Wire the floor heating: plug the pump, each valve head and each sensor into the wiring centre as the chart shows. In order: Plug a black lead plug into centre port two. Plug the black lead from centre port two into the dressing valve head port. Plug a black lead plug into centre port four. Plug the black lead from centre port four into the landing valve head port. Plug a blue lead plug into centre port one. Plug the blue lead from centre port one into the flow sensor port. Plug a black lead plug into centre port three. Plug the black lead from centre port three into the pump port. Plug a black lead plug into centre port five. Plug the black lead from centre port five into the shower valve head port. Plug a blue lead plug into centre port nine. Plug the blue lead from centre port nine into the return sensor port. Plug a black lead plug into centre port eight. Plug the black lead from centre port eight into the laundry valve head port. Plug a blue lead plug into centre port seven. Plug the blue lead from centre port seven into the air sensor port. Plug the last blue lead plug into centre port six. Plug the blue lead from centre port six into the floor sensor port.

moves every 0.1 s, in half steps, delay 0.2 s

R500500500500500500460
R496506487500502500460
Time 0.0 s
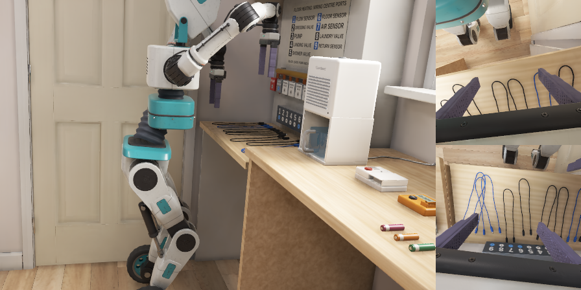C513 R552531712500600500482500598128e521477644 L500574767500600500482500598128e461461811

R491516463500504500460
R486526438499504498460
R480534418499506498460
R476538407501508498460e469526405
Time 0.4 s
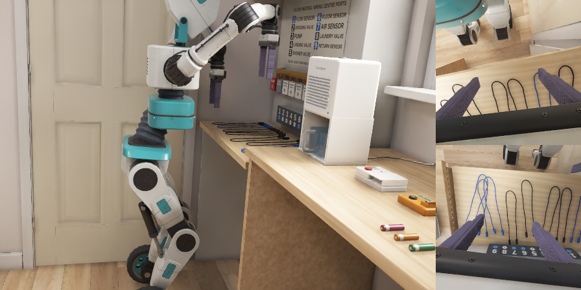C513 R550534704501600500484500599088e520479636 L500574767500600500482500598128e461461811

R475540403501508498460e461530405
R475540403499506498460e460540410
R475540403498508501500e460548414
R475542403498508501500e457556419
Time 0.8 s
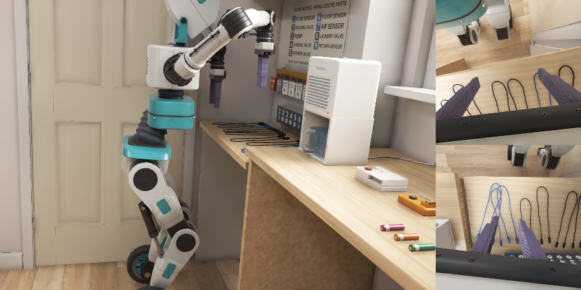C513 R545543683504600501489499599023e511486614 L500574767500600500482500598128e460461811

R476544405499508498500e452566423
R474548407499508496500e447576428
R473554408497508497500e445584435
R472558412497506497500
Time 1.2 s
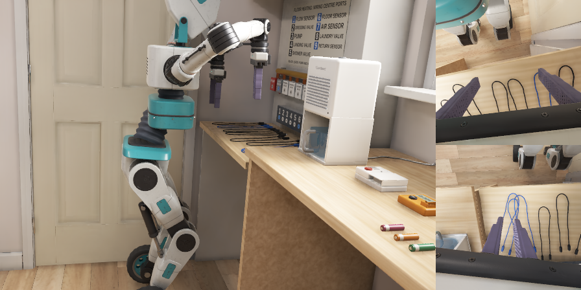C513 R539553662505600501496499600023e500502596 L500574767500600500482500598128e460461811

R471562417499506496500
R470568421499508496500
R469572426499508496500
R469574430498506494500e411606489
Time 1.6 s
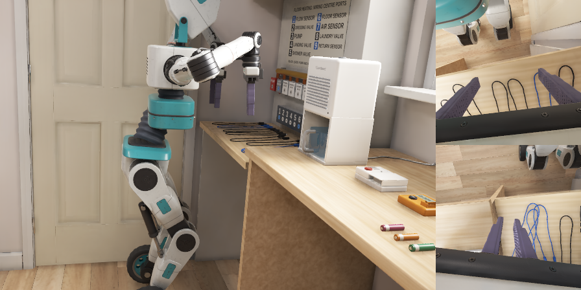C513 R533567643509600501501499600023e485526585 L500574767500600500482500598128e461461811

R468578434496506495500e396586495
R467582437496506495500e383560506
R468584443498506492500e373534515
R467588445498506492500e374520525
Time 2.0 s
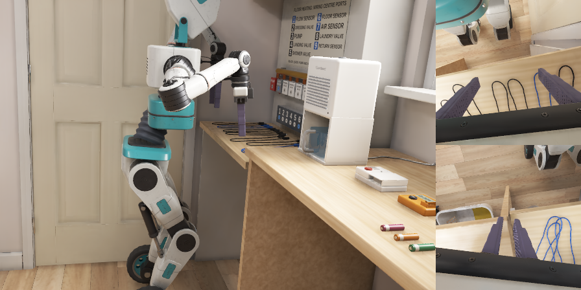C513 R525585629513599500506499600023e462546585 L500574767500600500482500598128e460461811

R466588448498506492500e379522536
R467588451497506490500
R467590453497506490500e403484539
R467590453498506492500e423452527
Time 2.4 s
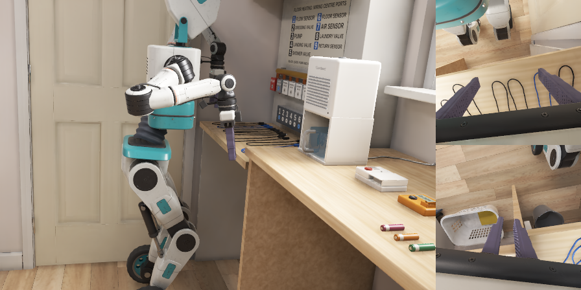C513 R518605617520598499510499599023e435551593 L500574767500600500482500598128e461461811

R467590453498506492500e444436517
R467590453497506490500e466438510
R467590451499506490500e488444502
R467590451500506492500e508456491
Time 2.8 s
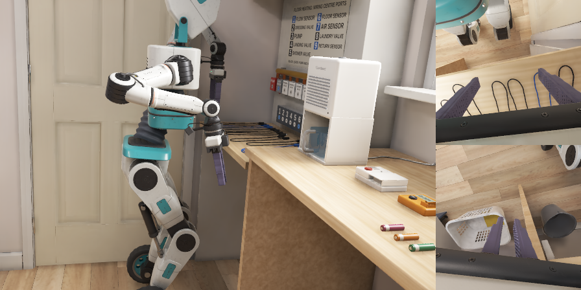C513 R510625607525597496515501599023e422538597 L500574767500600500482500598128e461461811

R467590453500506492500e514478490
R468586455500506492500e497516503
R468582457498504492500
R475568464498504492500
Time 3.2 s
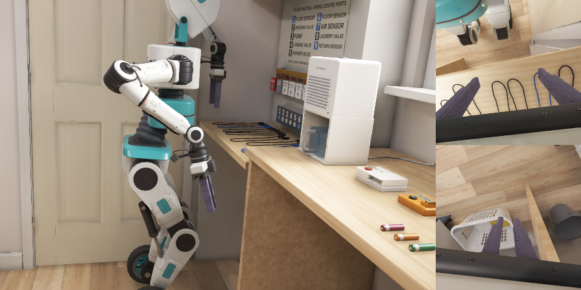C513 R503646596531595494519500598023e423535596 L500574767500600500482500598128e461460811

R481550472498504494500e479542521
R489530484e473548529
R494512495e484526517
hold
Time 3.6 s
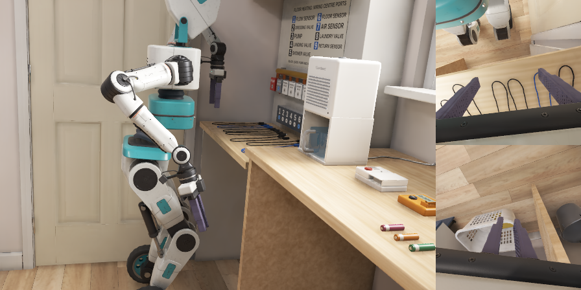C513 R498657590535593493521500598023e419544600 L500574767500600500482500598128e460461811

hold
hold
B500500498
B500500492
B500500484
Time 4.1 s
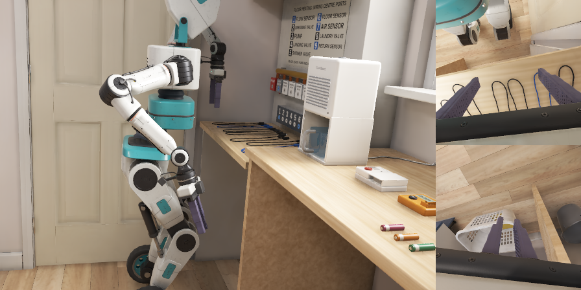C513 R498658590535593492521500598023e419544601 L500574767500600500482500598128e461461811

B500500477
B500500469
R498500499 B500500462
B500500455
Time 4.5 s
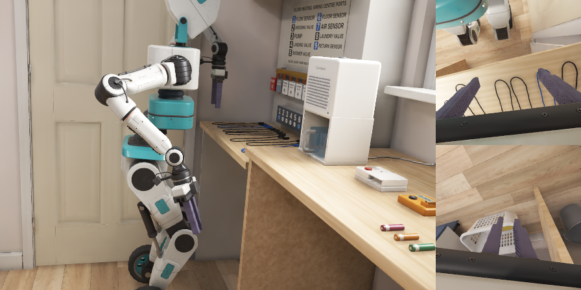C513 R491657587534593490527500596023e411544602 L503574764500600500487500599128e467461810

B500500449
B500500443
L501500498 B500500438
B500500433
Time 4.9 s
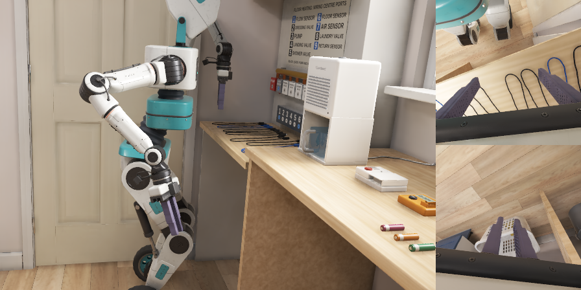C513 R471657581533593485541500591023e393544609 L509574754500600500502500600128e481461805

B500500429
R498500501 B500500426
B500500423
B500500421
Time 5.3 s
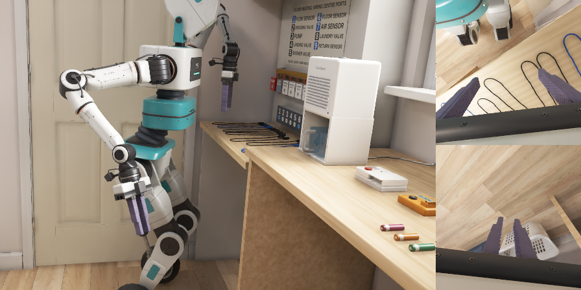C513 R441657578529593479559500581023e370544622 L516574739500600500523500597128e500461794

B500500420
B500500419
B500500419
B500500420
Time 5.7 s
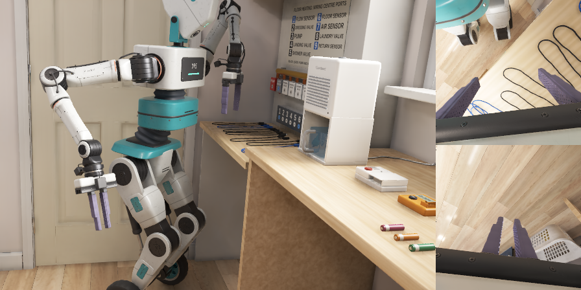C513 R407657583523593472577500564023e349544643 L519574720500600500546500589128e517461777

B500500422
B500500424
B500500428
B500500432
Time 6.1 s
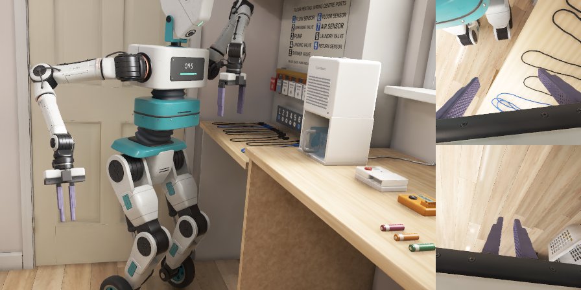C513 R375657596515593468590500543023e334544668 L517574702500600500567500574128e529461757

B500500436
B500500440
B500500446
B500500453
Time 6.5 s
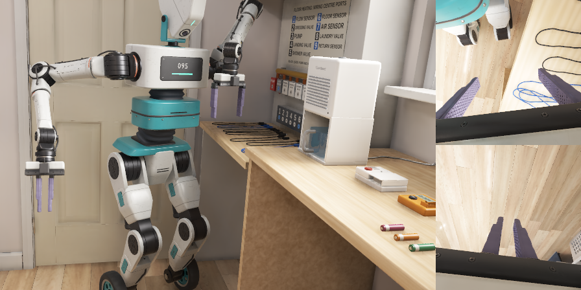C513 R351657613508593465597500523023e326544691 L512574686500600500581500559128e535461739

R501500498 L501500502 B500500460
B500500466
B500500473
B500500481
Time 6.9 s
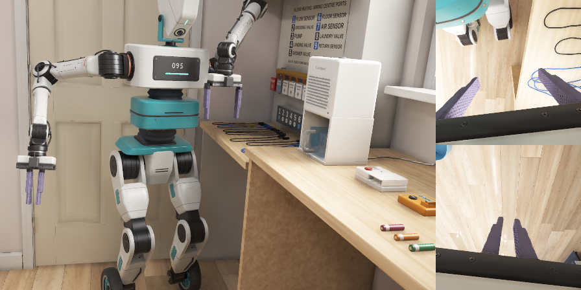C513 R338657626503593464600500509023e324544706 L507574677500600500588500547128e537461727

B500500489
R502500499 B501500495
B508500495
B520500488
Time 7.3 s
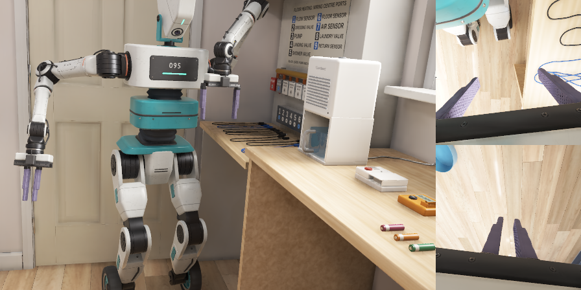C513 R333657632501593464600500504023e323544711 L505574674500600500591500542128e538461723

R499500498 B533499480
B544499474
B553499469
B558498465
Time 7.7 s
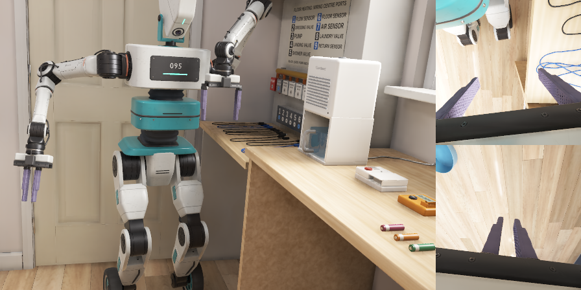C513 R334657627500593464600500500023e328544705 L507574662500600500592500538128e543461706

B560498464
R499502502 B559498465
B555498467
B548499471
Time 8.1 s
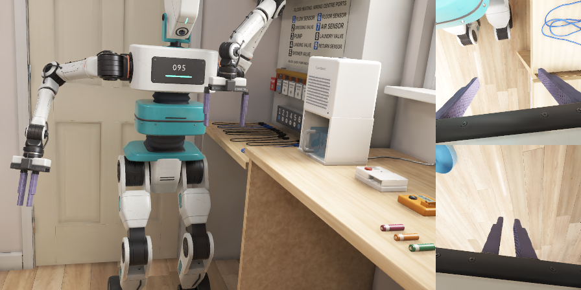C513 R334657615496593464599500489023e338544693 L511574631500600500596500528128e551461670

R500500500 B539499477
B527499484
R499500498 B514500491
B503500499
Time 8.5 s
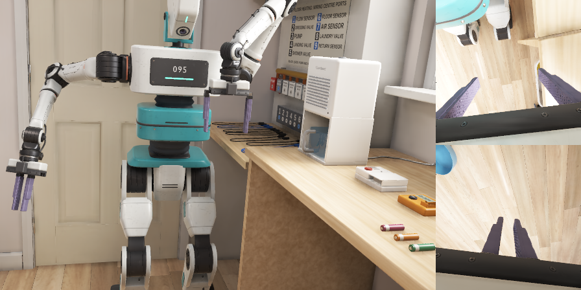C513 R334657606493593465598500481023e343544685 L511574606500600500598500520128e555461646

B499500506
L501500502 B499500513
B500500519
B501500525
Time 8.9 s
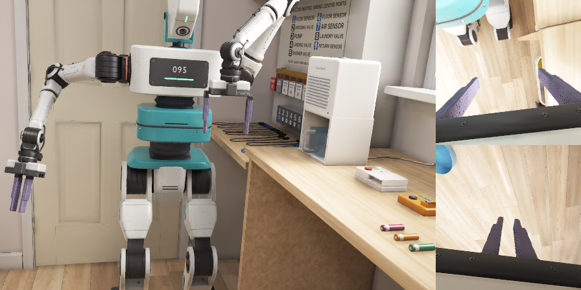C513 R334657603493593465598500481023e343544682 L511574605500600500598500520128e555461646

R502500499 B501500531
B501500537
B501500543
B500500549
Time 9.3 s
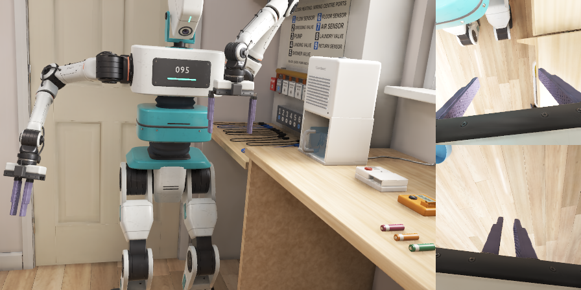C513 R340658593496593464599500489023e342544671 L516574609500600500596500529128e556461655

R499498498 L502500501 B500500554
B500500558
L500500500 B500500562
B500500567
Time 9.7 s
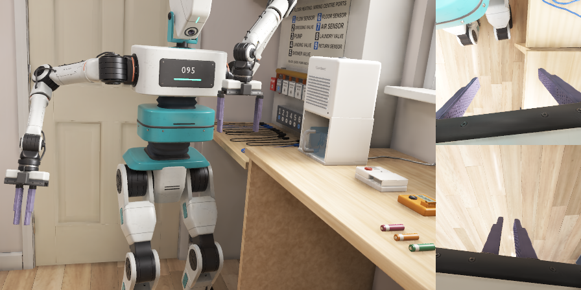C513 R352657574502593464600500505023e342544651 L524574619500600500590500543128e556461671

B501500571
R502500499 B501500574
B500500576
B500500578
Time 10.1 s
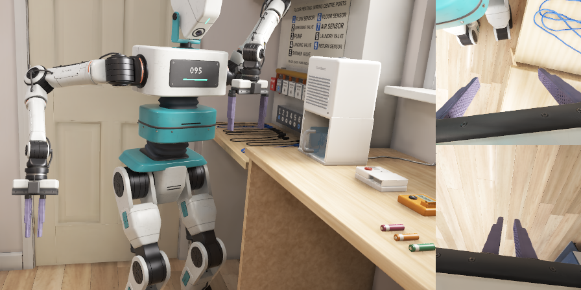C513 R374657553509593466597500526023e347544625 L532574633500600500579500562128e552461692

B500500580
B501500581
B501500582
B500500583
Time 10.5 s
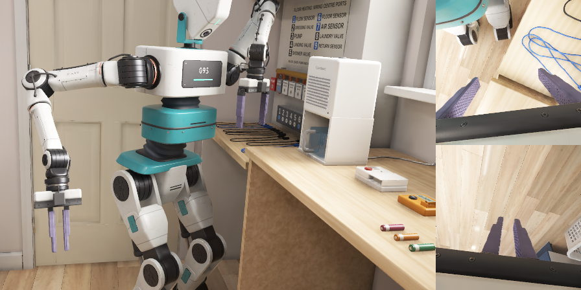C513 R403657535517593469587500549023e360545598 L536574651500600500561500579128e542461713

B500500583
B500500581
B501500580
B501500578
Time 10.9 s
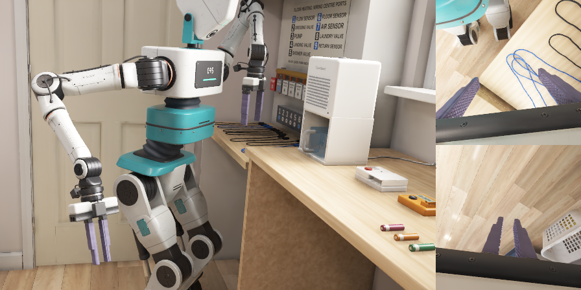C513 R437657524525593474572500570023e379545574 L537574671500600500539500592128e526461732

B500500576
B500500573
B500500570
B500500567
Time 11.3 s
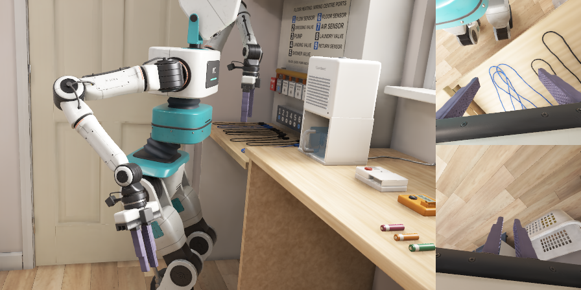C513 R471657522530593481553500585023e403545557 L532574689500600500516500599128e507461745

B501500563
R498500501 B501500558
B500500553
B500500548
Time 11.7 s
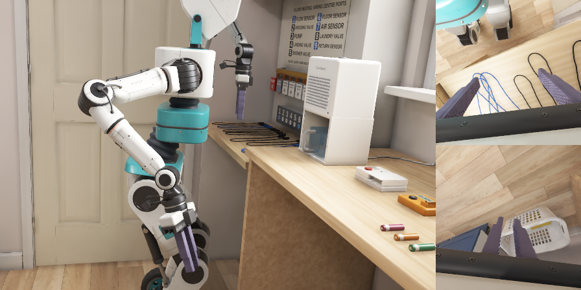C513 R499657527533593488535500594023e424544548 L525574702500600500496500600128e490461753

B500500542
B500500537
R499500498 B500500531
B500500525
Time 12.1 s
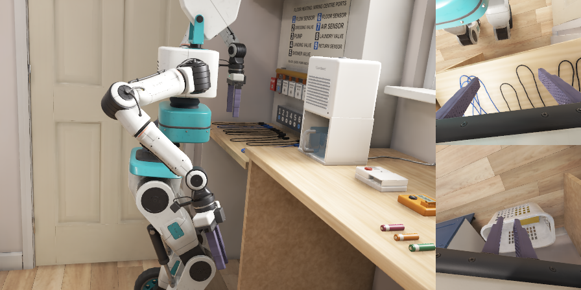C513 R518657534535593492521500598023e440544544 L519574711500600500481500598128e478461756

B500500518
B500500512
R498500501 L502500499 B500500506
hold
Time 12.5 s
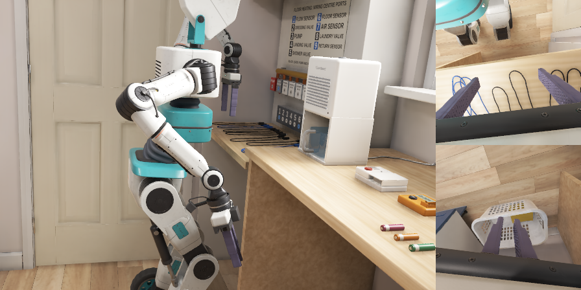C513 R527657538535593495514500599023e447544542 L515574715500600500474500597128e472461756

hold
hold
L515492502502500493460e495502506
L532482503506502484460e493504511
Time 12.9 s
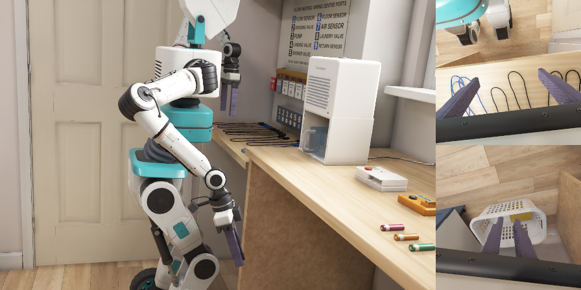C513 R527657539535593495513500599023e447544542 L515574715500600500474500597128e472461756

L545474503506504477460e490506516
L556470504506504471500e490506516
L562468505507504469460e494508516
L561466503509504468460e498508515
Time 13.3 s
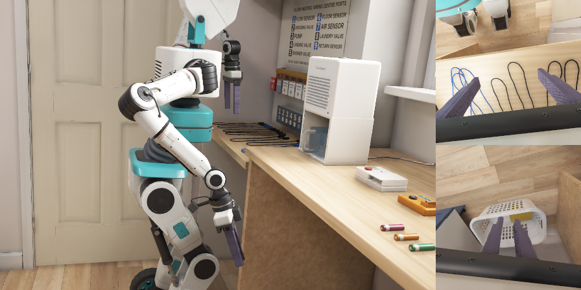C513 R527657539535593495513500599023e447544543 L523570716514599503476500597105e470462759

L563464502509502468460e502508514
L562464505507502467468e505510515
L562464505507504467500e508514519
L562462505507504469500e514516519
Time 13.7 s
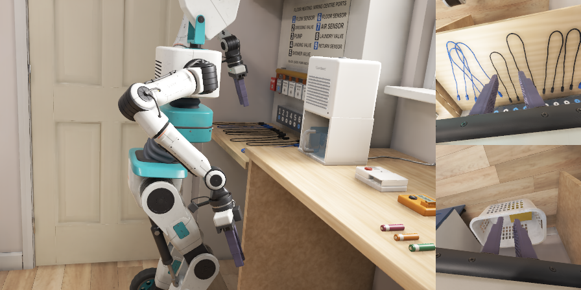C513 R527657539535593495513500599023e447544542 L537562717537592509478500598025e471464763

L561462503507504469500e518518520
L561462503507504467500e523520520
L557462504505504467500e525520520
L553464503506504471500e524518516
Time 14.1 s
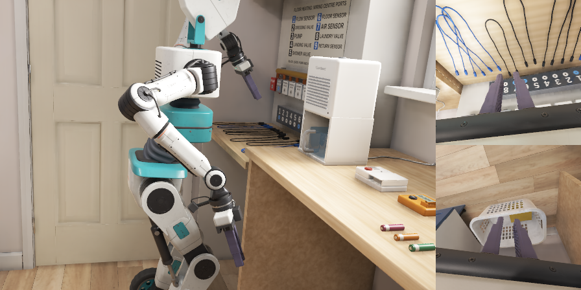C513 R527657539535593495513500599023e447544542 L551554717559580512481500598022e475468767

L542472502506502477500e520514511
L529480500503502482500e514512506
L515490500
hold
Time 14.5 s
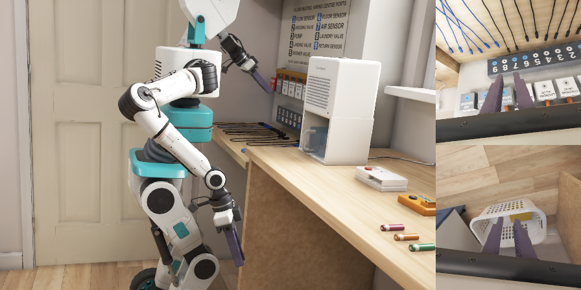C513 R527657539535593495513500599023e447544542 L561547718574566513483500599022e479472770

hold
L500500500
L501502504
L502514522e505530532
L503530545e505554557
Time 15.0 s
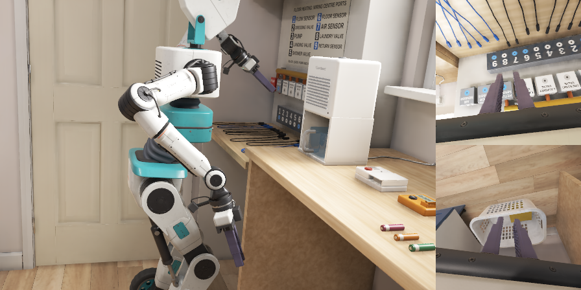C513 R527657539535593495513500599023e447544542 L563546718575565513484500599022e479472770

L508542569499498498500e495576573
L508550583499496498500e481588575
L509554587500496500500e468600574
L510554589e459612566
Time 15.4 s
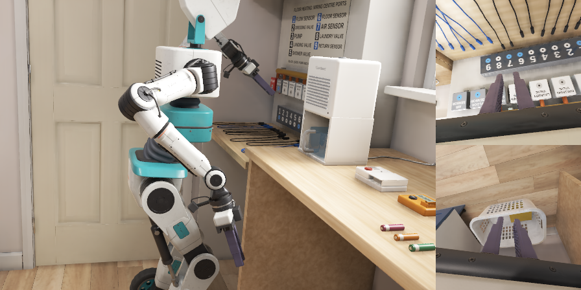C513 R527657539535593495513500599023e447544542 L564553729576564513483500599022e478488785

L508556591500496500500e450612555
L508556591e442598538
L508554589502496499500e441580526
L510554589502496499500
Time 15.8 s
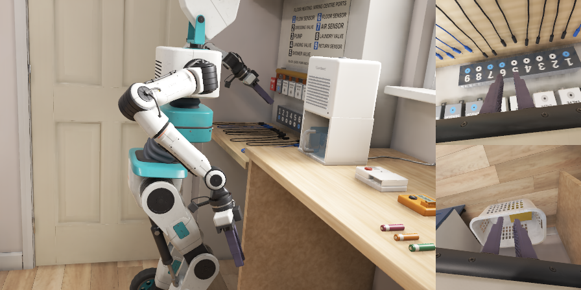C513 R527657539535593495513500599023e447544542 L566566749575565515481501598022e467512798

L513556584500496500500
L515560577
L519564557500498500500
L524564537e519522501
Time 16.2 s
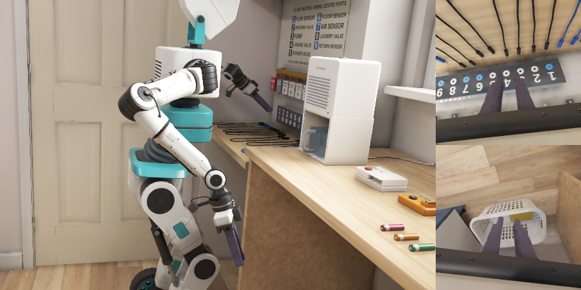C513 R527657539535593495513500599023e447544542 L569578769575564517478500598022e457522800

L526556517e526520503
L521544506
L513524500
hold
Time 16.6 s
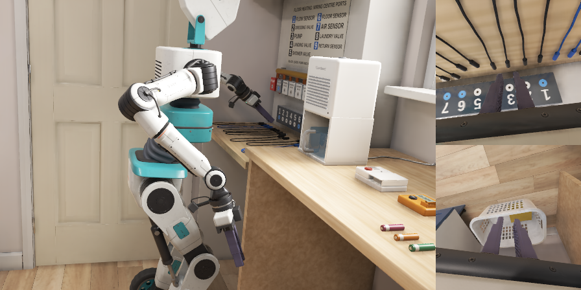C513 R527657539535593495513500599023e448544543 L574592776574565517478500597022e462526800

hold
hold
hold
L518512505
L536524510500498500500
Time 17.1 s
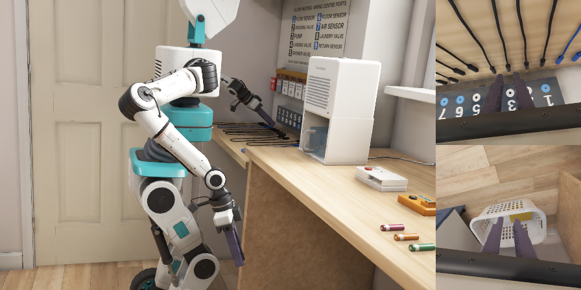C513 R527657539535593495513500599023e448544543 L575593776575564517478500597022e463526800

L538530509
L531528507
L525526507
L521524506
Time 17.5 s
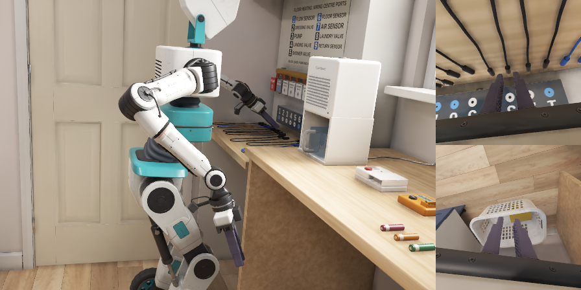C513 R527657539535593495513500599023e448544543 L582599778574564518477500597022e471527799

L511516503
hold
hold
L498500501500500500478
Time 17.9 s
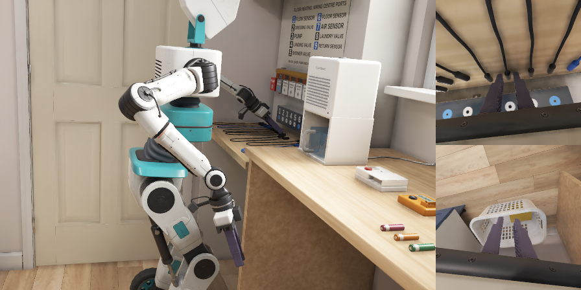C513 R527657539535593495513500599023e448544543 L586603779574564518477500597022e475529798

hold
L500500500
hold
hold
hold
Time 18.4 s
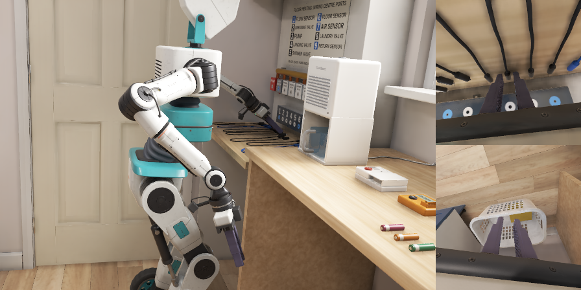C513 R527657539535593495513500599023e448544543 L586603779574564518477500597012e475529798

L498498499
L484486496
L467470493
L451456490
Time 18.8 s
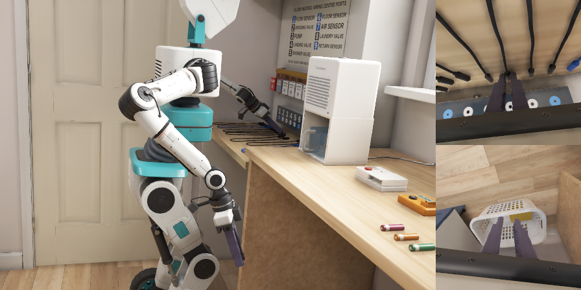C513 R527657539535593495513500599023e448544543 L584602778574564518477500597011e473528799

L444448496
L454448522500498500500
L473456548
L507472550500498500500
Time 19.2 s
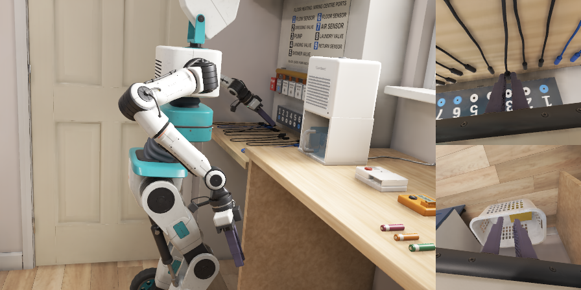C513 R527657539535593495513500599023e448544543 L573591779575564518476500597011e459527800

L539486540e523486499
L549494525e542484500
L539498513e537486497
L519500507
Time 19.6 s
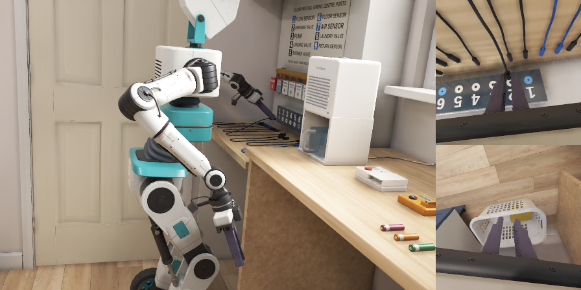C513 R527657539535593495513500599023e448544543 L579587788574564519476500597011e460525800

L507498502
hold
hold
L507500502
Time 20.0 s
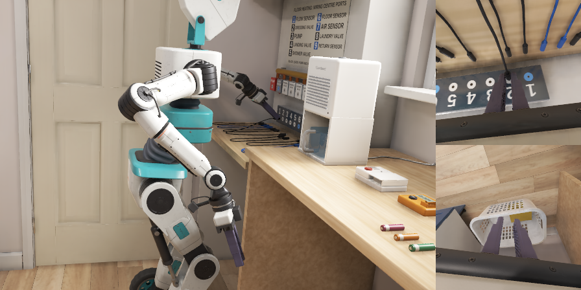C513 R527657539535593495513500599023e447544542 L582587789574564519475500597011e463524800

L514502504499500502500
L516502506
L516500504
L516500506
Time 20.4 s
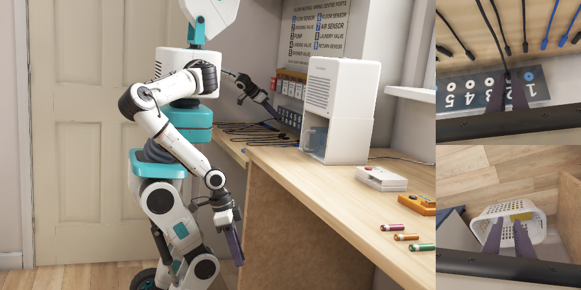C513 R527657539535593495513500599023e447544542 L584587789574565519475500597011e465523800

L520500504
L523500506
L523500508
L518500505
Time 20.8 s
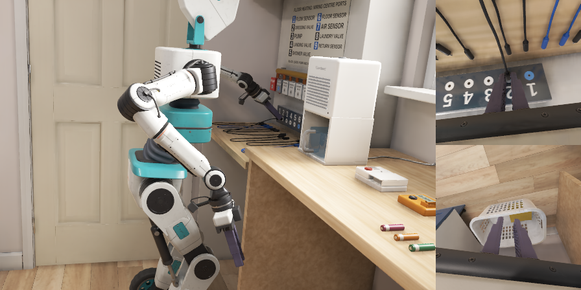C513 R527657539536593495513500599023e447544542 L586587790573566519475500597011e468522799

hold
hold
L505500503
L496500499
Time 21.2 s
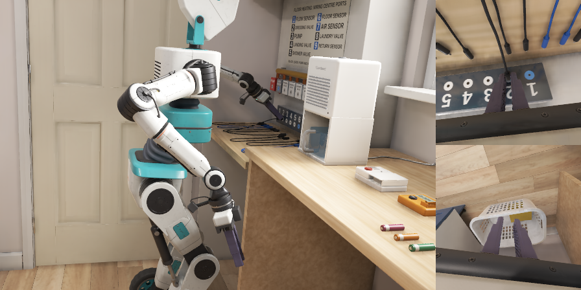C513 R527657539536593495513500599023e447544542 L586587790572566519475500597011e468522799

L493500498
hold
hold
R500500500 L493500498500500500511
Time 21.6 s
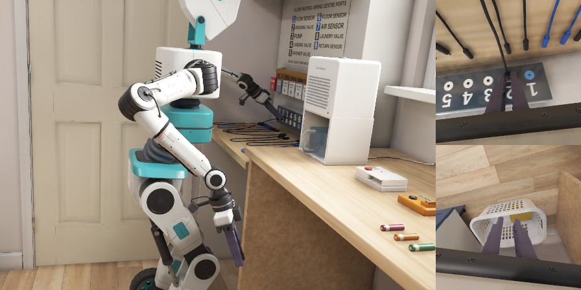C513 R527657539535593495513500599023e447544543 L586587790574565519475500597011e467523799

L495500497
hold
hold
hold
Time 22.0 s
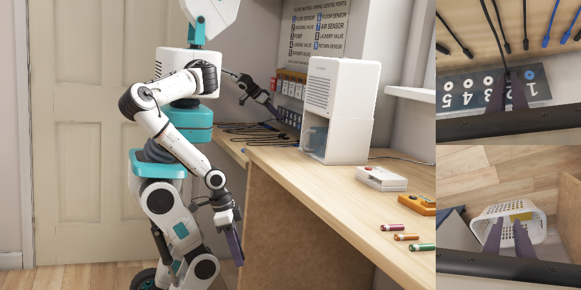C513 R527657539535593495513500599023e447544542 L586587790574564519475500597012e467523799

hold
L489492497
L471474492
L459466475500502500500
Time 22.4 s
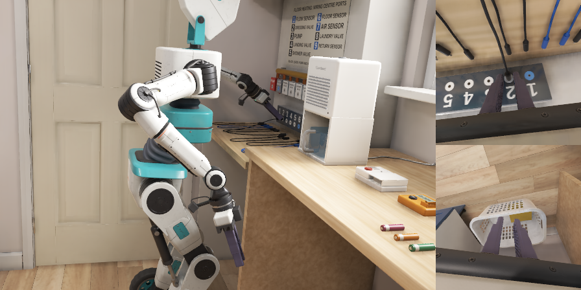C513 R527657539535593495513500599023e447544542 L584587789574565519475500597022e465524800

L453470447
L461484424
L475500409500502500500e517490501
L492526417e542490500
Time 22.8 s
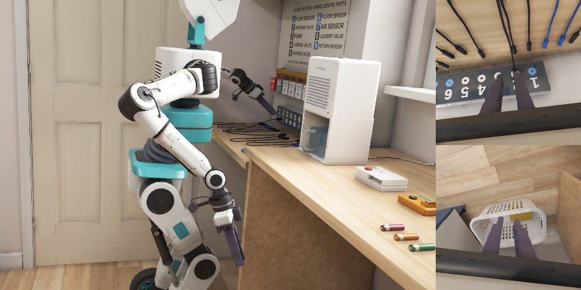C513 R527657539535593495513500599023e447544542 L575580779574564518476500597022e458524800

L508550443500502500500e555498496
L519558471
L521548492
L515532500
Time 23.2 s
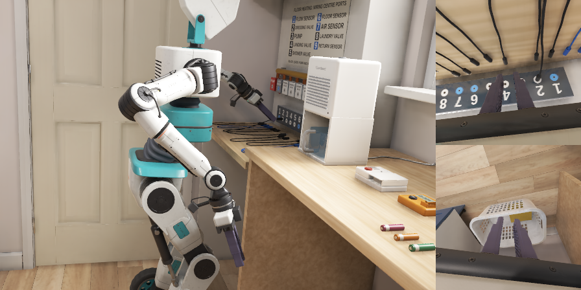C513 R527657539535593495513500599023e447544542 L575589766575564518477500597022e469524799

L507514502
hold
L500500500
hold
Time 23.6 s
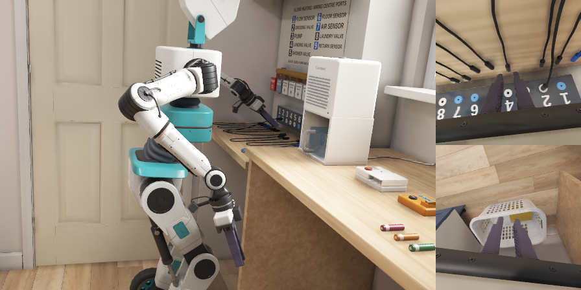C513 R527657539535593495513500599023e447544542 L577593766575564517478500597022e472525799

L511508503
L529520506
L538528508
L538528509
L532528509
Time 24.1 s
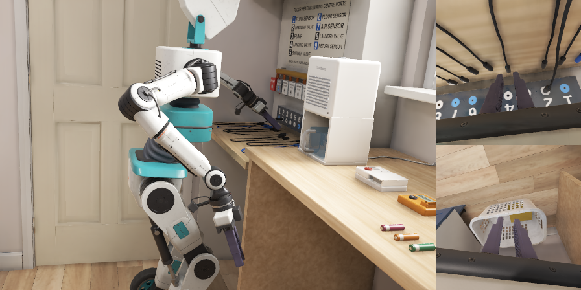C513 R527657539535593495513500599023e447544542 L583597767574565517478500597022e477526798

L525528505
L516520504e517500495
hold
hold
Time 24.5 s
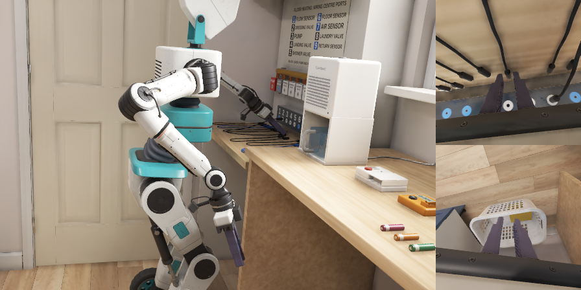C513 R527657539535593495513500599023e447544542 L588603768574565517478500597022e483528796

hold
hold
L500500500500500500478
hold
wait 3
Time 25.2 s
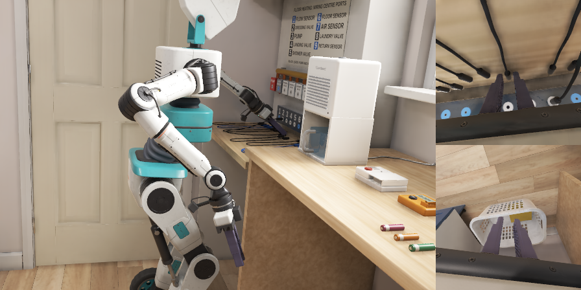C513 R527657539535593495513500599023e447544542 L589603768575564517478500597022e483527796

hold
L489492497
L471474494
L453454489
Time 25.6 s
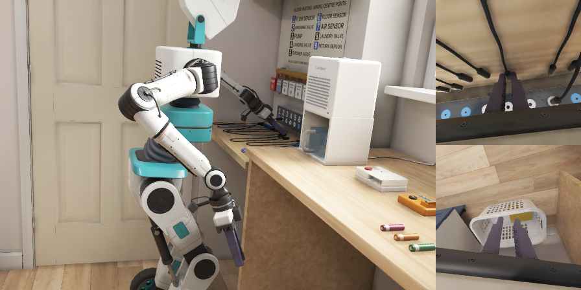C513 R527657539535593495513500599023e447544542 L588602768575564517478500597012e482527796

L437438485
L438424489
L453410495
L474400504
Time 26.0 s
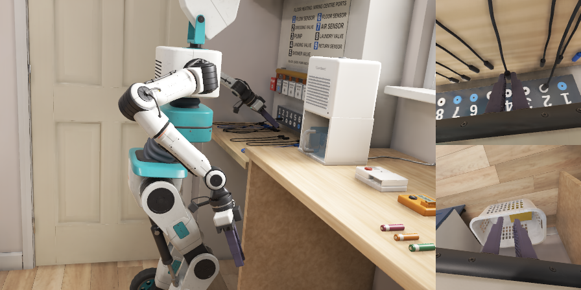C513 R527657539535593495513500599023e447544542 L575589766575564517478500597012e468524799

L491396511500498500500e470472498
L502394514
L509396516500498500500
L525412520
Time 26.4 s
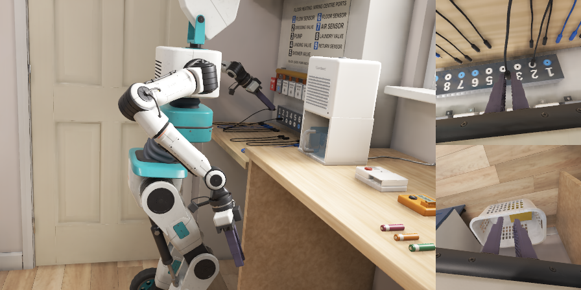C513 R527657539535593495513500599023e447544542 L572566767575564517477500597012e460519799

L548436521502498499500
L558462518
L555482515
L537494512e525484493
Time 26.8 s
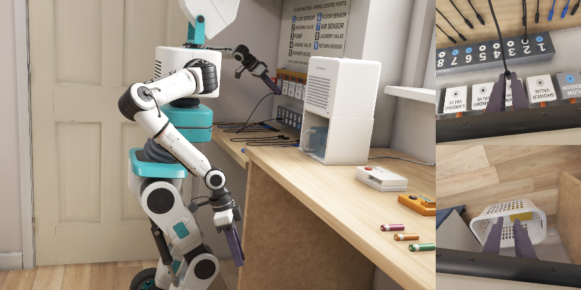C513 R527657539535593495513500599023e447544542 L581552772574565519476500597012e466514798

L516498506
hold
hold
hold
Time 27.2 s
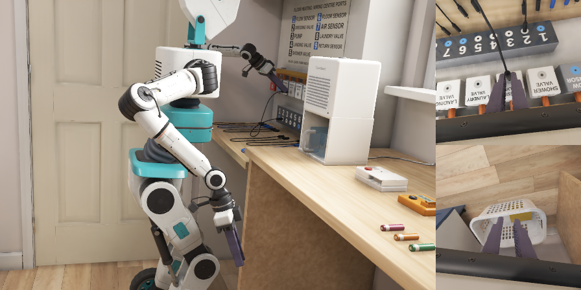C513 R527657539535593495513500599023e447544542 L586551773574564519476500597012e470511797

hold
hold
hold
L507500502499500502500
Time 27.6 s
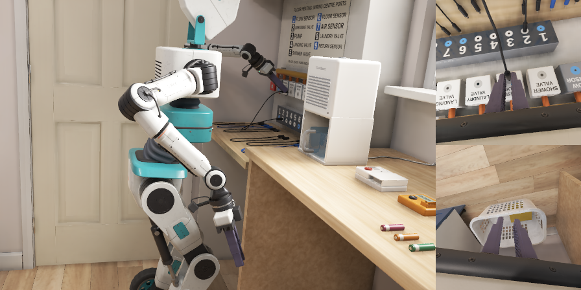C513 R527657539535593495513500599023e447544542 L586551773575564519476500597012e470511797

L514500504497500505500
L518500503
L516500504
L516500506500500500500
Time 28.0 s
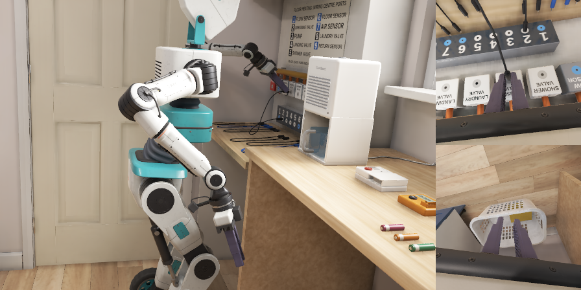C513 R527657539535593495513500599023e447544542 L588551774573566518476500597012e472510796

R500500500 L518500505
L521502506
L523502508
hold
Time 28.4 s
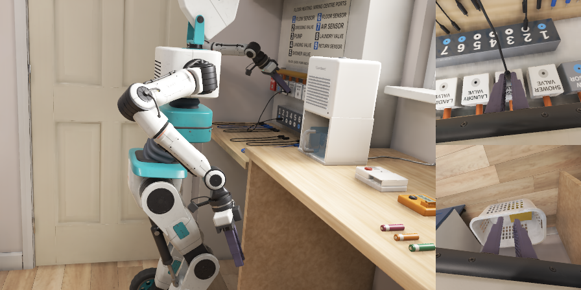C513 R527657539536593495513500599023e447544542 L589551774572567518476500597012e474510796

hold
hold
L504500501
L496500499
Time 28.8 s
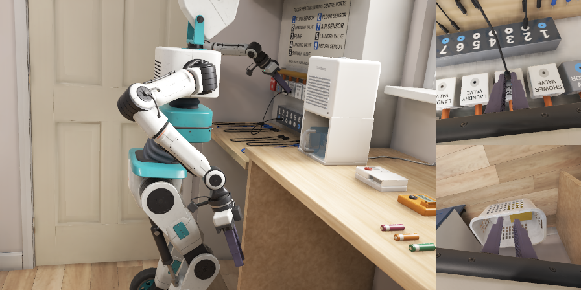C513 R527657539536593495513500599023e447544542 L590551774572567518476500597012e475510796

L493500498
hold
hold
hold
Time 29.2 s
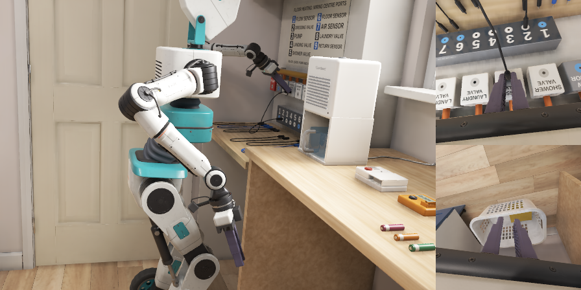C513 R527657539535593495513500599023e447544542 L590551774573566518476500597012e474511796

L495500497501500502510
hold
hold
hold
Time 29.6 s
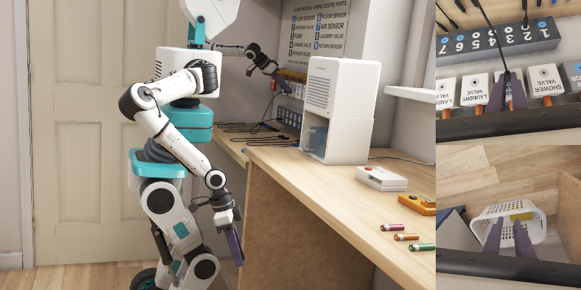C513 R527657539535593495513500599023e447544542 L590551774573566518476500597012e474510796

hold
hold
L491492498
L473480493
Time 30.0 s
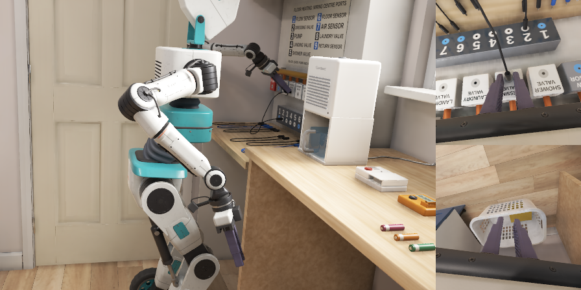C513 R527657539535593495513500599023e447544542 L589551774573566518476500597022e473510796

L453474483
L436482467
L429500452e464506506
L432522445e472504504
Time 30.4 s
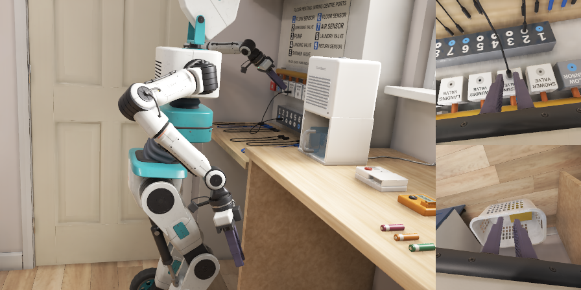C513 R527657539535593495513500599023e447544542 L579547770573566518476500597022e467511797

L445548448498498501500
L467572458500496500500
L483590465500496500500
L493594469500496500500
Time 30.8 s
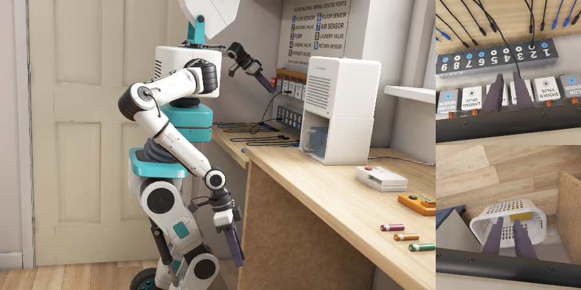C513 R527657539535593495513500599023e447544542 L567556759573565520474500597022e464513798

L496594472500496500500e545516497
L498594473499496498500e552516493
L506590479e550522493
L518580490500498500500e550524491
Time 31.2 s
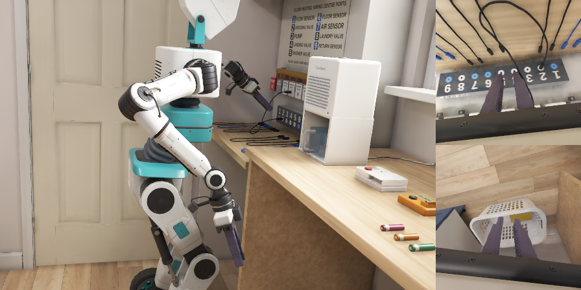C513 R527657539535593495513500599023e447544542 L566577753573565522471500596022e474517797

L527566498
L528546504
L523526506
L509510503
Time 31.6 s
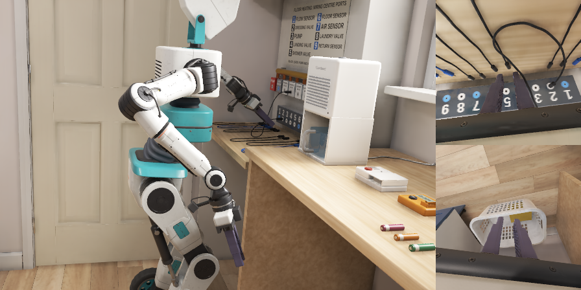C513 R527657539535593495513500599023e447544542 L572592752573565523470500595022e484522795

L502502499
L500500500
hold
L493494496500496500500
L480480487500490500500
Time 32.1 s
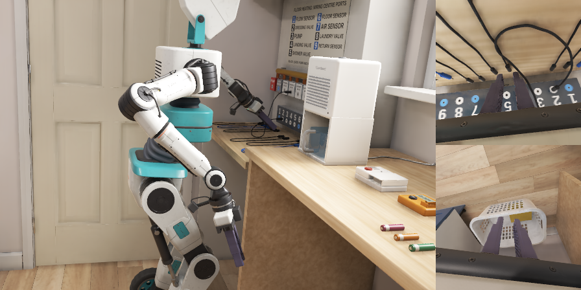C513 R527657539535593495513500599023e447544542 L573593752573565523470500595022e485523795

L471470481500486500500
L473472481502484499500
L493490492502486499500e537490483
L526518509e526500488
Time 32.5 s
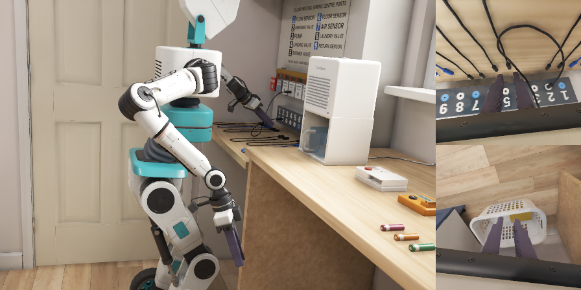C513 R527657539535593495513500599023e447544542 L568588749570564530461500592022e489521793

L546536522500498500500e517514493
L551544524e517520493
L546542522e517514493
L537536518
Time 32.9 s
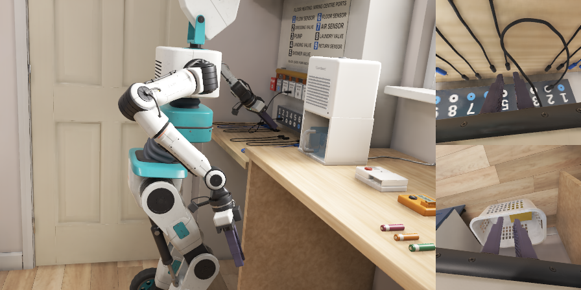C513 R527657539535593495513500599023e447544542 L576595752569564533458500591022e494523791

L529530514
L522528512
L515520508
L507510502
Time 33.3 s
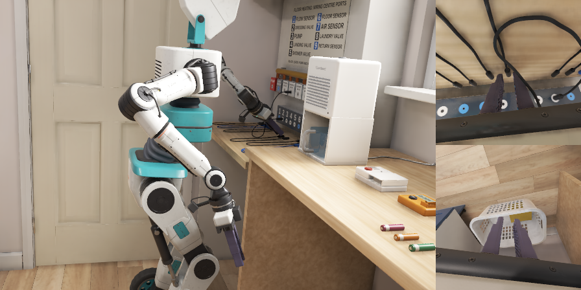C513 R527657539535593495513500599023e447544542 L583602756569564533458500591022e497526789

L502502499
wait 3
L500500500500500500478
hold
hold
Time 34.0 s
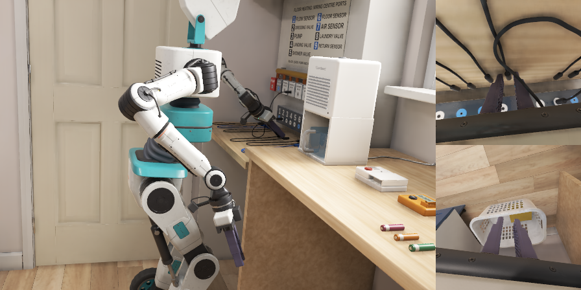C513 R527657539535593495513500599023e447544542 L584603756569564532458500591022e498527789

hold
hold
hold
L493492496
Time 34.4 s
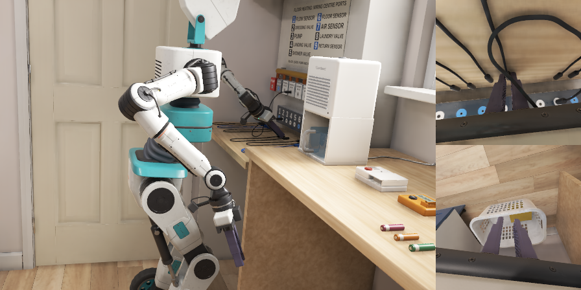C513 R527657539535593495513500599023e447544542 L584603756569564532458500591011e498527789

L476476490
L463458488500502500500
L459440496500508500500e451470523
L474434510500518500500e426466531
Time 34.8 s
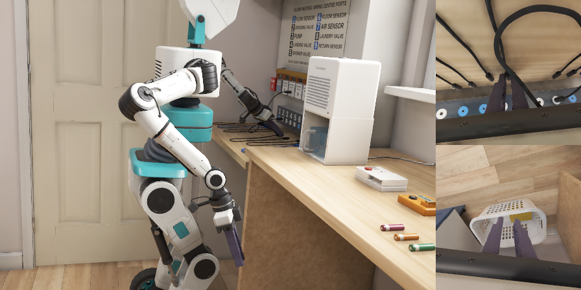C513 R527657539535593495513500599023e447544542 L580599755570564532458500591011e494525791

L501444531500524500500e410476533
L529460541500522500500e435486519
L550480535500514500500e484490503
L554496526
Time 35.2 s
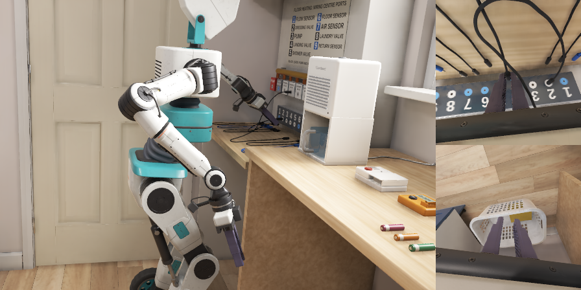C513 R527657539536593495513500599023e447544542 L577587759573564522471500596011e478520797

L538512524
L521514521
L508508512
hold
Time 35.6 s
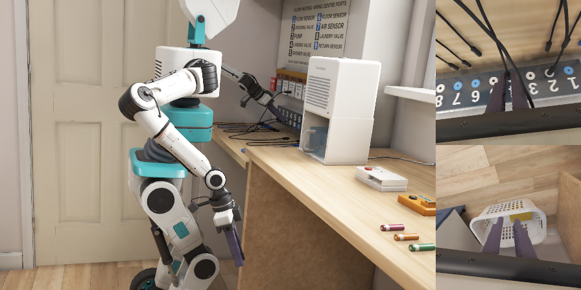C513 R527657539535593495513500599023e447544542 L587587765574564519475500597011e481520796

hold
hold
hold
L506498500498502501500
L513498502499502502500
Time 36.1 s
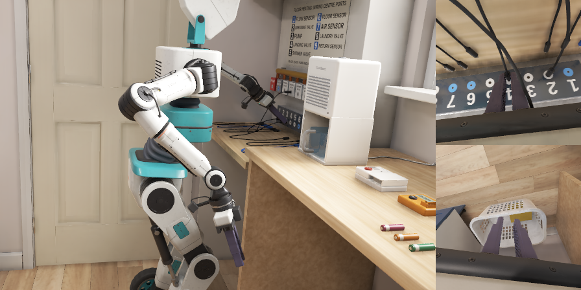C513 R527657539535593495513500599023e447544542 L588587766574564519475500597011e481520796

L518500503
L518500503
L516500504
L518500505
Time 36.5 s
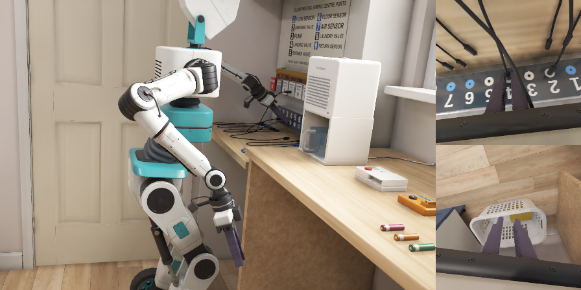C513 R527657539535593495513500599023e447544542 L590587766573565518476500597011e483519795

L521502506
L523502506
L520500504
hold
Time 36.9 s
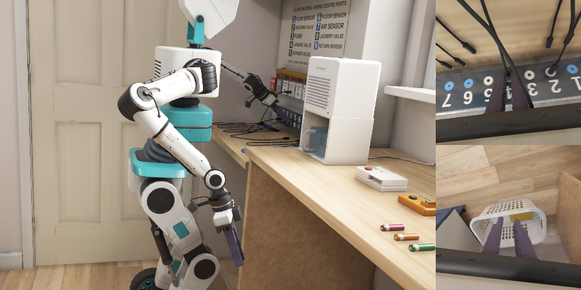C513 R527657539536593495513500599023e447544542 L592587767573566518476500597011e484519795

hold
L504498501
L496498499
L493498498
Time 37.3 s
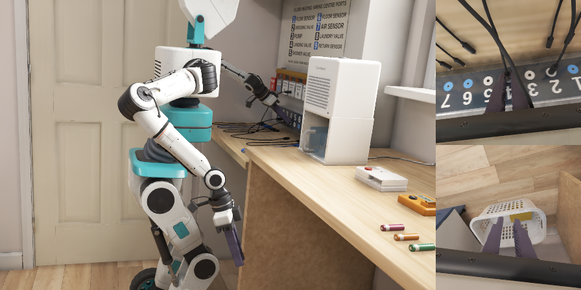C513 R527657539535593495513500599023e447544542 L592587767573566518476500597011e484519795

hold
hold
L495498497500500500511
hold
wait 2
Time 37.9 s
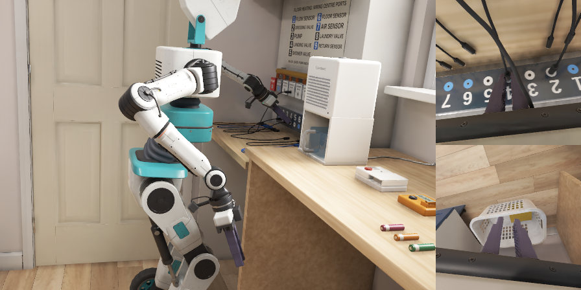C513 R527657539535593495513500599023e447544542 L592587767574565518476500597011e484520795

hold
hold
L491492498e496490499
L473476493
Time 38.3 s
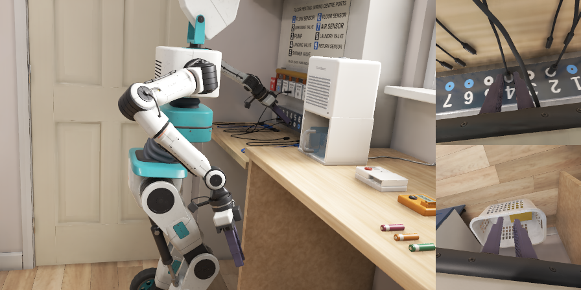C513 R527657539535593495513500599023e447544542 L591587766574565518476500597022e483520795

L452458487
L439444485
L432438481
L430436477
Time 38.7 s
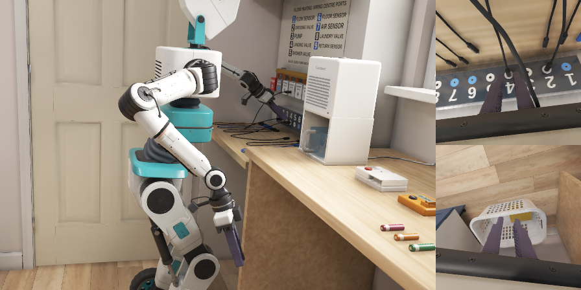C513 R527657539535593495513500599023e447544542 L584580764574565518476500597022e475517797

L441436463501498502500e473478500
L458438444501496502500e514462490
L474456426500494500500e549452481
L486482417500492500500
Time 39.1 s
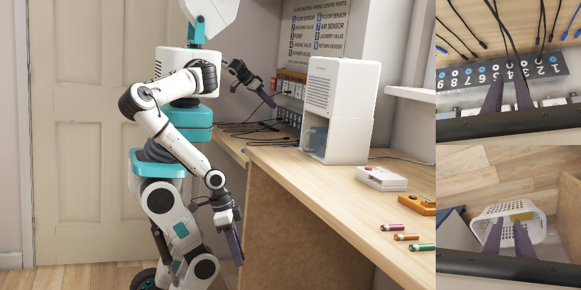C513 R527657539535593495513500599023e447544542 L570566758574565519475500597022e469513798

L485520423500492500500
L479562444500492500500
L485582469500494500500e568518478
L500582485499496498500e557530481
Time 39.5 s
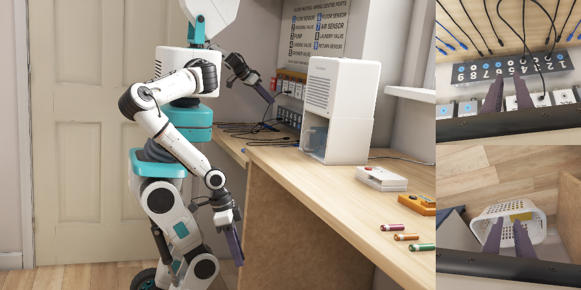C513 R527657539535593495513500599023e447544542 L565566741573565523470500595022e487507791

L515568495e542534486
L525548505500498500500
L521528506
L509510503
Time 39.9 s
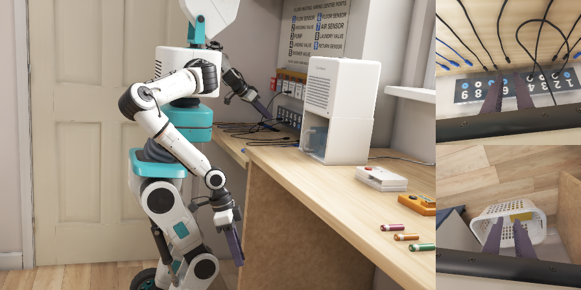C513 R527657539535593495513500599023e447544542 L566582738572564526466500594022e497513788

hold
hold
hold
L516514506
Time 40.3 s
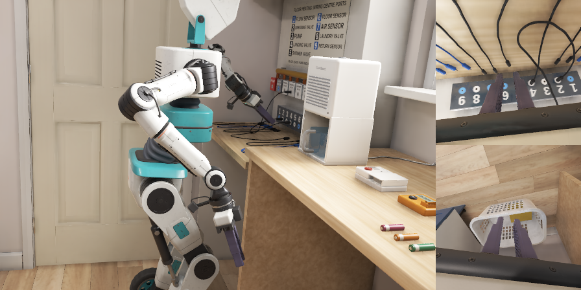C513 R527657539535593495513500599023e447544542 L568584739572564526466500594022e497514788

L533528513
L544536516
L549540517e517514493
L551540518
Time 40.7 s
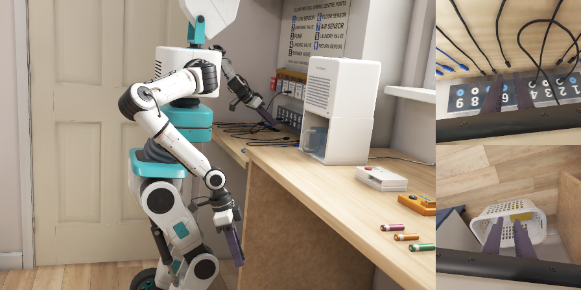C513 R527657539535593495513500599023e447544542 L573589741572564526466500594022e499517787

L549540517
L539534513
L530528510
L523526508
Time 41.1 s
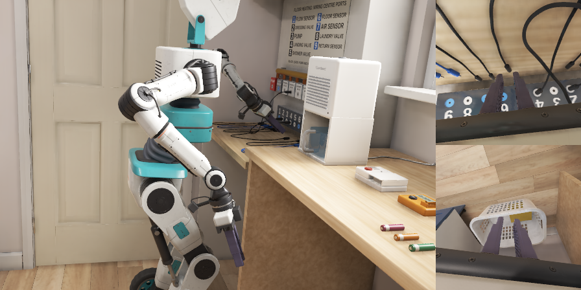C513 R527657539535593495513500599023e447544542 L584598744572564526466500594022e503521785

L517524507
L510514505
hold
hold
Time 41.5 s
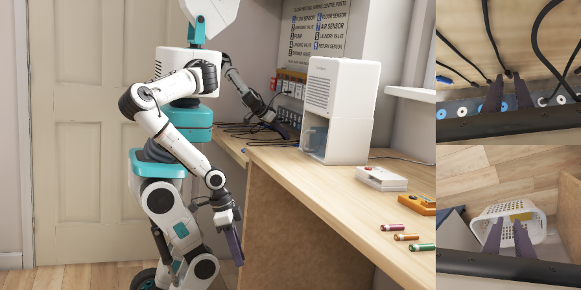C513 R527657539535593495513500599023e447544542 L589603746572564526466500594022e505524784

L498500501501500502478
Le503490497
hold
hold
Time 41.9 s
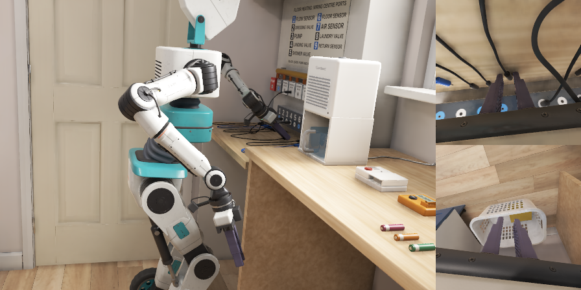C513 R527657539535593495513500599023e447544542 L589603746572565526466500594015e505523784

L498496499
L481482493
L464464486
L454442478
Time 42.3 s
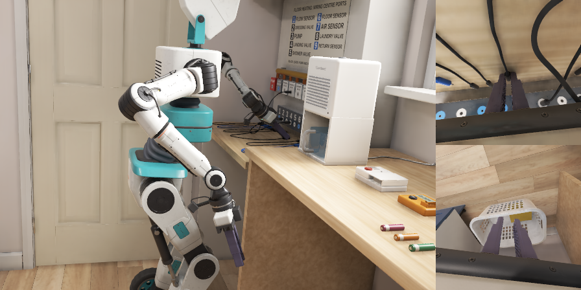C513 R527657539535593495513500599023e447544542 L587601746572565526466500594012e504522784

L457424473500502500500e479456506
L473410473500504500500e480446502
L491402471500506500500e482444497
L506398471500506500500e487446491
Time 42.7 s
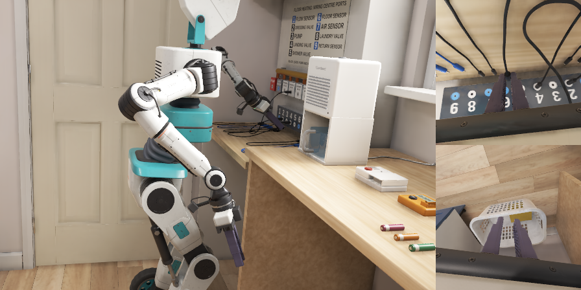C513 R527657539535593495513500599023e447544542 L579585740573564525468500595012e499514786

L512398471500506500500e486446489
L517400474500508500500e486450488
L527406479500508500500e490456486
L545428491
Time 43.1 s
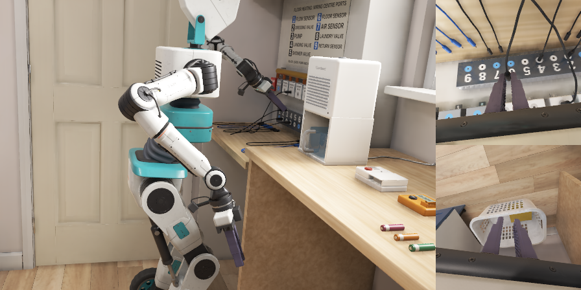C513 R527657539535593495513500599023e447544542 L581563734574564521473500596012e496502784

L559454501500502500500
L559476508499502498500
L547492511499502498500
L527498507
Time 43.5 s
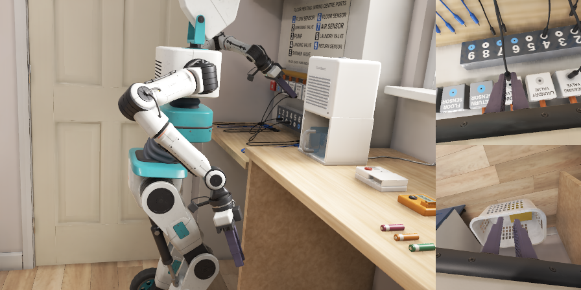C513 R527657539535593495513500599023e447544542 L592551734574565519475500597012e498498781

hold
hold
hold
L501500502499500504500
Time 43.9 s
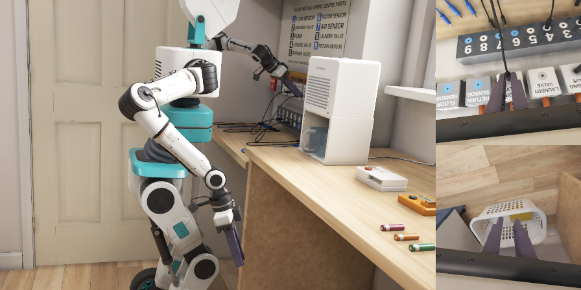C513 R527657539535593495513500599023e447544542 L595551734574564518476500597012e499499781

L502500501498500509500
L502500501498498509500
L502500501498498507500
L507500502e501492496
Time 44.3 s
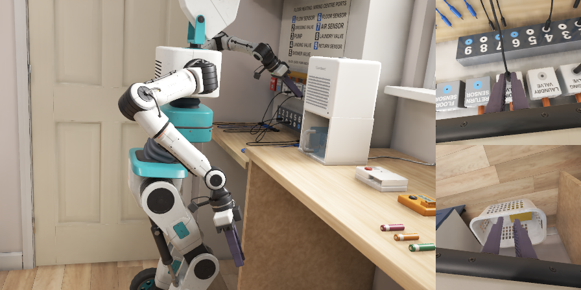C513 R527657539535593495513500599023e447544542 L596551735571568518475500597012e500498780

L509500503
L513500502
L516500504
L518500505500500500500
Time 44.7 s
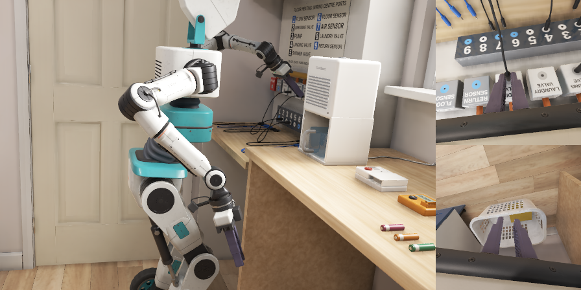C513 R527657539535593495513500599023e447544542 L598551735570569518475500597012e501497779

L521500506
L523502506
L525502507
L518500505
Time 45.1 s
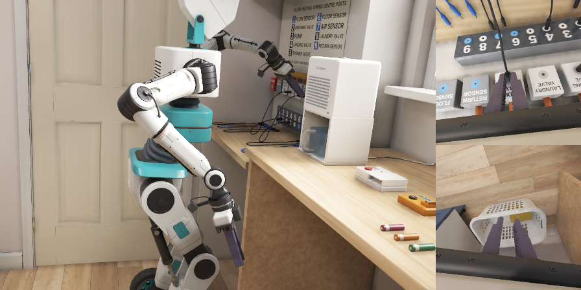C513 R527657539536593495513500599023e447544542 L600551736569570518475500597012e502497778

hold
hold
L507500502
L496500499
L494500500
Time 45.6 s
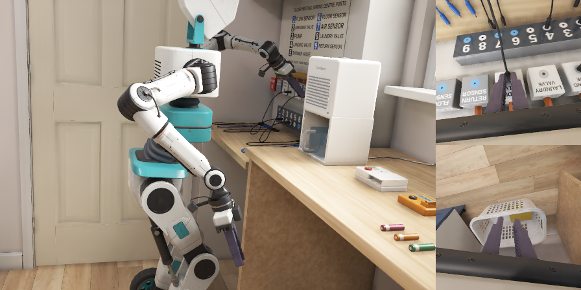C513 R527657539536593495513500599023e447544542 L600551736569570518475500597012e502497778

hold
hold
L495500497501500502510
hold
hold
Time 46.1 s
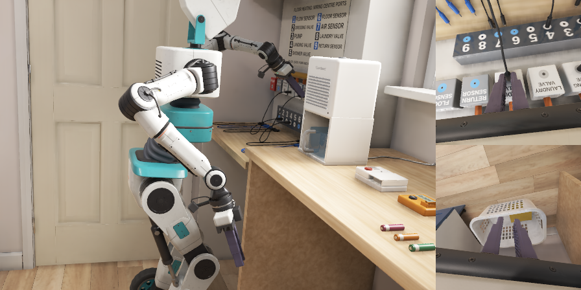C513 R527657539535593495513500599023e447544542 L600551736570569518475500597012e501498778

hold
hold
hold
L489492499
L467476495
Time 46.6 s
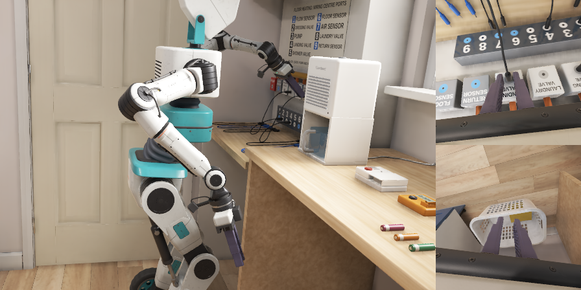C513 R527657539535593495513500599023e447544542 L599551735570569518475500597022e501498778

L440474495e465484515
L417486502e447488526
L408502519e436504538
L410514541500498500500e423522550
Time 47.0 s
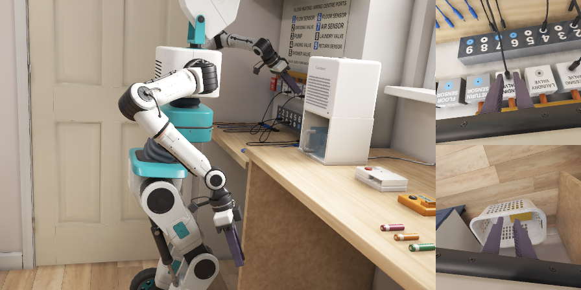C513 R527657539535593495513500599023e447544542 L589547735570569518475500597022e493495782

L424520567500496500500e415538552
L445520587500494500500e410548548
L461518599500492500500e410556541
L466516602502492499500e414560532
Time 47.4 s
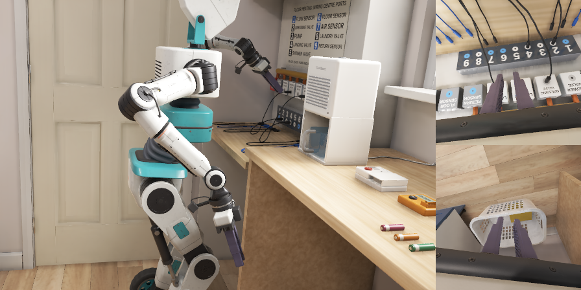C513 R527657539535593495513500599023e447544542 L571550746570569519474500596022e475503793

L466516602501492498500e409566525
L466516602501492498500e413568516
L466516602502492499500e418562506
L466516602502492499500
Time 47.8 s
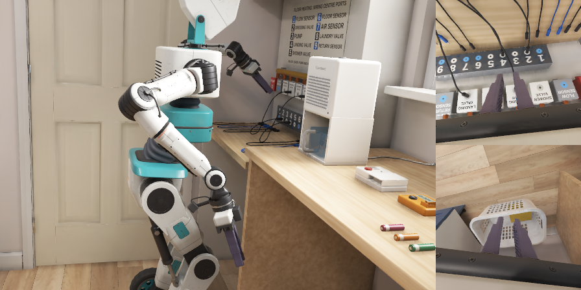C513 R527657539535593495513500599023e447544542 L563553769570567523469501595022e455518799

L468528597501492498500
L472548588501490498500
L479570571501490498500
L487588548501492498500
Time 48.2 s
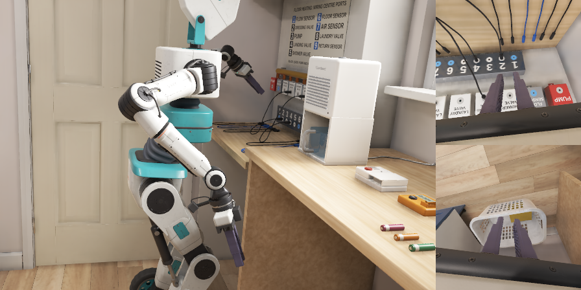C513 R527657539535593495513500599023e447544542 L556559791570566527463500593022e439531798

L499592532501494498500
L516584526501494498500
L532574524502496499500
L543564525
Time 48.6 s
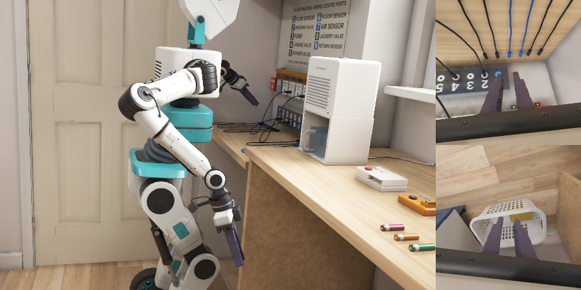C513 R527657539535593495513500599023e447544542 L555578801569565532458500591022e436533797

L544550522
L541538517
L529524512
L512510505
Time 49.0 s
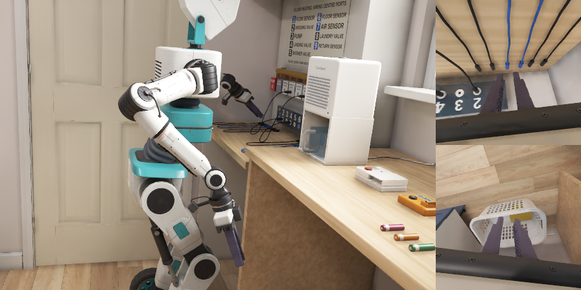C513 R527657539535593495513500599023e447544542 L564591806569564533457500590022e448529800

hold
hold
hold
L515512508500508500500
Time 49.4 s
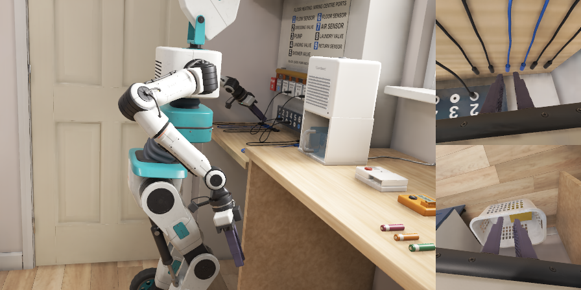C513 R527657539535593495513500599023e447544542 L567593807569564533457500590022e450528800

L532524517500516500500
L537530518500518500500
Re500498500 L534528515499516498500e525508501
L526528511499510498500e525512501
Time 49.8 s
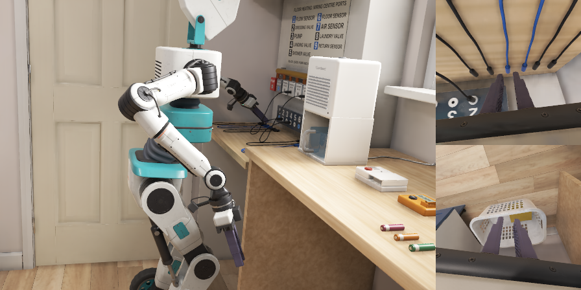C513 R527657539535593495513500599023e447544542 L572598810572564526466500594022e454527800

L519530509e528506502
L514516504e517504501
hold
hold
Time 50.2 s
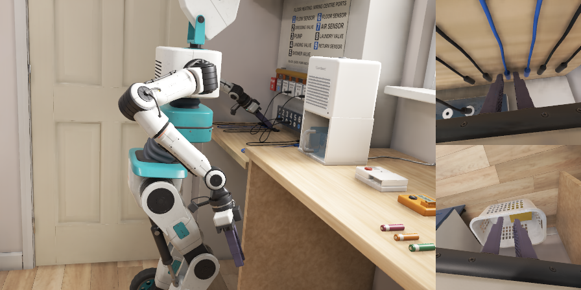C513 R527657539535593495513500599023e447544542 L577603812573564523470500595022e459529800

hold
L500500500500500500478
hold
hold
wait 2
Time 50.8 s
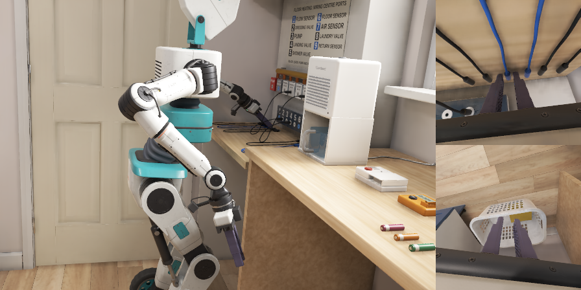C513 R527657539535593495513500599023e447544542 L577603812573564523470500595020e459529800

hold
L498498499
L484486496
L470470490
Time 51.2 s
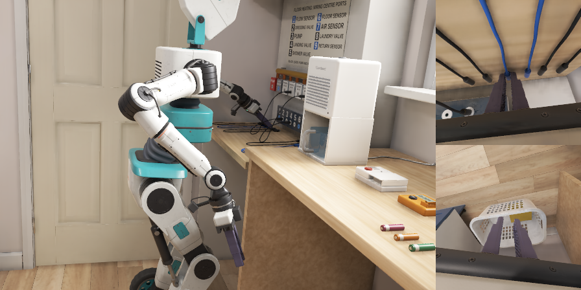C513 R527657539535593495513500599023e447544542 L577603812573564523470500595012e459529800

L456458484
L451450475500502500500
L470450457500506500500
L497458442500508500500
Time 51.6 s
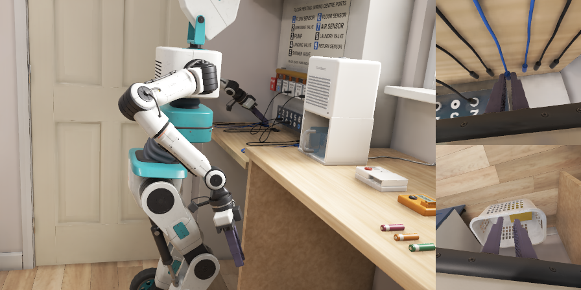C513 R527657539535593495513500599023e447544542 L568594808574564523470500596012e446530799

L529472458500506500500
L551484481500504500500
L551494497
L539500505500502500500
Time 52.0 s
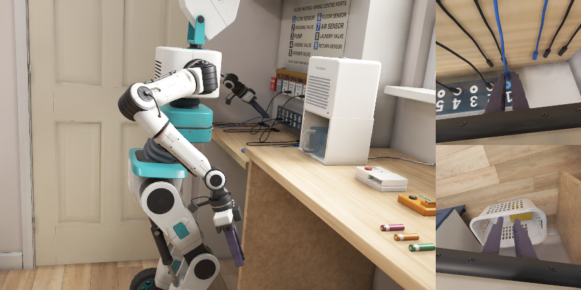C513 R527657539535593495513500599023e447544542 L573587800575564520475500597012e450529800

L520500504
hold
hold
hold
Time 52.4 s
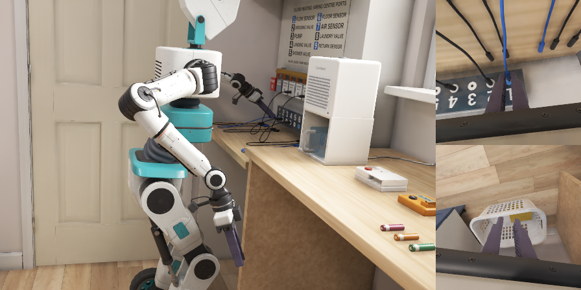C513 R527657539535593495513500599023e447544542 L578587800575564519476500597012e455527800

L507498502498500501500
L514498504499500502500
L518498503
L518500503
L518500505
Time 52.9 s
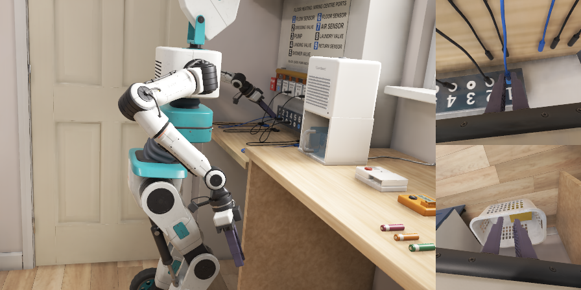C513 R527657539535593495513500599023e447544542 L580587801574565518476500597012e458527800

L523500508
L523500508e520490498
L523500508
hold
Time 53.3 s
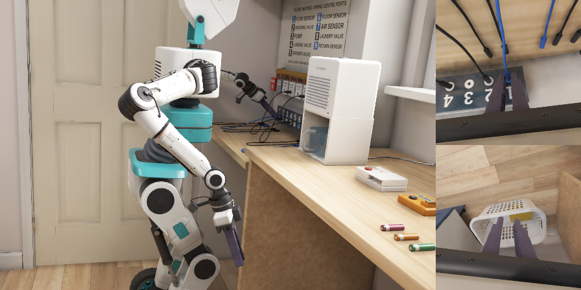C513 R527657539536593495513500599023e447544542 L582587801573566518476500597012e461525800

L516498506
hold
hold
L505498503
L496498499
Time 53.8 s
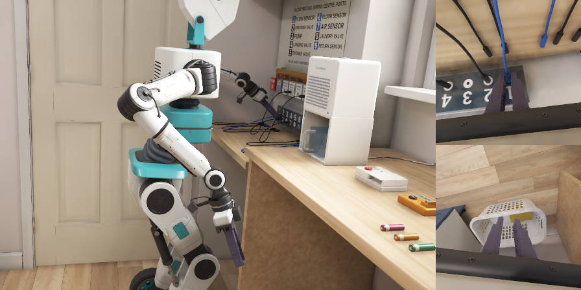C513 R527657539536593495513500599023e447544542 L583587801573566518475500597012e462525800

L495498497
L495498497
hold
hold
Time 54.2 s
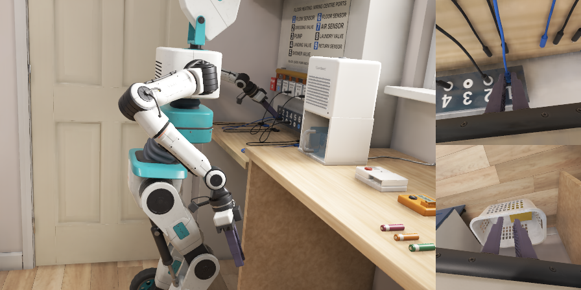C513 R527657539535593495513500599023e447544542 L583587801574565519476500597012e461526800

L495498497500500500511
hold
hold
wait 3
L489492499
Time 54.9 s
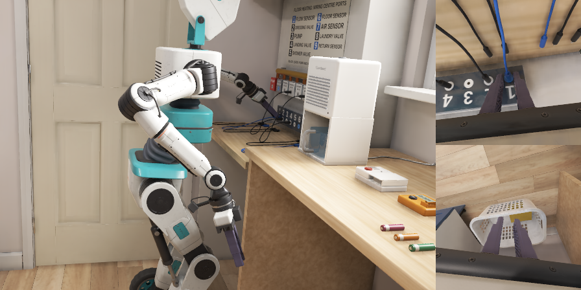C513 R527657539535593495513500599023e447544542 L582587801574565519475500597023e460526800

L471474494
L449466503
L431468521500498500500
L423482544500496500500
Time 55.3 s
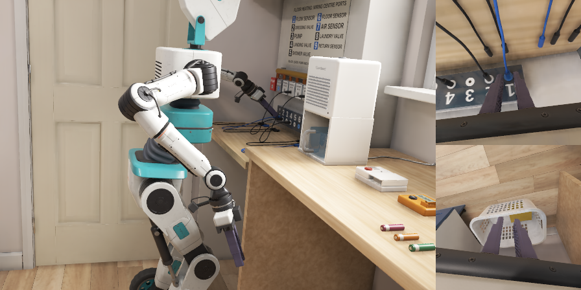C513 R527657539535593495513500599023e447544542 L578583801574565519476500597023e453527800

L427502563500494500500
L449524567
L477548555500496500500
L500558535
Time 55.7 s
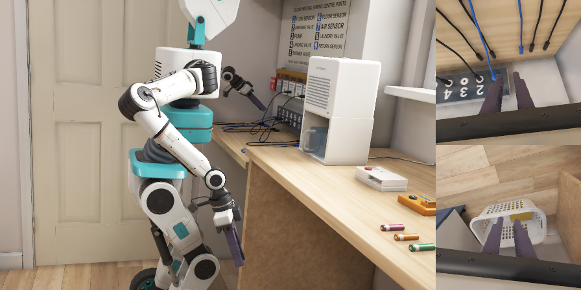C513 R527657539536593495513500599023e447544542 L562581812574564521472500596023e437532797

L513552517
L514534506
L507514502
hold
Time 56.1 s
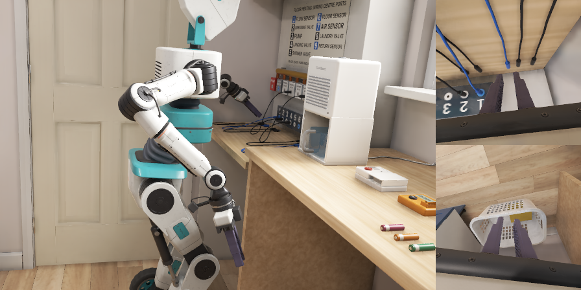C513 R527657539535593495513500599023e447544542 L563592818573564522471500596023e441532798

hold
L518512505
L537526512500498500500
L541532513e553486509
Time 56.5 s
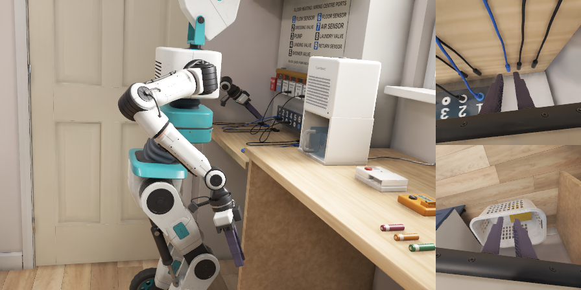C513 R527657539535593495513500599023e447544542 L563593819573564522471500596023e443531799

L534528511e548488507
L526526509
L519526507
L511514503
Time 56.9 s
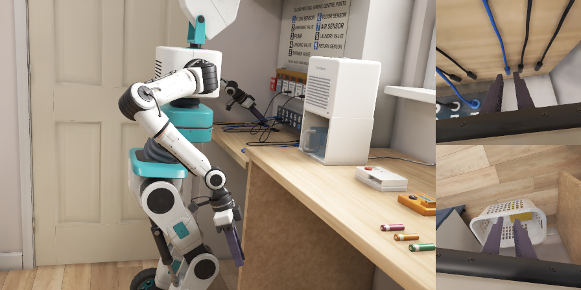C513 R527657539535593495513500599023e448544542 L572600821573564523470500595023e454529800

L502504501
hold
hold
L500500500500500500477
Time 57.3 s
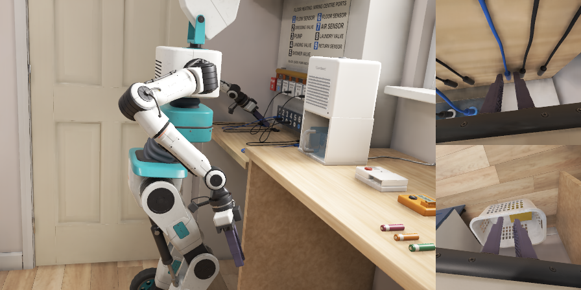C513 R527657539535593495513500599023e448544542 L574603822573564523470500595023e456529800

hold
hold
hold
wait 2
L498496499
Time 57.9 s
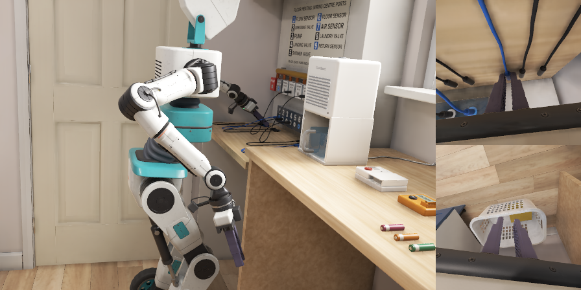C513 R527657539535593495513500599023e448544542 L574603822573564523470500595011e456529800

L481482493
L463464488
L447446482
L441432478
L455416476498502501500
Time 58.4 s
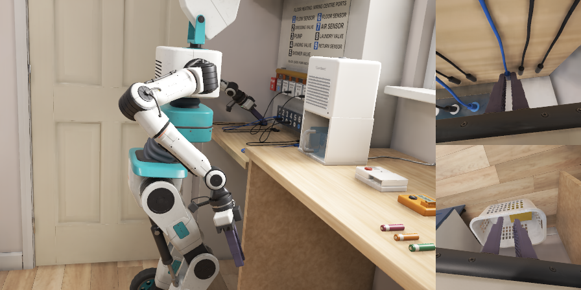C513 R527657539535593495513500599023e448544542 L568597820573564523470500595011e445530799

L476406474
L494400475500504500500
L508398477500506500500
L515398479
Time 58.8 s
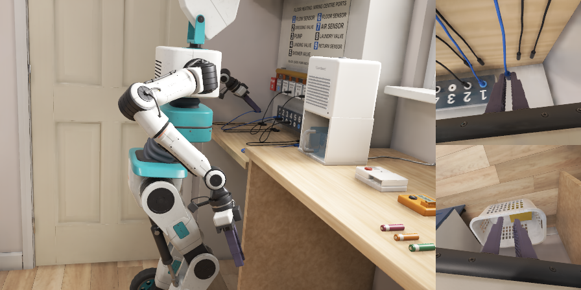C513 R527657539535593495513500599023e448544542 L559578815573564522471500596011e435532797

L521402481500504500500
L539422490500504500500
L557446502
L559472508
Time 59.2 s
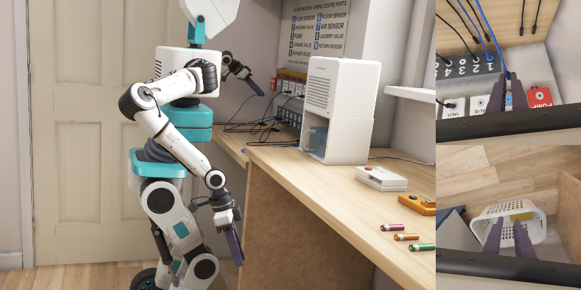C513 R527657539535593495513500599023e448544542 L563556810574564519475500597011e442528798

L547490509
L525498507
hold
hold
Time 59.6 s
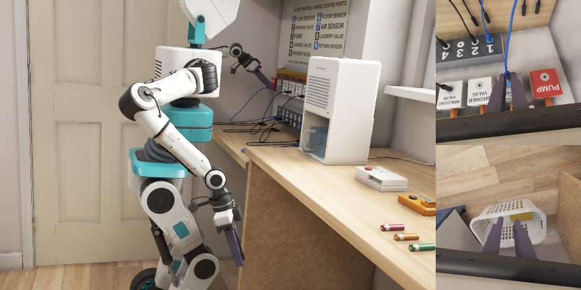C513 R527657539535593495513500599023e448544542 L574551812574565519475500597011e451524800

hold
hold
hold
L502500501
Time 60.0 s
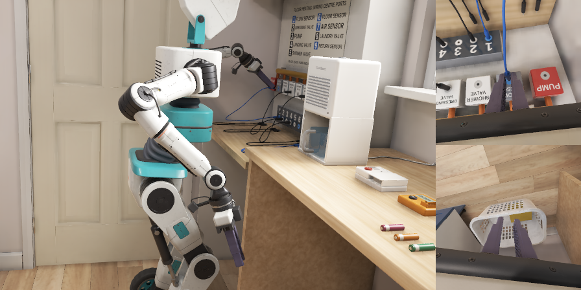C513 R527657539535593495513500599023e448544542 L575551812574564519475500597011e451524800

L507500502499502502500
L513500502499502504500
L516500504
L518500503e516488499
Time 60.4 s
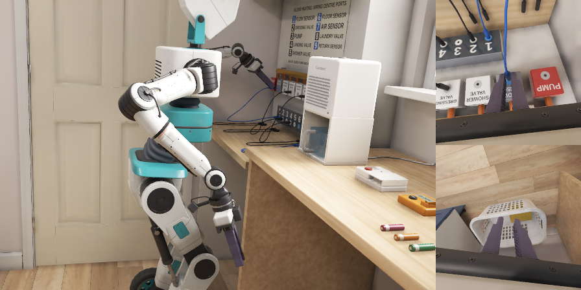C513 R527657539535593495513500599023e448544542 L576551812574565518476500597011e454524800

L519500507
L525500507
L523500508
L523500508
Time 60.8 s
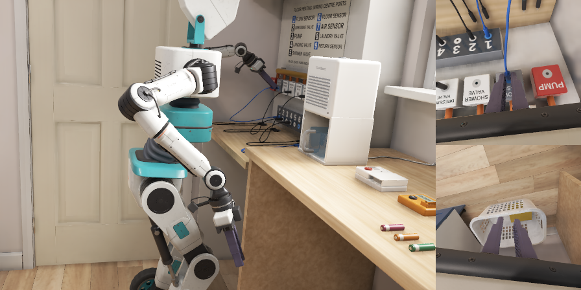C513 R527657539536593495513500599023e448544542 L579551813573566518476500597011e457521800

L519500507
hold
hold
L505500503
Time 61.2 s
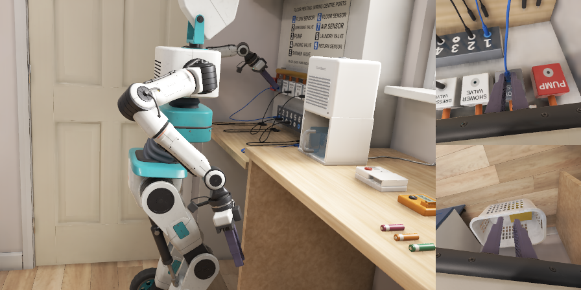C513 R527657539536593495513500599023e448544542 L580551813572567518476500597011e458521800

L496500499
L494500500
hold
hold
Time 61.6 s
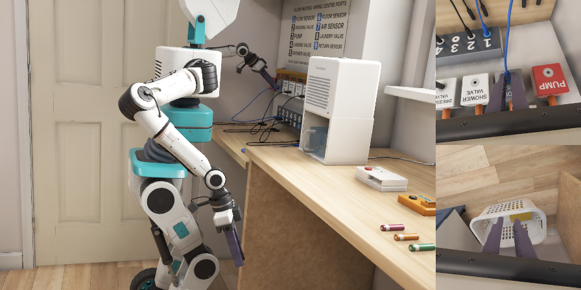C513 R527657539535593495513500599023e447544542 L580551813573566518476500597011e457522800

hold
hold
L496500499501500502511
hold
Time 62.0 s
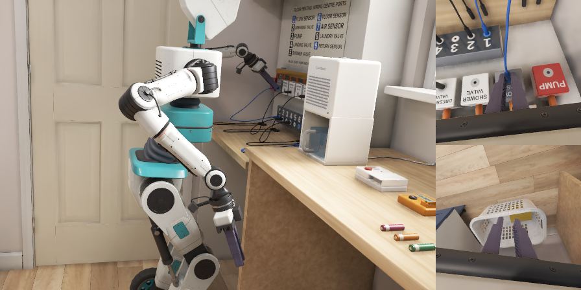C513 R527657539535593495513500599023e448544542 L580551813573565518476500597011e457522800

hold
hold
hold
hold
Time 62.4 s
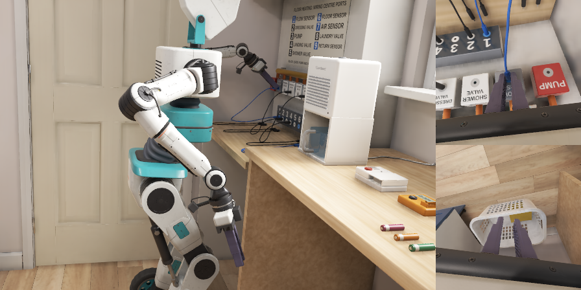C513 R527657539535593495513500599023e448544542 L580551813573566518476500597022e457522800

L496498499
L480486496
L460474493
L438478495
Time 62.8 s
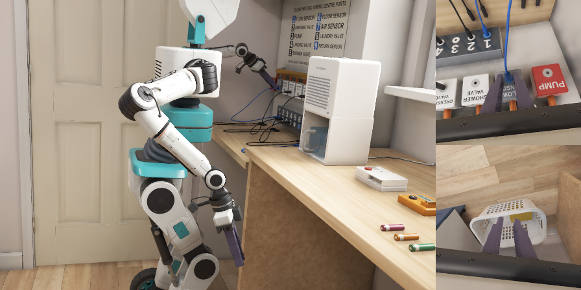C513 R527657539535593495513500599023e448544542 L578550813573566518476500597022e455522800

L420490503
L413508516
L414524528
L428540545498498501500
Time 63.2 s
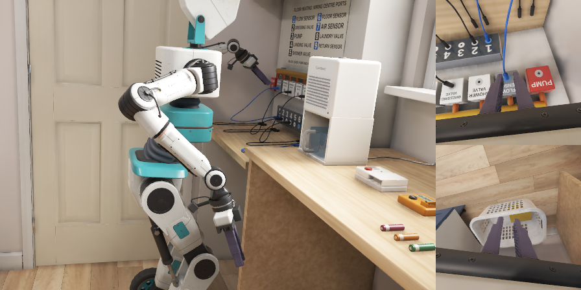C513 R527657539535593495513500599023e448544542 L563547813573566519476499597022e441528798

L446552556500496500500e453536481
L464570553500494500500e462528484
L478582544499494498500e473516487
L486590531500494500500e478510490
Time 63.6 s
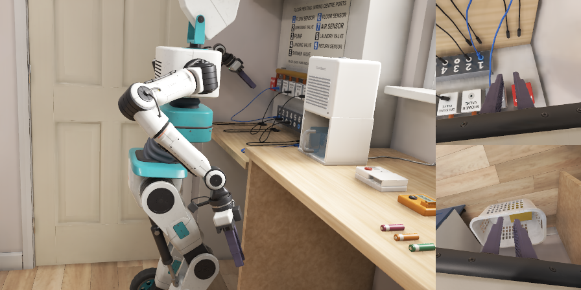C513 R527657539535593495513500599023e448544542 L549556823573565520474500596022e429535794

L496590522502494499500
L508588519
L518578520499496498500
L533564519
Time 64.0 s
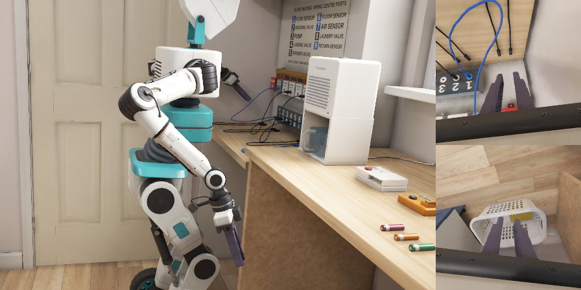C513 R527657539535593495513500599023e447544542 L547576830572565523470500595022e427536793

L541554517
L538542514
L530530510
L518514505
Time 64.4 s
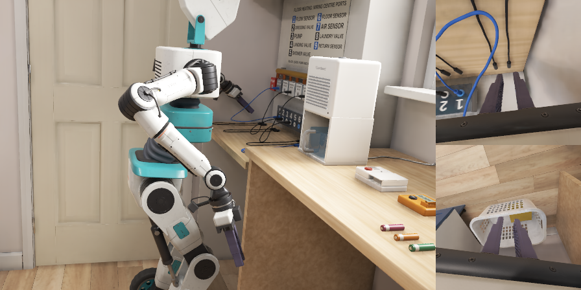C513 R527657539535593495513500599023e447544542 L555591834573565524469500595022e436532797

hold
hold
hold
L484484494502496499500
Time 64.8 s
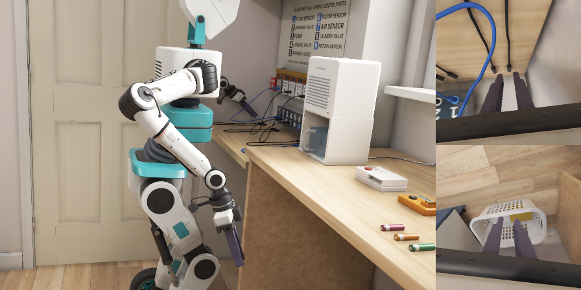C513 R527657539535593495513500599023e447544542 L558593835573564524468500595022e439532798

L467468487502494499500
L462464486500494500500
L474474491500494500500
L509504503500496500500
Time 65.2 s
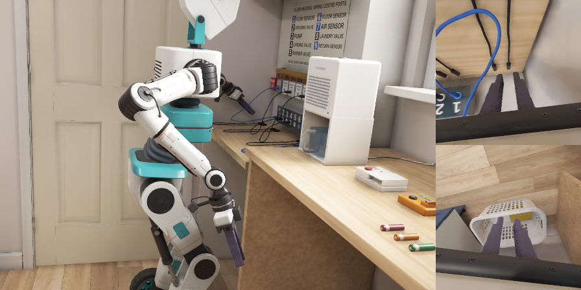C513 R527657539535593495513500599023e447544542 L552588833572564527465500594022e432533796

L543534517
L555548523
L553546524
L546538520
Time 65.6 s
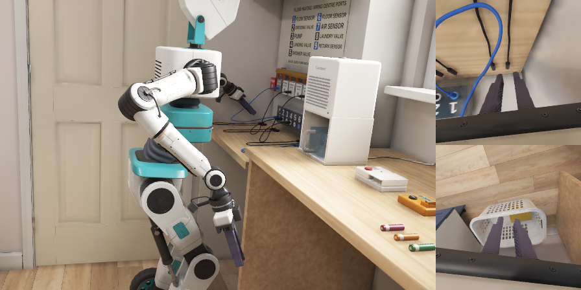C513 R527657539535593495513500599023e447544542 L559593835571564528463500593022e440531798

L538534514
L528530510
L519528509
L510516505
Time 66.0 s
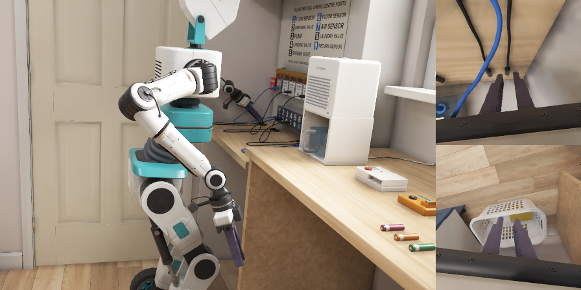C513 R527657539535593495513500599023e447544542 L567601839571564528463500593022e452530800

hold
hold
hold
hold
L500500500500500500478
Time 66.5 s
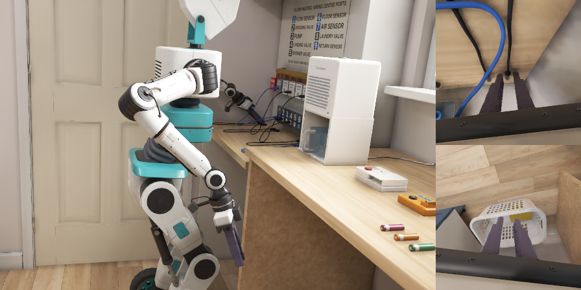C513 R527657539535593495513500599023e447544542 L568603839571564528463500593022e454530800

hold
hold
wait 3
L491492497
L474476489
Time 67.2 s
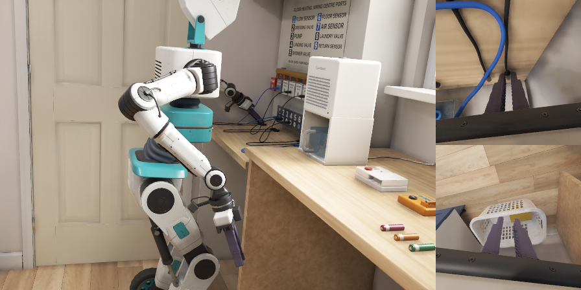C513 R527657539535593495513500599023e447544542 L568603839571564528463500593012e454530800

L457456482
L441442476
L433436472
L435430469
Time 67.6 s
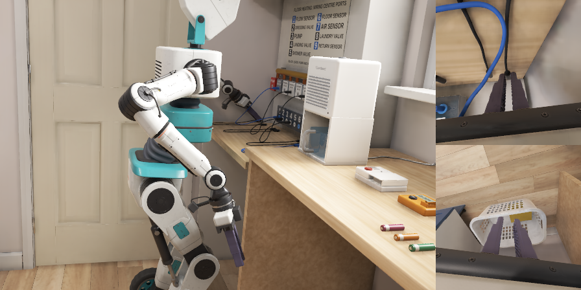C513 R527657539535593495513500599023e447544542 L561596837571564529463499593012e441531798

L447422470e434524474
L465412473498502501500e459524481
L485406471498504501500
L500404466500506500500
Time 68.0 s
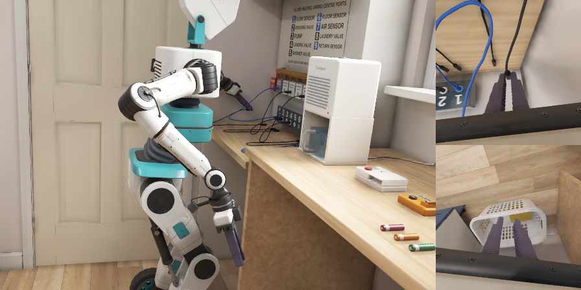C513 R527657539535593495513500599023e447544542 L548579831571564529463499593012e426536793

L512418450500506500500
L522440427500506500500
L526466411500506500500
L527486402
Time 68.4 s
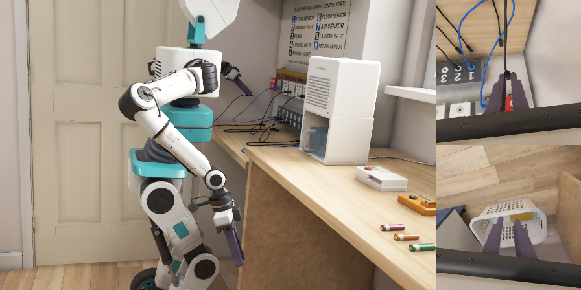C513 R527657539535593495513500599023e447544542 L548560821572564526467500594012e428535794

L527498400500504500500
L527500400500506500500
L527502400498506501500
L528502398498506501500
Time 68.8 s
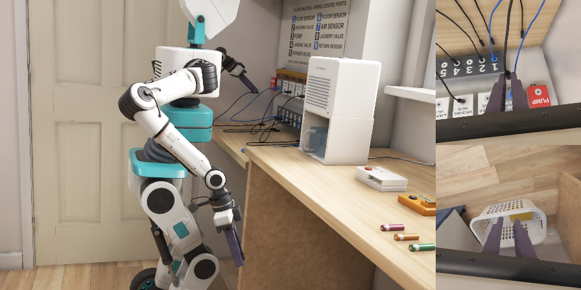C513 R527657539535593495513500599023e447544542 L554557799573564524470499595012e434531796

L531516407500506500500
L534544425500506500500
L539562449
L543566477500504500500e549492504
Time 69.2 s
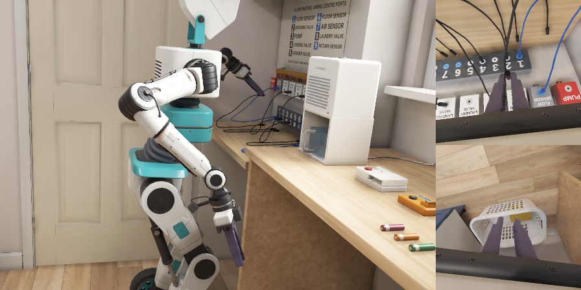C513 R527657539535593495513500599023e447544542 L560560778574564521473499596012e446527799

L549564496e549490502
L552556507
L555550515
L555550517
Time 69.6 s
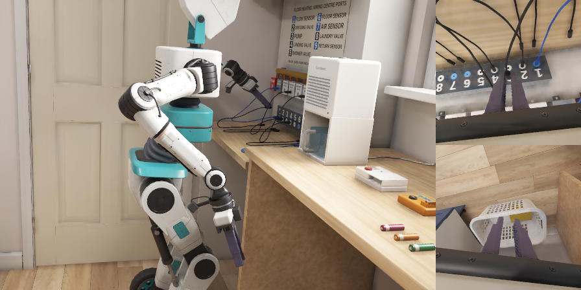C513 R527657539535593495513500599023e447544542 L570574773574564519476499597012e458525800

L550546514
L541536513
L526522511
L510510505
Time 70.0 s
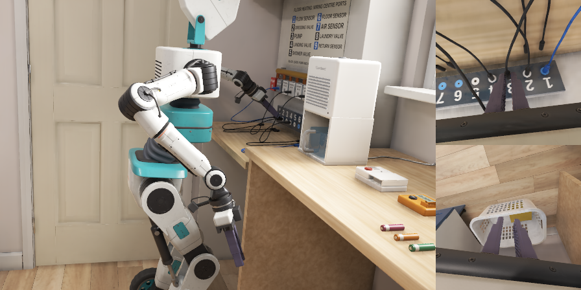C513 R527657539535593495513500599023e447544542 L582585776574564519476499597012e469526799

hold
L500498500
hold
hold
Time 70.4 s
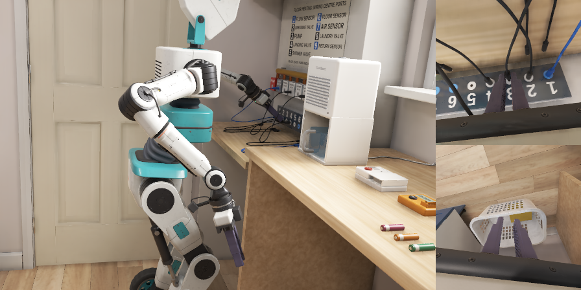C513 R527657539535593495513500599023e447544542 L584587777574564519476499597012e470527799

L507498502498500501500
L514498504497500503500
L516498504
L516498504
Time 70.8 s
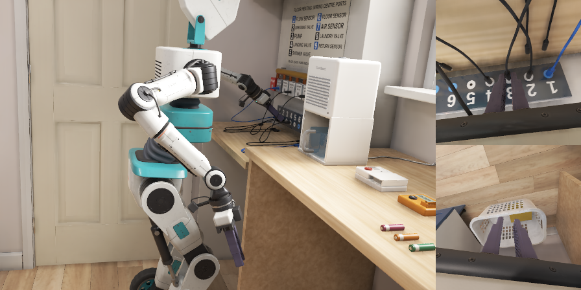C513 R527657539535593495513500599023e447544542 L586587778574565518476500597012e471526799

L516498504
L518498505
L521500506
L523500508
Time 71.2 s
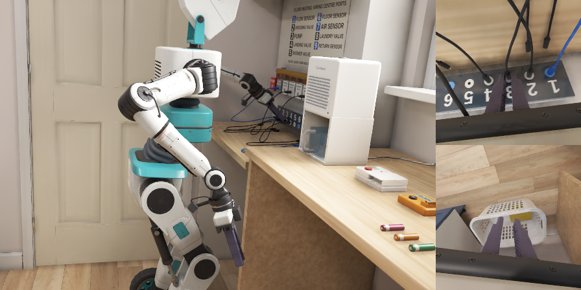C513 R527657539536593495513500599023e447544542 L588587778572566518475500597012e474526798

hold
hold
L514498504
L505498503
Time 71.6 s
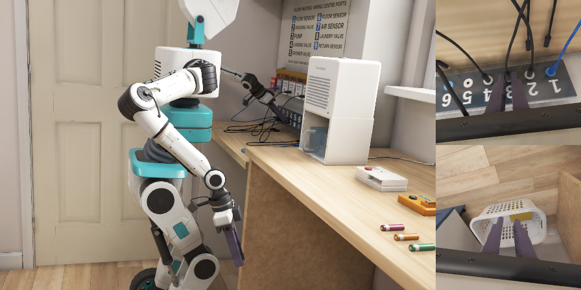C513 R527657539536593495513500599023e447544542 L589587778572567518475500597012e475526798

L496498499
L494498500
hold
hold
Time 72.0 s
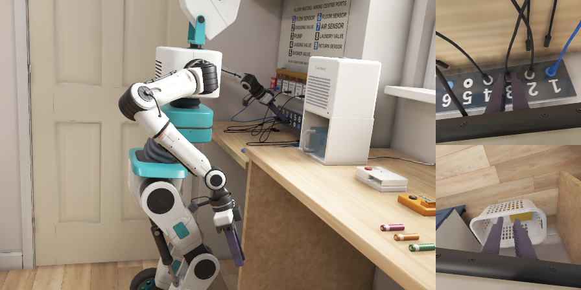C513 R527657539535593495513500599023e447544542 L589587778573565518476500597012e474526799

hold
hold
L495498497500500500511
hold
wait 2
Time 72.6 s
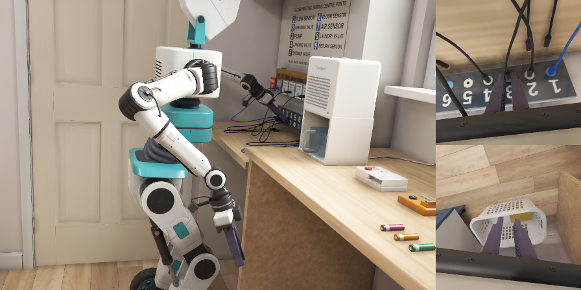C513 R527657539535593495513500599023e447544542 L589587778574565518476500597012e473526799

L496496501
L482484497
L464468490
L445450485
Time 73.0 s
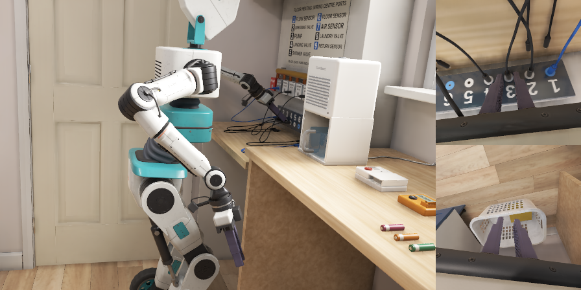C513 R527657539535593495513500599023e447544542 L588586778573565518476500597023e471526799

L433440485
L425434487500498500500
L425434493500494500500
L436444517500482500500
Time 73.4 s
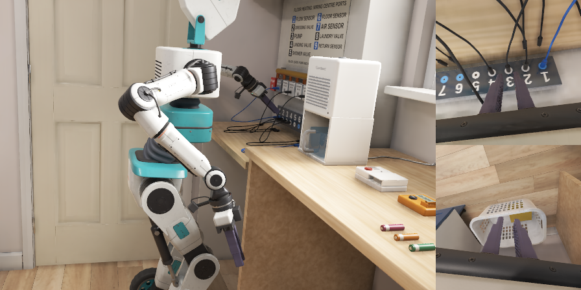C513 R527657539535593495513500599023e447544542 L575574775574565518476500597023e458526800

L449454545501472502500
L459466560499466502500
L467474564500464500500
L473486562500464500500
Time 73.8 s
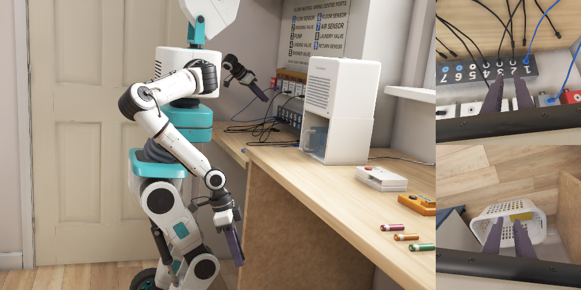C513 R527657539535593495513500599023e447544542 L561562781570565529461500592023e450526800

L477500555500464500500
L480520544502464499500e521490500
L483540532502464499500e532486501
L486554523502466499500
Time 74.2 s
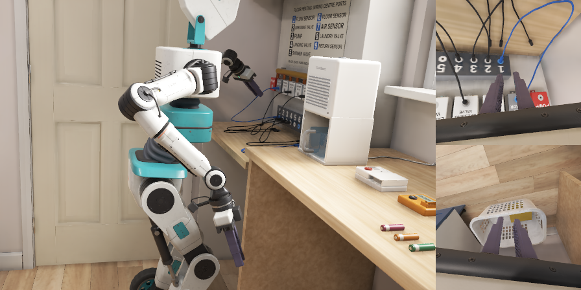C513 R527657539535593495513500599023e447544542 L555561794560565547437501578023e451525800

L489566520500466500500
L497572524500470500500
L505572532501476502500
L510558534501486502500
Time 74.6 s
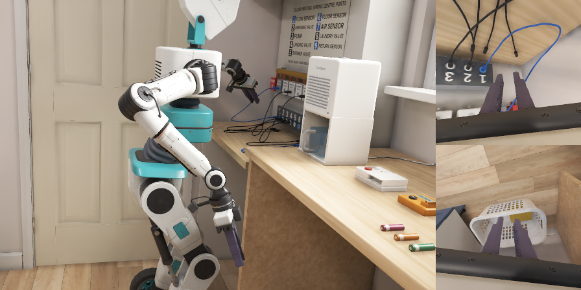C513 R527657539535593495513500599023e447544542 L553574799546564561419501559023e461524800

L513538530
L509520516
hold
L500500500500500500500
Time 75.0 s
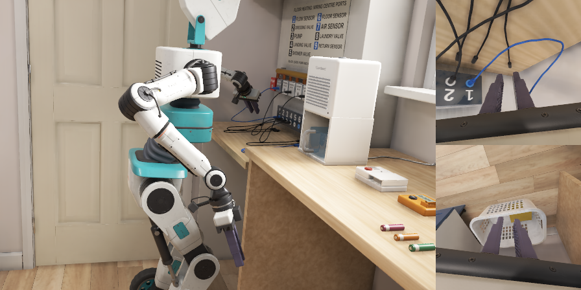C513 R527657539535593495513500599023e447544542 L555585806539564566414500551023e466526800

hold
L501502502
L508512514500498500500
L517524530500496500500
L523532543499494498500
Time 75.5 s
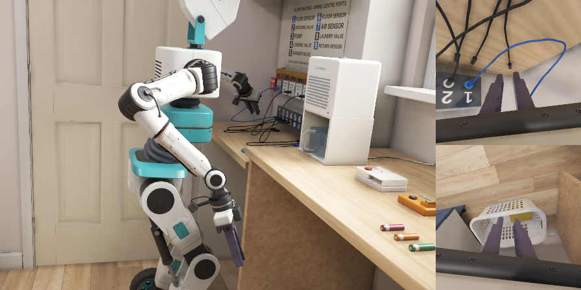C513 R527657539535593495513500599023e447544542 L555586807539564566414500551023e466526800

L524536551499492498500
L526536553500492500500
L526536551500492500500
L521534542e525504494
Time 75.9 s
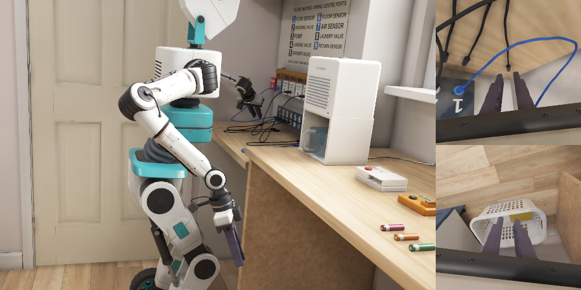C513 R527657539535593495513500599023e447544542 L561593817536564568411500546023e471528799

L515530531500498500500e520502496
L511526524e516504497
L510524518
L505514511
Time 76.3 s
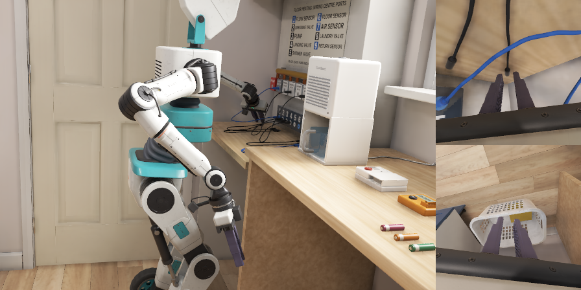C513 R527657539535593495513500599023e448544542 L565600825533565569410500543023e476529798

L501506504
hold
hold
L501500504500498500500
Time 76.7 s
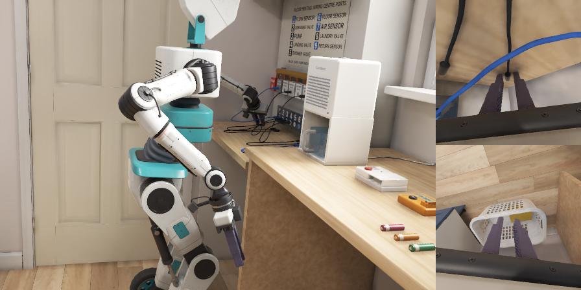C513 R527657539535593495513500599023e448544542 L566603827533564569410500543023e477530798

L505500509
L504500507
hold
hold
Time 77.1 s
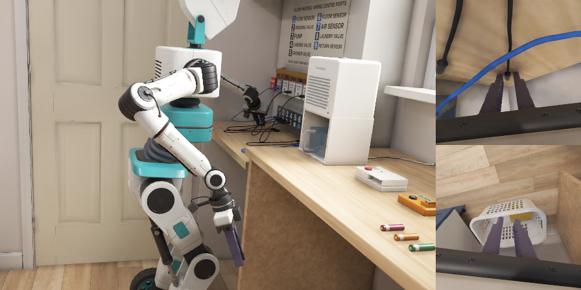C513 R527657539535593495513500599023e448544542 L567603829533565569409500542023e478530798

hold
L500500500500500500477
hold
hold
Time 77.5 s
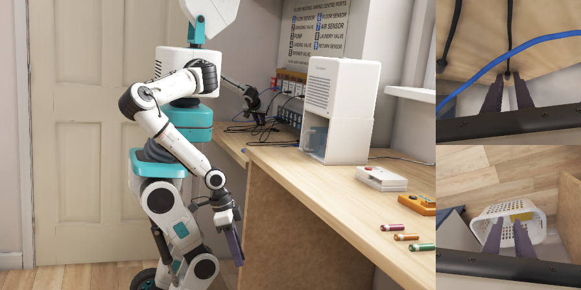C513 R527657539535593495513500599023e448544542 L567603829533565569409500542023e478530798

hold
hold
hold
L490484482
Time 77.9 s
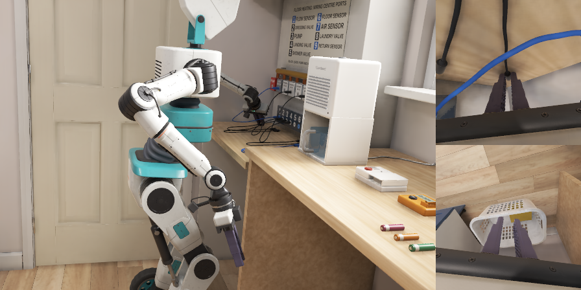C513 R527657539535593495513500599023e448544542 L567603829533565569409500542012e478530798

L478466463
L469448451500502500500
L466436448500506500500
L471432467500516500500
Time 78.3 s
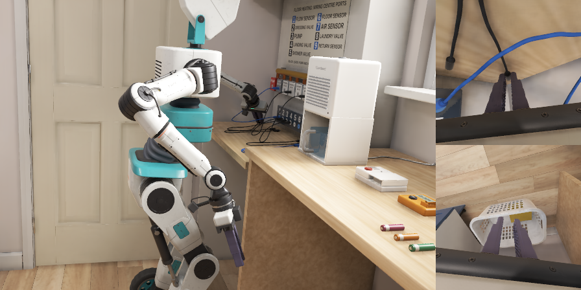C513 R527657539535593495513500599023e448544542 L563596822534564569410501543012e473528799

L481432491500526500500
L491438511500532500500
L497444520500534500500
L498446521500534500500
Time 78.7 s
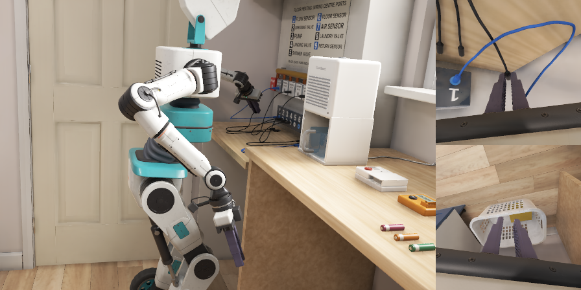C513 R527657539535593495513500599023e448544542 L558582818545564562419501559012e457527800

L499446523500534500500
L497448524500536500500
L496448522500536500500
L496446522500534500500
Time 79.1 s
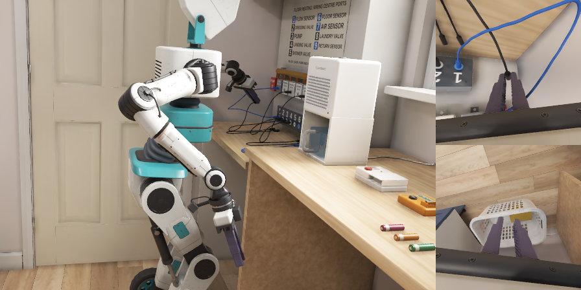C513 R527657539535593495513500599023e448544542 L557570823560565547438501578012e442529799

L498448521502534499500
L501448523502534499500
L509448522500534500500
L532458524500526500500
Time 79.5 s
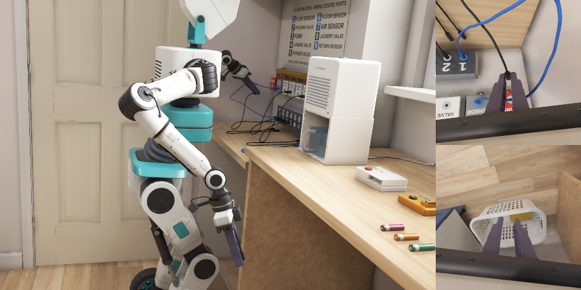C513 R527657539535593495513500599023e448544542 L557558828570564530460501592012e437530797

L555472523502518499500
L556486519502510499500
L544496514
L525500507
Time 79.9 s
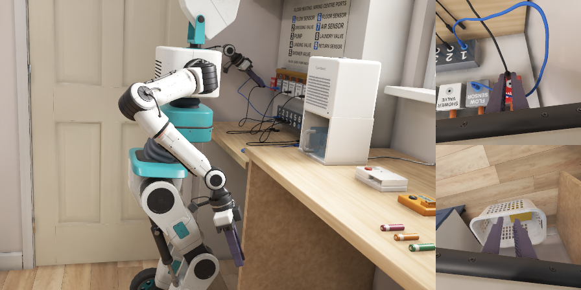C513 R527657539535593495513500599023e448544542 L567551833574564518475501597012e447526799

L509500502
hold
hold
hold
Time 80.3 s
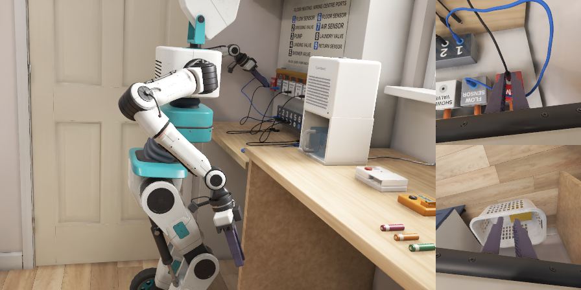C513 R527657539535593495513500599023e448544542 L570551834574564519475500597012e450525800

L507500502501502502500
L516498504501502504500e523484499
L520500504
L518496505
L516500504
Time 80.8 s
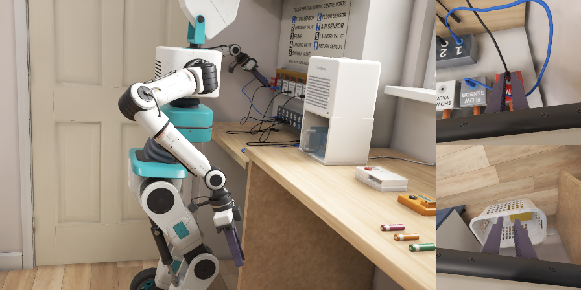C513 R527657539535593495513500599023e447544542 L572551834574565518476500597012e453523800

L520500504
L523500506
L523502508
L518502505
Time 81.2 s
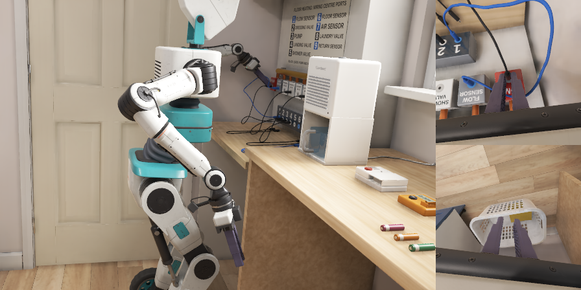C513 R527657539536593495513500599023e448544542 L574551835573566518476500597012e456522800

L516500506
hold
hold
L504500501
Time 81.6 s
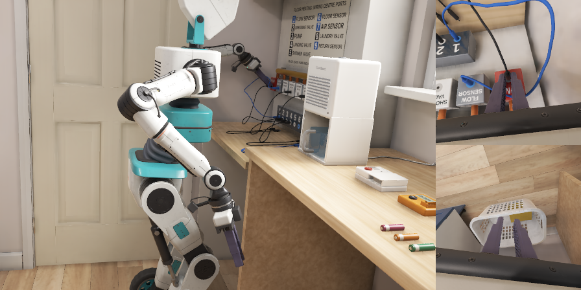C513 R527657539536593495513500599023e447544542 L575551835572567518476500597012e456522800

L496500499
L493500498
hold
hold
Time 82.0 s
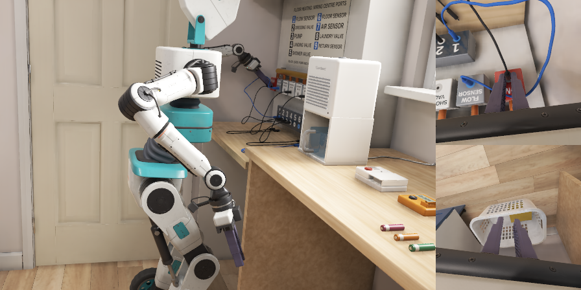C513 R527657539535593495513500599023e447544542 L575551835574565519476499597012e455523800

R500500500 L493500498498500501511
hold
L495500497
hold
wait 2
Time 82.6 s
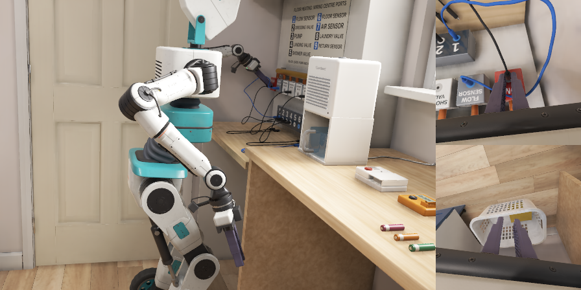C513 R527657539535593495513500599023e448544542 L574551835574565519476500597019e454523800

hold
hold
hold
hold
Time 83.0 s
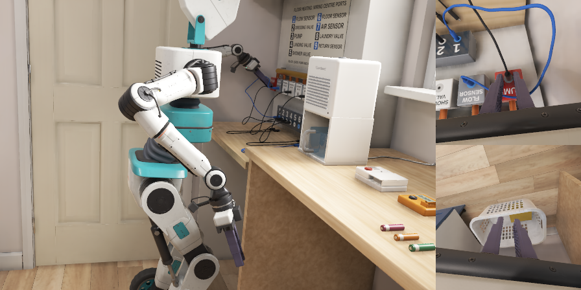C513 R527657539535593495513500599023e448544542 L574551835574565518476500597023e454523800

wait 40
L491492498
L475480495
L457474488
L439478478
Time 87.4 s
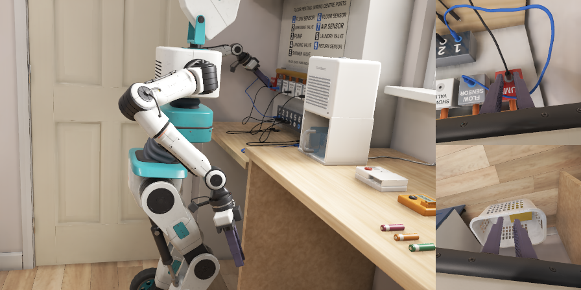C513 R527657539535593495513500599023e448544542 L571549834574565518476500597023e452524800

L430486475
L427498474
L439506477
L454506480
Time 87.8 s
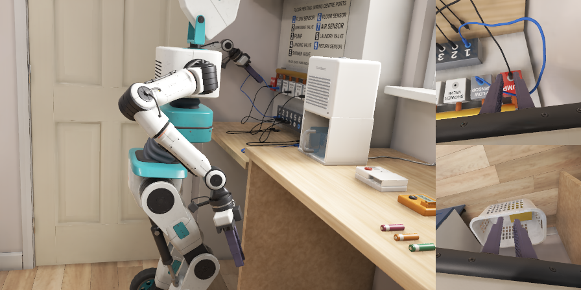C513 R527657539535593495513500599023e447544542 L557546829574565519475500597022e439529798

L471504488
L488504495
L498502499
hold
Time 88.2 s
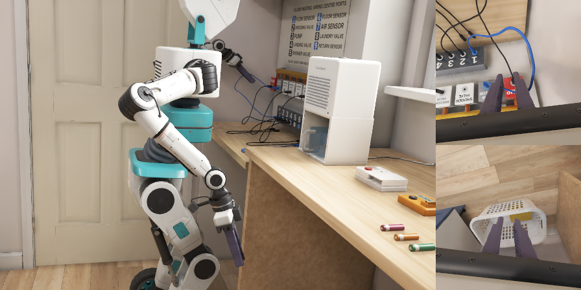C513 R527657539535593495513500599023e447544542 L550547826574565519475500597023e433532796

hold
hold
hold
L499506496498500509500
L495510491496500516500
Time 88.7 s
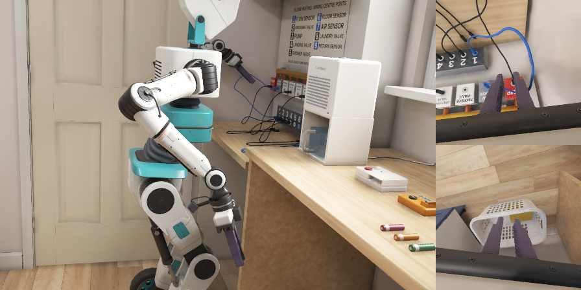C513 R527657539535593495513500599023e448544542 L550547826574565518476500597023e433532796

L494514487494500523500
L492520486493500527500
L492522481492500529500
L495522476492500529500
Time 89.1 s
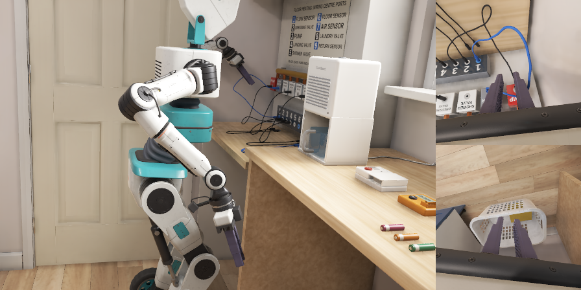C513 R527657539535593495513500599023e448544542 L548550824562577516476500597023e439529798

L503522453495498518500
L514524427499496504500
L518522420504496493500
L521516425504498486500
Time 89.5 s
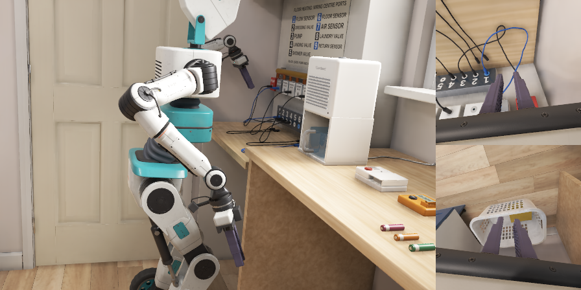C513 R527657539535593495513500599023e448544542 L549556813551585514474500597023e445526799

L518512440502498487500
L513508459501500489500
L508506477500500494500
hold
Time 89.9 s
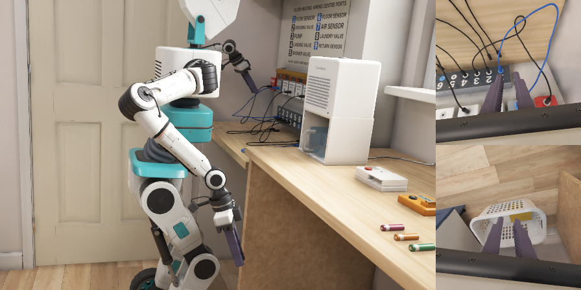C513 R527657539535593495513500599023e447544542 L553558800558579517473499596023e443528799

hold
hold
hold
hold
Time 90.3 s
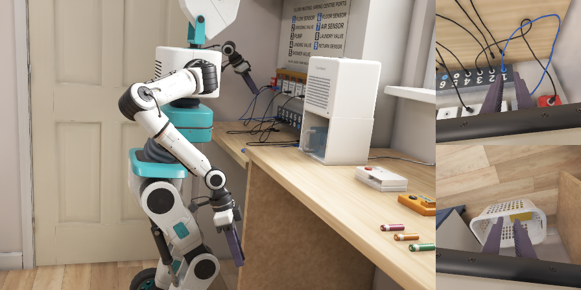C513 R527657539535593495513500599023e447544542 L553559799559579517472500596023e442528799

hold
hold
hold
hold
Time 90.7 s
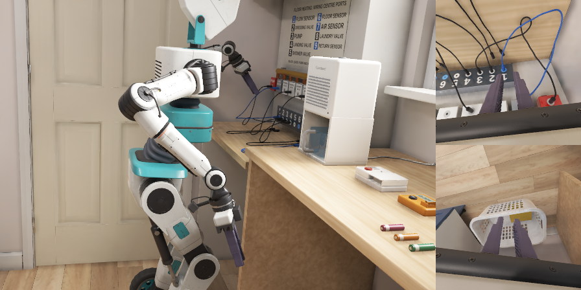C513 R527657539535593495513500599023e447544542 L553559799559579517472500596023e442528799

hold
hold
hold
hold
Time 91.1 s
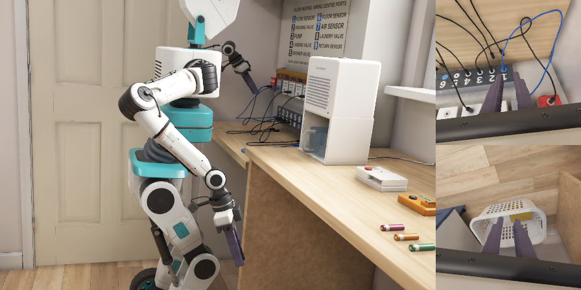C513 R527657539535593495513500599023e448544542 L553559799559579517472500596023e442528799

hold
hold
L499520490502502493500
L500542479504506486500
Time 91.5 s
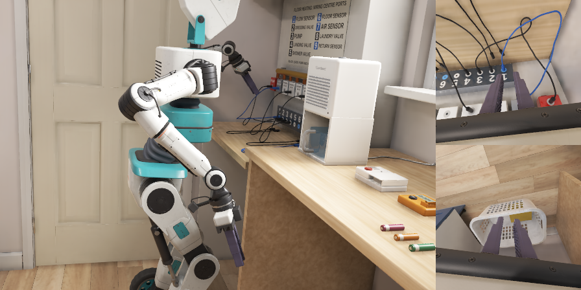C513 R527657539535593495513500599023e448544542 L553559799559579517472500596023e442528799

L501562468505508482500
Re500498500 L506574463504508478500e454526487
L518574470504508480500e474520491
L528564481504506484500
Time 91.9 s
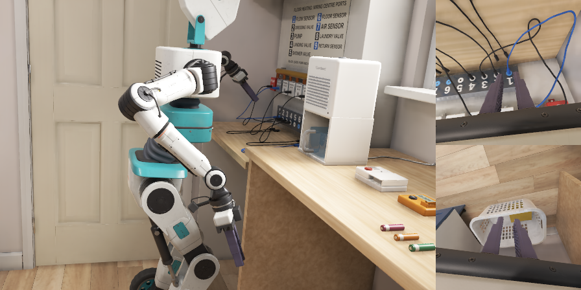C513 R527657539535593495513500599023e448544542 L554572793569570516477500597023e433532796

L531552491
L529536498499502498500
L517518501
hold
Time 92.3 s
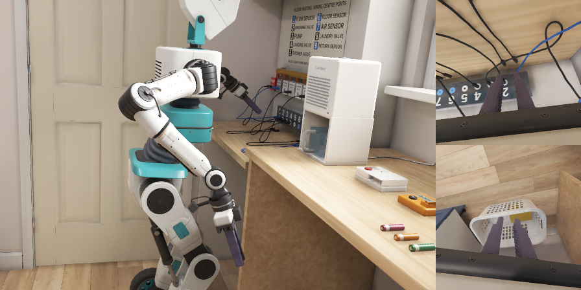C513 R527657539535593495513500599023e448544542 L560583790575565515480500598023e437532797

hold
hold
hold
L518516505
L540532509
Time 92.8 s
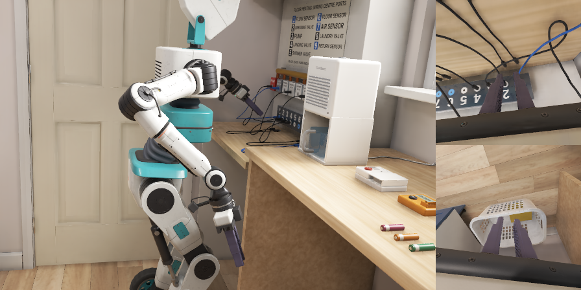C513 R527657539535593495513500599023e448544542 L561584790575565515480500598023e437532797

L553542511
L556544513501500498500
L556544513
L555542509e569492500
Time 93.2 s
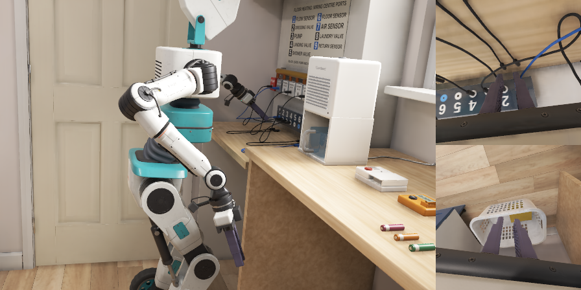C513 R527657539535593495513500599023e448544542 L571592792575564515480500598023e450529800

L542532494
L530520481
L523522487
L520524496
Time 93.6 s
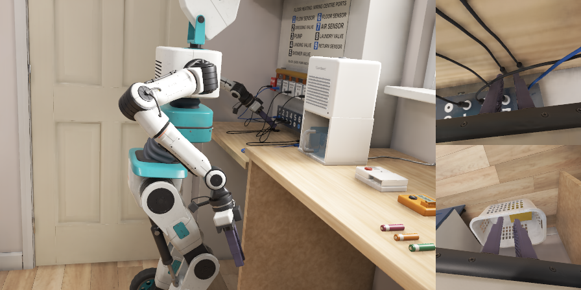C513 R527657539535593495513500599023e448544542 L581599791576564515480500598022e463529800

L513516500
hold
hold
hold
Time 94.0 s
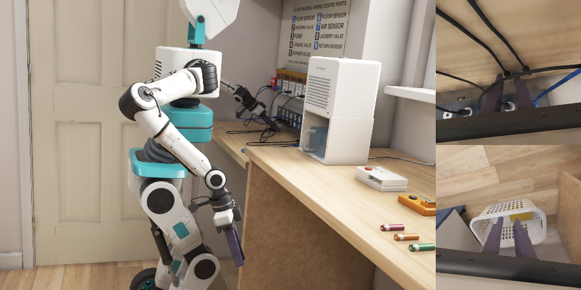C513 R527657539535593495513500599023e448544542 L584603791575564515480500598023e467530800

hold
hold
hold
L501500502500500500478
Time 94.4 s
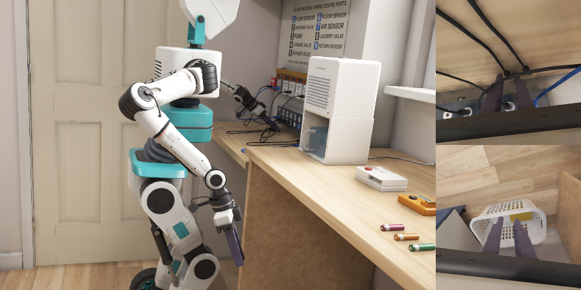C513 R527657539535593495513500599023e448544542 L584603791575564515480500598023e466530800

hold
hold
hold
hold
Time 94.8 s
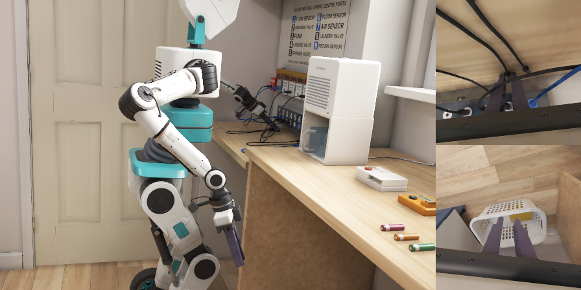C513 R527657539535593495513500599023e448544542 L584603791576564515480500598011e466530800

hold
L493494498
L475478493
L455458490
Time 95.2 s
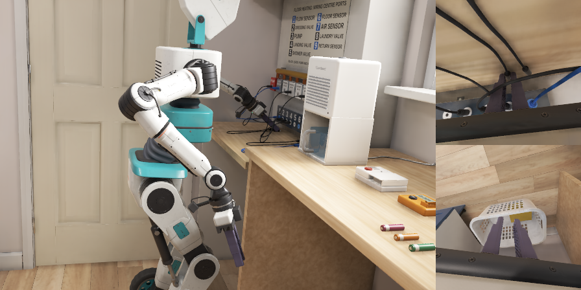C513 R527657539535593495513500599023e448544542 L583602791575564515480500598011e466530800

L438442487
L428436484
L424432483
L432426481
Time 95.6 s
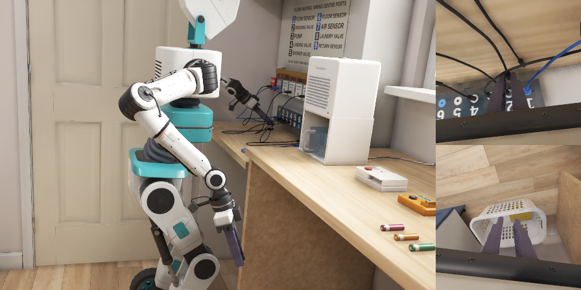C513 R527657539535593495513500599023e448544542 L570591788576564516480500598011e449529800

L448416480
L468408476
L491404469500498500500
L508412456500496500500
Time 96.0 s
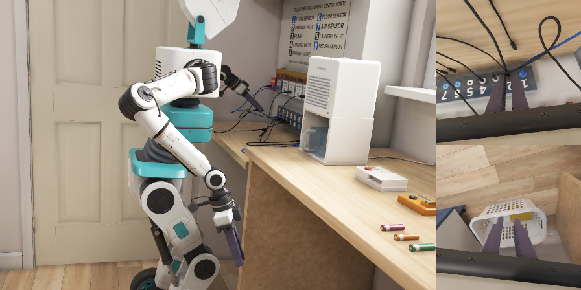C513 R527657539535593495513500599023e448544542 L558572784576563515480500598011e436531797

L519436432
L524462412500498500500
L527482402500496500500e597446509
L530504405
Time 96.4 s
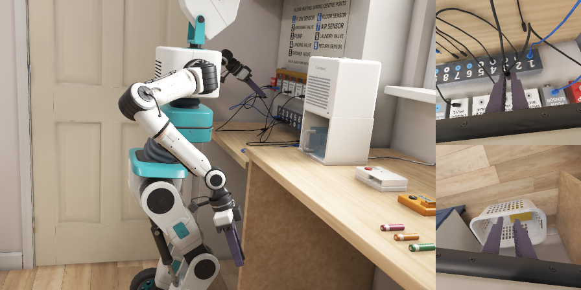C513 R527657539535593495513500599023e448544542 L561558770575564517478500598011e449526800

L534532417
L537558437498500499500
L542568465
L547568488500500500500
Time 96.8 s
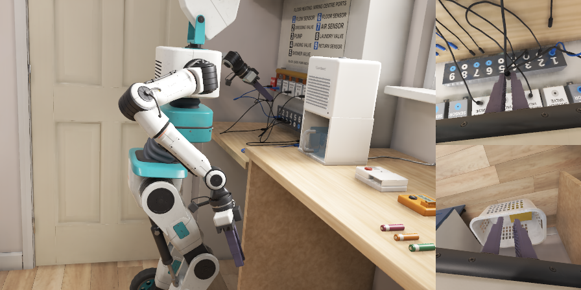C513 R527657539535593495513500599023e448544542 L569564752575563519476500597011e471517798

L552560505500500500500
L556554513e538512489
L556552514
L555548515
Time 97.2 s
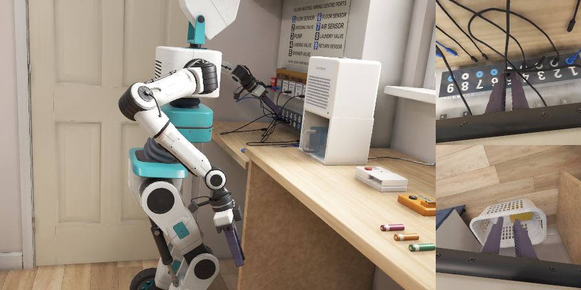C513 R527657539535593495513500599023e448544542 L580578751575564519476500597011e483521796

L546540513500500500500
L532528509
L514512504
L502502501
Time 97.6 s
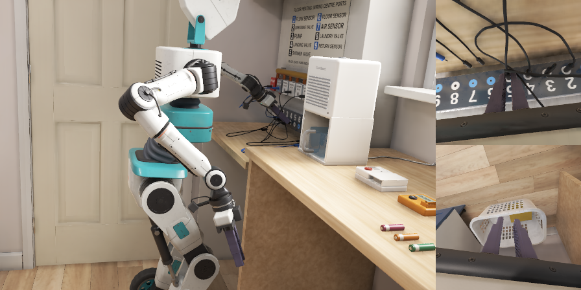C513 R527657539535593495513500599023e448544542 L590587754575564519476500597011e489524793

hold
hold
hold
L507498502499500502500
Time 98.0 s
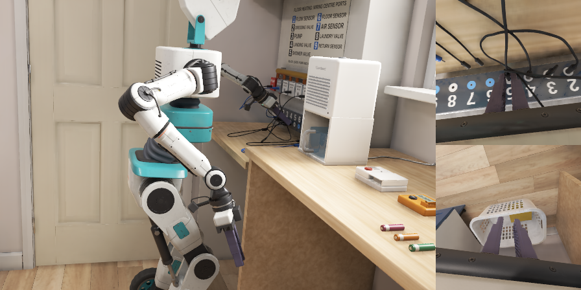C513 R527657539535593495513500599023e448544542 L590587754575563519476500597011e489525793

L513498502
L518498503499500502500
L518500503
L516498506
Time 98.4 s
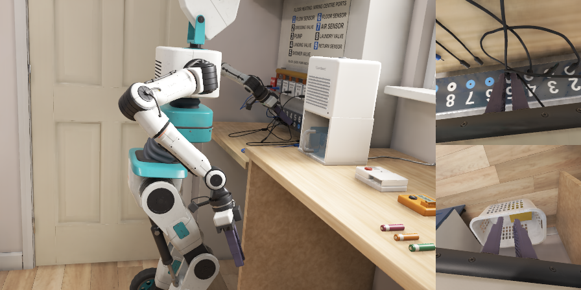C513 R527657539535593495513500599023e448544542 L593587754574565518476500597011e491524793

L518500505
L521500506
L523500508
hold
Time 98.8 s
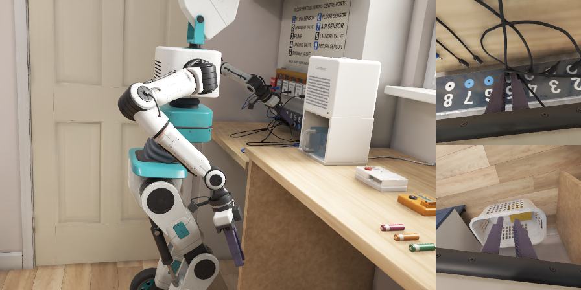C513 R527657539536593495513500599023e448544542 L594587755573566518476500597011e492524792

hold
hold
L505498503e498492501
L496498499e496496501
L494498500
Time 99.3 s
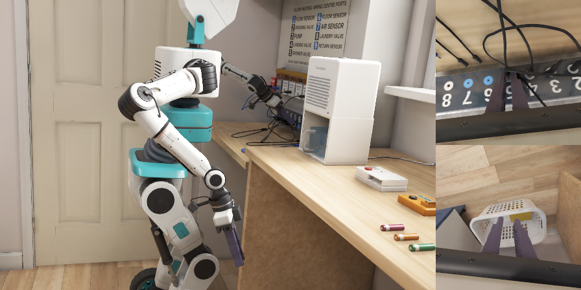C513 R527657539536593495513500599023e448544542 L595587755573566518476500597011e492523792

hold
hold
L495498497500500500511
hold
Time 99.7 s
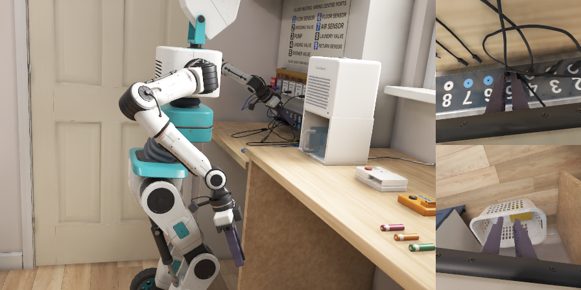C513 R527657539535593495513500599023e448544542 L595587755574565518476500597011e492523792

hold
hold
hold
hold
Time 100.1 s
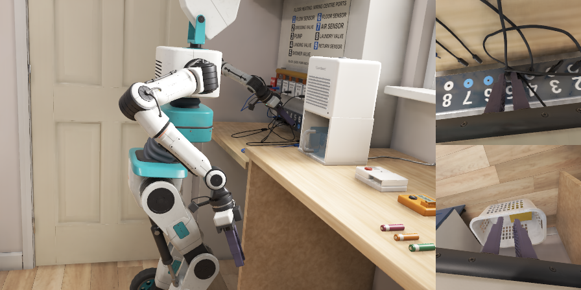C513 R527657539535593495513500599023e448544542 L594587755574565518476501597022e491523792

L491492498
L474476495
L455460490
L441448484
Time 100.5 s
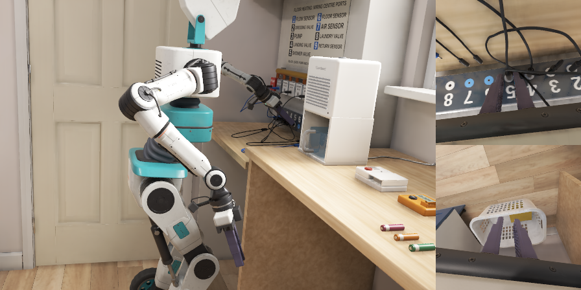C513 R527657539535593495513500599023e448544542 L593585754574565518476500597022e489523793

L435440484
L431438487501498502500e457476511
L432442504e443478513
L436448532500498500500e421494515
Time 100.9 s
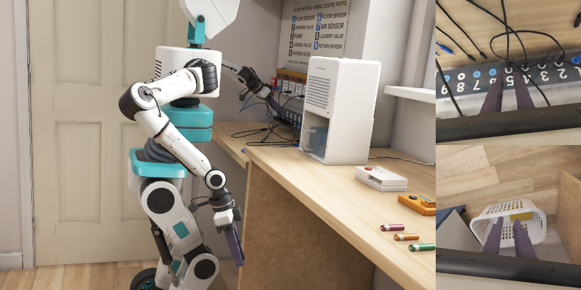C513 R527657539535593495513500599023e448544542 L579573751574565518476501597022e480518796

L445460560500498500500
L457470580500496500500
L466478587
L467482591500496500500
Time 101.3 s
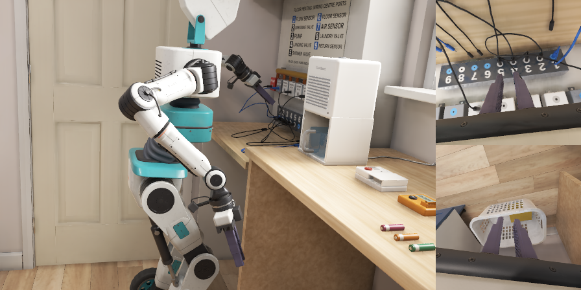C513 R527657539535593495513500599023e448544542 L566563760574564519474500597022e460521800

L461496585500496500500
L455520574500496500500
L454548555502494499500
L455572532
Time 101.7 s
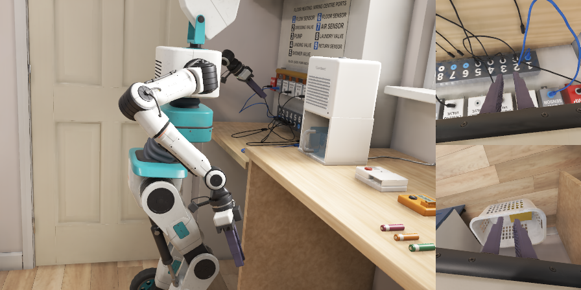C513 R527657539535593495513500599023e448544542 L558561779573565521472501596022e440529798

L465580515500496500500e451528481
L478578509
L491568505
L497554503
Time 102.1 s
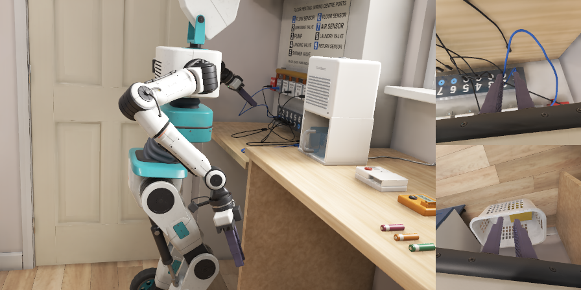C513 R527657539535593495513500599023e448544542 L549576786573564524469500595022e428535794

L501534502
L502514499
hold
L500500500
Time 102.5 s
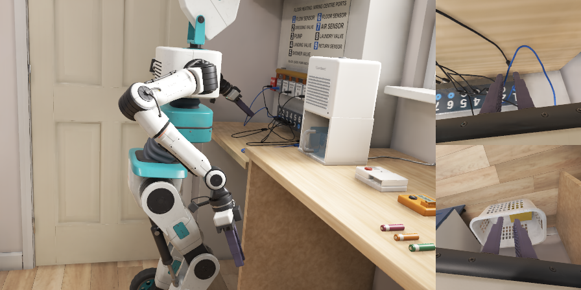C513 R527657539535593495513500599023e448544542 L549587787573564524469500595022e429535794

hold
hold
hold
hold
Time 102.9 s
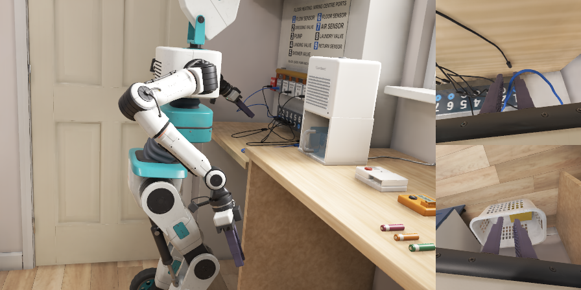C513 R527657539535593495513500599023e448544542 L549587787573564524469500595022e429535795

hold
hold
hold
hold
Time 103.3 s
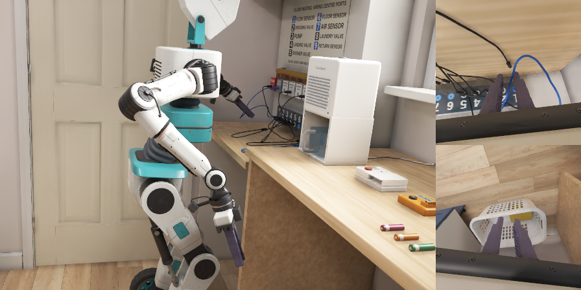C513 R527657539535593495513500599023e448544542 L549587787573564524469500595022e429535795

hold
hold
hold
hold
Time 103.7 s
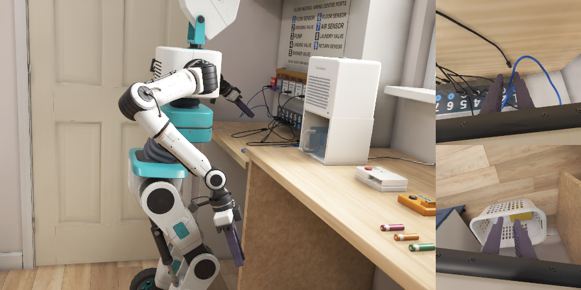C513 R527657539535593495513500599023e448544542 L549587787573564524469500595022e429535795

hold
hold
hold
L519516509500496500500
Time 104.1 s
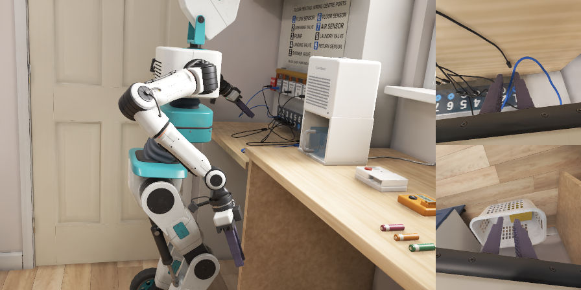C513 R527657539535593495513500599023e448544542 L549587787573564524469500595022e429535795

L543532517502490499500
L554542521502488501500
L556542521500486500500
L551540516500488500500
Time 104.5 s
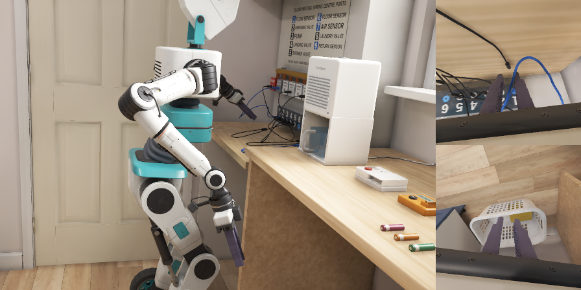C513 R527657539535593495513500599023e448544542 L555591789572564528464500593022e441531798

L542536515500492500500
L531532514
L522528510
L510516505
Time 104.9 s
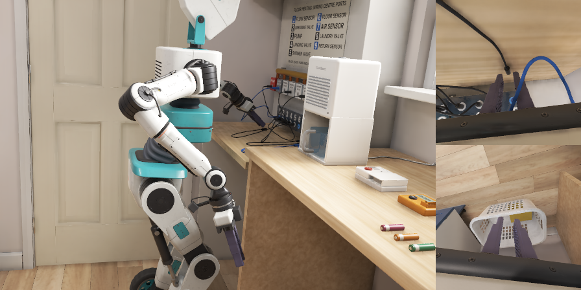C513 R527657539535593495513500599023e448544542 L566600793569564533457500590022e457529800

L502504501
hold
hold
hold
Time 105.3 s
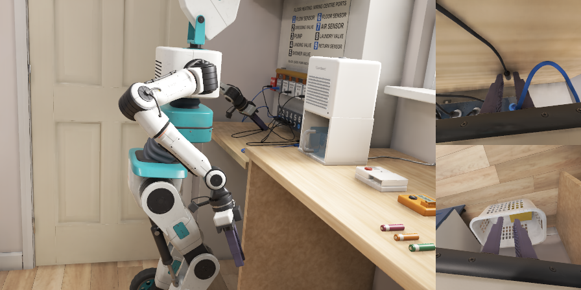C513 R527657539535593495513500599023e448544542 L568603794569564533457500590022e459529800

hold
L500500500500500500478
hold
hold
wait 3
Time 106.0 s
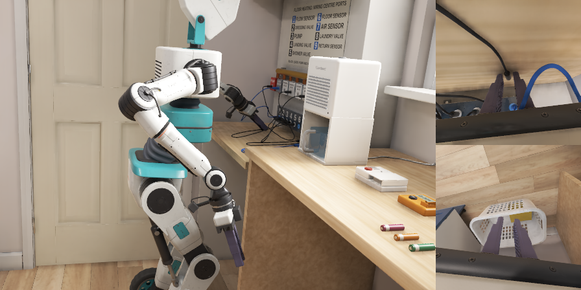C513 R527657539535593495513500599023e448544542 L568603794569564533457500590012e458529800

L499498498
L488488493
L473472487
L461452482
L458436479500502500500
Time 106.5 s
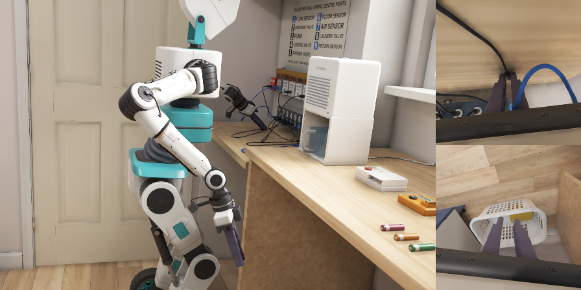C513 R527657539535593495513500599023e448544542 L566601793569564533457500590011e455529800

L472422483500506500500
L493412490500508500500
L510408497500510500500
L519408501500512500500
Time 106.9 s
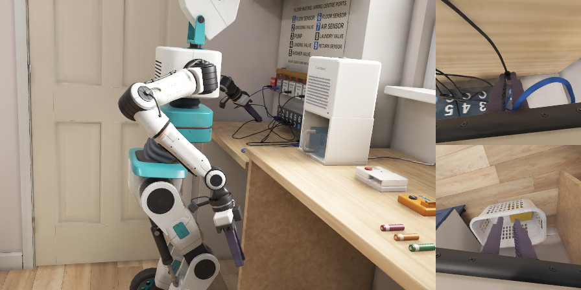C513 R527657539535593495513500599023e448544542 L559586789570564531460500592011e443530799

L521408502500512500500
L523408501500512500500
L530414503500510500500
L542422506500510500500
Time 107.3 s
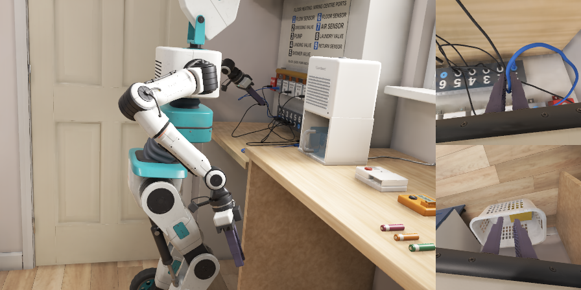C513 R527657539535593495513500599023e448544542 L563565789573564524468500595011e444528799

L553446511500508500500e545468503
L560472513501504498500e551470502
L556490514501502498500e542476500
L543502512
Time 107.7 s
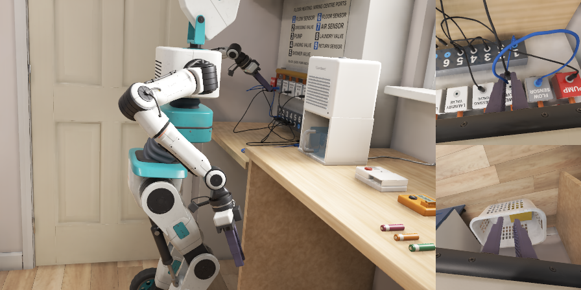C513 R527657539535593495513500599023e448544542 L573551791574565519475500597011e454522800

L525502507
hold
hold
hold
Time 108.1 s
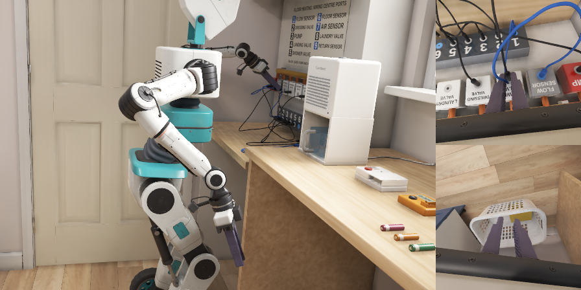C513 R527657539535593495513500599023e448544542 L581551793574564519476500597011e459519800

L506502500
L515502502499500502500
L518500503
L516498506
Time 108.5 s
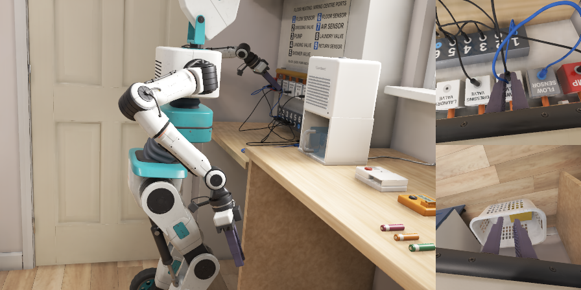C513 R527657539535593495513500599023e448544542 L582551793574565519476500597011e461519799

L516500504
L518500505
L521500506
L523500508
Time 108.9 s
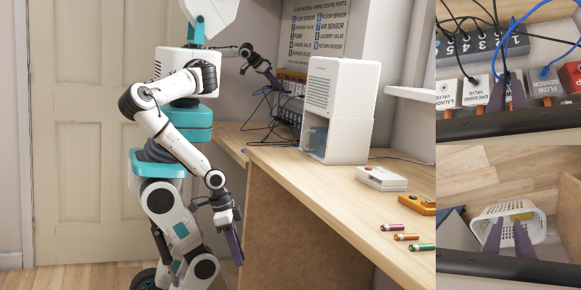C513 R527657539536593495513500599023e448544542 L584551793573566519475500597011e463518799

hold
hold
hold
L504500501
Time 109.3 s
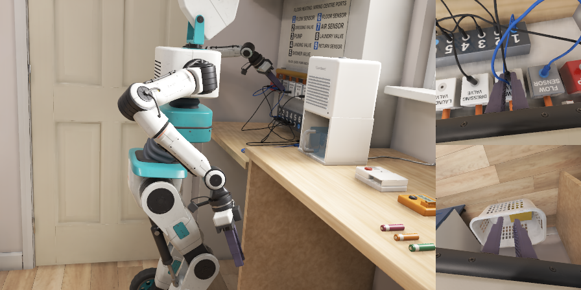C513 R527657539536593495513500599023e448544542 L585551794572567518476500597011e464517799

L496500499
L493500498
hold
hold
L495500497500500500511
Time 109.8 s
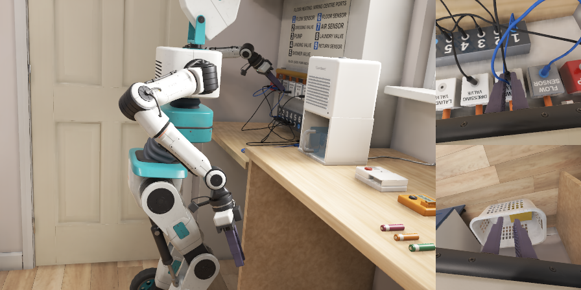C513 R527657539535593495513500599023e448544542 L585551794574565519476500597011e463518799

hold
hold
hold
hold
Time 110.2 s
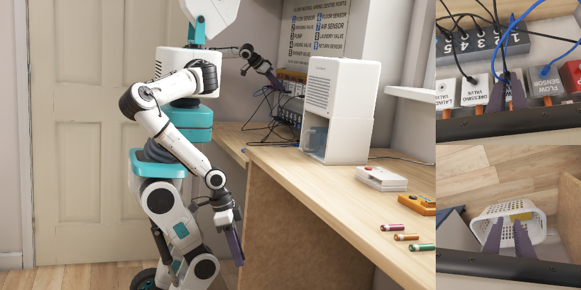C513 R527657539535593495513500599023e448544542 L585551793574565519476500597022e463518799

hold
L491490498
L473470493
L456454486
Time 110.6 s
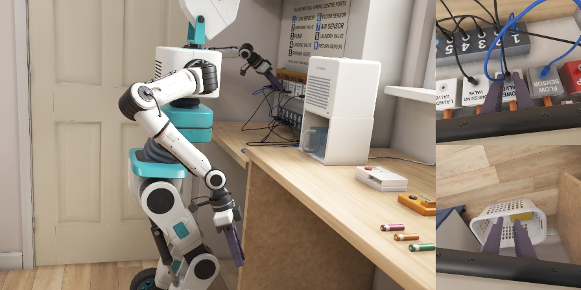C513 R527657539535593495513500599023e448544542 L583550793574565519475500597022e462518799

L442444473
L438450454
L441472430
L457492413
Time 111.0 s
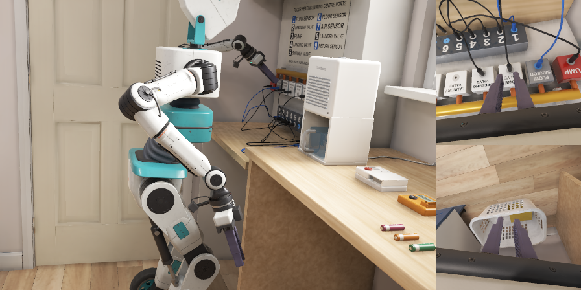C513 R527657539535593495513500599023e448544542 L572539787574564519476500597022e455519799

L480506404499498502500e522470498
L499516398499496502500e547458496
L511524398500496500500e570456490
L518528401500496500500e584454481
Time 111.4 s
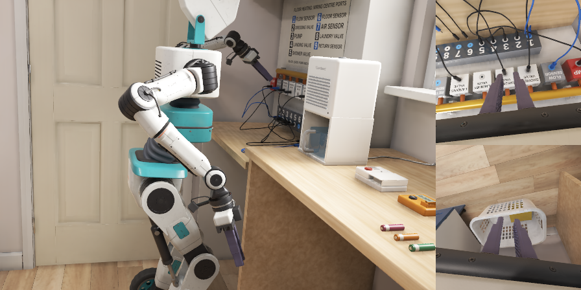C513 R527657539535593495513500599023e448544542 L566539766574565520474500596022e459514799

L521528402e593452470
L523526401498498501500
L521524402498496501500
L520526400500496500500
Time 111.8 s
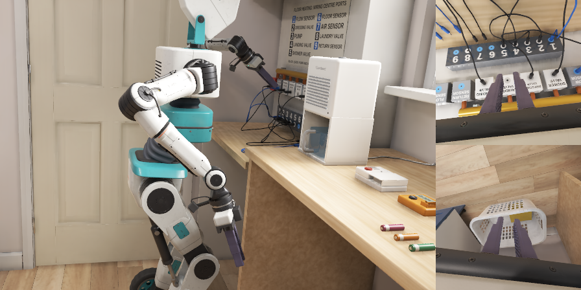C513 R527657539535593495513500599023e448544542 L570545744573565522471500596022e480504792

L521526402500496500500e602466428
L521526402499496498500e595472419
L521526402499496498500e589482415
L519530404e581494409
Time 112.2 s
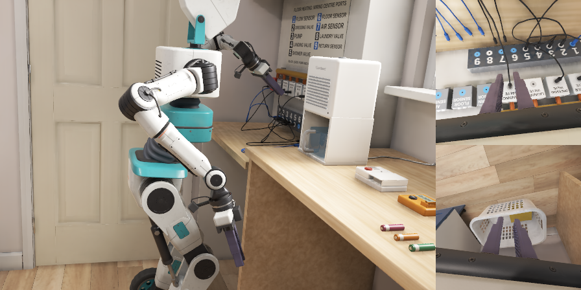C513 R527657539535593495513500599023e448544542 L574551722572564525467500594022e503496776

L518538407500498500500e574504407
L516556420500496500500e568520413
L514576442500496500500e556536429
L511592461499496498500e547546446
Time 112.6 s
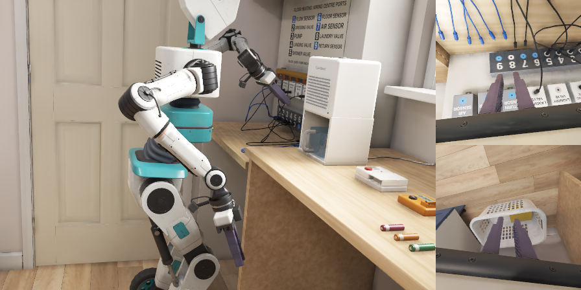C513 R527657539535593495513500599023e448544542 L578560702571564528464499593022e520497755

L507598475e537554458
L511596486498498501500e529556471
L520588498498498501500e521552485
L529568506e513542494
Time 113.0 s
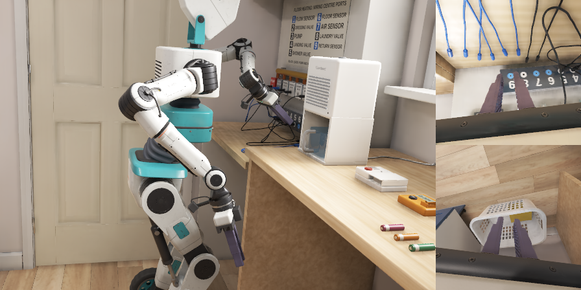C513 R527657539535593495513500599023e448544542 L581582696571564530461500592022e529509745

L531548512500500500500e506530500
L524528510e502516501
hold
hold
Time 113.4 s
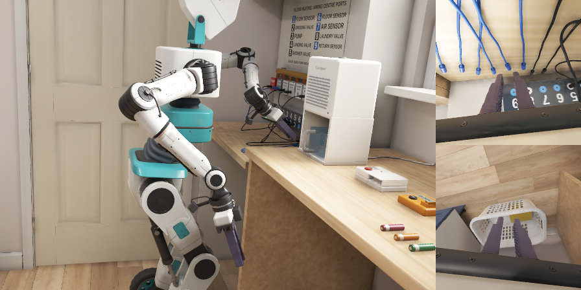C513 R527657539535593495513500599023e448544542 L587593698570564531460500592022e531516743

L500500500
hold
L510508505
L527520513
L537528518
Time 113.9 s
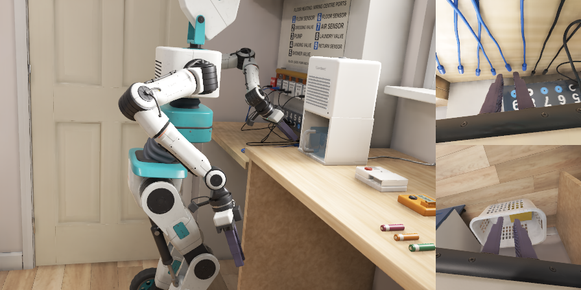C513 R527657539535593495513500599023e448544542 L587594698571564530461500592022e531516744

L534530517
L527530515
L522528510
L514520506
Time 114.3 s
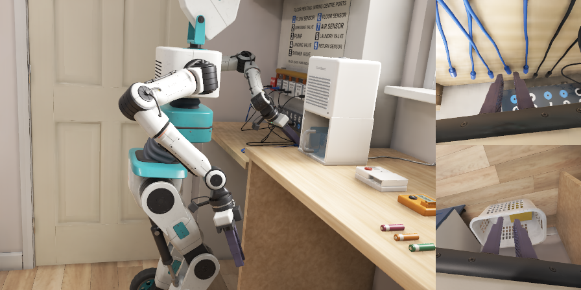C513 R527657539535593495513500599023e448544542 L595600701570564530460500592022e532521745

L507508502
Le501494496
L500500500
hold
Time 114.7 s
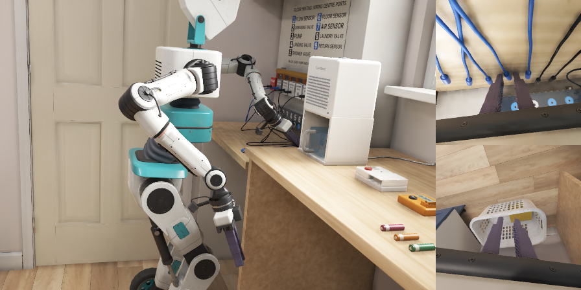C513 R527657539535593495513500599023e448544542 L597603702570564530460500592022e532522744

L500500500500502500478
hold
hold
hold
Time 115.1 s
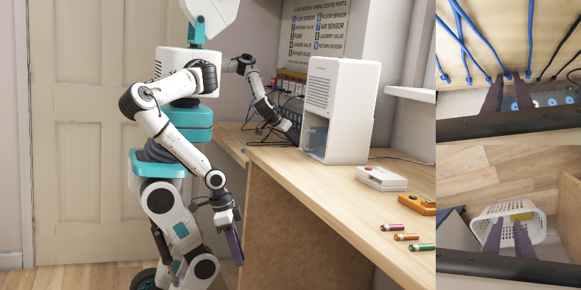C513 R527657539535593495513500599023e448544542 L598603702571564530461500592022e532522745

hold
hold
L491492497
L471474488
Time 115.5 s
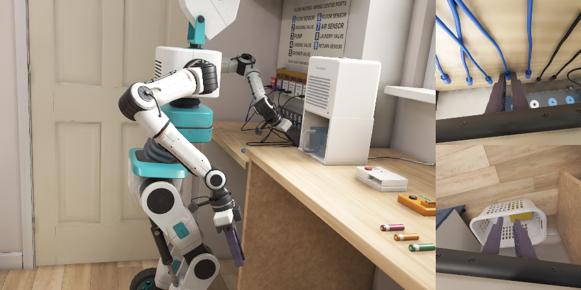C513 R527657539535593495513500599023e448544542 L598603702571564530461500592011e532522745

L461454489500504500500
L464436498500512500500e481450533
L489440514500518500500e472446546
L529458529500520500500
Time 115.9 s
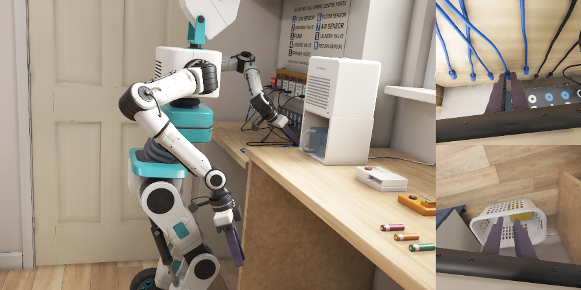C513 R527657539535593495513500599023e448544542 L591596701572564528464500593011e529515748

L551478533501514502500
R500500500 L555490523500506500500
L539496511
L518500505
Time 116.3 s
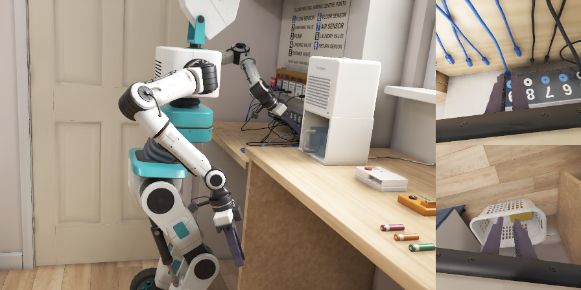C513 R527657539535593495513500599023e448544542 L598588706574564519475500597011e525511757

hold
hold
L498500499
L502500499501500502500
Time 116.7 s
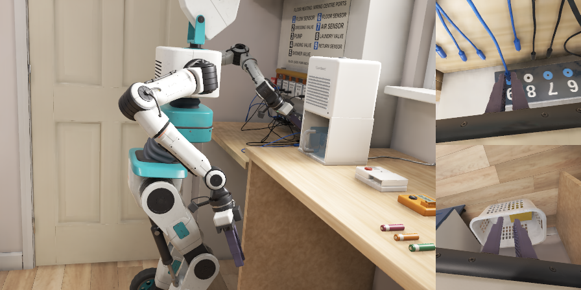C513 R527657539535593495513500599023e448544542 L602587707575564519475500597011e525512757

L509498502
L513498502499502502500
L515498502
L516500506e502496493
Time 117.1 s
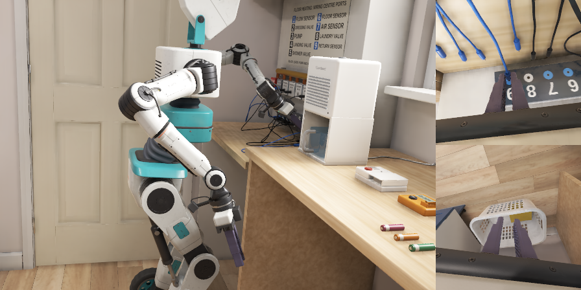C513 R527657539535593495513500599023e448544542 L603587707574565519476500597011e525511757

L522500504
L525500505
L522500504
L522500504
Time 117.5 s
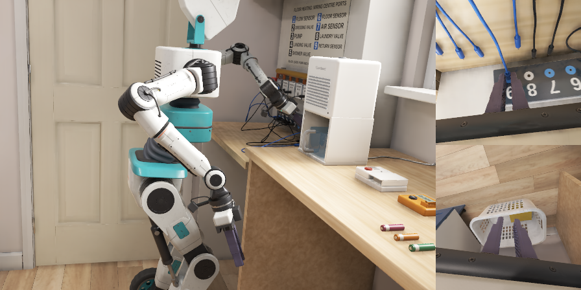C513 R527657539536593495513500599023e448544542 L606587708573566518476500597011e525511756

hold
hold
L504500499
L493500498
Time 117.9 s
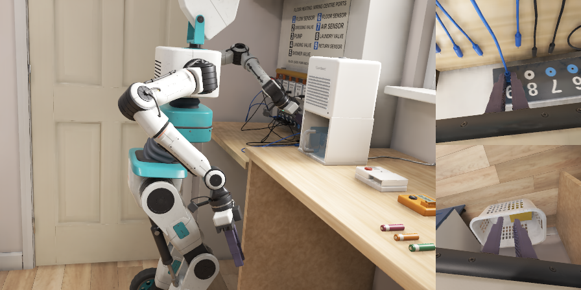C513 R527657539536593495513500599023e448544542 L607587708573566518476500597011e525511756

L493500496
hold
hold
hold
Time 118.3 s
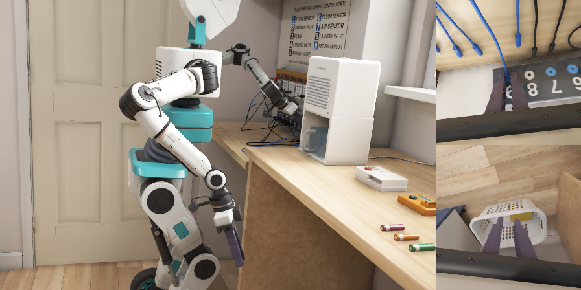C513 R527657539535593495513500599023e448544542 L607587709574565518476500597011e525512757

L493500496501500502511
hold
hold
hold
L489490499
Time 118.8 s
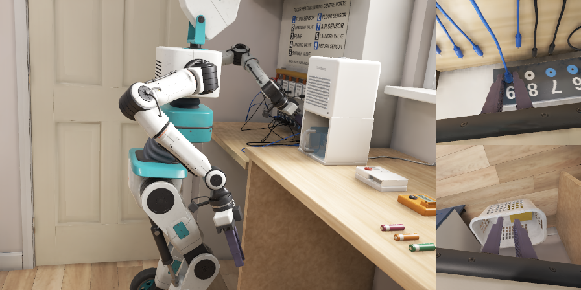C513 R527657539535593495513500599023e448544542 L606587708574565518476500597022e525511756

L474476495
L453466491e486468508
L433466491500500500500e483466511
L417472495e480472516
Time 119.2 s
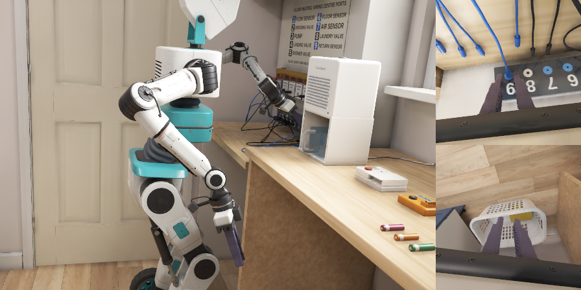C513 R527657539535593495513500599023e448544542 L600583707574565518476500597022e523507758

L406488501e481480520
L408502507500500500500e484490517
L417512510e491500511
L447522512502500499500
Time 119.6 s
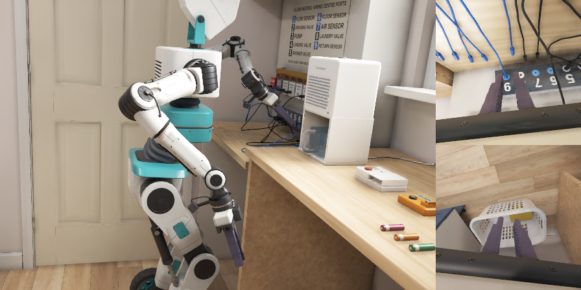C513 R527657539535593495513500599023e448544542 L580579707574565517477500597022e519503762

L491530511
L513526509
L509514503
hold
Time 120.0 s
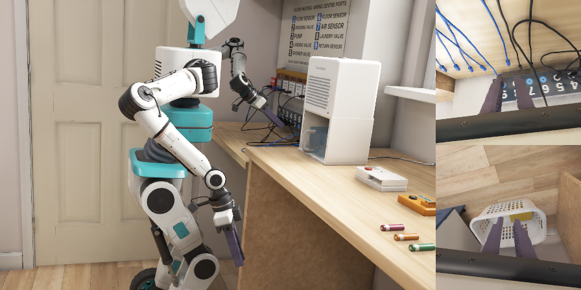C513 R527657539535593495513500599023e448544542 L575584709574564518477500597022e519506763

hold
hold
L518512503
L536526508
L545536512498500501500e508524498
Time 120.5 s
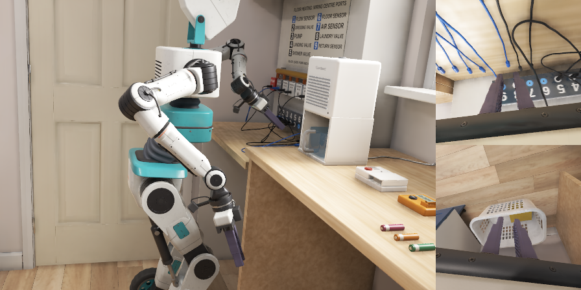C513 R527657539535593495513500599023e448544542 L576585709574564518477500597022e520507763

L550540512e509522495
L552540512499500498500e511526495
L552538512e512526490
L543534510e509524495
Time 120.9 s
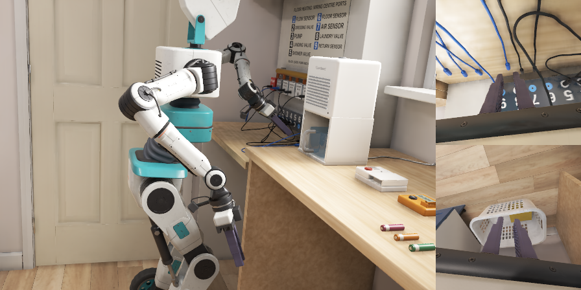C513 R527657539535593495513500599023e448544542 L586593712574565518476500597022e522513763

L531530507
L523526506500500500500
L518522505
L509514502
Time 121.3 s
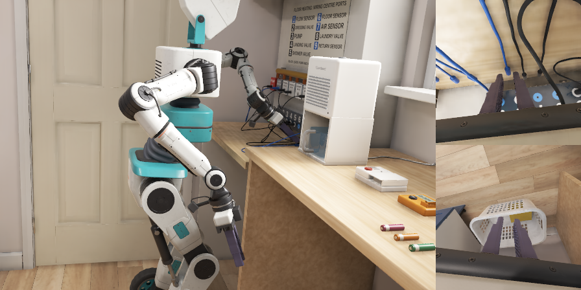C513 R527657539535593495513500599023e448544542 L595601714574564518476500597022e524518761

hold
hold
L500500500500500500478
hold
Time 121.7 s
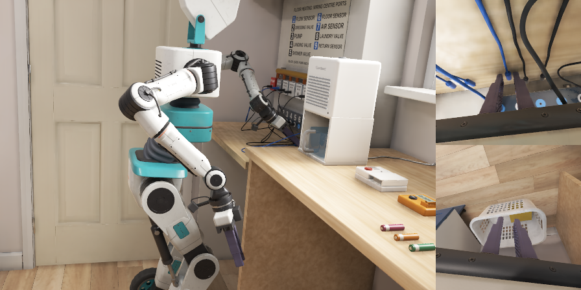C513 R527657539535593495513500599023e448544542 L597603714574564518476500597022e524519761

hold
hold
hold
hold
L498496501
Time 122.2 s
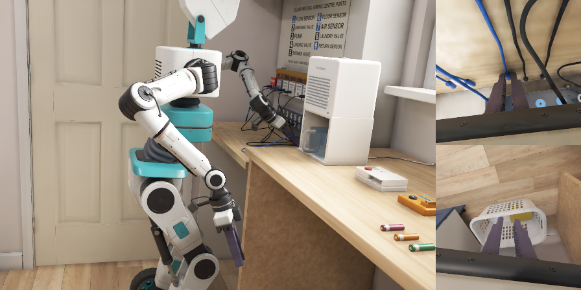C513 R527657539535593495513500599023e448544542 L597603714574564518476500597012e524519761

L482482497
L464466492
L452444487e487458506
L452426487e483444505
L469410493e476440509
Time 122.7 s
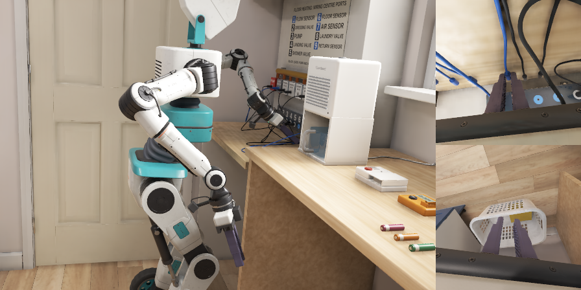C513 R527657539535593495513500599023e448544542 L591598713575564518476500597012e522514763

L487402498e471438507
L498400501e467440508
L502398499e465444508
L509400502500498500500e467450508
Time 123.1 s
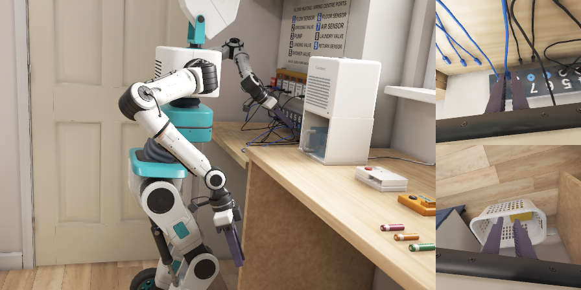C513 R527657539535593495513500599023e448544542 L586577711575564518476500597012e516500765

L518406505e470458505
L536426510e482474501
L552450514e494490500
L554474513e503502497
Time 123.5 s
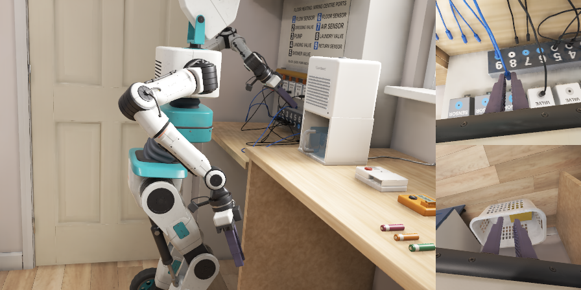C513 R527657539535593495513500599023e448544542 L588556712574564519476500597012e510491766

L545490510e507506496
L525498507
hold
hold
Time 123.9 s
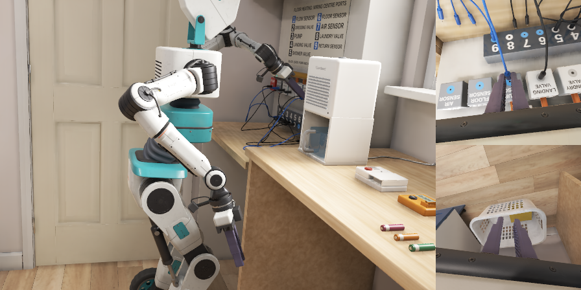C513 R527657539535593495513500599023e448544542 L599551715574565519475500597012e511492765

hold
L506498500499500502500
L515498502
L518500503
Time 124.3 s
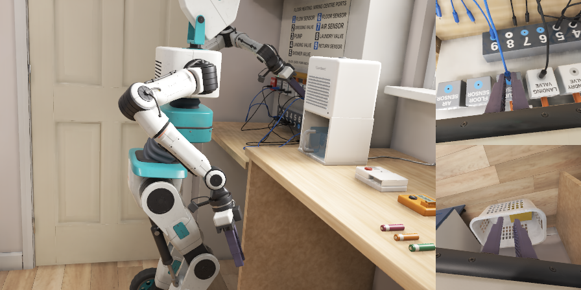C513 R527657539535593495513500599023e448544542 L599551715574564519476500597012e511492765

L518500503
L518500505
L525500505
L525500505
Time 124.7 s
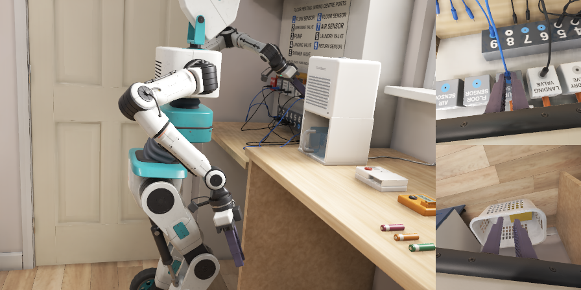C513 R527657539535593495513500599023e448544542 L602551716573566518475500597012e512493764

L525500505
L521500506
hold
hold
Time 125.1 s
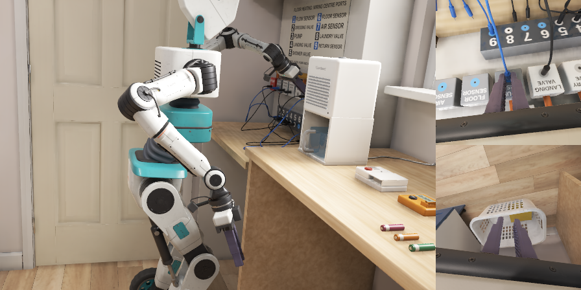C513 R527657539536593495513500599023e448544542 L605551716572566519475500597012e513494764

L504500501
L496498499
L493498498
hold
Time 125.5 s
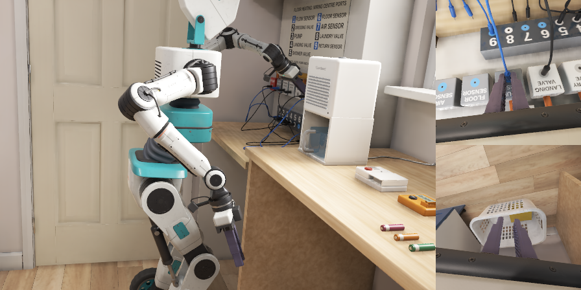C513 R527657539535593495513500599023e448544542 L605551716573565518476500597012e513494764

hold
L495498497500500500510
hold
hold
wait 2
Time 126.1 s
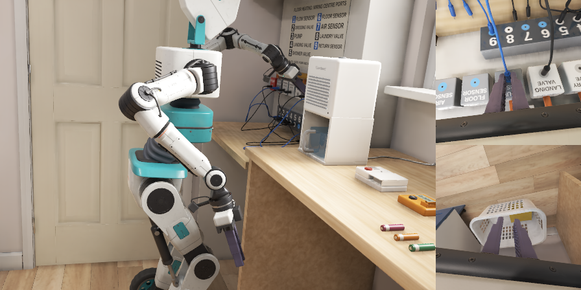C513 R527657539535593495513500599023e448544542 L605551716574565518476500597012e512494765

hold
L489494497e494488500
L469478493e484478503
L444474494e472476512
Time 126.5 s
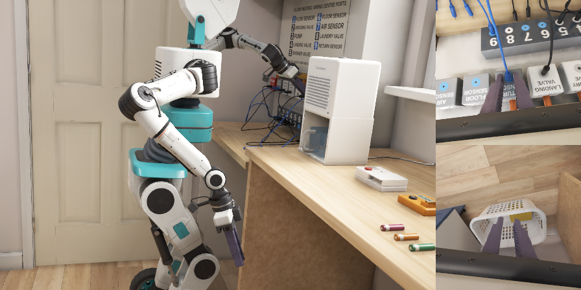C513 R527657539535593495513500599023e448544542 L604551716574565518476500597022e512493765

L421484501e463480524
L411508508e464490527
L414536511501496502500e476500524
L433564507501492502500e502512508
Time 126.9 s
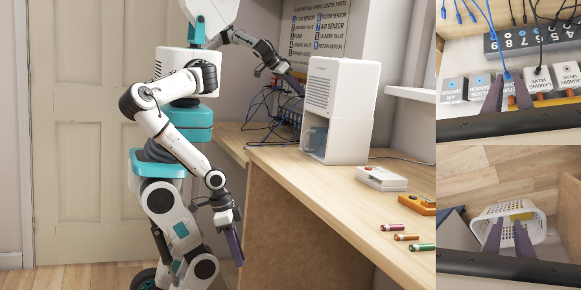C513 R527657539535593495513500599023e448544542 L589547715574565518476500597022e504489769

L458588500500488500500e533522486
L482598497500488500500e552534472
L501594498500490500500e553542469
L518584505500492500500e544544479
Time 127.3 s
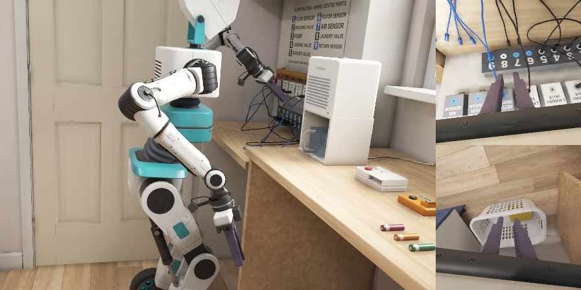C513 R527657539535593495513500599023e448544542 L577562716573565523470501595022e510493768

L533570513e530544489
L538556516e519536494
L536540514500500500500e513530500
L526524509e508518500
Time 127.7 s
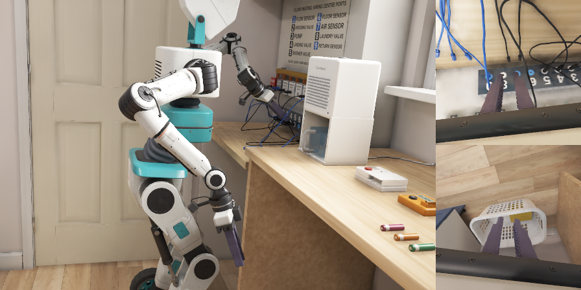C513 R527657539535593495513500599023e448544542 L582580718572564527465500594022e517502764

L511510503e502506501
hold
hold
hold
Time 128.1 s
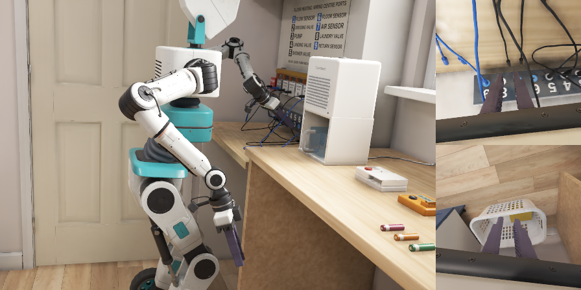C513 R527657539535593495513500599023e448544542 L587584719572564527465500594022e518505764

L498500507500508500500
L498502513500514500500
L508510519500516500500
L524524518500514500500
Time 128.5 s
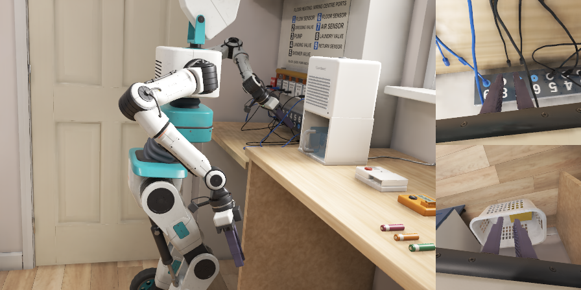C513 R527657539535593495513500599023e448544542 L586584721573564523470500595022e516505768

L541536517
L553540516e516524491
L555542515
L552542512
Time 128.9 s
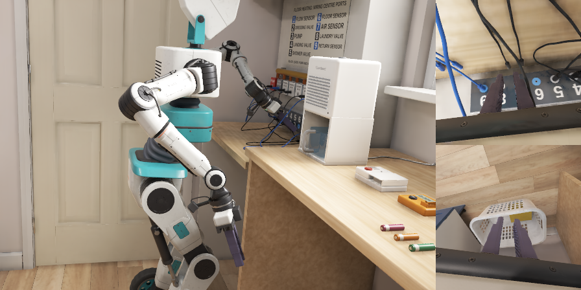C513 R527657539535593495513500599023e448544542 L595591725574564518476500597022e516510770

L543538510
L534532509
L527526507
L520524504e503532503
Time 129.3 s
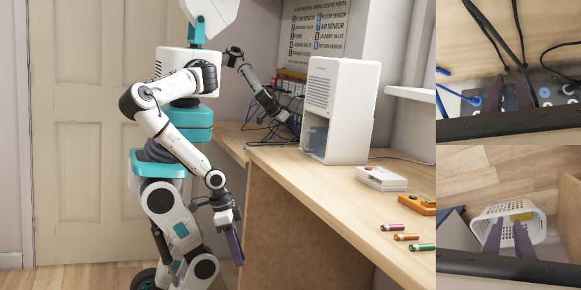C513 R527657539535593495513500599023e448544542 L605600727574564518476500597022e519516768

L509514503e500528506
Le499514504
L500500500
hold
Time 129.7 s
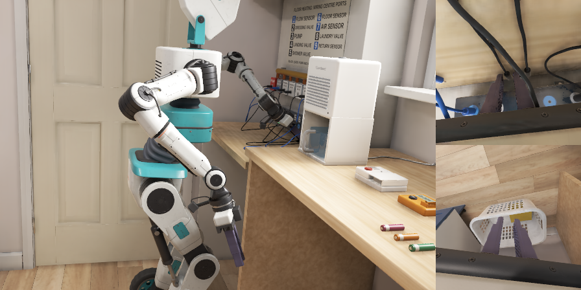C513 R527657539535593495513500599023e448544542 L607603728574564518476500597022e520521768

L500500500500500500478
hold
L500500500
hold
hold
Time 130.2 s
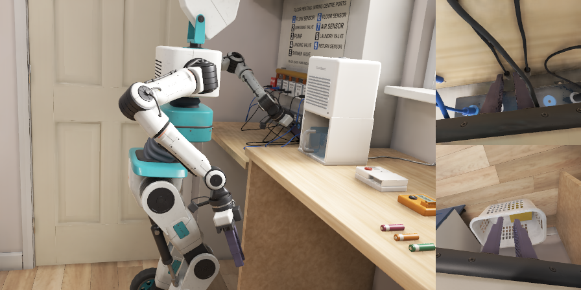C513 R527657539535593495513500599023e448544542 L607603728575564518476500597014e520521768

hold
L498498499
L484484496
L466468491
L448454488e481464514
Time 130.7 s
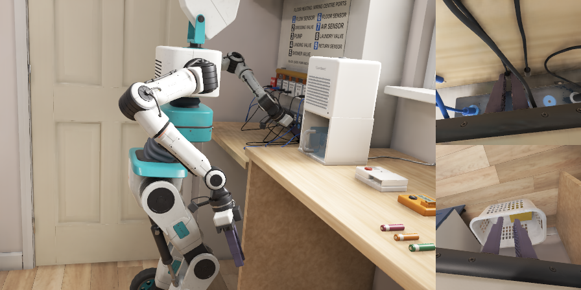C513 R527657539535593495513500599023e448544542 L606602727574564518476500597012e519521769

L439444485
L432438483501500502500
L430438481
L430438483e476454509
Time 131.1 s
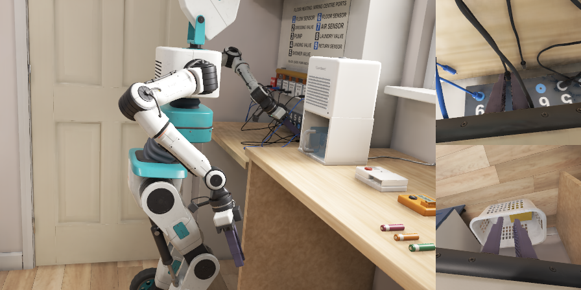C513 R527657539535593495513500599023e448544542 L594591724575564518476500597012e514513773

L434436482e479452500
L450436471e489456491
L475444466e501462477
L515474473
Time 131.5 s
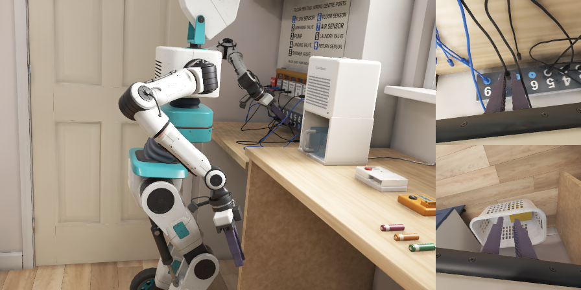C513 R527657539535593495513500599023e448544542 L579577720574564518476500597012e510503774

L547508484500498500500
L558532497
L555542509
L552546514e516530497
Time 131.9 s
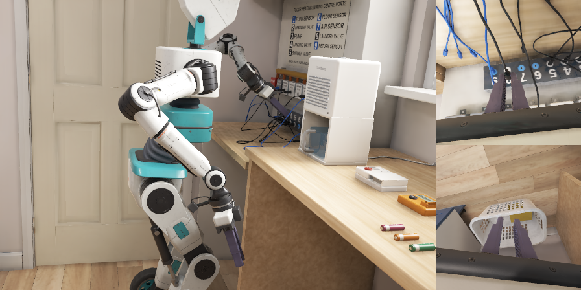C513 R527657539535593495513500599023e448544542 L584574715574565519475500597012e514503769

L550548514e517528493
L543540512
L532528509
L516516506
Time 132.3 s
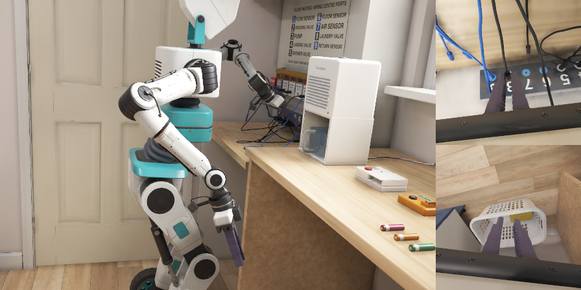C513 R527657539535593495513500599023e448544542 L596584718574564519475500597012e518510767

hold
hold
hold
L507498502
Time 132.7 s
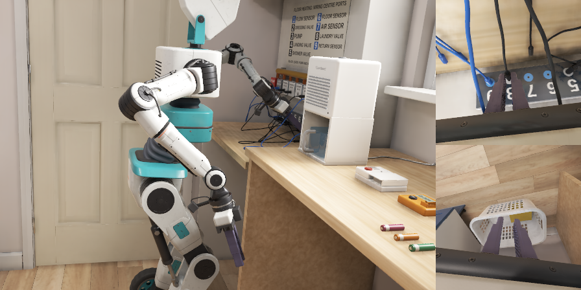C513 R527657539535593495513500599023e448544542 L599587719574564519475500597012e519511767

L514498504
L516500504
L516500504
L516498506
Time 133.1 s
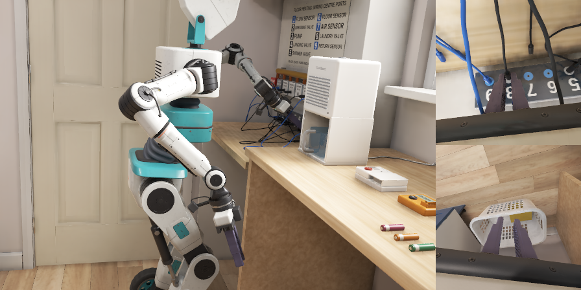C513 R527657539535593495513500599023e448544542 L601587719574565519476500597012e519512767

L518498505500500500500
L521500506
L523500506
L523500506
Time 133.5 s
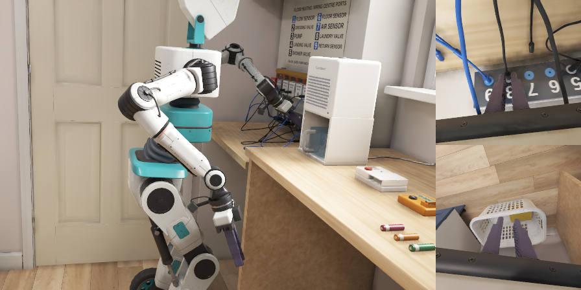C513 R527657539536593495513500599023e448544542 L603587720573566519476500597012e519512767

hold
hold
L504498501e498494501
L496498499
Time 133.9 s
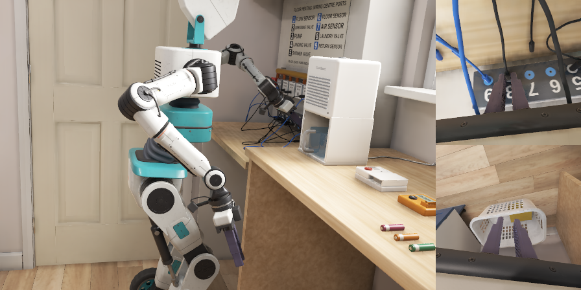C513 R527657539536593495513500599023e448544542 L604587720573566519475500597012e519512766

L493498498
hold
hold
L493498498500500500511
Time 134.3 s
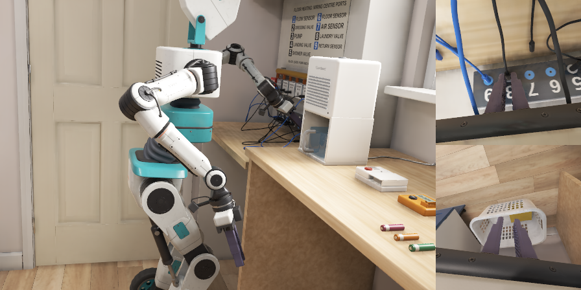C513 R527657539535593495513500599023e448544542 L604587720574565519475500597012e519512766

hold
hold
hold
L491490498
L475476495
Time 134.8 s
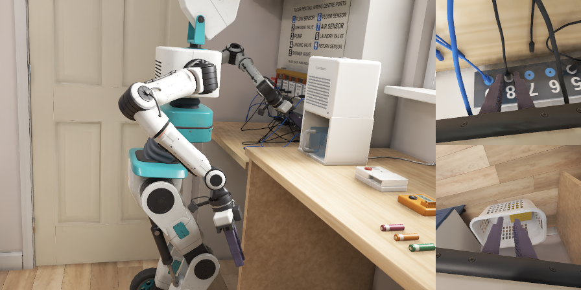C513 R527657539535593495513500599023e448544542 L602587720574564519476500597023e519512766

L455460488
L439448483e478460511
L432440483e475452507
L426438484e473454506
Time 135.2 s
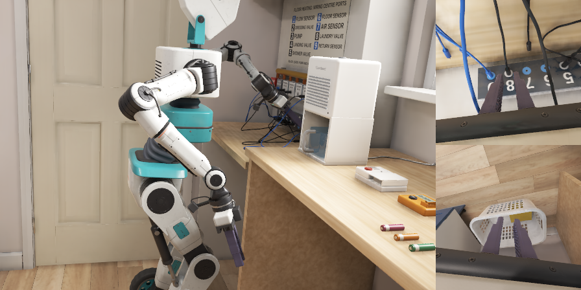C513 R527657539535593495513500599023e448544542 L593579717574564518476500597023e516506769

L425464501501494502500e477470507
L429506527500486500500e486494510
L451538544500482500500
L481556547500484500500
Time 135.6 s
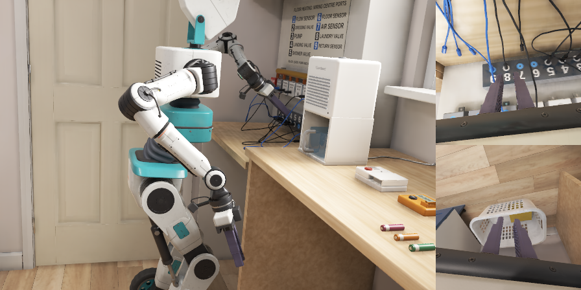C513 R527657539535593495513500599023e448544542 L577571718573564522471500596023e511500771

L506556540502490499500
L521544527502494501500
L520526513501498502500
L509510503
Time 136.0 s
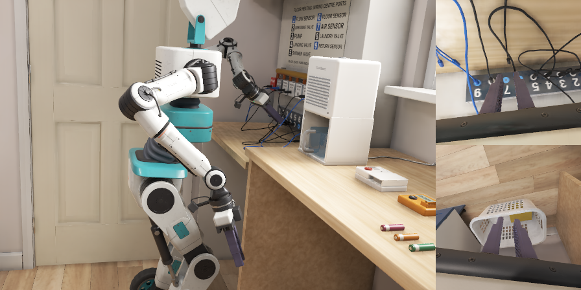C513 R527657539535593495513500599023e448544542 L577583727571564529463500593023e512507773

hold
hold
L499500504499508498500
L497502511498516499500e465496531
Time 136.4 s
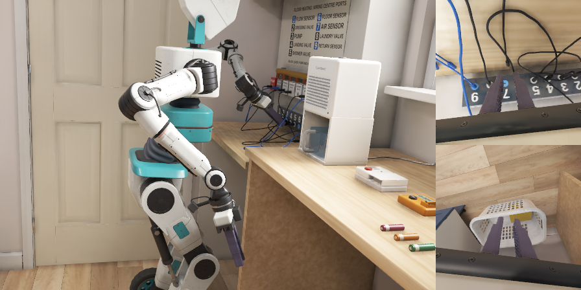C513 R527657539535593495513500599023e448544542 L578584727571564529463499593023e512508773

L501508516498520501500
L513514515500520500500
L534528515500512500500
L551542516
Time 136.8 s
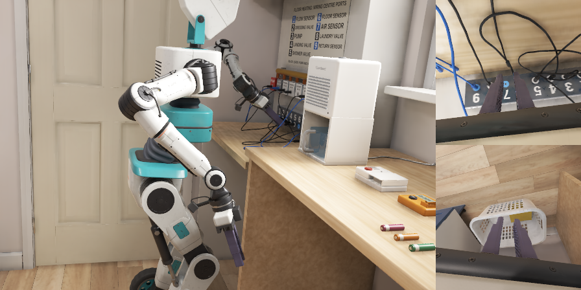C513 R527657539535593495513500599023e448544542 L579586730575564518476500597023e505508781

L558548514e527528486
L558546512
L551540510500502500500e519536492
L540534509e510542499
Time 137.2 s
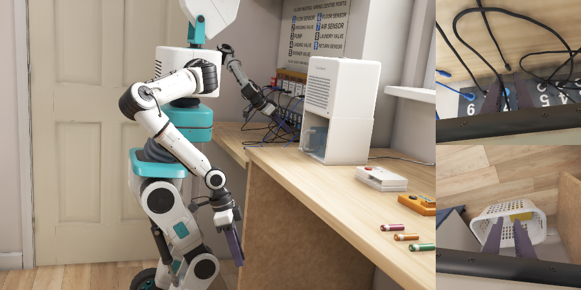C513 R527657539535593495513500599023e448544542 L591595733575564517478500597023e509514779

L531530507
L522526504
L511516501
hold
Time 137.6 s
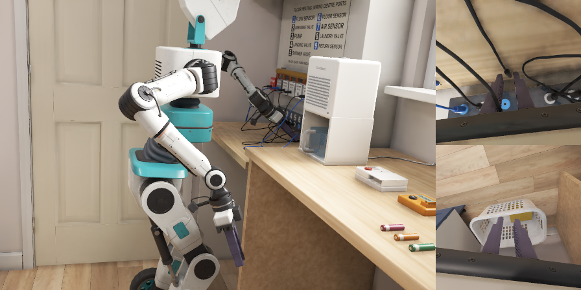C513 R527657539535593495513500599023e448544542 L599602735575564516478500598023e512522778

hold
L500498500500500500477
hold
hold
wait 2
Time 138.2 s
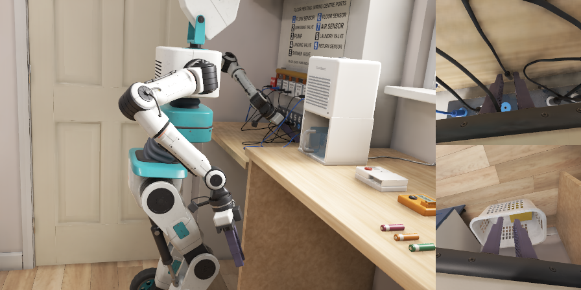C513 R527657539535593495513500599023e448544542 L599603735575564516478500598023e512522778

hold
L498498501
L482484497
L462466491
L444450486
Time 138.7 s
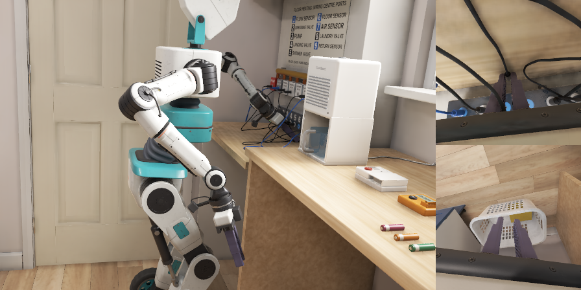C513 R527657539535593495513500599023e448544542 L598602735575564516478500598012e511521779

L433440485e473462514
L426434484e467456516
L426432484e467458514
L434424490500498500500e462454513
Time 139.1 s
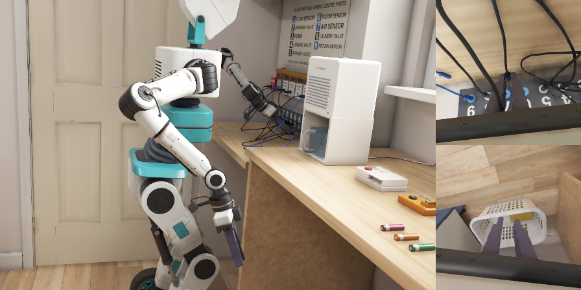C513 R527657539535593495513500599023e448544542 L585590732575564516479501598012e504514783

L448416499
L467408510501498502500
L486404523
L502410541500498500500e432468518
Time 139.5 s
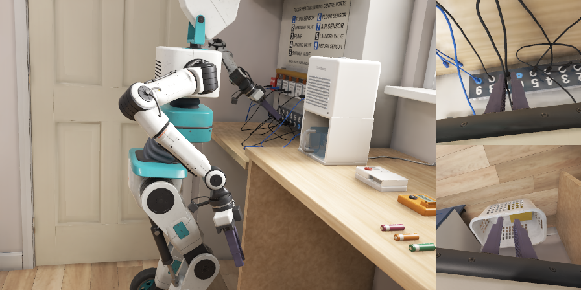C513 R527657539535593495513500599023e448544542 L572573731575564516478501598012e494504786

L515420558500496500500
L529438569
L543458573
L556480561
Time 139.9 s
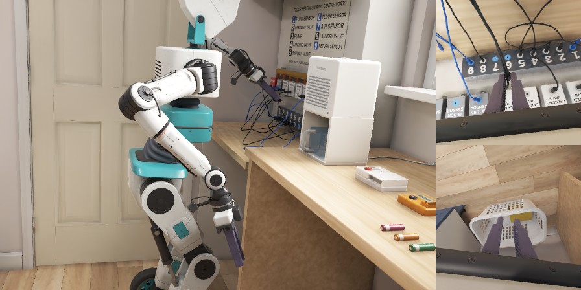C513 R527657539535593495513500599023e448544542 L573554741574565518476500597012e480500791

L563496542
L557506525e528496490
L546508515
L525504507
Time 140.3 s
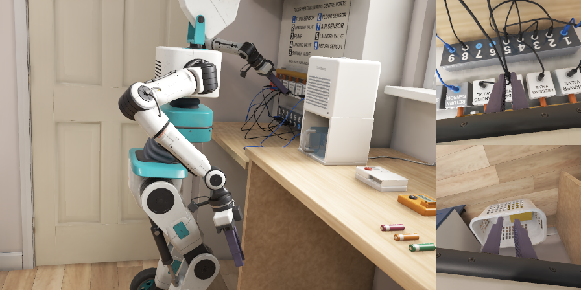C513 R527657539535593495513500599023e448544542 L586550752574565518476500597012e481502791

hold
L501500502
L501500502500498500500
hold
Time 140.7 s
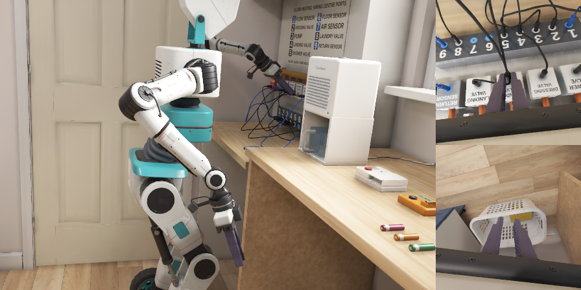C513 R527657539535593495513500599023e448544542 L590551754574564518476500597012e483502791

hold
L507500502
L514500504502498499500
L518500505
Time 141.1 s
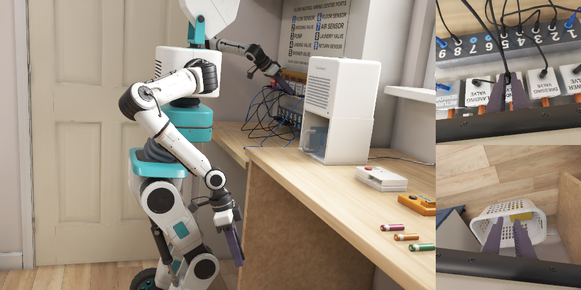C513 R527657539535593495513500599023e448544542 L590551754574564518476500597012e484502790

L518500505
L519500507
L521500508
L525500507
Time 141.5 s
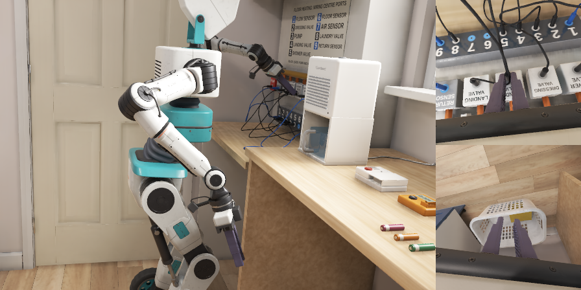C513 R527657539536593495513500599023e448544542 L593551754574565519475500597012e486501789

L526500509
L521500508
hold
hold
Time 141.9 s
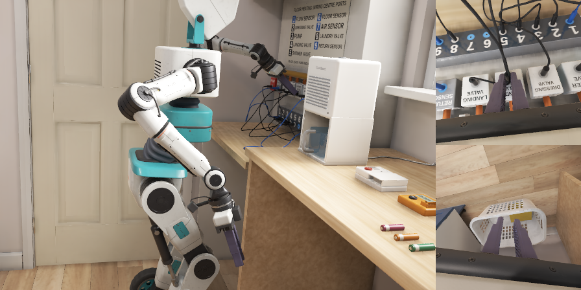C513 R527657539536593495513500599023e448544542 L594551755573566519475499597012e487501789

L507500504
L496500501
L494500500
hold
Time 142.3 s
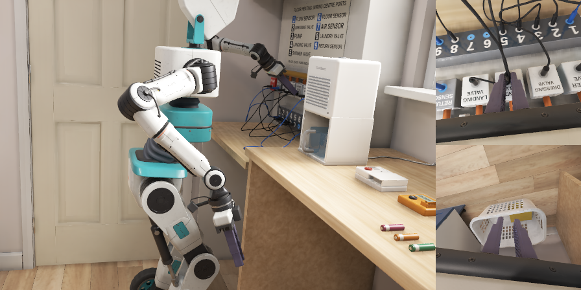C513 R527657539535593495513500599023e448544542 L594551755574565519475499597012e486502789

hold
L496500499500500500510
L496500499500500500507
hold
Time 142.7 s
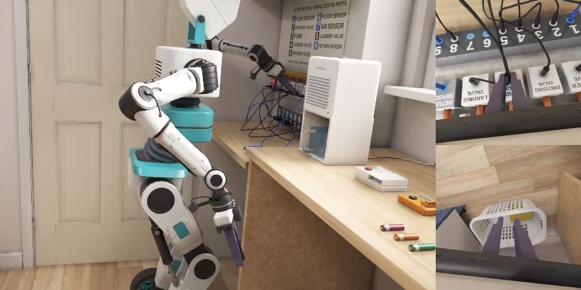C513 R527657539535593495513500599023e448544542 L594551755575564519475500597012e486502790

hold
hold
hold
L498500499
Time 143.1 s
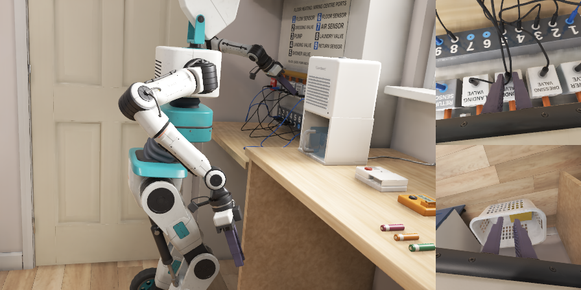C513 R527657539535593495513500599023e448544542 L593551755574564519475500597019e486502790

L491500497
L491500497
hold
L500500500
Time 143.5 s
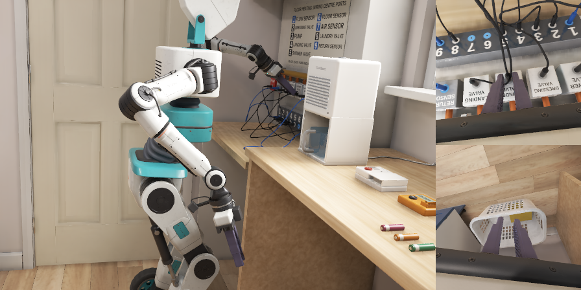C513 R527657539535593495513500599023e448544542 L592551754574564519475500597019e485502790

hold
hold
L500500500500500500482
hold
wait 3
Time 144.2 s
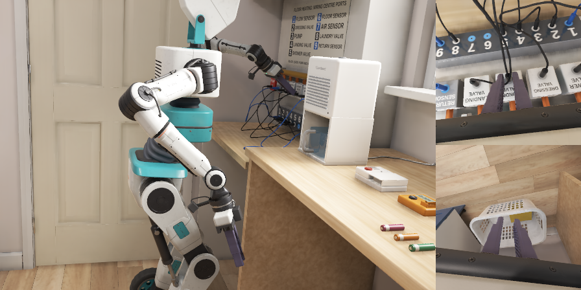C513 R527657539535593495513500599023e448544542 L592551754574564519475500597019e485502790

hold
hold
hold
L507500502e503492495
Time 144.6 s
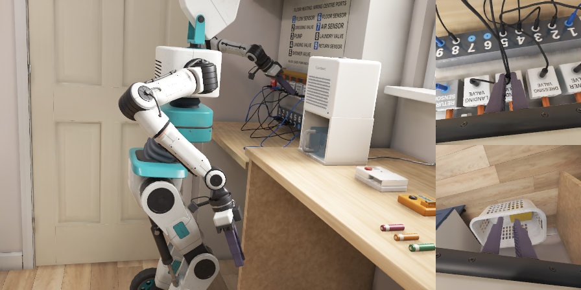C513 R527657539535593495513500599023e448544542 L592551754574564519475500597011e485502790

L511500503
L518500505
L521500506
L523500506
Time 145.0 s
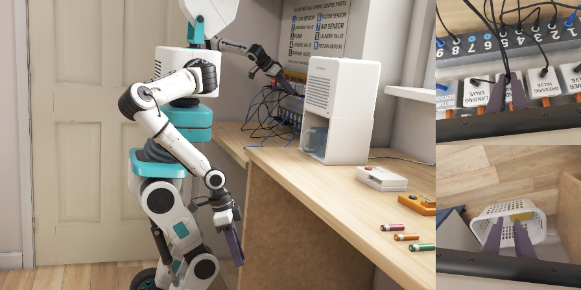C513 R527657539536593495513500599023e448544542 L592551754573565519475500597011e485501789

L521500506501500496500
hold
hold
L507500504
L496500501
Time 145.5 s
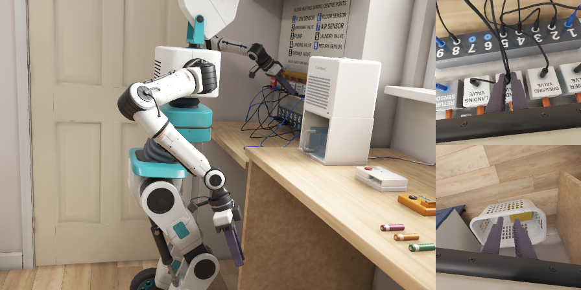C513 R527657539536593495513500599023e448544542 L592551754573566519475500597011e486501789

L494500500
hold
hold
L496500499500500500511
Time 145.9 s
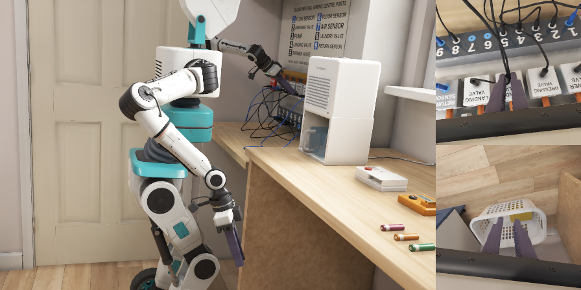C513 R527657539535593495513500599023e448544542 L592551754575564519475500597011e485502790

hold
hold
hold
hold
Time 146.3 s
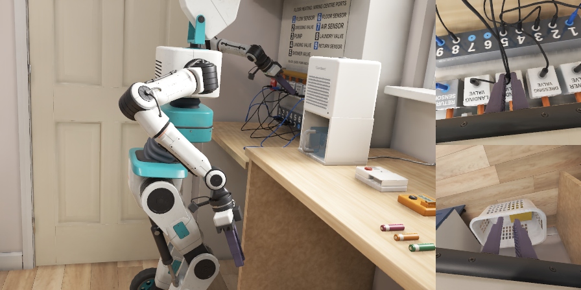C513 R527657539535593495513500599023e448544542 L592551754575563519475500597011e484502790

hold
L493492496
L477474492
L462454484
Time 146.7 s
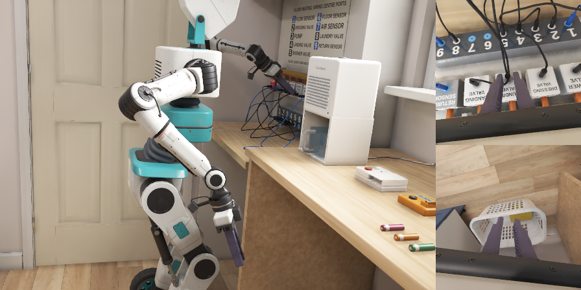C513 R527657539535593495513500599023e448544542 L590550754575564519475500597022e484502790

L448444474
L447454455e484468490
L452474431e508458477
L466494414e535458464
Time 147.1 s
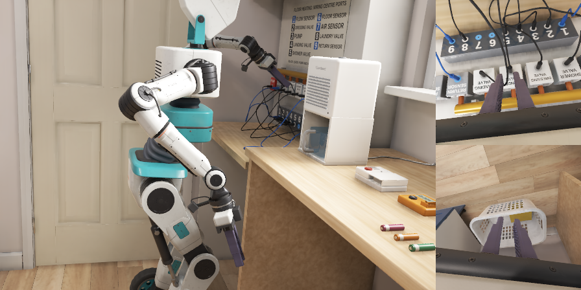C513 R527657539535593495513500599023e448544542 L580540748575564519475500597023e479497790

L481514408501498502500e557460454
L497528407e573464443
L512534407e581472434
L517538409498500501500e581480428
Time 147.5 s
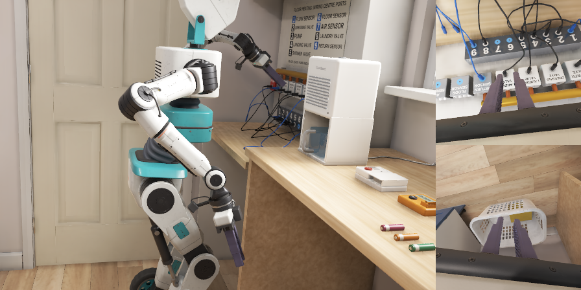C513 R527657539535593495513500599023e448544542 L575542728574564520474499597022e490488780

L517538409498498501500e577486423
L517538409e573494416
L517538409e567502415
L512544415e561510417
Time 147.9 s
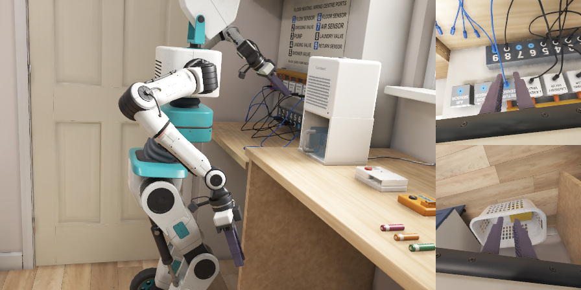C513 R527657539535593495513500599023e448544542 L579551707574564521473500596022e508485762

L504558424500500500500
L498572436
L490582453500500500500
L493584471e536540454
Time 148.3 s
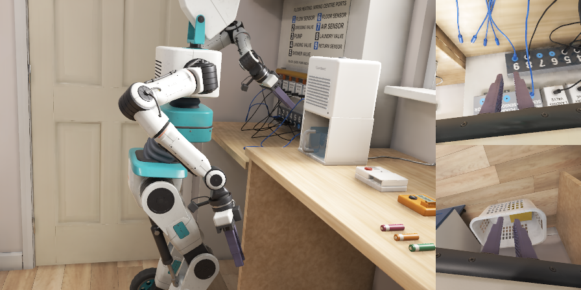C513 R527657539535593495513500599023e448544542 L580563690573564522472499596022e521489743

L506580486498500499500e528540467
L518566497
L526548505
L521528506501500502500
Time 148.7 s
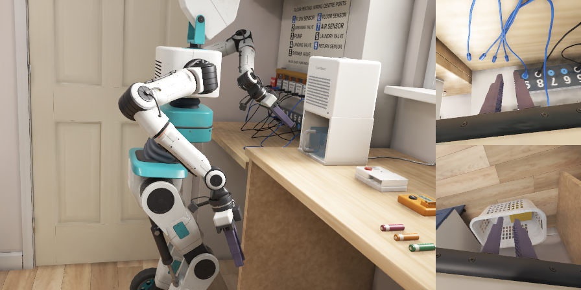C513 R527657539535593495513500599023e448544542 L581581686574564522471500596022e528499735

L509510503
hold
hold
L500500500
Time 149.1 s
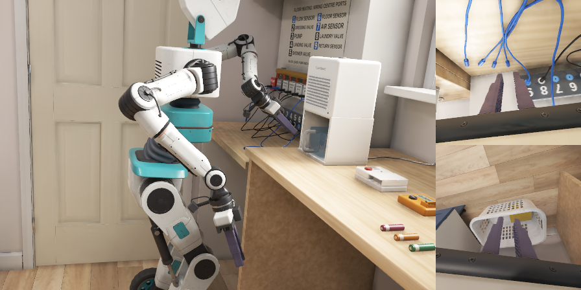C513 R527657539535593495513500599023e448544542 L584584687573564522471500596022e529501736

L509508502
L525520507
L539532511
L548538513e509526502
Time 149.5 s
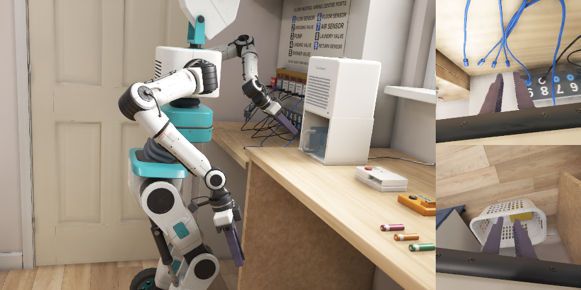C513 R527657539535593495513500599023e448544542 L587586688573564522471500596022e529503736

L553540516499500498500e509528502
L552540514e509530502
L543538512e508530500
L534532511e506526500
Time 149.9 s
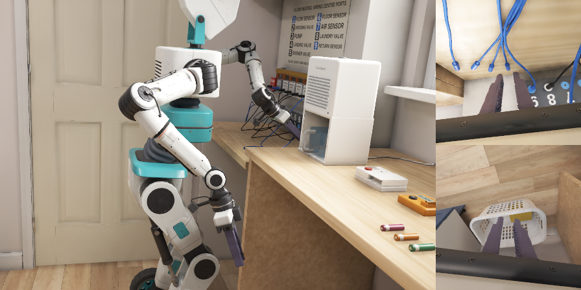C513 R527657539535593495513500599023e448544542 L598595691573564522471500596022e532510736

L528528508e506524498
L521526506e505522496
L514518504e503510495
Le500502500
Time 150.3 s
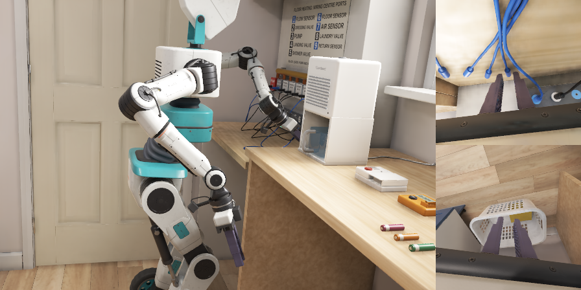C513 R527657539535593495513500599023e448544542 L605602693574564522471500596022e533515735

hold
L500500500
hold
L500502500500500500478
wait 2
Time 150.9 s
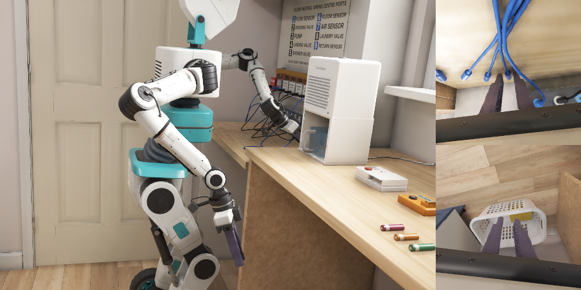C513 R527657539535593495513500599023e448544542 L605603693574564522471500596022e533516735

hold
hold
hold
L491490497
L472474492
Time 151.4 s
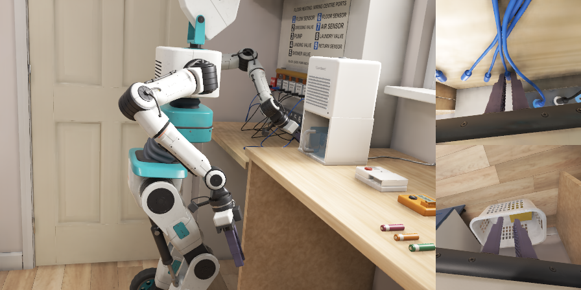C513 R527657539535593495513500599023e448544542 L605603693574564522471500596012e533516735

L454458487
L440446482e489454503
L434438480e485448500
L432432481e483448499
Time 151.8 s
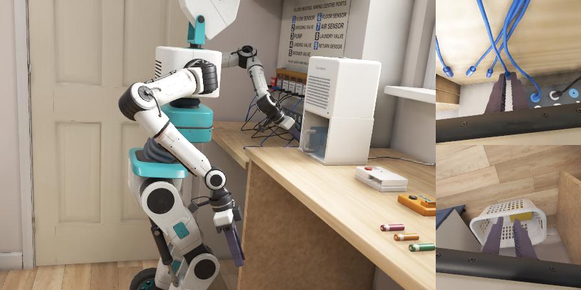C513 R527657539535593495513500599023e448544542 L598596691574564522471500596012e531509736

L440424487e479446506
L455414497e474444516
L472408510500502500500e464440532
L486406523e457442544
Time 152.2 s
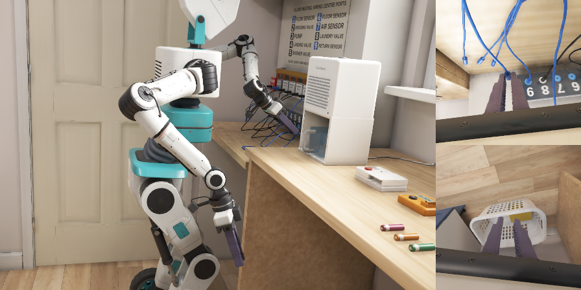C513 R527657539535593495513500599023e448544542 L584580687574564522472500596012e527497738

L487416541
L483436563501502502500
L481460583
L478484594e439496589
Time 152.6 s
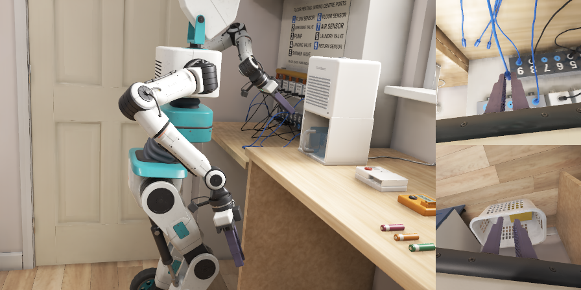C513 R527657539535593495513500599023e448544542 L580561695574564520473501596012e516487751

L477500597502500499500e436506588
L477508597502502499500e432518587
L488528585e446530577
L504556568500500500500e474544554
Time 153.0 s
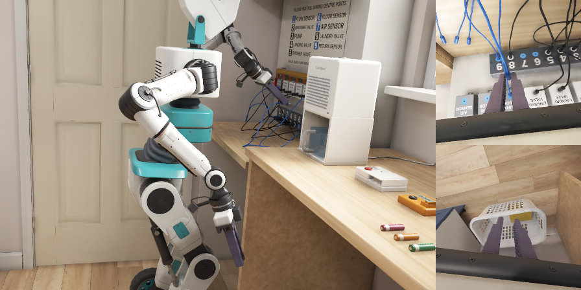C513 R527657539535593495513500599023e448544542 L575558715575564519475500597012e502489772

L523570548500500500500e499548532
L536566531e515542514
L544558520e525536501
L550552514e528532496
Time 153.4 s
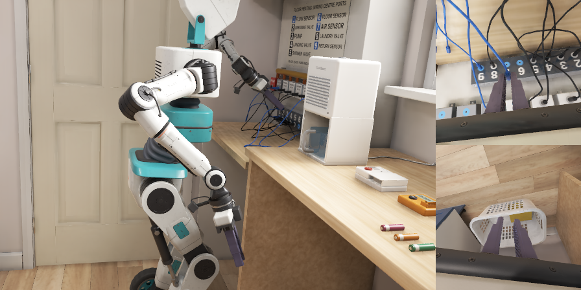C513 R527657539535593495513500599023e448544542 L578570729575564518476501597012e500499780

L554548513e529530491
L553544509e528528490
L544538499e531528485
L533530486e532522480
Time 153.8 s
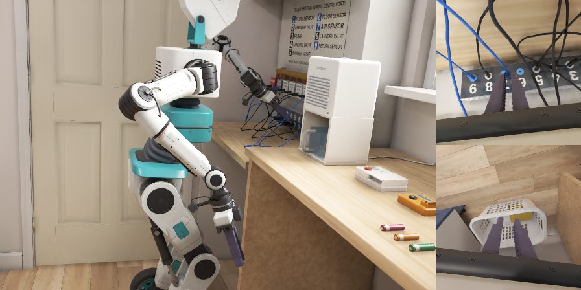C513 R527657539535593495513500599023e448544542 L589581732575564519475500597012e506505778

L520518484e522508483
L508506491e510502491
Le502504499
L500498500
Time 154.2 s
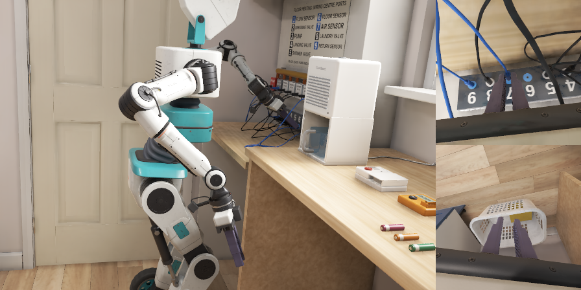C513 R527657539535593495513500599023e448544542 L595587730575564519475500597012e511508775

hold
L504500501501500502500
L510500505501500504500
L516500506499500504500
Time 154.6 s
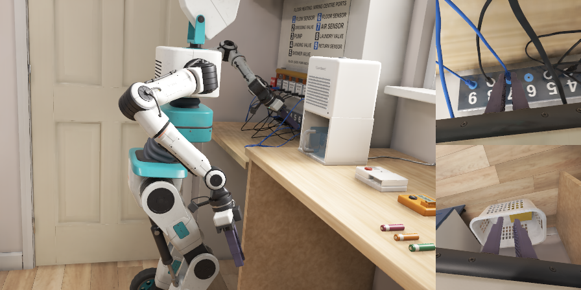C513 R527657539535593495513500599023e448544542 L595587730575564519476500597012e511508775

L516500504
L518500505
L523500506
L525500507
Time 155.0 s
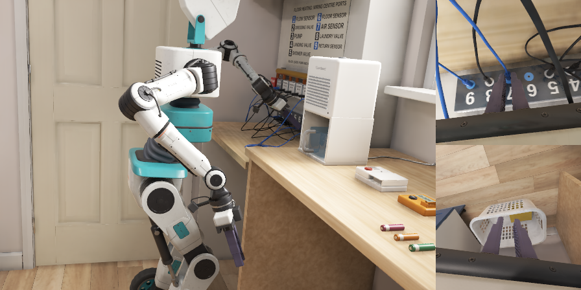C513 R527657539535593495513500599023e448544542 L598587731573566518476500597012e512508774

L523500508
L523500508e505498494
hold
hold
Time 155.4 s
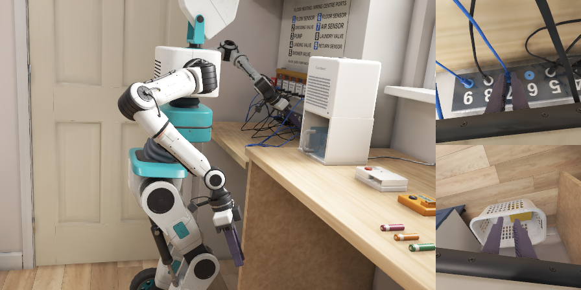C513 R527657539536593495513500599023e448544542 L601587732572567518476500597012e513508773

hold
L505498503
L496498501
L496498499
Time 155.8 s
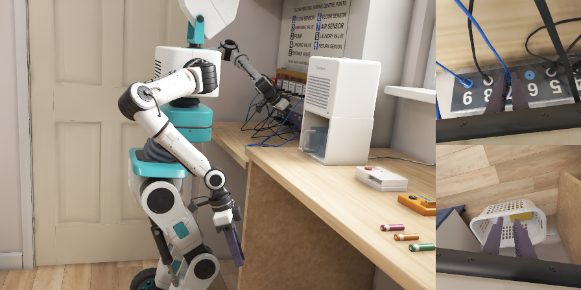C513 R527657539535593495513500599023e448544542 L601587732572567518476500597012e513508773

L496498499
hold
hold
L496498499500500500511
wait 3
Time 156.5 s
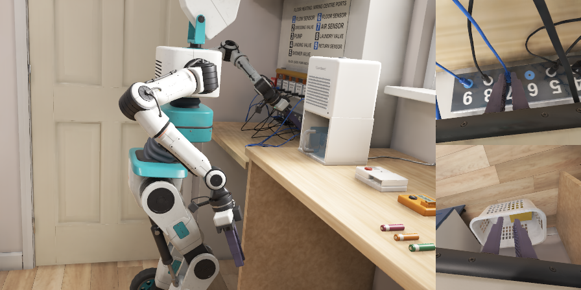C513 R527657539535593495513500599023e448544542 L601587732573566518476500597012e512508774

hold
hold
L491492498
L473476493
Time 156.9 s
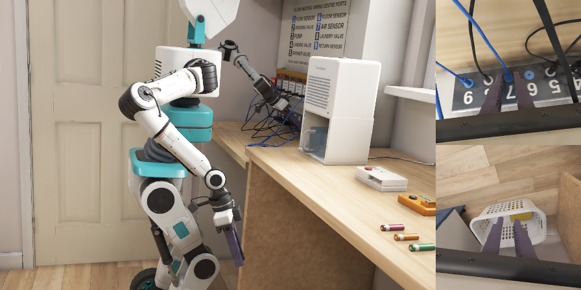C513 R527657539535593495513500599023e448544542 L600587732573566518476500597023e512508774

L455460488
L441448484e469458509
L434440480
L432436476
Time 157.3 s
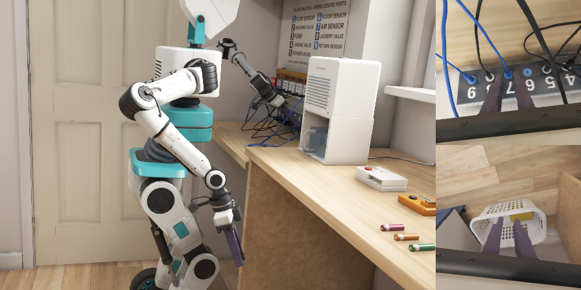C513 R527657539535593495513500599023e448544542 L593581730573566518476500597023e507502776

L443442463501502502500
L463450438500506500500
L486460417502506499500e528458448
L504470407502508499500e542464431
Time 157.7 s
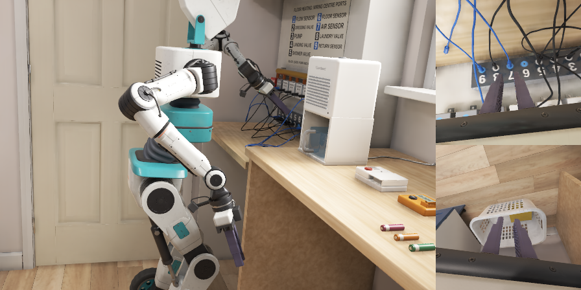C513 R527657539535593495513500599023e448544542 L579567723574566517477500597023e503494775

L513476402500510500500e544478431
L515482402500510500500e541486429
L507498406500510500500e540494432
L496520409499512498500e539504436
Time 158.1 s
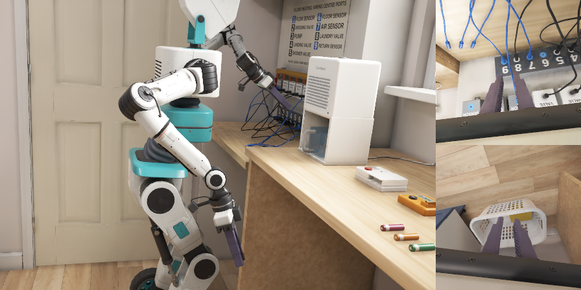C513 R527657539535593495513500599023e448544542 L580561702575565513484499599023e513488758

L482548426499512498500
L472570450499512498500
L480580466498510499500
L498578480498508501500e530544476
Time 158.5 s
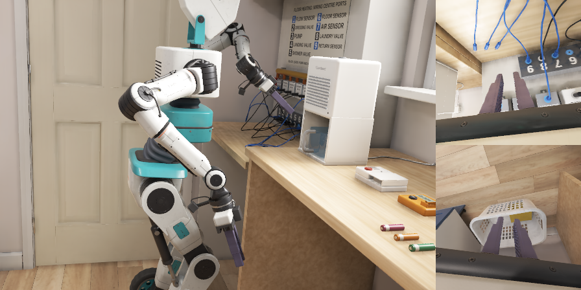C513 R527657539535593495513500599023e448544542 L578568684576565507492499600023e522492746

L516564489e523536480
L524546495500502500500e516528491
L521528500
hold
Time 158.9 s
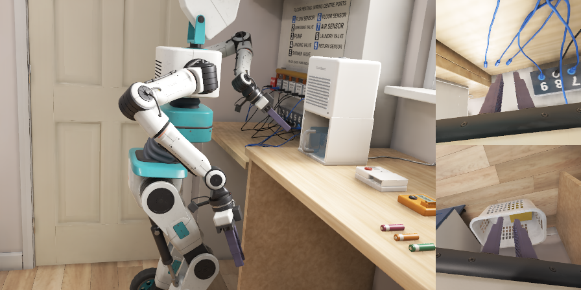C513 R527657539535593495513500599023e448544542 L578583680576565503496500600023e527501741

hold
hold
L500500500
L501500502500502500510
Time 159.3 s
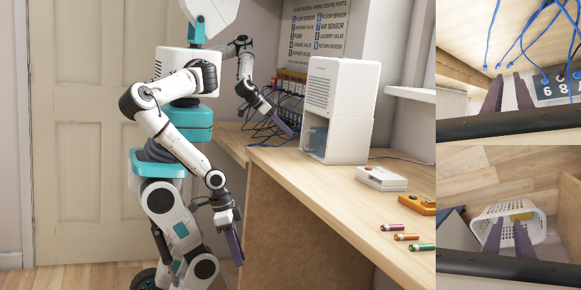C513 R527657539535593495513500599023e448544542 L580585680576564503496500600023e528502741

L505500509500508500500
L510500518500514500500
L522508518500514500500
L534518517500512500500
L546530507500508500500e503522511
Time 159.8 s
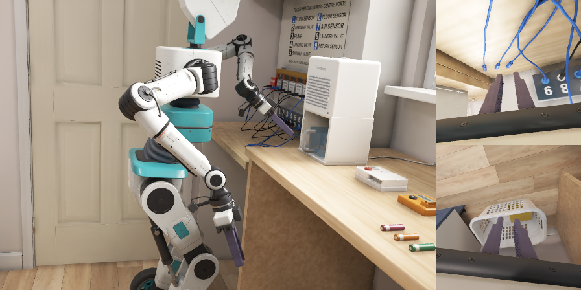C513 R527657539535593495513500599023e448544542 L582586682576564497504500600033e526502748

L554540499e514530492
L555542494e518534484
L551540497e516534485
L543534496e512530486
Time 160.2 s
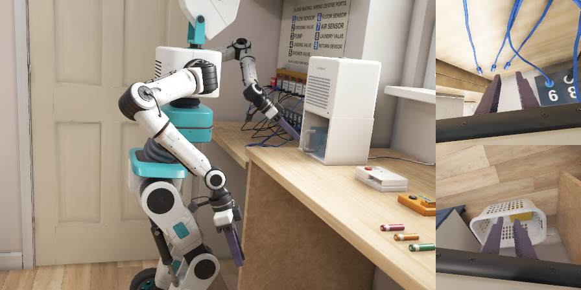C513 R527657539535593495513500599023e448544542 L593593683576564494508499600033e528508748

L532530497e509524489
L525526499e508522491
L518524499e507520494
L510514499e503512497
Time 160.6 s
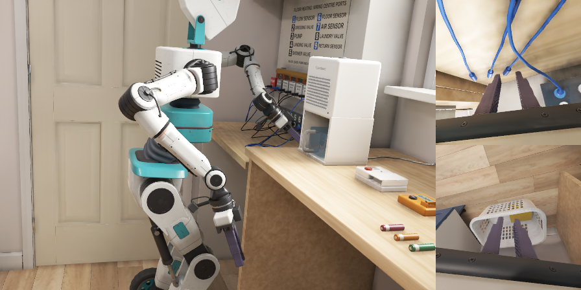C513 R527657539535593495513500599023e448544542 L602601683576565494508499600033e531514745

Le501504498
hold
L500500500
L500500500498500501467
hold
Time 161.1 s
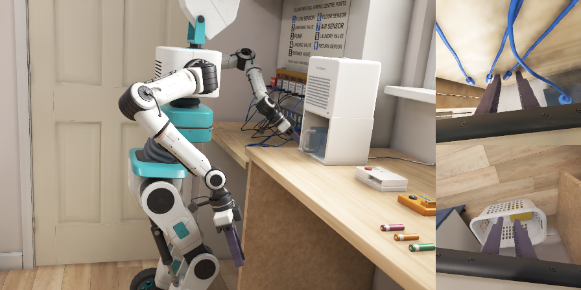C513 R527657539535593495513500599023e448544542 L604603683576564494508500600033e531516744

L500500500500500500500
hold
hold
hold
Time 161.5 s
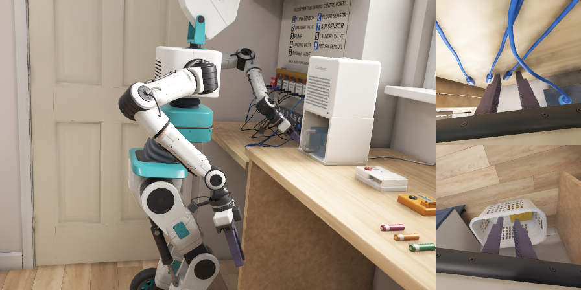C513 R527657539535593495513500599023e448544542 L604603682576564494508500600015e531516744

L498498501
L482484501
L463464503
L454440499500496500500e485450506
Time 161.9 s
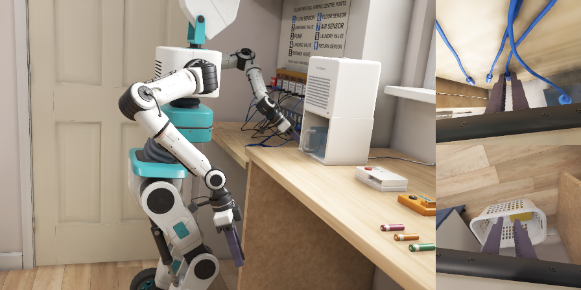C513 R527657539535593495513500599023e448544542 L603603683576564494508500600012e531515745

L457422494500492500500e484438494
L475410487500486500500e485436479
L496402478500480500500
L507400475501478502500
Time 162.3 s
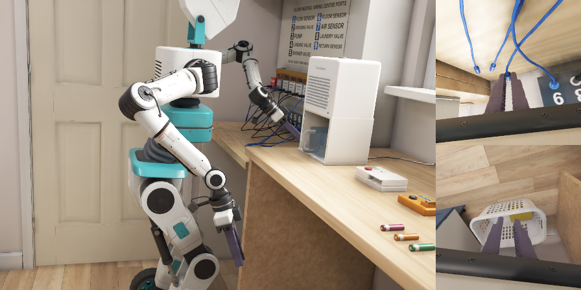C513 R527657539535593495513500599023e448544542 L594588682577564497504500600012e527502745

L509402474500478500500e488452453
L513402475500478500500e487456450
L521406479502478499500e490466451
L538426489500484500500e497482461
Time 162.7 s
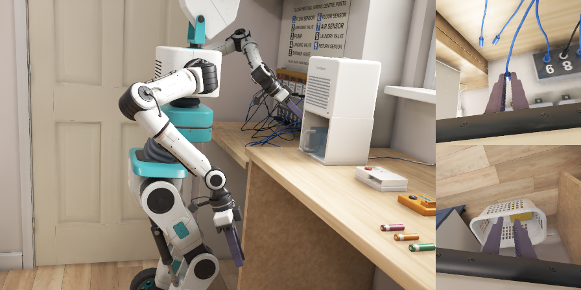C513 R527657539535593495513500599023e448544542 L595566677576564509487500599012e524492735

L554450500499490498500
L557474508499494498500
L547490509
L527498507
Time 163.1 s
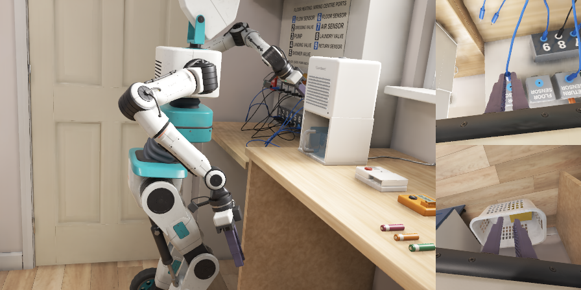C513 R527657539535593495513500599023e448544542 L604552675574565518476500597012e525490729

hold
hold
hold
L507500502499500504500
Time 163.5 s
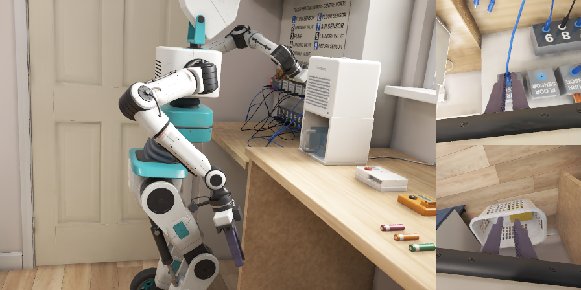C513 R527657539535593495513500599023e448544542 L609551676574564518476500597012e525492729

L514500504500500506500
L518502503499500504500
L518500503
L523500506
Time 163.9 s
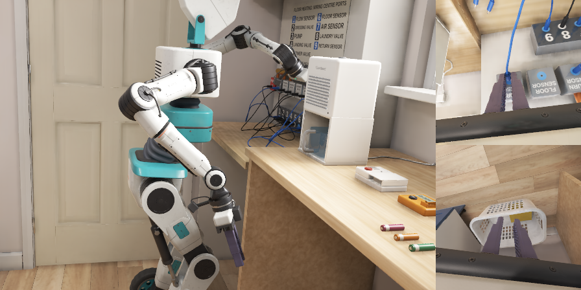C513 R527657539535593495513500599023e448544542 L611551677572567518476500597012e526493728

L527502507501500496500
L529502506503500489500
L531502507504500484500e499498496
L527500507500502494500
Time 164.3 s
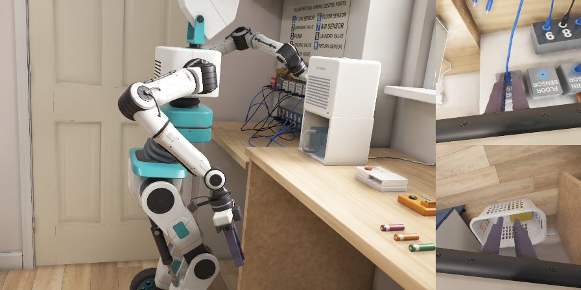C513 R527657539536593495513500599023e448544542 L613551677572566519475499597012e527494728

L527500507496502507500
L527500507495500512500
L527500507497500509500
L527500507499500496500
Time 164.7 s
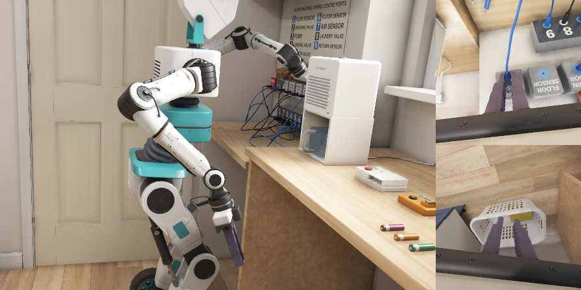C513 R527657539536593495513500599023e448544542 L614551677569570518476499597012e527494727

L527500507503500480500
hold
hold
hold
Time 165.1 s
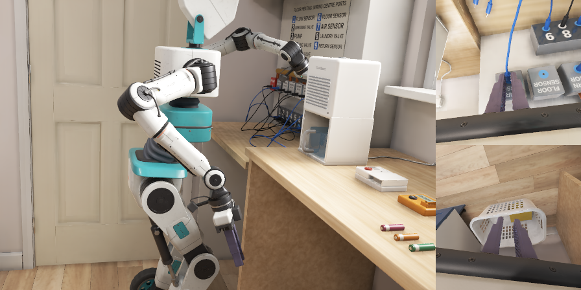C513 R527657539536593495513500599023e448544542 L614551677570569519475499597012e527494727

L511500503
L498500499
L493500498
hold
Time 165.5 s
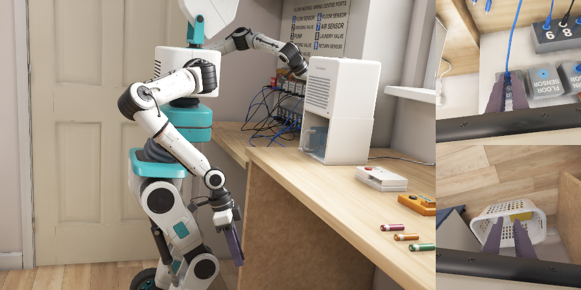C513 R527657539535593495513500599023e448544542 L614551677571568519475499597012e527494728

hold
L495500497500500500511
hold
hold
hold
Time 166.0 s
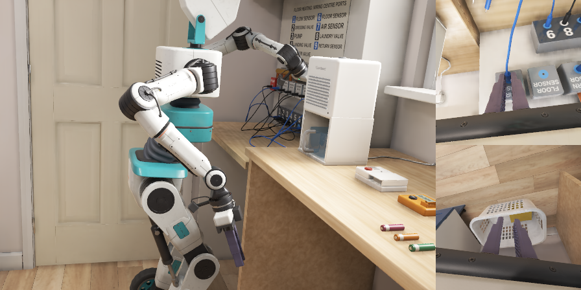C513 R527657539535593495513500599023e448544542 L614551677572567519475500597012e527494728

L496498499
hold
L498498501
L482486495e491484498
L465476487e485472498
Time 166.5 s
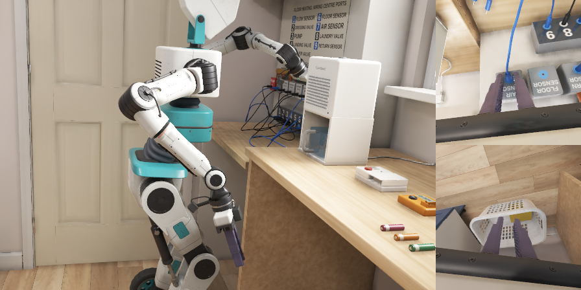C513 R527657539535593495513500599023e448544542 L613551677572567518475500597023e526493728

L446478472e485474492
L433492457e487478483
L429514450500502500500e493486475
L436536452500504500500e498496473
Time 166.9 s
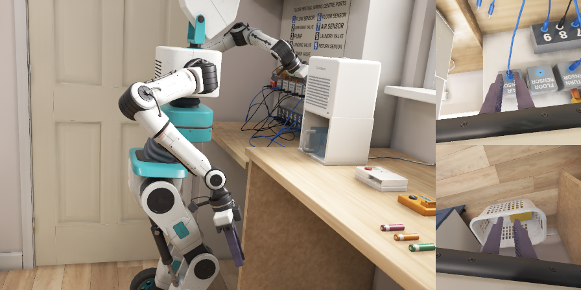C513 R527657539535593495513500599023e448544542 L603547672572567518476500597023e523488726

L452562464500508500500e507510481
L468582478502512499500e514522492
L477592486499514498500e518530497
L481592491499514498500
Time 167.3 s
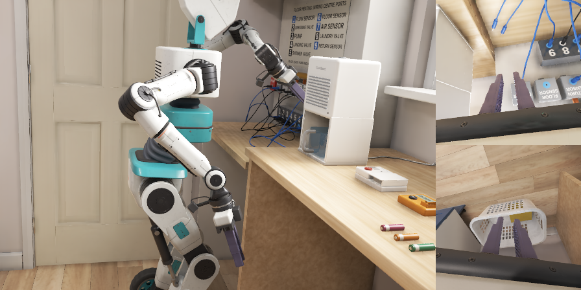C513 R527657539535593495513500599023e448544542 L591557664574566515480500598023e524489722

L483592493499516498500
L487592491500514500500
L501584496500510500500e518542490
L518570497500508500500e518548499
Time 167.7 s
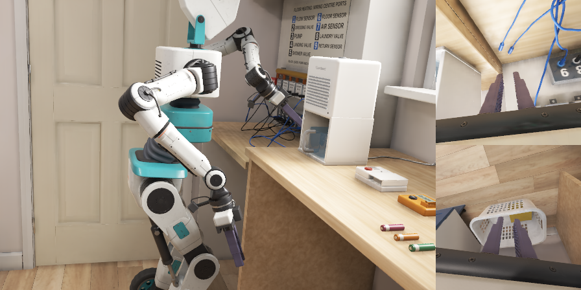C513 R527657539535593495513500599023e448544542 L587578662576565507491500600023e529499722

L527550500e520556511
L526534503500502500500e513542509
L517516501
hold
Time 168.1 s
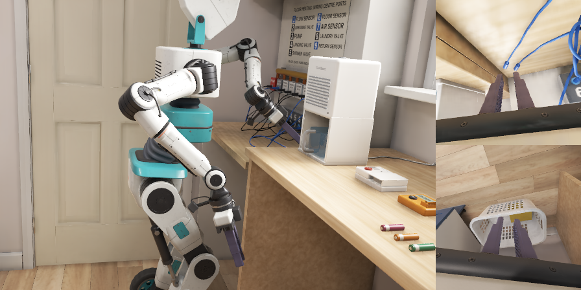C513 R527657539535593495513500599023e448544542 L591592661576565503496500600023e533509722

L500500500
hold
L500502500500502500500
L508506500500508500500
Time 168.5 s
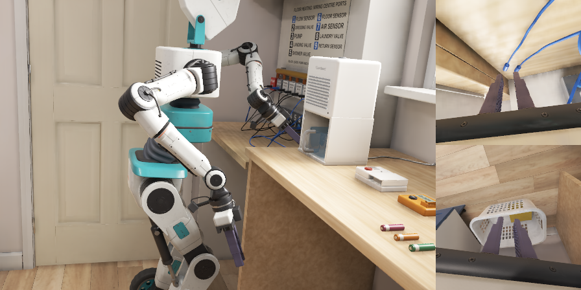C513 R527657539535593495513500599023e448544542 L592593661576564503496500600023e533509722

L517514501500514500500
L523520501500518500500
L525522499500520500500
L525522499500518500500
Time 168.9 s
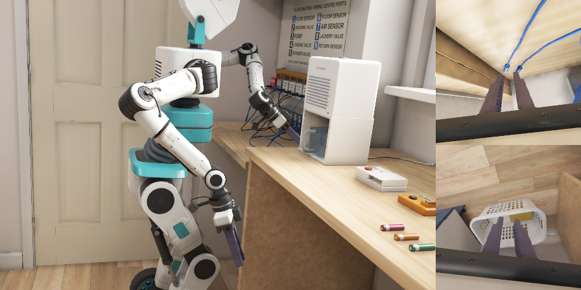C513 R527657539535593495513500599023e448544542 L595596661576564496506500600023e533511726

L524522497500514500500
L522524498
L518522497499502498500
L510514497
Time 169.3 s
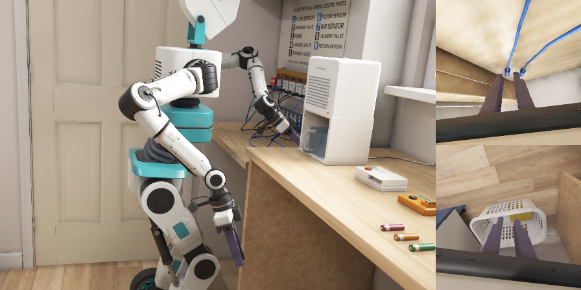C513 R527657539535593495513500599023e448544542 L601601661576564488516500599023e534515728

hold
hold
hold
L500502500500500500477
hold
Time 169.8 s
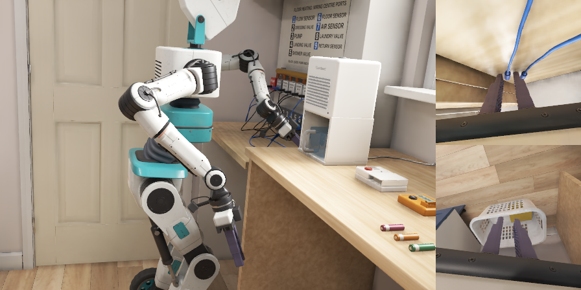C513 R527657539535593495513500599023e448544542 L602603660576564488516500599023e534517728

hold
hold
hold
hold
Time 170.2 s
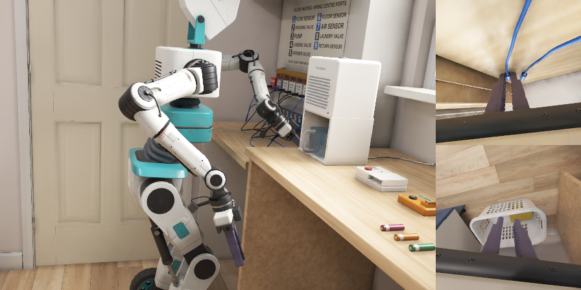C513 R527657539535593495513500599023e448544542 L602603660576564488516500599012e534517728

L490490503
L472474504
L454456507
L445440510
L450424513500496500500
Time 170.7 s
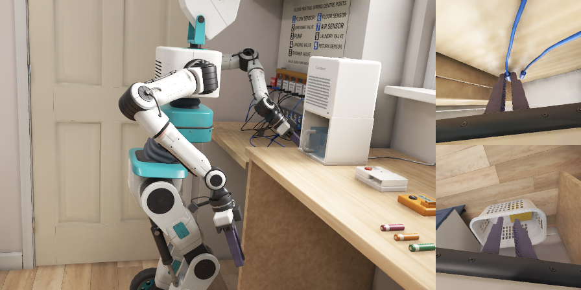C513 R527657539535593495513500599023e448544542 L598599661576564488516500599012e533513731

L465412515501492502500e476434518
L479406515501492502500e472432512
L490402516500490500500e469434514
L495402525500488500500e467440516
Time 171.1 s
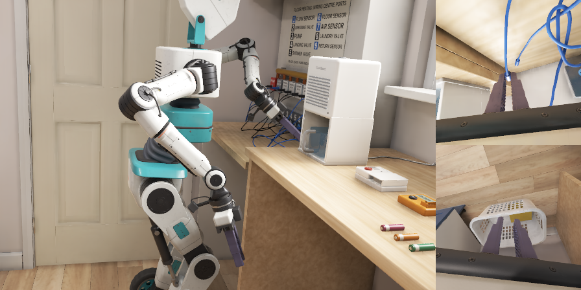C513 R527657539535593495513500599023e448544542 L588582664576564490513500599012e528499736

L492408538500488500500e464448527
L486430558500488500500e463460542
L480458579500488500500e461474558
L476480595500486500500e459484566
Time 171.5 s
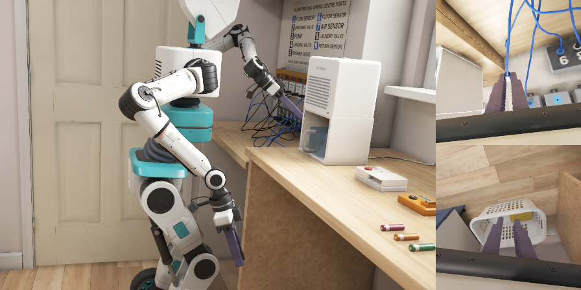C513 R527657539535593495513500599023e448544542 L586561671577564496505500600012e520488743

L476494601500488500500e459494571
L475500599502488499500e459500571
L475502599502488499500e452504571
L473502600501488502500e444506571
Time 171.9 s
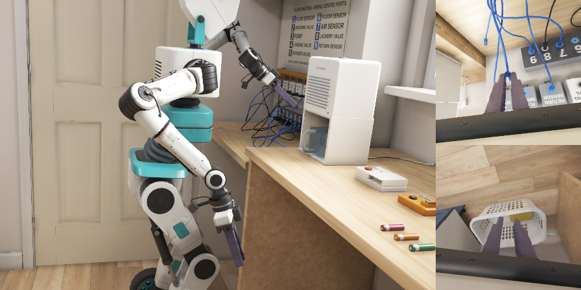C513 R527657539535593495513500599023e448544542 L581557692577564503496501600012e511486759

L473500600501488502500e440510570
L473500600500488500500e437516569
L476502601502488499500e432522566
L482518593502488501500e444530556
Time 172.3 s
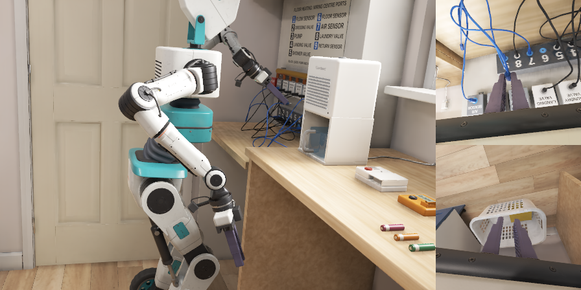C513 R527657539535593495513500599023e448544542 L575557714576564510487500599012e497489776

L492544579500488500500e468538541
L510564562500488500500
L525570543502492499500
L537564526
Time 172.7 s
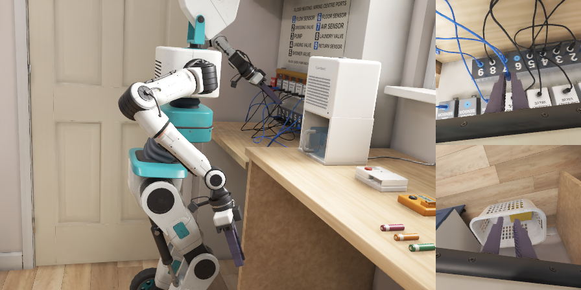C513 R527657539535593495513500599023e448544542 L572564734575564516479501598012e489497786

L547556517500498500500e532540501
L553550516e533546499
L555550515
L550544512
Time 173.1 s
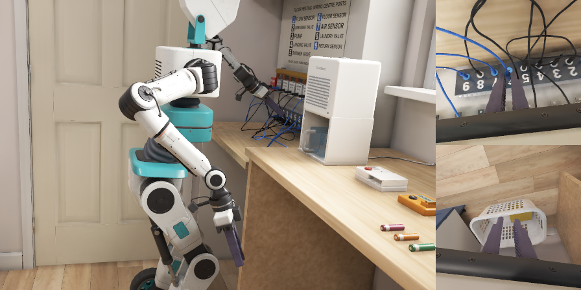C513 R527657539535593495513500599023e448544542 L582578739575564519475500597012e497506786

L540536509
L525522507
L509508503
L502500499
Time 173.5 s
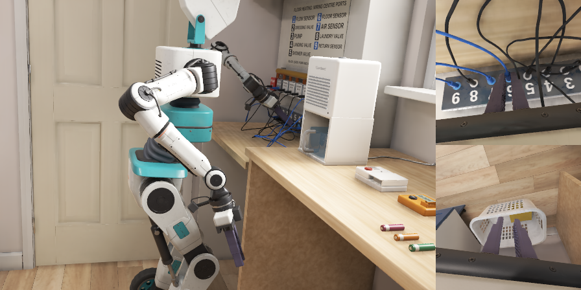C513 R527657539535593495513500599023e448544542 L592587742575564519475500597012e502512784

hold
hold
L500500500
hold
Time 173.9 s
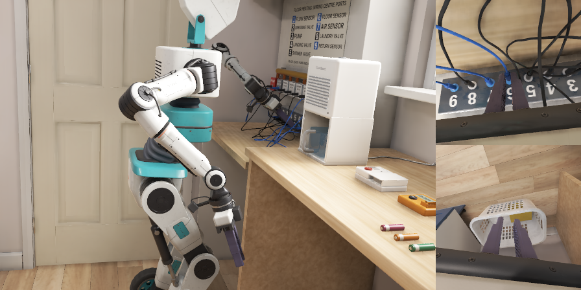C513 R527657539535593495513500599023e448544542 L592587742575564519476500597012e502512784

L502500501501500502500
L509502502500500506500
L515502502498500507500
L518500503497500505500
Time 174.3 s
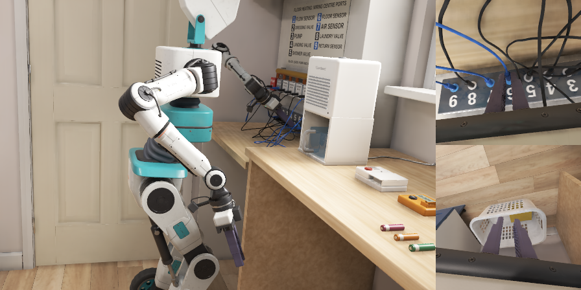C513 R527657539535593495513500599023e448544542 L593587742574564519476500597012e502511784

L518500505
L521500506e508494491
L525500507501500498500
L525502507503500489500
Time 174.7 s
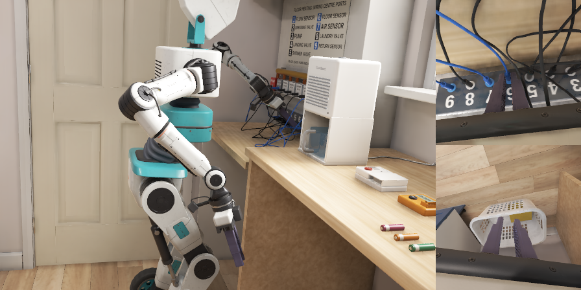C513 R527657539535593495513500599023e448544542 L596587743572567518476500597012e504510782

L528502508504500484500
L521500506501500496500
L523498508497500509500
L523498508496500516500
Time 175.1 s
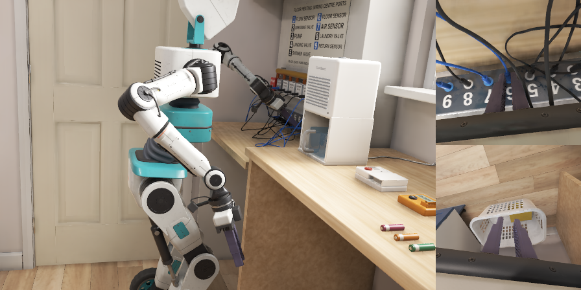C513 R527657539536593495513500599023e448544542 L597588743574564519475500597012e504511782

L523498506497500511500
L523498506502500493500
L523498508505500482500
L525498507504500484500
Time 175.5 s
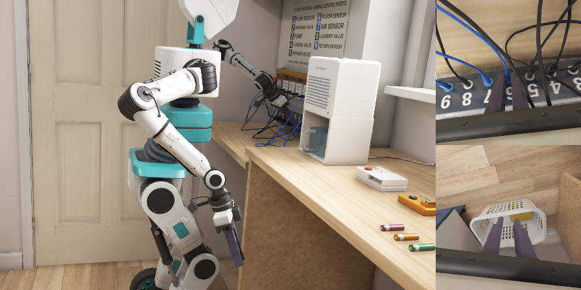C513 R527657539536593495513500599023e448544542 L598588743566573517475500597012e505509781

hold
hold
L509496503e497500503
L498496499e493500506
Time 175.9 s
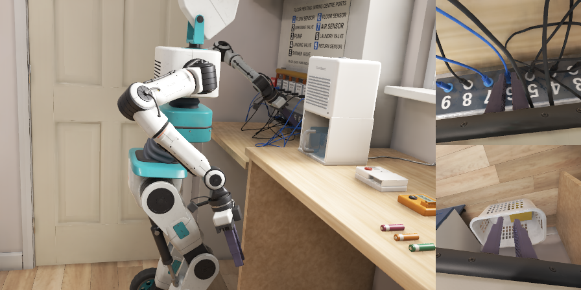C513 R527657539536593495513500599023e448544542 L598588743570569518475499597012e505510781

L495496497e497502503
hold
hold
hold
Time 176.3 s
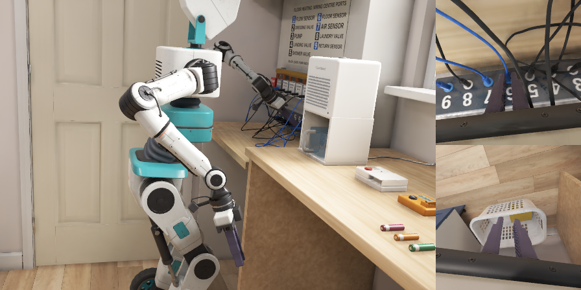C513 R527657539535593495513500599023e448544542 L598588743571567519475500597012e504510782

L495496497499500498511
hold
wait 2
L489492499
L473478493
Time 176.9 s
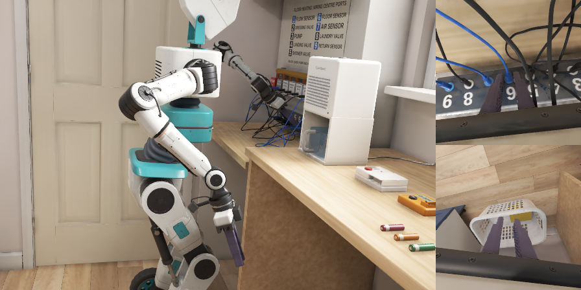C513 R527657539535593495513500599023e448544542 L597587743572567518475500597023e504510782

L452458487
L437444483e460464514
L431436479e459460510
L431434473e462462507
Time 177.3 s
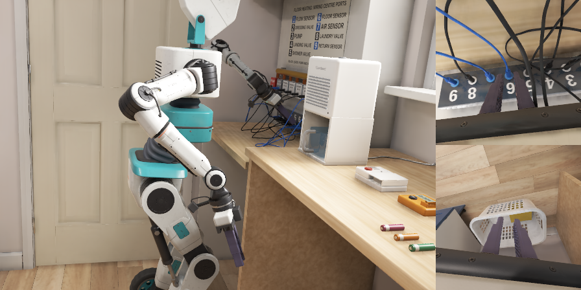C513 R527657539535593495513500599023e448544542 L589580741572567518475500597023e498505785

L448442453501502502500e488460489
L474456426500506500500e525460463
L499470406500506500500e554462444
L514480400500506500500e567468430
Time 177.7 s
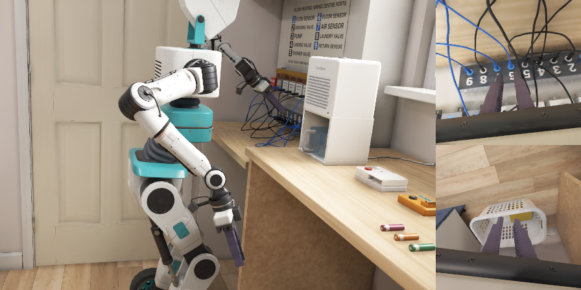C513 R527657539535593495513500599023e448544542 L576567732572567517477500597023e495496782

L520484398502506499500e567474424
L520486398500508500500e560480422
L520486398499508498500e552484424
L520484398499508498500e546488422
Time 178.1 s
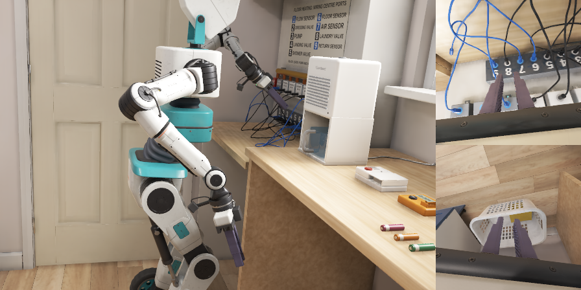C513 R527657539535593495513500599023e448544542 L579562710573566515481499598023e510490765

L520488398499508498500e541494421
L518498401499508498500e539502422
L515524412499508498500e538514430
L509558431499510498500e537532443
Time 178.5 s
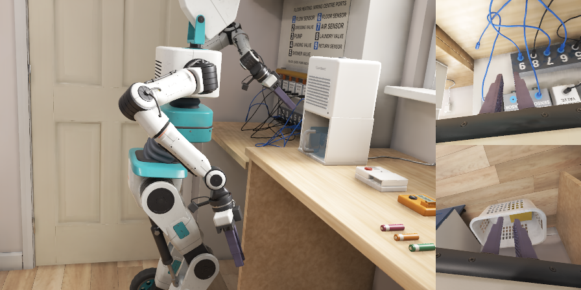C513 R527657539535593495513500599023e448544542 L583560687575566511486500599023e519489747

L503582453499510498500e536544458
L500596471499508498500e535552469
L506594484499508498500e530556474
L520586490e525554484
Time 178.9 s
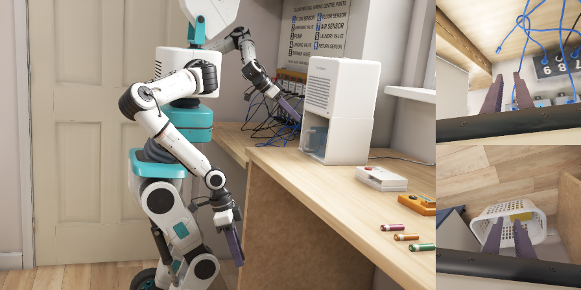C513 R527657539535593495513500599023e448544542 L584574673576565506493500600023e528498735

L527568494e518546490
L531548499500502500500e511534497
L523528501e506520498
L511510501
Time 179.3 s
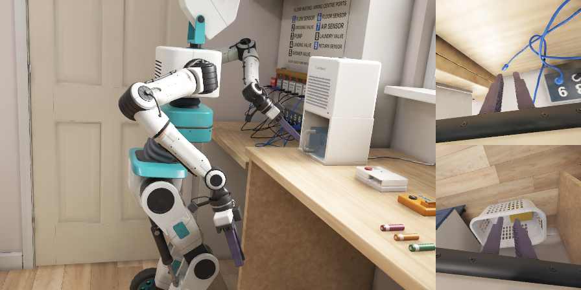C513 R527657539535593495513500599023e448544542 L589591671576564504495500600023e532508732

hold
hold
hold
L518508499498502501510
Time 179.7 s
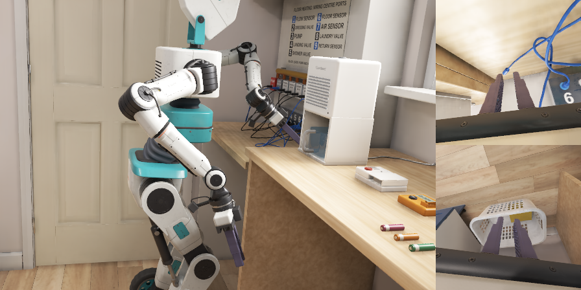C513 R527657539535593495513500599023e448544542 L591593671576564503496500600023e532509732

L541516498498504501500
L551522497500506500500
L553522497499508498500e505516494
L545522497e505516494
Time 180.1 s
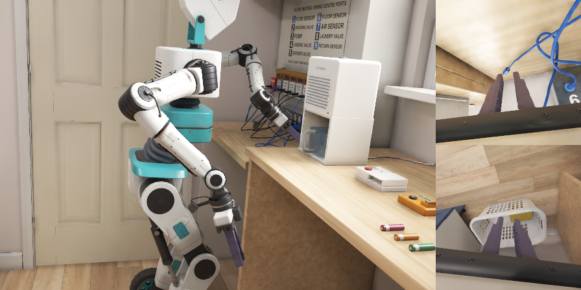C513 R527657539535593495513500599023e448544542 L599596671576565501499500600033e533513732

L535520498500504500500
L525524499
L518522499
L510512499
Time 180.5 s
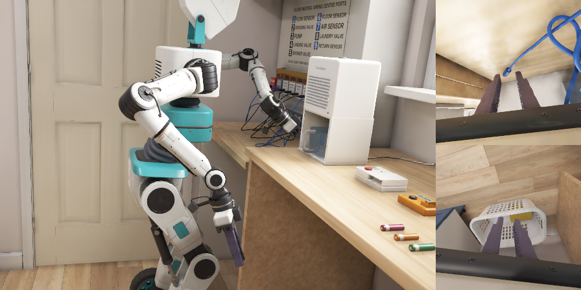C513 R527657539535593495513500599023e448544542 L607601671576564499502500600033e534517731

hold
L500500500
hold
L500500500500500500467
hold
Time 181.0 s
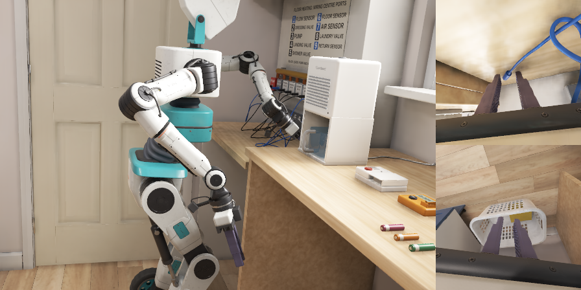C513 R527657539535593495513500599023e448544542 L608603670577564498502500600033e534519730

hold
hold
hold
hold
L498498501
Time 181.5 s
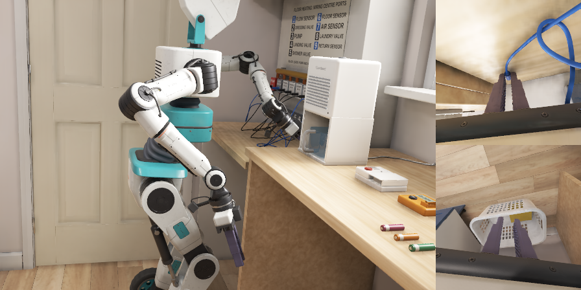C513 R527657539535593495513500599023e448544542 L608603670577564498502500600012e534519730

L482484501
L463468501
L446452500e489456514
L435442500e485444513
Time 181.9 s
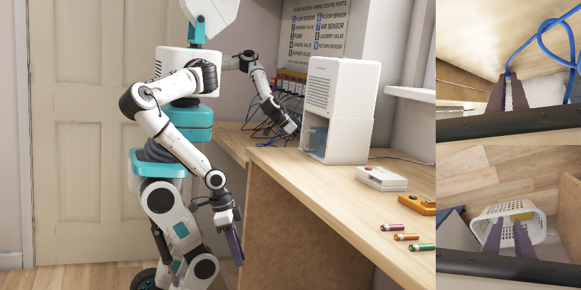C513 R527657539535593495513500599023e448544542 L604599671577564498502500600012e534516732

L432434502500498500500e482442516
L437428504500496500500e479442515
L453418510500492500500e474440512
L469410514501488502500e472440510
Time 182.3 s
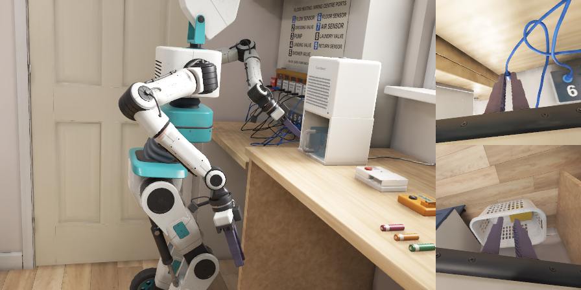C513 R527657539535593495513500599023e448544542 L590585671577564499501501600012e530503736

L484406517501486502500e472444510
L495404525500484500500e470448511
L506410540500482500500e468456520
L517422556500482500500e471468528
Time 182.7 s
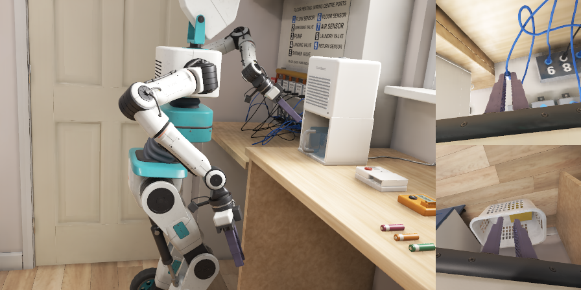C513 R527657539535593495513500599023e448544542 L585564675576564506491501600012e523491739

L530440566500484500500e475480535
L541458569502486499500
L555480557502490499500
L560496541500494500500
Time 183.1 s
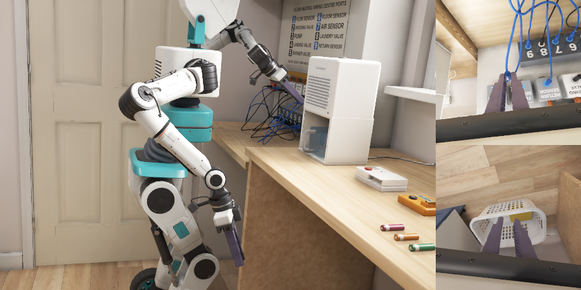C513 R527657539535593495513500599023e448544542 L591550689575565516479501598012e518486746

L554506526
L542506515
L525504507
Le500496494
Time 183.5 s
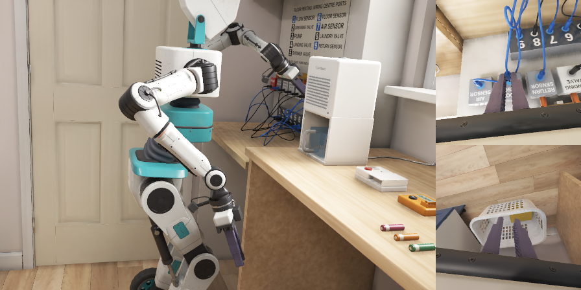C513 R527657539535593495513500599023e448544542 L603551695574565518476500597012e520490748

hold
hold
hold
hold
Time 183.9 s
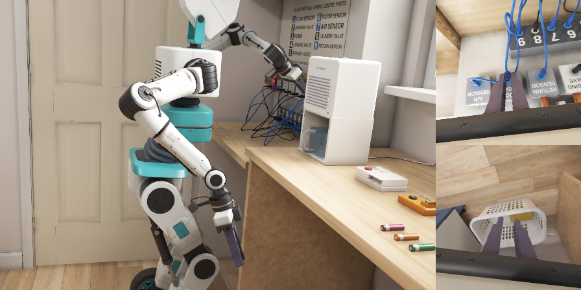C513 R527657539535593495513500599023e448544542 L604551696574565518476500597012e519489748

L506500500500498500500
L513500500501498502500
L515500502
L516500504
L521500506
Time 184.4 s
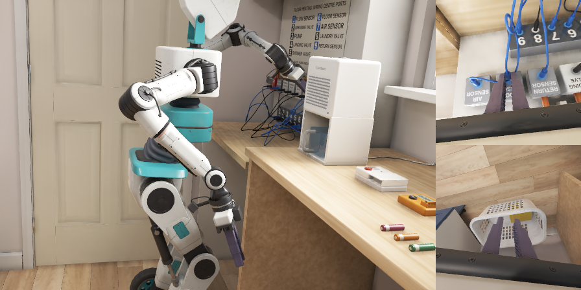C513 R527657539535593495513500599023e448544542 L606551696573565519475500597012e520490747

L525500507
L525500507
L525500507
L525502507
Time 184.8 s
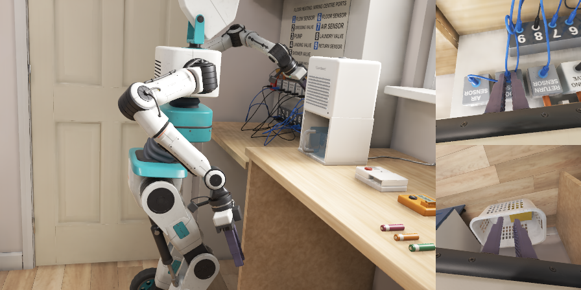C513 R527657539536593495513500599023e448544542 L608551696572566519475500597012e521491746

hold
hold
L521502506502502487500
L518502505504502480500
L520500504500500492500
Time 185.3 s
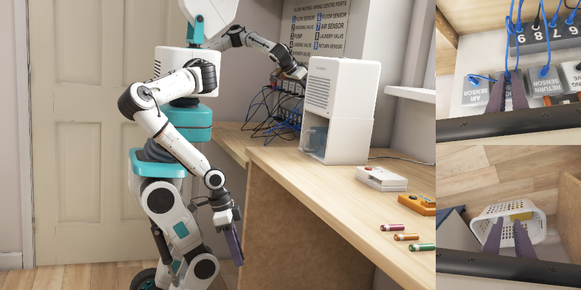C513 R527657539536593495513500599023e448544542 L608551696574565519475499597012e521491746

L520498504497500509500
L520498504496500514500
L520498504495500512500
L521500506499502498500e499498498
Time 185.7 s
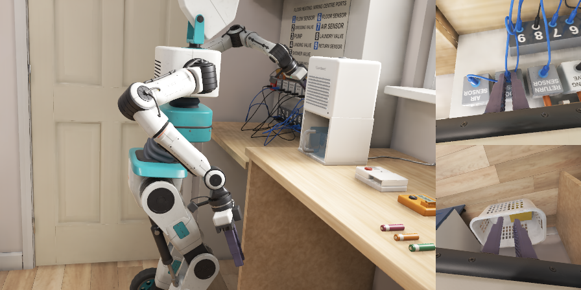C513 R527657539536593495513500599023e448544542 L609551696570569519475499597012e522492746

L521500506503502482500
hold
L523498506502500491500
hold
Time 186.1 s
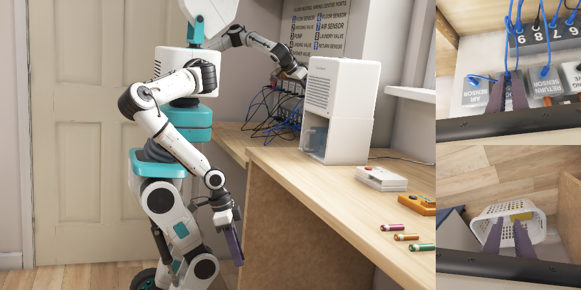C513 R527657539536593495513500599023e448544542 L609551696572567518476500597012e521491746

hold
L507498502
L496498499
L493498498
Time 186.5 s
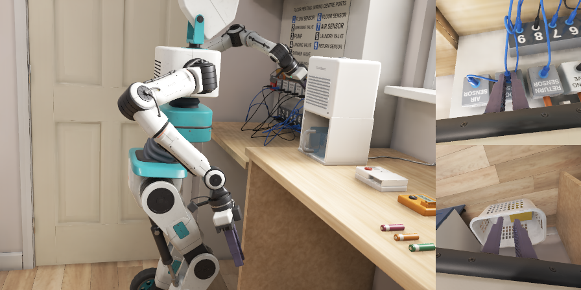C513 R527657539535593495513500599023e448544542 L609551696572566519475500597012e521491746

L493498498
hold
hold
L504496501
L513496502
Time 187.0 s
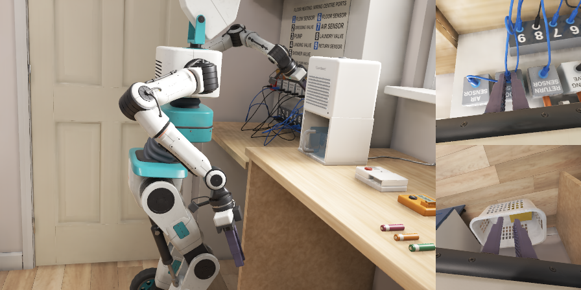C513 R527657539535593495513500599023e448544542 L608551696574565519475500597012e521491747

L520496504502500491500
L525498505503500482500
L525496507502500491500
L525496507498500507500
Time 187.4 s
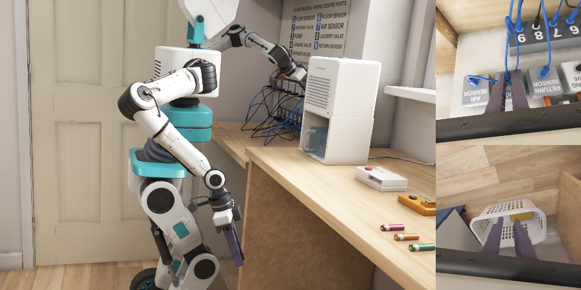C513 R527657539536593495513500599023e448544542 L608551696575563520475500597012e521491746

L525496507495500512500
L525496507497502509500e501502498
L525496507501502496500e499498498
L525498507503500482500e498498501
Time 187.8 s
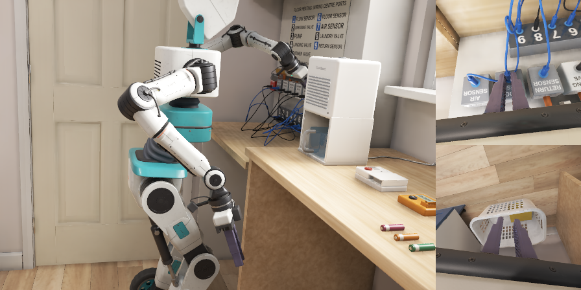C513 R527657539536593495513500599023e448544542 L609551696568571518475499597012e521491746

L527496507503500482500
hold
hold
L509496503
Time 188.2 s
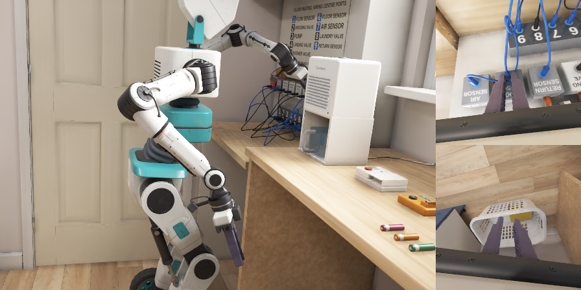C513 R527657539536593495513500599023e448544542 L609551696571568519475499597012e521491745

L496496499
L491496498
hold
hold
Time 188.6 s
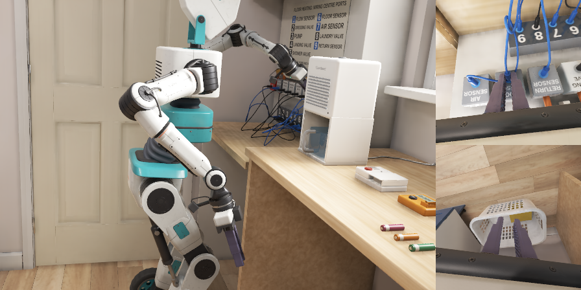C513 R527657539535593495513500599023e448544542 L608551696573565519476500597012e521490746

L482496495
L468498491
L457498488
L452500487e488482502
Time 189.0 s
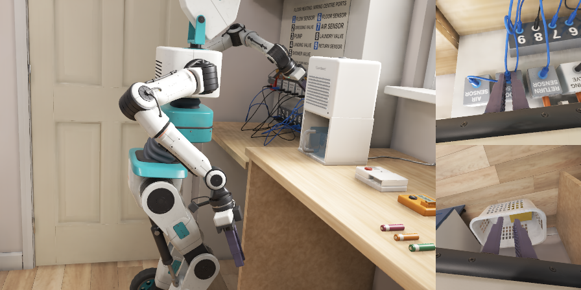C513 R527657539535593495513500599023e448544542 L605551696574565519476500597012e520489747

L441502484e487478498
L432502483e487480498
L442502486e489484497
L457500490
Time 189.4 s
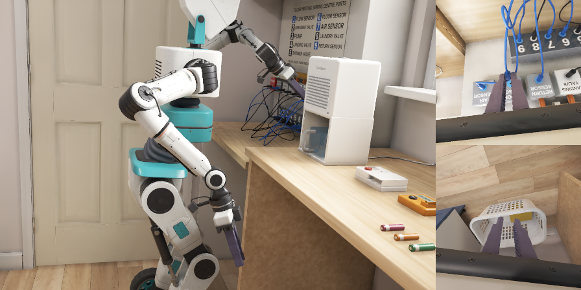C513 R527657539535593495513500599023e448544542 L592551692574565519476500597012e517485747

L477500494
hold
hold
hold
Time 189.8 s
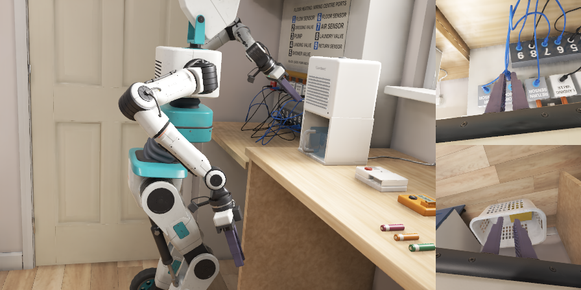C513 R527657539535593495513500599023e448544542 L586551691574565519475500597012e516484747

hold
L523496508499500498500
L549492517
L558494520
L558498518501500498500
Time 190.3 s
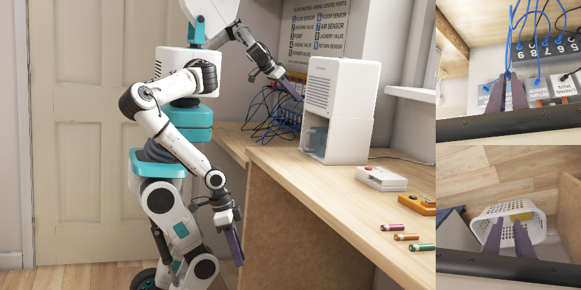C513 R527657539535593495513500599023e448544542 L590550692574565519475500597012e516485747

L552502512e511512495
L543508506e510510491
L523506501
hold
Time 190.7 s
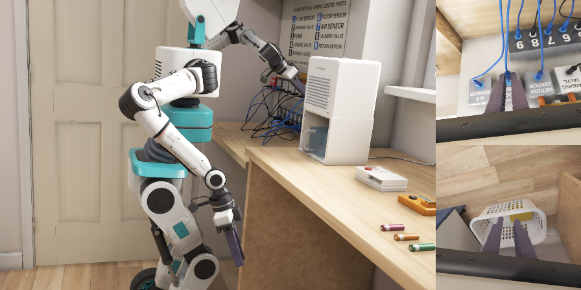C513 R527657539535593495513500599023e448544542 L602550695574564519475500597012e519488747

hold
L500500500
hold
hold
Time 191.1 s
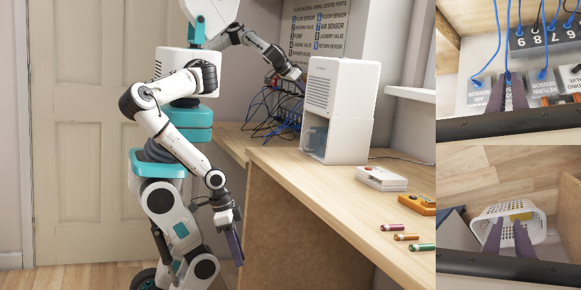C513 R527657539535593495513500599023e448544542 L604551695575564519475500597012e519489746

L507500502497500505500
L514500504497500509500
L518500505
L518500503
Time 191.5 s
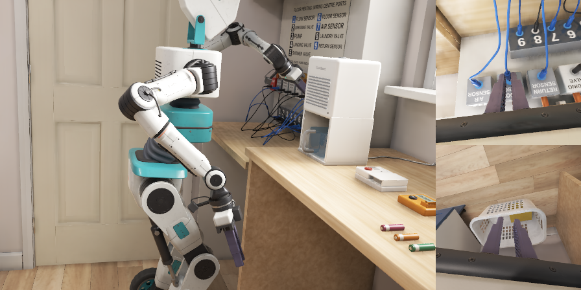C513 R527657539535593495513500599023e448544542 L605551696573566518475500597012e520489747

L520500504
L525500507
L523500508
L525500507
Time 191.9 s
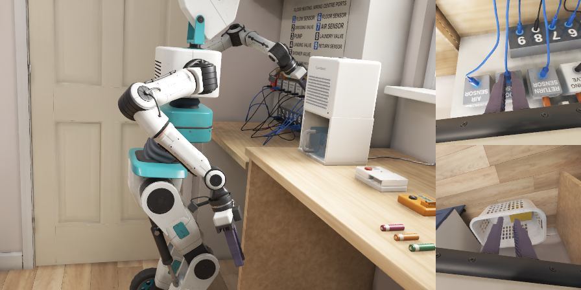C513 R527657539536593495513500599023e448544542 L608551696571568518475500597012e521491746

L523502506
hold
hold
L504500501
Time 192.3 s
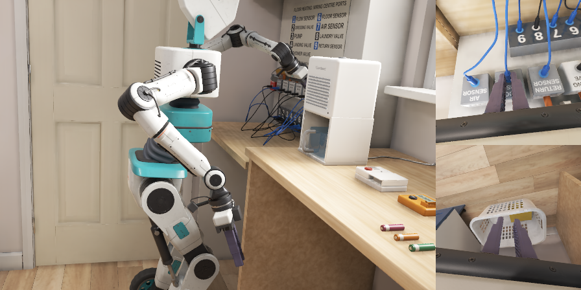C513 R527657539536593495513500599023e448544542 L609551697571568518475500597012e521491746

L496500499
L493500498
L493500498
hold
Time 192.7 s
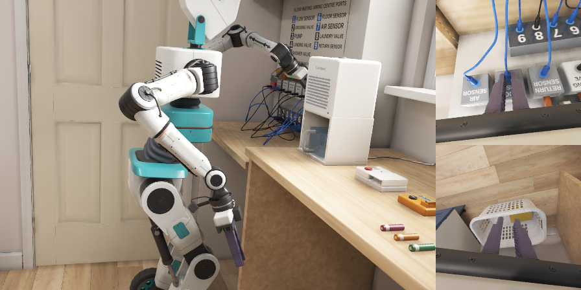C513 R527657539535593495513500599023e448544542 L609551697572567518475500597012e521491747

hold
L493500498501500502511
hold
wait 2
L489492497e492486500
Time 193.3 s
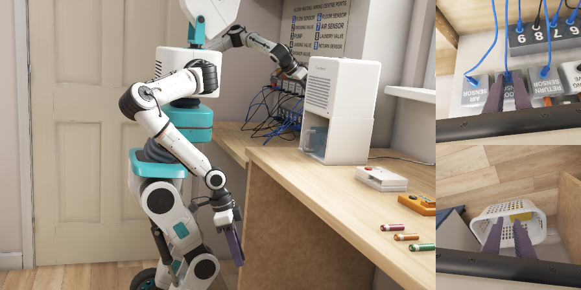C513 R527657539535593495513500599023e448544542 L608551696572567518475500597023e521491747

L469478495
L451466510
L441468541499500498500
L438474566
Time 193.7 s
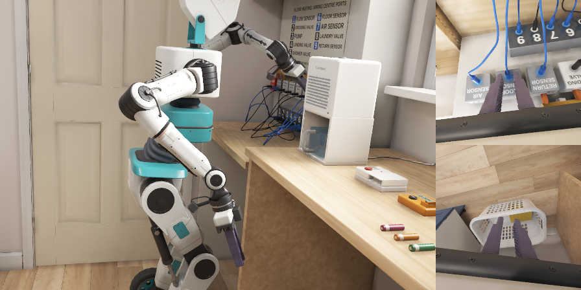C513 R527657539535593495513500599023e448544542 L602547697572567518475500597023e517487749

L440482580501500498500e437486577
L444486586e431494577
L445488589502498499500e427504578
L460492589502498499500e432516572
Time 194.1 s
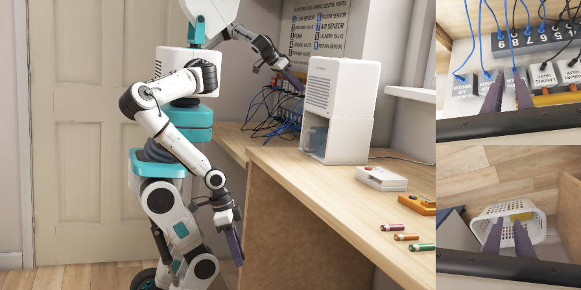C513 R527657539535593495513500599023e448544542 L589542713574565518476500597023e504484766

L486496586501498498500e445524560
L516506568e472524538
L543514539e503518511
L549520519e522514496
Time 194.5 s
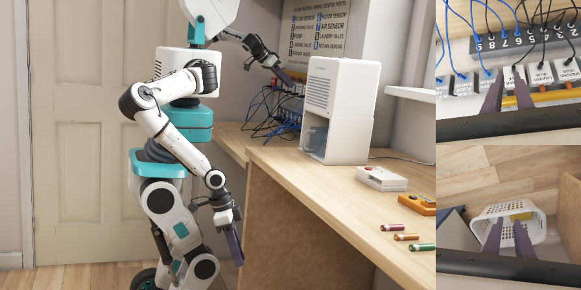C513 R527657539536593495513500599023e448544542 L585541731575564519475500597023e492489779

L538520509
L528522508
L523524508
L523526506
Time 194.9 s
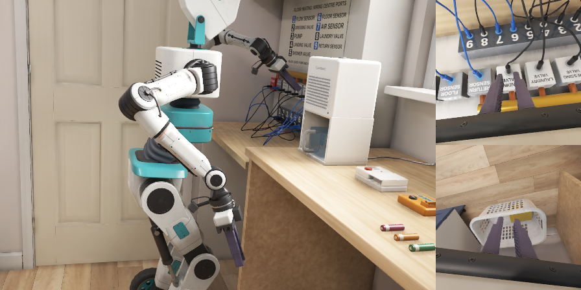C513 R527657539535593495513500599023e448544542 L594546734574564519475500597023e497492778

L522524504
L516518504
L507508502
hold
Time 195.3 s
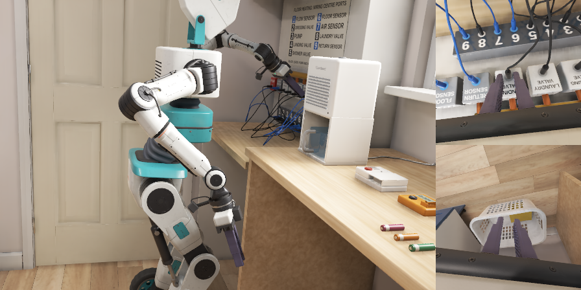C513 R527657539535593495513500599023e448544542 L599551735574564519475500597023e500495778

L500500500
hold
L500500500500500500477
hold
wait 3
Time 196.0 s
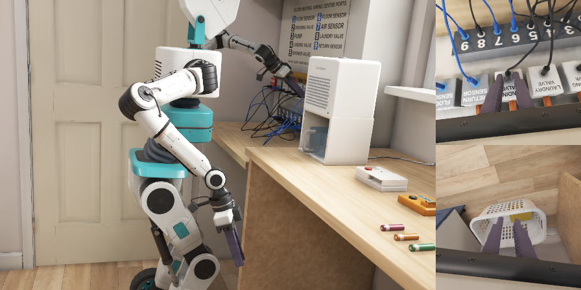C513 R527657539535593495513500599023e448544542 L599551735574564519475500597023e500495778

hold
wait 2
L504500501
L509500502500502500500
L514500504
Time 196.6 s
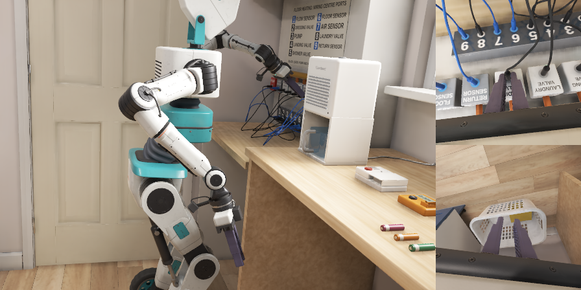C513 R527657539535593495513500599023e448544542 L599551735574564519475500597012e500495778

L518500505
hold
hold
L505500503
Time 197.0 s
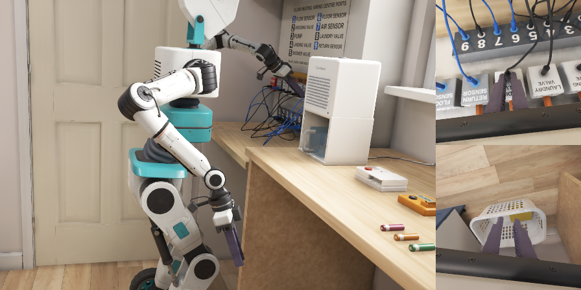C513 R527657539536593495513500599023e448544542 L599551735573565519476500597012e500495778

L496500499
L493500498e494494502
hold
hold
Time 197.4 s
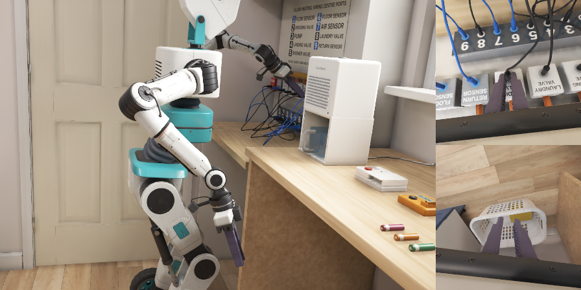C513 R527657539535593495513500599023e448544542 L599551735575564519476500597012e500495778

hold
L495500497500500500511
hold
hold
hold
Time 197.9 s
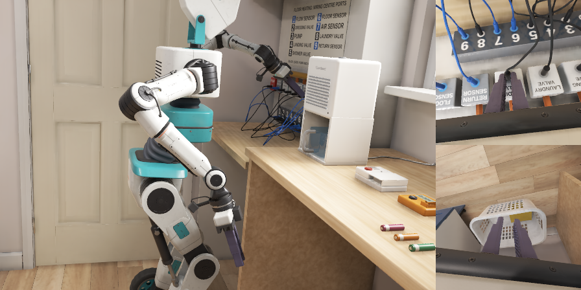C513 R527657539535593495513500599023e448544542 L599551735575563519476500597012e499495778

hold
hold
L496498501
L480486497
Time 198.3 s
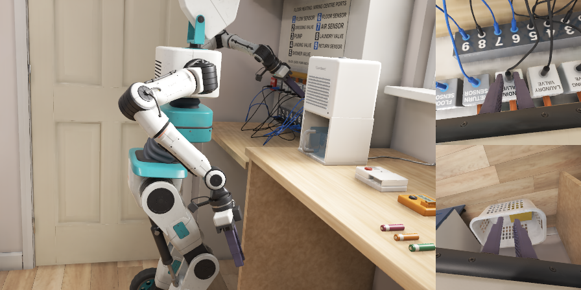C513 R527657539535593495513500599023e448544542 L599551735575564519476500597023e499495778

L462472497
L440472509
L425478529
L420486547499500502500e418510545
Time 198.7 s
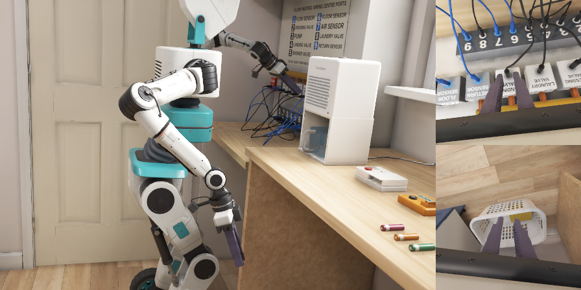C513 R527657539535593495513500599023e448544542 L590546736575563519476500597023e493493781

L418494556e408522548
L419498558e405538547
L420498559e405550539
L423498558e403558533
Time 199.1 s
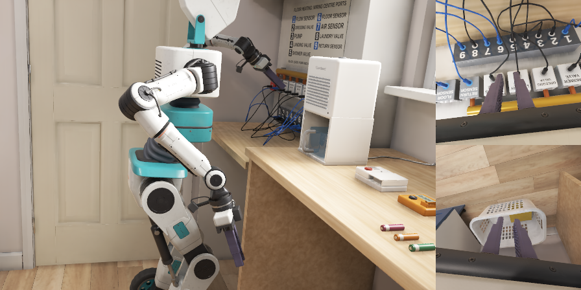C513 R527657539535593495513500599023e448544542 L572544747575564518476501597023e473499792

L430498552
L444500542
L461500530
L480502516
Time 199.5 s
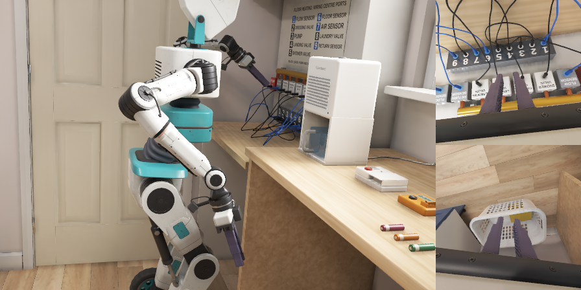C513 R527657539535593495513500599023e448544542 L557543758575564518476501597023e454512798

hold
hold
hold
hold
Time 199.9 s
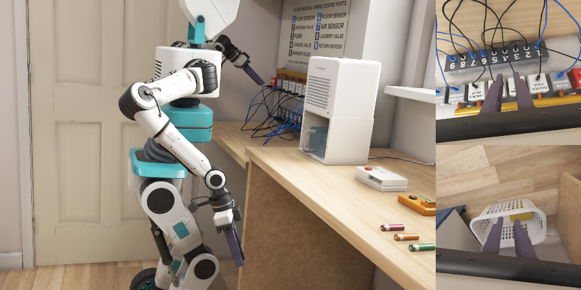C513 R527657539535593495513500599023e448544542 L555544760574564518476500597023e451515799

hold
hold
hold
hold
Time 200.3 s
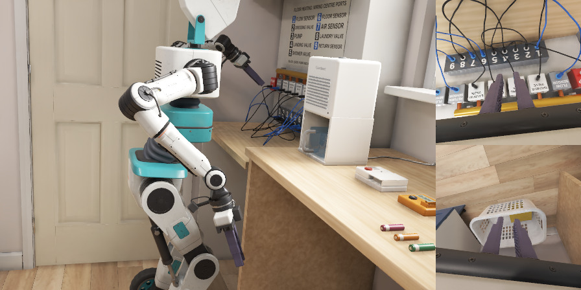C513 R527657539535593495513500599023e448544542 L555544760574564518476500597023e451515799

hold
hold
hold
hold
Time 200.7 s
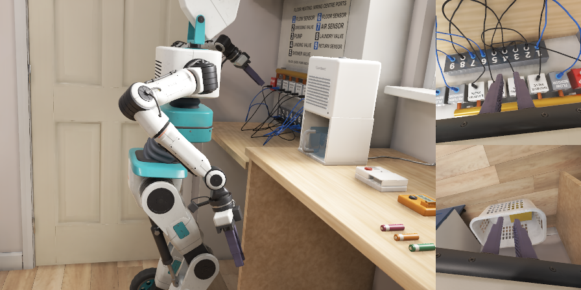C513 R527657539535593495513500599023e448544542 L555544760574564518476500597023e451515799

done
